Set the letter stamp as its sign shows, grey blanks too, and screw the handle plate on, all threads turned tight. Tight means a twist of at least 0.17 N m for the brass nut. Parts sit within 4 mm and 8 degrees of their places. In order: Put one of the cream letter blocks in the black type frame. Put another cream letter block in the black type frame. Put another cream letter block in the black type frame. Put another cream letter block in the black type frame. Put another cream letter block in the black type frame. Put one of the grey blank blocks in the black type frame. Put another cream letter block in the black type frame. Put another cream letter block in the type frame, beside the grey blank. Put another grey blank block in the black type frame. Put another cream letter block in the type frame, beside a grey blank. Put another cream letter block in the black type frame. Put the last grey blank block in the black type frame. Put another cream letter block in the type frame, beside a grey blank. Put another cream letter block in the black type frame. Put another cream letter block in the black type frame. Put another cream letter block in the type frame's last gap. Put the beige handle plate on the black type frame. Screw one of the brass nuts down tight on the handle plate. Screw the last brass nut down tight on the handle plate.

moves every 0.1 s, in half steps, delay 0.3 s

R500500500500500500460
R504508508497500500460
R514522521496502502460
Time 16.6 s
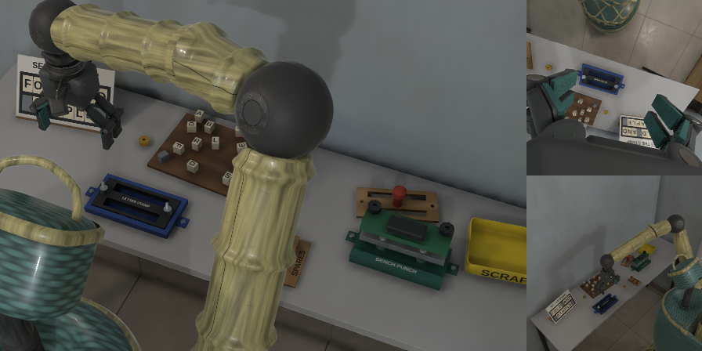C549 R428765505499600501407499537112e512676426

R533544545489504504460
R553564570481506508460e537558578
R567584591477508510469e548582599
R577600603476508512500e546598605
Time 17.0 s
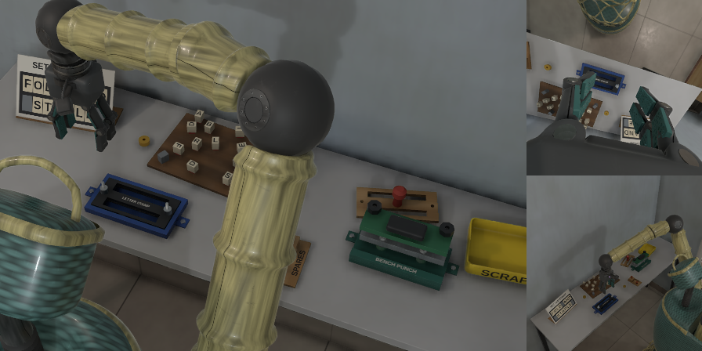C549 R430769509498600498407499538065e513677428

R578604606475508514500e542608604
R579604605475508514500e536616602
R572600597477508510500e528614589
R561592581481508508500
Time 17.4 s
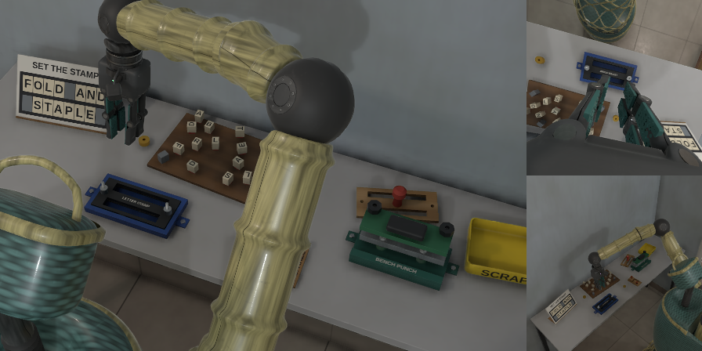C549 R446788529489598481410499543026e522694447

R542570557487506508500
R523548532
R510524513500500500500
hold
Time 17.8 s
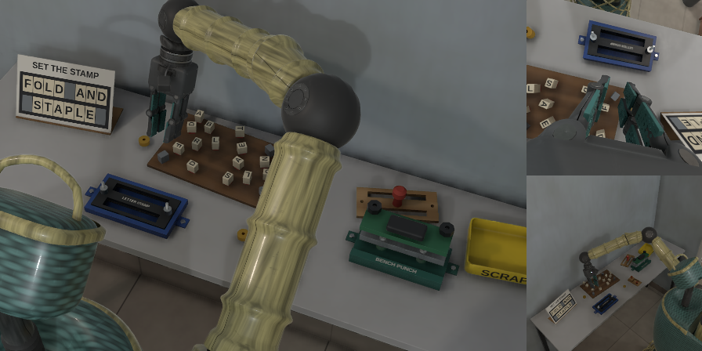C549 R461810549479591464413499549026e528722470

hold
R500498500
hold
R499508502
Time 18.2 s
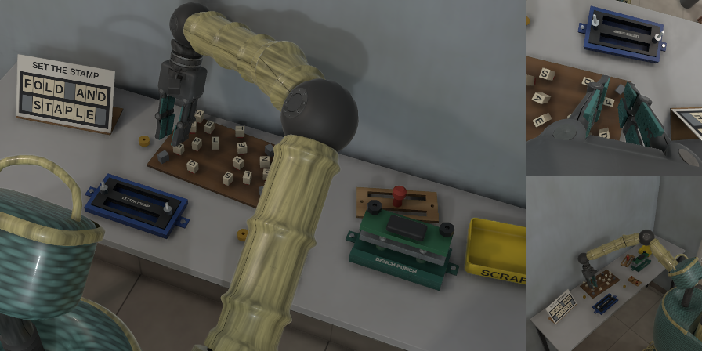C549 R463813551479591464413499549026e528725471

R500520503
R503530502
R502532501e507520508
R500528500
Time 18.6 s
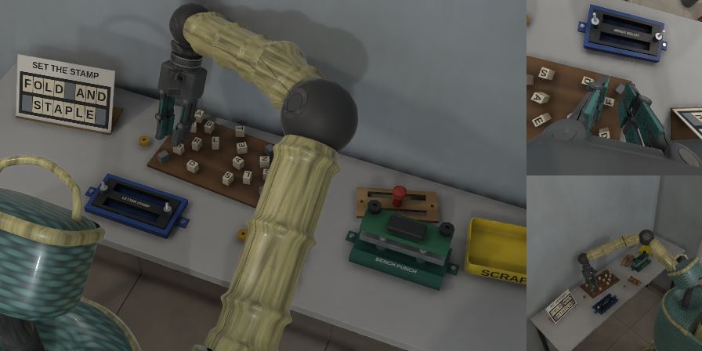C549 R463815551479591464413499549026e528725471

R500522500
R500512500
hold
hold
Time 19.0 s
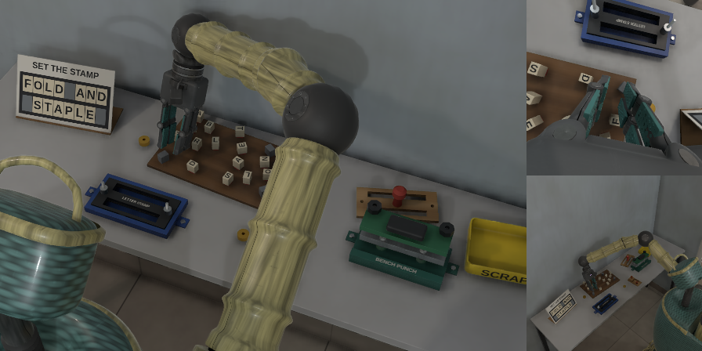C549 R463822552479591464413499549026e528729473

R498498499
R498490499
R500482500
R500476500
R500474500
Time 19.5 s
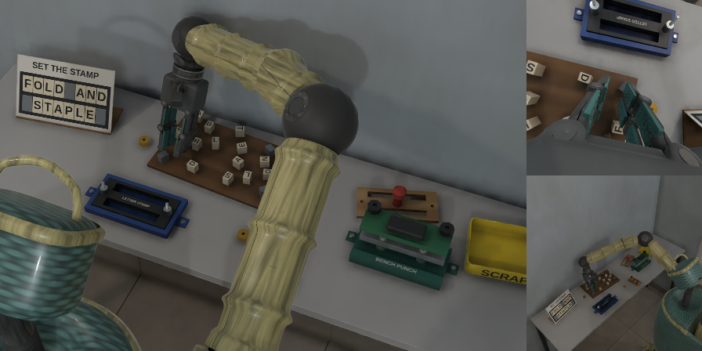C549 R463822552479591464413499549026e528729473

R500482500
hold
hold
R500500500499488502500
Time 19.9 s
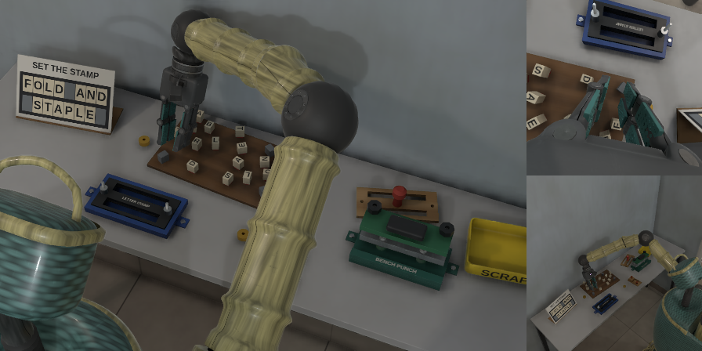C549 R463817552479591464413499549026e528726472

R502498501499472502500
R505500504498448499500e477520520
R506502505498426499500
R508500509500410500500
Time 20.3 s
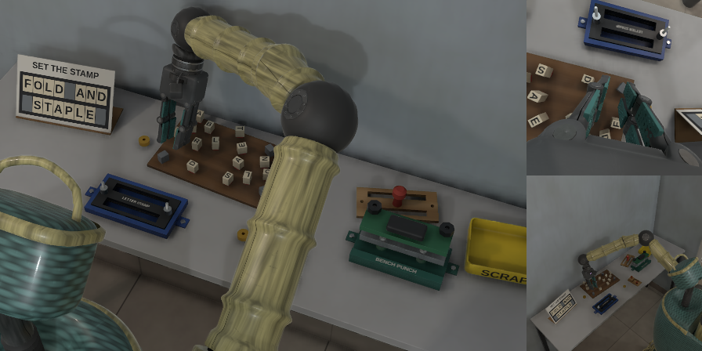C549 R463816552480591463411499546026e528727472

R509500512500400500500e459514522
R510498513501398498500e468510516
R510500517501398498500e472498507
R508498519501398498500e480490500
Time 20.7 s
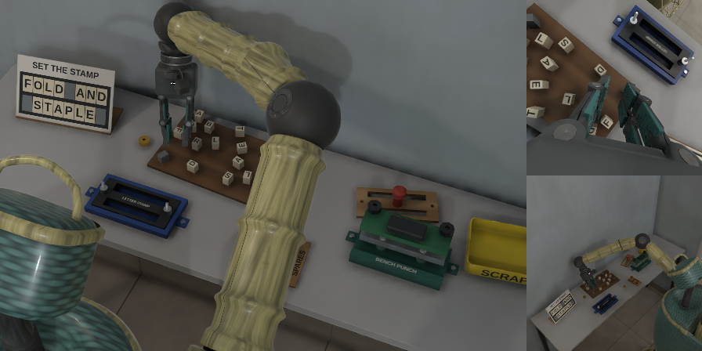C549 R465817553504591458401499487026e519731478

R506498519500396497500e491486496
R504500521500398500500e504484491
R503500522500398500500e518482486
R502498524500398500500e532484481
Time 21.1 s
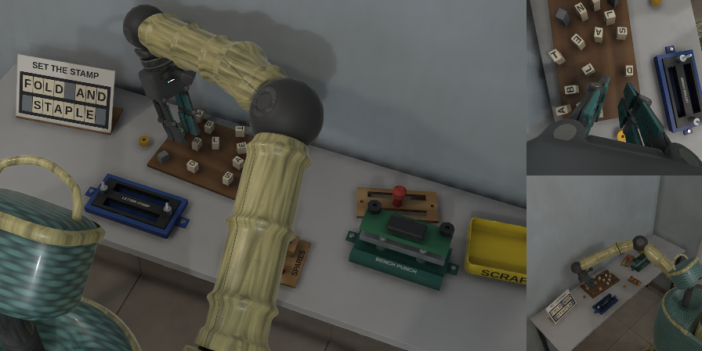C549 R467817557532591474437500422026e515731479

R498498523500398500500e541486478
R496500522502398501500e554492475
R494500521502400501500e565498474
R493500520502406501500e566506475
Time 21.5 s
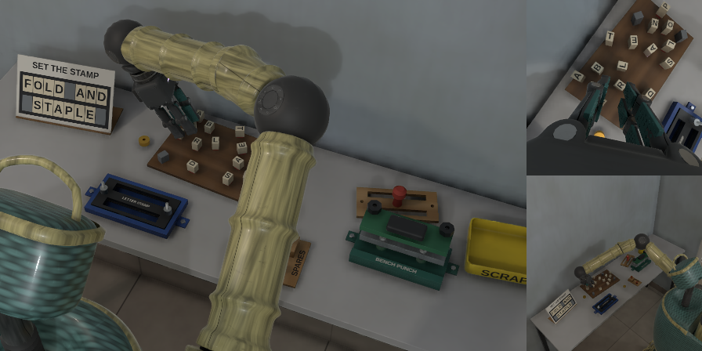C549 R468817562542591503509500400026e521727475

R491502516500414503500e566514479
R492504511500438503500e552516484
R497502508502462501500e533512490
R498502503500482500500
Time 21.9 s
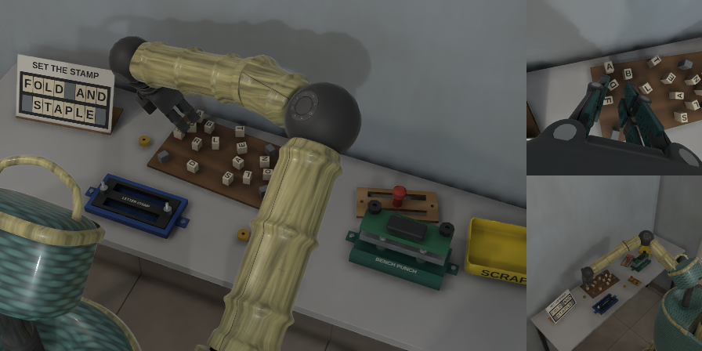C549 R466817566532590529568500426026e531728472

hold
hold
hold
R500512497
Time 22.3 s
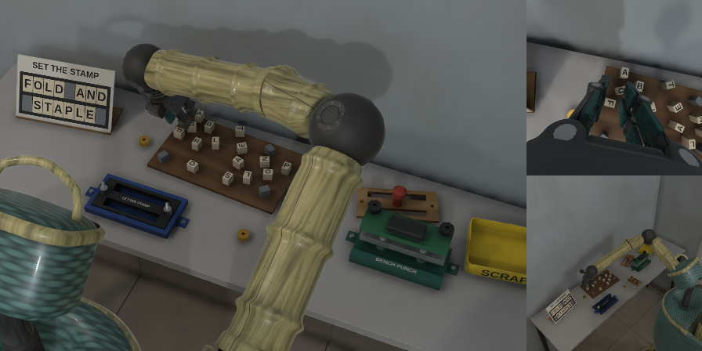C549 R465817568520590538588500453026e538730469

R500522497500498500500
R500522500
R500516500500500500500
hold
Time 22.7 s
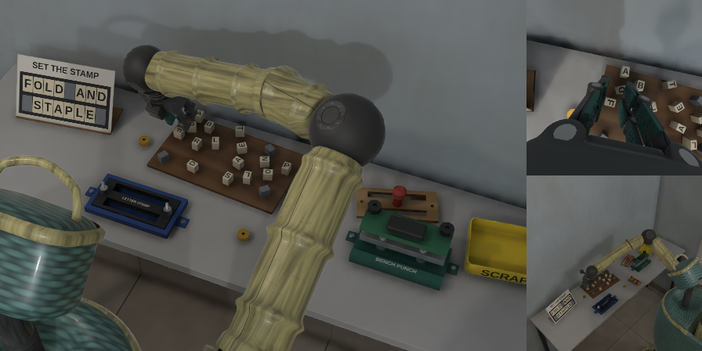C549 R465819568520590538588501453026e538730469

R500502500
hold
hold
R498500499500500500486
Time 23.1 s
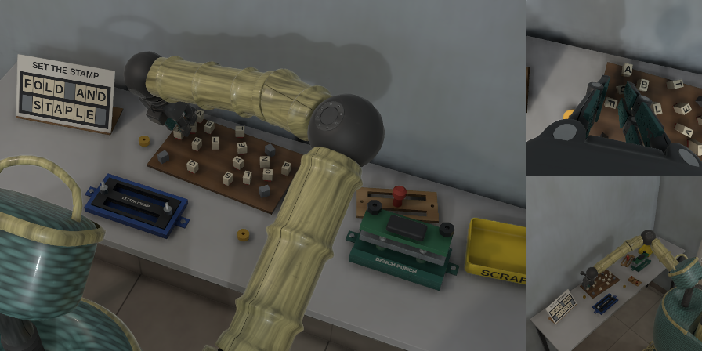C549 R465822568520590538588500453026e538731470

hold
hold
hold
R500496500
R500486500e504500498
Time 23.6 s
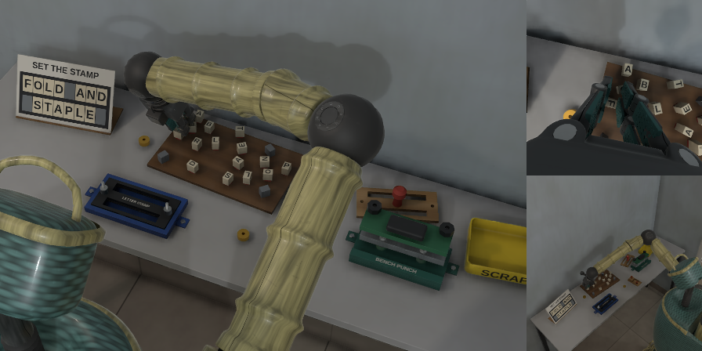C549 R465822568520590538588500453019e538731470

R500474500e504494495
R500460500500502500500e499484492
R500450497500508500500e494478491
R497454490500526500500e478472496
R496466482500548500500e458468503
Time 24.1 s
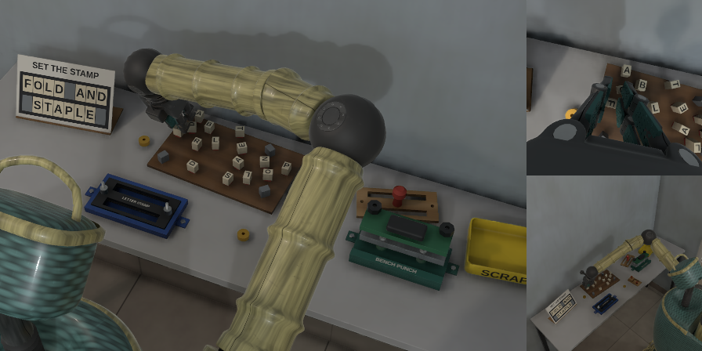C549 R465818568520590538588501453019e539730469

R490482473498572499500e436470512
R488494466500592497500e423478519
R488500463500600497500e422488524
R486500462500602497500e430494523
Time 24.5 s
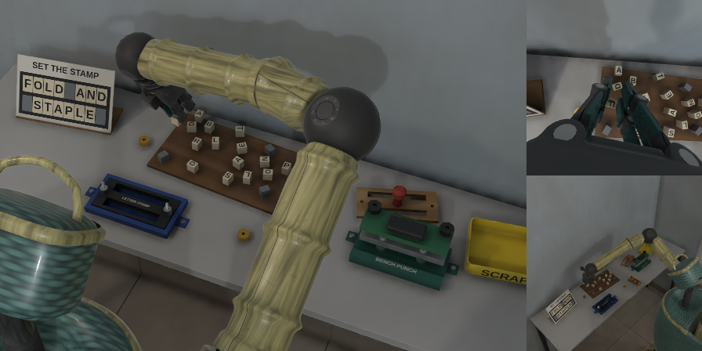C549 R465809565528591532573501431019e531723469

R483500460498602499500e440500520
R481500458498604499500e454506518
R480500460500604500500e468508513
R479500462500602500500e481506508
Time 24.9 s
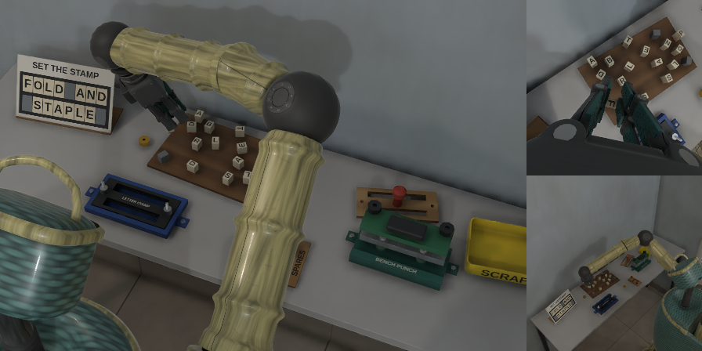C549 R462809558542591508517501401019e519722473

R477502460498602499500e494506505
R476500462498604499500e508502499
R476502465500604500500e520496493
R475500466500604503500e530486483
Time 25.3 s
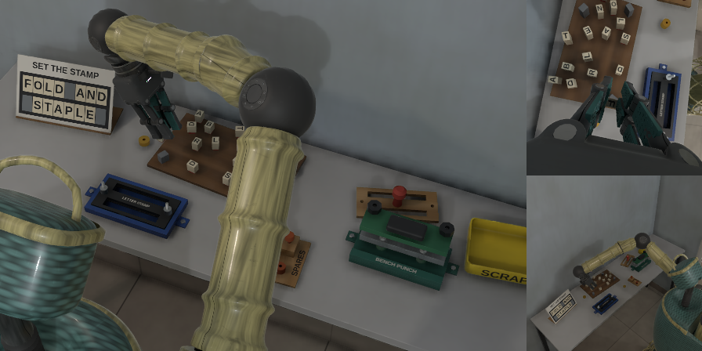C549 R458809549535591477444501417019e512722475

R474500468500604503500e538478473
R473500470500602500500e541470466
R474500471500602500500e544460458
R475498474500604503500e541450448
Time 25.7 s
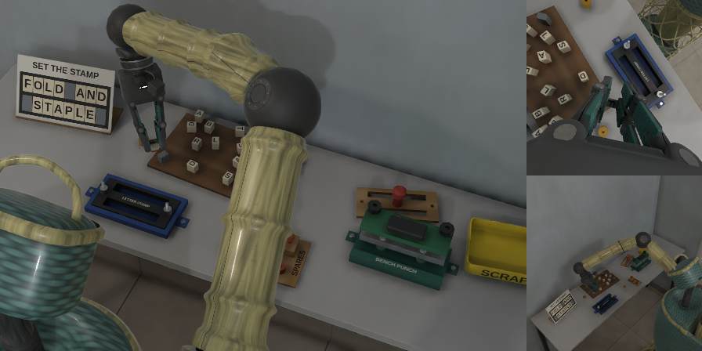C549 R452809540505591458401500490019e517719472

R476498475500604503500e535442441
R478500476502604501500e521434433
R478500476502604501500e503424427
R480500477502604501500e482418424
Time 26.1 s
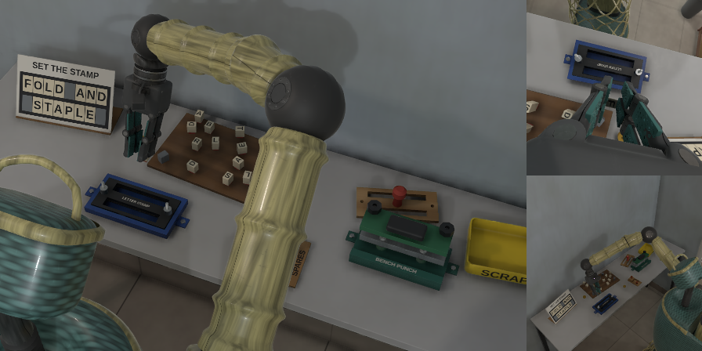C549 R447809535478591464415500553019e523712465

R483502480501602498500e455416426
R486510479501596498500e432420431
R490518483501576498500
R494524488501554498500
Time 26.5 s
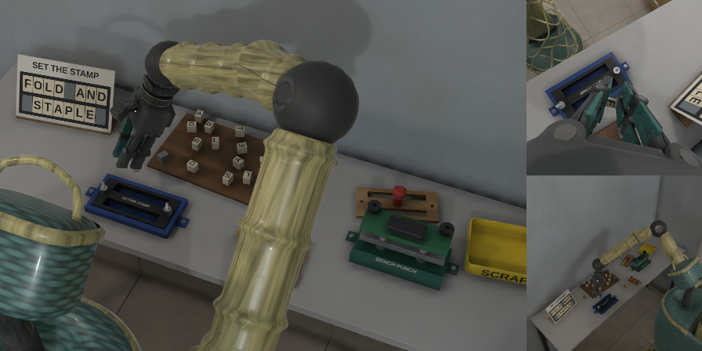C549 R442809530458590490477500597019e523697450

R496524495500530500500
R500520497500512500500
hold
hold
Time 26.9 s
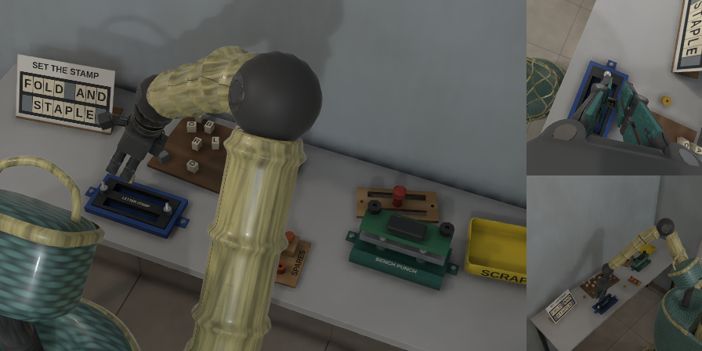C549 R439813526460590516536500593019e507683439

hold
hold
R497510500
R496518502
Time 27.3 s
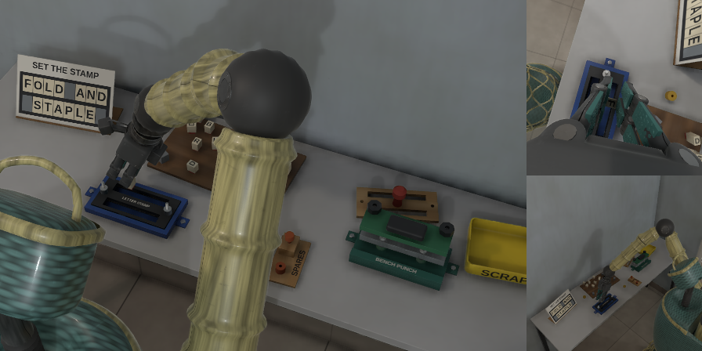C549 R439815526461590517539500592019e506683440

R496524502
R497524500
R498522499
R500518500
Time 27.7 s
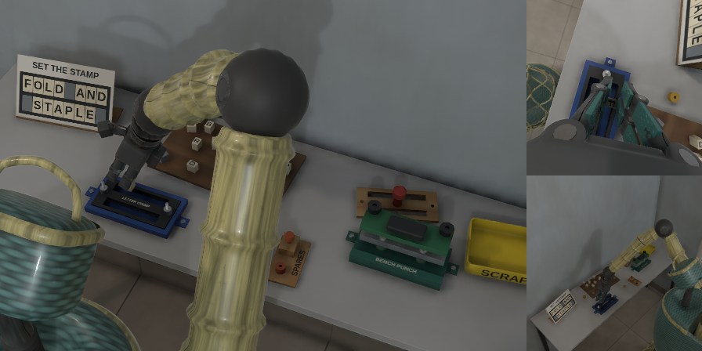C549 R438818527461590517539500592019e506684441

R500510500
hold
hold
R500500500500500500510
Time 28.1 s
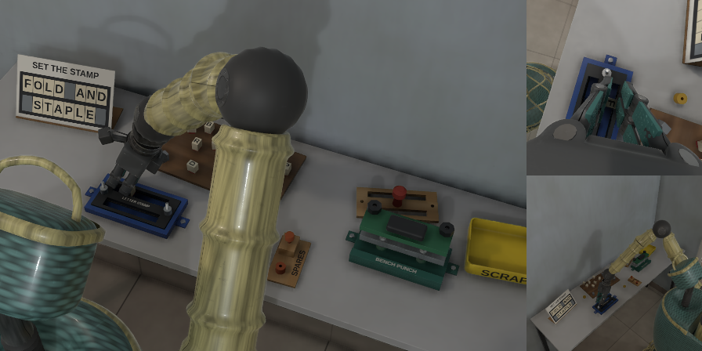C549 R438822527461590517539500592019e506686444

R500500500500500500508
hold
hold
R500494500
R500482500
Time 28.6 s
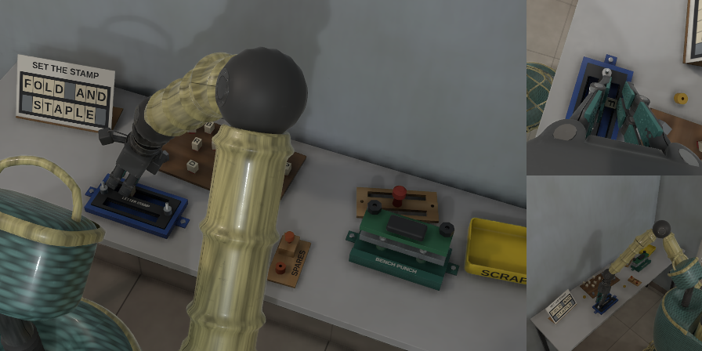C549 R438822527461590517539500592028e506686444

R500468500502498501500
R504460501500494500500
R522462501500482500500e542500487
R545470504500464500500e581520499
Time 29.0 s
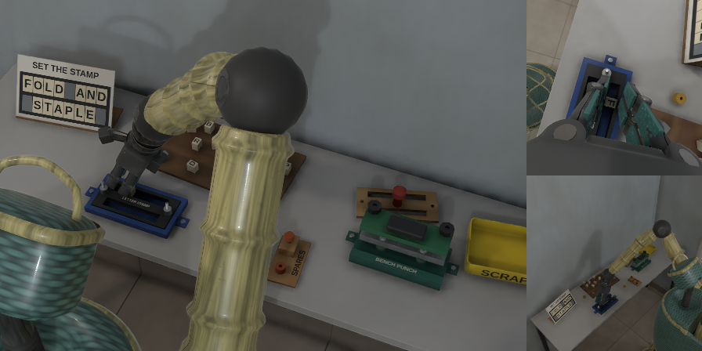C549 R438820527461590517538500592027e506685442

R576482505499442502500
R602494507499422502500
R618502509498410499500
R624502508498404499500e603584530
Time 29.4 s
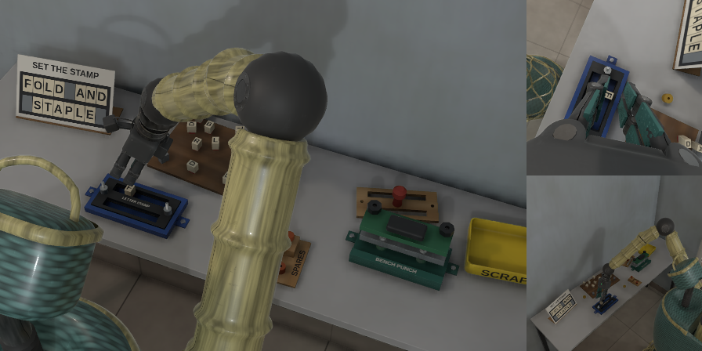C549 R443813527459590512525499597027e515686440

R626500509500404500500e584580528
R630502510500404500500e561570526
R632502512498406499500e544560525
R629504512498406499500e532552524
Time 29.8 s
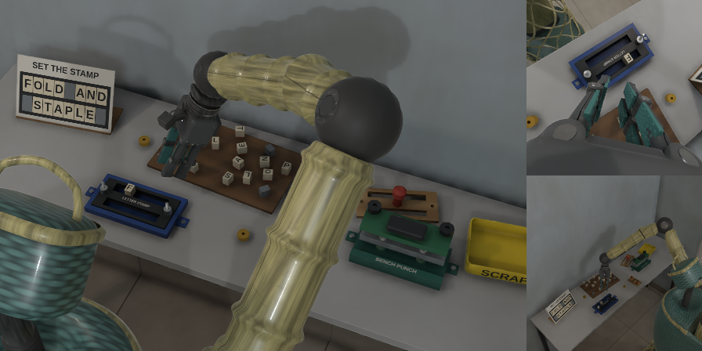C549 R467812528460591485462499593027e540702445

R616510512500414497500e521542518
R596518512500430497500
R564520508498452499500
R532518504498474499500
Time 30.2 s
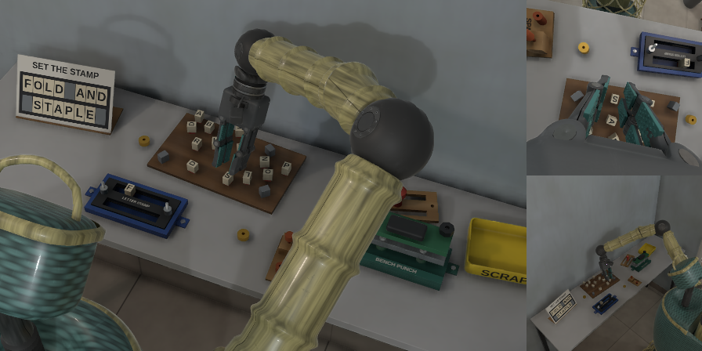C549 R499813531482591462408498539027e553717451

R509514502501490498500
hold
hold
R500498500
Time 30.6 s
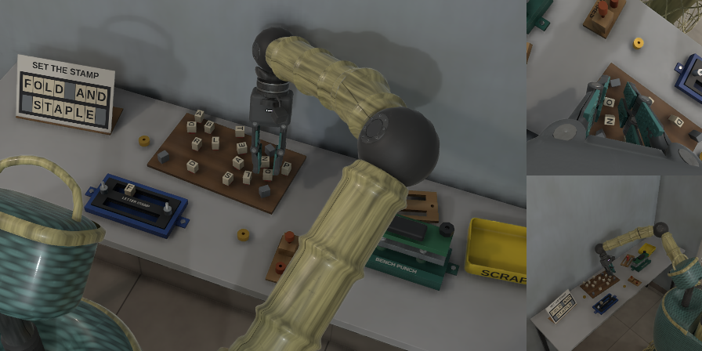C549 R511816532494591458401499511027e555721453

hold
R499506502
R499518502
R499524502
R500520500
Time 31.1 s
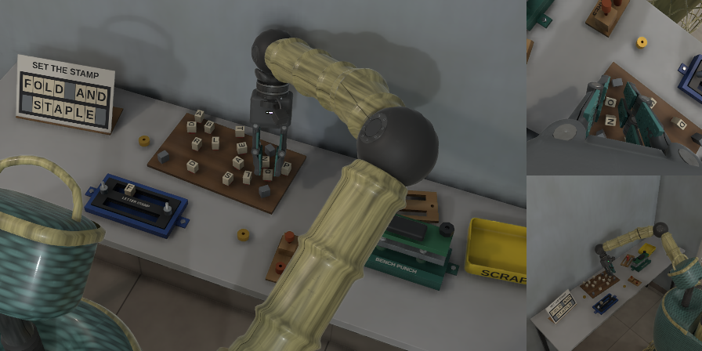C549 R511817532495591459401499510027e554721453

R498512499
R498506499
R500502500
hold
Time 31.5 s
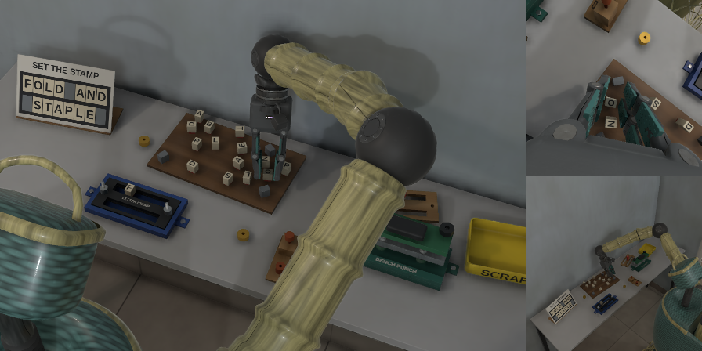C549 R511821533495591459401499510027e554722454

hold
R500500500500500500485
hold
hold
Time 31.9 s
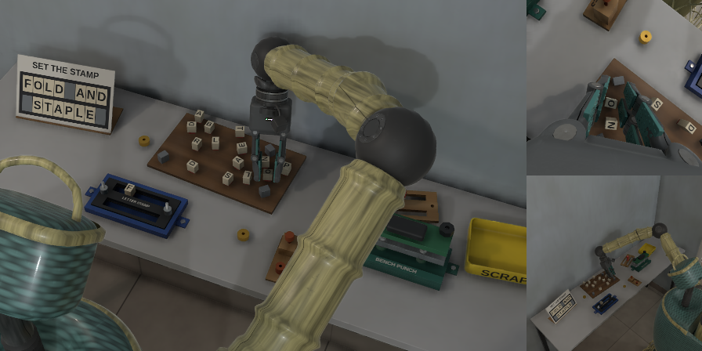C549 R511822533495591459401499510027e554723454

hold
R500492500e504502498
R500480500e504496495
R497466500500500500504e499488492
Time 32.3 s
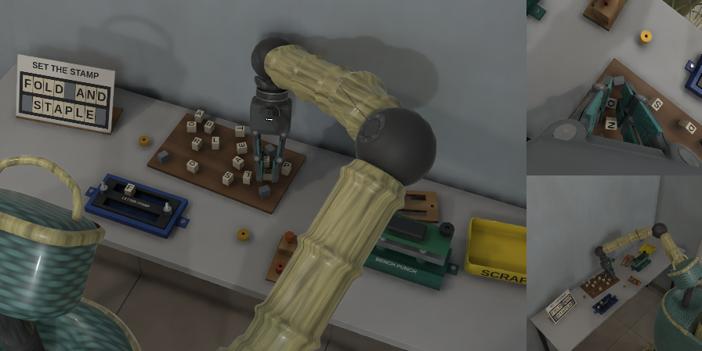C549 R511822533495591459401499510019e554723454

R493452500500498500500e494480491
R478450496500488500500e485476494
R456458492500476500500e473476502
R430474487498460499500e459480514
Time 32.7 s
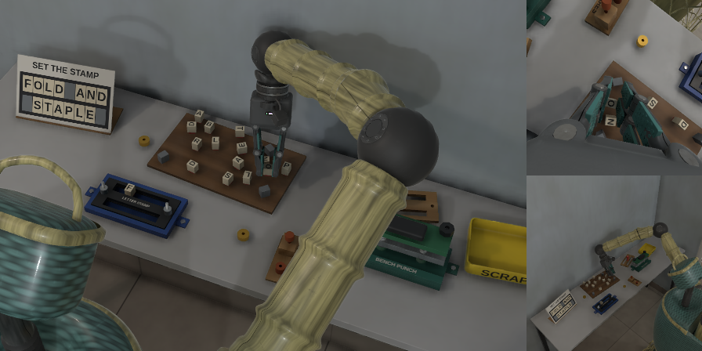C549 R511817533495591459400499510019e555722453

R405486483498446499500e446484525
R389496481500436500500e437486530
R384500481500434500500e433486532
R384500481500434500500e430488533
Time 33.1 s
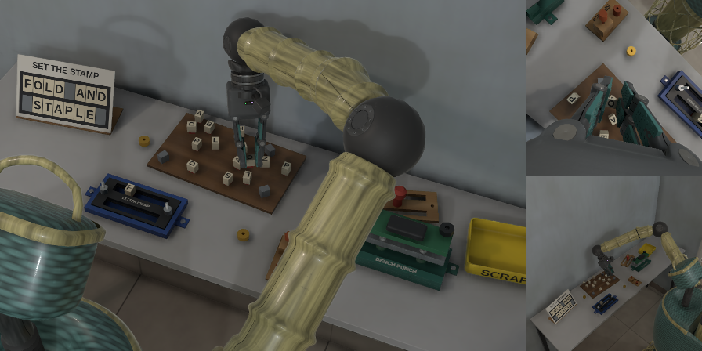C549 R497809530508591459402500481019e546716455

R383500482500434500500e429490531
R385502483499434502500e428494529
R386506485499436502500e430496527
R401514485502444501500e438502526
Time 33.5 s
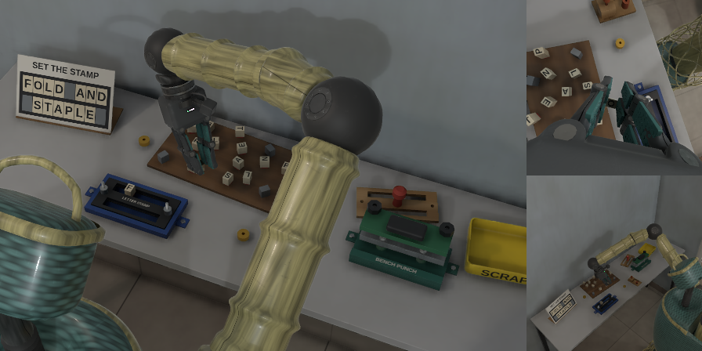C549 R471809526527591468424500436019e530713462

R423524489502458501500e453506522
R452526494500474503500e471510518
R480522497499488502500e489510512
R494514498e498508506
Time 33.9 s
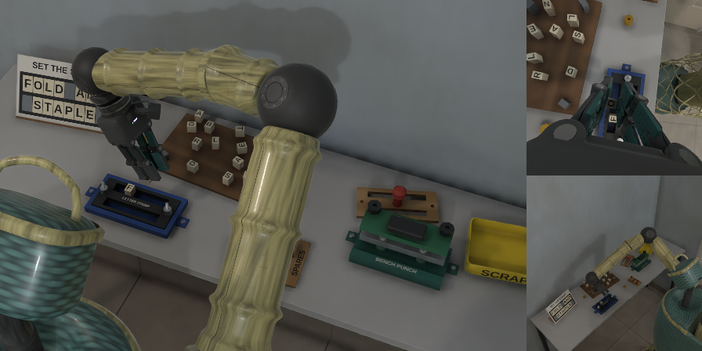C549 R452811523538591481453501411019e519713466

hold
hold
hold
R502510501
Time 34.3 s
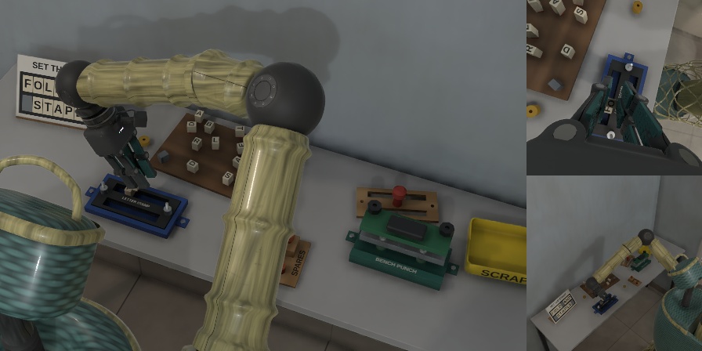C549 R447815523538591484461500408019e515715469

R503520500
R501528498
R497530500
R489522504
R481510508e489512512
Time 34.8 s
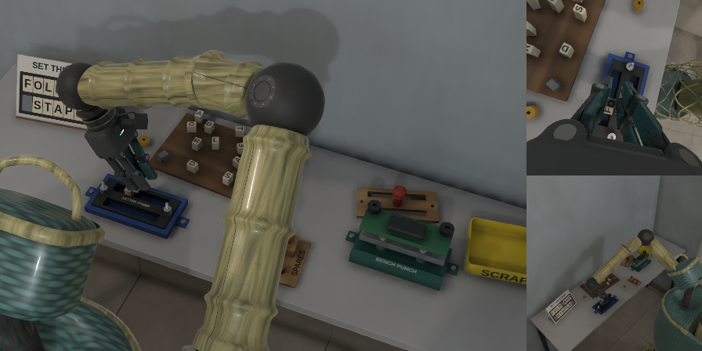C549 R447818523538591484461500408019e514716470

R476502509e484510511
R473502510e480508510
R477502508
R484502508
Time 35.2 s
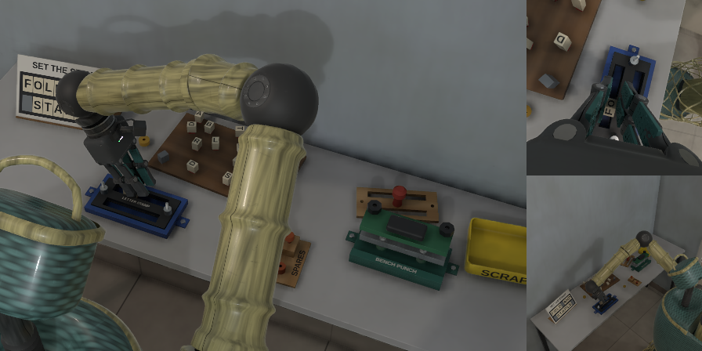C549 R445822524538591484461500408019e511719473

R492502504
hold
hold
hold
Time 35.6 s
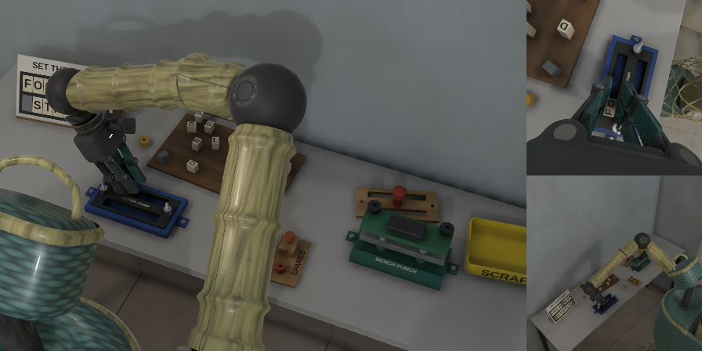C549 R440823526538591484461500408019e508720474

R500500500500500500510
R500500500500500500508
hold
hold
R500494500
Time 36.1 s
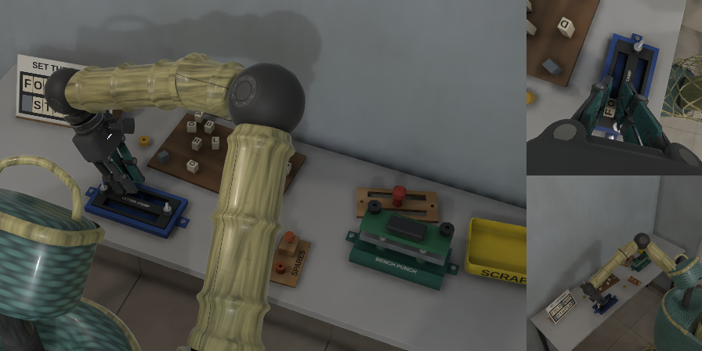C549 R440823526538591484461500408025e508720474

R500482500
R500470500500498500500
R503460502500494500500e507484488
R512460517500482500500e513488490
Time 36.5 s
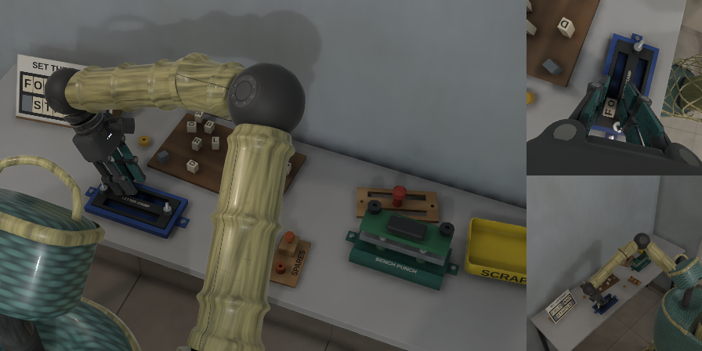C549 R440822526538591484461500408027e508719474

R524468535500462500500e519494492
R537482553500438500500e530502493
R550492570500418500500e548512493
R556498582500406500500e562516491
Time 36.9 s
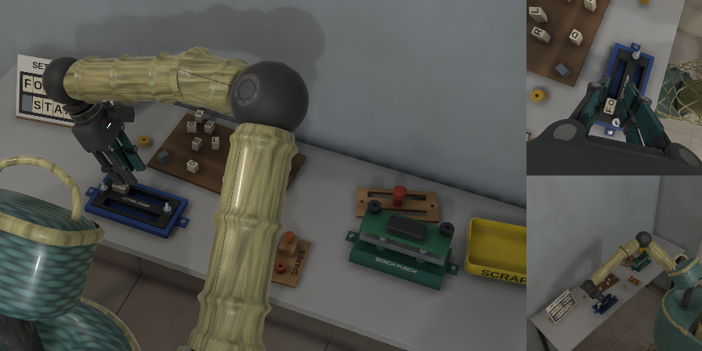C549 R442814528540591488471500404027e511716472

R556500585501402498500e573520490
R552502584503402500500e584526485
R550500583502402501500e592534481
R549502577502404501500e593542480
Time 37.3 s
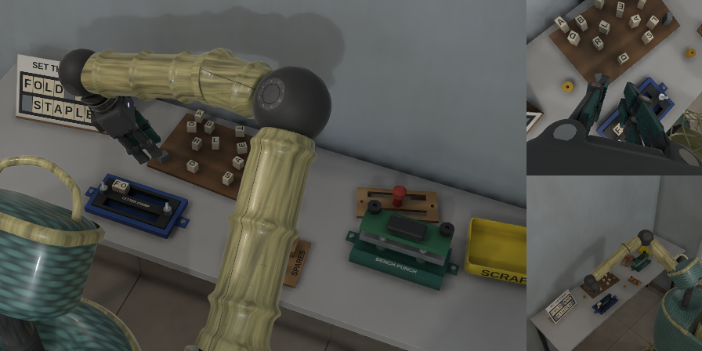C549 R453812544540591513532499405027e523720470

R544504571502410501500e589550482
R539508564502418501500e581556486
R532514554502430501500e567556491
R524522541502446501500e549550495
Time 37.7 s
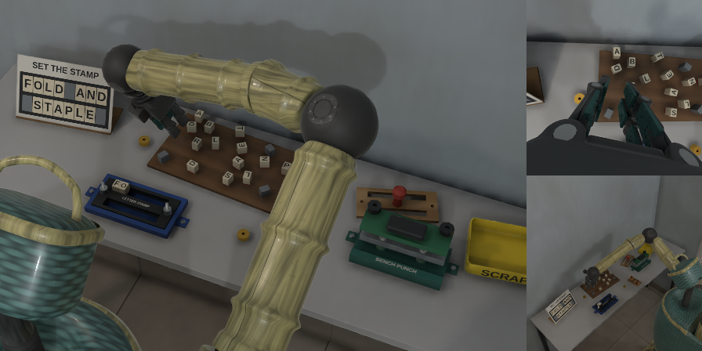C549 R464812561521591536586500450027e542728466

R514522525502468501500e530534497
R504514511502486501500e516520499
hold
hold
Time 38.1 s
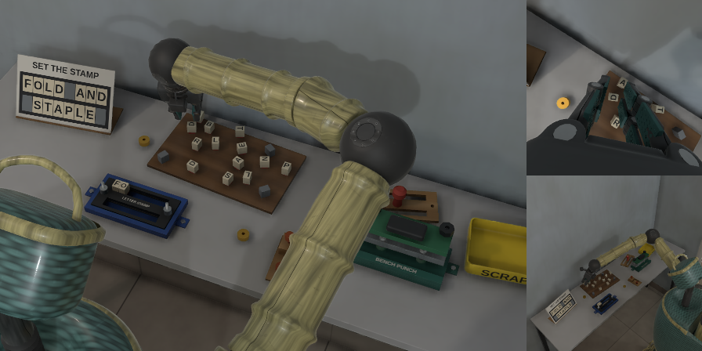C549 R470816572502591542600500494027e552739466

hold
R500512500
R501522498
R501524498
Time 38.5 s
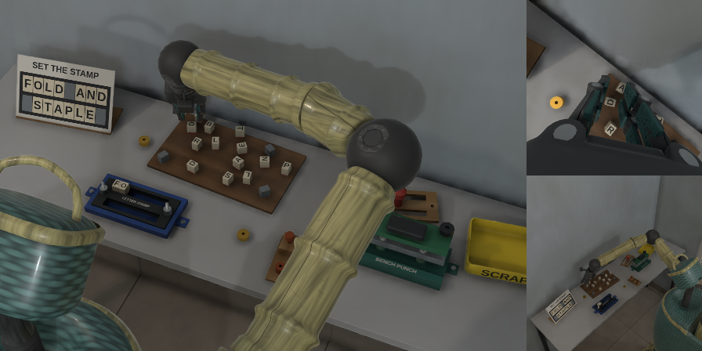C549 R471817573501590543600500498027e553740465

R500518500
hold
hold
R500500500
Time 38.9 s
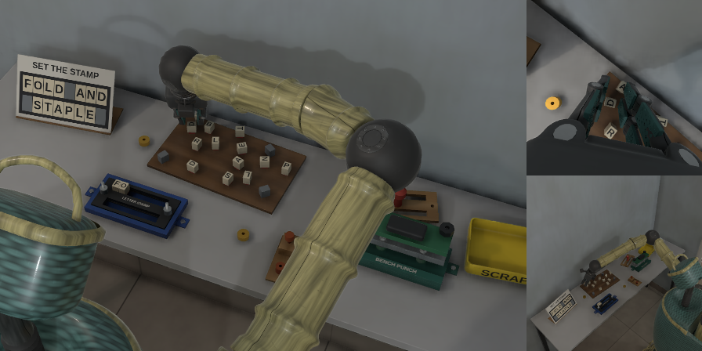C549 R471820573501590543600500497027e553741466

hold
R500500500500500500485
hold
hold
hold
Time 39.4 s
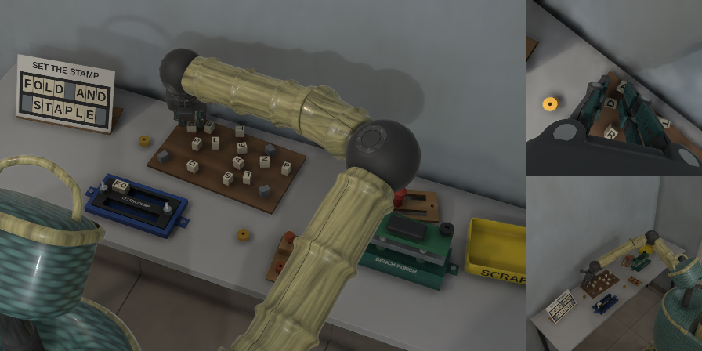C549 R471822573501590543600500497027e553741466

R498498499
R498488499
R500474500500500500504
R500460497500502500500e500486493
R498450493500508500500e496478492
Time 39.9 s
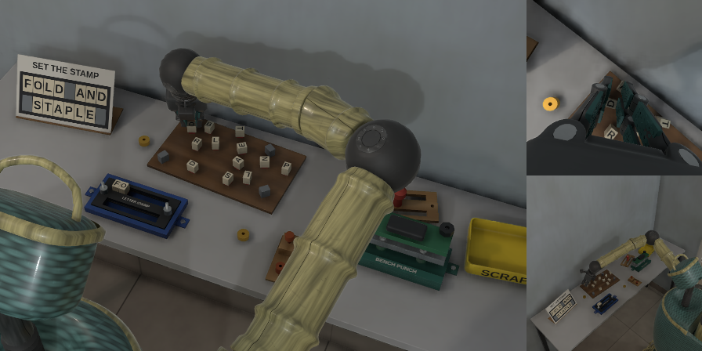C549 R471822573501590543600500497019e553741466

R494454478500526500500e482460491
R486464459500546500500e466446492
R480480440500566497500e451442498
R481492428498578499500e440442503
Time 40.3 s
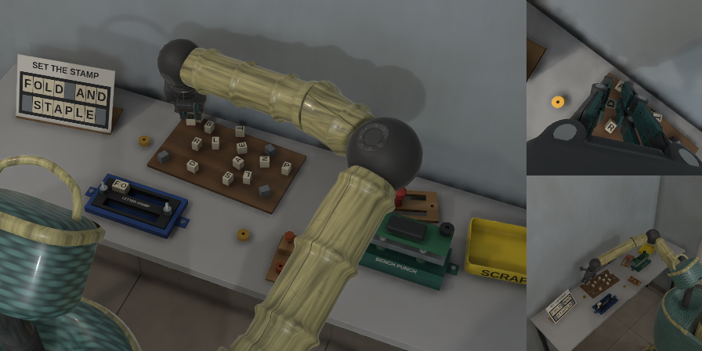C549 R471814572502590543600501495019e553737465

R477500420498588499500e432446507
R473500412498594499500e426452509
R471500406498600499500e426458509
R471500403498602499500e431464508
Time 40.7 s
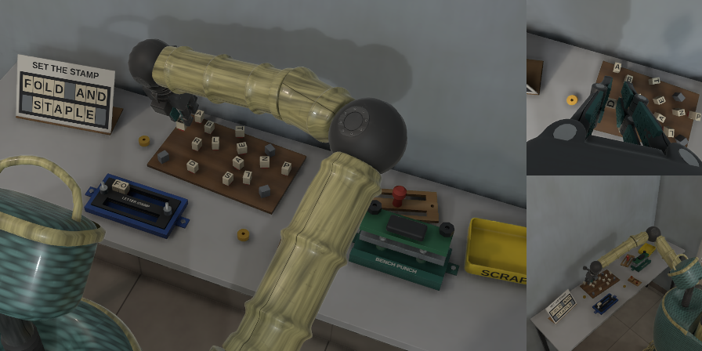C549 R467809560520590538588501452019e544725463

R469502402497602500500e440472507
R467506405497600500500e451478505
R468516416497588500500e465488506
R477524435498568499500e478496506
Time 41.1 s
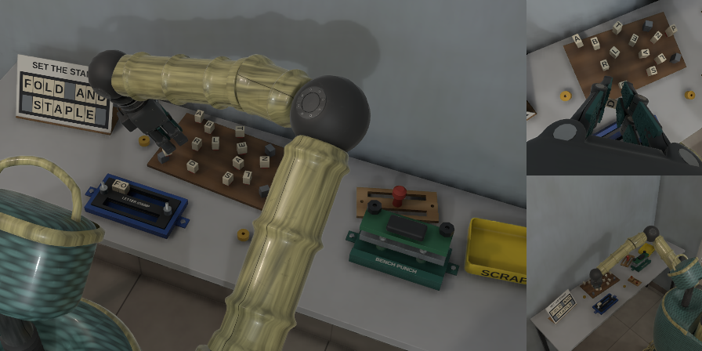C549 R462809540539591515533502406019e529716465

R484526458497544500500e490504507
R493522480499522502500e497508508
R498516493
R500508497500502500500
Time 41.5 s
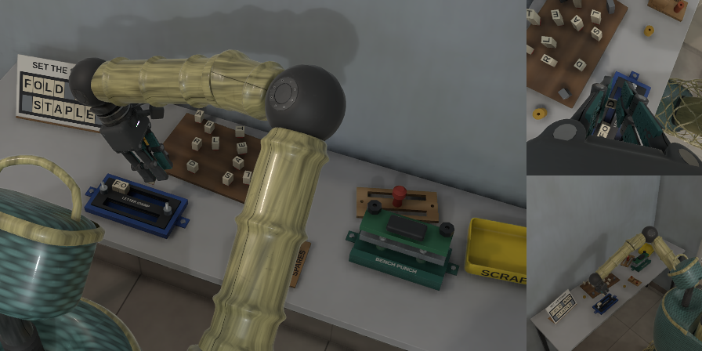C549 R455813521540591487467501405019e521713466

hold
hold
R499508502
R499516502
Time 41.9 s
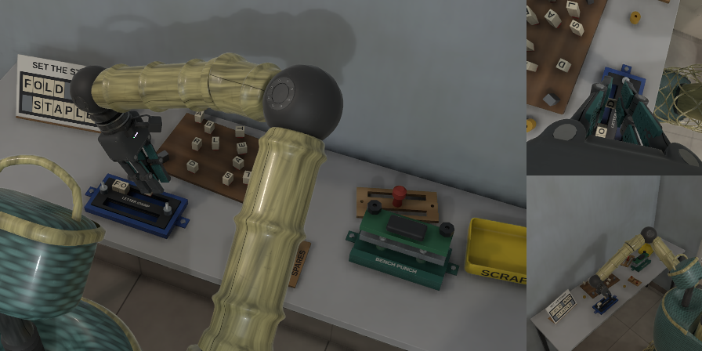C549 R454816520539591484461500408019e521713466

R500524500
R501526498
R501524498
R500518500e504512508
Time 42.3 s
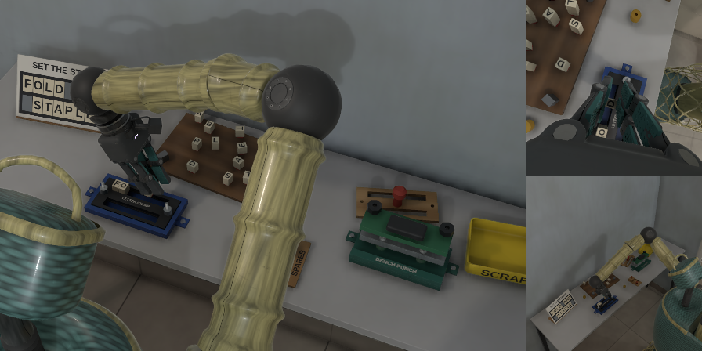C549 R454818520539591484461500408019e520714467

hold
hold
R501500498
hold
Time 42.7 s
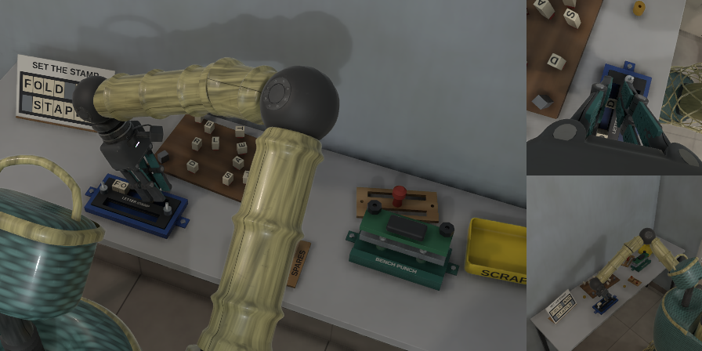C549 R454823520539591484461500408019e520717469

R500500500500500500510
R500500500500500500508
hold
hold
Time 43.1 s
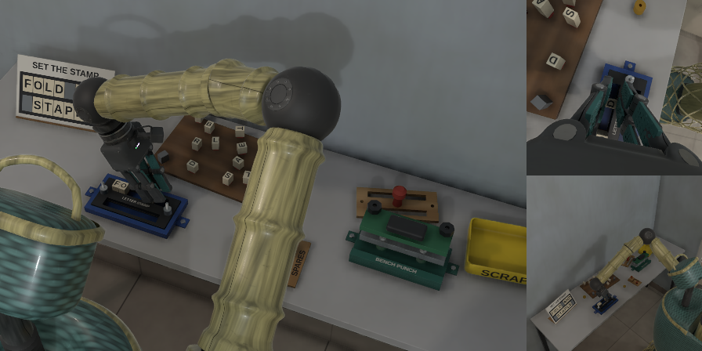C549 R454823520539591484461500408019e521716469

R500498500
R500488500
R500476500
R502464501500496500500
R509458504500490500500e512486484
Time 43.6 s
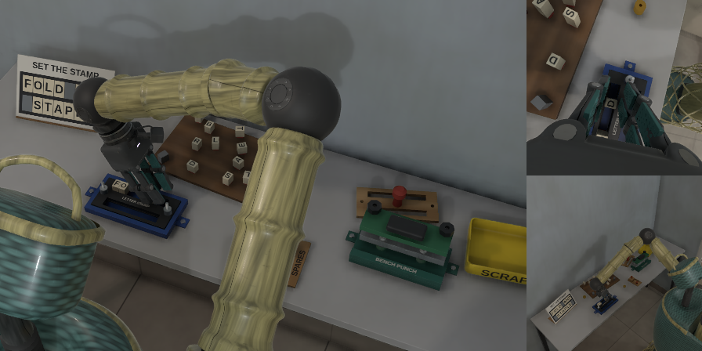C549 R455823520539591484461500408027e521716469

R531464516500472500500e529492482
R555476527500450500500e548496476
R580488537498426499500e570504470
R593496545498410499500e593512460
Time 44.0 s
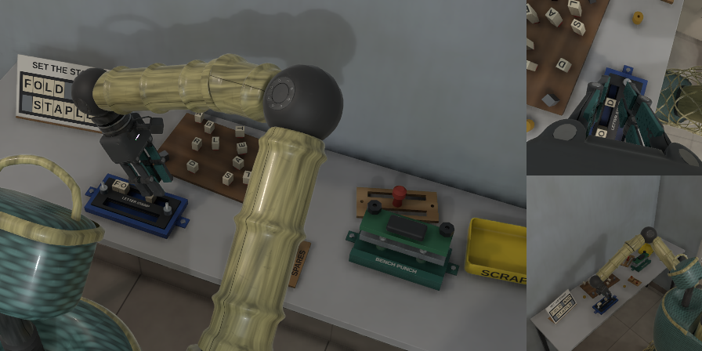C549 R456815521539591487467500406027e524713465

R598500549500402500500e610520450
R597500551502400501500e619528442
R592500547502404501500e621536436
R587502543500408500500e618544433
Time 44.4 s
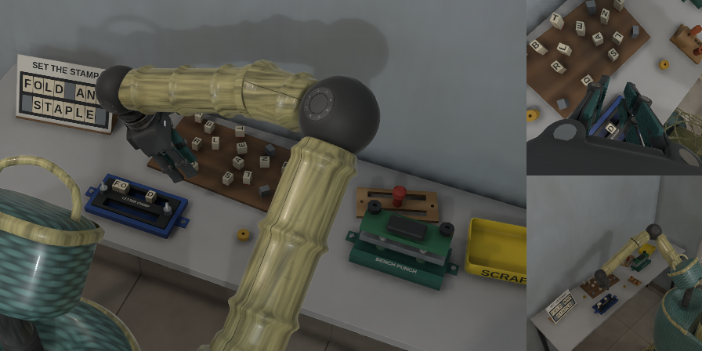C549 R474812529541591510524500403027e543715457

R580502540501414498500e609550435
R574504535502420501500e597556438
R566508532502426501500e588562443
R560514527502434501500
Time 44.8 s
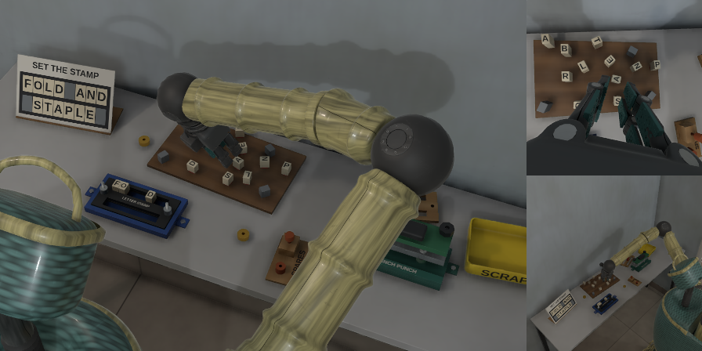C549 R494812540524591534582500442027e568724443

R546520522502446501500
R526518512502468501500
R509514504500486500500
R502506501
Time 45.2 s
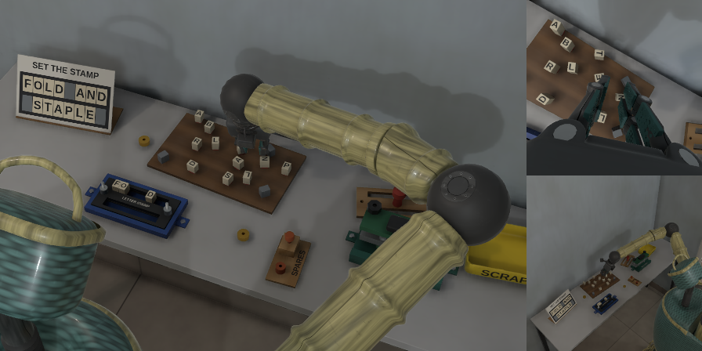C549 R508815546503591542600500491027e583736433

hold
hold
R498512499
R498522499e504514505
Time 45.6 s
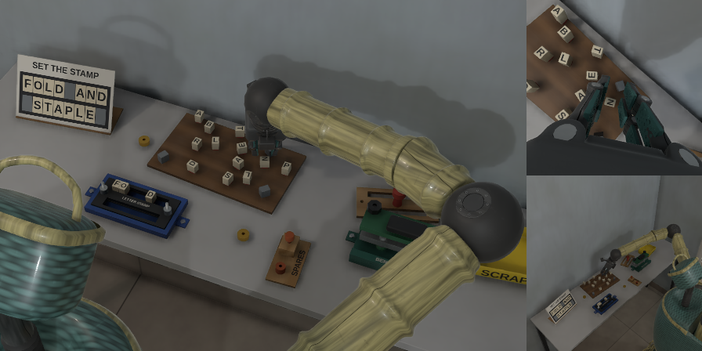C549 R510817547499590543600501502027e584738432

R500524500
R500518500
R498508499
hold
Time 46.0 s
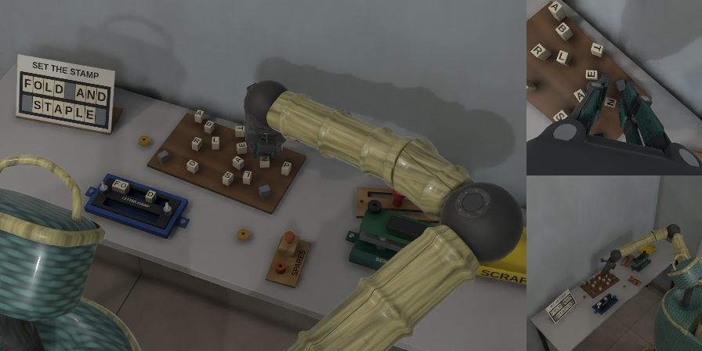C549 R510819547499590543600500502027e585740433

hold
R500500500500500500485
hold
hold
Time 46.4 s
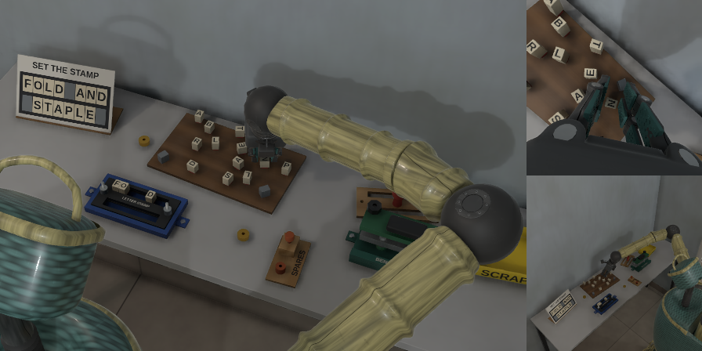C549 R510822547499590543600501502027e585741433

hold
R500496500
R500486500
R500474500500500500504
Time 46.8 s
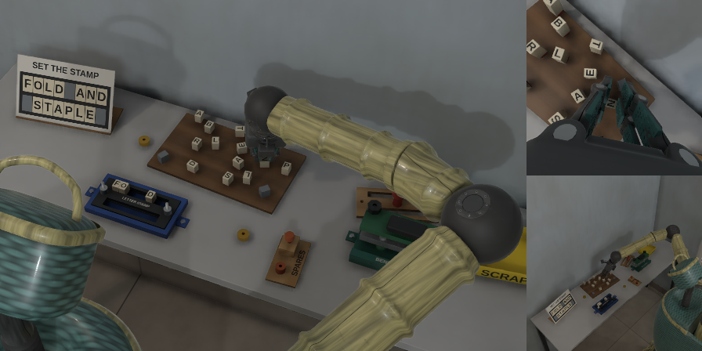C549 R510822547499590543600501502019e585741433

R498460499500502500500
R496450499500508500500e492478494
R490454497500528500500e478468506
R485464494500548497500e461452518
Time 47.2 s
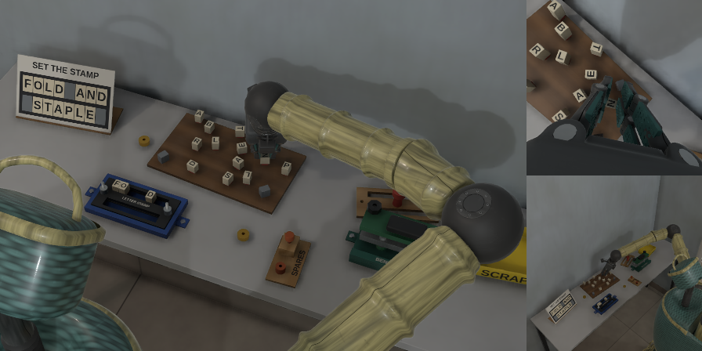C549 R510818547499590543600501501019e585739433

R476480489500566497500e444446535
R471492486500580497500e431446545
R470500483500588497500e419448554
R467500480500594497500e413454559
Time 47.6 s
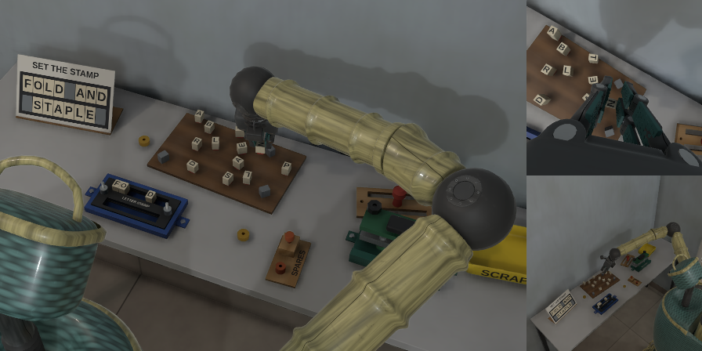C549 R508809546510590542597500476019e580732433

R463500480500600500500e406462562
R460502477500604500500e406470562
R458500476498606499500e411480558
R456500475498606499500e419488551
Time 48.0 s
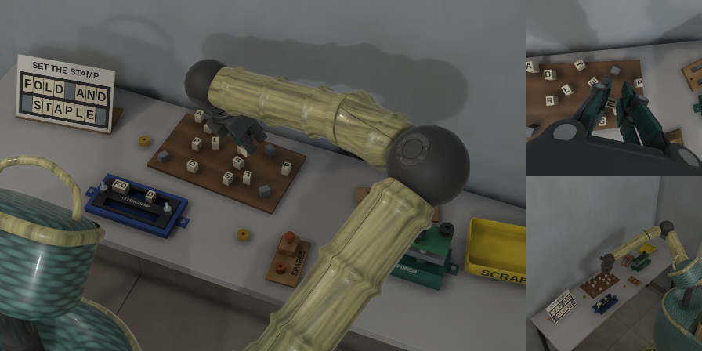C549 R501809542534590526561500421019e564721444

R455502473498606499500e432496544
R452500474498606499500e444502538
R451500475498604499500e456504529
R450502477500604500500e468502519
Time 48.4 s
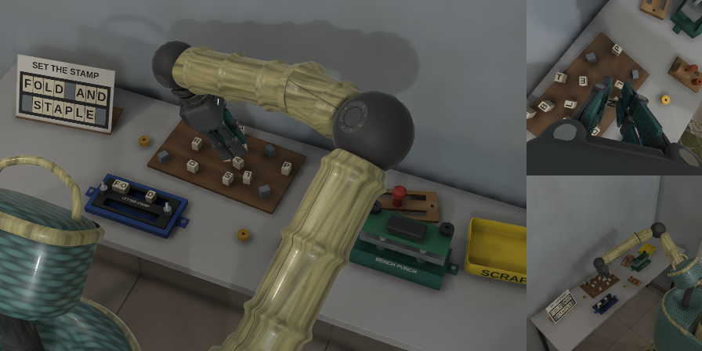C549 R491809536541591490477500403019e542716458

R448502479500606500500e482500511
R447500480500606500500e493498502
R446500482500606500500e503492492
R448500483500604503500e510484483
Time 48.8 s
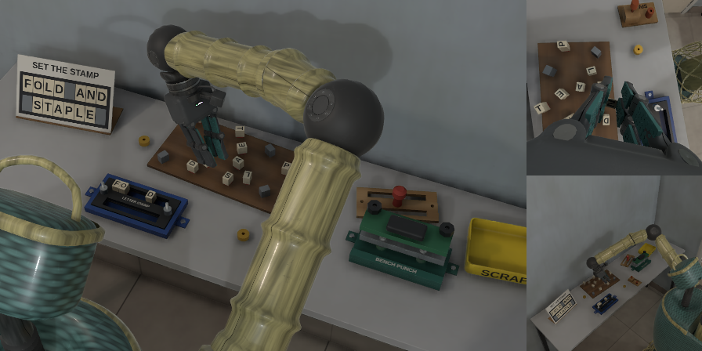C549 R481809531526590466420500439019e536716462

R446500485502604501500e516476472
R448500486502606501500
R448500489502606501500
R449498491502606501500e506450449
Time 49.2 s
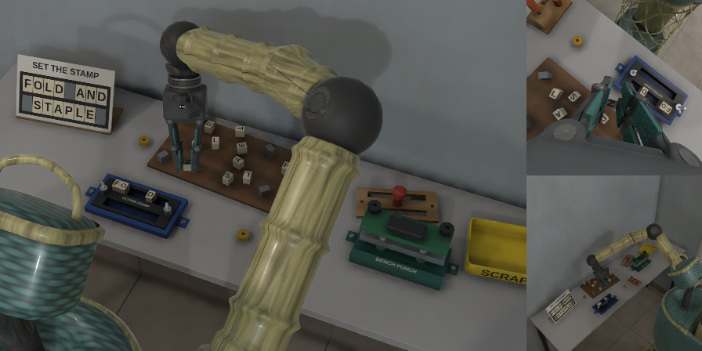C549 R468809527491590458403501523019e535713459

R450500493502606501500e497444445
R452500494503606502500e477432440
R455502493503604500500e451422438
R458504493503602500500
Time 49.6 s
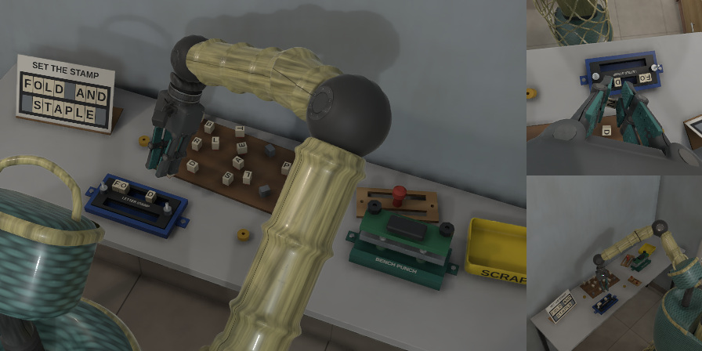C549 R458809525467591474440501580019e536705452

R464514495503590500500
R475524496503568500500
R487528498502544501500
R494522498500520500500
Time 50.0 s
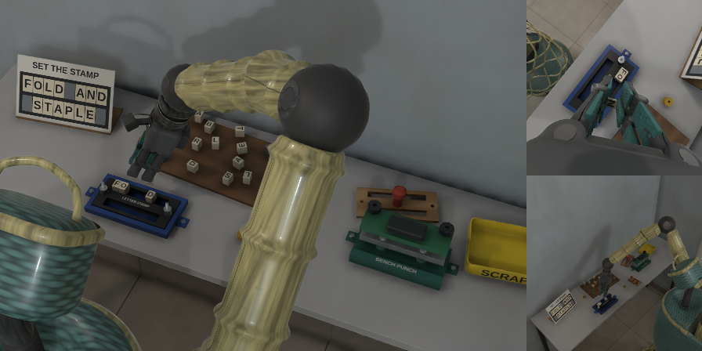C549 R447811524458590508519500598019e520686438

R498514499500506500500
hold
hold
hold
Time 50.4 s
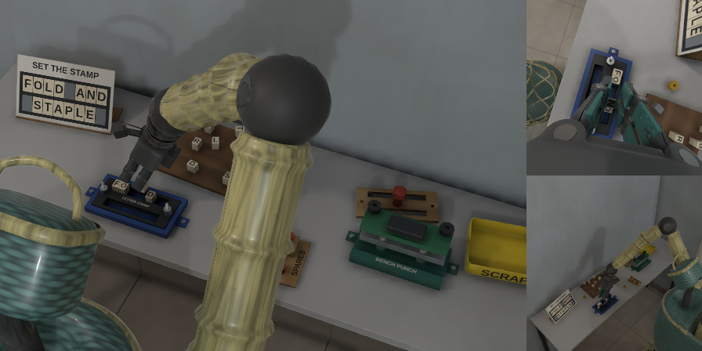C549 R446815524460590517538500592019e512683437

R500508500
R497518500
R497526500
R501528498
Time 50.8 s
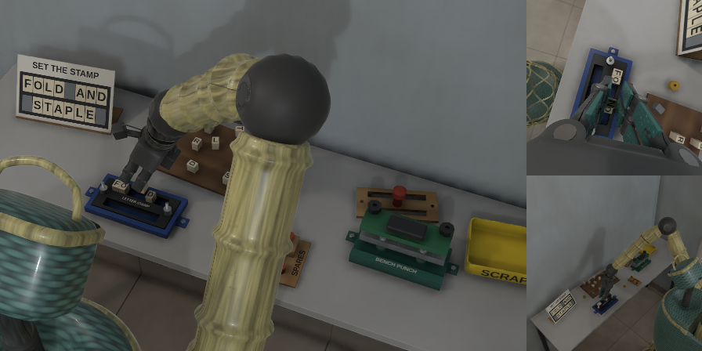C549 R446816524460590517538500592019e512683437

R511522496
R519512492
R523502490
R526500489
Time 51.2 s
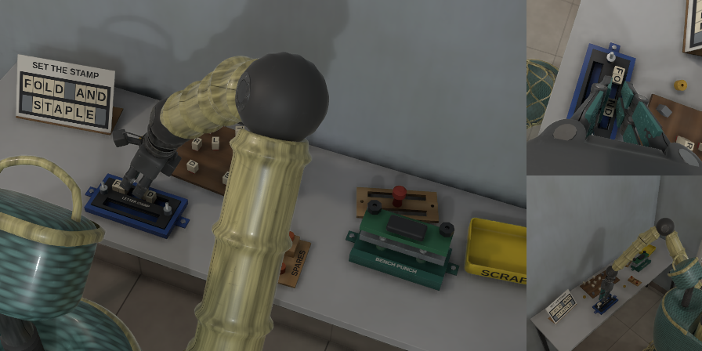C549 R446822523460590517538500592019e513685441

R522500491e520500493
R518504493e516502495
Re507500498
R501500498
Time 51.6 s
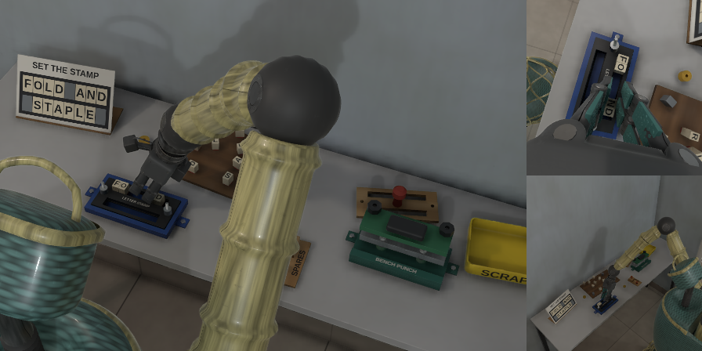C549 R451822521460590517538500592019e517685439

hold
hold
R500500500500500500510
R500500500500500500504
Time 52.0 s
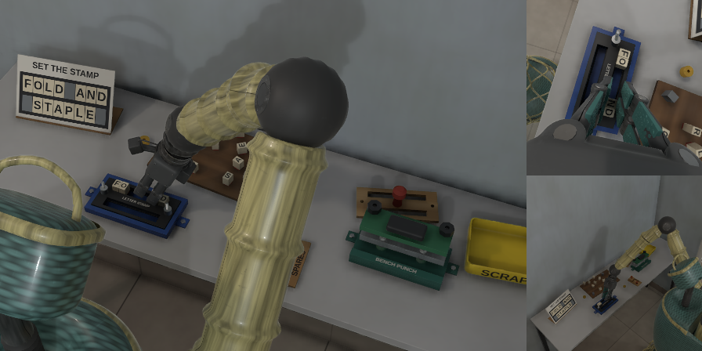C549 R452823521460590517538500592019e518685438

hold
hold
R500498500
R500488500
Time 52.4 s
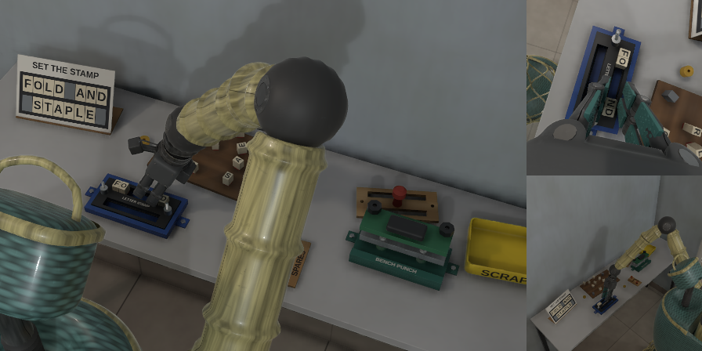C549 R452823521460590517538500592023e518685439

R500476500
R500464500500496500500
R500458503500490500500
R503464510502470501500
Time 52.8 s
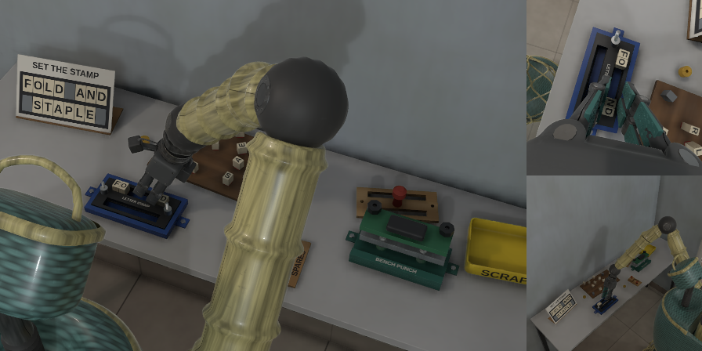C549 R453821521460590517538500592023e518685438

R505476516500448503500e571544526
R509490524498426506500e590578553
R514498531498408506500e582598574
R516500532498400506500e555604584
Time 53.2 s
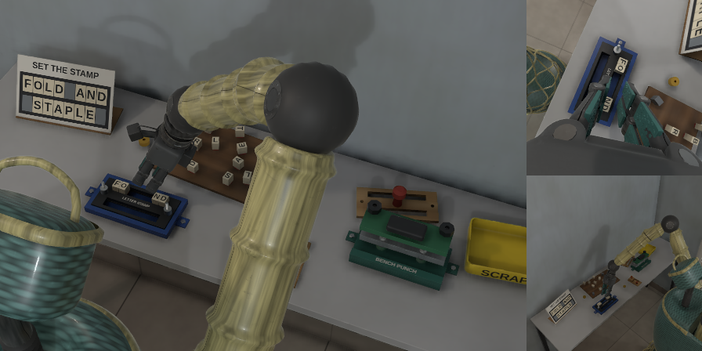C549 R453812522457590508517499599023e526687437

R518500533496398505500e524598588
R519500534495396506500
R520500537494396505500
R518502539495398504500e448572579
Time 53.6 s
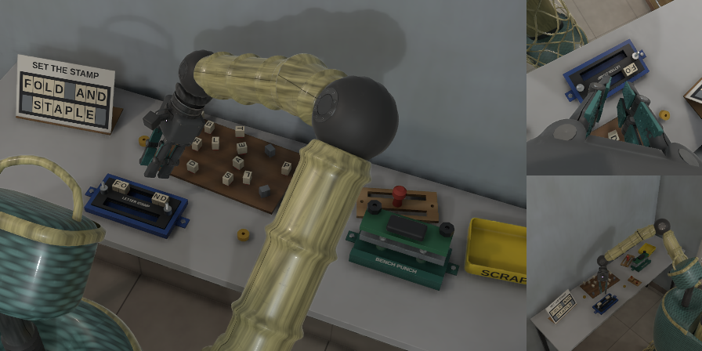C549 R456812528458588480456500590023e537702449

R520500540494398501500e439564571
R522502541494396501500e430552563
R519500544493396500500e425540553
R518500546494396498500e426530542
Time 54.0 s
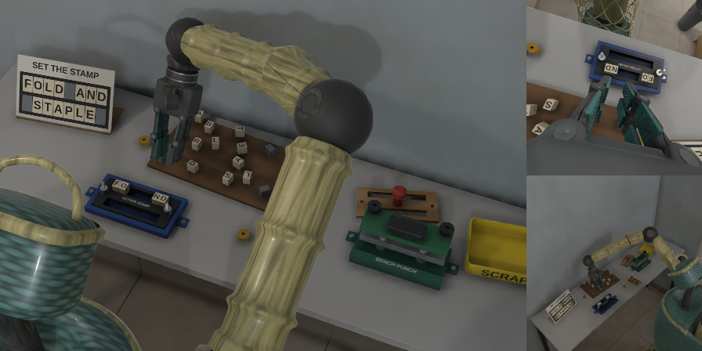C549 R462812537487586451403500525023e529723470

R519500547495396496500e434516528
R518500549496396495500e447504517
R515500549496396495500e454486505
R514500551498396493500e453460489
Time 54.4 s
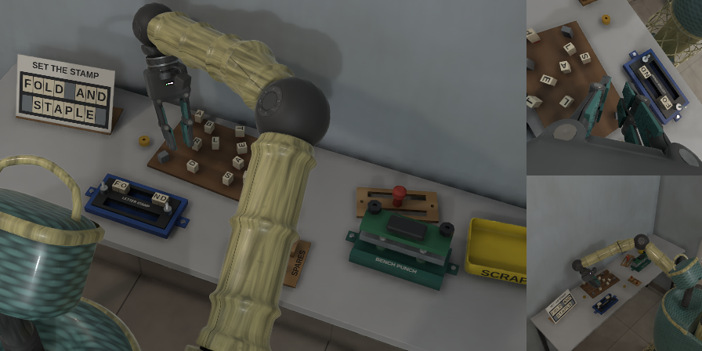C549 R467812546522584450409499459023e518730477

R514500551499394494500
R511498551499394494500
R513500552502396494500e529466472
R511500551504396495500e551472469
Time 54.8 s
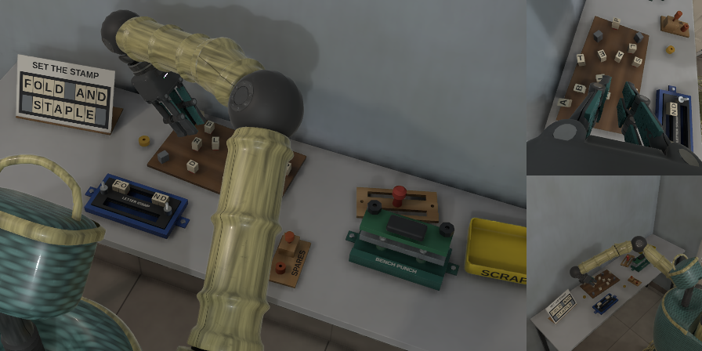C549 R471812557554582479463500407023e508727479

R508500549502394497500e570476463
R505500546502394497500e586484462
R503506545504400498500e595498464
R502514537506416499500e590512470
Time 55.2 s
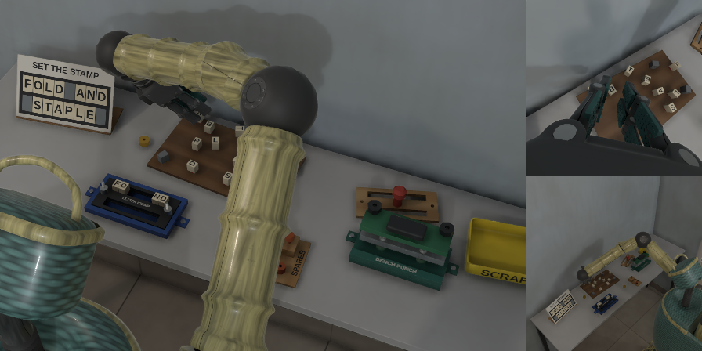C549 R474812569556579524539500408023e513720474

R501522526504434501500e574520478
R499520514502458501500e547518488
R496516505502480501500e524512495
hold
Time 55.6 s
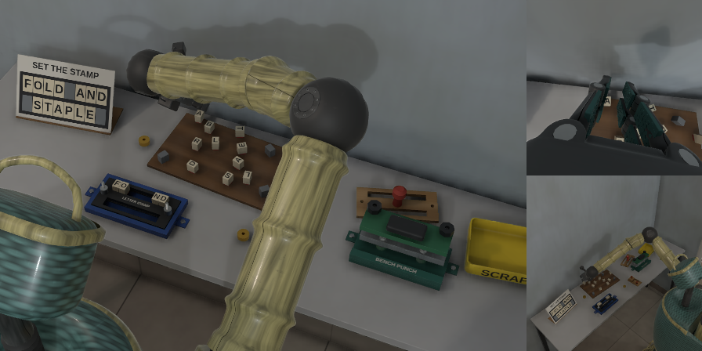C549 R475814578528577558590500456023e534721466

hold
hold
R498514499
R498528499
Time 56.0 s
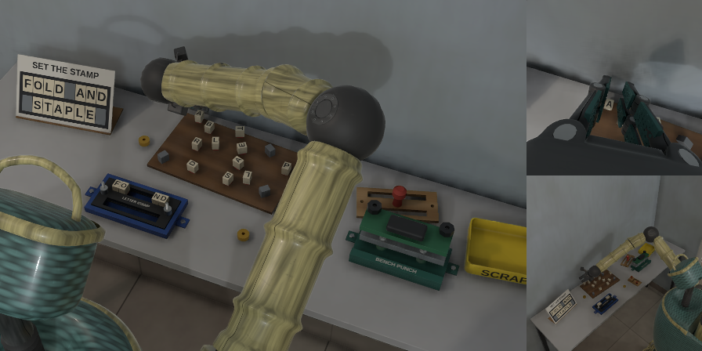C549 R475816579523576560593500464023e537723466

R498528499
R500518500
R500508500
hold
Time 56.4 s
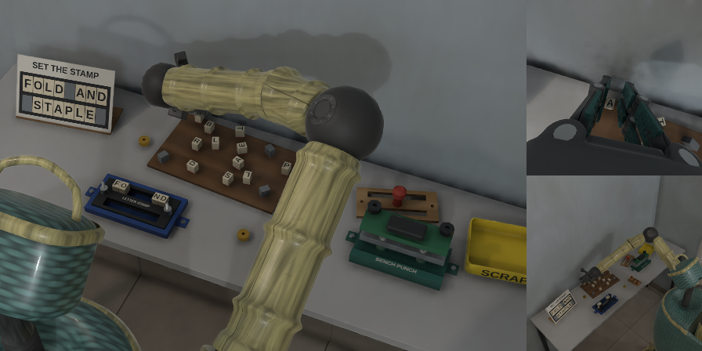C549 R475820579523576560593500464023e537724466

hold
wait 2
R500500500500500500486
hold
hold
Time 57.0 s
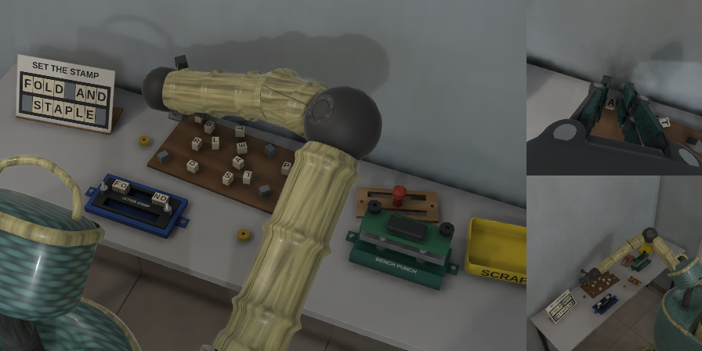C549 R475822579523576560593500464023e536725467

hold
R500496500
R500486500e505498496
R498474499e506492492
R498460496e502482487
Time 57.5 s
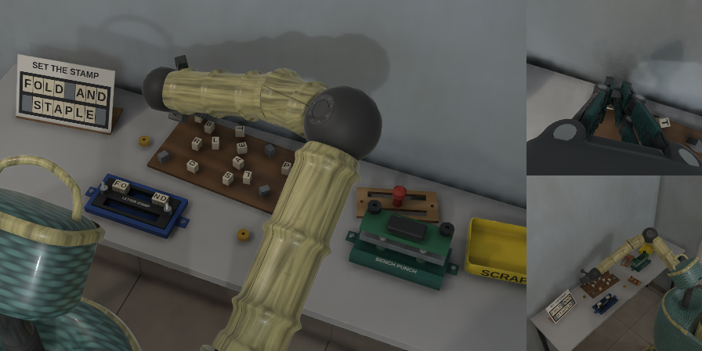C549 R475822579523576560593500464014e536724467

R494450488e502474481
R482452467e501466476
R470462440e498460473
R455478411500502500500e493458472
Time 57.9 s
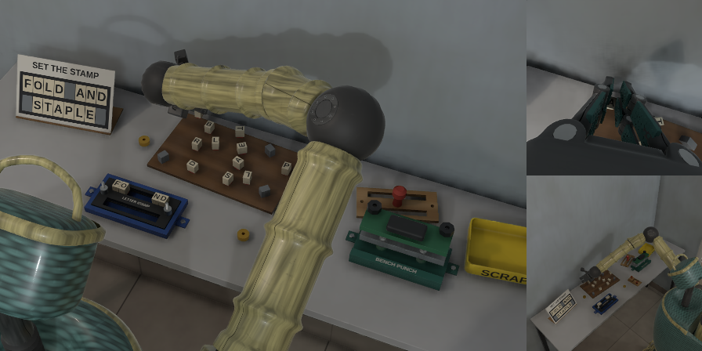C549 R475815578523576560593501464014e537721464

R443492389e488458473
R439500379498502499500e482458474
R438500376e475458476
R440506377497504500500e472464481
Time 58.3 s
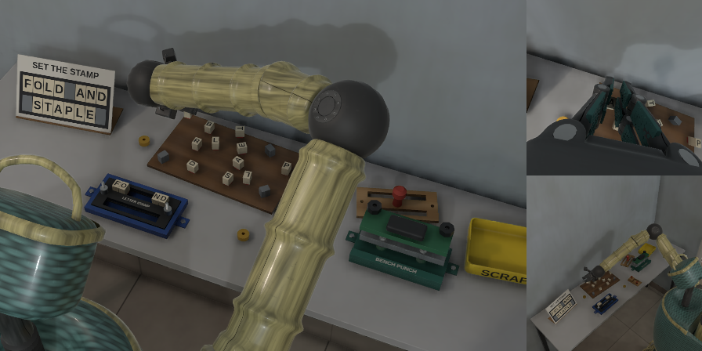C549 R467808563523576561593501464014e536712458

R441512383e467470490
R451524405e467482500
R465530434e471492508
R482530464e482504511
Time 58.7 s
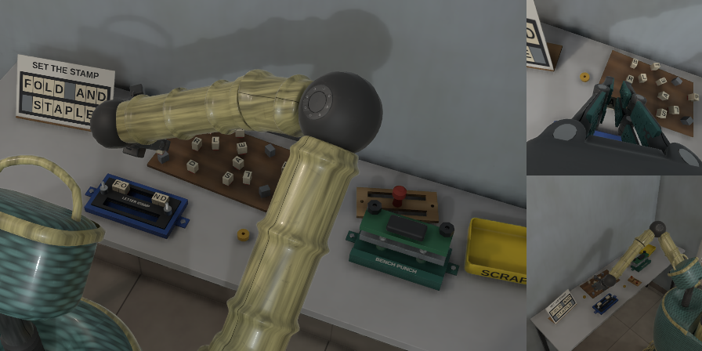C549 R455808540524576561593501462014e532705454

R494522485e493506510
R498510496e498506506
hold
hold
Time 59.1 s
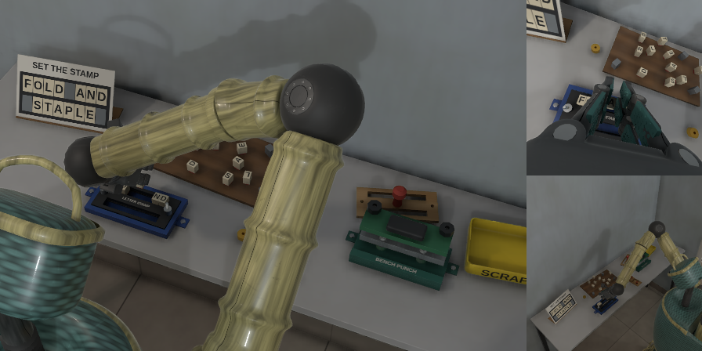C549 R448814524524576560592500462014e526703455

hold
R500510500
R500518500
R500524500
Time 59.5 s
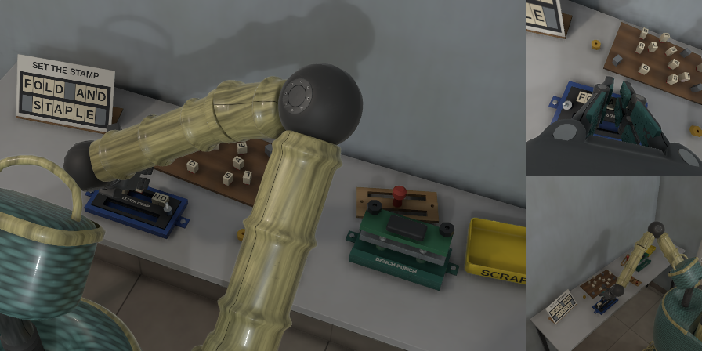C549 R447815524524577559592500462014e526704456

R500526500
R498524499
R498518499e499512512
Re502510507
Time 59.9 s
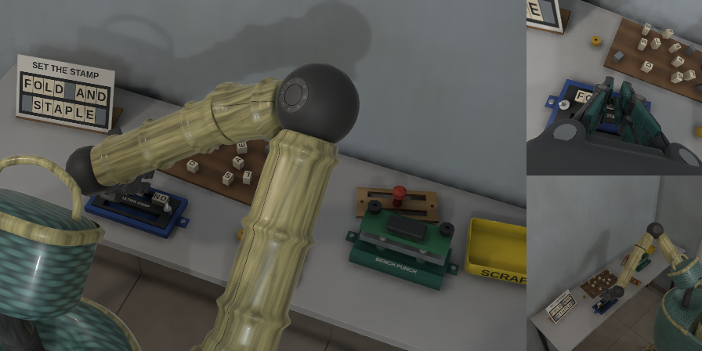C549 R447819524524577559592500462014e525705457

hold
R500500500
hold
R500500500500500500513
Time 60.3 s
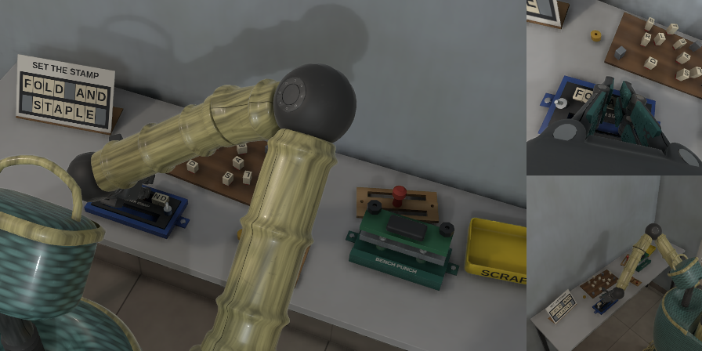C549 R447822524524577559592500462014e524707460

hold
hold
hold
R500498500
R500488500
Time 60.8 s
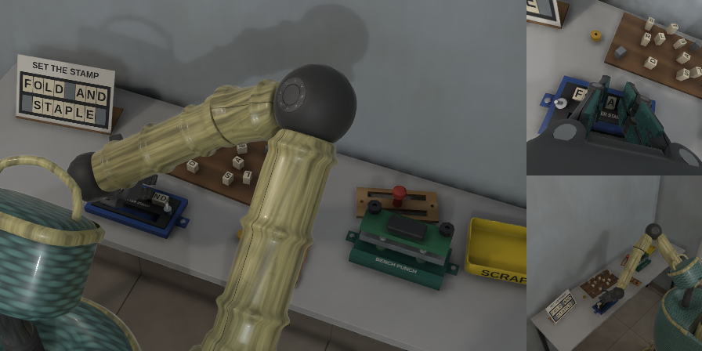C549 R447823524524577559592501462027e525707460

R500476500
R504462501500502500500
R511456506500504500500e518484476
R534462518496508502500e532494477
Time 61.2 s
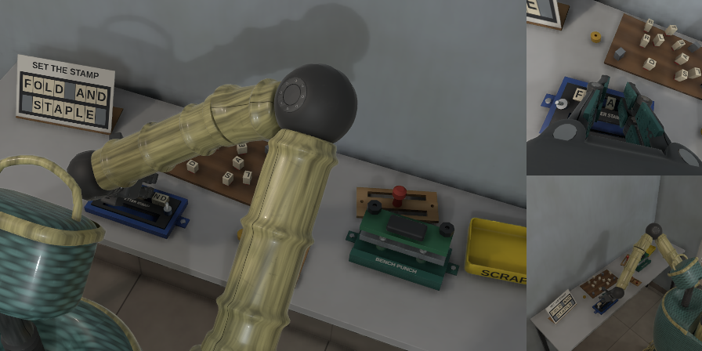C549 R447821524524577559592501462027e525706459

R562474531493516502500e546502479
R590488543492522504500e556512482
R607498551491526506500e563520483
R616500555490528507500e562526484
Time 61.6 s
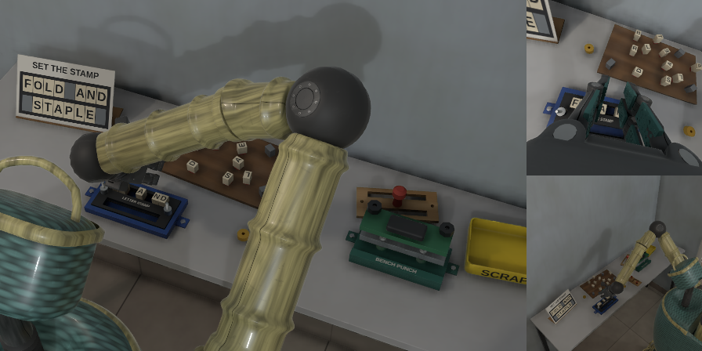C549 R455812527527578556590500455027e531704453

R616500555490530507500e560528487
R617502553490530507500e554530488
R617502553491530508500e550532490
R616504552491528508500e545534494
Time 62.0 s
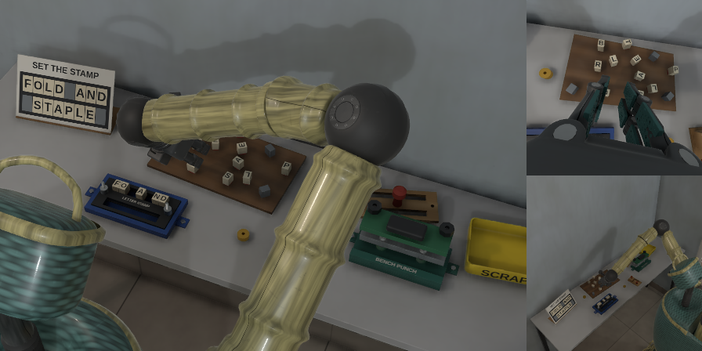C549 R479812539533584543578501438027e545709450

R611506551491528508500e540534497
R593514543495524506500e530534503
R570520530496518505500e524530505
R540518517499510502500
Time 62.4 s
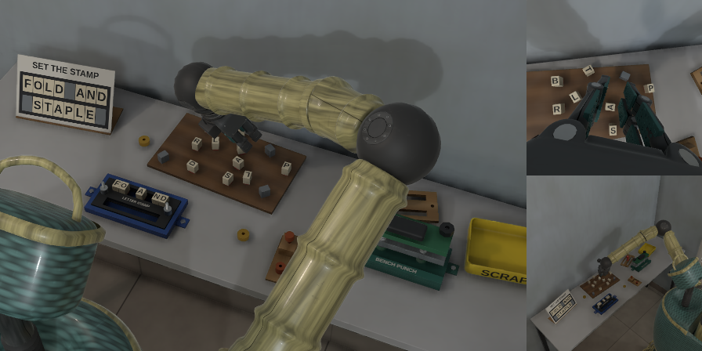C549 R505813550535589529563501422027e555717448

R517514508500504500500
R503508502
hold
hold
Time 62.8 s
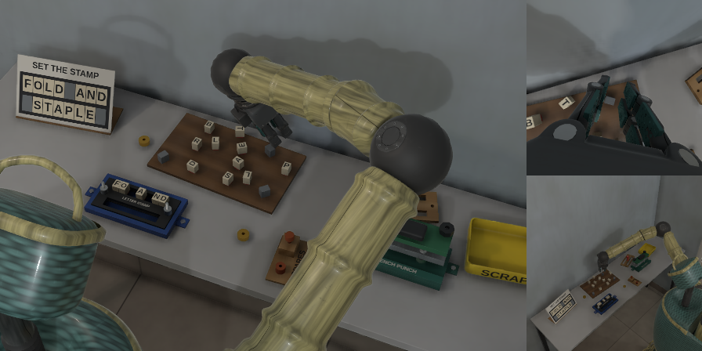C549 R515817555535591524556501417027e559721449

hold
hold
hold
R498498499
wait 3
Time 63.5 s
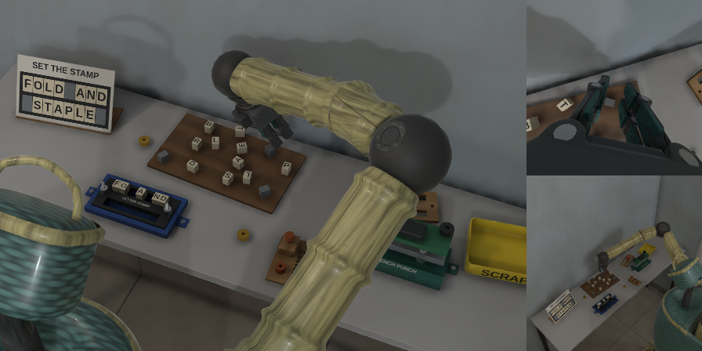C549 R515817555535591524556501417027e558721449

R497516500
R497530500
R497530500
R498518499
R498508499
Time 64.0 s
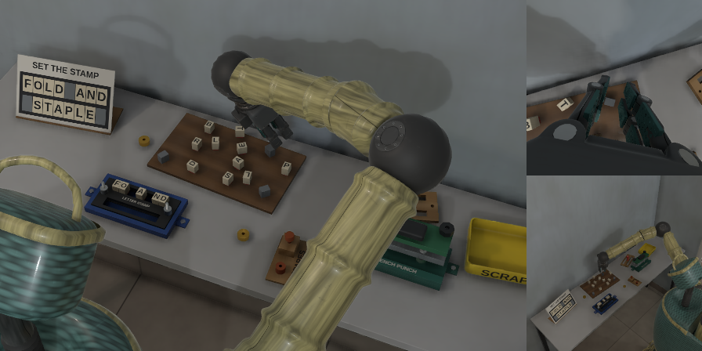C549 R515818555535591524556501417027e558722450

R500504500
hold
hold
R498498499500500500485
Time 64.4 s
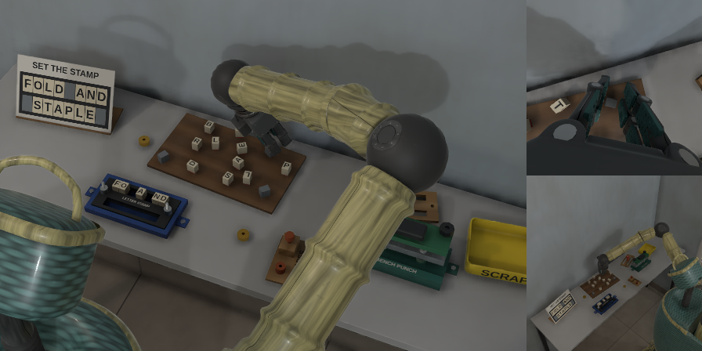C549 R515823555535591524556501417027e558723451

hold
hold
R500500500
R500498500e506506499
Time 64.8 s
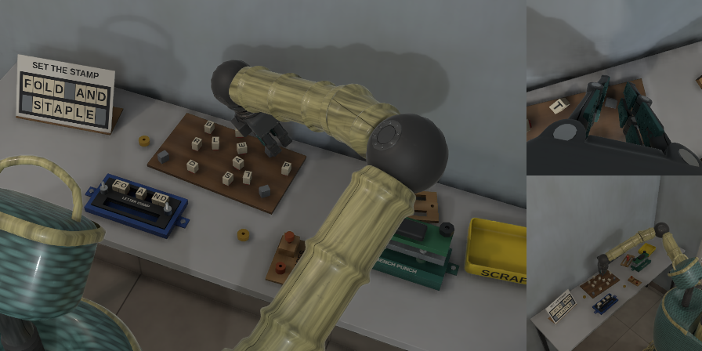C549 R515823555535591524556501417022e558723451

R500488500
R500474500500500500504
R496456499500502500500
R488446496500504500500e493478490
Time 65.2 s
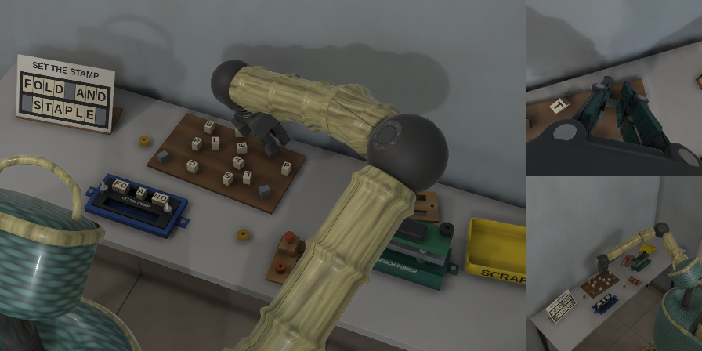C549 R515823555535591524556501417019e558723451

R466450485500514500500e477472498
R439460471500526500500e456466509
R406476459498538499500e432464524
R386490449498546499500e416468535
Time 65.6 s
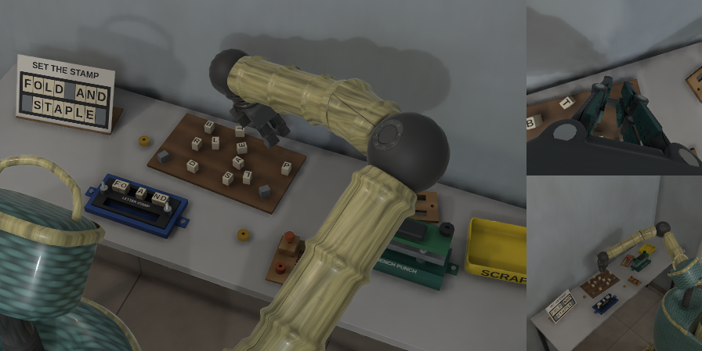C549 R514815555535591524555501416019e558720449

R377500445498550499500e408472539
R375500443500552500500e407476537
R373500442499554502500e405480536
R373502442499552502500e406486532
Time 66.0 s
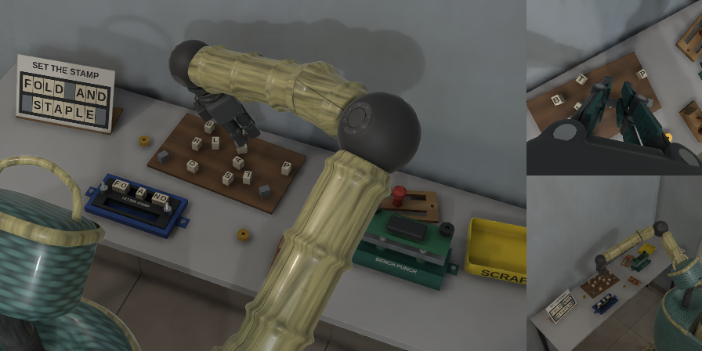C549 R496809546540591514531501405019e544713453

R375506443499552502500e409492531
R380510447499550502500e414496528
R403520457499540502500e431502525
R430528470500528500500e450510523
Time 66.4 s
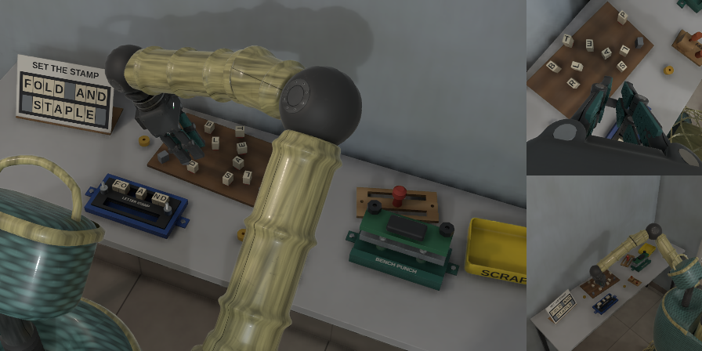C549 R469809534542591498493501400019e524708460

R462526484500516500500
R485522494
R497512498499502502500
hold
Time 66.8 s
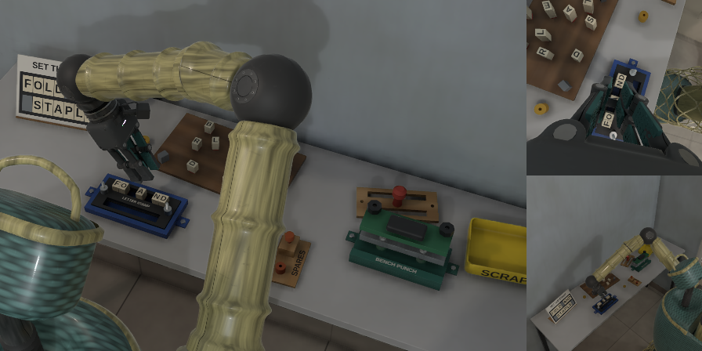C549 R448813524540591486464501407019e509708466

hold
R500506500
R500514500
R500526500
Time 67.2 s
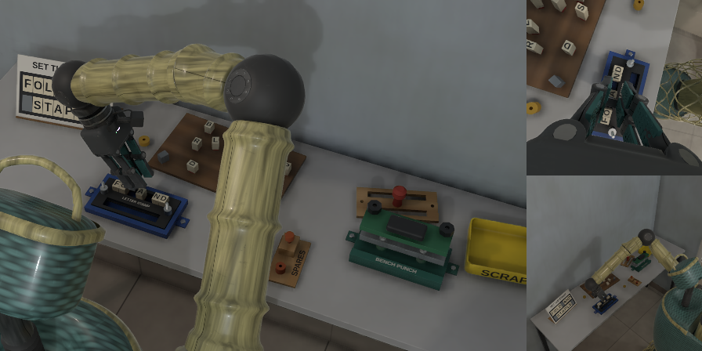C549 R446816523539591484462500408019e507709467

R501530498
R507522498502500501500
R512508494
R516500492
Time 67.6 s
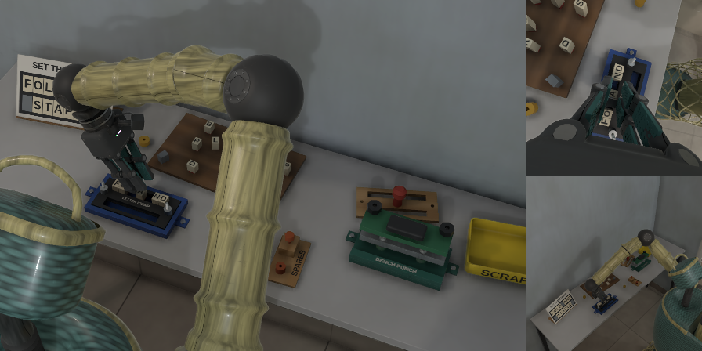C549 R446820523539591484462500408019e506711469

R519500492e518500496
R515502494e517502498
R514504495
hold
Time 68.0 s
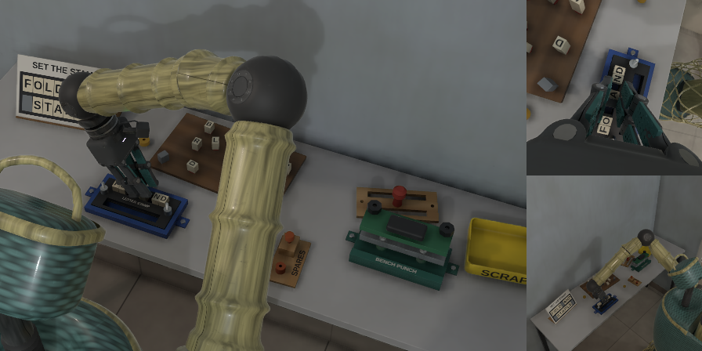C549 R448822522538591484462500408019e508710468

hold
hold
R500500500500500500510
R500500500500500500508
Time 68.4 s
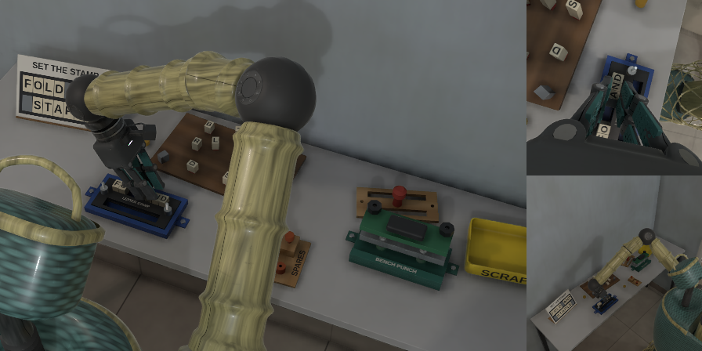C549 R451822521538591484461500408019e511711467

hold
hold
R500494500
R500482500
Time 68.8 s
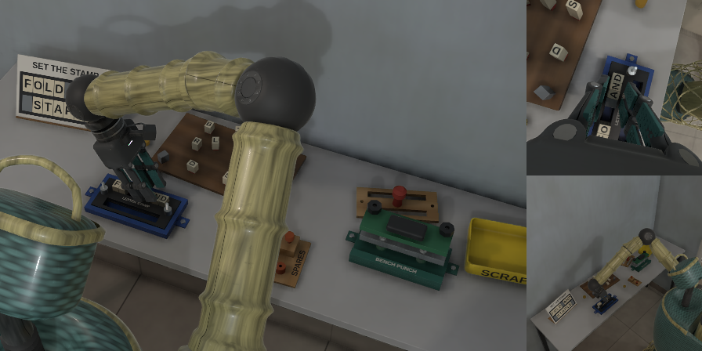C549 R451822521538591484461500408027e511711467

R500470500500502500500
R501460498500504500500
R510460500500518500500e511488486
R522468501500538500500e518494489
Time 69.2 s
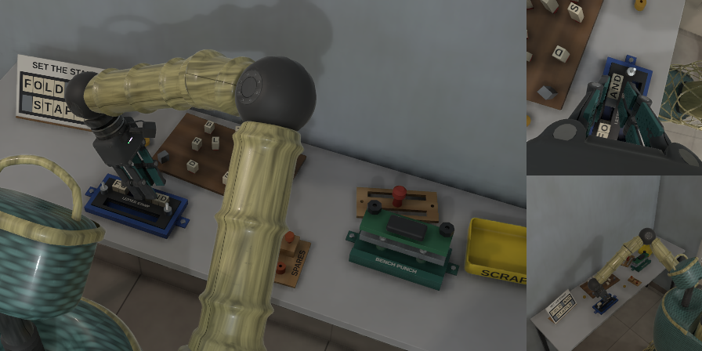C549 R451820521538591484461500408027e511710467

R534484501498560499500e523498492
R544494501498580499500e529500492
R548500503500590500500e537502488
R551500506500594500500e546500482
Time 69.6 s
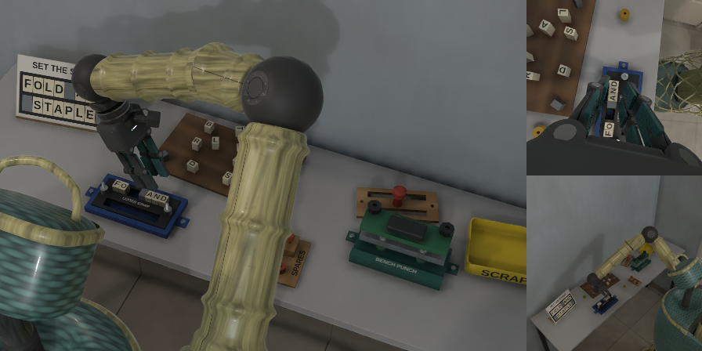C549 R454812521534591477443500418027e513707464

R550498507500596500500e548498479
R548500509500596500500e550494473
R549500512500596500500e551492469
R549500515500596500500e550488463
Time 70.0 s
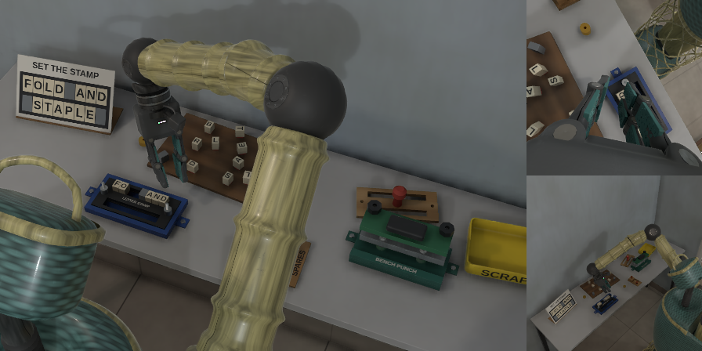C549 R466812522508591459402500481027e524706459

R548498516500596500500e548484456
R550498517500594500500e543480453
R551500519500594500500e539474449
R553500520501596498500e531470446
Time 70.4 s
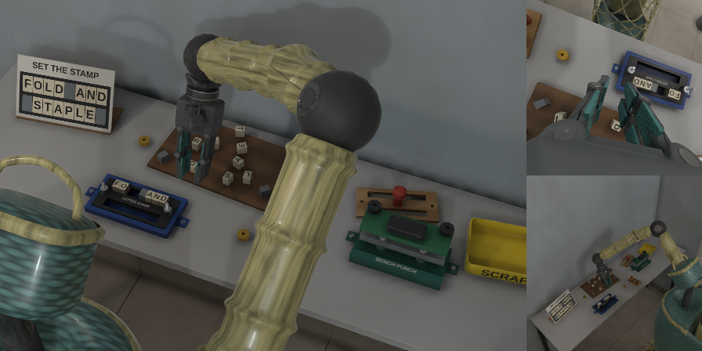C549 R475812525481591462410499543027e532705454

R554500521501596498500
R556502522500594500500
R552508521500584500500
R542516517501568498500
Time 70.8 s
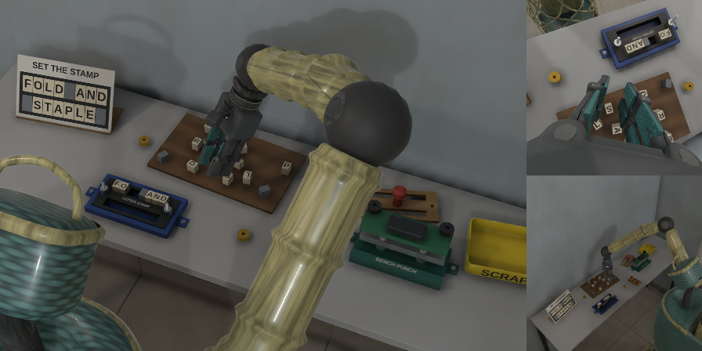C549 R488813530459590487470500595027e541698440

R529520512501546498500
R515518504501524498500
R506512502501508498500
hold
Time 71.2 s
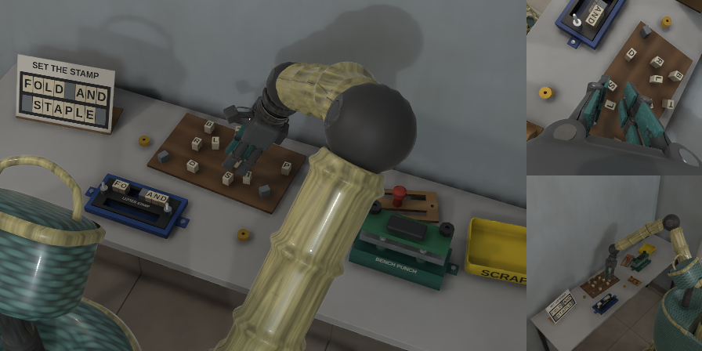C549 R497815534458590508518500598027e540693435

hold
hold
R498512499
R497522500
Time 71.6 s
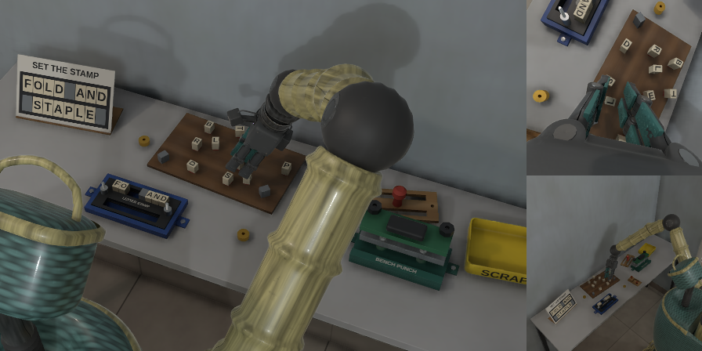C549 R498817534459590511525499597027e539692434

R497524500
R499518502e511512508
R500508500e510508503
Re503502500
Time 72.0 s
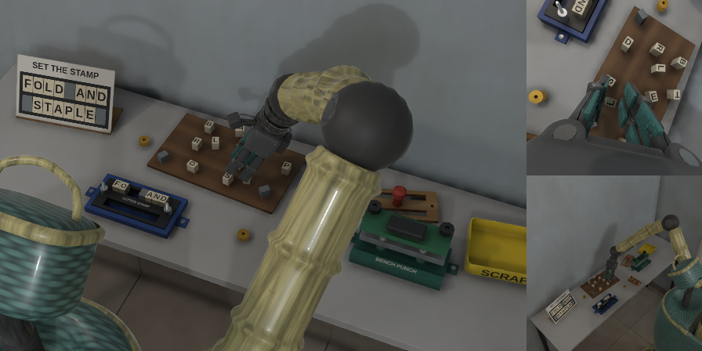C549 R498821534459590511525499597027e539693436

hold
hold
R500500500500500500485
hold
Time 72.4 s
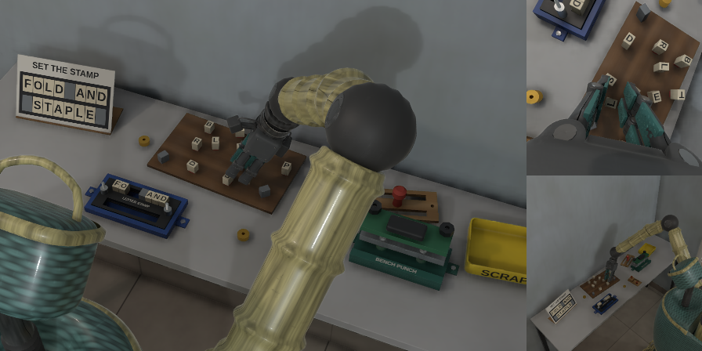C549 R498822534459590511525499597027e540694437

hold
hold
R498498499
R498486499
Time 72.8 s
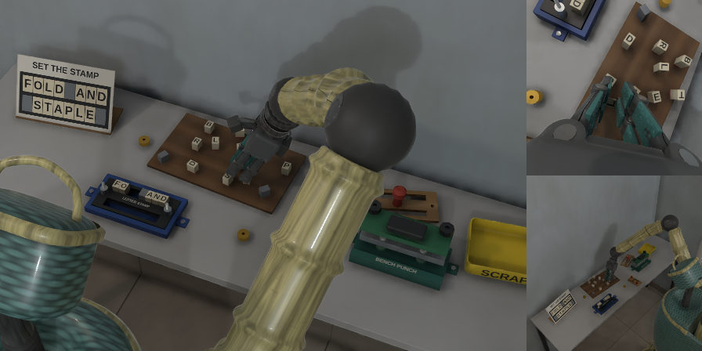C549 R498822534459590511525499597019e540694437

R499474502500500500504
R497458500500498500500
R494452498500492500500
R482454494500474500500
R466466492499454502500
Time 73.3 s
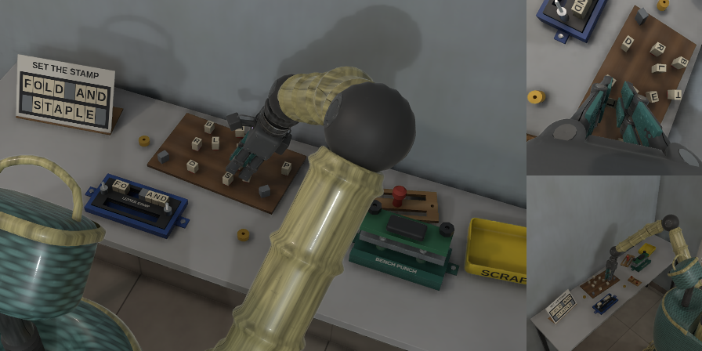C549 R498818534459590511524499597019e539692434

R453482489499430502500
R441496485498412499500e507542550
R435500483498404499500e494544561
R435500483499402502500
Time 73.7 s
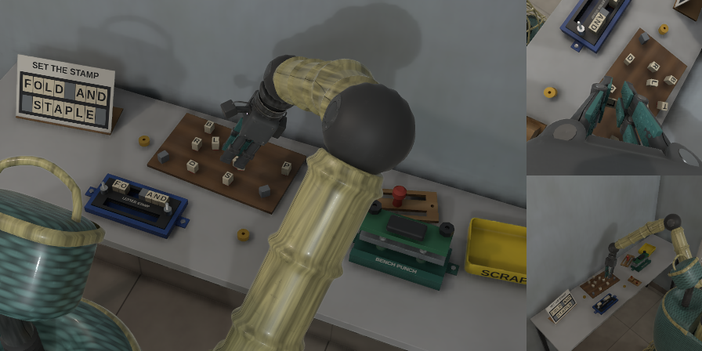C549 R494810533457590503506499600019e539692434

R438500483499402502500
R438502483499402502500
R438500486498402499500e448526556
R440500487498400499500e444524551
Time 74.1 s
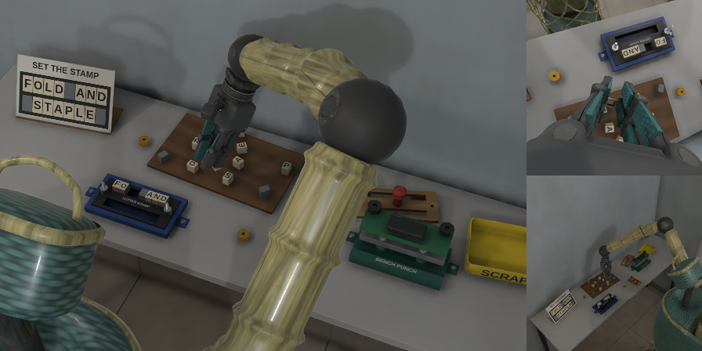C549 R481809530466591475440499580019e538700445

R440500490500402500500e442518544
R440500490500402500500e441512535
R440500493500402500500e440506530
R440502493500402500500e445504523
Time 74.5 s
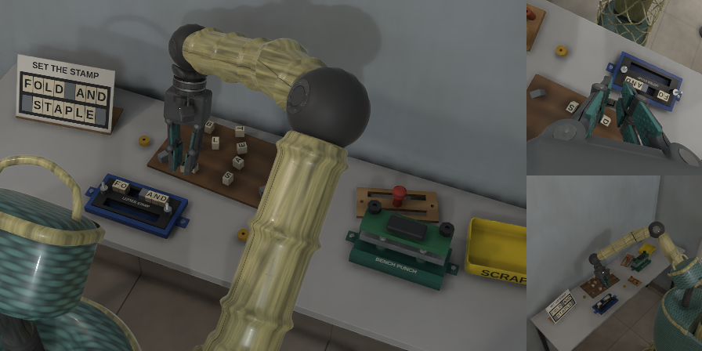C549 R466809526496591458400500509019e524707459

R442504494499404502500e451502518
R444510495499408502500e458502513
R454518498502426501500e469506512
R466526499502448501500e480508510
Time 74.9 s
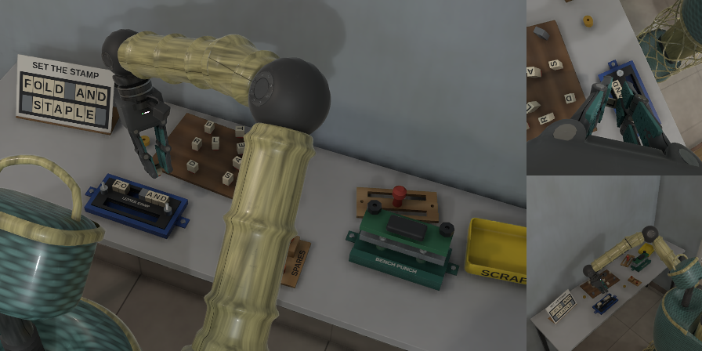C549 R455809525523591465416500446019e515708464

R483524500499472502500e490508510
R494520498500490500500e497508508
hold
R500502500
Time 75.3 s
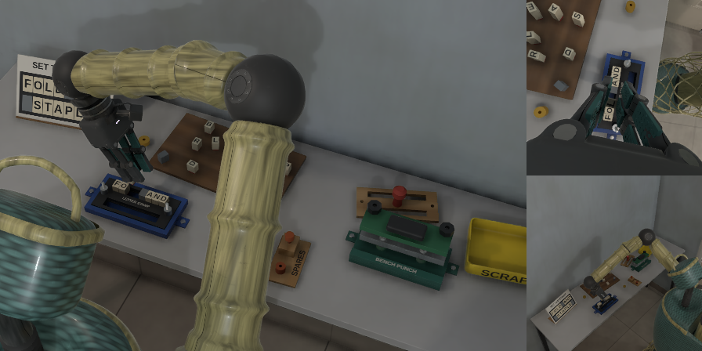C549 R444813524538591483460500408019e506709468

hold
hold
hold
R500500500
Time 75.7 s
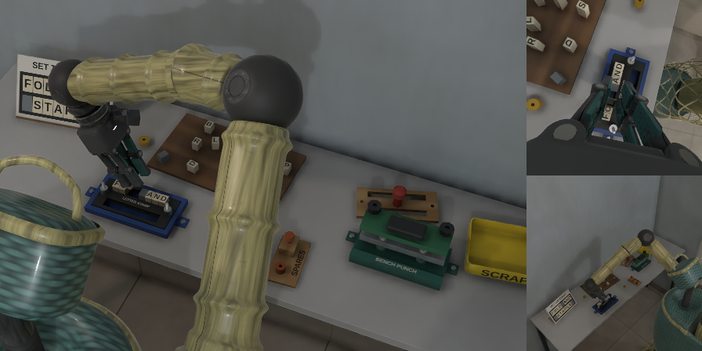C549 R444815524539591484461500408019e506710468

hold
R502502501
hold
R500500500
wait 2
R498508499
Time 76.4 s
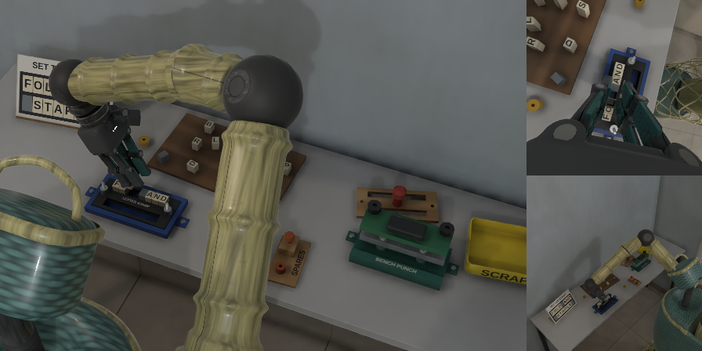C549 R444816524539591484461500408019e506710468

R498516499
R500522500
R500524500
R498522499
R498518499
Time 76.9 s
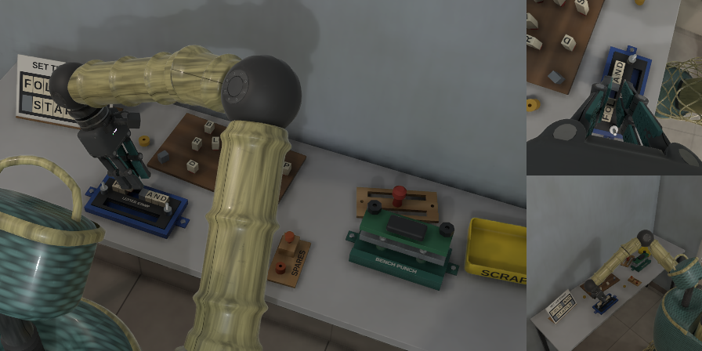C549 R444819524539591484461500408019e506711469

hold
R500502500
hold
hold
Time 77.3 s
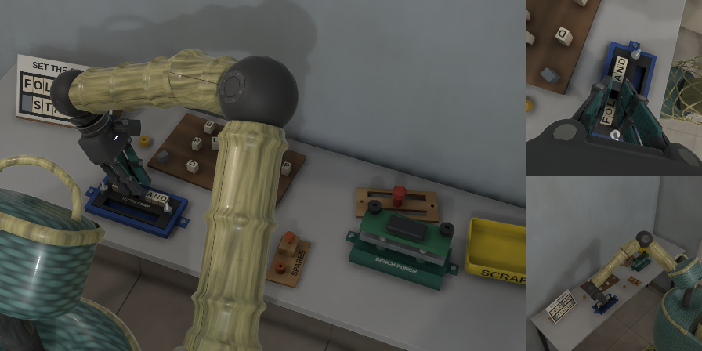C549 R444822524539591484461500408019e505713470

R500500500499500502510
R500500500499500502508
hold
hold
R498494499
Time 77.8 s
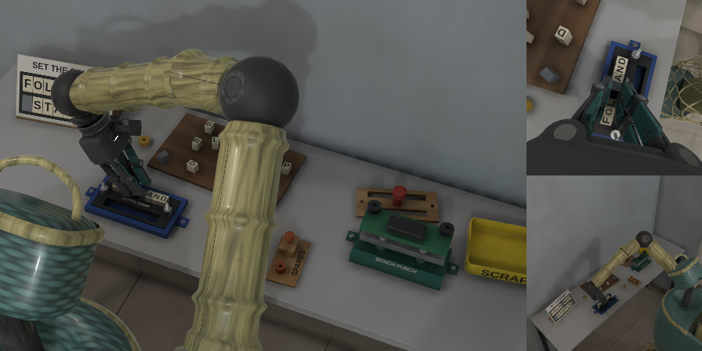C549 R444822524538591484461500408027e505713470

R500482500
R502470501500498500500e507488490
R503460502501496498500e510486487
R514460508501484498500
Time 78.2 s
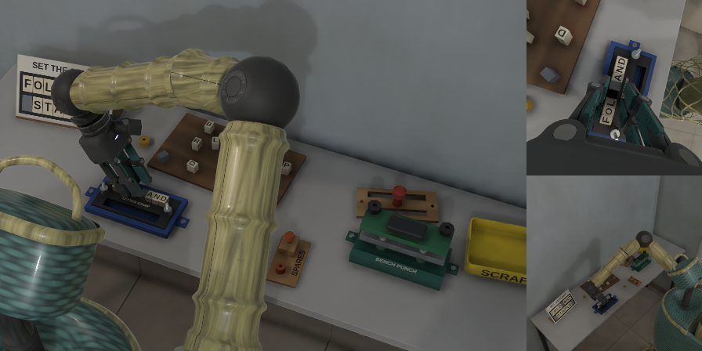C549 R444821524538591484461499408027e505712470

R528470516500466500500
R544484525500446500500
R558494536500428500500e562502484
R564498541500418500500e579508482
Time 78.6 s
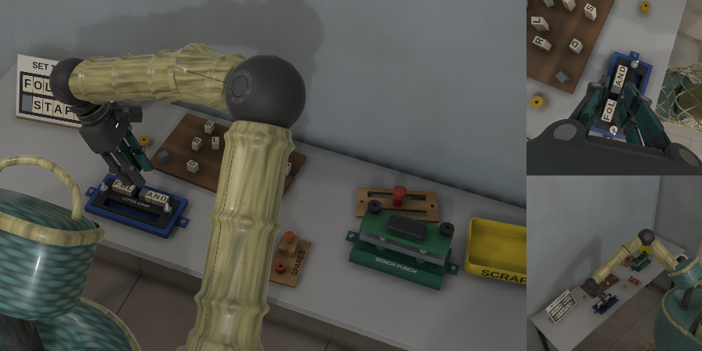C549 R446814526540591488470500405027e507710467

R566500542500414500500e586512475
R563500543500412500500e593514470
R560502540500414500500e600522467
R555510534502424501500e594528468
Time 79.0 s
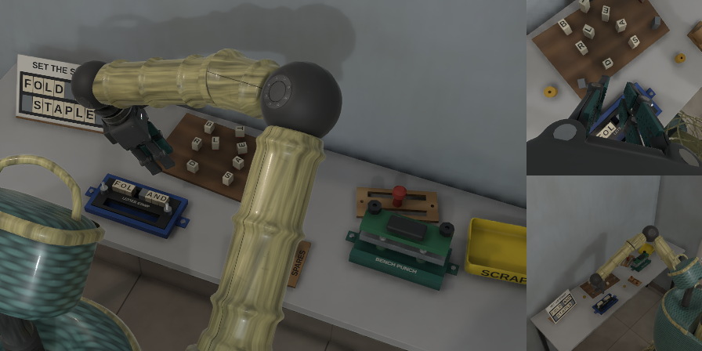C549 R458812533540591510524500403027e520709464

R542518527502438501500e579532475
R528520519502456501500e554526485
R513518510500478500500e528516496
R503512502500492500500e509510502
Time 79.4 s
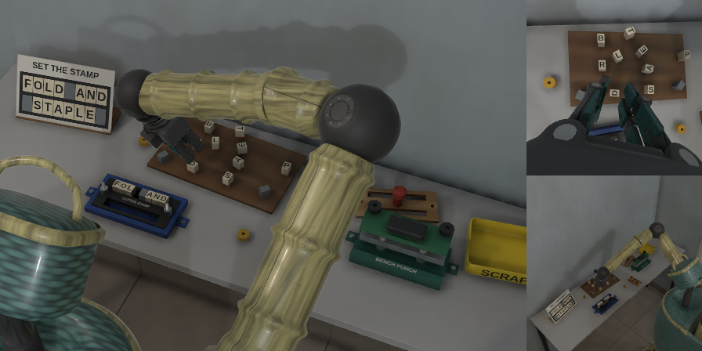C549 R472814542526591533578501437027e544716456

Re503504500
hold
hold
R500500500
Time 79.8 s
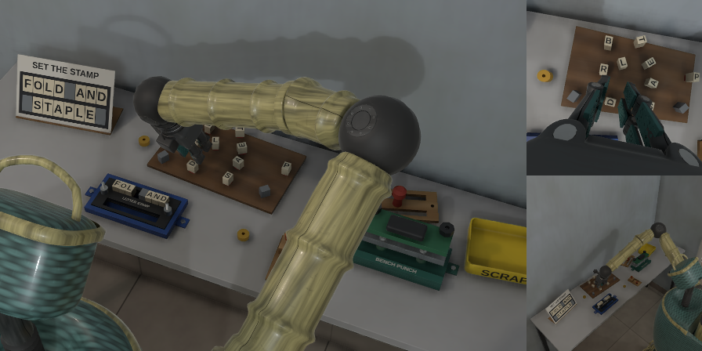C549 R474817544522591536584501446027e548718456

R500506500
R500516500
R498522499
R498522499
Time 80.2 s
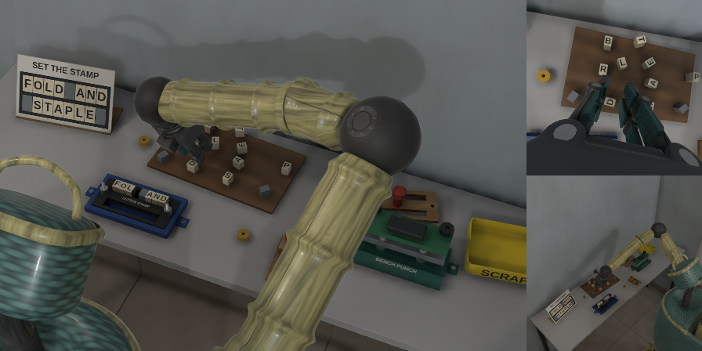C549 R474817544522591536584501446027e548718455

R500514500
hold
hold
hold
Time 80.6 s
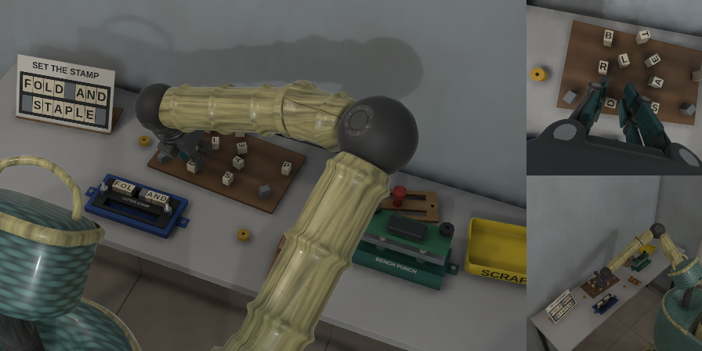C549 R474822544522591536584501446027e547720457

R498500499
hold
R498500499
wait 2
R498500499501500498485
hold
R500500500500500500500
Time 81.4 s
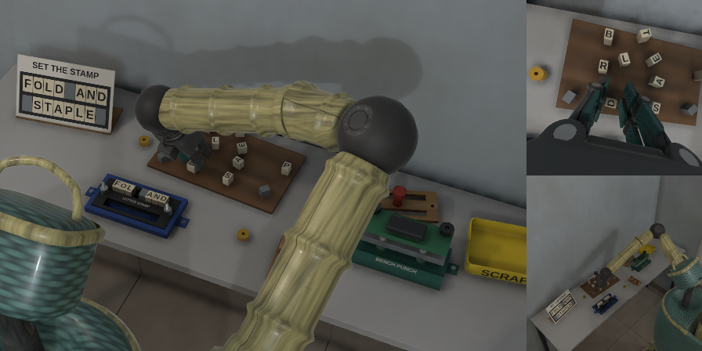C549 R474822543522591536584501446027e547720457

hold
R500496500
R498486499e504500498
R498474499500500500504e505494494
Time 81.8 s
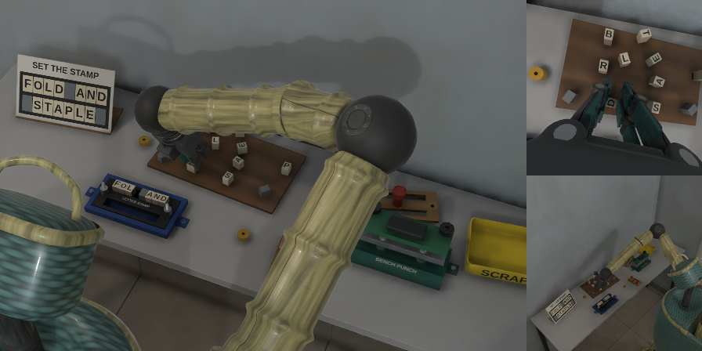C549 R474822543522590536584501446019e547719457

R500460500500502500500e501486488
R497452498500508500500e492478487
R484454488500524500500e471470496
R473464480498544499500e447466507
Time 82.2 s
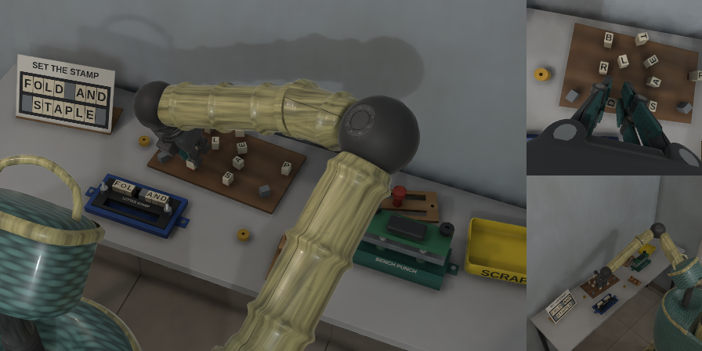C549 R474817543523590536584501446019e548718455

R458480469498566499500e419466521
R446494459498582499500e403470529
R441500455500590497500e400476533
R439502451498592499500e406484529
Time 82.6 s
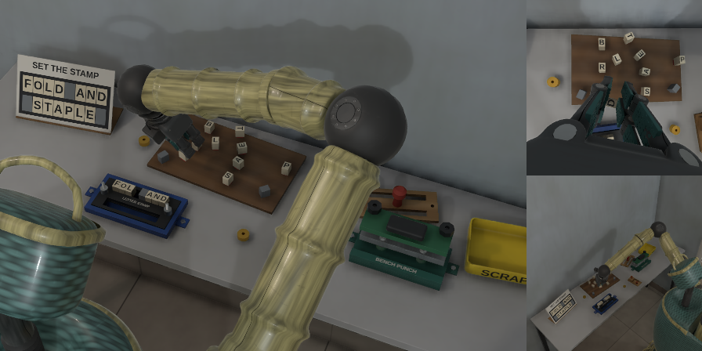C549 R470809540530591529569501427019e542713455

R439506451500590500500e418492526
R441510455500586500500e430498523
R451518465500570500500e450504520
R466526475500550500500
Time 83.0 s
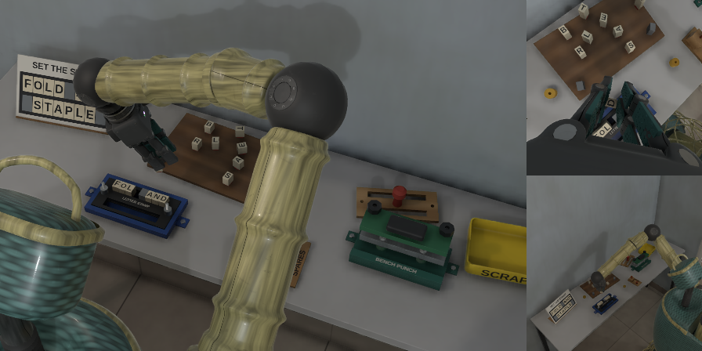C549 R457809530542591504509500400019e522708461

R484526485499528502500
R492520494499510502500
hold
hold
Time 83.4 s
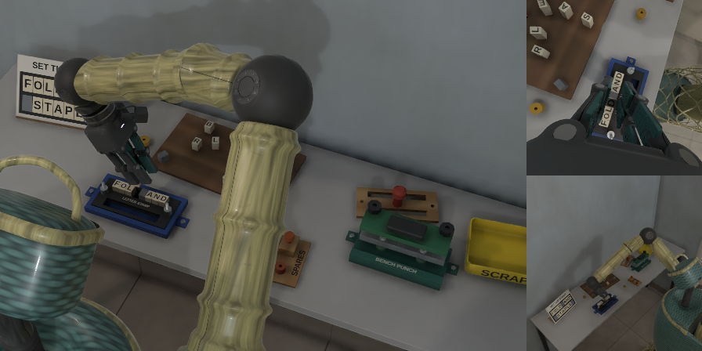C549 R447814523539591484462500407019e509708466

hold
hold
hold
R502500501
hold
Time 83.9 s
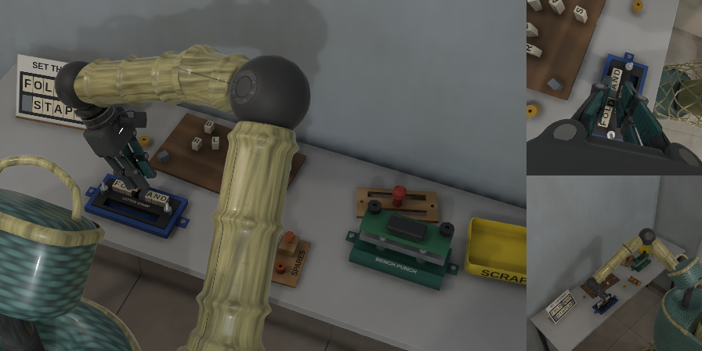C549 R447815523538591484462500408019e509709466

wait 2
R500508500
R500518500
R500524500
R500526500
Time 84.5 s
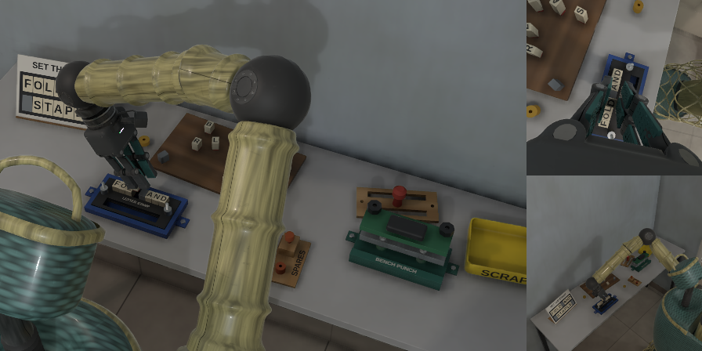C549 R447816523538591484462500408019e509709467

R500522500e502514511
R498516499
R498510499
hold
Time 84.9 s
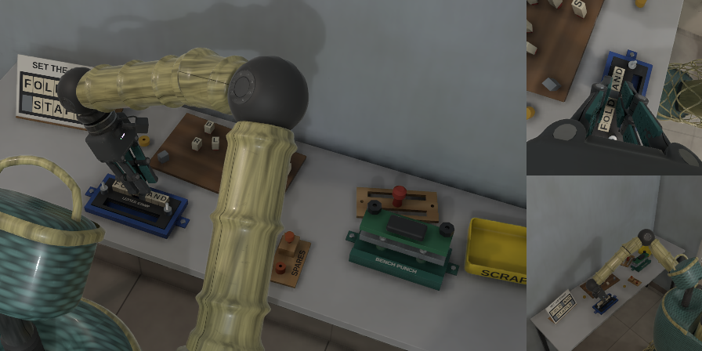C549 R447821523539591484462500408019e509712469

hold
hold
R500500500500500500510
R500500500500500500508
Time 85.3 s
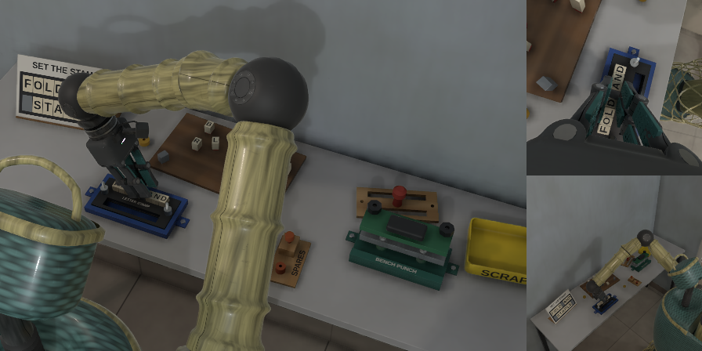C549 R447823523538591484462500408019e509712469

hold
hold
R500498500
R500490500
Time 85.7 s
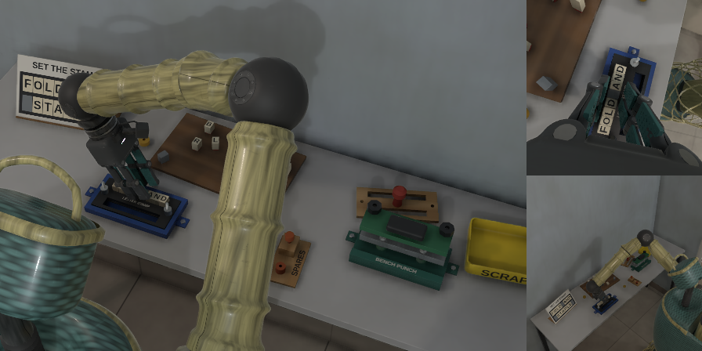C549 R447823523538591484462500408027e509712469

R500478500
R500466503500502500500
R502458507500506500500
R512462524500516500500e506496495
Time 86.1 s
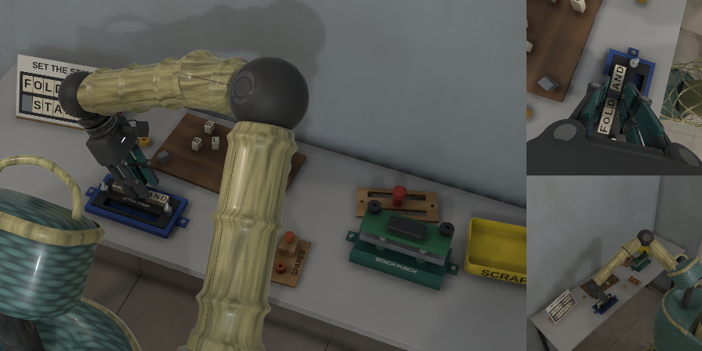C549 R447820523538591484462500408027e509711468

R522474544500528500500e507512508
R533490570500542500500e502528521
R538500586500552500500e496538529
R535512579500548500500e496544532
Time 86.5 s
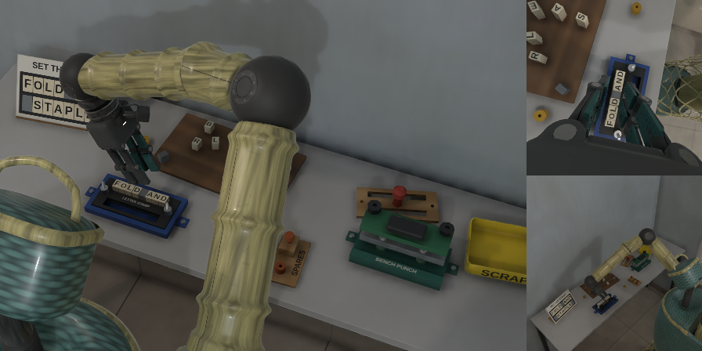C549 R450813528536591480451500413027e510710467

R527520563501538498500e496542529
R517520538501524498500
R507516518501512498500
R502510504
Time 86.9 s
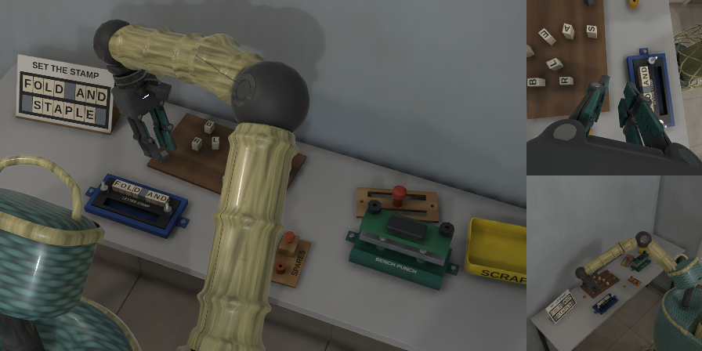C549 R457815545527591468424499435027e509719474

R500504500
hold
hold
R500516500
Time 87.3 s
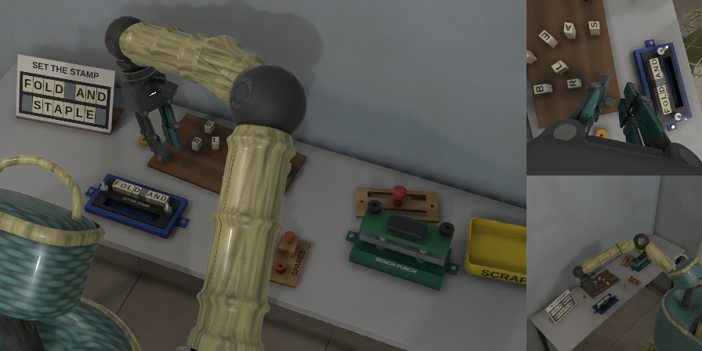C549 R458817547525591467421500439027e508722475

R499530502
R497530500
R498520499
hold
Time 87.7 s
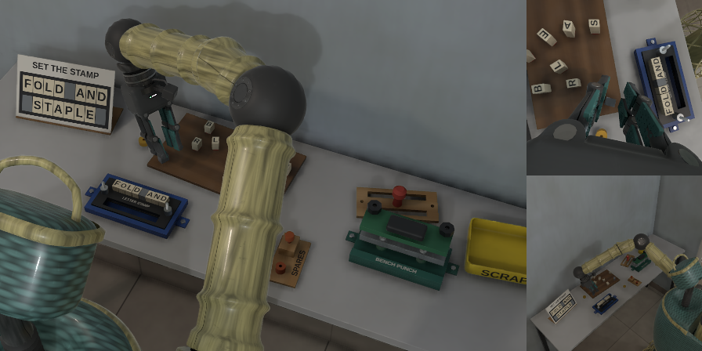C549 R458819547525591467421500439027e508722476

hold
R500500500
hold
R500500500500500500485
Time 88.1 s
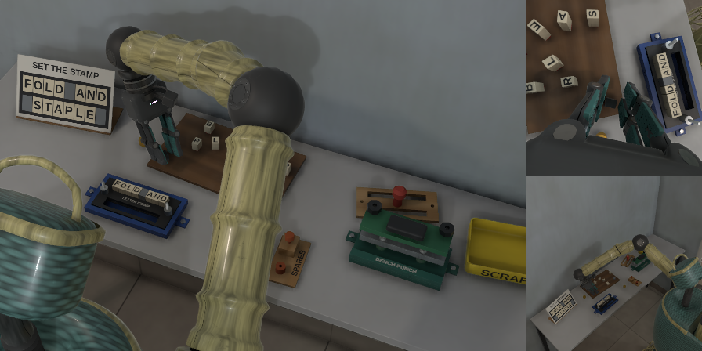C549 R458823547526591467421500439027e508724477

hold
hold
hold
R500498500
R500488500
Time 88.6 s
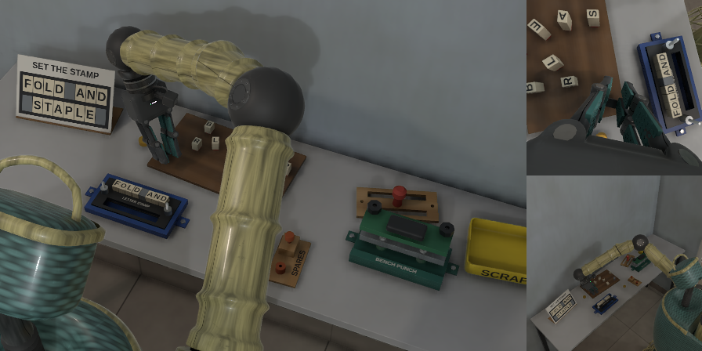C549 R458823547526591467421500439019e508724477

R500474500500500500504
R498456496500498500500e506482489
R493446492500496500500
R481450476500488500500
R464460455500478500500
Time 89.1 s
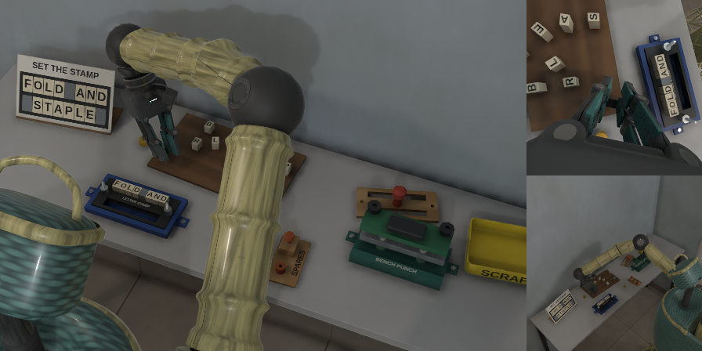C549 R458821547525591467421500439019e508722476

R447476435500468500500e486462475
R433490422500462500500e484468478
R428504416497458500500e479470482
R430510417497458500500e475474486
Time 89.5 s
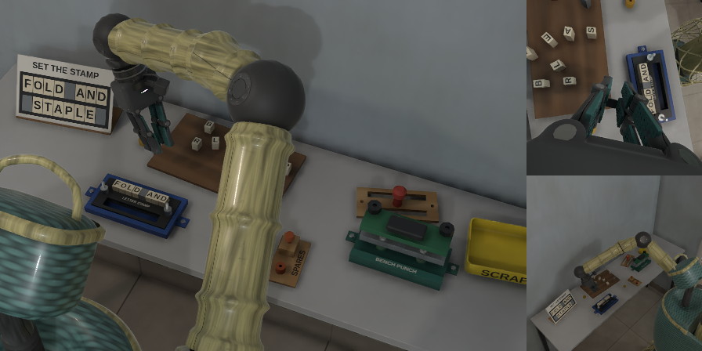C549 R452810540529591471429500429019e507713470

R443520432499468502500e478486493
R461526453499478502500e483498500
R480526477499488502500e491504506
R492520491e495506506
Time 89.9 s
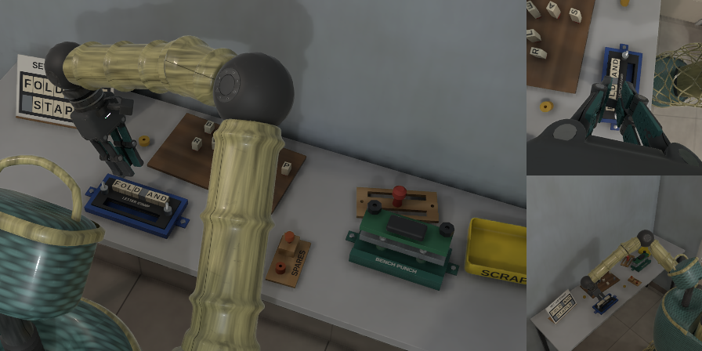C549 R439810524537591480451500413019e503708467

R498510499500500500500e499504504
hold
hold
hold
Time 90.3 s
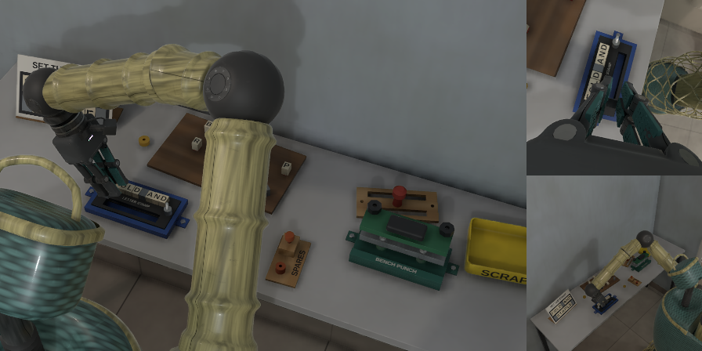C549 R433815517538591484461500408019e500708468

R497502500494500485500
R493502502487500470500
R489504502491498476500
R496508499
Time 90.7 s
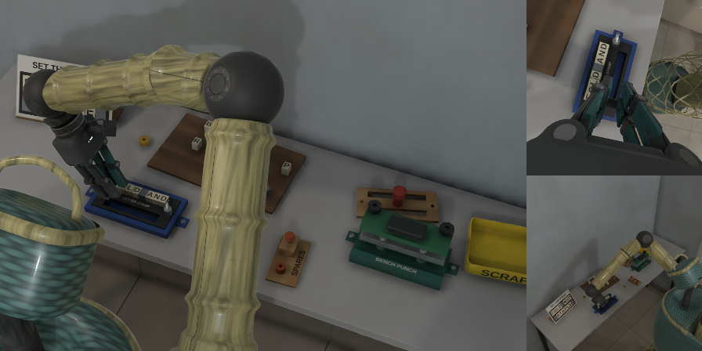C549 R434816518542589482461500408019e497709469

R504514498500500500500
R502522501e504516511
R496524502
R497518500
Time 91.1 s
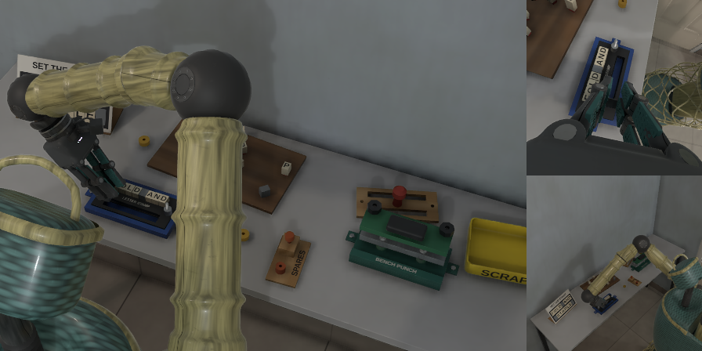C549 R432817518551583479462500408019e488710470

R498508499
hold
hold
R500502500500500500510
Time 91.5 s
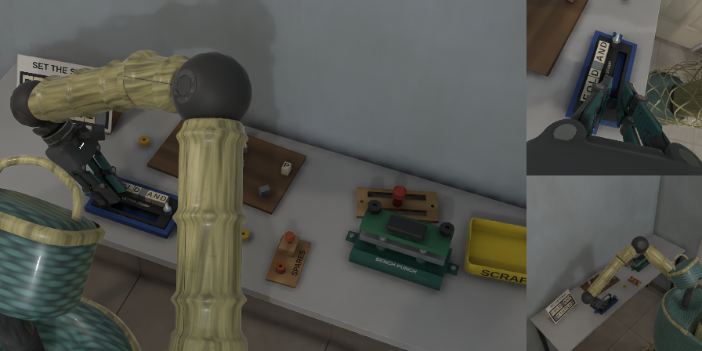C549 R432821518551584479461500408019e488713472

R500502500500500500508
hold
hold
R500494500
R500484500
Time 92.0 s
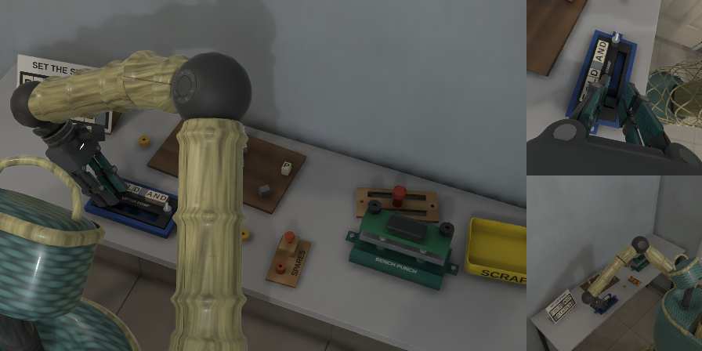C549 R432822518551584479461500408027e488713472

R502470501
R504460501
R524462505500502503500e528484486
R552472511500504503500e552488487
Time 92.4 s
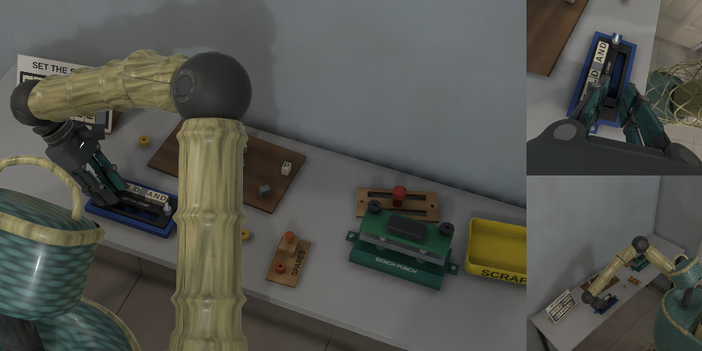C549 R432819518551584479461500408027e488711471

R584484518502506504500e575492484
R612494524502508507500e593494480
R628500526504510508500e604498475
R631500529506512509500e606502472
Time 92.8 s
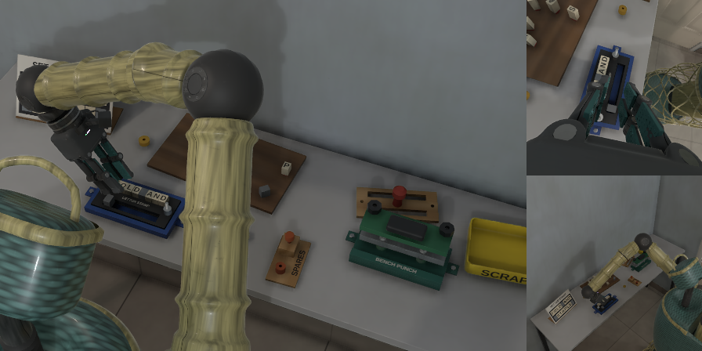C549 R438813519549584479460500408027e494708469

R630502528504510508500e602506471
R630504528504510508500e596508469
R616510525505510506500e582514474
R594518521505508504500e564516481
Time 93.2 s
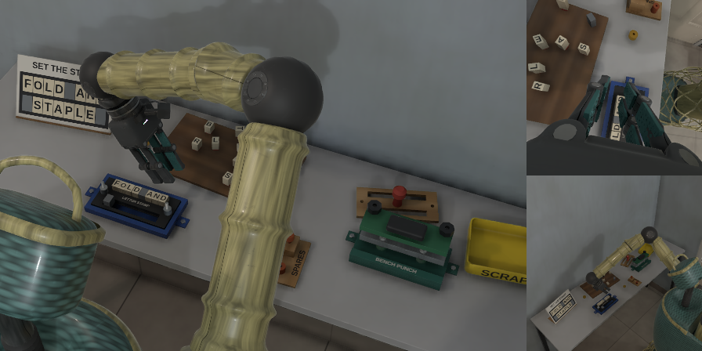C549 R464812525542588478453500412027e516708463

R560520513503504502500
R530516507
R509510502
R502504501
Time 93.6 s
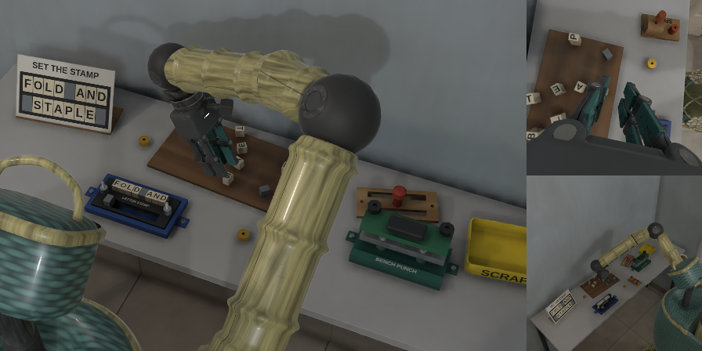C549 R489814530536591478447500415027e534711458

hold
hold
hold
hold
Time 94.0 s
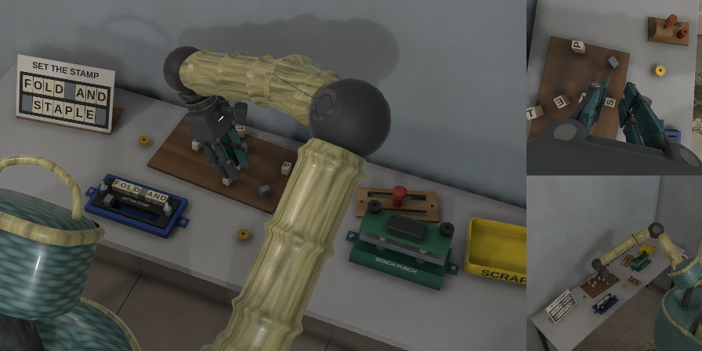C549 R493817531535591478447500415027e537712458

R497512500
R496522499
R498524499
R500518500
hold
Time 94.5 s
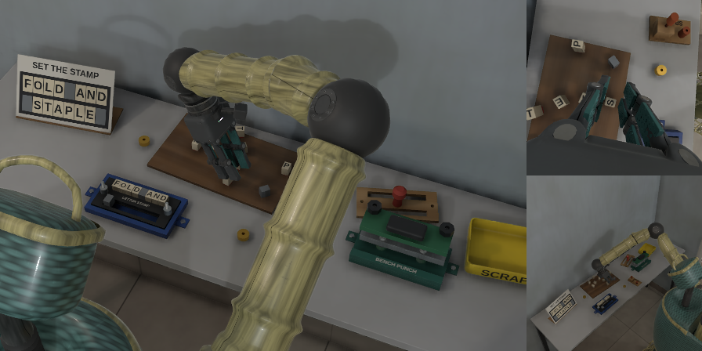C549 R493819531535591478447500415027e536713459

hold
R498500499
hold
hold
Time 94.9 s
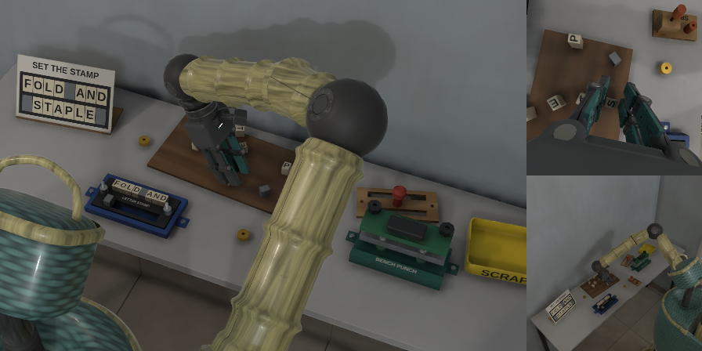C549 R493822531535591478447500415027e536714460

hold
R500500500500500500485
hold
hold
hold
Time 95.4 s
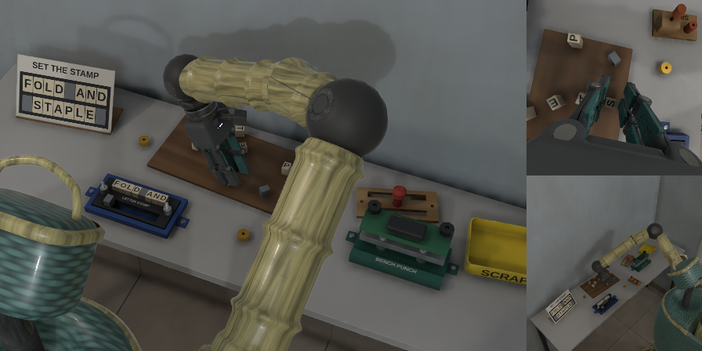C549 R493822531535591478447500415025e536714460

R500492500
R500480500e505496494
R496466499500500500504e506492489
R494454498
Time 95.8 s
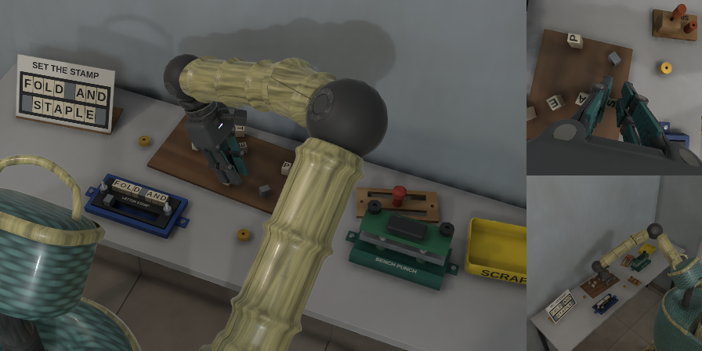C549 R493822531535591478447500415019e536713459

R479452494500498500500
R454456488500496500500
R423472479498494499500e459480504
R394488471498492499500e445486516
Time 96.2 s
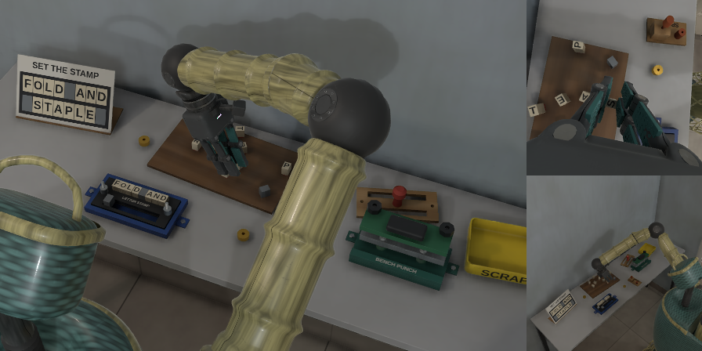C549 R492814531535591478447500415019e537712457

R377498467500490500500e434488521
R372500466500490500500e426488522
R374504465499490502500e423492522
R375508466499490502500e425498523
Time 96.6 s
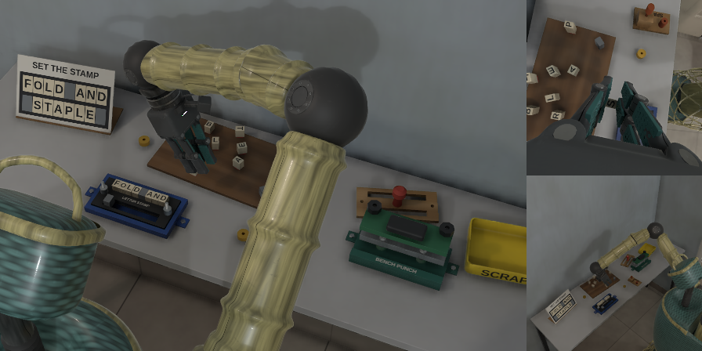C549 R473809526537591480452500412019e528707458

R392514471500490503500e433504522
R418524479500492503500e447508520
R449526484e464510518
R478522493e483510512
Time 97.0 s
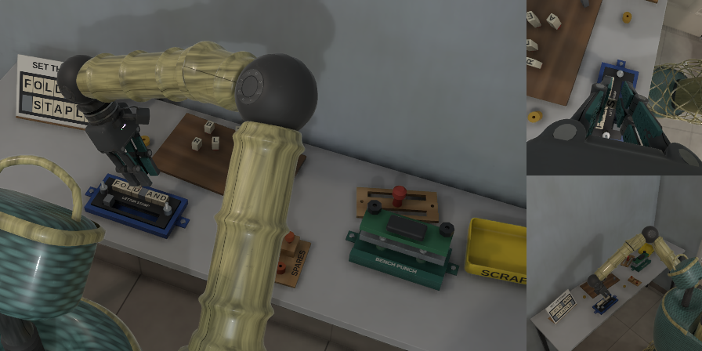C549 R444811518539591483460500408019e507705464

R494514498500500500500e495508506
hold
hold
hold
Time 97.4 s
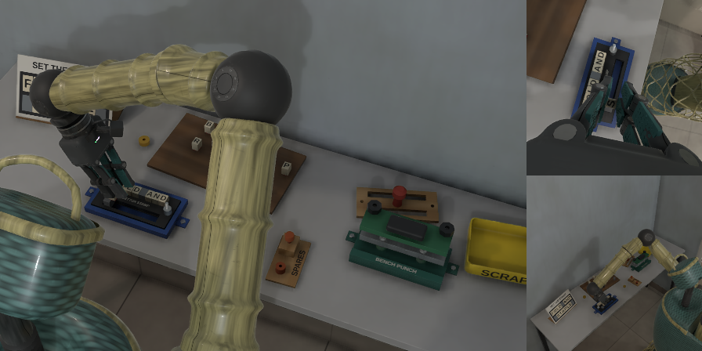C549 R437815516538591484461500408019e502706466

R500508500
R499518502
R499526502
R499526502
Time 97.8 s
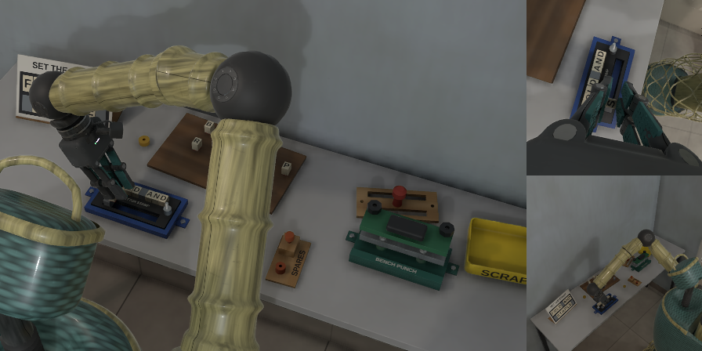C549 R437815516538591484461500408019e502707466

R499530502
R499536502
hold
R499526502
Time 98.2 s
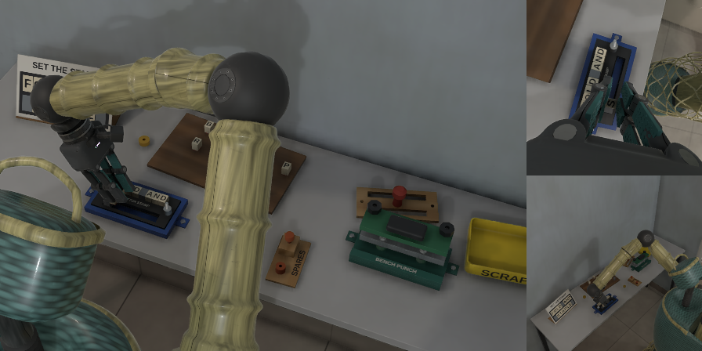C549 R437818516538591484461501408020e501708468

hold
hold
hold
hold
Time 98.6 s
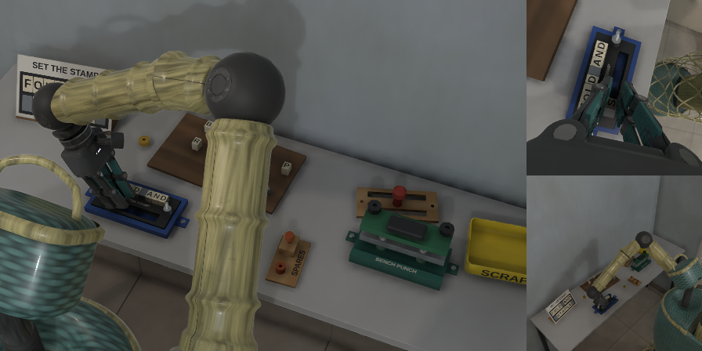C549 R436823516539591484461500408019e500710469

R498498499500500500510
R498498499500500500508
R500500500
hold
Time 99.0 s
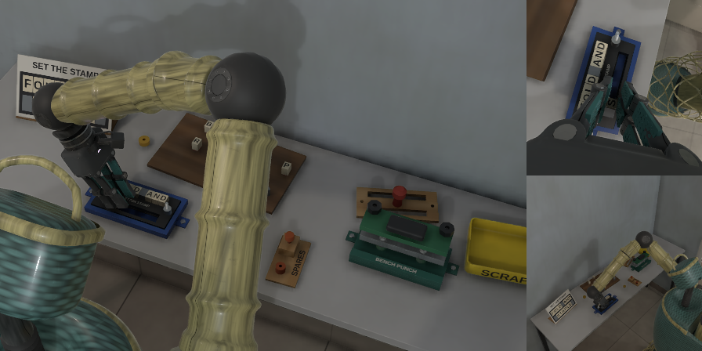C549 R436823516539591484461500408019e500710469

R500494500
R500482500e508496496
R502470501500498500500
R506460505500494500500
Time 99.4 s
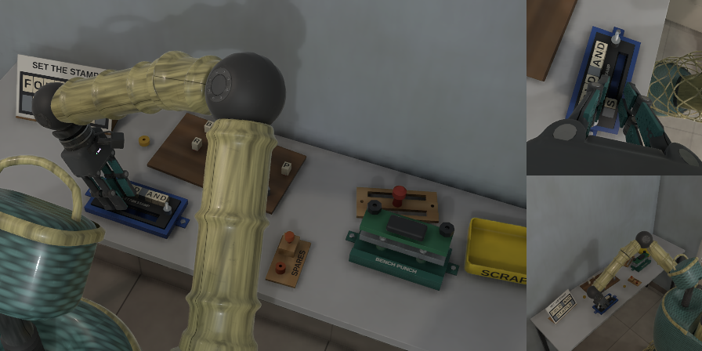C549 R436823516539591484461500408027e500710469

R521460518498482499500
R544468538498462496500e524496491
R570482560499438492500e539504494
R593492580500418487500e554504491
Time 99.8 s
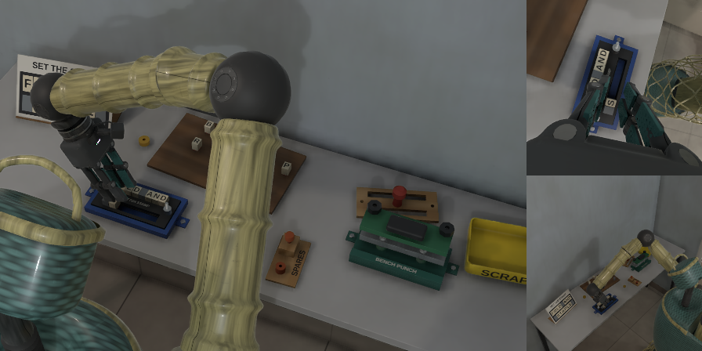C549 R437815517539591485465500406027e502708467

R603498590502406487500e570504483
R605498594505402486500e588504473
R606498592507400488500e606508465
R605498589508400489500e624516455
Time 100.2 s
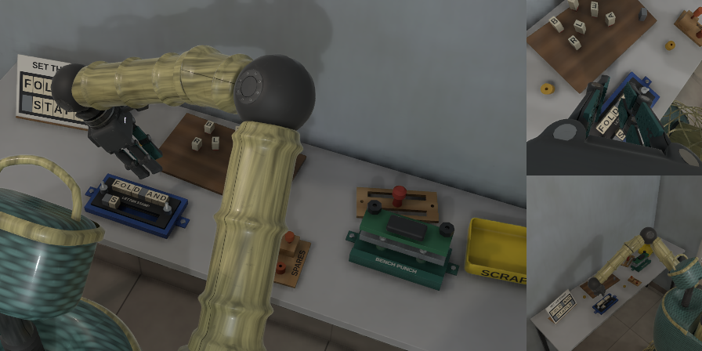C549 R454812532547588507514500401027e511707465

R605502587512400491500e641530446
R602504584515400494500e650548440
R592510574514410495500e639558442
R574518558511428498500e612562454
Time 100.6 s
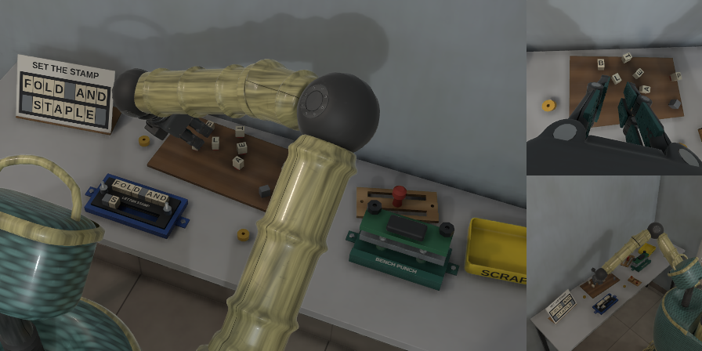C549 R476812552536583543577500436027e533710458

R550520540507450500500e576550469
R526518519504472501500
R508512506
hold
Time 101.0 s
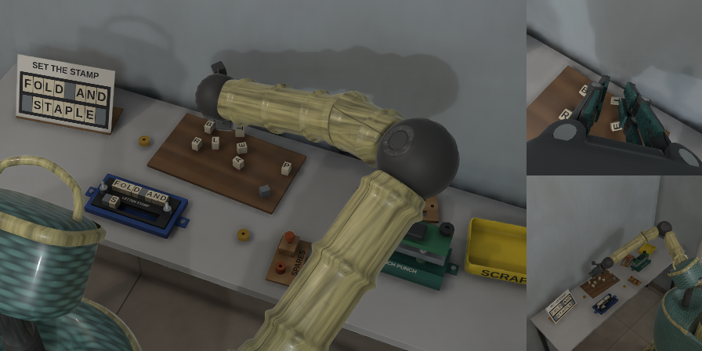C549 R496815567504577563600500494027e564723446

hold
hold
R500510500
R500522500
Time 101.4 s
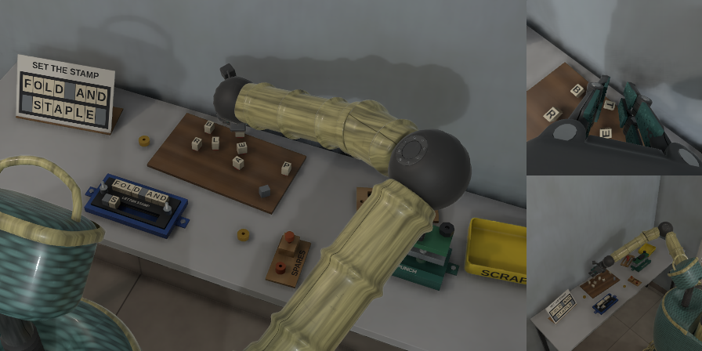C549 R497816568501577564600500498027e566725445

R500524500
R500518500
hold
hold
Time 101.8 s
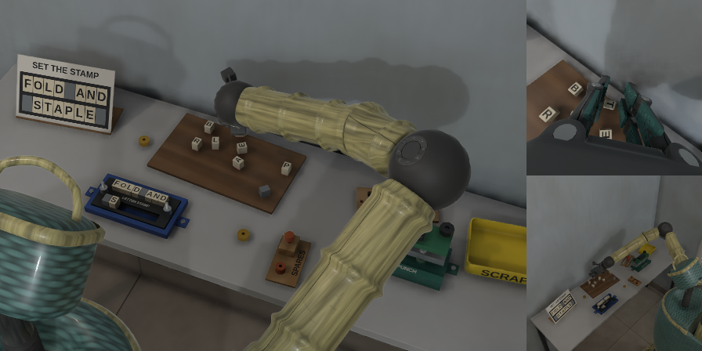C549 R497819568501577564600500498027e566726446

hold
R498500499500500500485
hold
R500500500
hold
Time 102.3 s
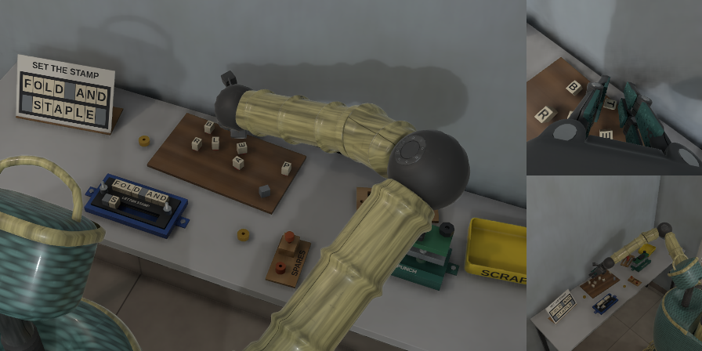C549 R497821568501577564600500498027e566727447

R500492500
R500482500e504496495
R498466499501502498504e502490491
R498454499500504500500
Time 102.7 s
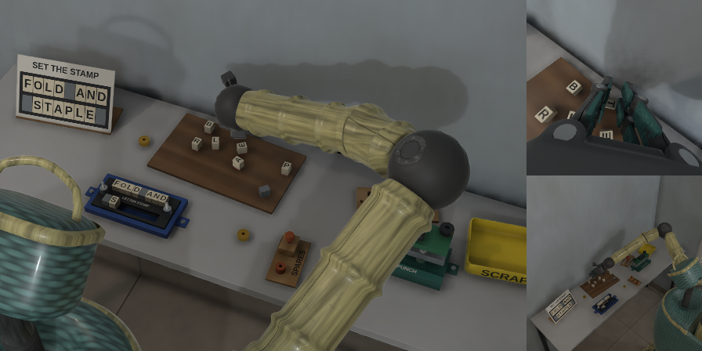C549 R497821568501577564600500498019e566726447

R494452495500516500500
R487458488500536500500
R476472479501560498500e427452527
R469488472500580497500e398454549
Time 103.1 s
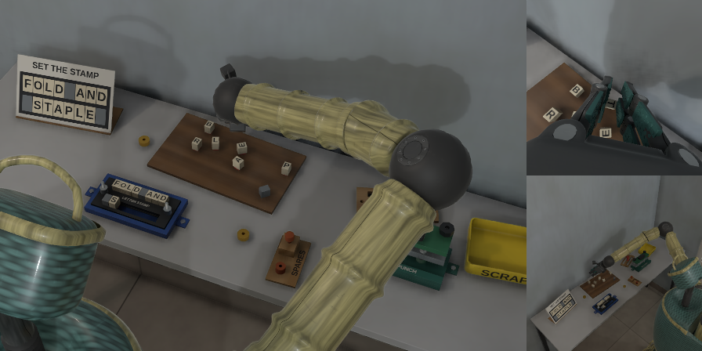C549 R497815568502576565600500497019e565724445

R464498468500592497500e376460562
R462500464500600497500e364472568
R459500462500604497500e364486568
R457498460500606497500e373502565
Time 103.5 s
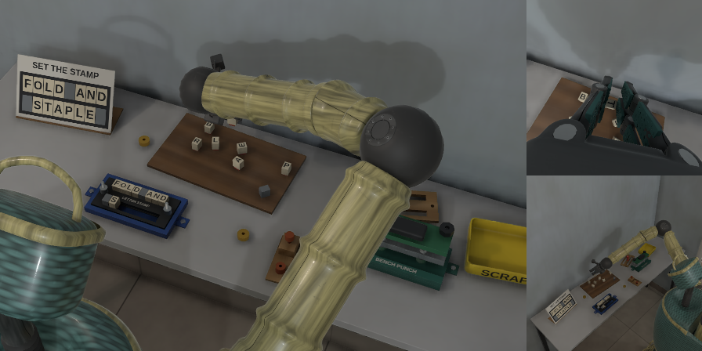C549 R493808563527576559591501458019e551715450

R456500459498606499500e390518560
R457500457498606499500e409530554
R456502459500606497500e427536547
R456502459500606497500e446540542
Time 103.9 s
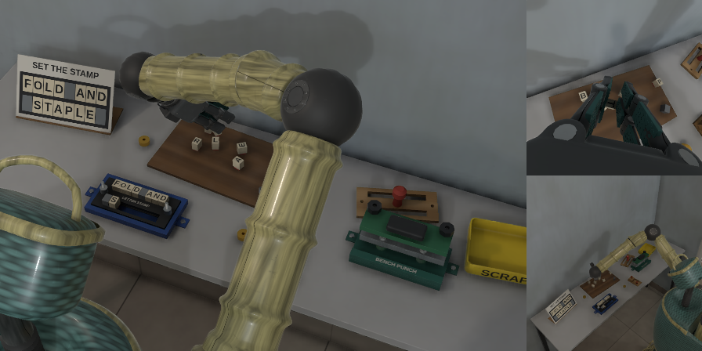C549 R484808554562576518527501404019e519712466

R453502459498606499500e469538532
R453500459500606500500e488532523
R454500461500604500500e509524512
R454502461499606502500e526512502
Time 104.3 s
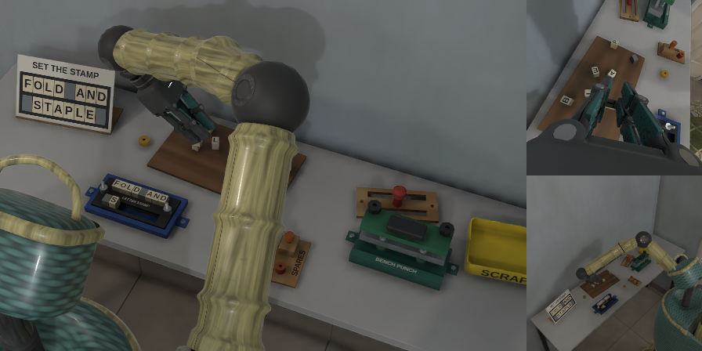C549 R475808546560576475460501408019e508718473

R453500462499606502500e541498488
R453500462500606500500e556484475
R453500462500606500500e566470459
R455498466500606503500e571456446
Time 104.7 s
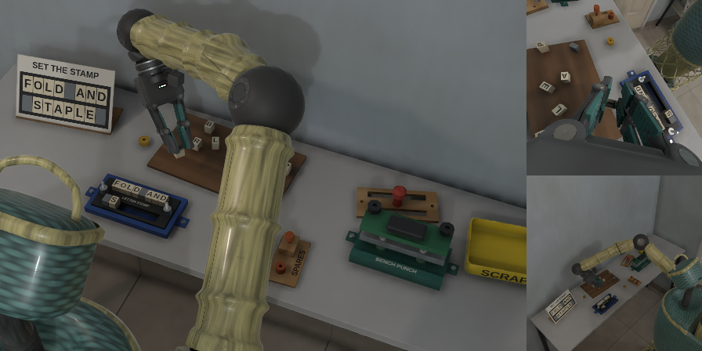C549 R464808537518576438404500472019e511722475

R454498468500608503500e572444431
R454500468502608501500e565436421
R455500466502606501500e553428413
R457498467502606501500e538422406
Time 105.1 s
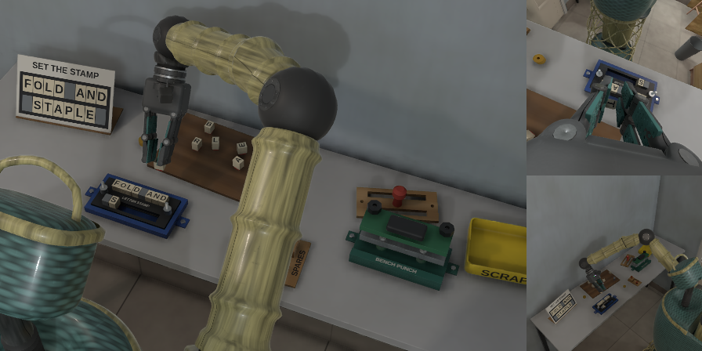C549 R455808530476576440408500538019e521716468

R458500469500606500500e517420405
R460504470500604500500e496424412
R465512474501594498500e480436430
R474522478501574498500e478458459
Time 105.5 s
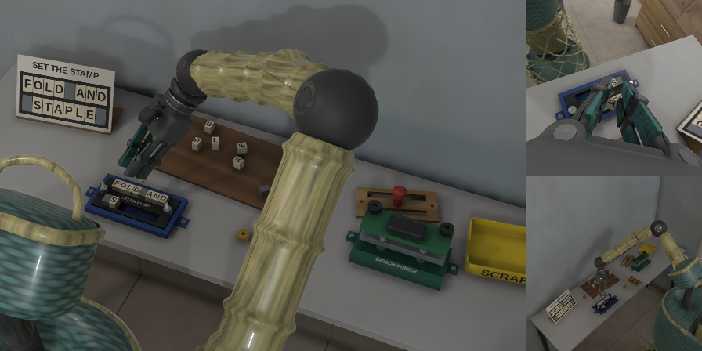C549 R445808523440576475461500592019e532701450

R484528485501550498500
R493524492500526500500
R498516496
R500508500500502500500
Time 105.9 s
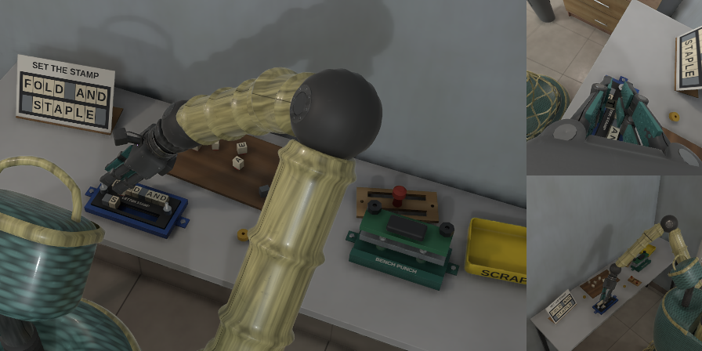C549 R437812517439576521532500595019e528687436

hold
R498500499
hold
hold
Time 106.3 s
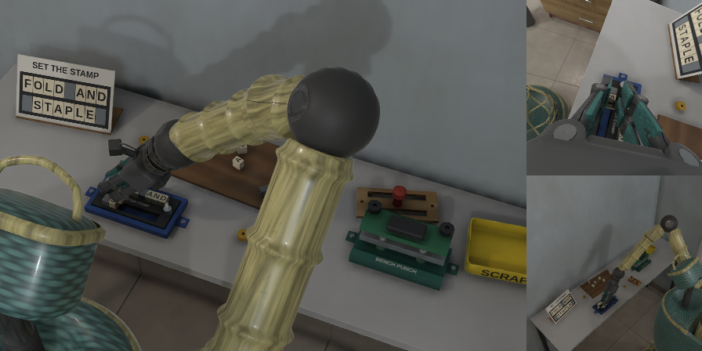C549 R436815516440576525539500592019e528688437

R500508500
R500516500
R500524500
R498526499
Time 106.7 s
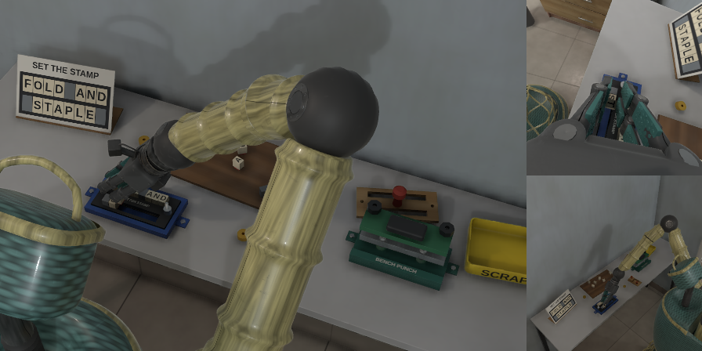C549 R436815516440576525539500592019e528688437

R497522500
R499516502
R498510499
hold
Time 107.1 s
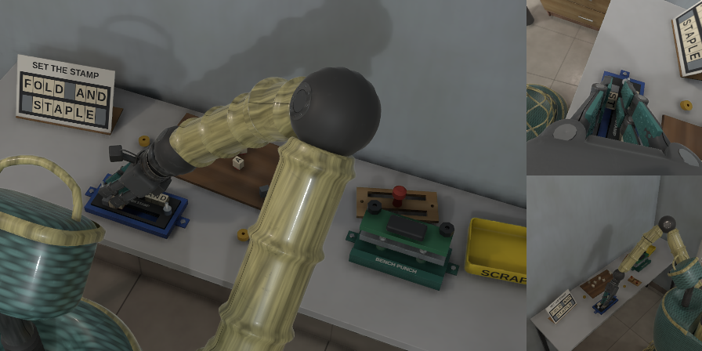C549 R436820516440576525539500592019e530692441

R500500500
hold
R500500500500500500510
R500500500500500500508
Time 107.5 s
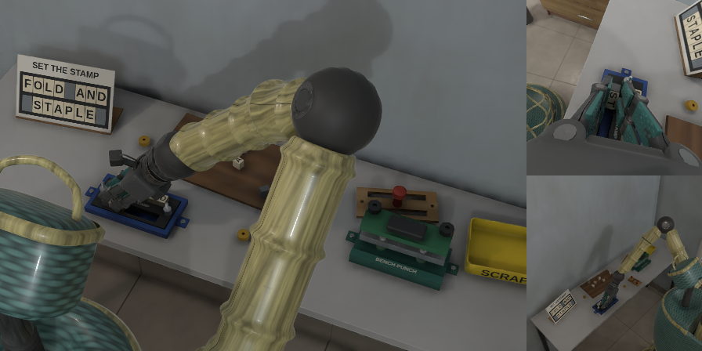C549 R436822516440576525539500592019e530693442

hold
hold
R498498499
R498488499
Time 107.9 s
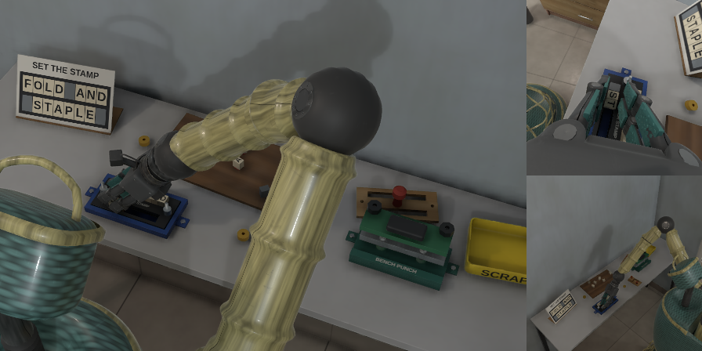C549 R436822516440576525539500592027e530693442

R500476500
R504464501500496500500
R509458502501490498500
R528466503500472497500
R548476506499452494500
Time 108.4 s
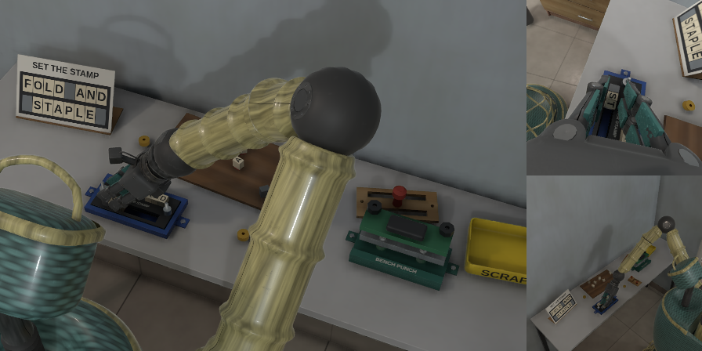C549 R436819516440576525539500592027e529691440

R576490509498428493500
R594498508498410489500
R604504508501402488500e531552546
R605504507503400490500e524554548
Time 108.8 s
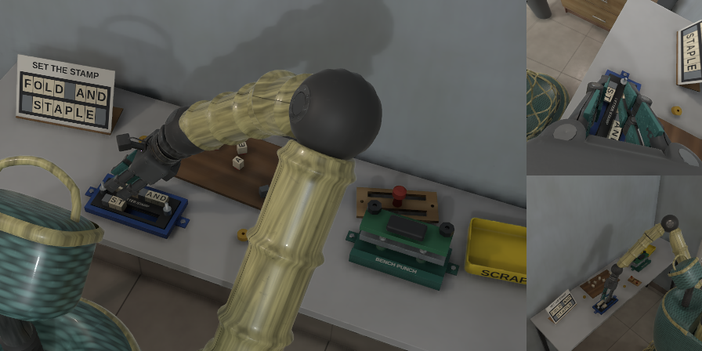C549 R442812517438578513519499598027e529688436

R610502507504400488500e513546545
R611502509506400489500
R611502509509398492500
R614504508509398494500
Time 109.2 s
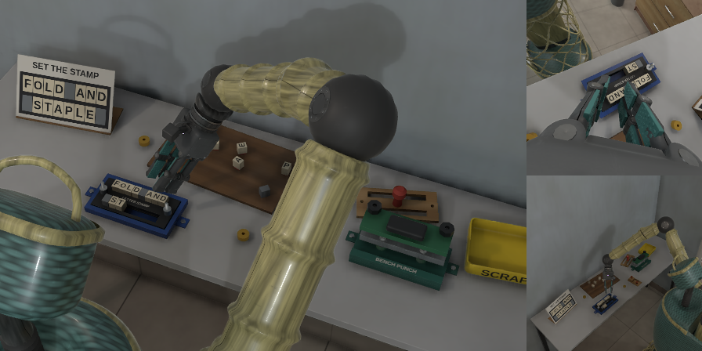C549 R466812518453583470444498583027e537700446

R616504509511400496500e518520506
R612506511511404496500e527516498
R594514511510418497500e529514494
R571522509506436499500
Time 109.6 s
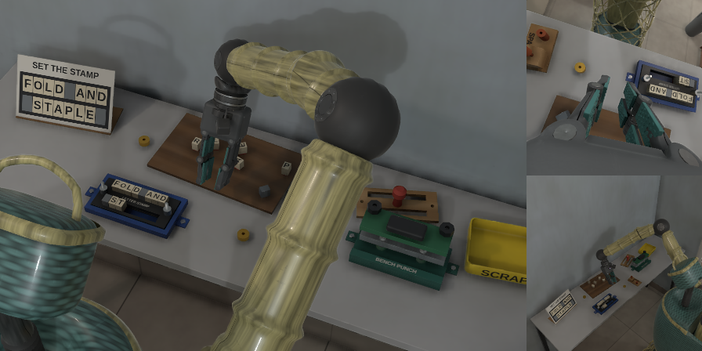C549 R491812520488588454403498522027e540706450

R542522507503462500500
R519516504503482500500
R504510501
hold
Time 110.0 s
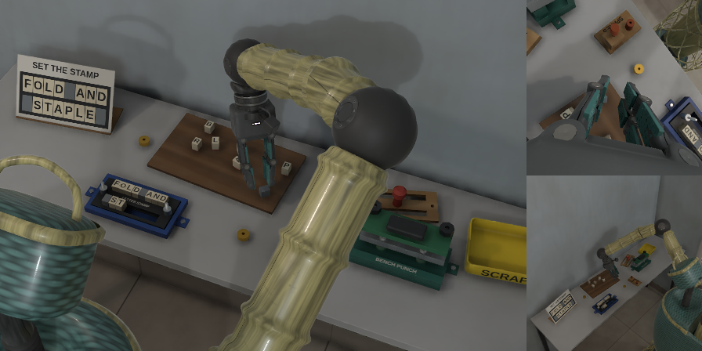C549 R509815522512591459405499469027e545708449

R500500500
hold
R500502500
R500516500
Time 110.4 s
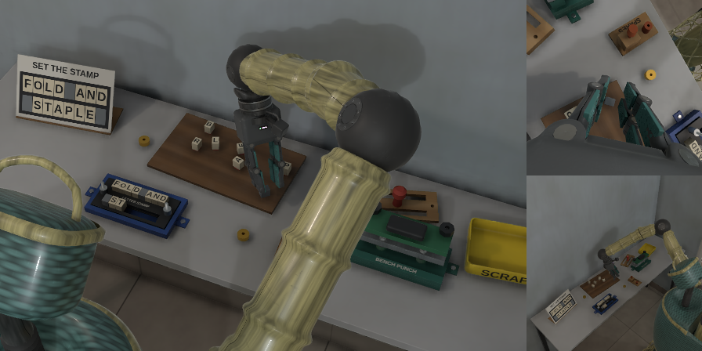C549 R511817523514591461406500465027e546709449

R500530500
R497530500
R497520500
R500508500
R500502500
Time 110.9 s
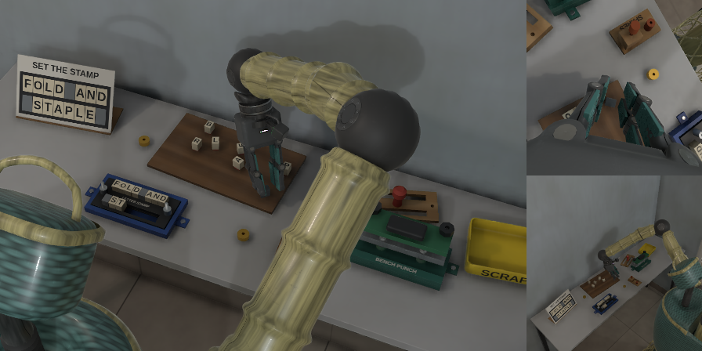C549 R511820523514591461406500465027e546710450

hold
hold
R500498500500500500485
hold
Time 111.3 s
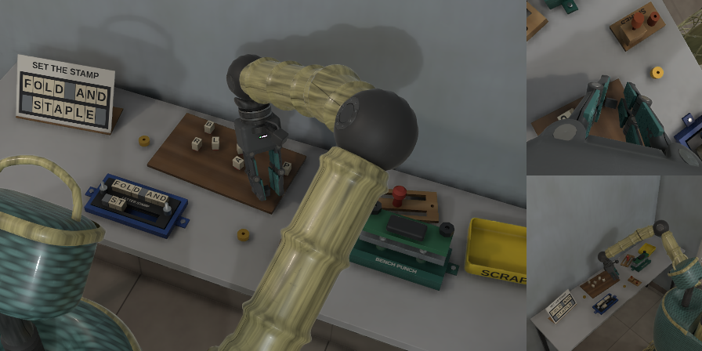C549 R511823523514591461406500465027e545711451

R500500500
hold
R498494499
R498482499e505496494
R497464500500498500504e504490488
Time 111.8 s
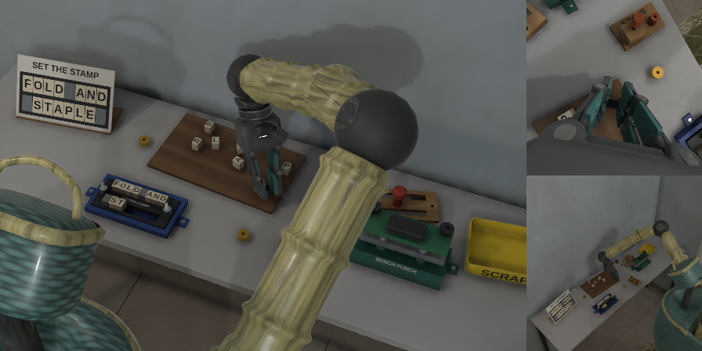C549 R511823523514591461406500465019e545711451

R496450499
R476448495500492500500
R448454489500480500500
R415466483498466499500e458474503
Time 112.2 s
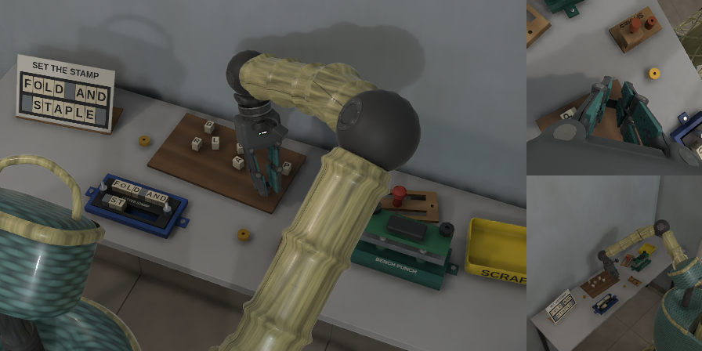C549 R510818523514591461407499464019e546708449

R387484477498456499500e445480516
R370496472500450500500e433482522
R363500472500448500500e428484523
R363502472499448502500e425488526
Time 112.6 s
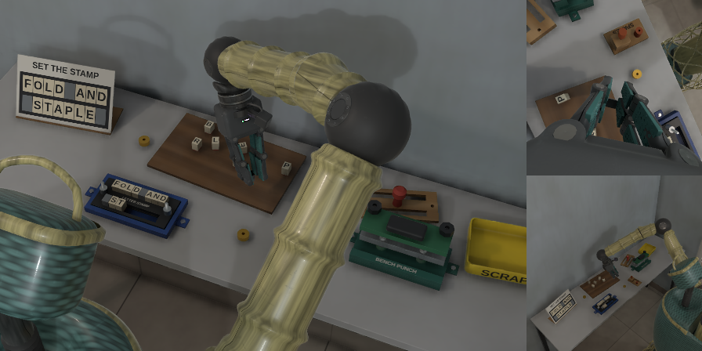C549 R500809520520591464413500451019e540704448

R369508474499450502500e424492528
R387516477500456503500e434498528
R412526481500466503500e448506526
R444528488499480502500e466512522
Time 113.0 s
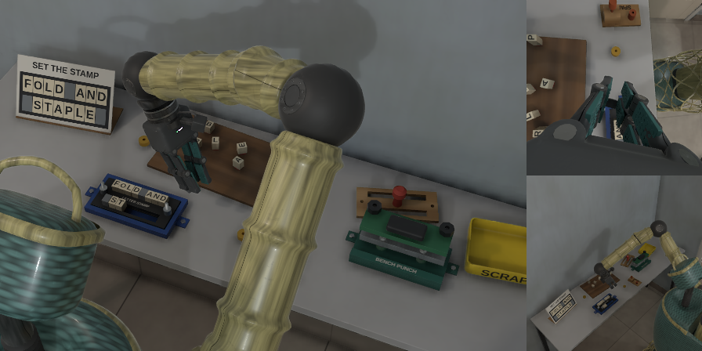C549 R467809514535591476442500419019e520700455

R475526496499492502500
R493516500
R500506500502500501500
hold
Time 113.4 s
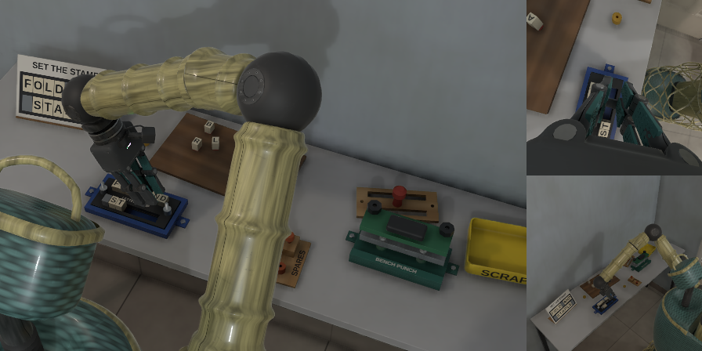C549 R451814510539591483460500408019e511701459

hold
hold
R496500502491500478500
R490500503484500461500
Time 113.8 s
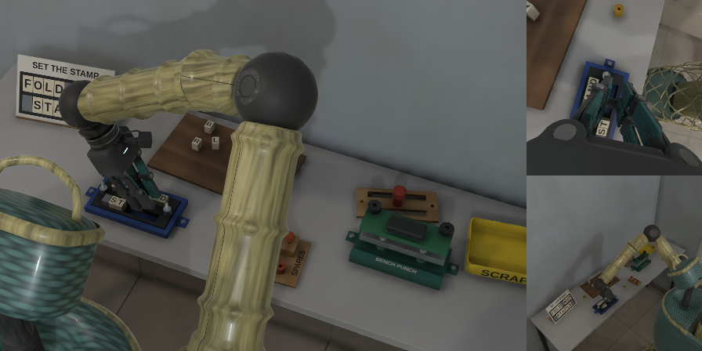C549 R450816510538591484461500408019e511701460

R486502505487498470500
R496504502494498488500
R507514498e497512510
R503524500e503514512
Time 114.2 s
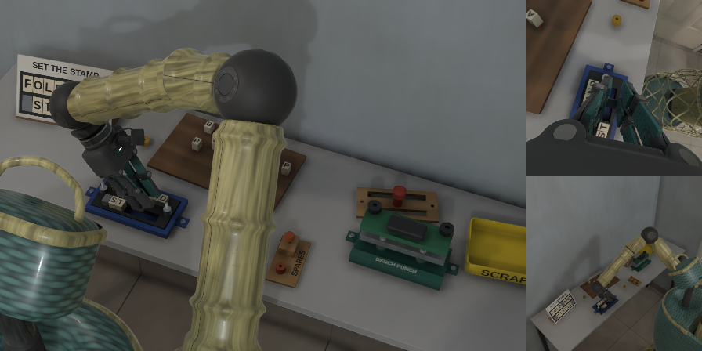C549 R448816511553582478461500408019e496702463

R499524502e500510510
R501516498e498508506
R501508498
R500506500
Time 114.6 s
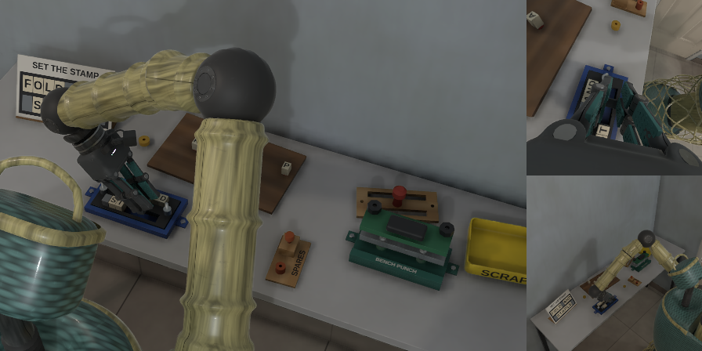C549 R449819511555581477462500408019e496704465

hold
hold
R500498500500500500510
R500500500500500500508
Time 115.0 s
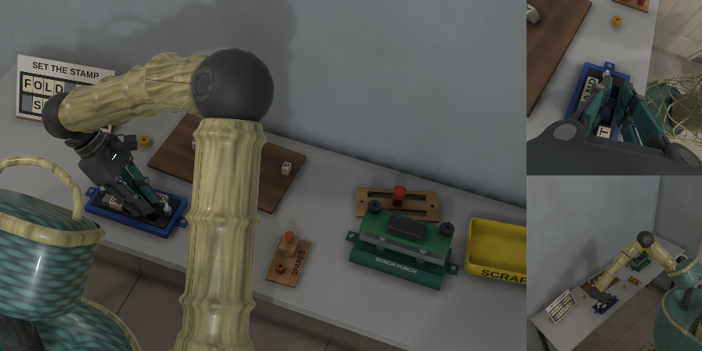C549 R449822511555581477462500408019e496706466

hold
hold
R500496500
R500488500
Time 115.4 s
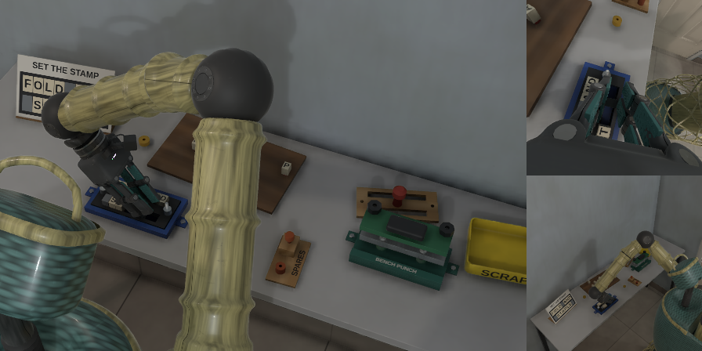C549 R449822511555581477462500408027e496706466

R500476500
R502466501500498500500
R508460506502492501500
R523466520502474501500e529484482
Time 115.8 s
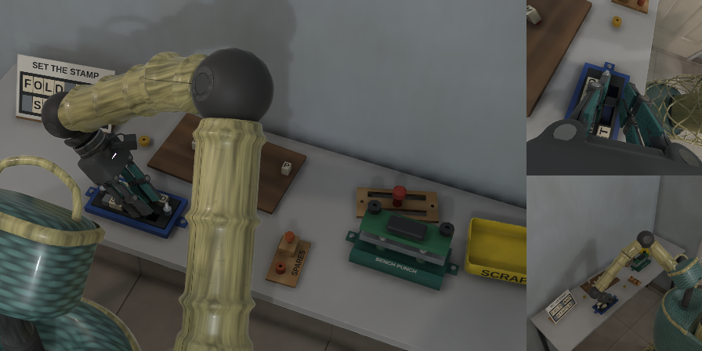C549 R449820511555581477462500408027e496705466

R539478534500454503500e546490485
R557492551500432507500e570494480
R569498562498416509500e593496473
R575500567498408509500e614506468
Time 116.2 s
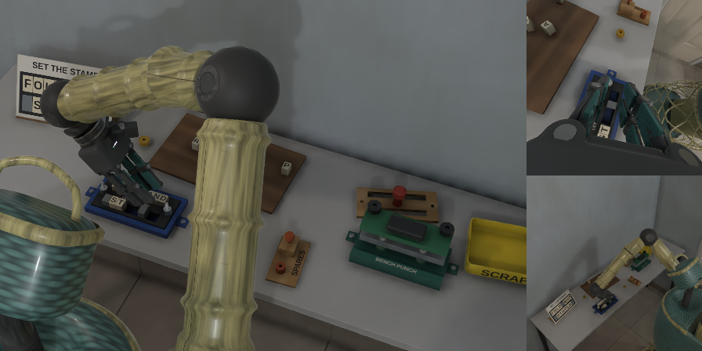C549 R453812514556581486475500403027e502701461

R575502569498404509500e628516464
R573502570497404508500e638526459
R571500569497406508500e643540457
R565502564495412506500e634550458
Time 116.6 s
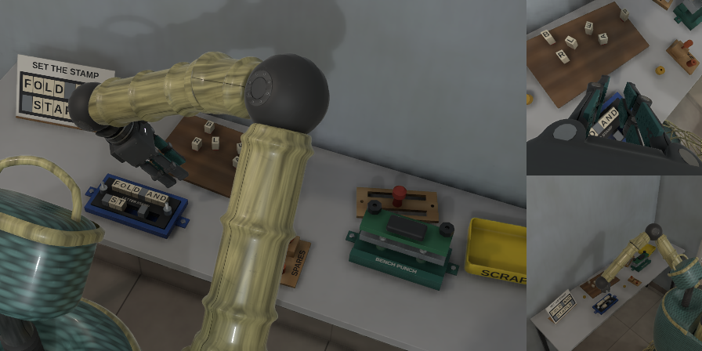C549 R466812526552584515528499404027e518701457

R558502559496418505500e621558459
R552502554495424504500e606562465
R548504549495430504500e592564471
R546506545496434502500e578564476
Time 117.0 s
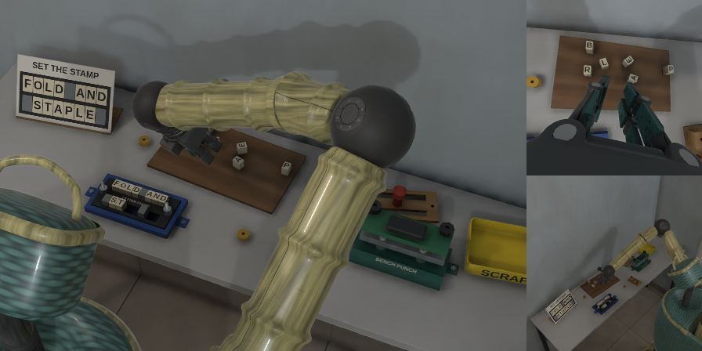C549 R482812542524588542587499450027e553712446

R542512541496438502500e566568485
R537518538496444502500e555568494
R525520526497460500500e536552499
R513518512500480500500e519532502
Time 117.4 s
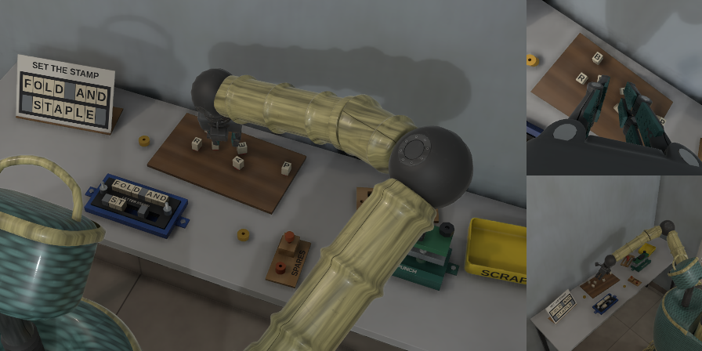C549 R493813552500590544600500500027e570726442

R502510504
hold
R500500500500500500500
hold
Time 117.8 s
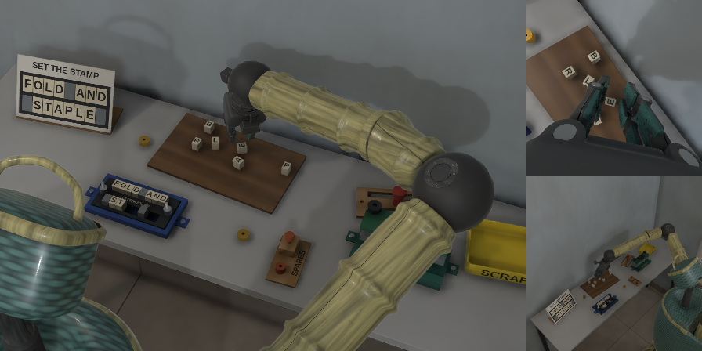C549 R497817557489590542597500524027e575734442

hold
R498506499
R498518499
R500522500
R500520500
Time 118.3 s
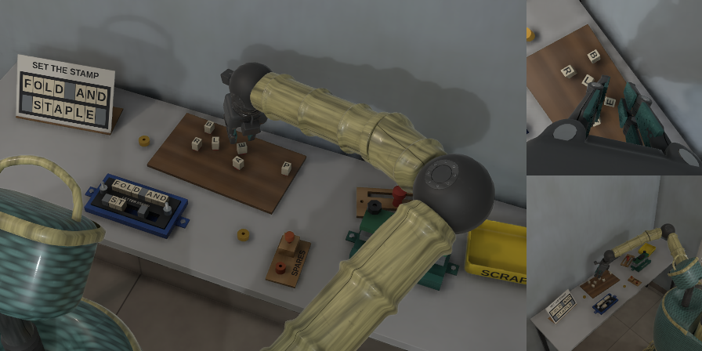C549 R498817557489590542597501525027e575734442

R500512497
hold
R500500500
hold
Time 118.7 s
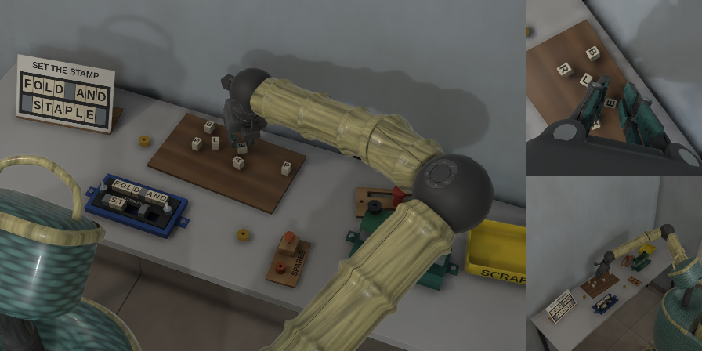C549 R497821557489590542597501524027e575735443

R500500500498498499485
hold
R497500500500500500500
hold
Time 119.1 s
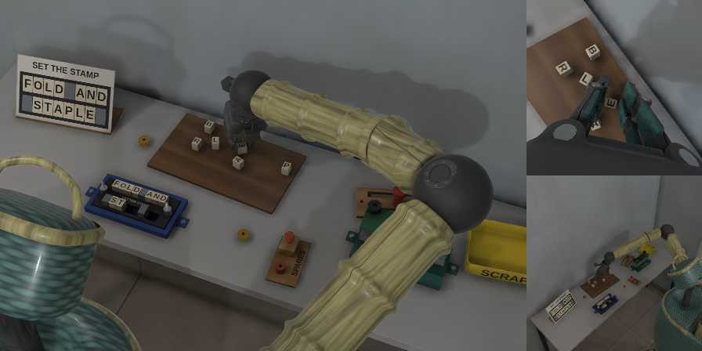C549 R498822557489590541597500525025e575735443

hold
R500492500
R500478500500500500504
R498462499500502500500e500488490
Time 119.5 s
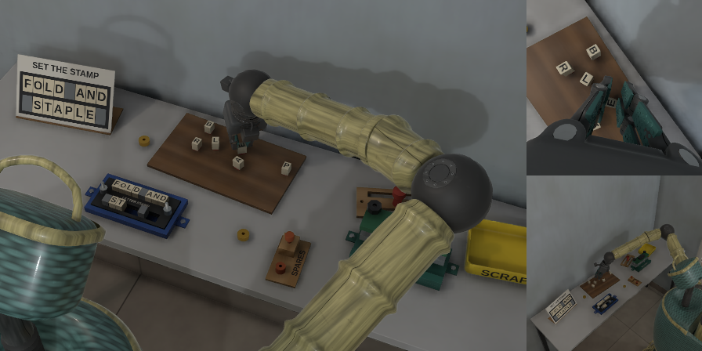C549 R497822557489590541597500525019e575735443

R497452498500504500500e498482489
R486452489500520500500e483462492
R471460476500540500500e461438498
R455476463500556497500e440426507
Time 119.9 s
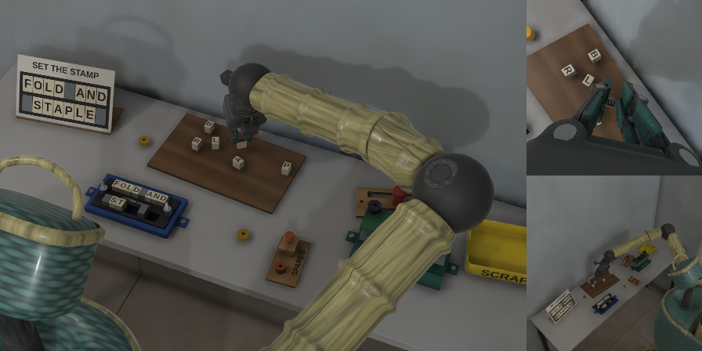C549 R497816556489590541597500524019e575734442

R448490456500564497500e422426517
R445498453498570499500e412430524
R443500449498576499500e403434529
R440498447500580500500e393438532
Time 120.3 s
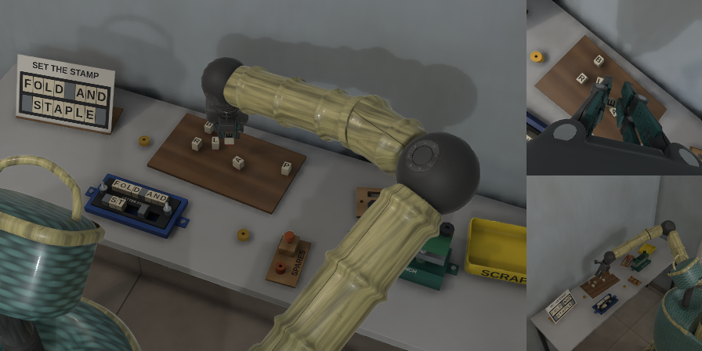C549 R489809549506590543599500486019e563718443

R432500441500586500500e385444533
R427500435498594499500e376452535
R422500431498598499500e373460532
R420500430497598500500e381470528
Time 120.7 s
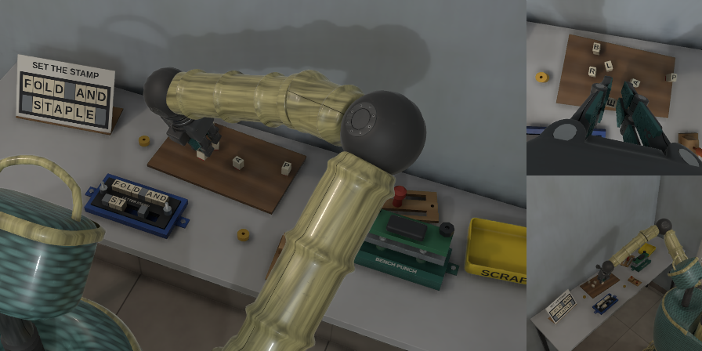C549 R476809538528590532574501433019e541705449

R420502430499598502500e396480525
R420508430499596502500e409488521
R430514440499582502500e428496519
R447524455499562502500e450504517
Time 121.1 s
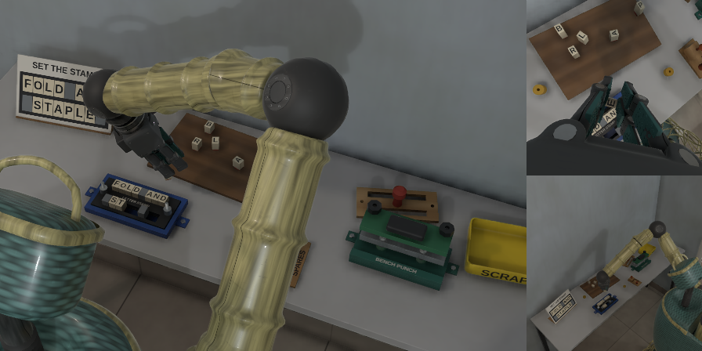C549 R461809524541591509519501402019e521699453

R468526473499538502500e471510516
R484522488499518502500
R494514495
hold
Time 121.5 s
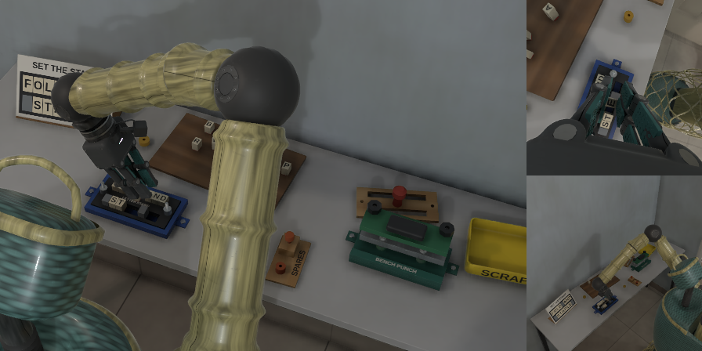C549 R448813513540591486466501406019e504697457

hold
hold
R497508500
R496518502
R497528500
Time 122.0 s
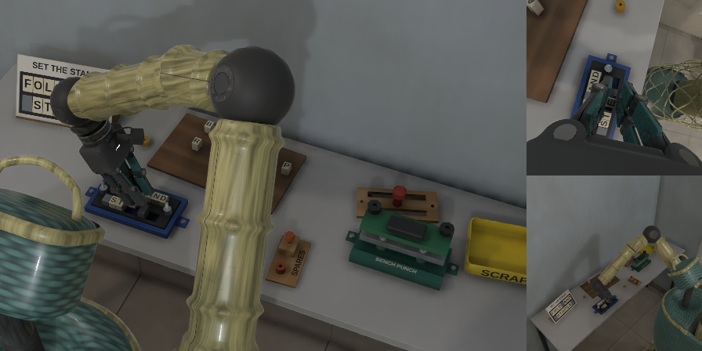C549 R447815512539591484461500408019e503698458

R501530498
R511520496
R518510493
R518504493
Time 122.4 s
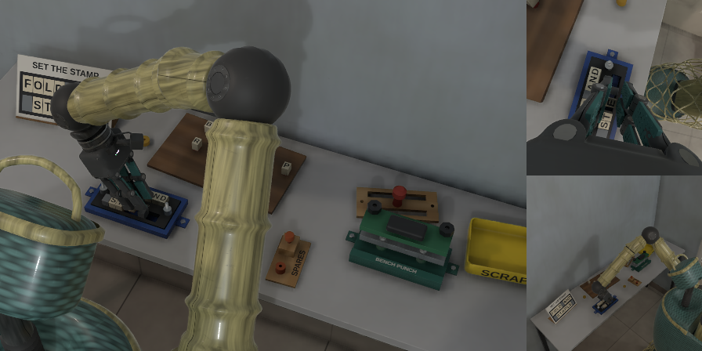C549 R446821512539591484461500408019e501700460

R515502494e517504500
Re512504501
hold
R498500499
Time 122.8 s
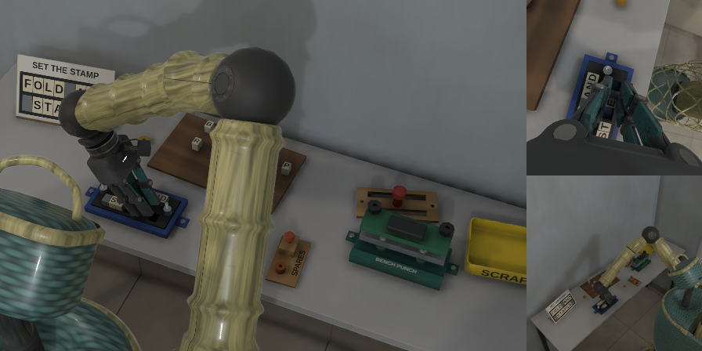C549 R449822511538591484461501408019e503700460

hold
R500500500500500500510
R500500500500500500508
hold
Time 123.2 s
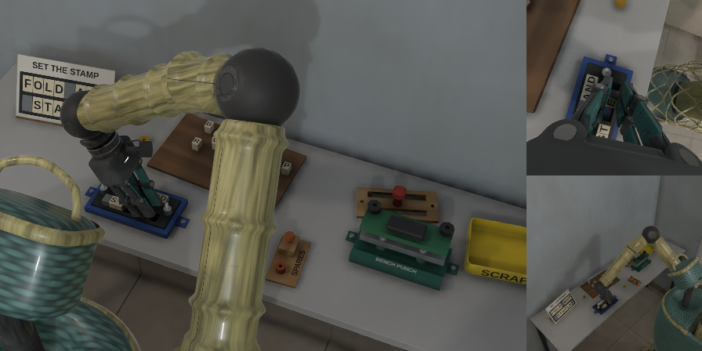C549 R450822510539591484461500408019e504700460

hold
R500498500
R500488500
R500476500
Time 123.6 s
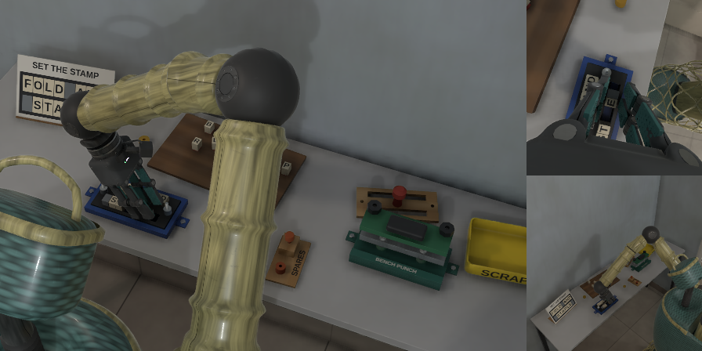C549 R450822510539591484461500408027e504700460

R502464504
R507458510500498500500
R523464530498492499500
R541478551498488499500e529510504
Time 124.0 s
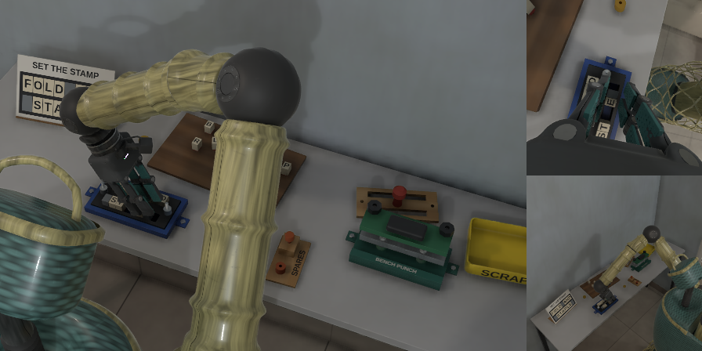C549 R450818511539591485462501408027e505698458

R559490577499484502500e538524513
R572498594500480500500e538530516
R577500601501476498500e536534519
R577502601501476498500e534534521
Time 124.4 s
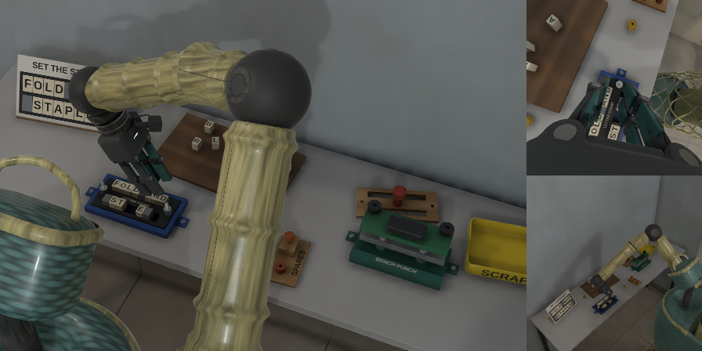C549 R458812521539591487469499405027e511700458

R579502602503476500500e532536521
R577506598503478500500e529538522
R564514581501482498500e522536521
R546520562501484498500
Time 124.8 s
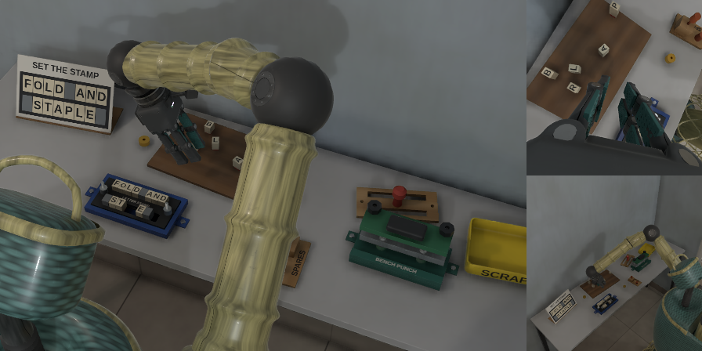C549 R475812543541591494486500401027e518708463

R527520538
R511516516503496500500
R502508504
hold
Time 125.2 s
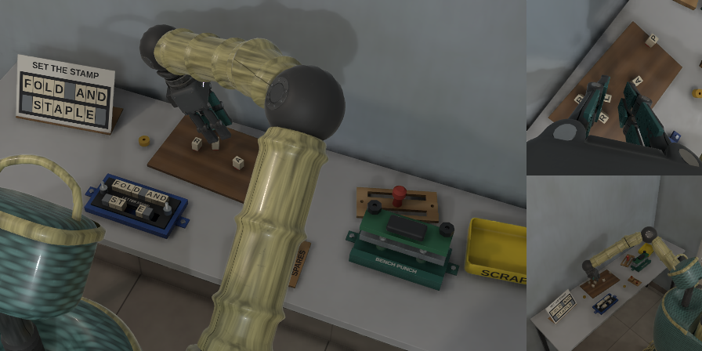C549 R486816557542591498496499400027e522713466

hold
R497510500
R497520500500498500500
R497524500
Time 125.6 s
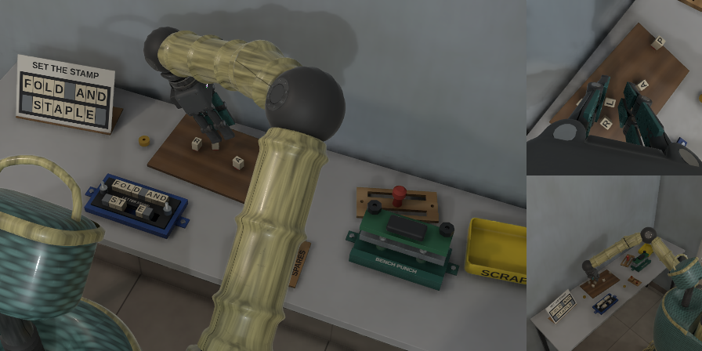C549 R487817558542591499497501400027e522715467

R498518499
R498510499
hold
hold
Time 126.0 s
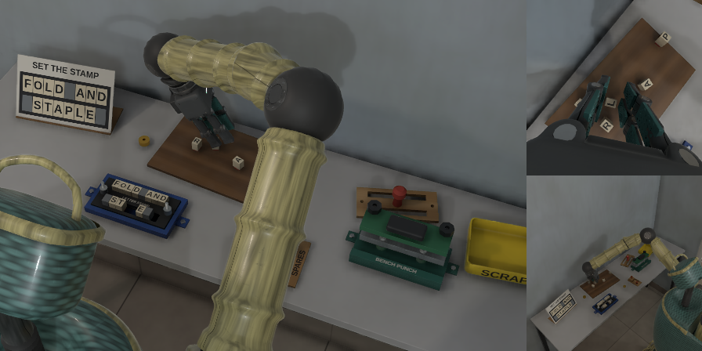C549 R486821558542591500498501400027e521716468

hold
R500500500500500500485
hold
hold
hold
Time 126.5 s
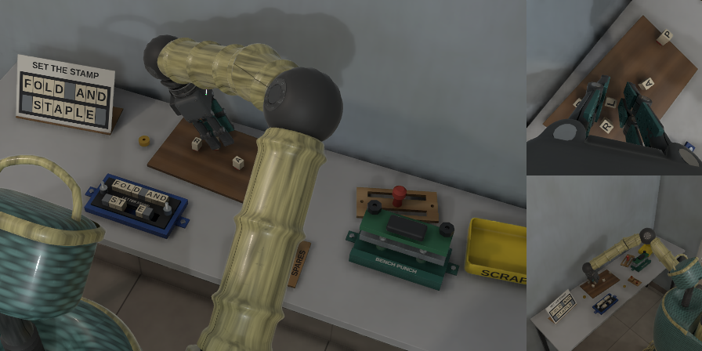C549 R486822558542591500498501400024e521716469

R500492500
R500480500e506496495
R498466499500502500504
R498454496
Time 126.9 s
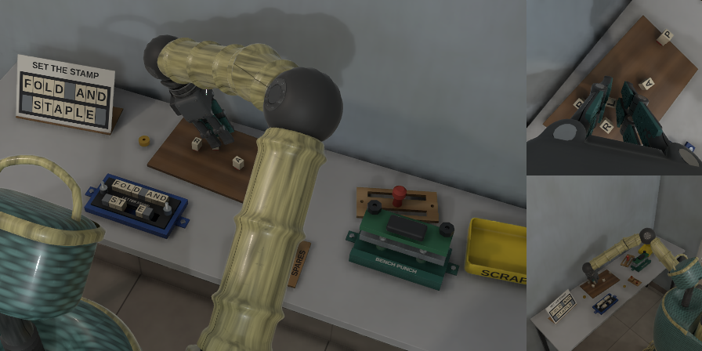C549 R486822558542591500498500400019e521717469

R485450484500504500500
R466456462500508500500e490470480
R445472436500514500500e483468480
R427488415498520499500e470464480
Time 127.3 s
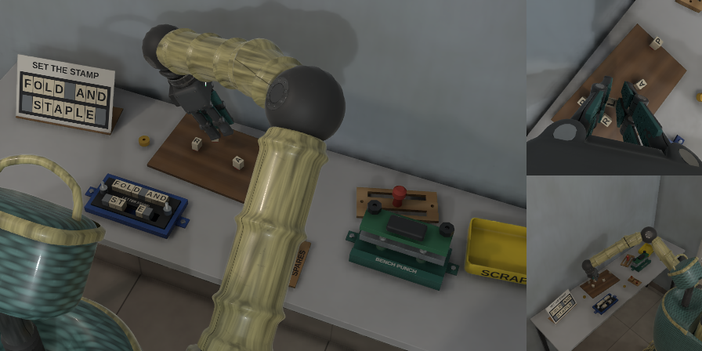C549 R485813556542591499496501400019e521712465

R412496401498524499500e462464481
R407500395497526500500e459464482
R410504397499526502500e459468484
R411508398499524502500e458472486
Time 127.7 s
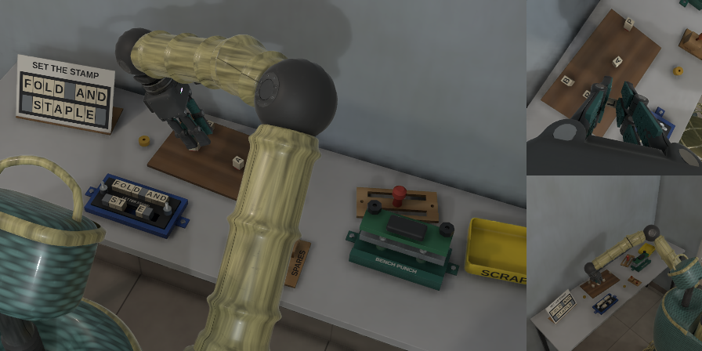C549 R473809542542591495485501401019e518706462

R422514411499522502500e460480493
R439522431499518502500e467492500
R463528457497512500500
R483526480
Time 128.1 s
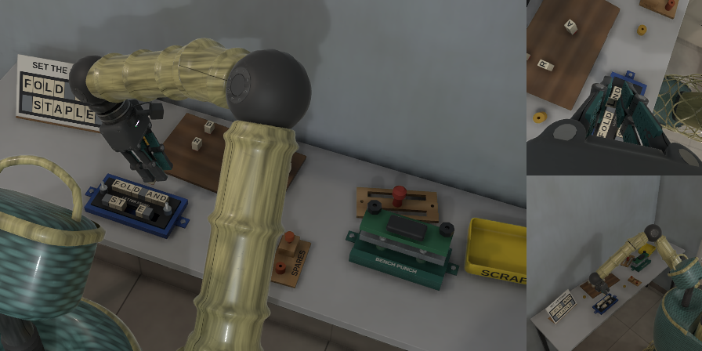C549 R451810518540591487467501406019e506698457

R495516494499502502500
hold
hold
hold
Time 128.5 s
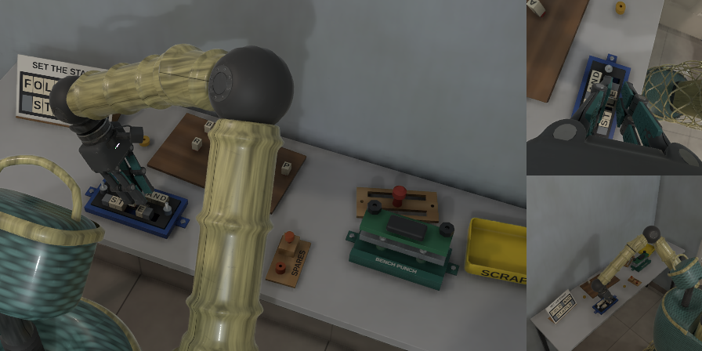C549 R446815512539591484462500408019e502698458

R497508500
R497518500
R499528502
R502530501
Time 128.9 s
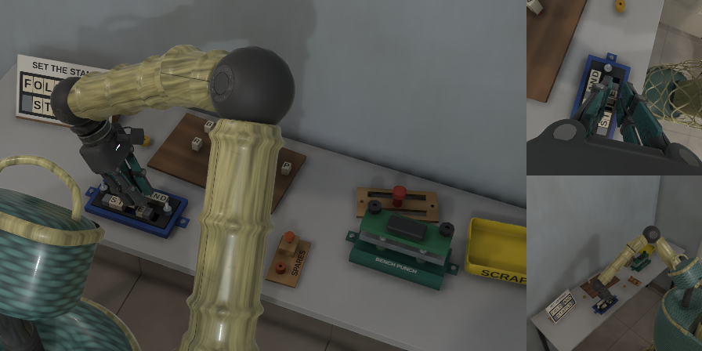C549 R446816512538591484461500408019e502698459

R508522496
R516510492
R516504492
R515502494
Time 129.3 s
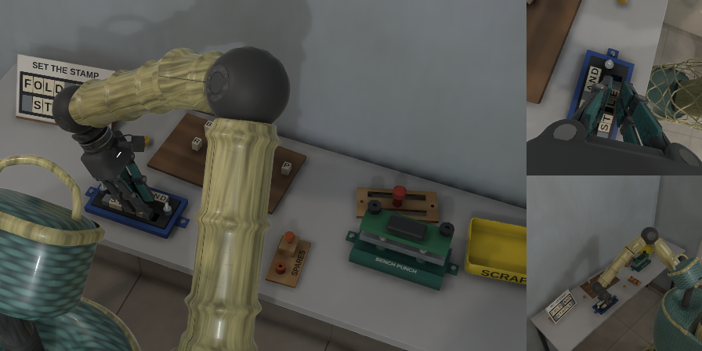C549 R447822512539591484461500408019e501700461

R508502496e512504501
hold
hold
hold
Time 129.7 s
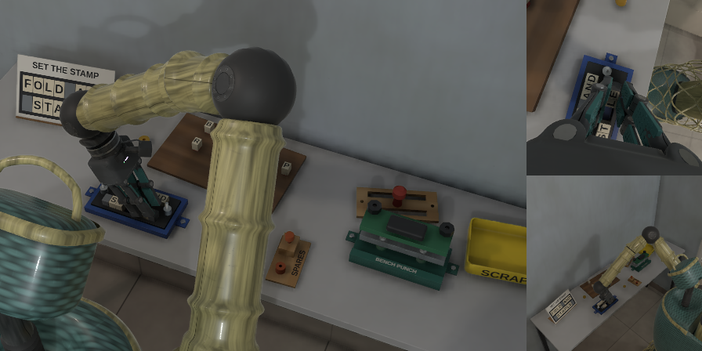C549 R450823511538591484461500408019e504700460

hold
R500500500500500500510
R500500500500500500508
hold
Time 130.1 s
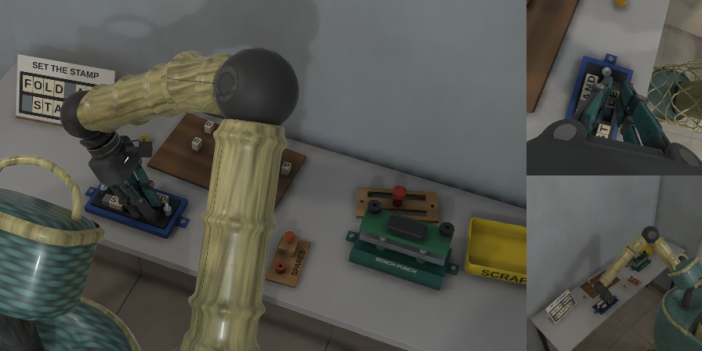C549 R450823511538591484461500408019e504700460

hold
R500494500
R500484500
R502472501500498500500
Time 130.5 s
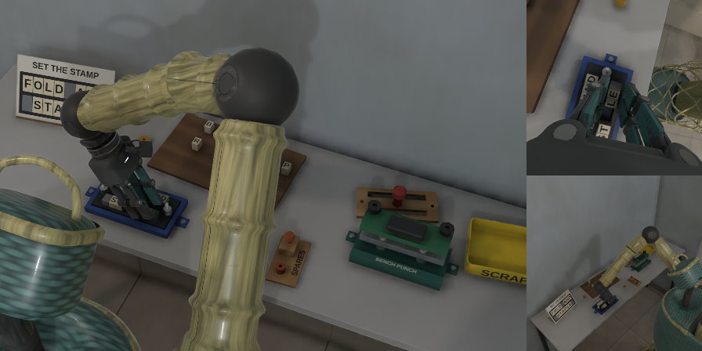C549 R450823511538591484461500408027e504700460

R505460504500496500500
R518458513500488500500
R541468528500470500500
R565482547500452500500e557506488
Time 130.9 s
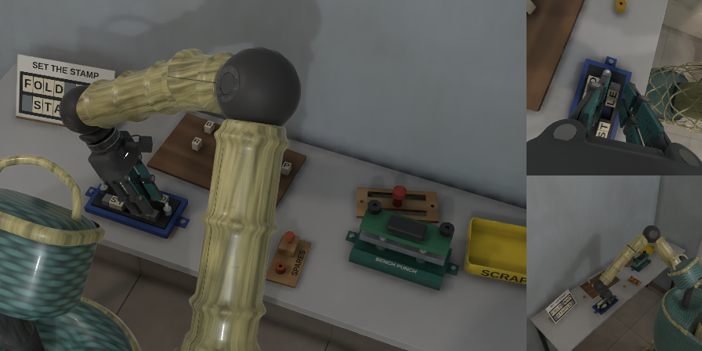C549 R450817511539591485463500407027e505698458

R587492563500436500500e578516489
R601498571500426500500e592520484
R605500574500422500500e598522479
R601502576501422498500e603528473
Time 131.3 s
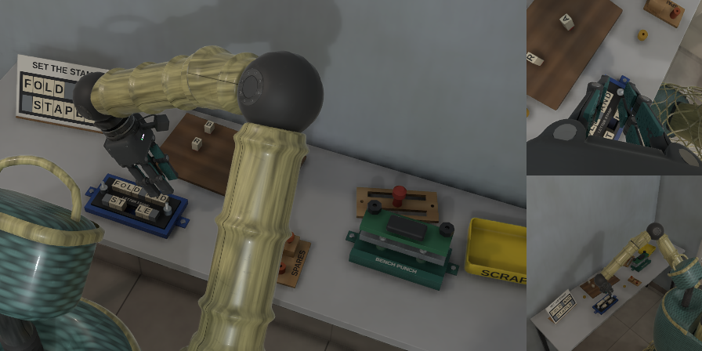C549 R463812521541591498495500400027e517698454

R599504575503422500500e607536471
R591510569502428501500e603540470
R575516554502442501500e584540478
R550520537503458500500e558534486
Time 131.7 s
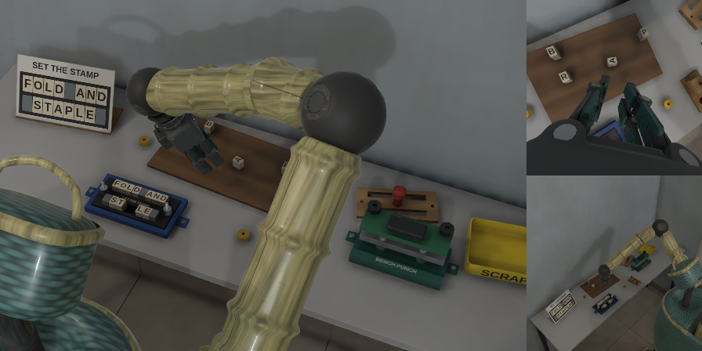C549 R483813535537591519545500410027e534703451

R524518521501478498500e531522496
R508512509501492498500e510510500
R500506503
hold
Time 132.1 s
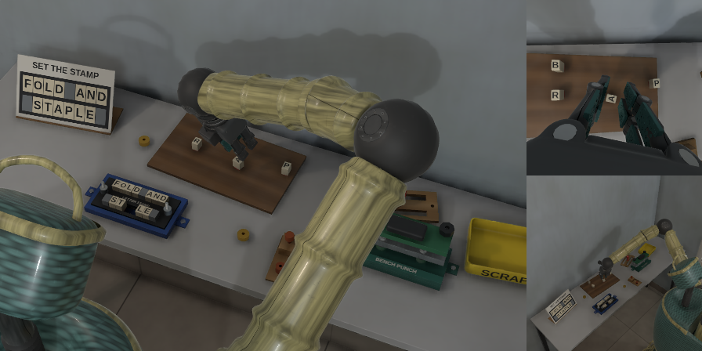C549 R498816545527591532575500434027e553712446

hold
hold
R498510499
R498522499
R500524500
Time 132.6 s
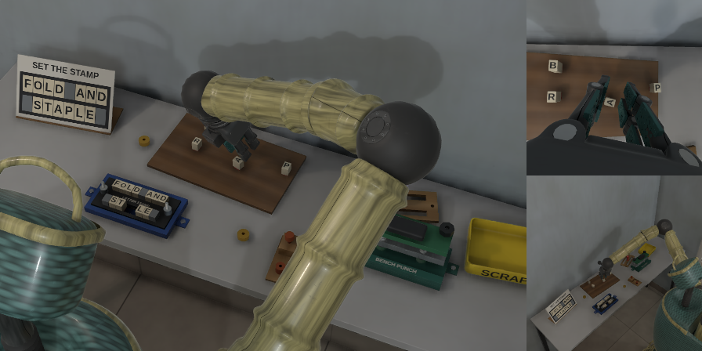C549 R498817546527591533576500435027e553712446

R500518500
R498508499
hold
hold
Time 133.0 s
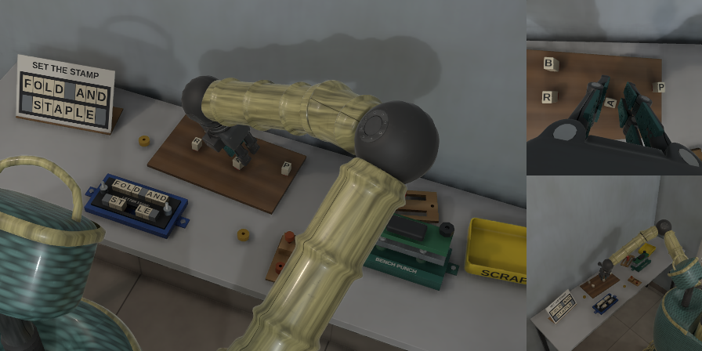C549 R498821546528591532576500435027e552714448

R500498500500498500485
hold
hold
hold
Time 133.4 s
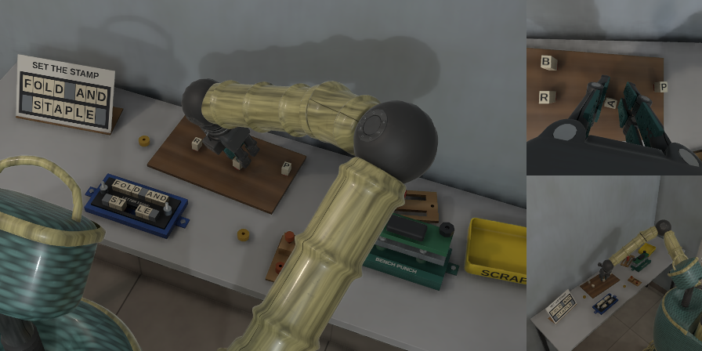C549 R498822546527591533576500435027e552714448

R498498499
R498488499
R500474500500502500504
R496460499e502488487
R489452494500506500500e497484488
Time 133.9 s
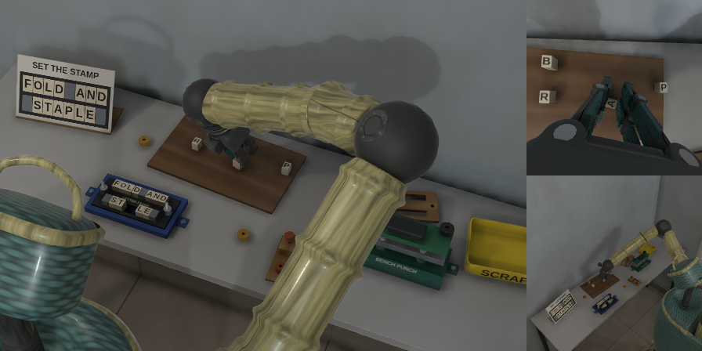C549 R498821546527591533576500436019e552713448

R470454480500522500500
R442462467500540500500
R410480450498560499500e404456528
R390494437498574499500e383462539
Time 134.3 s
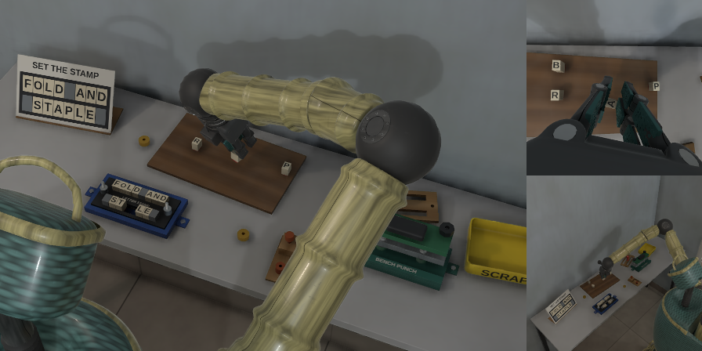C549 R496813544528591532573501432019e550709445

R380502427498582499500e372468541
R375500423498584499500e374474535
R375504426500582500500e383484532
R382512431499578502500
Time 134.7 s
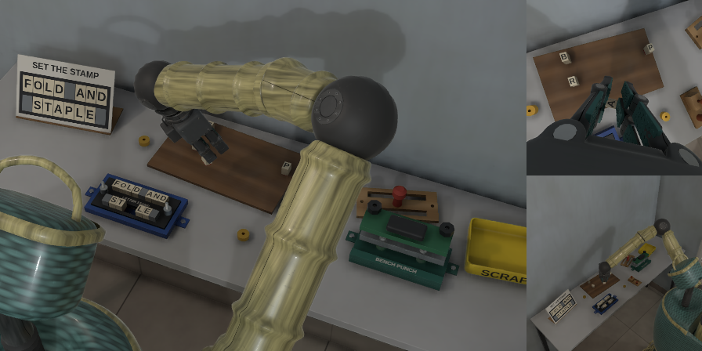C549 R476809533539591516535501406019e527700452

R404520445499564502500
R431526458499546502500
R462526477499526502500
R484520491499512502500
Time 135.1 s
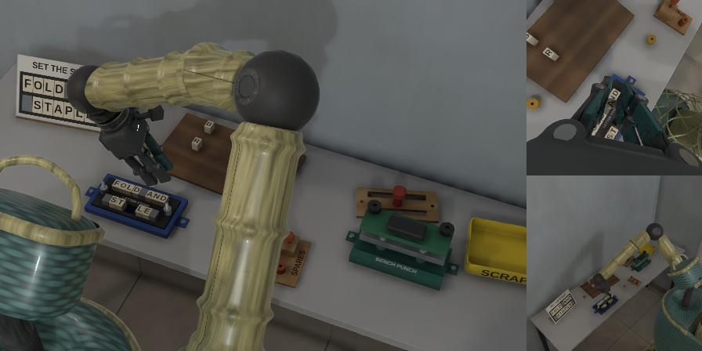C549 R451810517541591491478501403019e504697457

R497512498
hold
R500500500
hold
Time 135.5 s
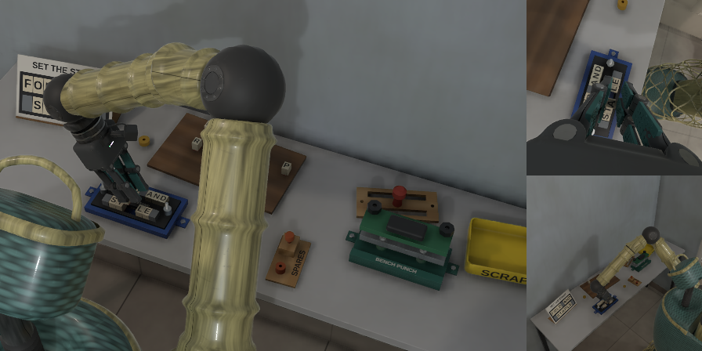C549 R444815513539591484462500408019e499698459

R500502500
R500508500e502508507
R497516500e502512511
R497524500
R497526500
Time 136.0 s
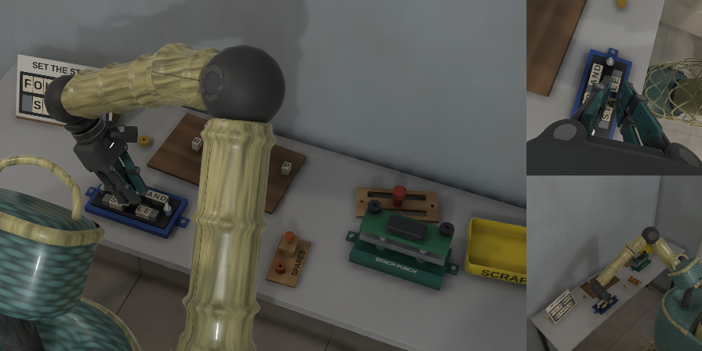C549 R443816513538591484461500408019e500699460

R499522502
R500516500
R500510500
hold
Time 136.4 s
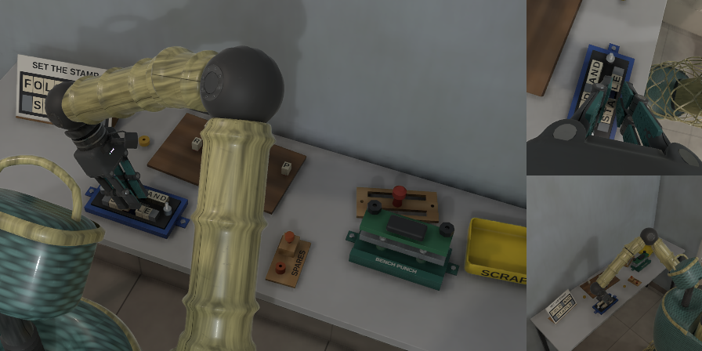C549 R443821513538591484461500408019e499701462

hold
R500500500500500500510
R500500500500500500508
hold
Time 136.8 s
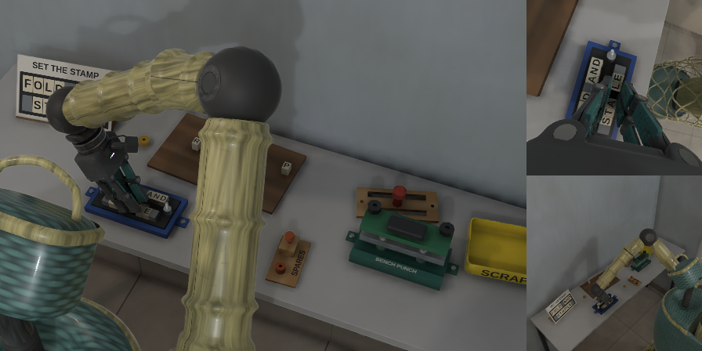C549 R443822513538591484461500408019e498702463

hold
R500494500
R500482500
R502470501
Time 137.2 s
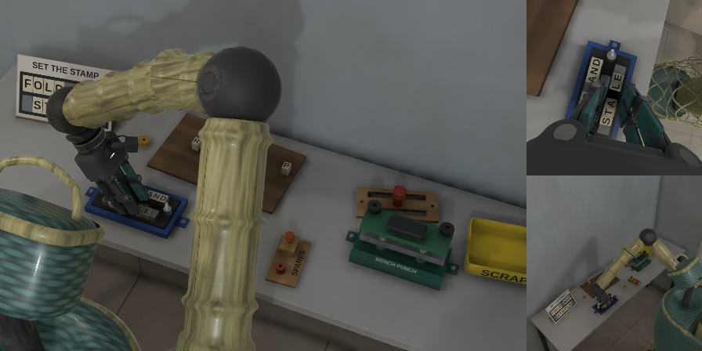C549 R443823513538591484461500408027e498702463

R506460502
R522460507e525486484
R546470512e539492484
R576484522e554498485
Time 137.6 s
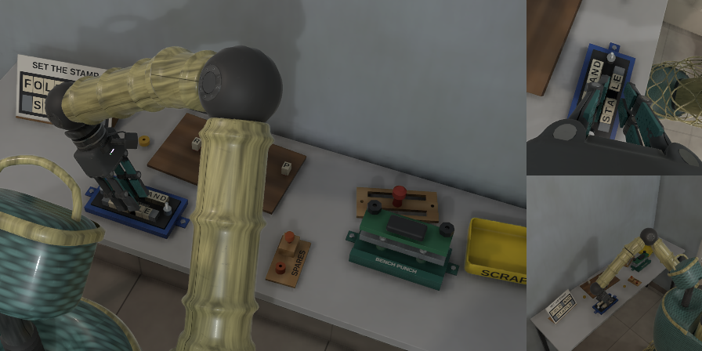C549 R443819514538591484462500408027e499700461

R599494532e565504484
R612498534e571508486
R618500536e572508484
R618498536e568510483
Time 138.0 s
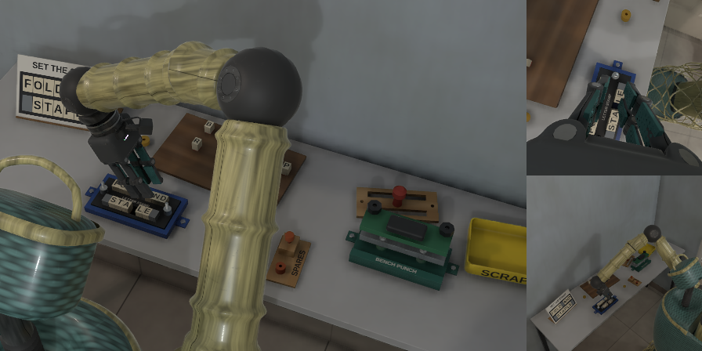C549 R456812517538591484461500408027e511698457

R617500538e565512484
R617500538e562514484
R618500536e559516485
R616500535e556518485
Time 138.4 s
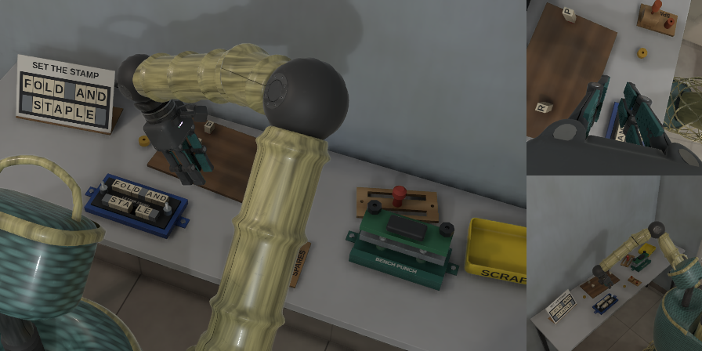C549 R478812524538591484461500408027e523700454

R615502537e552520487
R605508534e543522493
R584518525e534522498
R555520517501500498500e522518501
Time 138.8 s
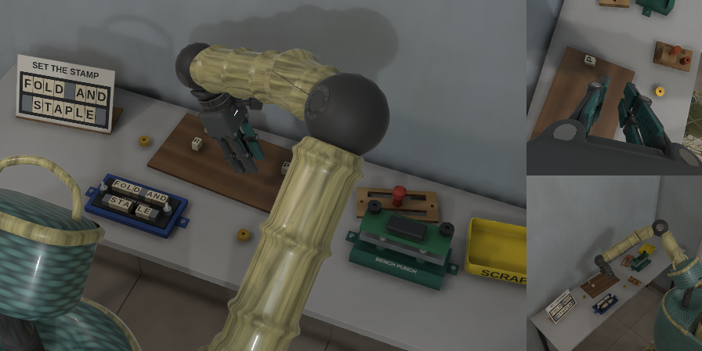C549 R504812532538591484461499408027e536704451

R527516510e509512504
R508510506e502506504
hold
R498500499
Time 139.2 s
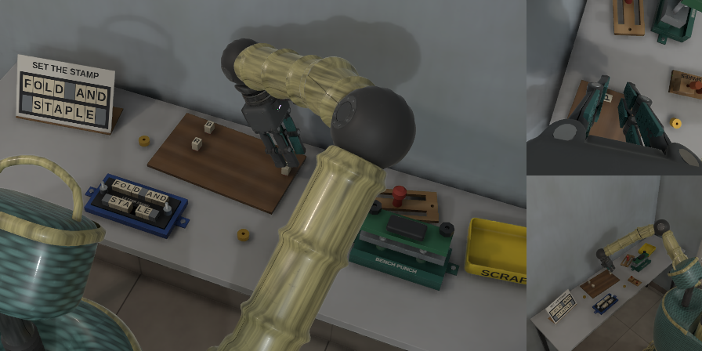C549 R523816538538591484461500408027e545710450

hold
hold
R497512500
R497522500
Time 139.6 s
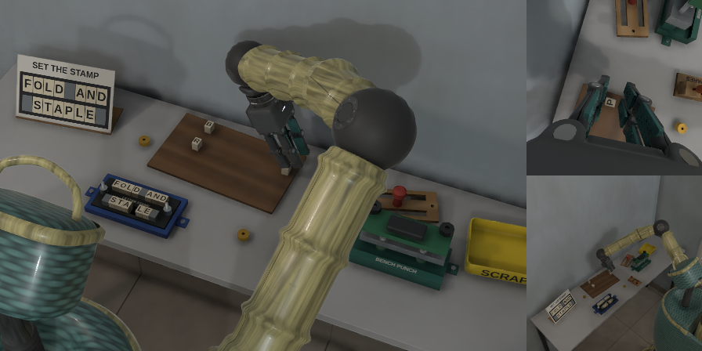C549 R524817538538591484461500408027e545710451

R498524499
R500516500
R500508500
hold
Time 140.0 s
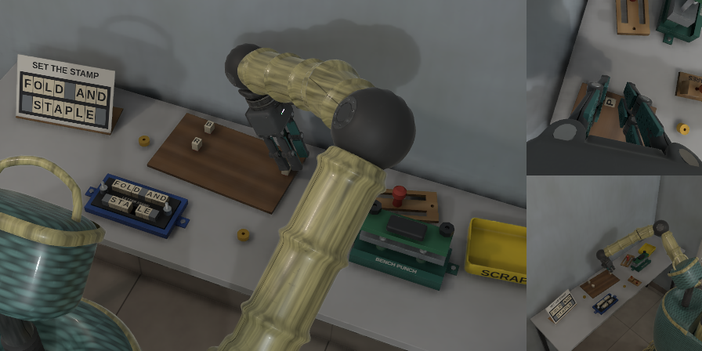C549 R523820538538591484461500408027e544711452

hold
hold
R500500500500500500485
hold
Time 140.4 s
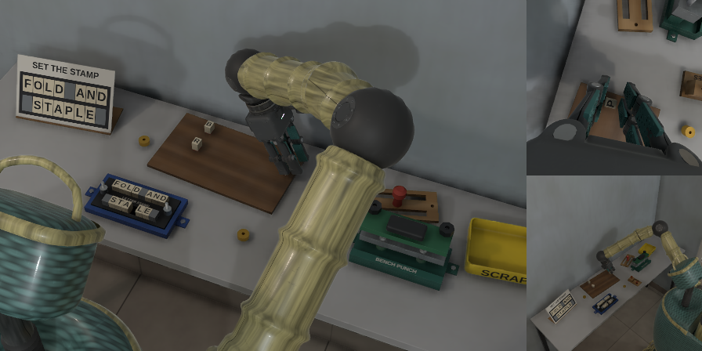C549 R524822538538591484461500408027e544711452

hold
hold
R498492499
R498480499
R497466500500500500504e501488488
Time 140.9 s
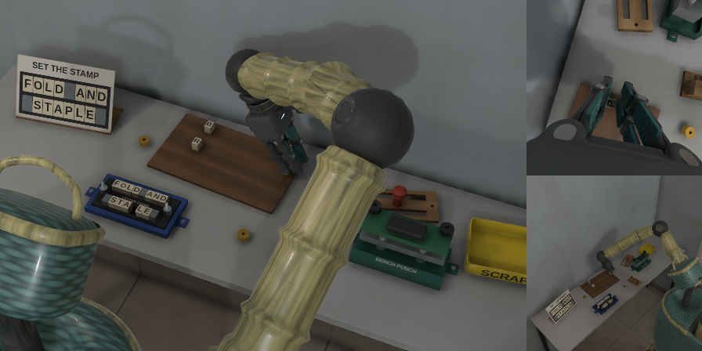C549 R524822538538591484461500408019e544711452

R496452499e502484484
R482452494e492478484
R456460485e481474488
R428472476e468474496
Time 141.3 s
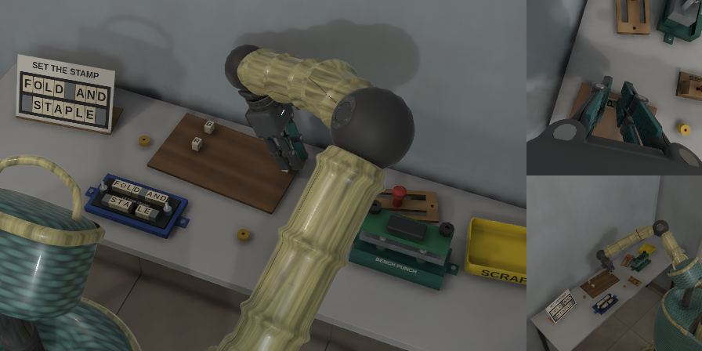C549 R523817538538591484461500408019e544709450

R404486468e458476503
R389498461e451478508
R383500459e447478510
R383500459e445480513
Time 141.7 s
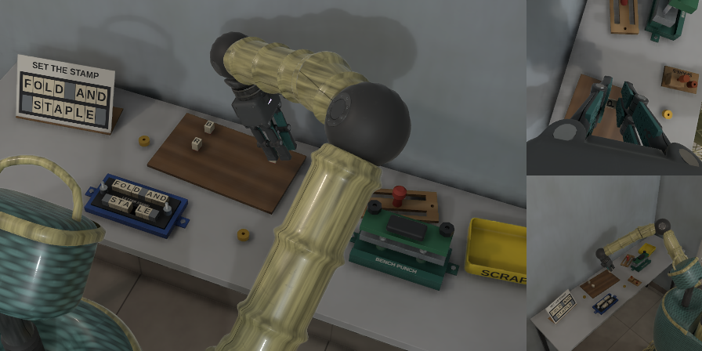C549 R512809534538591484461500408019e538703449

R383500459e442484514
R383500459e439486514
R383500459e435488513
R383502459e434490515
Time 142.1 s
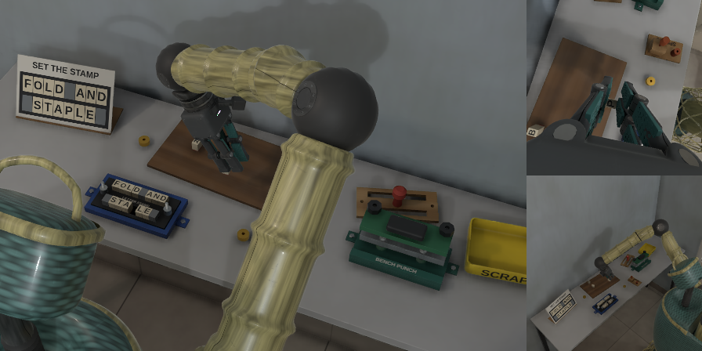C549 R490809527539591484461501408019e529700451

R386508462e432494517
R400514467e438498519
R424524475e453506519
R452526484
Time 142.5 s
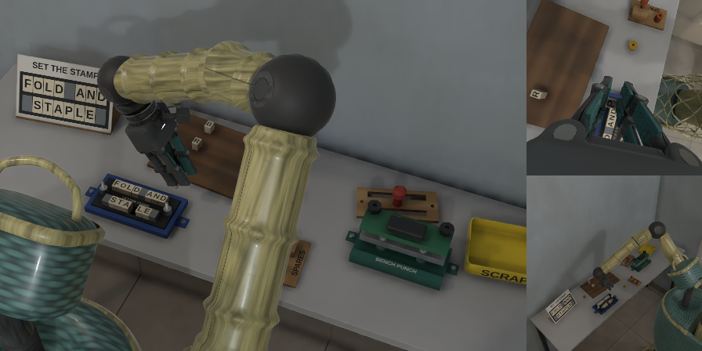C549 R461809517539591484461500408019e510696454

R480524493
R494514498
R498506499
hold
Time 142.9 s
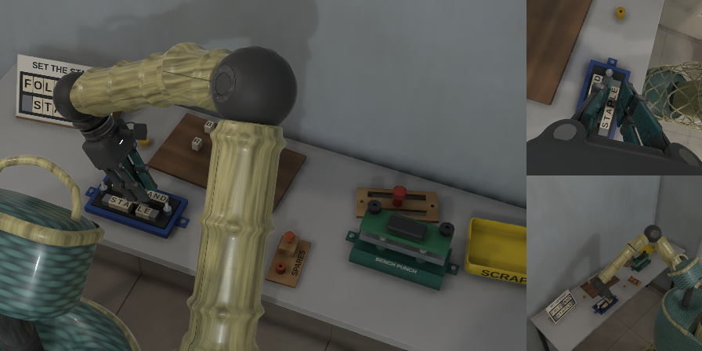C549 R447814512539591484461500408019e503697457

hold
hold
R500508500
R500518500
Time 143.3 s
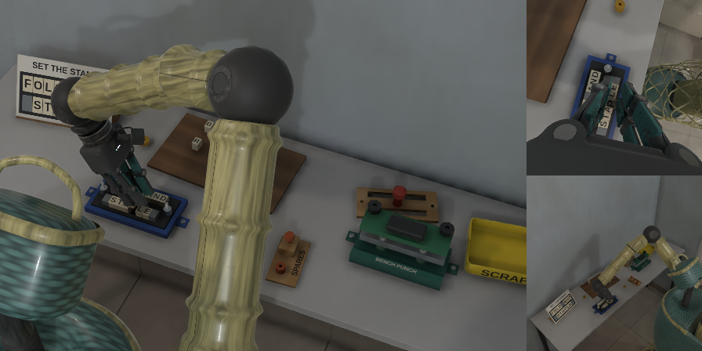C549 R447815512538591484461500408019e502698458

R500524500
R500526500
R500522500
R500516500
R500508500
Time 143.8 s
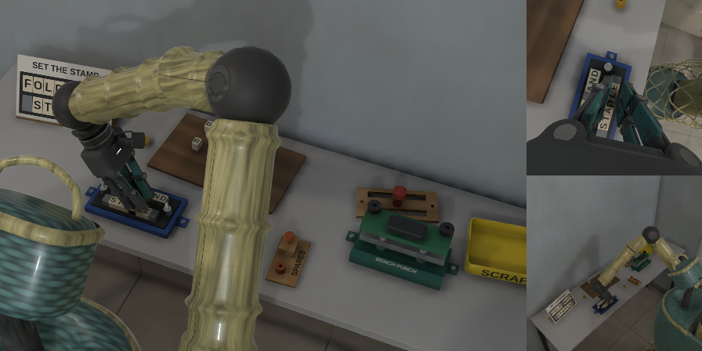C549 R447819512538591484461500408019e501699460

hold
hold
R500500500500498500514
hold
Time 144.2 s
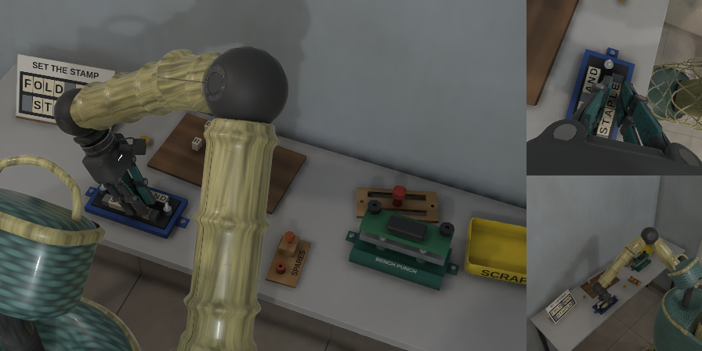C549 R447822512538591484461500408019e501700461

hold
hold
R498496499e504502501
R500486500e507498498
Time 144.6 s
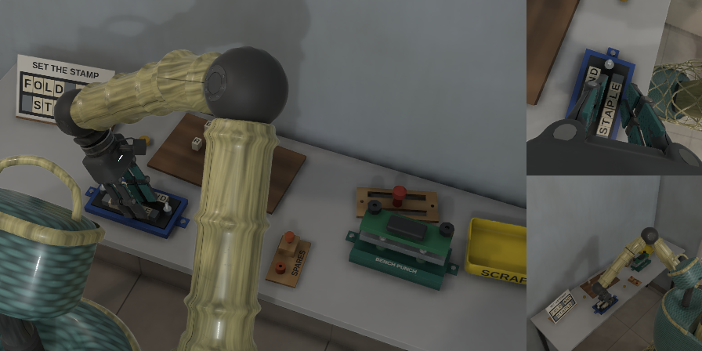C549 R447823512538591484462500407033e501700461

R502476501e506492492
R505460504500502500500e510486483
R514452508502506501500e518484479
R542456521502512504500e541488478
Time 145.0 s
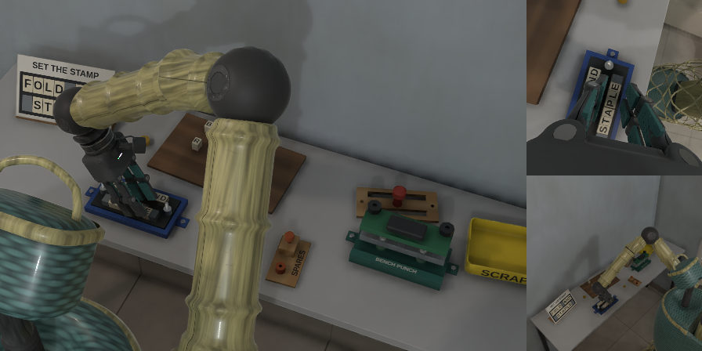C549 R447820512538591484462500407033e502699460

R574468535502520507500e562496481
R605486547504530508500e580508483
R623498550506536509500e592514481
R631502546507536510500e595516477
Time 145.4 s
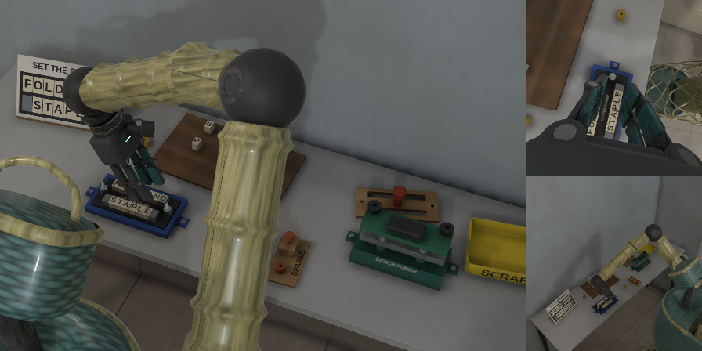C549 R456811516534592482454500411033e510697455

R634500541508536509500e593516470
R633500533510538507500e586514465
R634502526510538507500e584514461
R634502518512538507500e582512454
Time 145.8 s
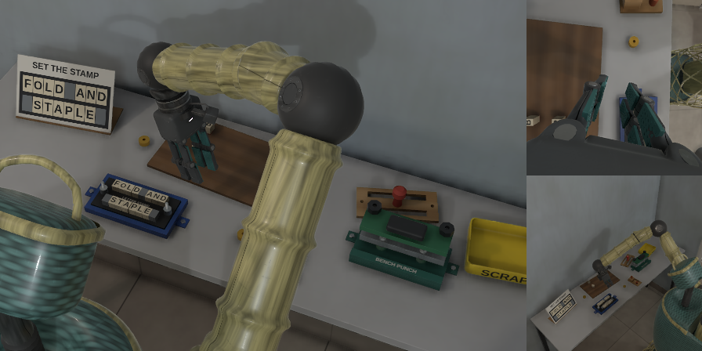C549 R484811527521595479431499427033e531701451

R634502511512536507500e579512449
R633500503511536506500e575512447
R634502496512538504500e572510441
R636502490513538502500e568510436
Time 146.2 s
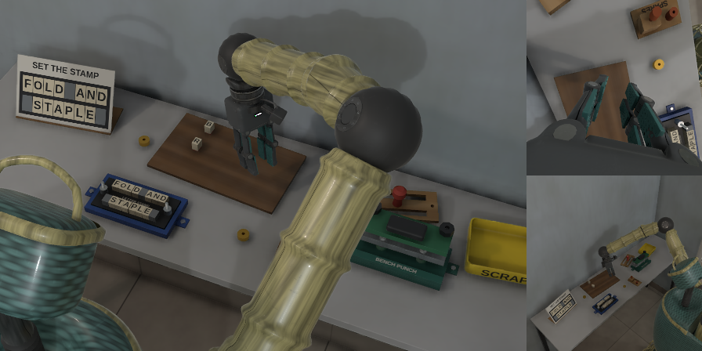C549 R513811531509598482414499450033e549704441

R636500482513536502500e566510432
R635500474513536502500e563508430
R631502469512536501500e557508428
R624504465511536498500e550510430
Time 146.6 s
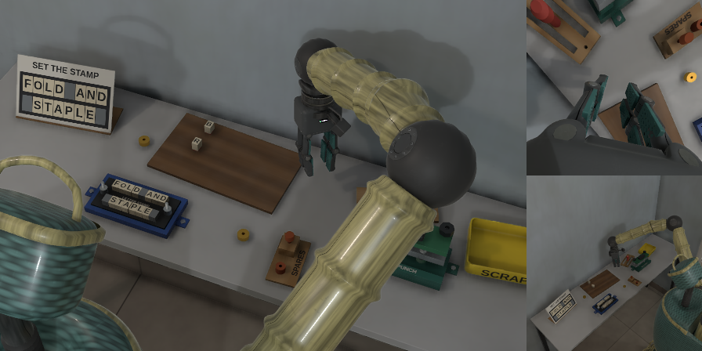C549 R539812529502599488404499473033e561706431

R612506464511532498500e545510434
R582508471508522499500e530508450
R549506482504514498500e516504472
R519502492
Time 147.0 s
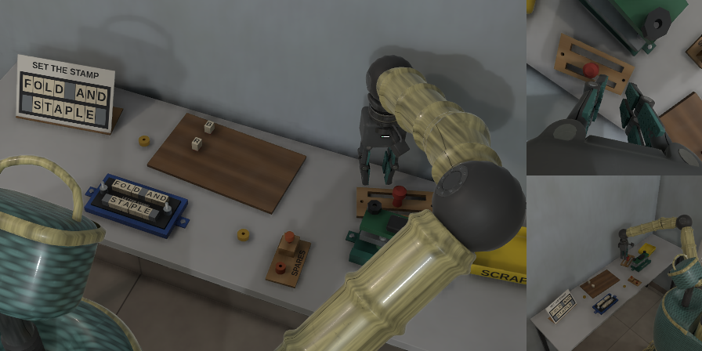C549 R568813522499600497400499500033e574709416

R502498497
hold
hold
hold
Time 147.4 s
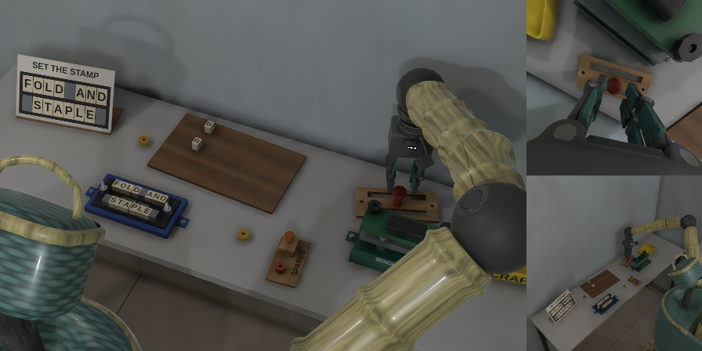C549 R577814519499600500400499509033e579710408

hold
hold
R497498500
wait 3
R499514502
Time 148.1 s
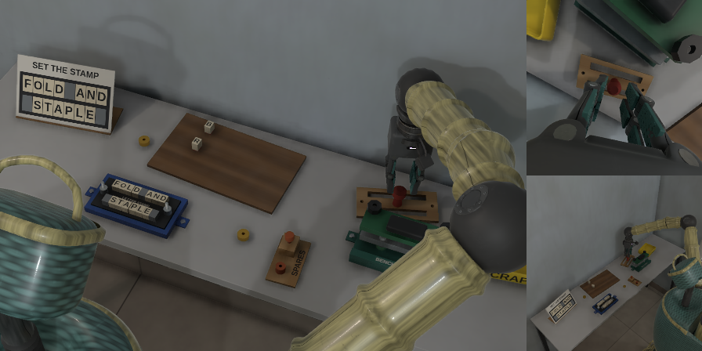C549 R577814519499600500400499509033e579710408

R499528502
R500536500
R500534500
R500524500
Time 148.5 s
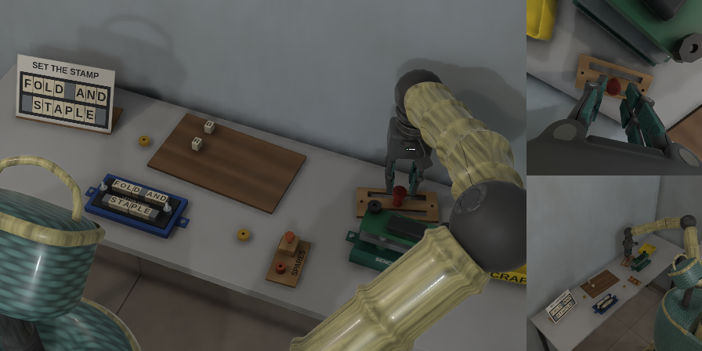C549 R577817519499600500400499508033e579710410

R499514502
R499506502
hold
hold
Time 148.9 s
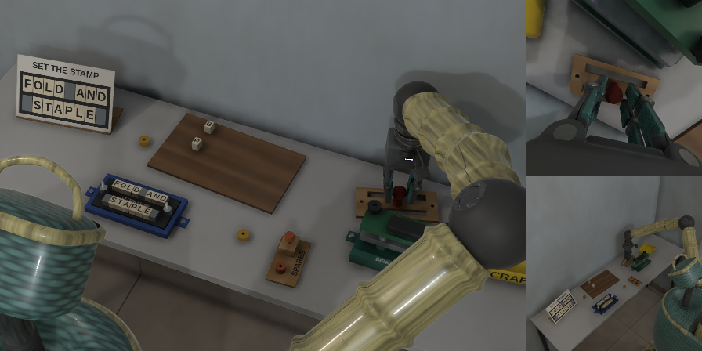C549 R577822519499600500400499508033e579712411

R498500499502500501482
hold
hold
R500498500
R500496500
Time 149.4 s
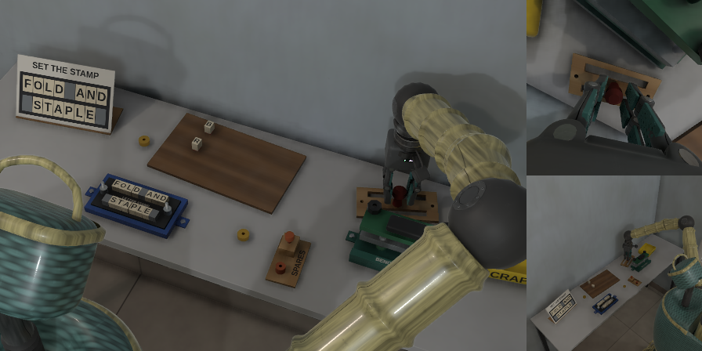C549 R577823519499600500400499508030e580712411

R500482500
R499462502e497490488
R497434500e492480481
R498412499e488472476
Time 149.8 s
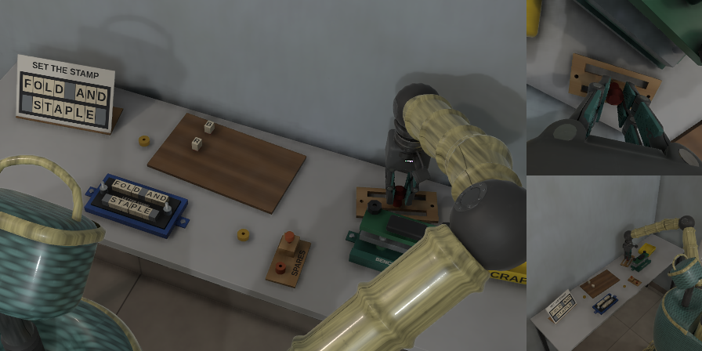C549 R577822519499600501400499508024e580712411

R496400499498500499500e484470475
R490396500e481468478
R468404503500502500500e475464484
R442420501500504500500e467460490
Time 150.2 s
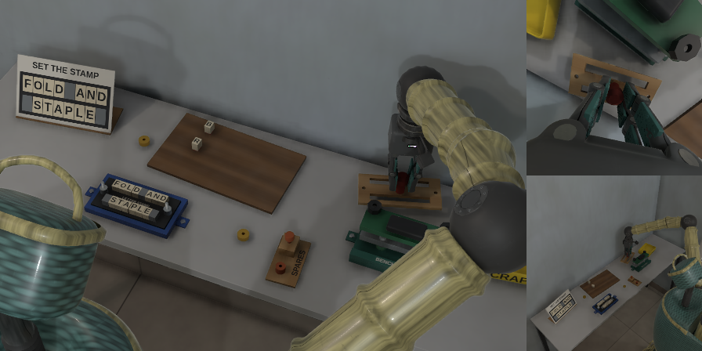C549 R577810519499600501400499508024e578708407

R407448500498506499500e457458500
R382472501498508499500e451458508
R372490501500510500500e449462514
R368496498500510503500e448464519
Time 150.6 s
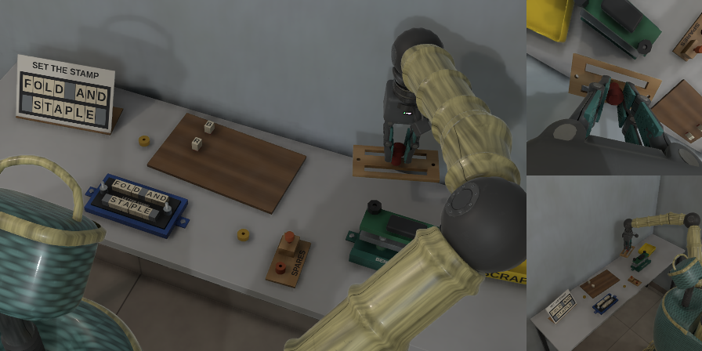C549 R570789519499600501400499510024e573701403

R368500498500508503500e445464523
R366500499500508500500e440466527
R364500500500508500500e436468529
R367500500500508503500e433470529
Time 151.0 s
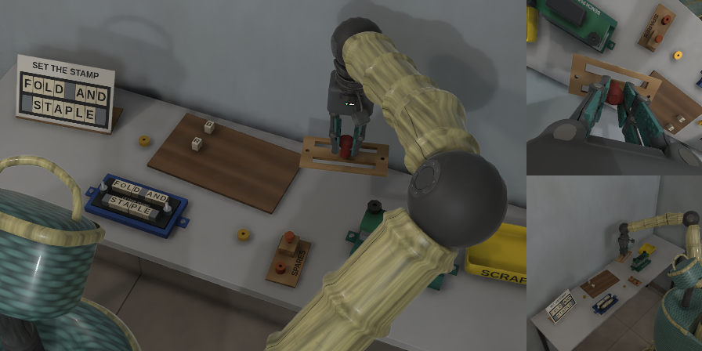C549 R543786519500600501401500517024e561692406

R367500500500510503500e432472531
R367502500499510502500e429474531
R367500500500508500500e423476532
R364502500502508501500e422480531
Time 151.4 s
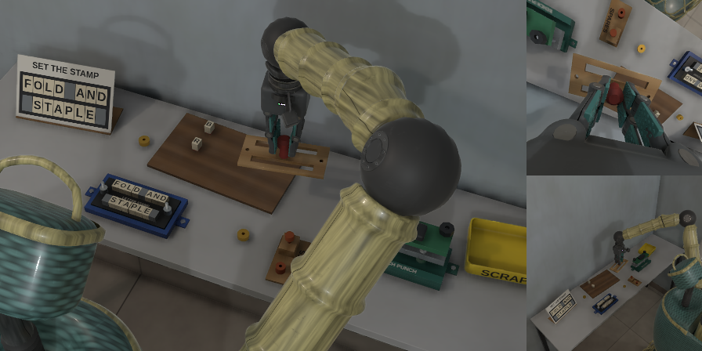C549 R514786519500600501403500523024e547684412

R366514499500510503500e420484537
R367530500500510503500e415490543
R368550503500508503500e411498551
R372564501502508501500e409506557
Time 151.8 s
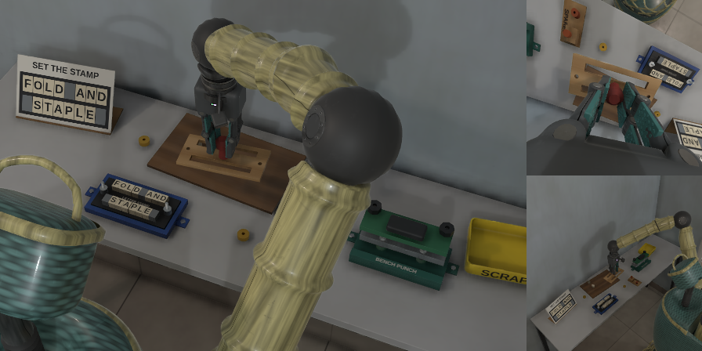C549 R485786518500600500404500529024e529678419

R390570500502506501500e419512554
R414570501500506503500
R447554500
R477536500
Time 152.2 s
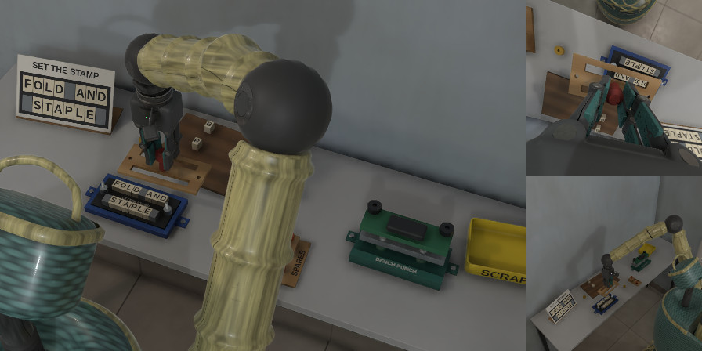C549 R457796518500600500407500536024e509677429

R493518500
hold
hold
hold
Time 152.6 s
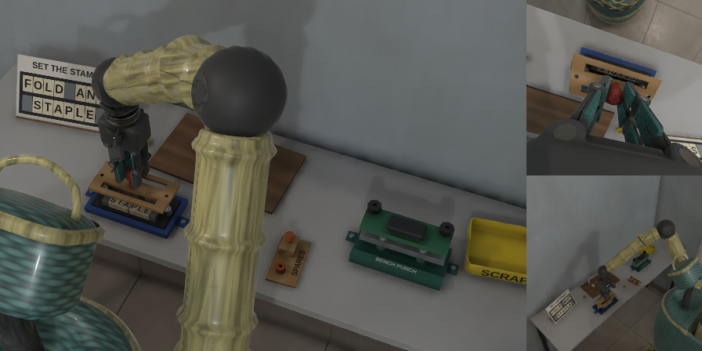C549 R444807518499600500408499538024e499680437

hold
hold
R502500501
R503500500
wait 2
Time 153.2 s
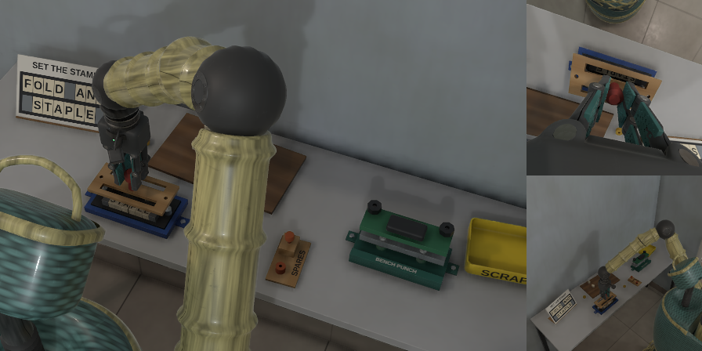C549 R444808518499600500408499538024e499680438

hold
R497506500
R497510500500498500500
R497512500
R500512500
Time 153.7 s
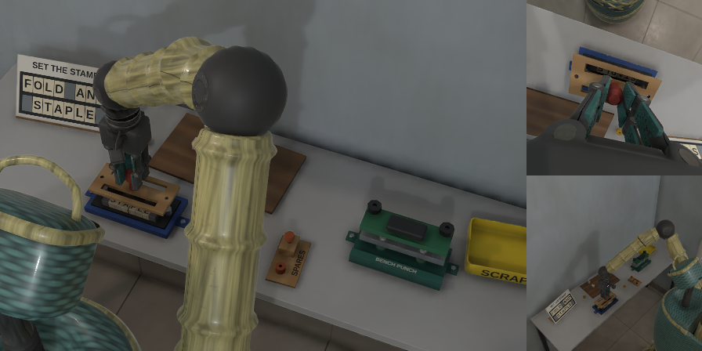C549 R444808518499600500408499538024e499680438

R500516500
R500518500
R498518499
R498514499
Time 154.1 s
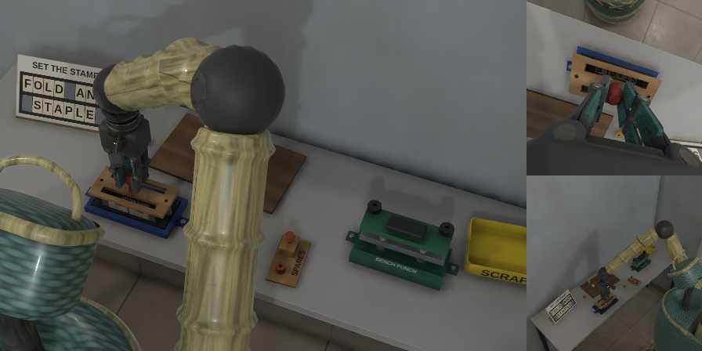C549 R444811518499600500407499537024e498681439

hold
hold
R500500500500500500510
R500500500500500500509
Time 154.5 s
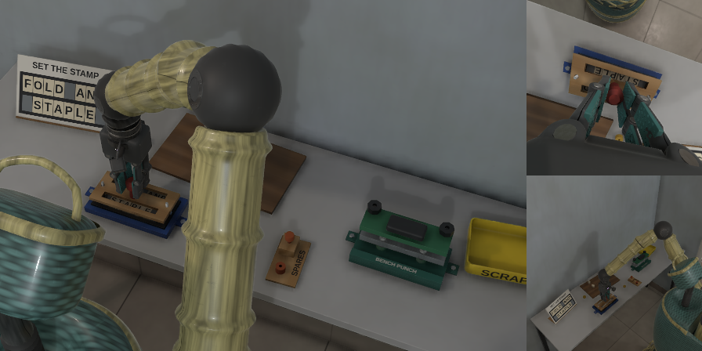C549 R444815518499600500407499537024e497682441

hold
hold
R500498500
R500488500
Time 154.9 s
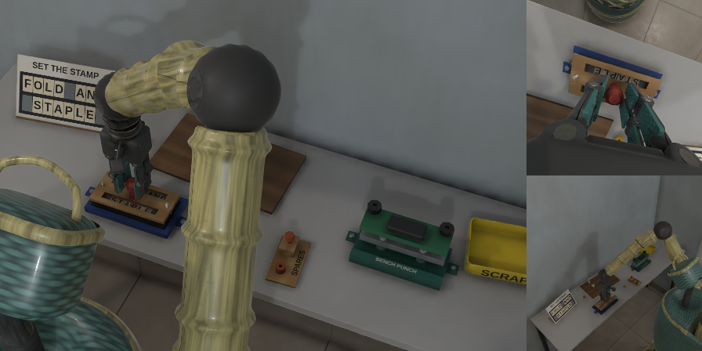C549 R444815518499600500407499537033e497682441

R500474500e511494488
R503458500500498500500e520490480
R511448496500490500500e529488474
R534450488500470500500e560492470
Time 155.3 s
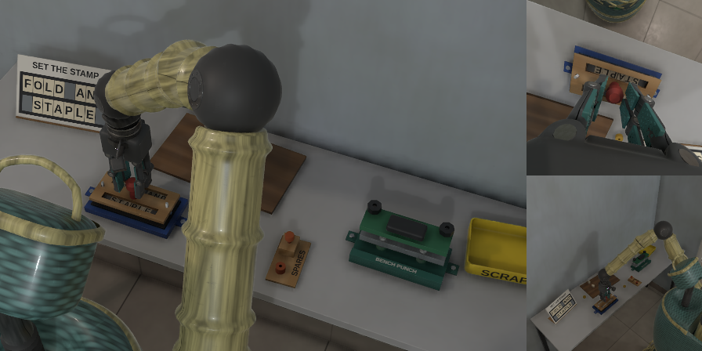C549 R444812518499600501407499537033e498682440

R561460479500448500500e593502470
R591478469500426500500e630516470
R609492462500408500500e654534468
R616498459498400499500e660548463
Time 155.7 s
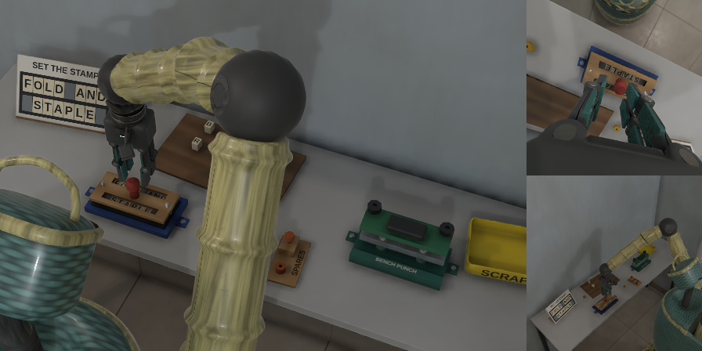C549 R451802516499600501401499516033e511680433

R618504456498398499500e657558458
R617514458498398499500e651566453
R613528460500402500500e635574454
R594548465500418500500e608570466
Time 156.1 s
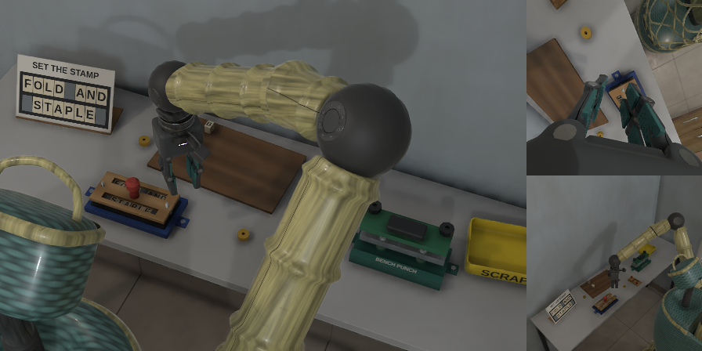C549 R476801507499600500415499447033e545690425

R569562475500440497500e575560484
R537568488500466497500
R514568495498486499500
R502552497
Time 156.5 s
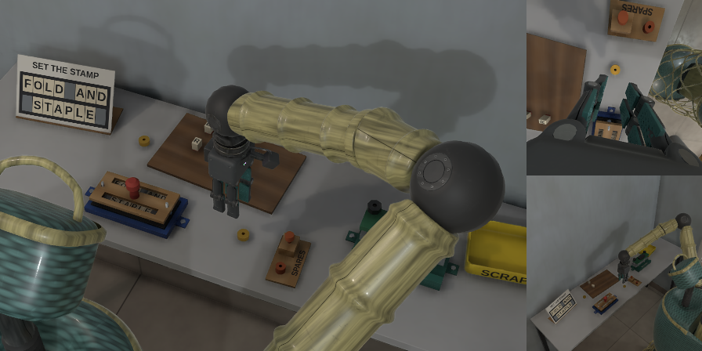C549 R497811500499600501462500408033e570705417

R500536497
R498516499
hold
hold
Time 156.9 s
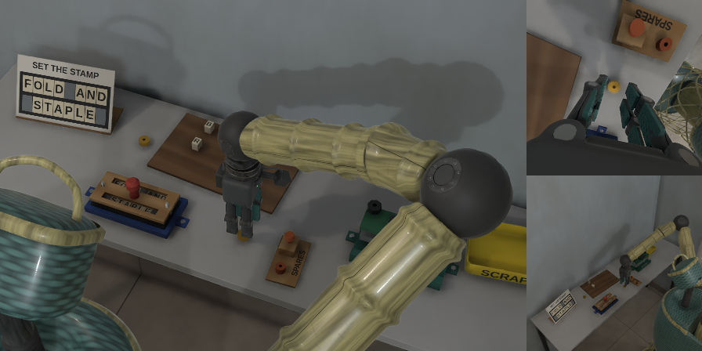C549 R499822499499600500467500405033e571709421

hold
R499512502
R499524502500498500500e503512512
R499528502e504514515
R500524500e502510511
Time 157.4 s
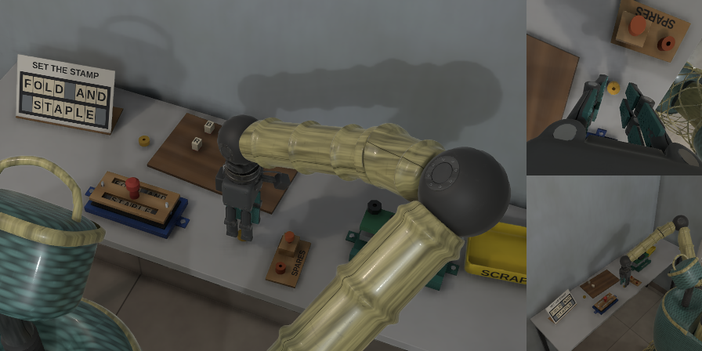C549 R499823499499600500467500406033e571709422

R498518499e500506510
R498512499
hold
hold
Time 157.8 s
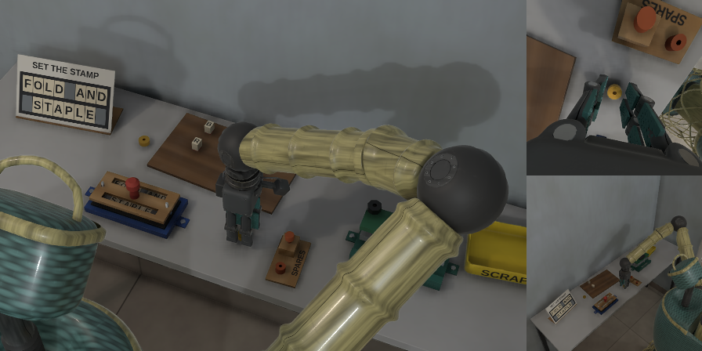C549 R499828499499600500468500405033e571711425

hold
hold
R500500500500500500480
hold
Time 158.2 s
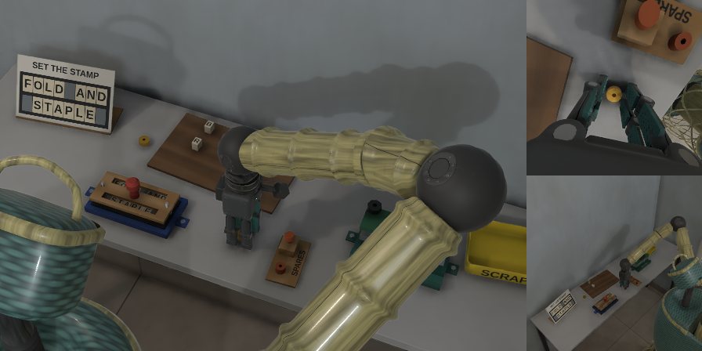C549 R499830499499600500468500405033e571712426

hold
hold
R499498502
R499484502
R500466500500500500504
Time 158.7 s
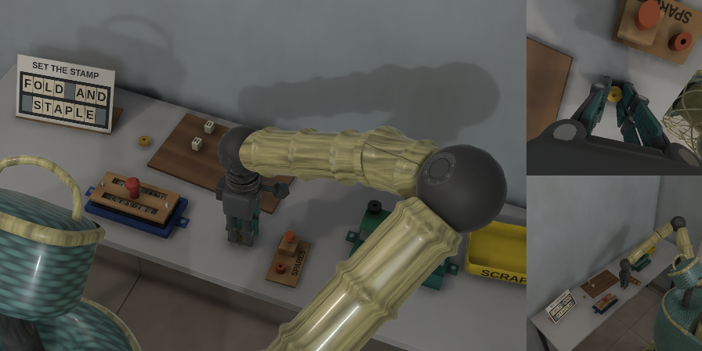C549 R499830499499600500468500405020e571712425

R497444500500498500500
R494430501500490500500e503484472
R484422505500470500500e506492479
R474428508500450500500e503500492
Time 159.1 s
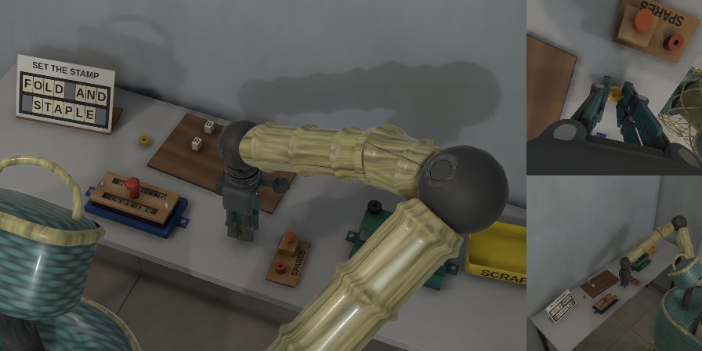C549 R499825499499600500468500405020e571710424

R463446512498430499500e500510513
R456466515498414499500e500522530
R452486514499408502500e500528540
R452498514499408502500e499532544
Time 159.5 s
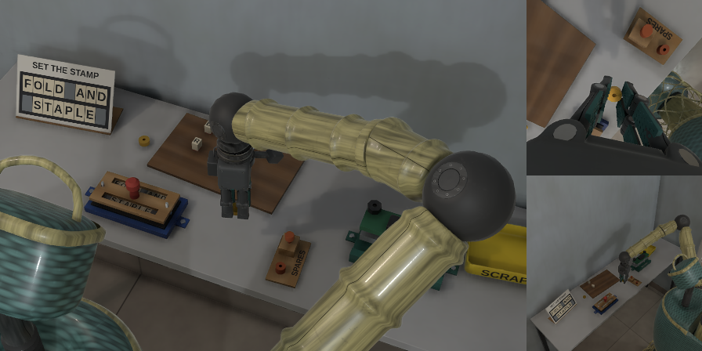C549 R493808501500600500504500400020e571709420

R452502514500406500500e497534548
R452502514502406501500e495534546
R454500515502406501500e493534545
R454500515500406500500e491534546
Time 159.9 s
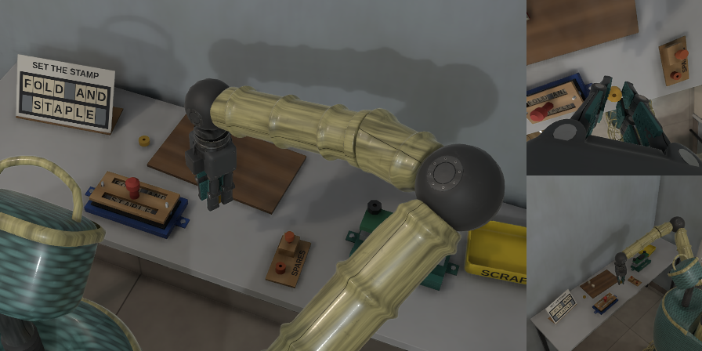C549 R483806504500600500567500426020e571715430

R452500514499406502500e489536547
R452502514499408502500e488534546
R455508513502408501500e485536546
R458516513502414501500e486538545
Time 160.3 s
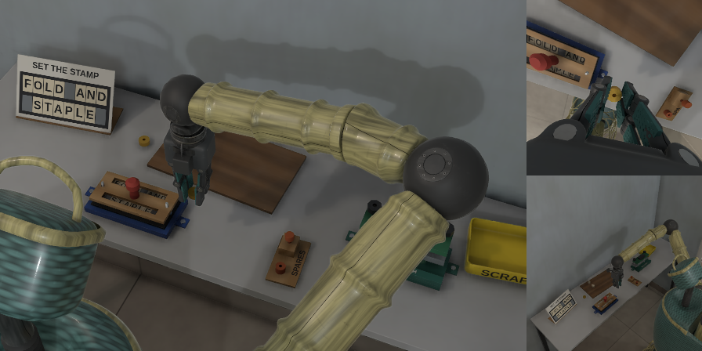C549 R474806507500600500598500479020e569720438

R466524509500432500500e490536537
R475530506500452500500
R488528503500474500500
R494520501
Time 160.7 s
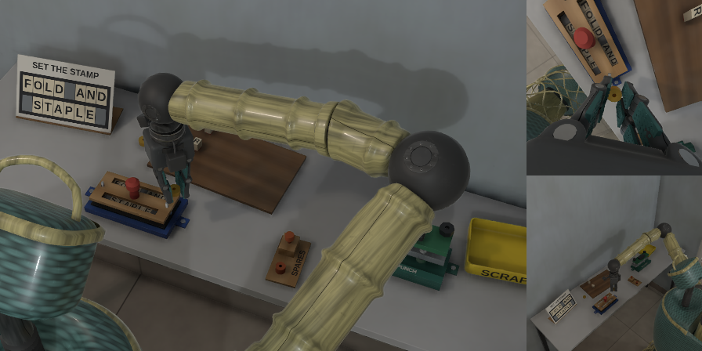C549 R464809510500600500588500548020e565730450

R498512499502498501500
hold
hold
hold
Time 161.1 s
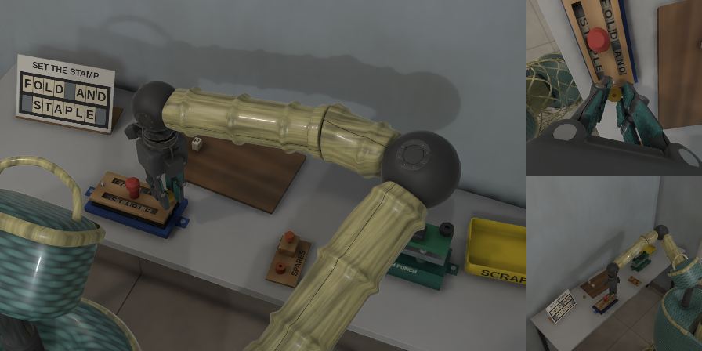C549 R462814510500600501582500558020e564733452

R495504504
R491512508
R492514507
R498514503
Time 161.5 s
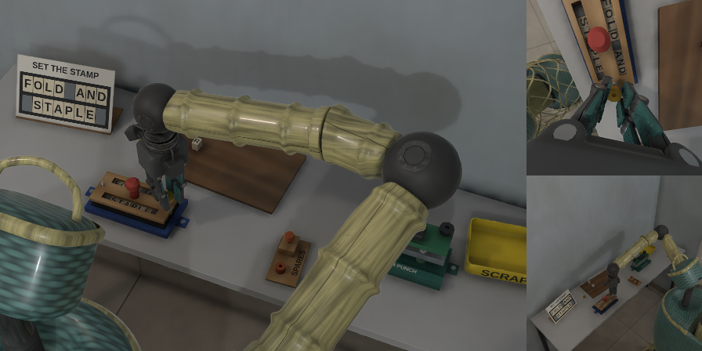C549 R462814511499600501581500558020e564733453

R500512500
R500512500
R498512499
R498510499
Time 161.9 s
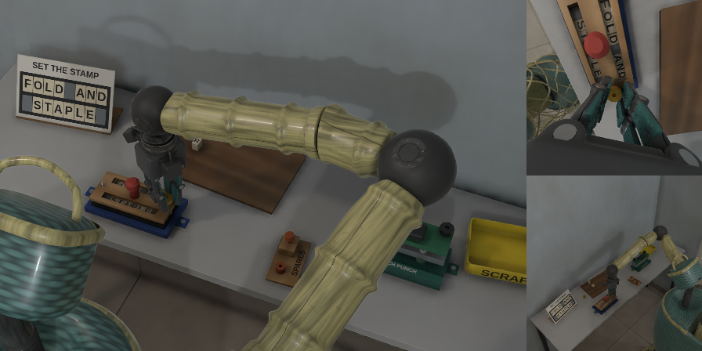C549 R461818512500600501581500558020e563734454

hold
R500502500
hold
hold
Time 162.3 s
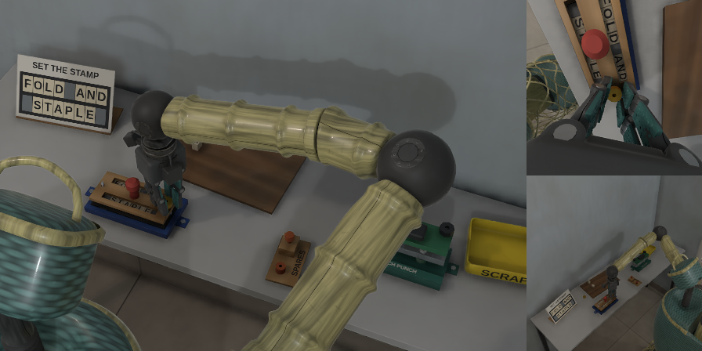C549 R461819511500600501581500558020e563735455

R500502500499534502500e497496500
R500502500499568502500
R500502500500588500500e485470494
R500502500498600499500
R500502500500606500500e480460490
R500502500500606500500
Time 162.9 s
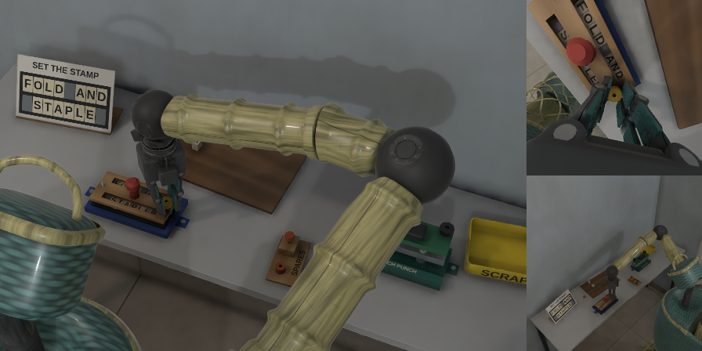C549 R461819512499600501596500529020e562732454

R501502498500606500500e474454488
R500502500500608500500
R500502500500610500500e465450486
R500502500500610500500
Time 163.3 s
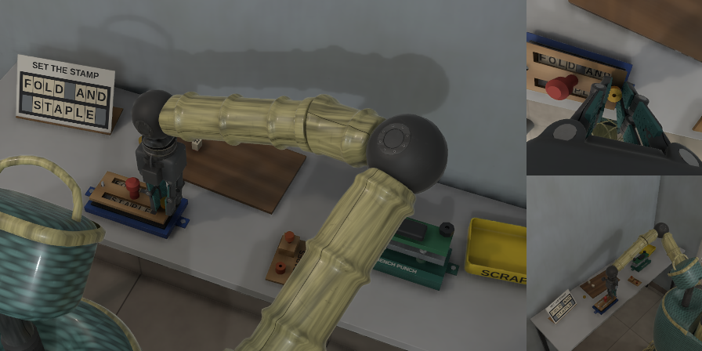C549 R461819512499600501583501444020e557721451

R500502500500612500500e456446485
R500502500498614499500
R500502500498616499500e446444482
R500502500500616500500
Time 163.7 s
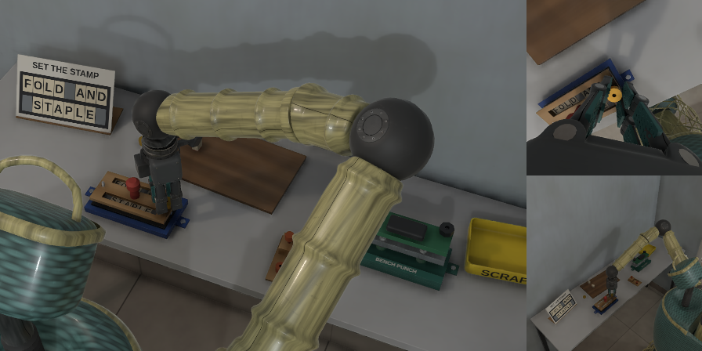C549 R461819512499600501513501401020e548710448

R503502500500616500500e433440479
R500502500498616499500
R500502500498616499500e419444481
R500502500500616497500
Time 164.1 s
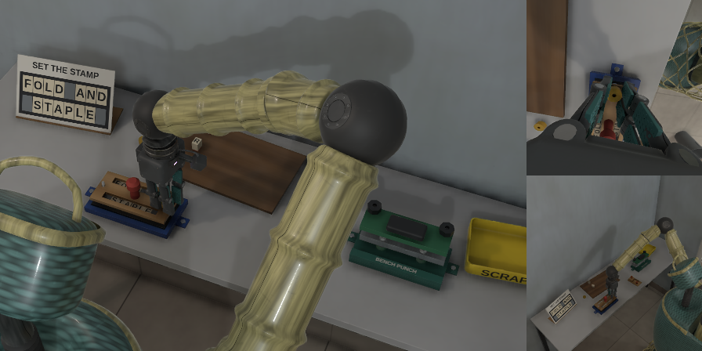C549 R461819512499600501433500426020e536697443

R503502500500600497500e419456481
R503502500500570497500
R503502500498548499500
R503502500498540499500
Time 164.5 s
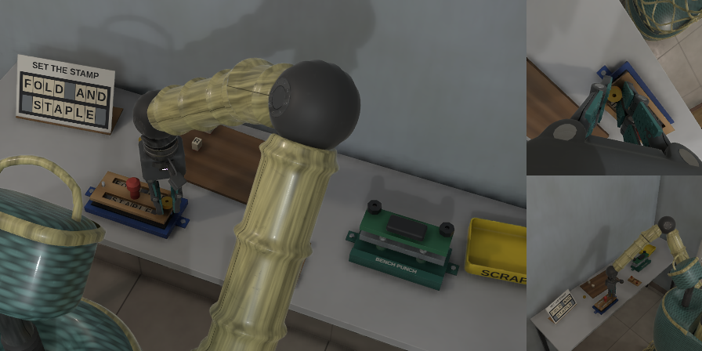C549 R461819512499600501400499492020e522688440

R503502500500538497500
R503502500500538497500
R503502500498552499500e455486493
R503502500498582499500
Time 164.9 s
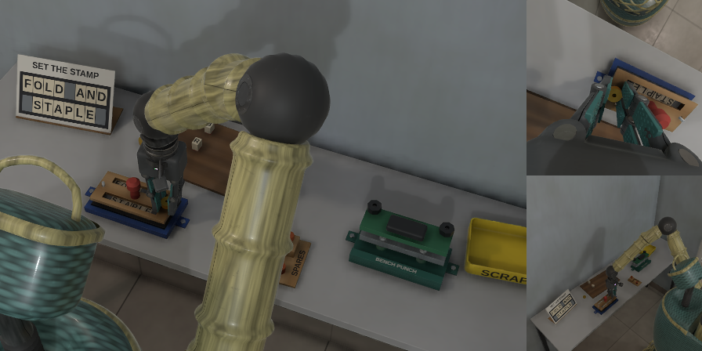C549 R461819512499600501406498533020e510682437

R503502500500606497500e403476482
R503502500500614497500
R503502500500616497500
R503502500498616496500
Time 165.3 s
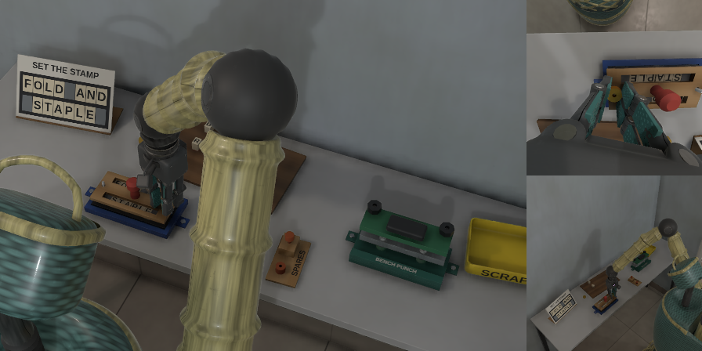C549 R461820512498600501439498579020e496678434

R503502500498612496500e391498485
R503502500500602497500e430500493
R503502500498596499500e465502496
R503502500498592499500e484502501
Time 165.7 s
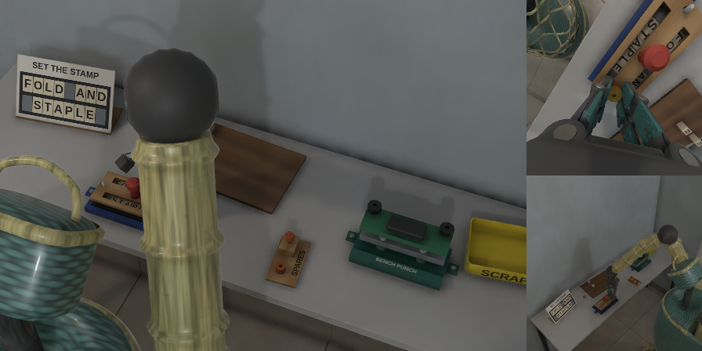C549 R461820512499600501521499598020e474675430

R503502500500592497500e494502501
R503502500498574499500e499500502
R503502500498538499500
hold
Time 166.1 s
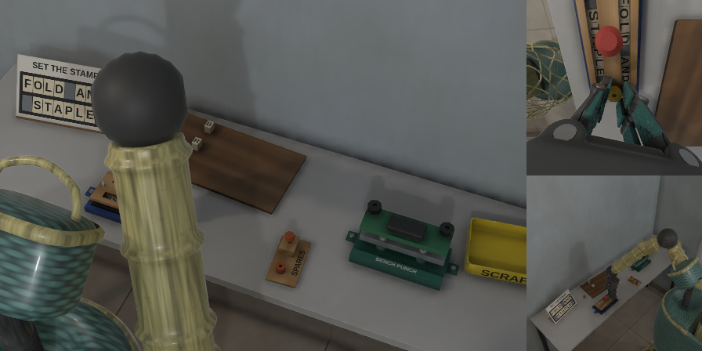C549 R461820512499600501580500560020e470675429

hold
R500500500500500500500
hold
hold
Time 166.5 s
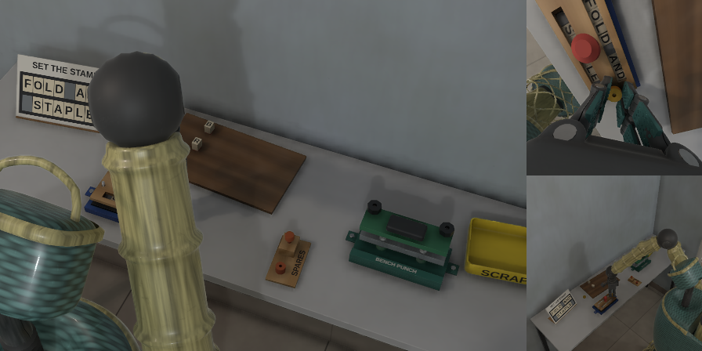C549 R461820512499600501589501546020e469675429

hold
R500500500500500500500
hold
hold
hold
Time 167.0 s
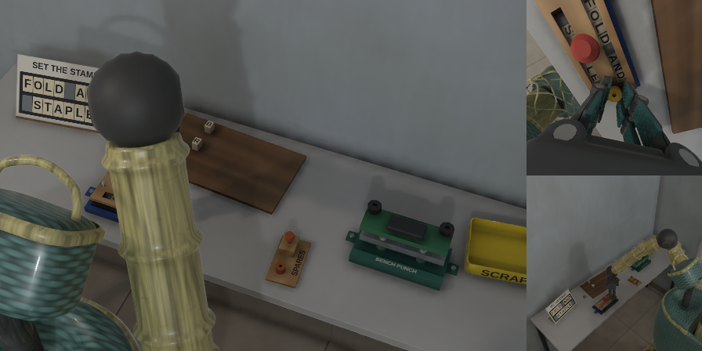C549 R461820512499600501589501545020e469675429

hold
R503500500500486500512
R503502500500470500500
R503502500498448499500
R498502499500426500500e564502511
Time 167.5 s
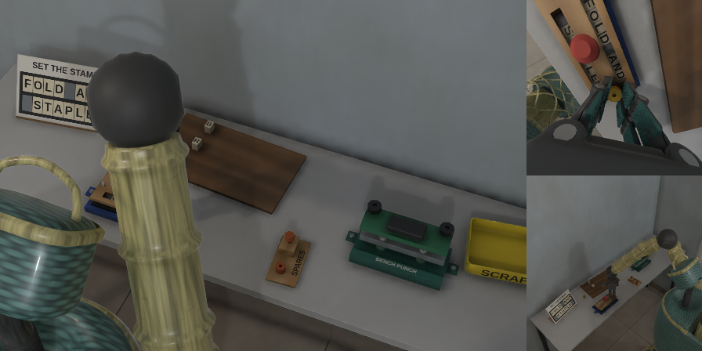C549 R461820512499600501589501545020e468675429

R498500499500406500500e589504512
R501500498500394500500
R500498500500390500500e601514519
R497500500500388500500
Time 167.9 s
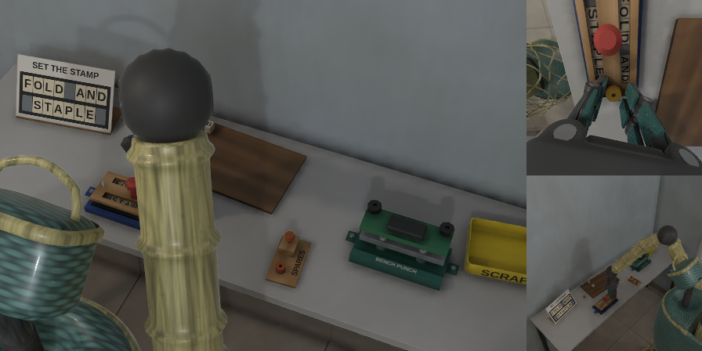C549 R461820512500600500552500585032e482676431

R497500500499390502500e602528521
R498500499499390502500
R500500500500390500500e599538522
R500500500500390500500
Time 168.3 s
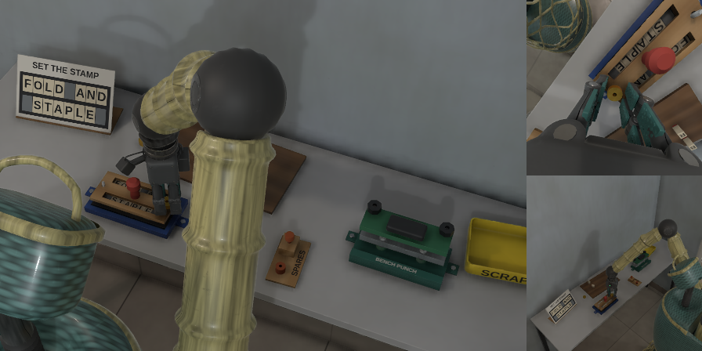C549 R461820512500600500472500596032e504680436

R499500502500390500500e592550524
R499500502499388502500
R498500499499390502500
R498500499500390500500e573556520
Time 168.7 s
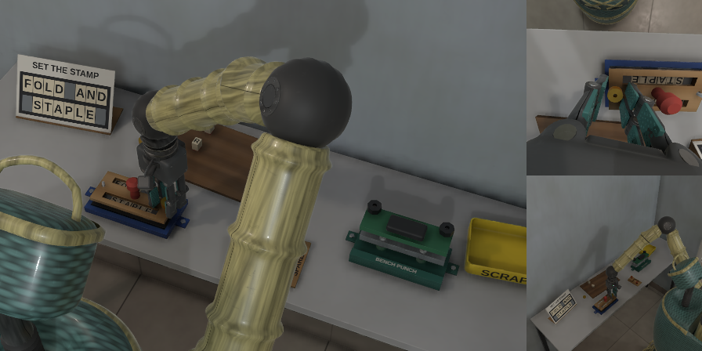C549 R461820512500600501410500543032e524689441

R498500499502390501500
R500500500499388502500e563560520
R500500500500388500500e554560521
R497500500500390500500
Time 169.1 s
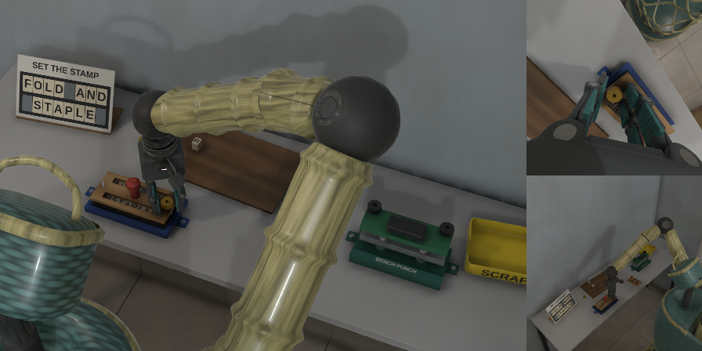C549 R461820512499600501408500462032e541702445

R497500500500390500500e544556518
R500500500500390500500
R500502500500390500500e536554515
R498500499500392500500
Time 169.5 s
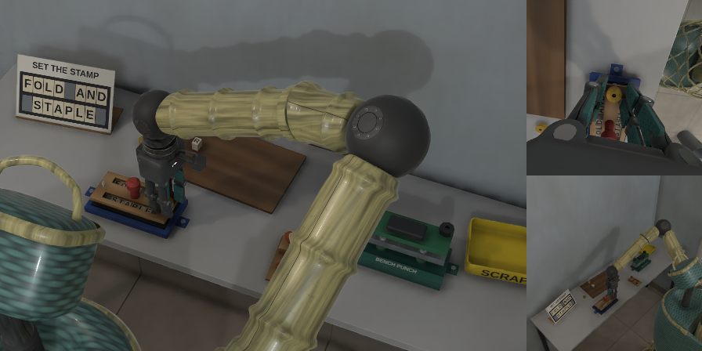C549 R461819512500600500457500410032e549711448

R498500499500394500500e529550514
R500500500500394500500
R500500500500396500500e523546512
R497500500500394500500
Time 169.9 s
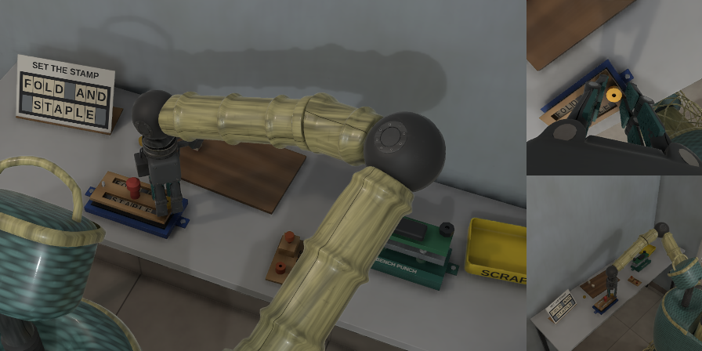C549 R461819511500600501546501411032e559725452

R497500500500394500500e520542510
R500500500500394500500
R500500500500394500500e516542509
R500500500500394500500
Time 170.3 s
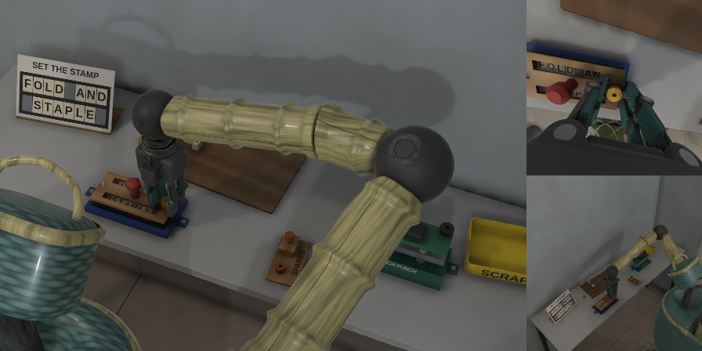C549 R461820512500600501592500461032e562732454

R500502500500418500500e510530507
R498500499500460500500
R498500499
hold
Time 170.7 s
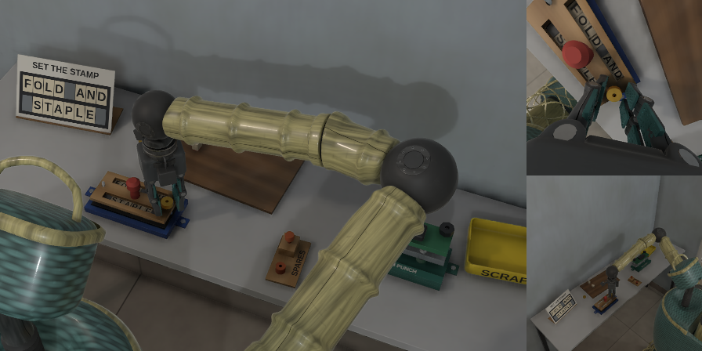C549 R462820512500600501591500542032e566742456

hold
R500500500500510500482
R500500500500524500500
R498500499500550500500e495486496
R500500500500574500500
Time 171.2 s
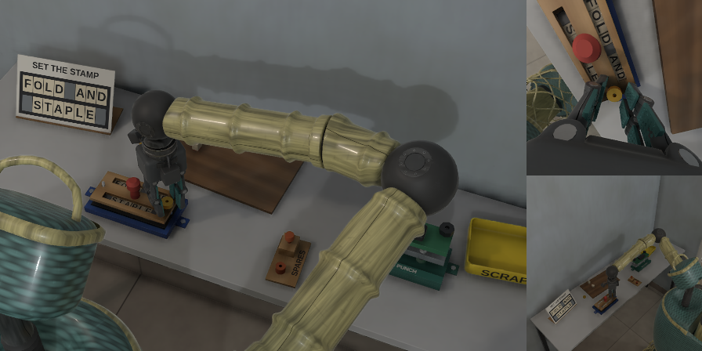C549 R461820512500600501589500545032e566742456

R500500500500590500500e488470493
R500500500500600500500
R500500500499606502500e484462491
R500500500500606500500e484462491
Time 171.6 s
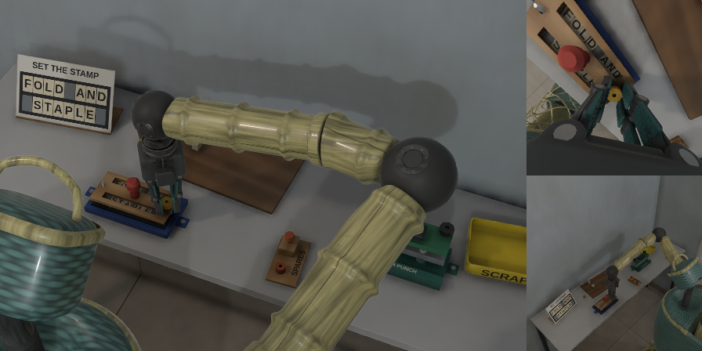C549 R461820512500600501600500504020e564737455

R500500500500606500500
R500500500500606500500e478456489
R500500500500606500500
R500500500500606500500e474456488
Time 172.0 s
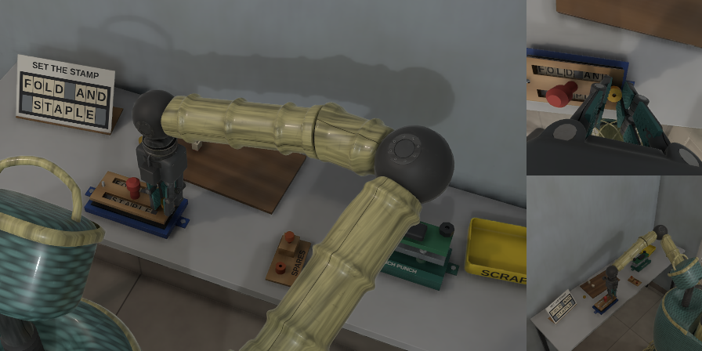C549 R461820512499600500579501439020e561731454

R500500500498608499500
R500500500498610499500e465450486
R500500500498612499500
R500500500500610500500e458446483
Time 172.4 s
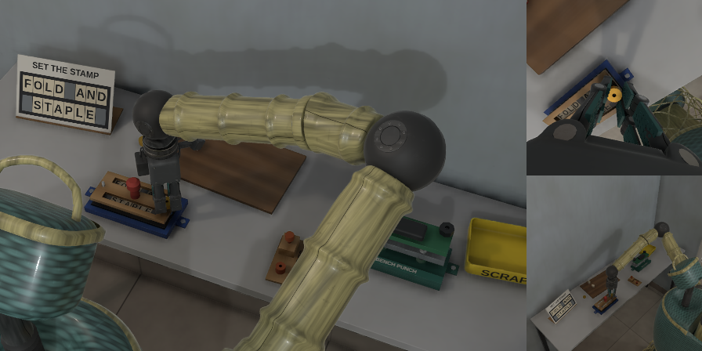C549 R461820512499600501512501401020e556721451

R500500500501592498500
R500500500501562498500e472470491
R500500500498542499500
R500500500498536499500
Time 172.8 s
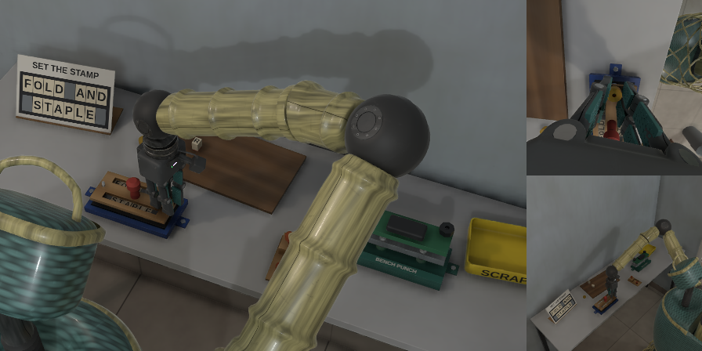C549 R461820512499600500435499424020e548709448

R500500500501536498500
R500500500501538498500
R500500500500556500500e469472492
R500500500498586499500e452460487
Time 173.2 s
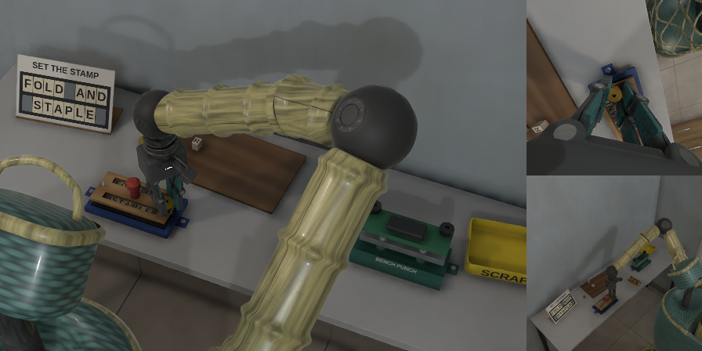C549 R461820512499600500411499455020e543704446

R501500498498604499500
R501500498500610497500e421444478
R503500500500612497500
R503500500500612497500e408450479
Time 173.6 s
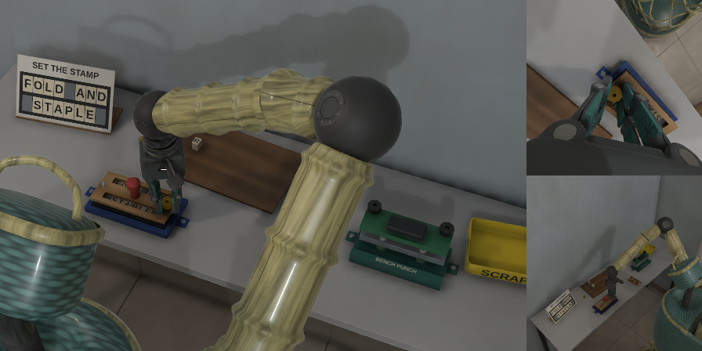C549 R461820512498600500400498509020e532694442

R503500500500610497500
R503500500500610497500
R503500500498612496500e396464479
R503500500498612496500
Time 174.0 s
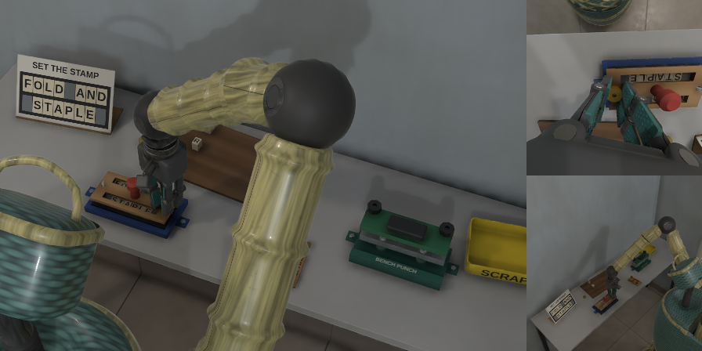C549 R461820512498600501432498573020e519686439

R503500500500592497500
R503500500500562497500
R503500500500542497500e460494493
R503500500500536497500
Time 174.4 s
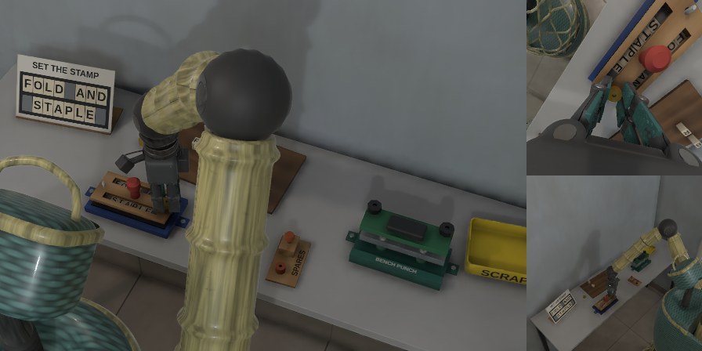C549 R461820512499600501509500600020e497678434

R503500500498536499500
R503500500500536497500
R503500500500556497500
R503500500500584497500e420496487
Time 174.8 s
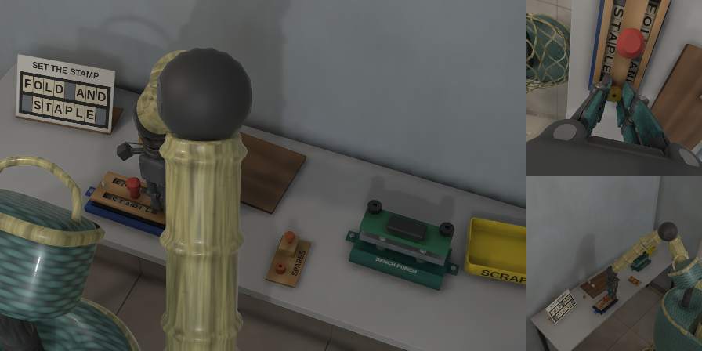C549 R461820512499600501549500587020e486676432

R503500500500576497500
R503500500500536497500
hold
hold
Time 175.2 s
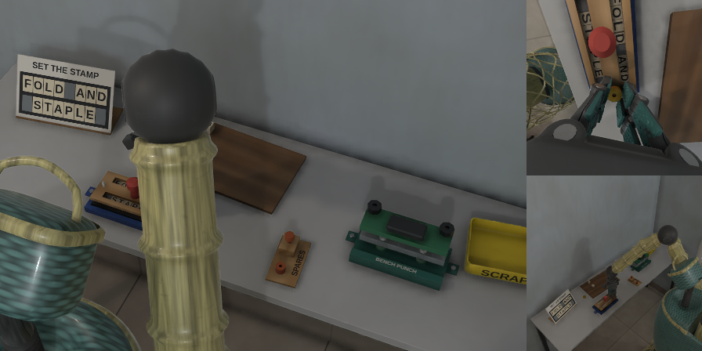C549 R461820512499600500585501553020e473675430

R500500500500500500500
hold
hold
hold
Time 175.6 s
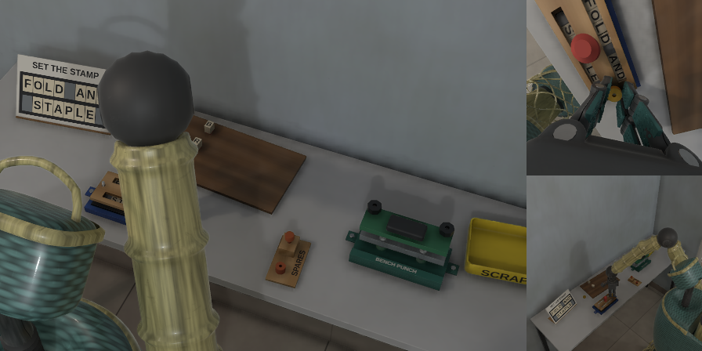C549 R461820512499600501589501545020e471675429

R500500500500500500500
hold
hold
hold
R503500500501486498512
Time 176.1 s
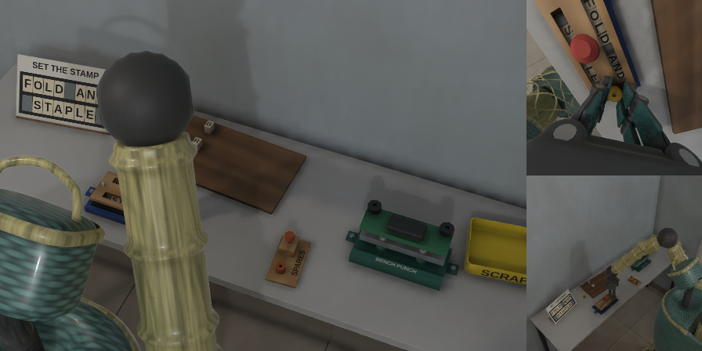C549 R461820512499600501590501544020e471675429

R503500500500470497500
R503500500498446499500
R500500500500426500500e572502511
R501500498500408500500
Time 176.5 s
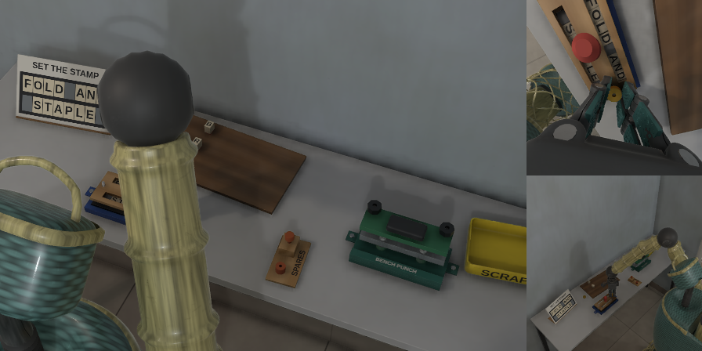C549 R461820512500600501585500553032e472675430

R500500497499394502500
R497500500499388502500e606518519
R499500502500388500500
R500500500500390500500e602530521
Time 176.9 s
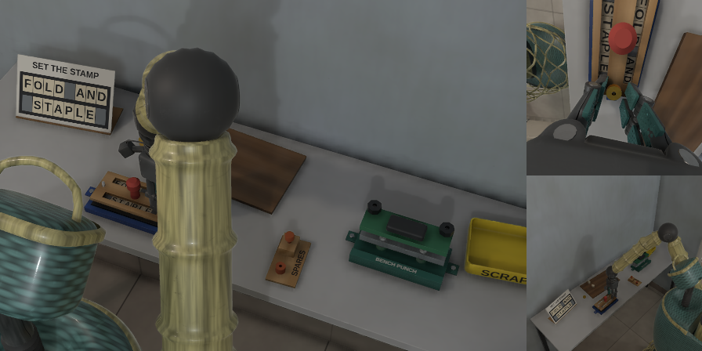C549 R461820511500600500534500594032e490677432

R498500499500390500500
R500502500499390502500e599542522
R500502500499390502500
R500500500500390500500e590552523
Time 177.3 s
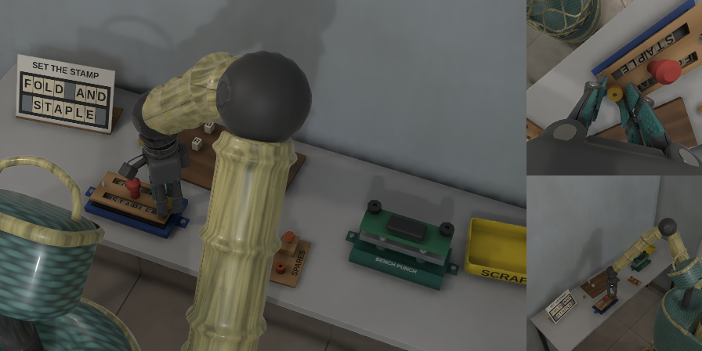C549 R461820512500600501452499588032e511683437

R498500499500388500500
R497500500500388500500e578558523
R499500502500390500500
R500500500499390502500e567558521
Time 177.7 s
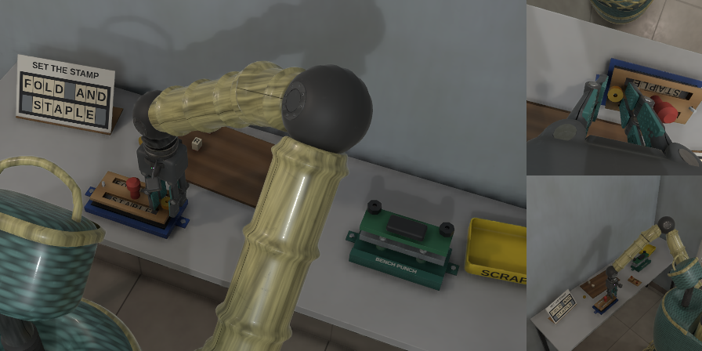C549 R461820511500600500403500523032e531694442

R498500499499388502500e562560521
R500502500500390500500e556560519
R498502499500390500500
R498500499500388500500e542556517
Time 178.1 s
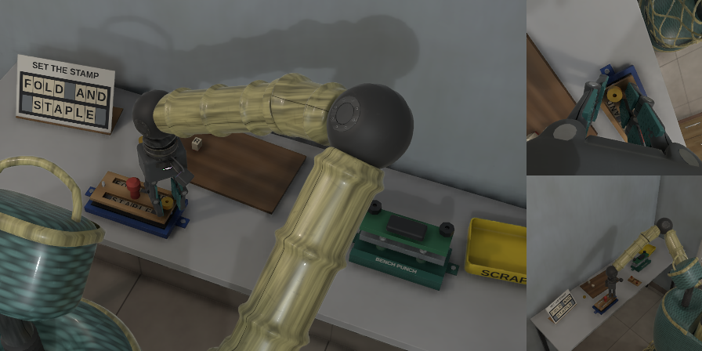C549 R461820512499600500418499443032e545706447

R498500499500388500500
R500500500500392500500e534552515
R499500502500394500500
R499500502500394500500e528548513
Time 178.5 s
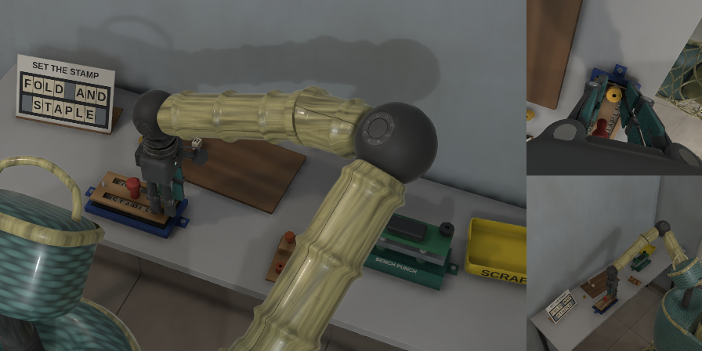C549 R461820512500600500477500403032e553716449

R498500499500394500500
R500500500500394500500e523546510
R498500499500394500500
R500500500500394500500e520544510
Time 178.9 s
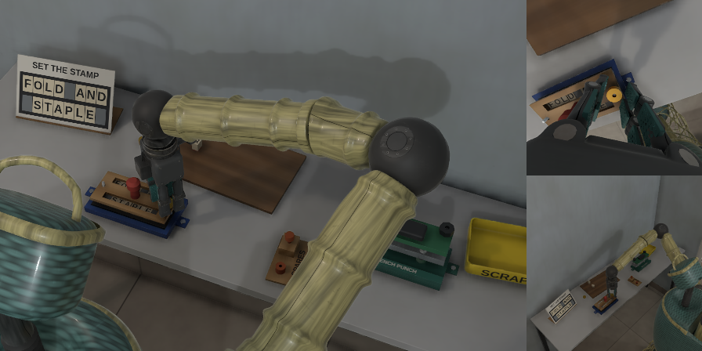C549 R462820512500600501554501416032e559726453

R498500499500394500500
R500502500500394500500e516540509
R500500500500394500500
R500500500500418500500e510530507
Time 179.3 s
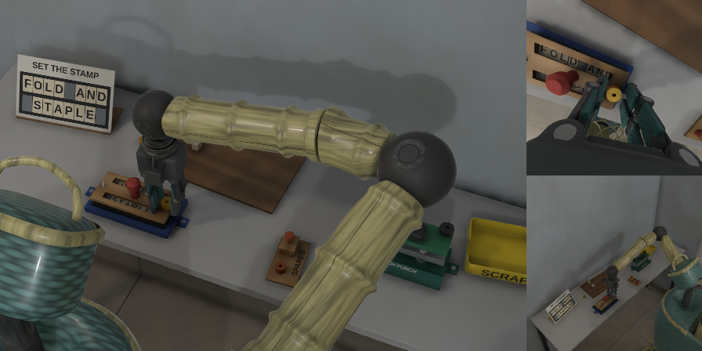C549 R462820512500600501600500491032e564737455

R498500499500460500500
hold
hold
R499500502500512500481
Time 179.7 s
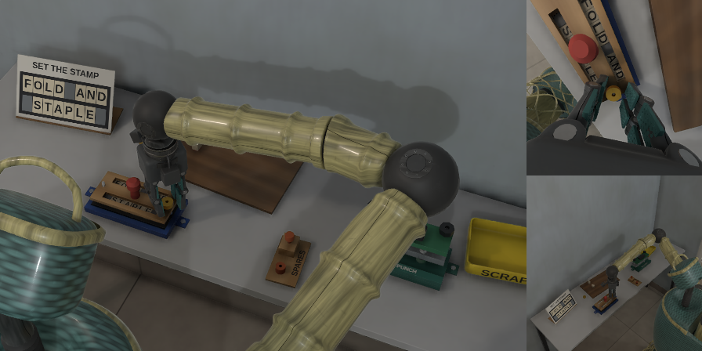C549 R462820512500600501589500546032e567744457

R499500502500526500500
R500498500500548500500e495486496
R500498500500572500500
R500498500500590500500e489468492
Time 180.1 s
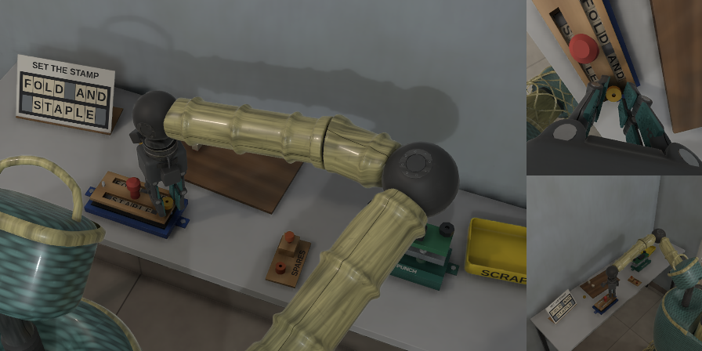C549 R461820512499600501592500538020e566742456

R500498500500600500500
R500498500500604500504e484462491
R500498500500606500500
R500500500500606500500e483460490
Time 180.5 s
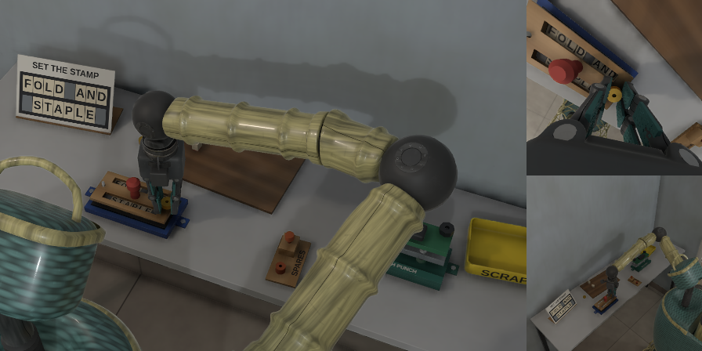C549 R461820512499600501597501476020e564736455

R500500500498606499500
R500500500498606499500e476456489
R500500500500608500500e476456489
R501500498501610498500e471452488
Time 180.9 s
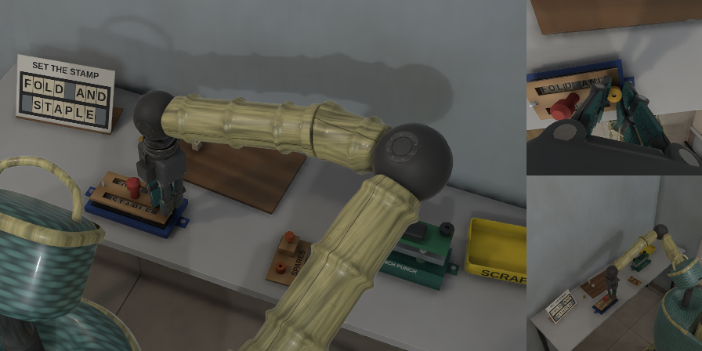C549 R461820512499600500551501414020e560727453

R500500500500612497500
R500500500498610499500e462446484
R500500500500610500500e460448483
R500500500500610500500
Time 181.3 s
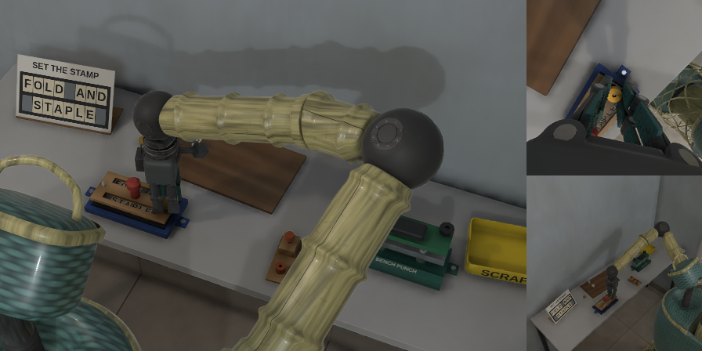C549 R461820512499600500471500404020e553717450

R500500500500610497500e448442483
R500500500500610497500
R502500501501610498500e438442479
R503500500501610498500
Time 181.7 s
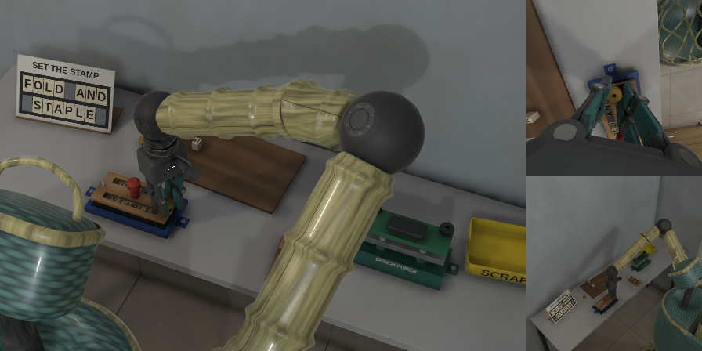C549 R461820512499600500415499448020e546708447

R503500500498610499500e426444479
R503500500498612499500e420446480
R503500500500612497500e413448479
R503500500500610497500
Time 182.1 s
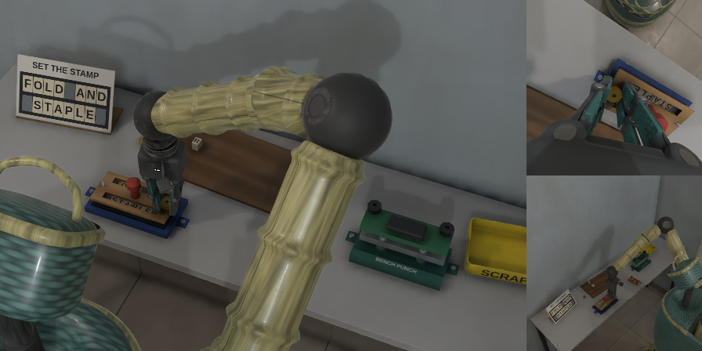C549 R461820512498600500407498537020e530693442

R503500500498610496500e400456477
R503500500498610496500
R503500500500610497500e396466479
R503500500500612497500
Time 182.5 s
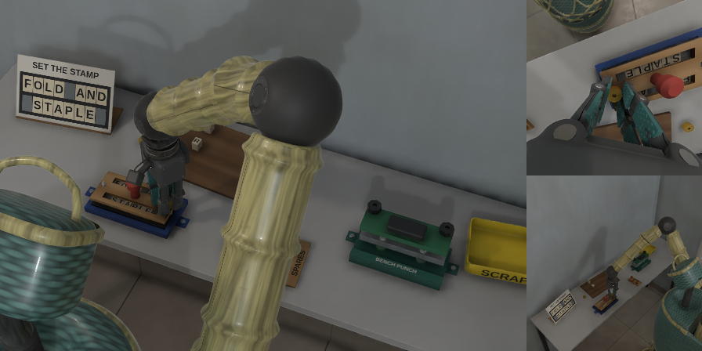C549 R461820512498600501466499594020e511683437

R503500500498610496500e392478481
R503500500498610496500
R503500500500608497500e393490482
R503500500500578497500
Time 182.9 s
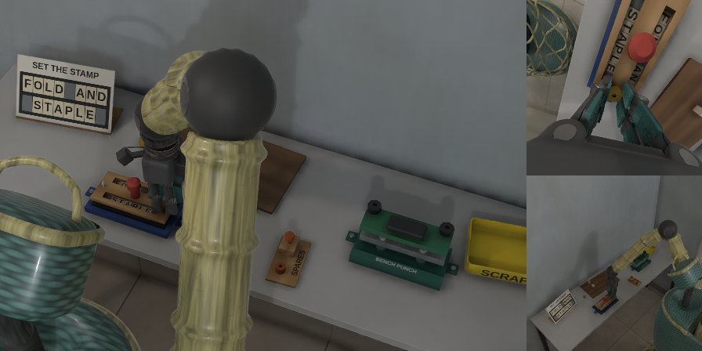C549 R461820512498600501537500593020e495678434

R503500500500532497500
R503500500500506497500
hold
R500500500500500500500
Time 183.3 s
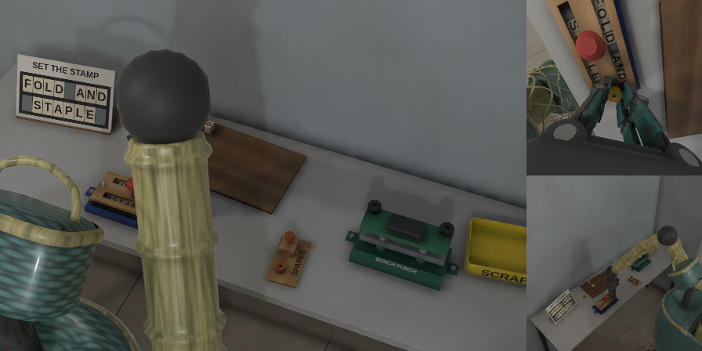C549 R461820512498600500586501551020e476676430

hold
hold
hold
hold
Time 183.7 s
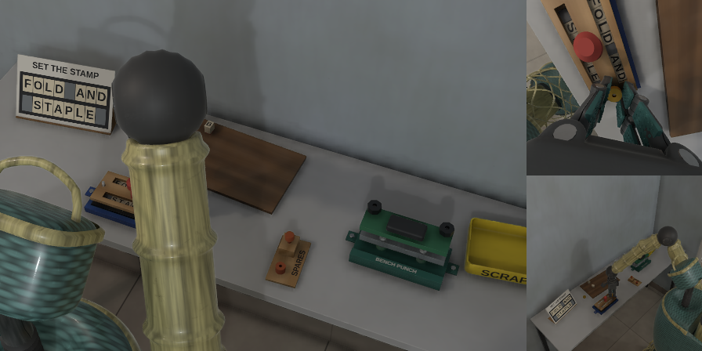C549 R461820512498600500587501549020e475676430

R500500500500500500500
hold
hold
hold
R503500500500484497512
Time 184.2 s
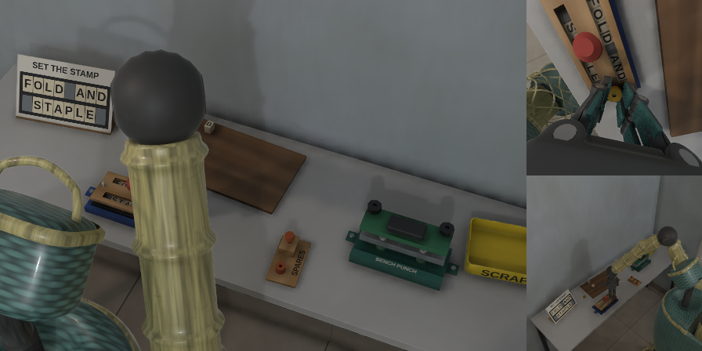C549 R461820512498600500587501549020e475676430

R503500500500470497500
R503500500501448498500
R503500500500424500500e568504509
R503500500500404500500e591510516
R501500498500394500500
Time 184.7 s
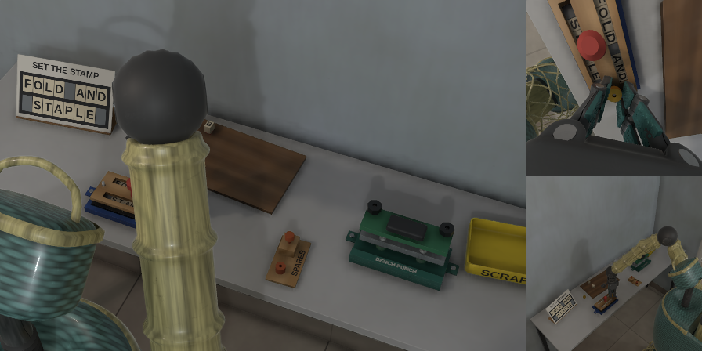C549 R461820512499600500582501557020e476676431

R498500499500388500500e600520520
R497500500500388500500e603528523
R500500500500390500500
R498500499500390500500e599540522
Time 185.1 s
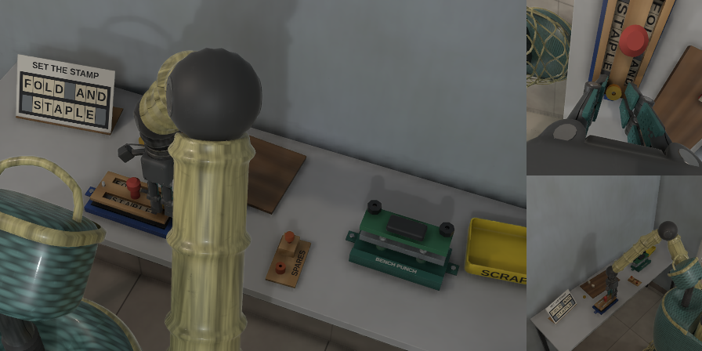C549 R461820512499600501519499598032e499679434

R497500500500390500500
R502502501499388502500e592552524
R500500500499390502500e588554523
R498500499500390500500e582556521
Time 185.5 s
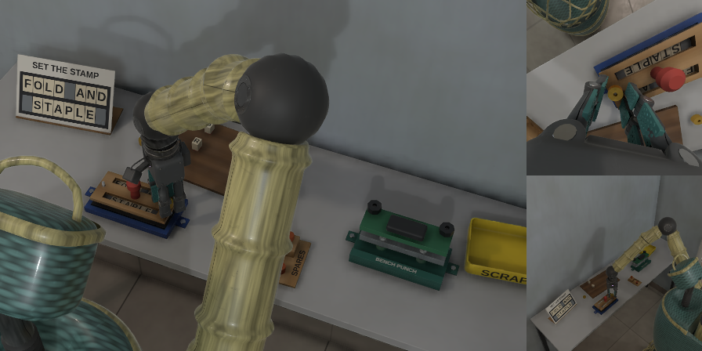C549 R461820511500600501448499585032e515684438

R498500499500390500500
R497500500500388500500e567560521
R499500502500388500500
R500500500500390500500e557560521
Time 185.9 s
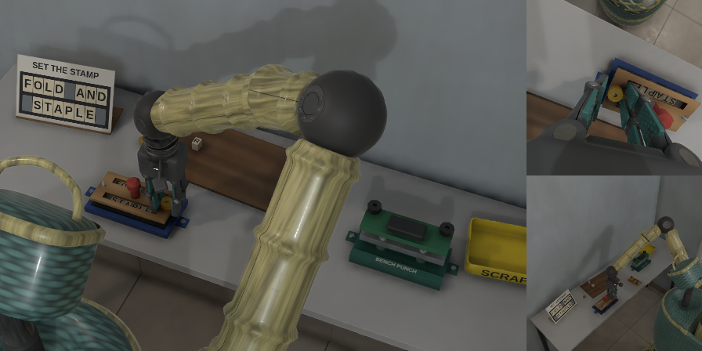C549 R461820512499600500400499508032e537699444

R498500499500390500500
R500502500499388502500e545556517
R500500500500388500500e542558517
R500500500500390500500
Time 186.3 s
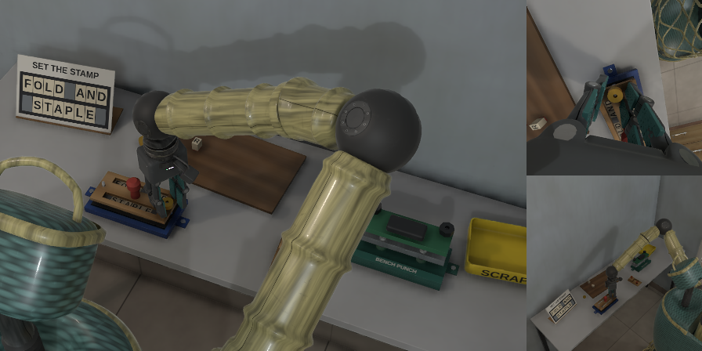C549 R461820512500600500421500439032e547708447

R498500499500392500500e530548513
R497500500500392500500
R500502500500394500500e526548512
R500500500500394500500
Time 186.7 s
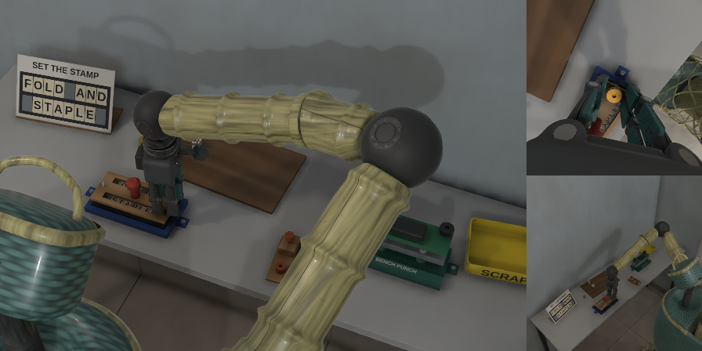C549 R462820512500600500503500400032e557723451

R500500500500394500500e522546511
R499500502500394500500
R500502500500394500500e517542510
R500500500500394500500
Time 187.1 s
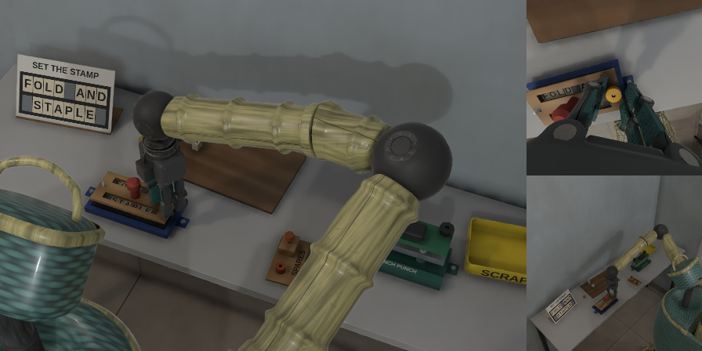C549 R462820512500600501574500432032e562733454

R498500499500394500500e516540509
R498500499500394500500
R499500502500418500500e510530507
R500498500500462500500
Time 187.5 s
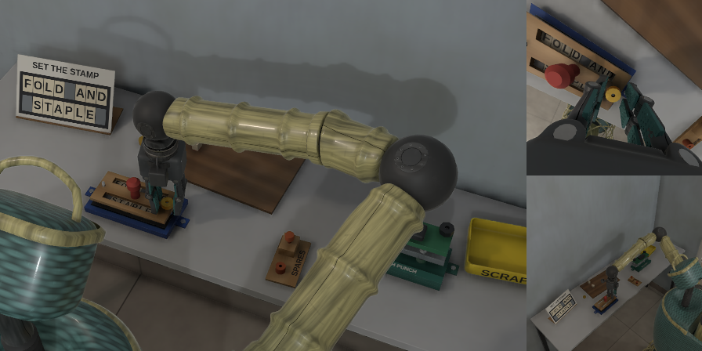C549 R462820512500600501600500506032e566741456

hold
hold
R500502500500500500500
hold
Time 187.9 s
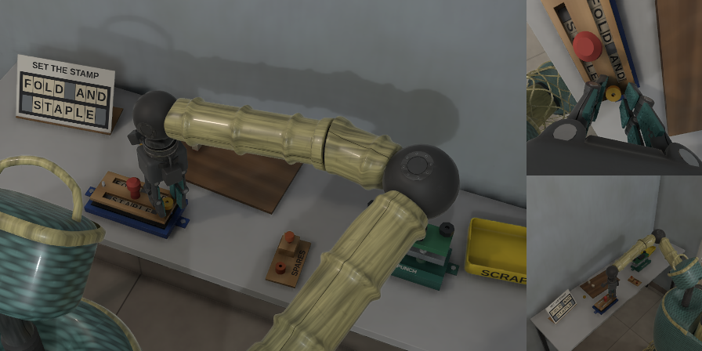C549 R462820512500600501586500551032e567745457

hold
R497498500500510500481
R497498500500524500500
R500500500500548500500e496484495
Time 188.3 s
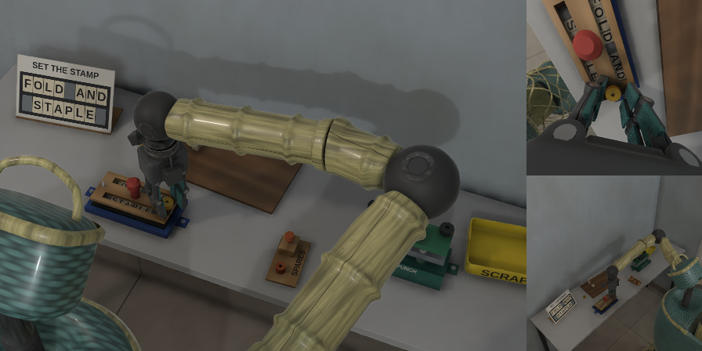C549 R462820512499600501586500551032e567745457

R502500501500572500500
R502500501500592500500e488468493
R502500501498602499500e488468493
R502500501498606499500e486464492
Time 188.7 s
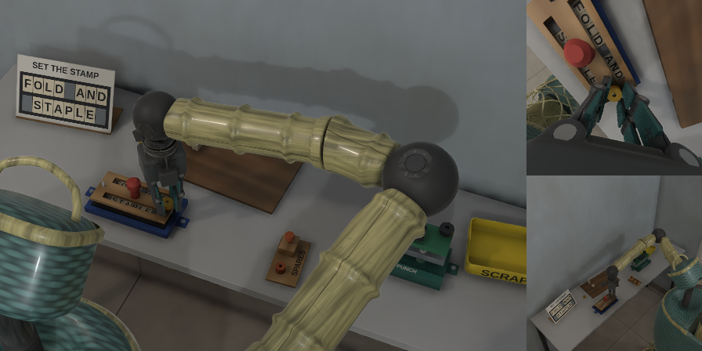C549 R462820512499600501596501527021e566743456

R502500501501606498500e484460491
R502500501501606498500
R502500501498606499500e478456489
R502500501498606499500e477458490
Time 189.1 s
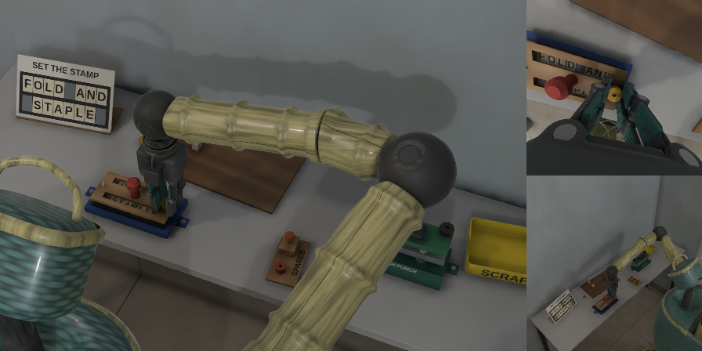C549 R461820512499600500589501453021e564736455

R502500501500606497500
R502500501500608497500e471450488
R502500501500610497500
R503502500500612497504e465448486
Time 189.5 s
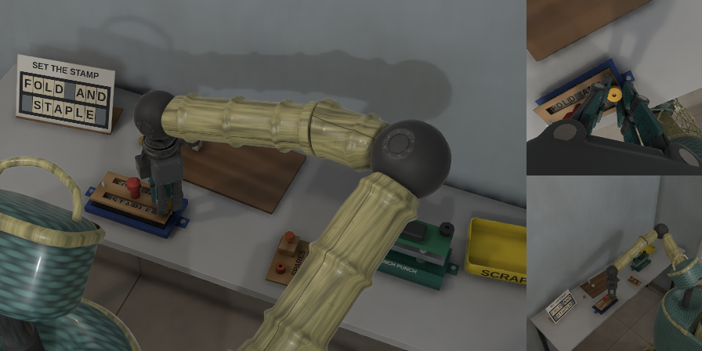C549 R461820512498600500529501404021e560727452

R503502500500612497500
R503502500498612499500e455444483
R500500500500482500500e508512503
hold
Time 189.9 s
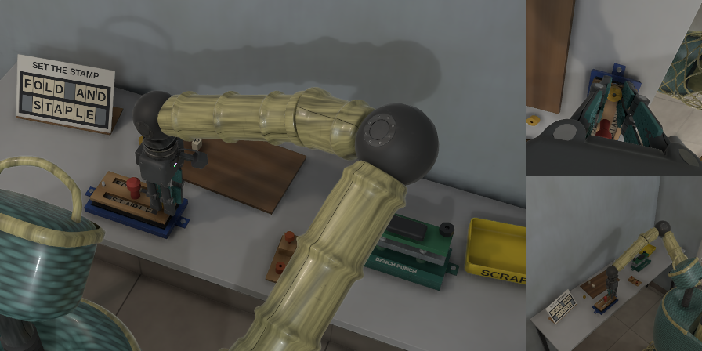C549 R461820512499600501450500414021e553716450

hold
hold
R500500500501498498504
hold
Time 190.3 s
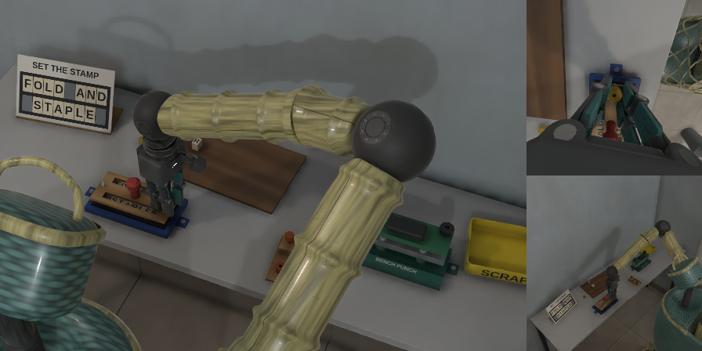C549 R461820512499600500447500415020e552714449

R500500500500502500490
R500500500500512500500
R500500500500520500500
R500500500500524500500
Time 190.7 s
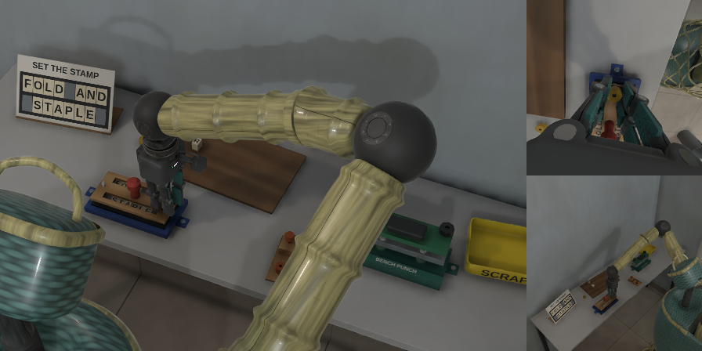C549 R461820512499600501448500415019e552715449

R500500500500522500500
R500500500500514500500
hold
hold
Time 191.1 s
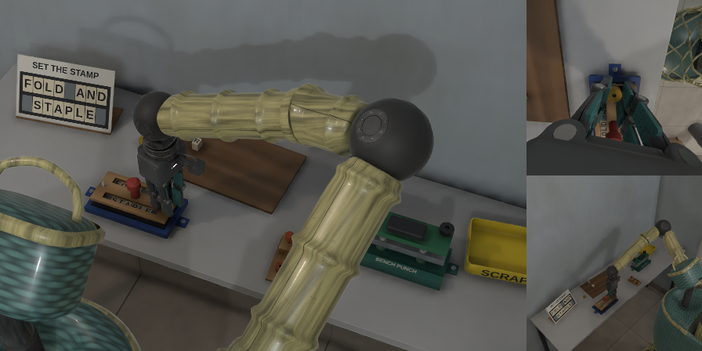C549 R461820512499600501436500423019e550712448

R500500500500512500500
R500500500500524500500e493492500
R499500502500528500500
R500500503500526500500
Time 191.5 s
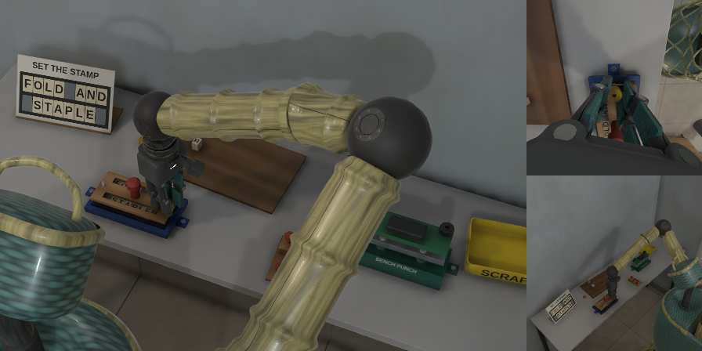C549 R461820512499600501432500427019e549711448

R502500501500518500500
hold
R500500500
hold
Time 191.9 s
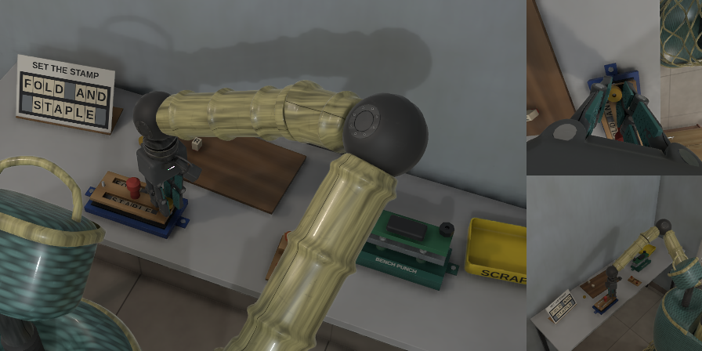C549 R461820512499600501421499438019e548709448

R499500502500502500514
hold
hold
hold
R498496499
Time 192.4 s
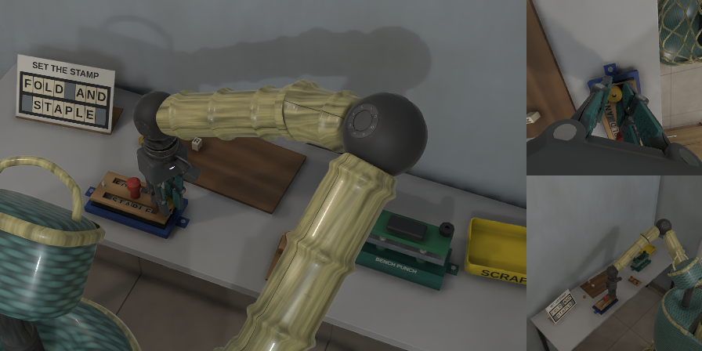C549 R461820512498600501420499440019e548709447

R500486500
R500474500
R499458502498496499500e505492486
R497448508498490499500e506496489
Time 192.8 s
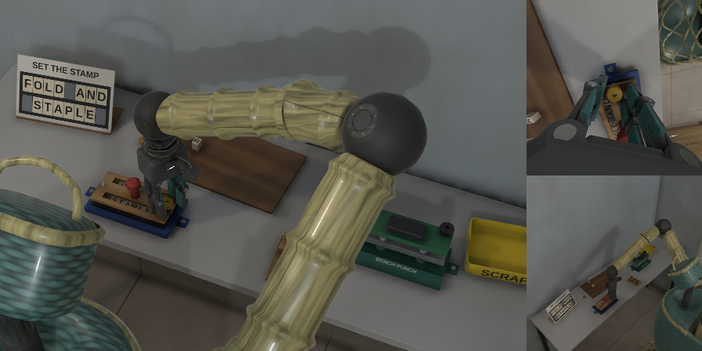C549 R461820512498600501420499440033e548708447

R491452528500472500500e504508505
R484460551500450500500e498524526
R477480570500428500500e491546551
R471494586500410500500e484562568
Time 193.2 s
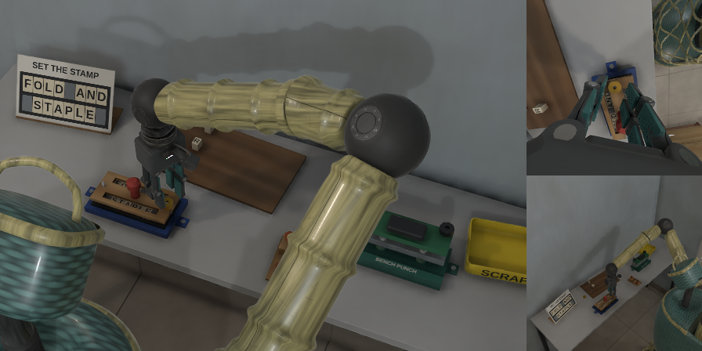C549 R461812512499600500422499437033e548707445

R469500592501402498500e477568573
R469502594501402498500e471570571
R469502592502404501500e466566565
R470504590502404501500e463562560
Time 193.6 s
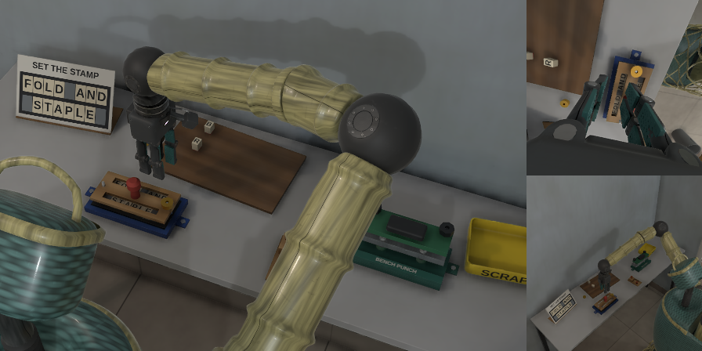C549 R456806527499600500463499407033e547716455

R470508590503406500500e457562557
R471516586503410500500e455560553
R477532570503426500500e463558545
R483546552503446500500
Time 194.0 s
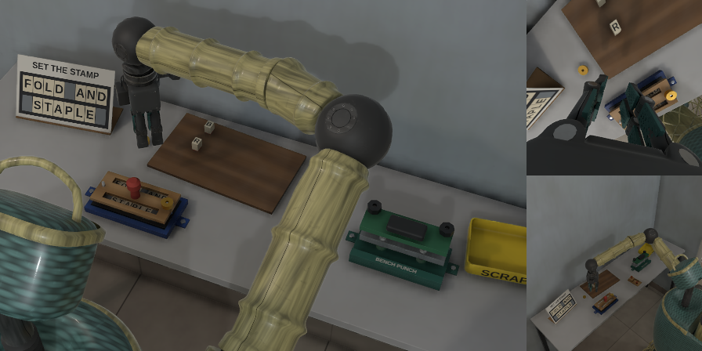C549 R449806549499600499542500409033e537734472

R490556527502470501500
R496558509502488501500
R499548502
R500534500e504518505
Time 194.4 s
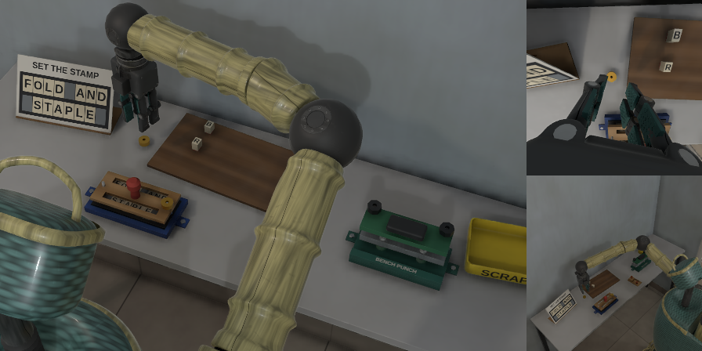C549 R445813563500600500580500440033e530745480

R498518499e505514504
hold
hold
hold
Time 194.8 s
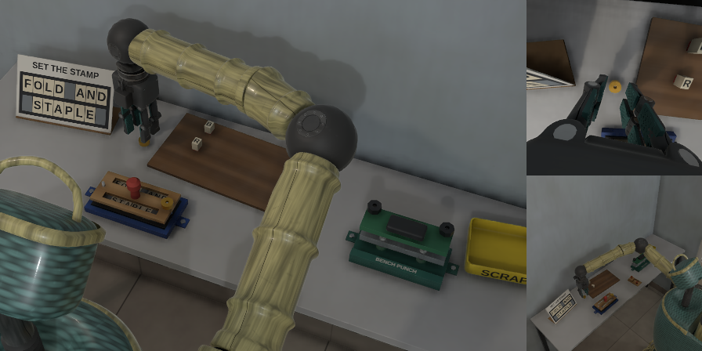C549 R445822563499600500581501442033e531748481

R503510500
R503522500
R503528500
R500526500
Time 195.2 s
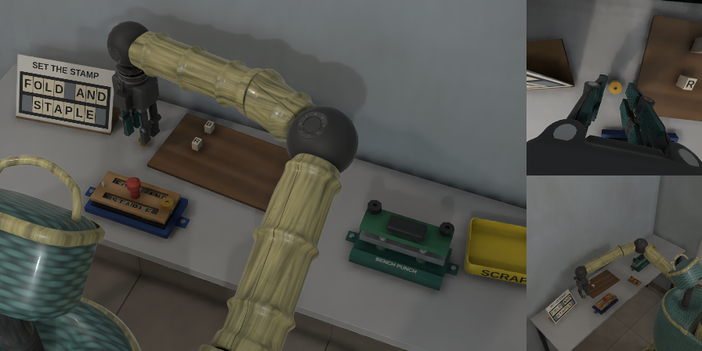C549 R445823563499600500581501442033e531749481

R500518500
R500512500
hold
hold
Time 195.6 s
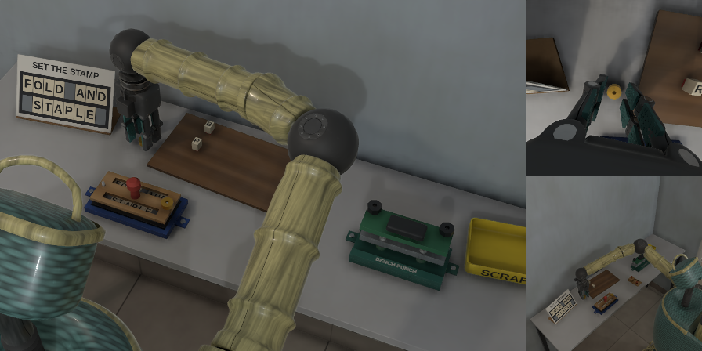C549 R445829563499600500581501442033e531751482

hold
R500500500500498500480
hold
hold
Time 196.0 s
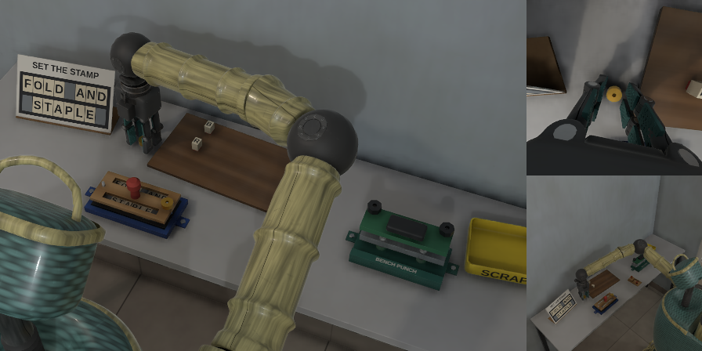C549 R445830563499600500581501442033e531751482

hold
hold
hold
R498490499
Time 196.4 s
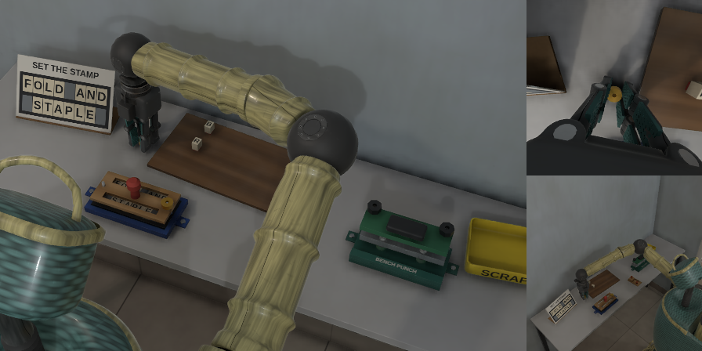C549 R445830563499600500582501443019e531751482

R498476499e500492497
R498456499e500482493
R499436494500496500500e502476491
R493422482500482500500e504464485
R485422464500460500500e508464483
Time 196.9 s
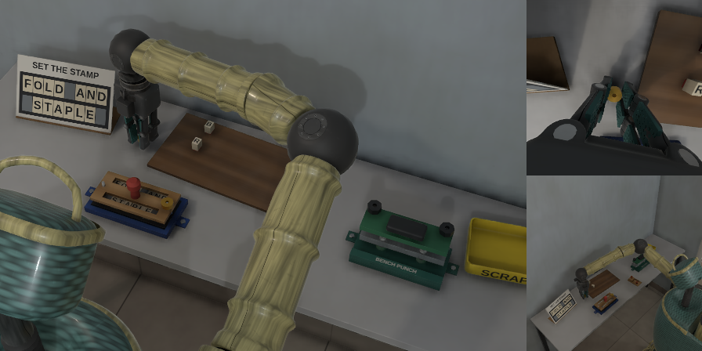C549 R445826563499600500582501443019e531750482

R475436444500440500500e515476484
R470456427498422499500e518488486
R467476418498410499500e520500490
R463490412498406499500e523508492
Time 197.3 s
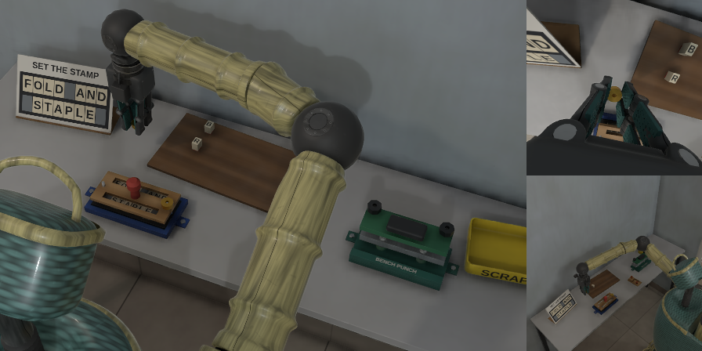C549 R442809555499600501594501467019e533742478

R463504412499408502500e518516499
R465512416497410500500e516522502
R471520428497422500500e511526506
R477530445499442502500e508526506
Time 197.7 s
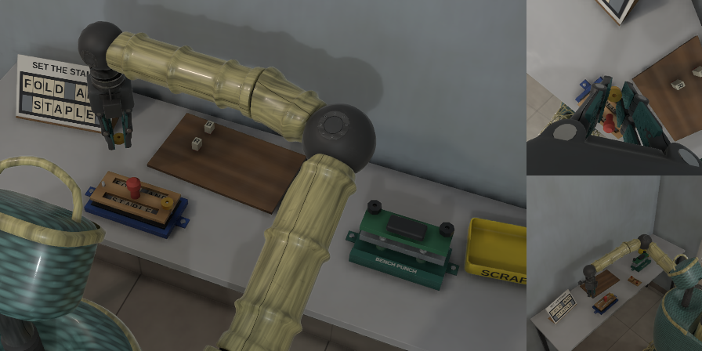C549 R435806537499600501594500534019e538743476

R485534466499464502500e505524506
R494528485500484500500e501518506
R496516495
R498508499
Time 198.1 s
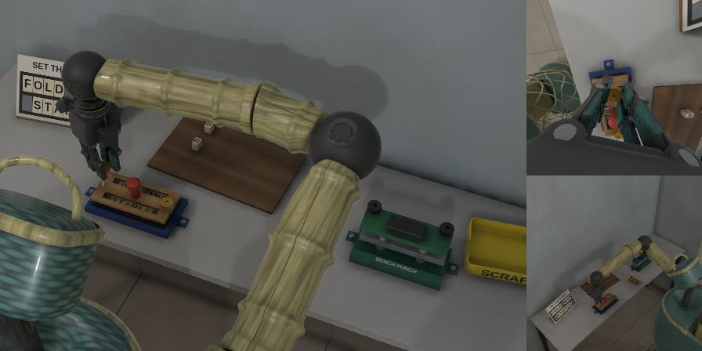C549 R430812525499600501570500572019e540748477

R500502500500500500500
hold
hold
R496506502
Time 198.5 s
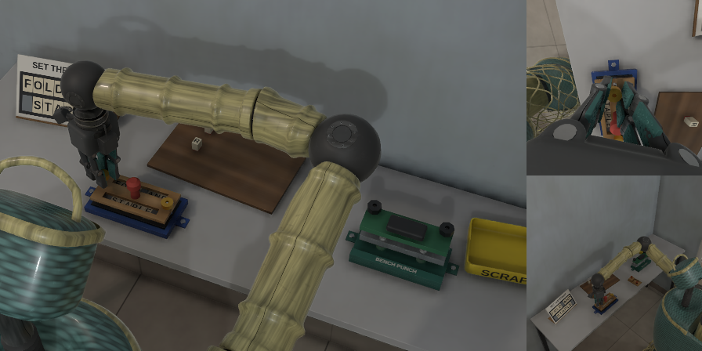C549 R429814525499600501568500573019e540749477

R494512505
R494514505
R499512502
R500512500
R500512500
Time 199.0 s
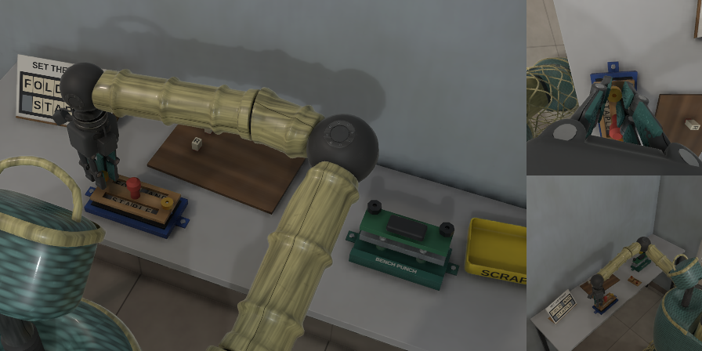C549 R428816525499600501568500573019e539750478

R500512500
R500510500
hold
hold
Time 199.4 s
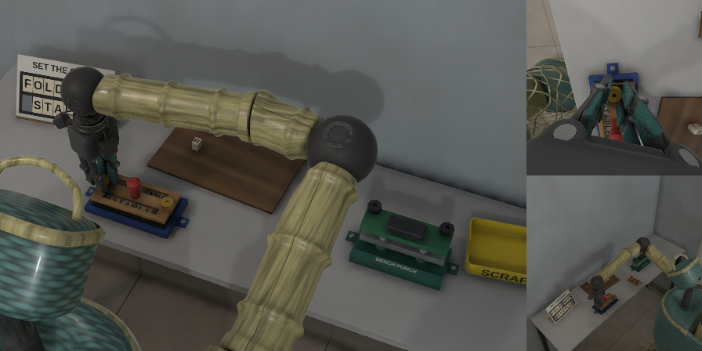C549 R429819525499600501568500573019e539751478

R500502500500532500500e500498500
R500502500500564500500
R500502500500586500500e495474494
R500502500500598500500
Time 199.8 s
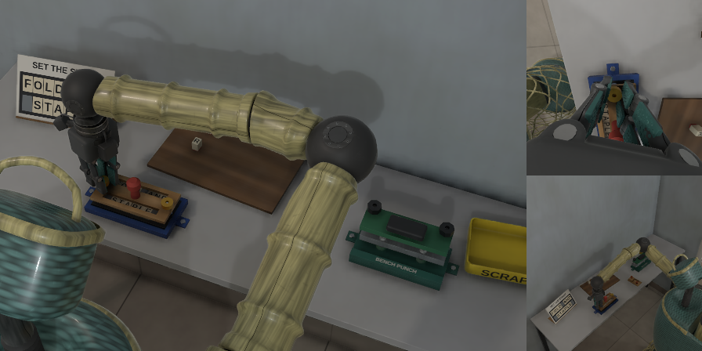C549 R429820525499600501575500567019e539751479

R500502500500604500500e492468491
R500502500500606500500
R500502500499608502500e488462489
R500502500500608500500e486462489
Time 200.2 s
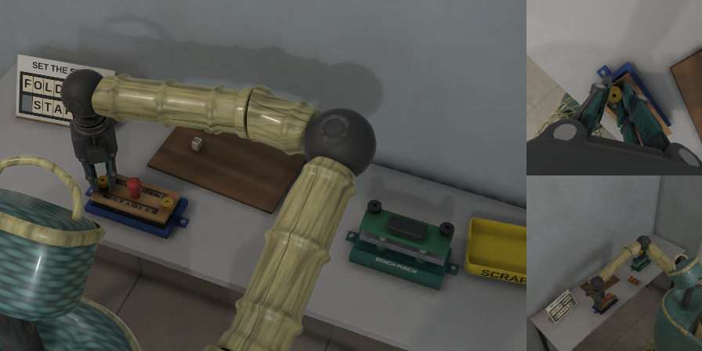C549 R428819525499600501599501512019e537746477

R501502498500608500500
R501502498500608500500e482456487
R501502498498608499500
R502502501498608499500e476454485
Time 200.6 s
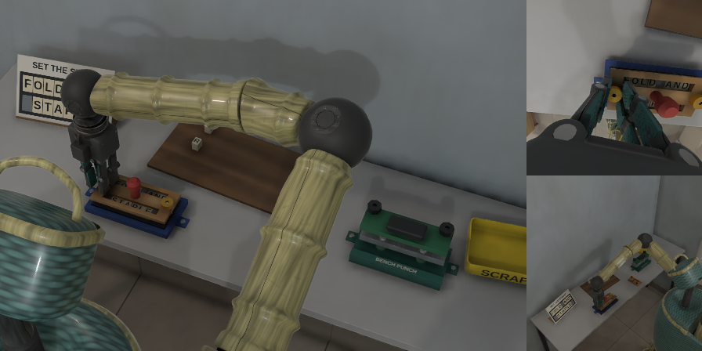C549 R428819525499600501571501429019e534735474

R503502500498608499500
R503502500500608500500e470452483
R503502500498608499500
R503502500498610499500e462448481
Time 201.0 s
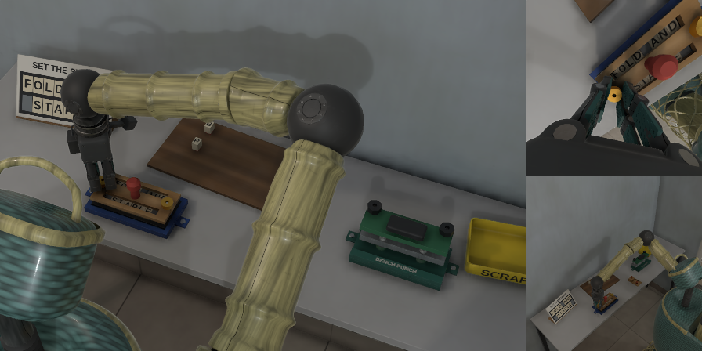C549 R428819525499600501508501400019e530728472

R503502500498612499500
R503502500498612499500e451444475
R503502500500612497500e446446475
R503502500500612497500
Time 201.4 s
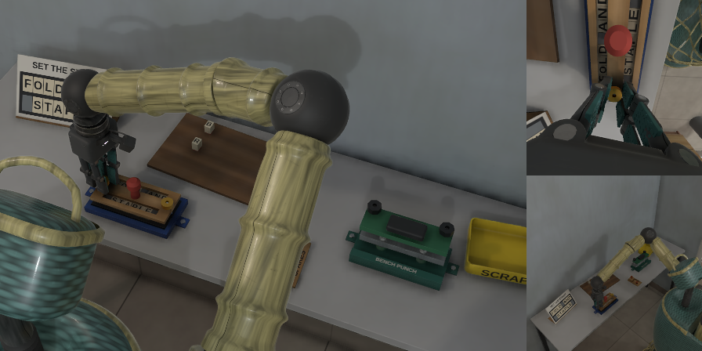C549 R428819525499600501425499434019e521714466

R503502500498614499500e436446472
R503502500500614497500
R504502501500612497500e425450466
R506502499500614497500
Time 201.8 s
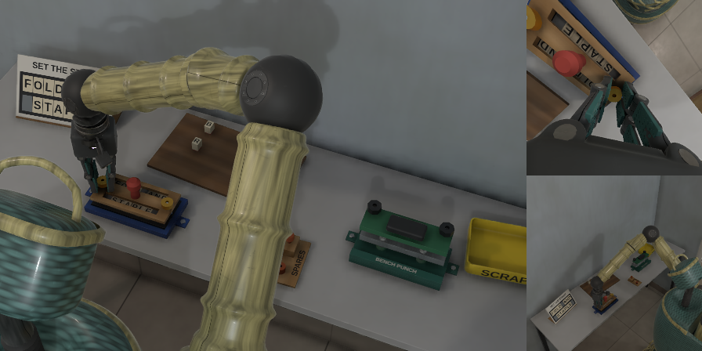C549 R428819525499600501400499502019e513705462

R506502499498614499500e415456466
R506502499500612497500e414462468
R506502499498608496500
R506502499498600496500
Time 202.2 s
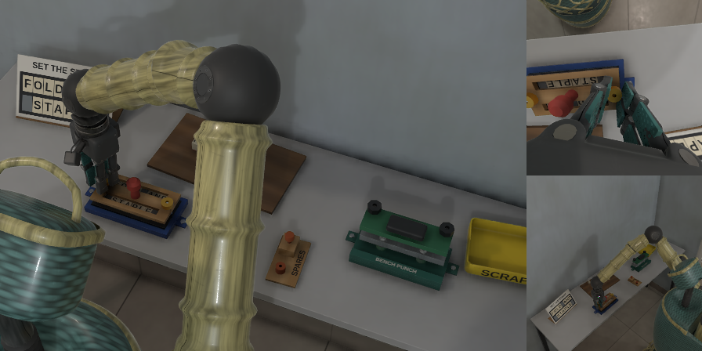C549 R428819525498600501436498577019e498694455

R506502499500592497500e440486480
R506502499500586497500e476496492
R507502500498586499500e491500498
R506502499500578497500e488500499
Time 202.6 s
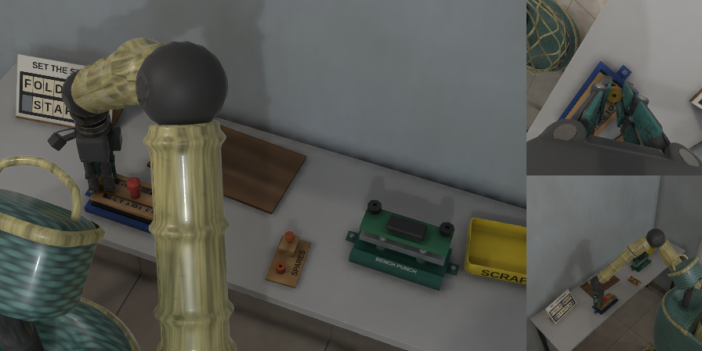C549 R428820525498600501509500600019e480687448

R506502499500546497500
R506502499500516497500
hold
hold
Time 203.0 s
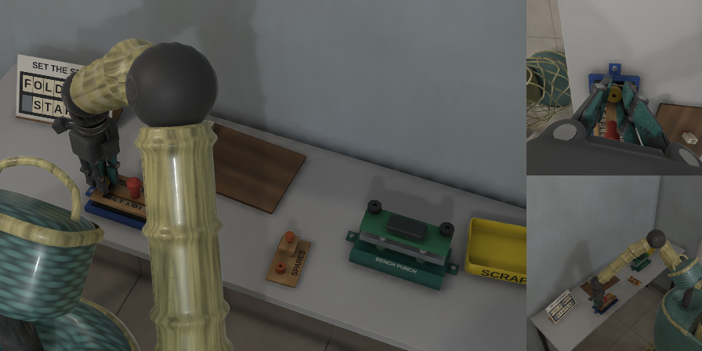C549 R428820525498600501562500578019e477686446

R500500500500500500500
hold
hold
hold
R500500500500500500500
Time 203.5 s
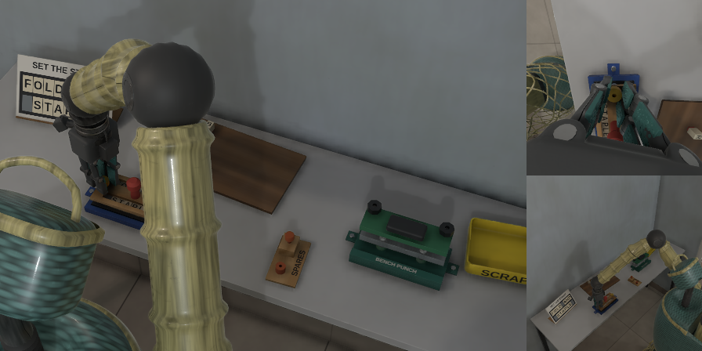C549 R428820525498600501565500576019e476686446

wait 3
R503502500498488499512
R504502501498472499500
R504502501498450499500e542512517
R503502500500426500500
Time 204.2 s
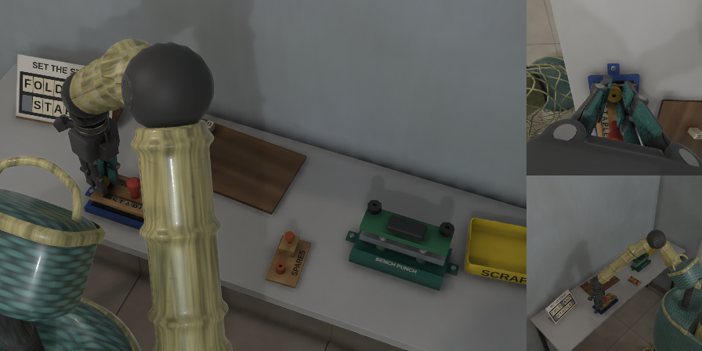C549 R428820525499600501563500578020e476686446

R498500499500406500500e574526531
R498500499500396500500
R500500500500390500500e584540535
R500500500500388500500
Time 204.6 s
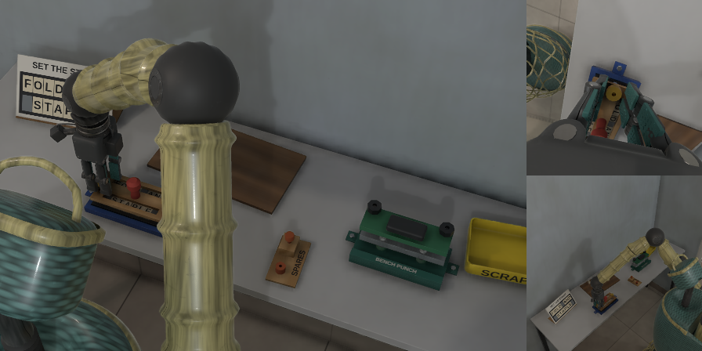C549 R428820525499600500516500599031e488690451

R500500500500390500500e576550535
R498500499500390500500
R498500499499388502500e566554532
R498500499499388502500e562558531
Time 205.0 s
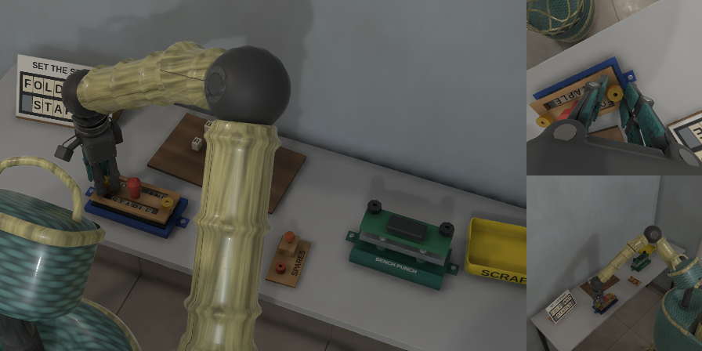C549 R429820525500600501438499578031e505699458

R500500500500390500500e556558529
R499500502500390500500
R497500500500390500500e544556525
R498500499500388500500
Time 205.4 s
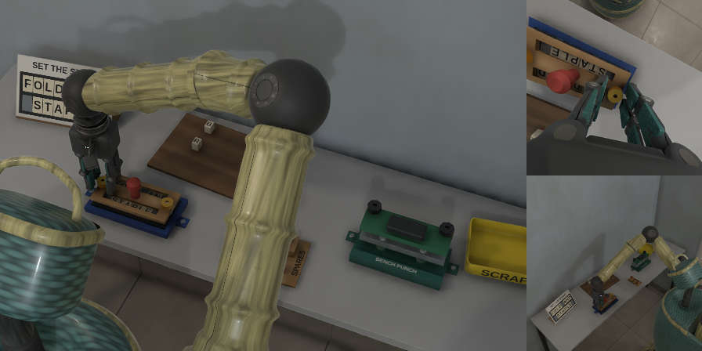C549 R429820525500600500400499505031e519711465

R500500500500388500500e537554520
R498500499500390500500e534554521
R500500500500392500500e530552520
R500500500500392500500e525548516
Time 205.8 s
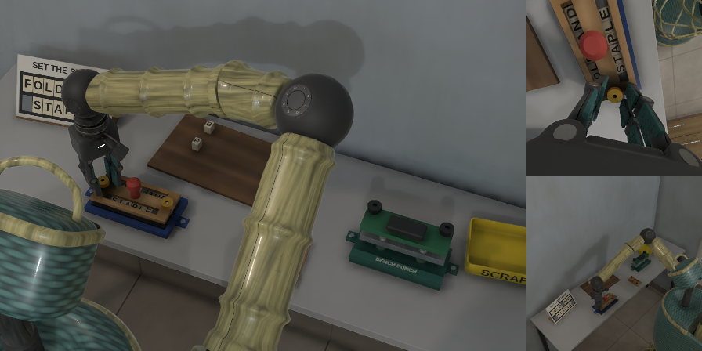C549 R429820525500600500429500429031e527723470

R498500499500394500500e522546514
R498500499500394500500e520544513
R500500500500394500500e518544513
R500500500500394500500
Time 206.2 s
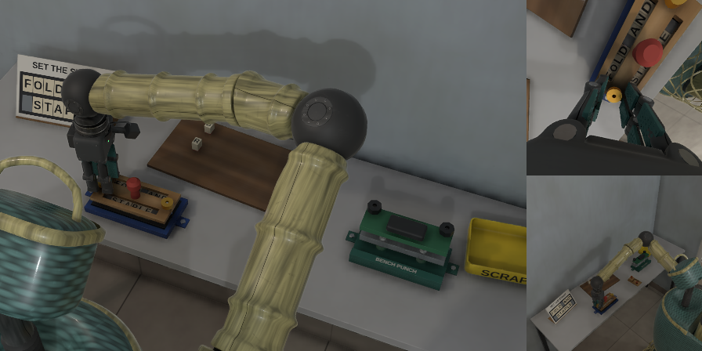C549 R429820525500600500502500400031e533734474

R498500499500394500500e514540511
R497498500500394500500e513542512
R500500500500394500500e512540511
R500500500502394501500e511538508
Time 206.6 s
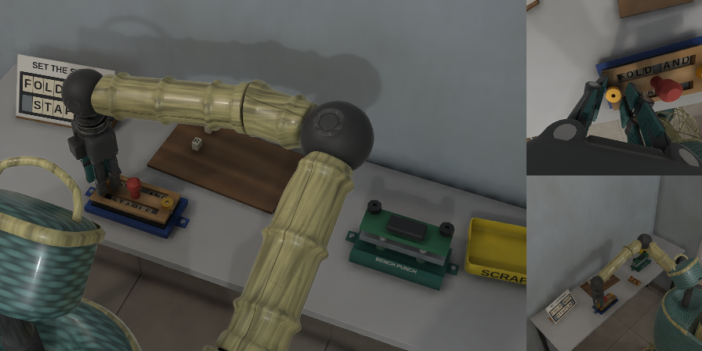C549 R429819525499600501573501432031e536742476

R498500499500394500500
R500500500500394500500e507532508
R500500500500396500500e507534508
R500500500500398500500e504534508
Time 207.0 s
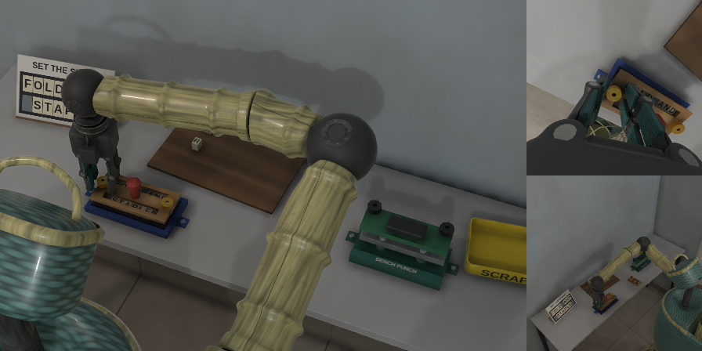C549 R429819525499600500600501506031e538750478

R500498500500410500500
R498500499500448500500
hold
hold
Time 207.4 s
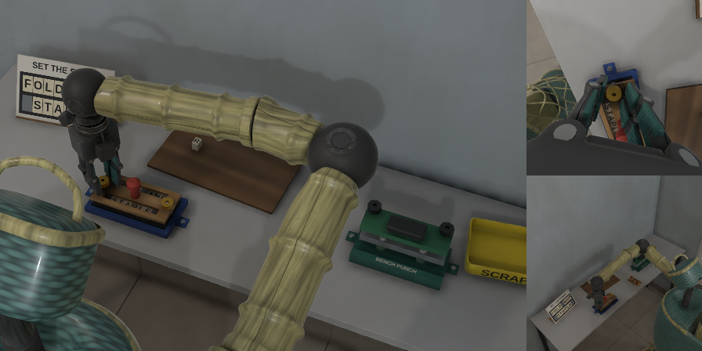C549 R429819525499600500570501572031e540757480

hold
R500498500500512500482e500500500
R500498500500526500500
R500500500500548500500e500490497
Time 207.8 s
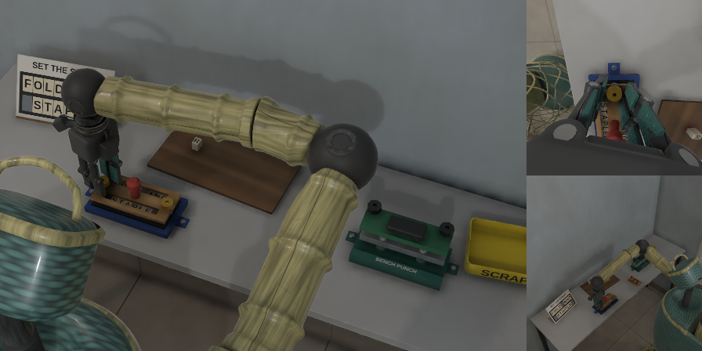C549 R429819525499600500564500576031e540757480

R500500500500572500500e498484496
R500500500500590500500e496476495
R500500500500600500500e496468492
R500500500500604500500e493466492
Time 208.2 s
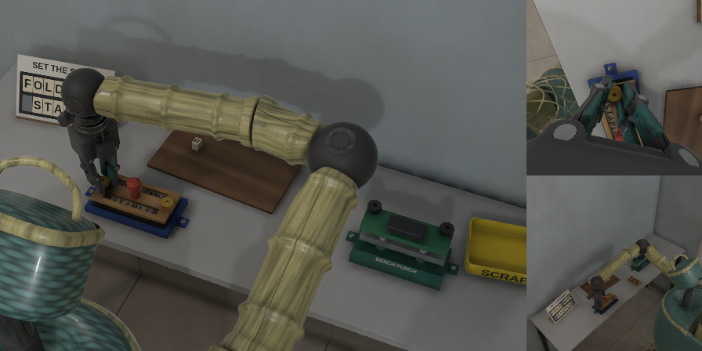C549 R429819525499600500583501556020e540756480

R500500500500604500500e492466491
R500502500500604500500e492464491
R502502501500606500500e489464492
R502502501498606499500e487462490
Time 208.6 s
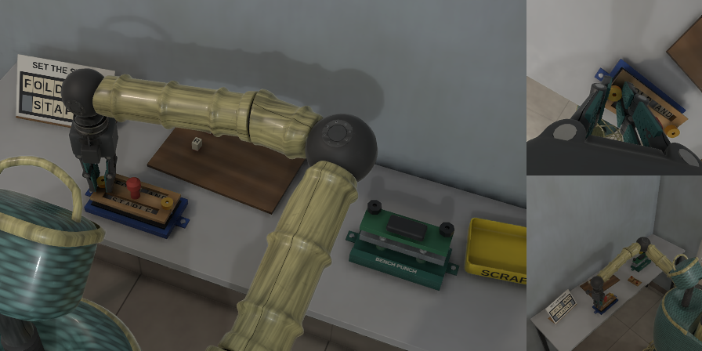C549 R428819525499600501597501475019e538748478

R502502501498606499500e486462489
R502502501500588500500
R503502500501558498500e490476493
R503502500500540497500
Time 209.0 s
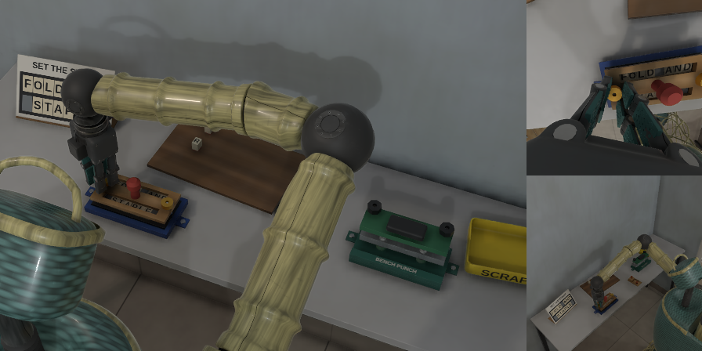C549 R428819525499600500550501414019e536740476

R503502500498536499500
R503502500500536500500e495486496
R503502500501536498500
R503502500498548499500e489480494
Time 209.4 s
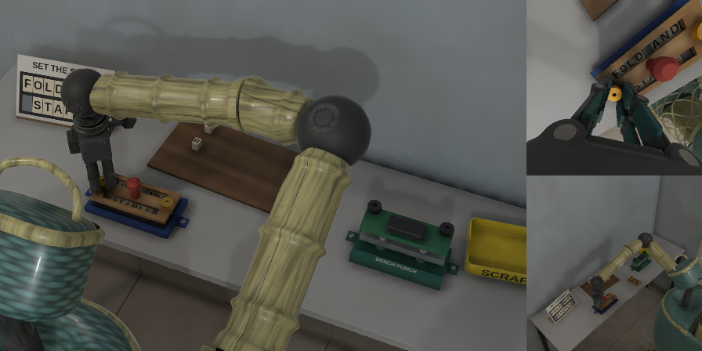C549 R428819525499600501515501401019e534735474

R503502500498574499500e484470491
R503502500500596497500e480460487
R503502500500608497500
R503502500498598499500e472454484
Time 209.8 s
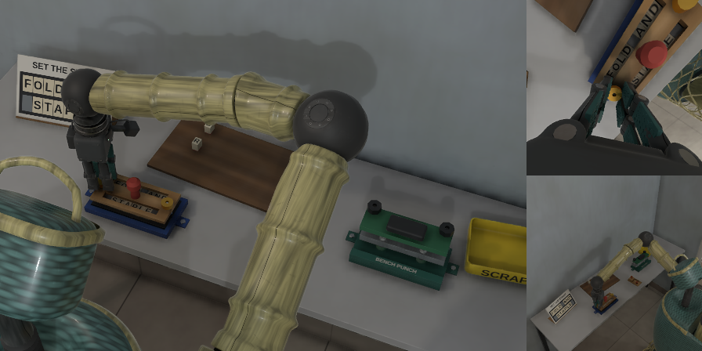C549 R428819525499600501475500403019e532730473

R503502500500570497500
R503502500500548497500e483478492
R503502500500538500500
R503502500500536500500
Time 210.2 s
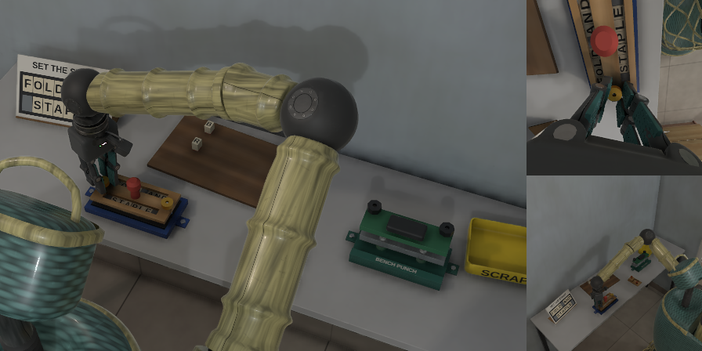C549 R428819525499600501422499437019e528723470

R503502500500536497500
R503502500500548497500e482478491
R503502500500576497500
R503502500498598499500e457450477
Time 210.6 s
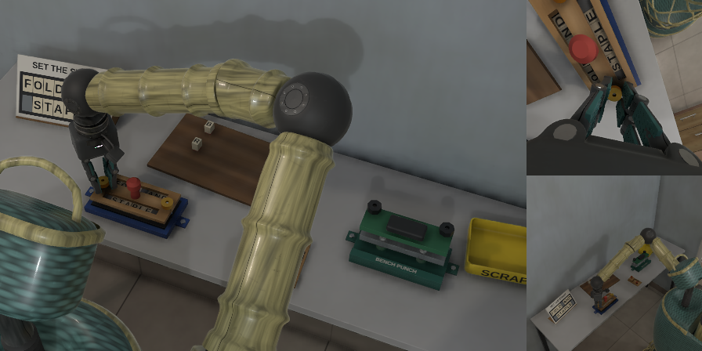C549 R428819525499600501407499463019e525718468

R503502500500608497500e451446475
R503502500500600497500
R503502500500572497500e460464480
R503502500500546497500
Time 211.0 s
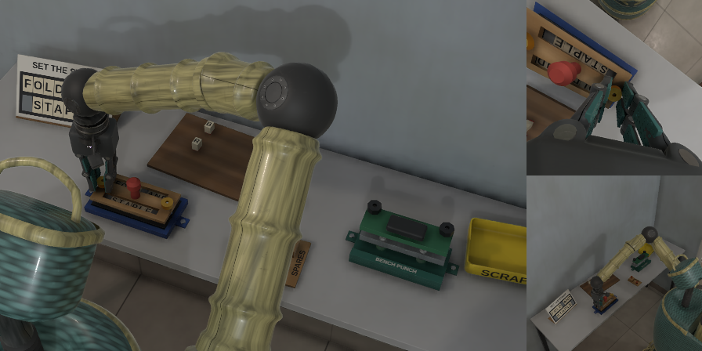C549 R428819525499600500405499532019e516708464

R503502500500536497500
R503502500500536497500
R503502500500536497500e479482492
R503502500498548499500
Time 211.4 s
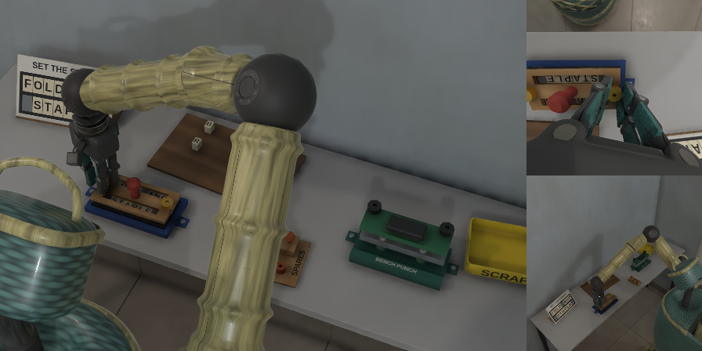C549 R428819525499600500427499569019e509702460

R503502500498576499500e450466477
R503502500500600497500e428458469
R503502500500608497500
R504502501500610497500e412460464
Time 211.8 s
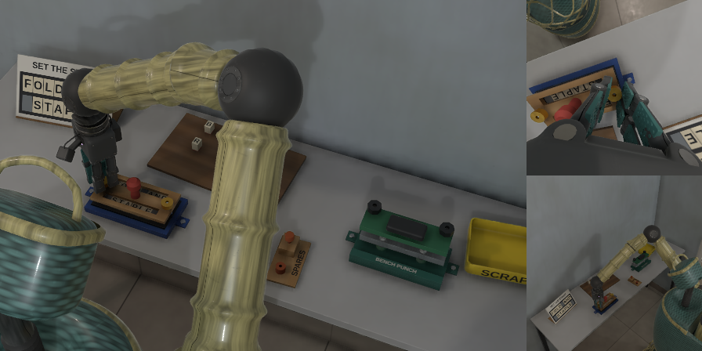C549 R428819525498600500453499588019e505699458

R504502501500610497500
R504502501500594497500e420474470
R504502501501552496500
hold
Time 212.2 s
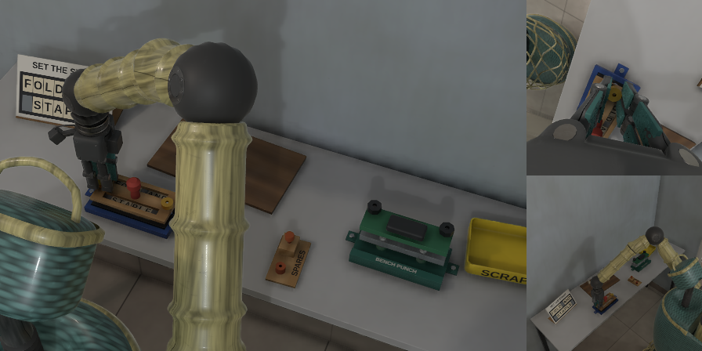C549 R428819525498600500531501595019e490690451

hold
R500500500500500500500
hold
hold
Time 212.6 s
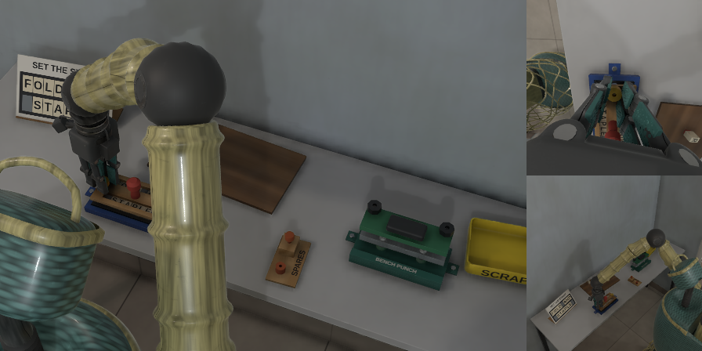C549 R428819525498600500561501579019e480687447

hold
R500500500500500500500
hold
hold
hold
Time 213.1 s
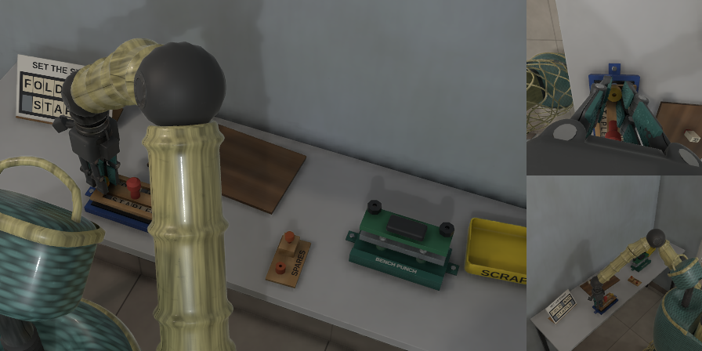C549 R428819525498600500562501579019e480687447

hold
R503500500501486498512
R504502501500472497500
R504502501500448497500e540514517
R500502500500426500500
R501500498499406502500e576528529
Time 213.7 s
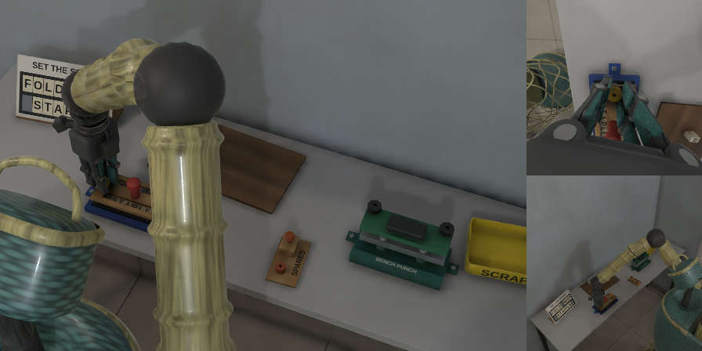C549 R428819525499600501559500581022e480687447

R498498499500394500500e582536534
R498500499500390500500
R498502499500390500500e576548535
R500500500500390500500
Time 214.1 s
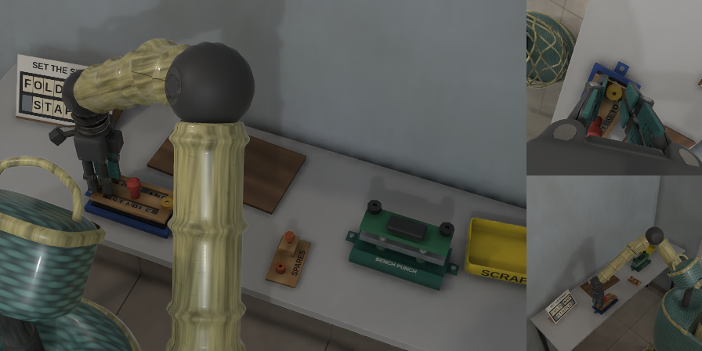C549 R429820525499600500511500599032e491691452

R502500501499388502500e569554532
R499500502499388502500e563556533
R497500500500390500500e557558531
R498500499500390500500
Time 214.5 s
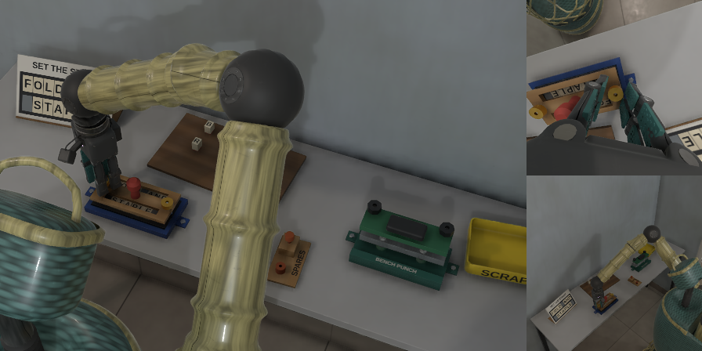C549 R429819525500600501426500568032e511704461

R500500497500388500500e546556525
R498500499500388500500e544556525
R500500500500390500500e538556523
R500500500500390500500
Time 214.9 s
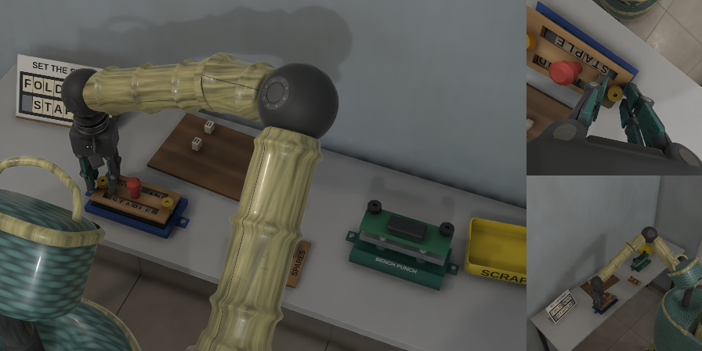C549 R429819525500600500400500501032e520713466

R500500500500390500500e528552519
R498500499500390500500e528554519
R500502500500392500500
R500500500500394500500e519544514
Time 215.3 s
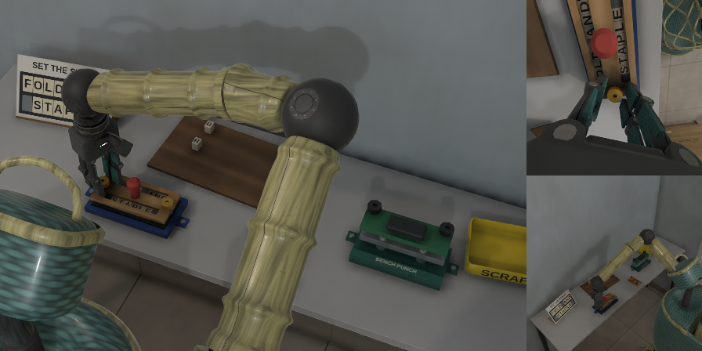C549 R429819525500600501441500420032e530727471

R498498499500394500500e519548514
R499500502500394500500
R499500502500394500500e513540512
R498500499500394500500e516544512
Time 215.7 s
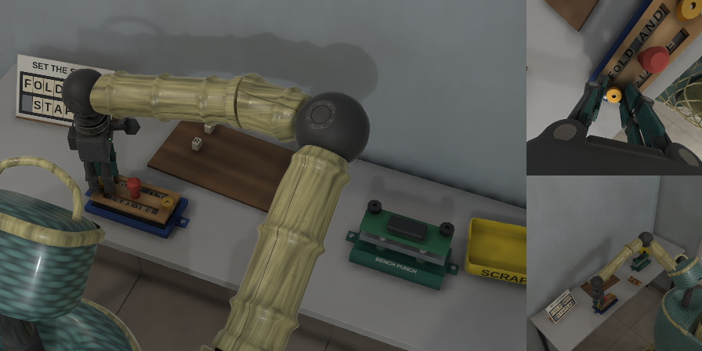C549 R429819525500600501508501400032e534735474

R500502500500394500500e513540510
R500500500500394500500e511536508
R498498499500394500500e508536509
R500500500500394500500e506534509
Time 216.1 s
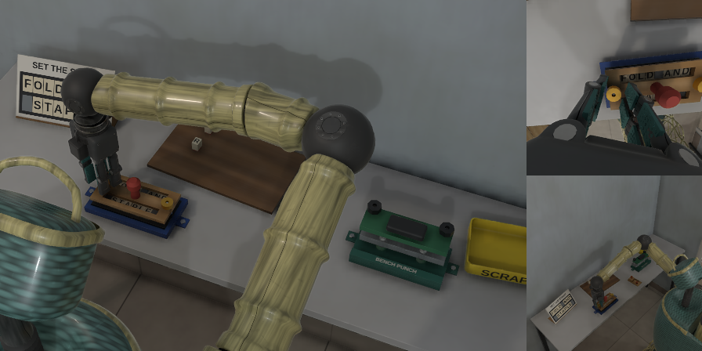C549 R429819526499600500583501444032e538746477

R500502500500394500500e507532508
R500500500502396501500e508530506
R498500499500396500500e505530506
R500498500500410500500
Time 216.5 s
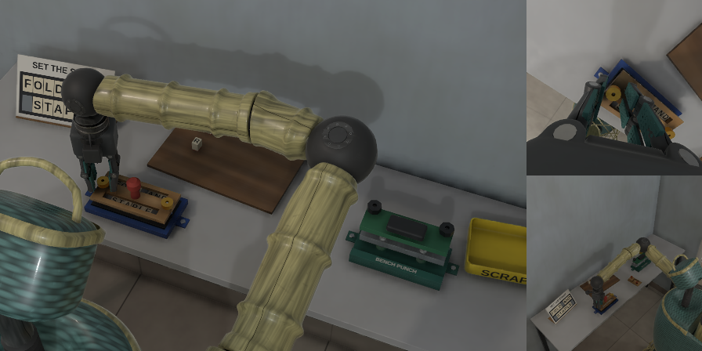C549 R429819526499600500599501511032e539752479

R500500500500450500500e500512503
hold
R500500500500498500500
hold
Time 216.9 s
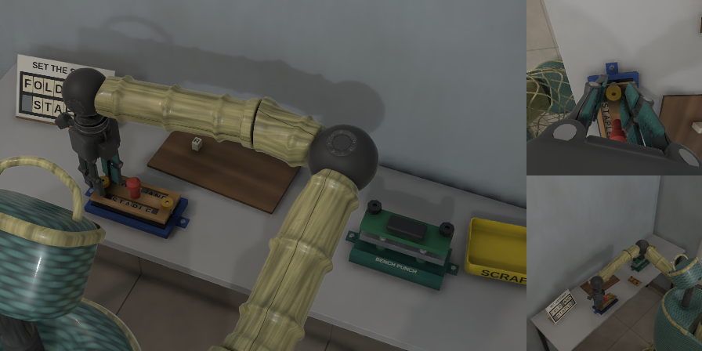C549 R429819526499600500566501575032e540758480

hold
R498500499500512500482
R498500499500526500500e501496498
R500500500500548500500
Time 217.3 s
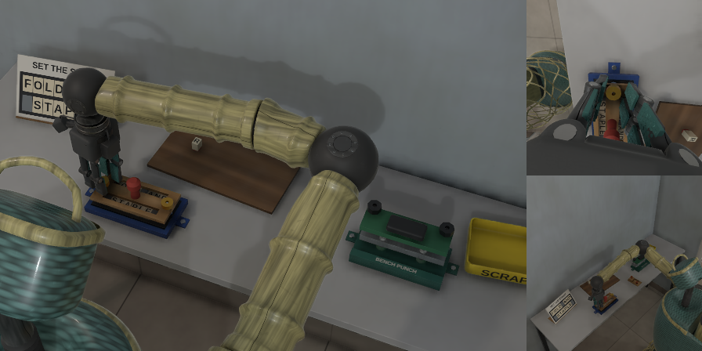C549 R429819526499600500560500580032e540759480

R502500501500572500500e498482496
R502500501500590500500e496476495
R502500501500600500500e495470494
R502500501500606500500e493468492
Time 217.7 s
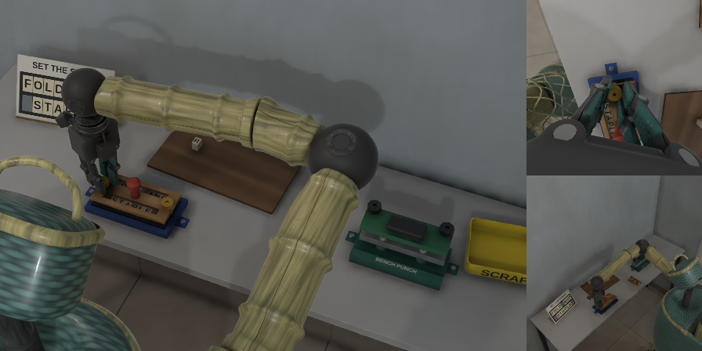C549 R429819525499600500579501561020e540757480

R502500501500606497500e493468492
R502500501500584497500
R503500500500554500500
R503500500500540500500
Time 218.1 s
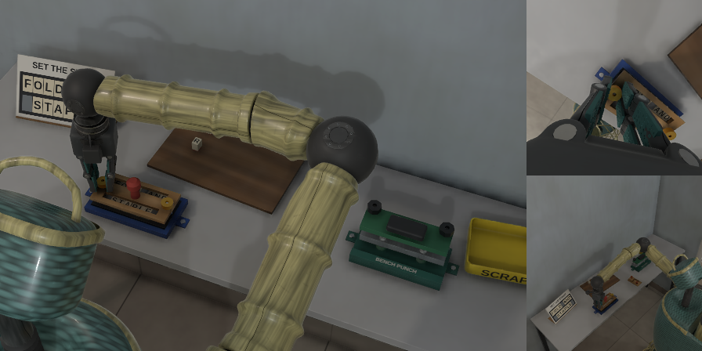C549 R429819525499600501600501491020e539751478

R504500501500536500500e497490498
R503500500500536497500
R503500500500536497500
R503500500500550500500e496484495
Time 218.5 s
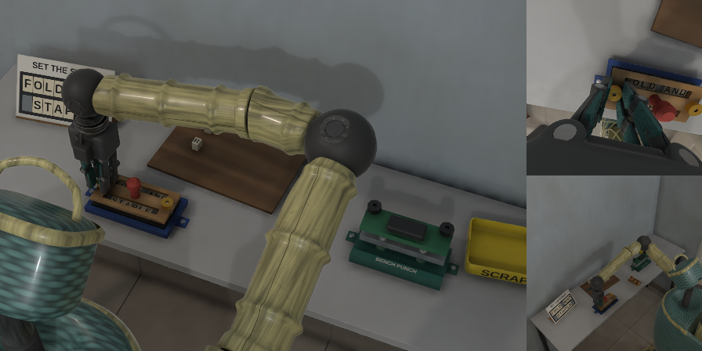C549 R428819525499600501587502451019e538746477

R503500500500578500500e493476492
R503500500498600499500e487464490
R503500500498606499500e484458488
R503500500498606499500e481456488
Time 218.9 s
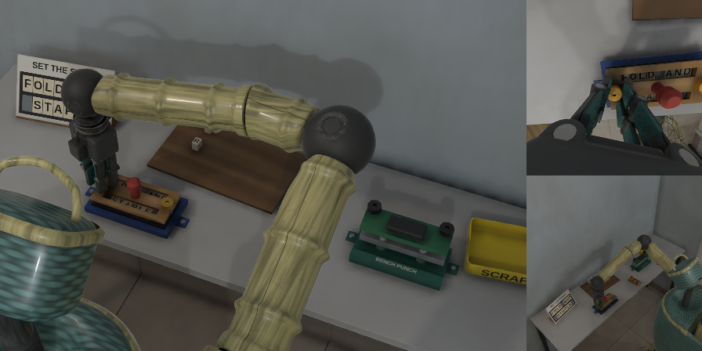C549 R428819525499600501558501419019e536742476

R503502500500606497500e480454487
R503502500500608497500
R503502500498608499500e475450484
R503502500498610499500e472454484
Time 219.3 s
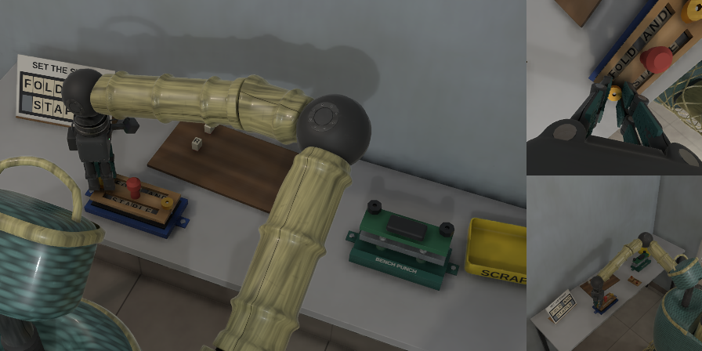C549 R428819525499600501493501400019e534735474

R503502500498612499500e469450482
R503502500498612499500e466446479
R503502500500612497500e460444477
R503502500500612497500
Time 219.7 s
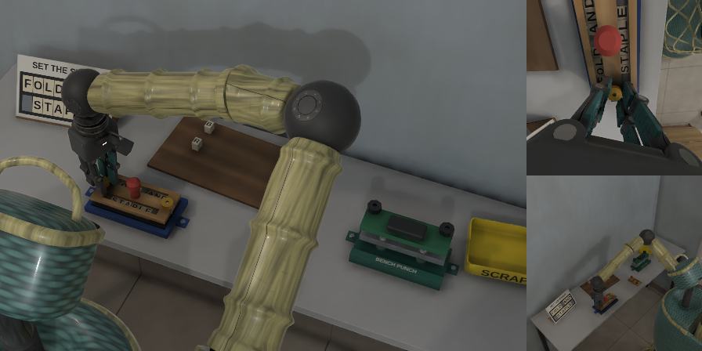C549 R428819525499600501416499445019e527722470

R503502500500612497500e449444474
R503502500500612497500
R504502501498612499500e442444471
R504502501498612499500e439446471
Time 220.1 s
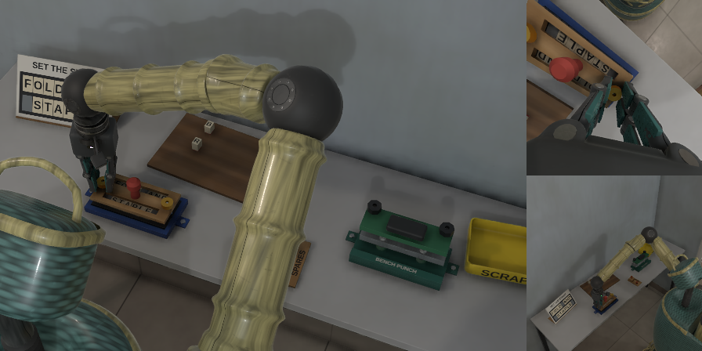C549 R428819525499600501403499525019e518710464

R504502501500612497500e430448470
R504502501500612497500
R504502501500612497500e418452466
R506502499500612497500
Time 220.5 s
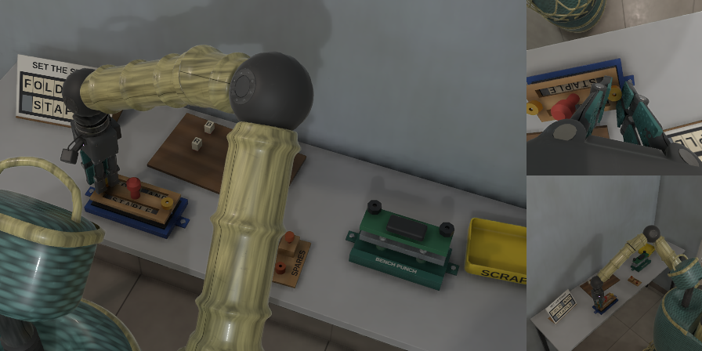C549 R428819525498600500453499588019e506699458

R506502499500612497500e409460464
R504502501498598496500
R504502501498556496500
R504502501500520497500
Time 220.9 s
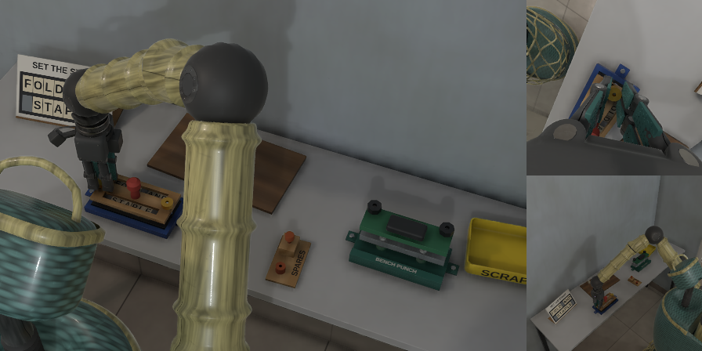C549 R428819525498600501534500594019e489690451

hold
hold
R500500500500500500500
hold
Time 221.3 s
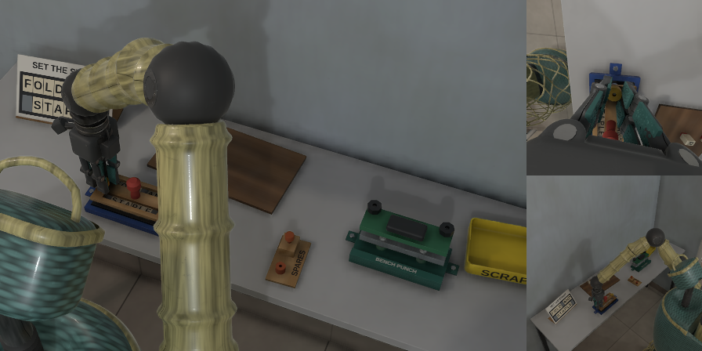C549 R428819525498600500557501582019e482688448

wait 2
R503500500501488498512
R506502499501474498500
R506502499501450498500e541514516
R502500501500426500500
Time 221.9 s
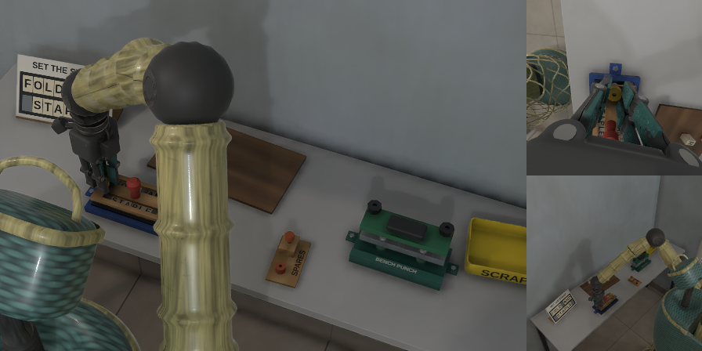C549 R428819525498600500556501583019e482688448

R500498500500406500500e572532531
R498500499500392500500
R500500500500388500500e578548536
R500500500500386500500
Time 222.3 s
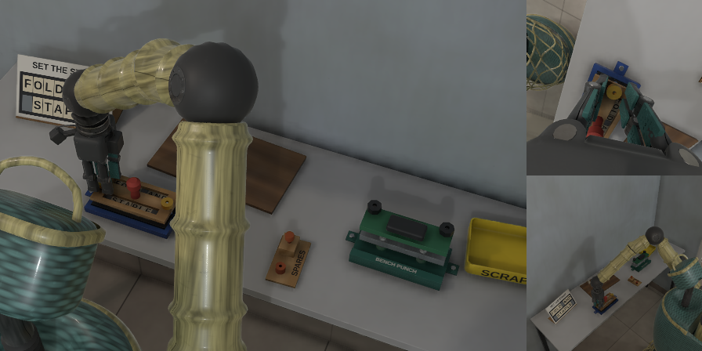C549 R429819525499600501505500600032e494692453

R500500500500386500500e572554534
R498500499500386500500
R499500502500386500500e559560532
R500500500500386500500
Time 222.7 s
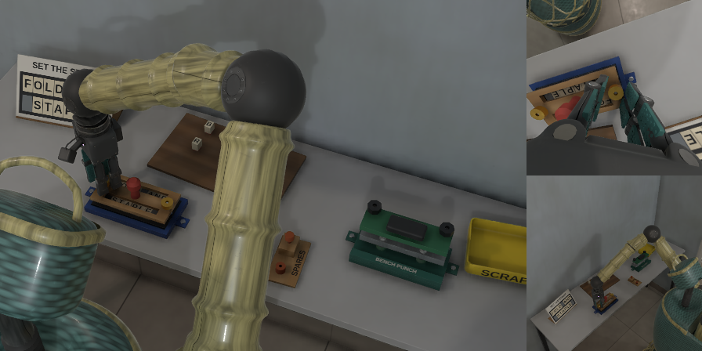C549 R429819525500600501428499569032e510703460

R500500500500388500500e550558527
R498500499500388500500
R500502500498388499500e539558524
R498500499500390500500
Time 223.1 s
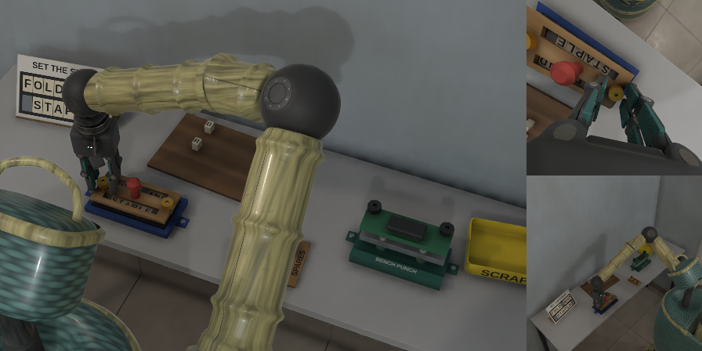C549 R429819525499600501400500490032e522715467

R500500500500392500500e531552518
R500498500500392500500e528552519
R498502499500392500500e524550518
R500500500500392500500e521546516
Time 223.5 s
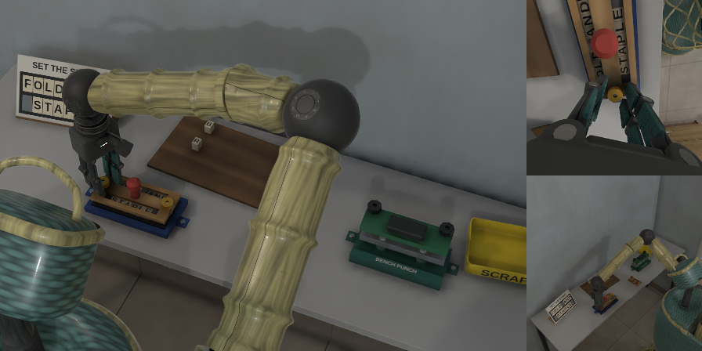C549 R429819525500600501440500420032e530726471

R500500500500394500500e518544513
R500500500500394500500e516542512
R498500499500396500500e513542512
R498500499500396500500
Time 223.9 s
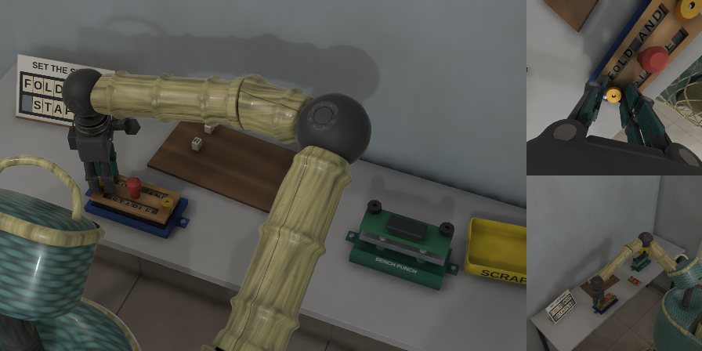C549 R429819525499600501507501400032e534735474

R500500500500414500500e508532509
R500500500500454500500
R500500500500486500500
hold
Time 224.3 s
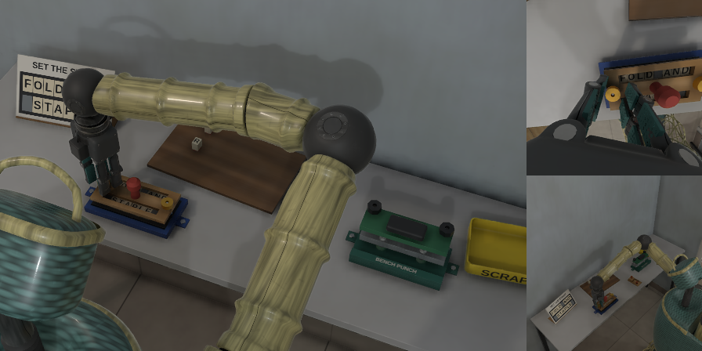C549 R429819525499600500579501438032e537745477

hold
R500500500500512500482
R500500500500526500500
R500500500500550500500e495484496
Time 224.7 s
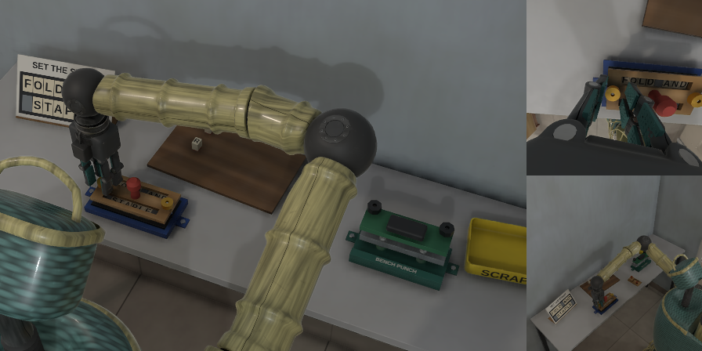C549 R429819525499600500582501443032e538746477

R503502500500574500500
R503500500501592498500e490466490
R503500500501604498500
R503500500500610500500e482456487
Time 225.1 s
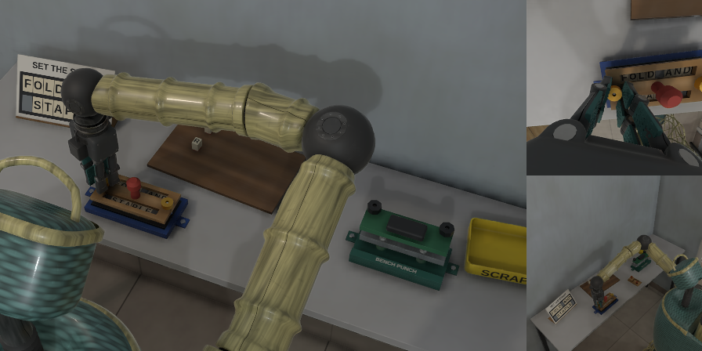C549 R429819525499600500558501418020e536742476

R503500500498610499500e480456487
R503500500498610499500e476452485
R504500501500610497500e475450484
R504500501500610497500
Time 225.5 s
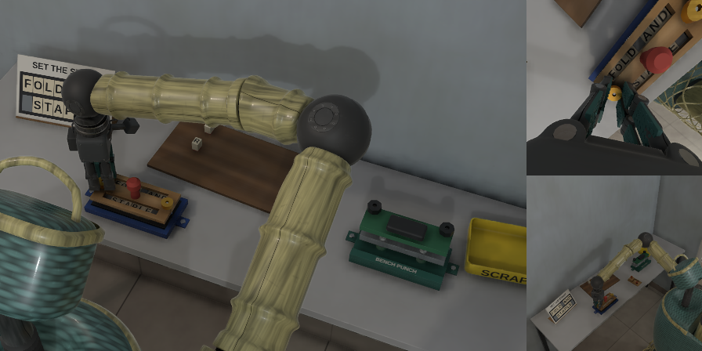C549 R428819525499600501492501400020e534735474

R504500501500610497500e469446482
R504500501500610497500
R504500501500614497500e460444477
R504500501500616497500
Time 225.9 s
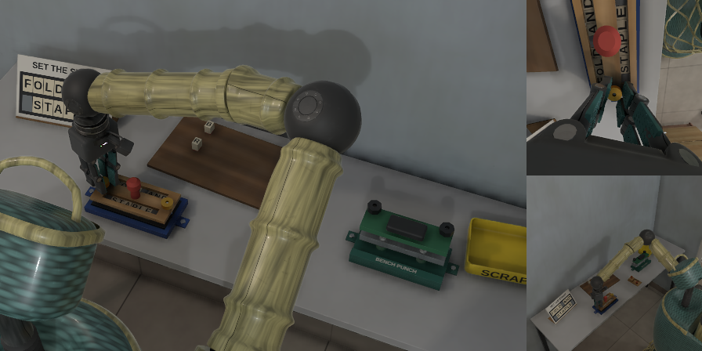C549 R428819525499600500422499437020e529725471

R504500501500614497500e450440473
R504500501500616497500
R500500500500458500500e518520509
R500500500502410501504
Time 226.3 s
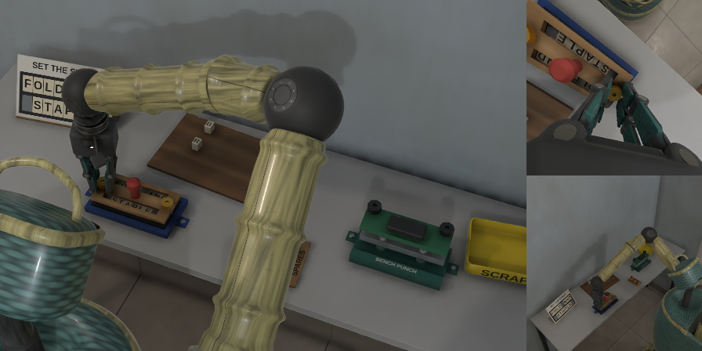C549 R428819525498600500401498516020e521714466

hold
hold
hold
R502500501498510499500
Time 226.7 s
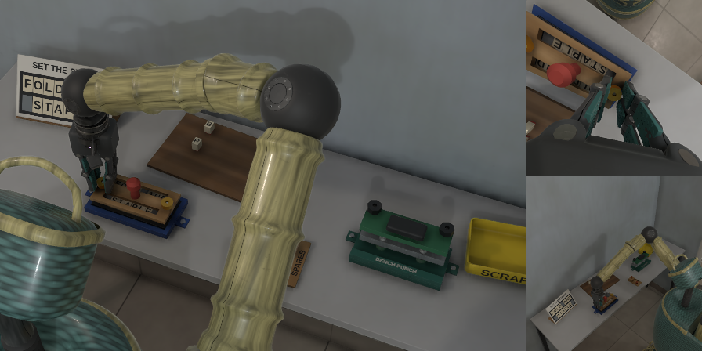C549 R428819525498600500400498509021e520712465

R502500501498520499500
R500500500501524498500
R500500500501522498500
R500500500500514500500
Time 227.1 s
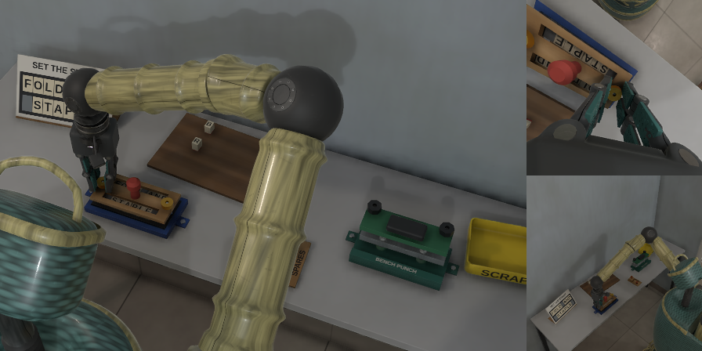C549 R428819525498600499401498512020e521713466

hold
R500500500500502500504
R500500500500502500500
hold
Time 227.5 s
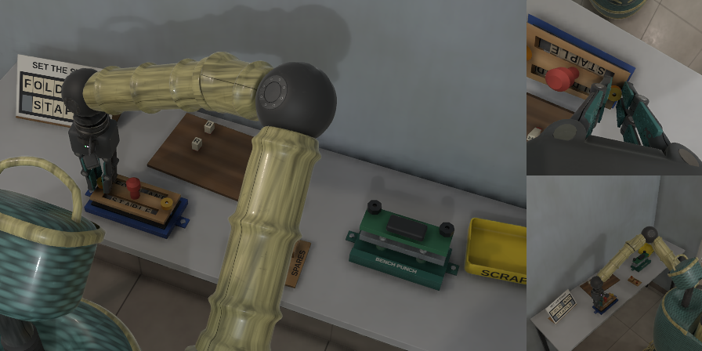C549 R428819525498600500403498524019e518711465

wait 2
R500500500500512500490e498498499
R500500500500524500500
R500500500500528500500
R500500500498526499500
R500500500498518499500
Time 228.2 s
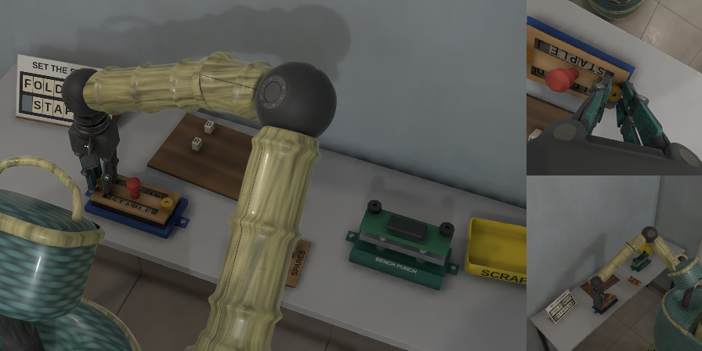C549 R428819525498600500404498530019e518710464

hold
hold
R500500500500504500530
hold
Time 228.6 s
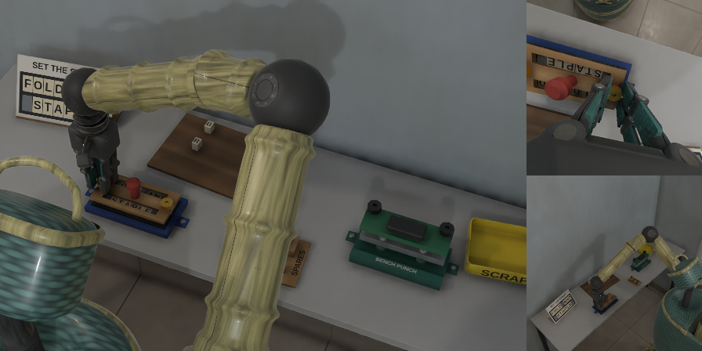C549 R428819525499600499409499542020e516708463

hold
hold
R500496500
R500486500e508498496
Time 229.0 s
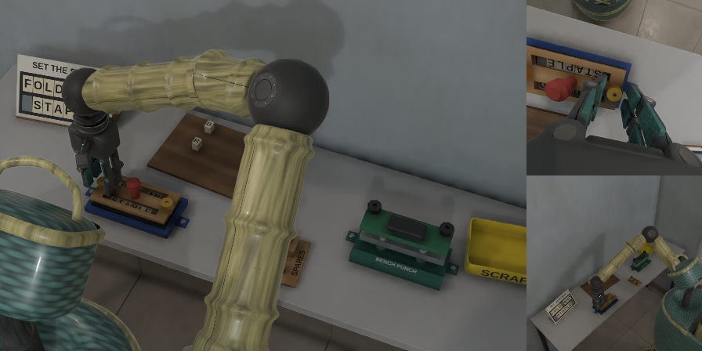C549 R428819525498600499410499544050e515708463

R501472498e510494490
R504446495e511480478
R505420486e518468466
R516402465e533456447
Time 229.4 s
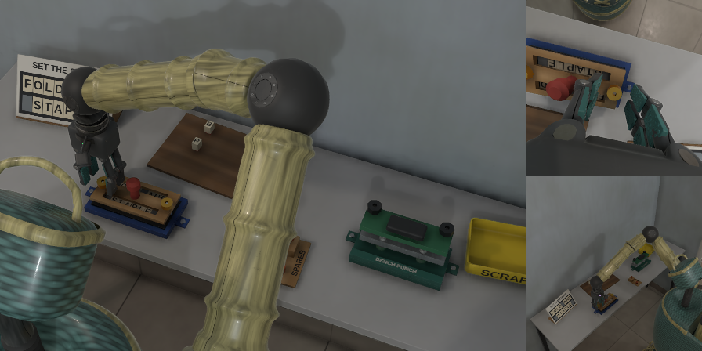C549 R428817525498600500410499544050e516707462

R531400443e546450429
R538402426e554450418
R542412421e556456419
R534436435e547468435
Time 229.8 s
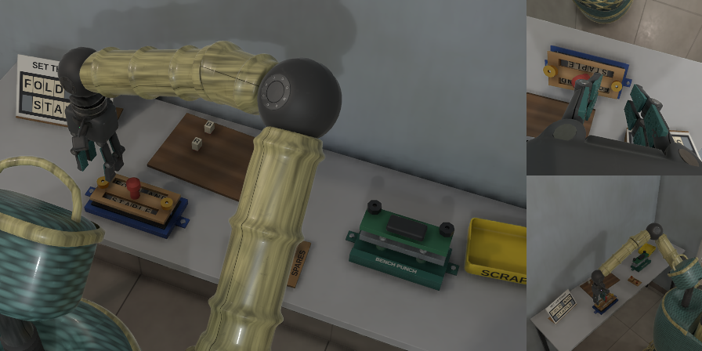C549 R431800520498600500410499544050e523698451

R525460454e531482456
R511482476e516494479
hold
hold
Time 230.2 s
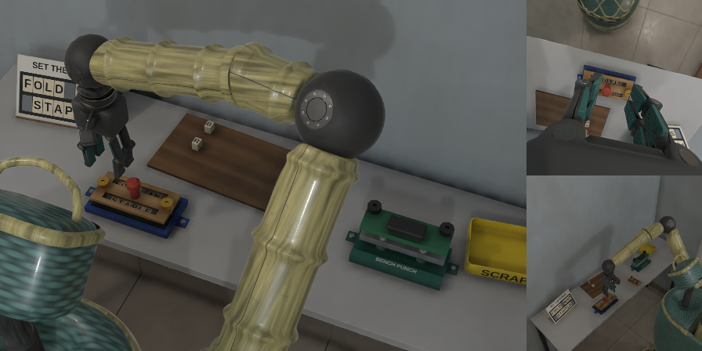C549 R438784506498600501410498544050e531691439

hold
hold
hold
hold
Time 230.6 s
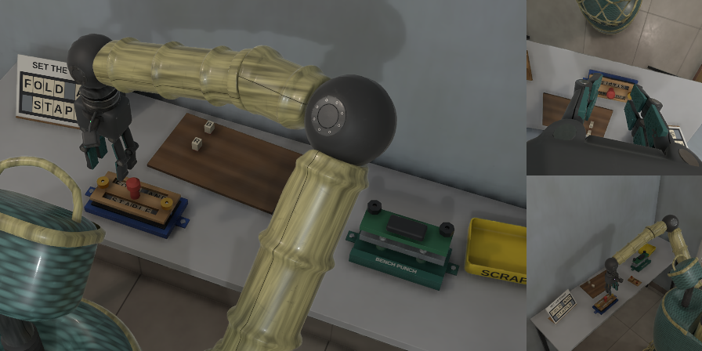C549 R440782503498600500410499544050e533691436

hold
hold
hold
hold
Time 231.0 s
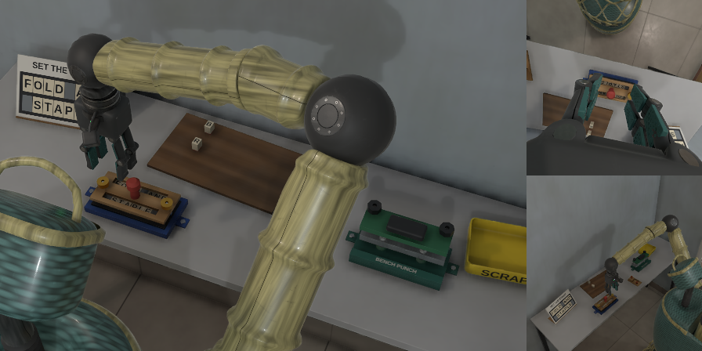C549 R440782503498600499410499544050e533691436

hold
hold
hold
hold
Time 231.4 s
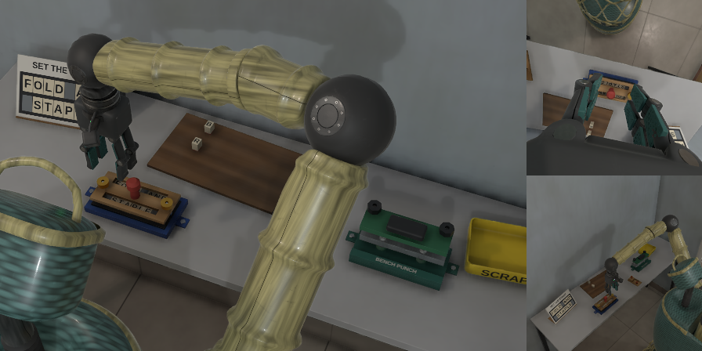C549 R440782503498600499410499544050e533691436

done
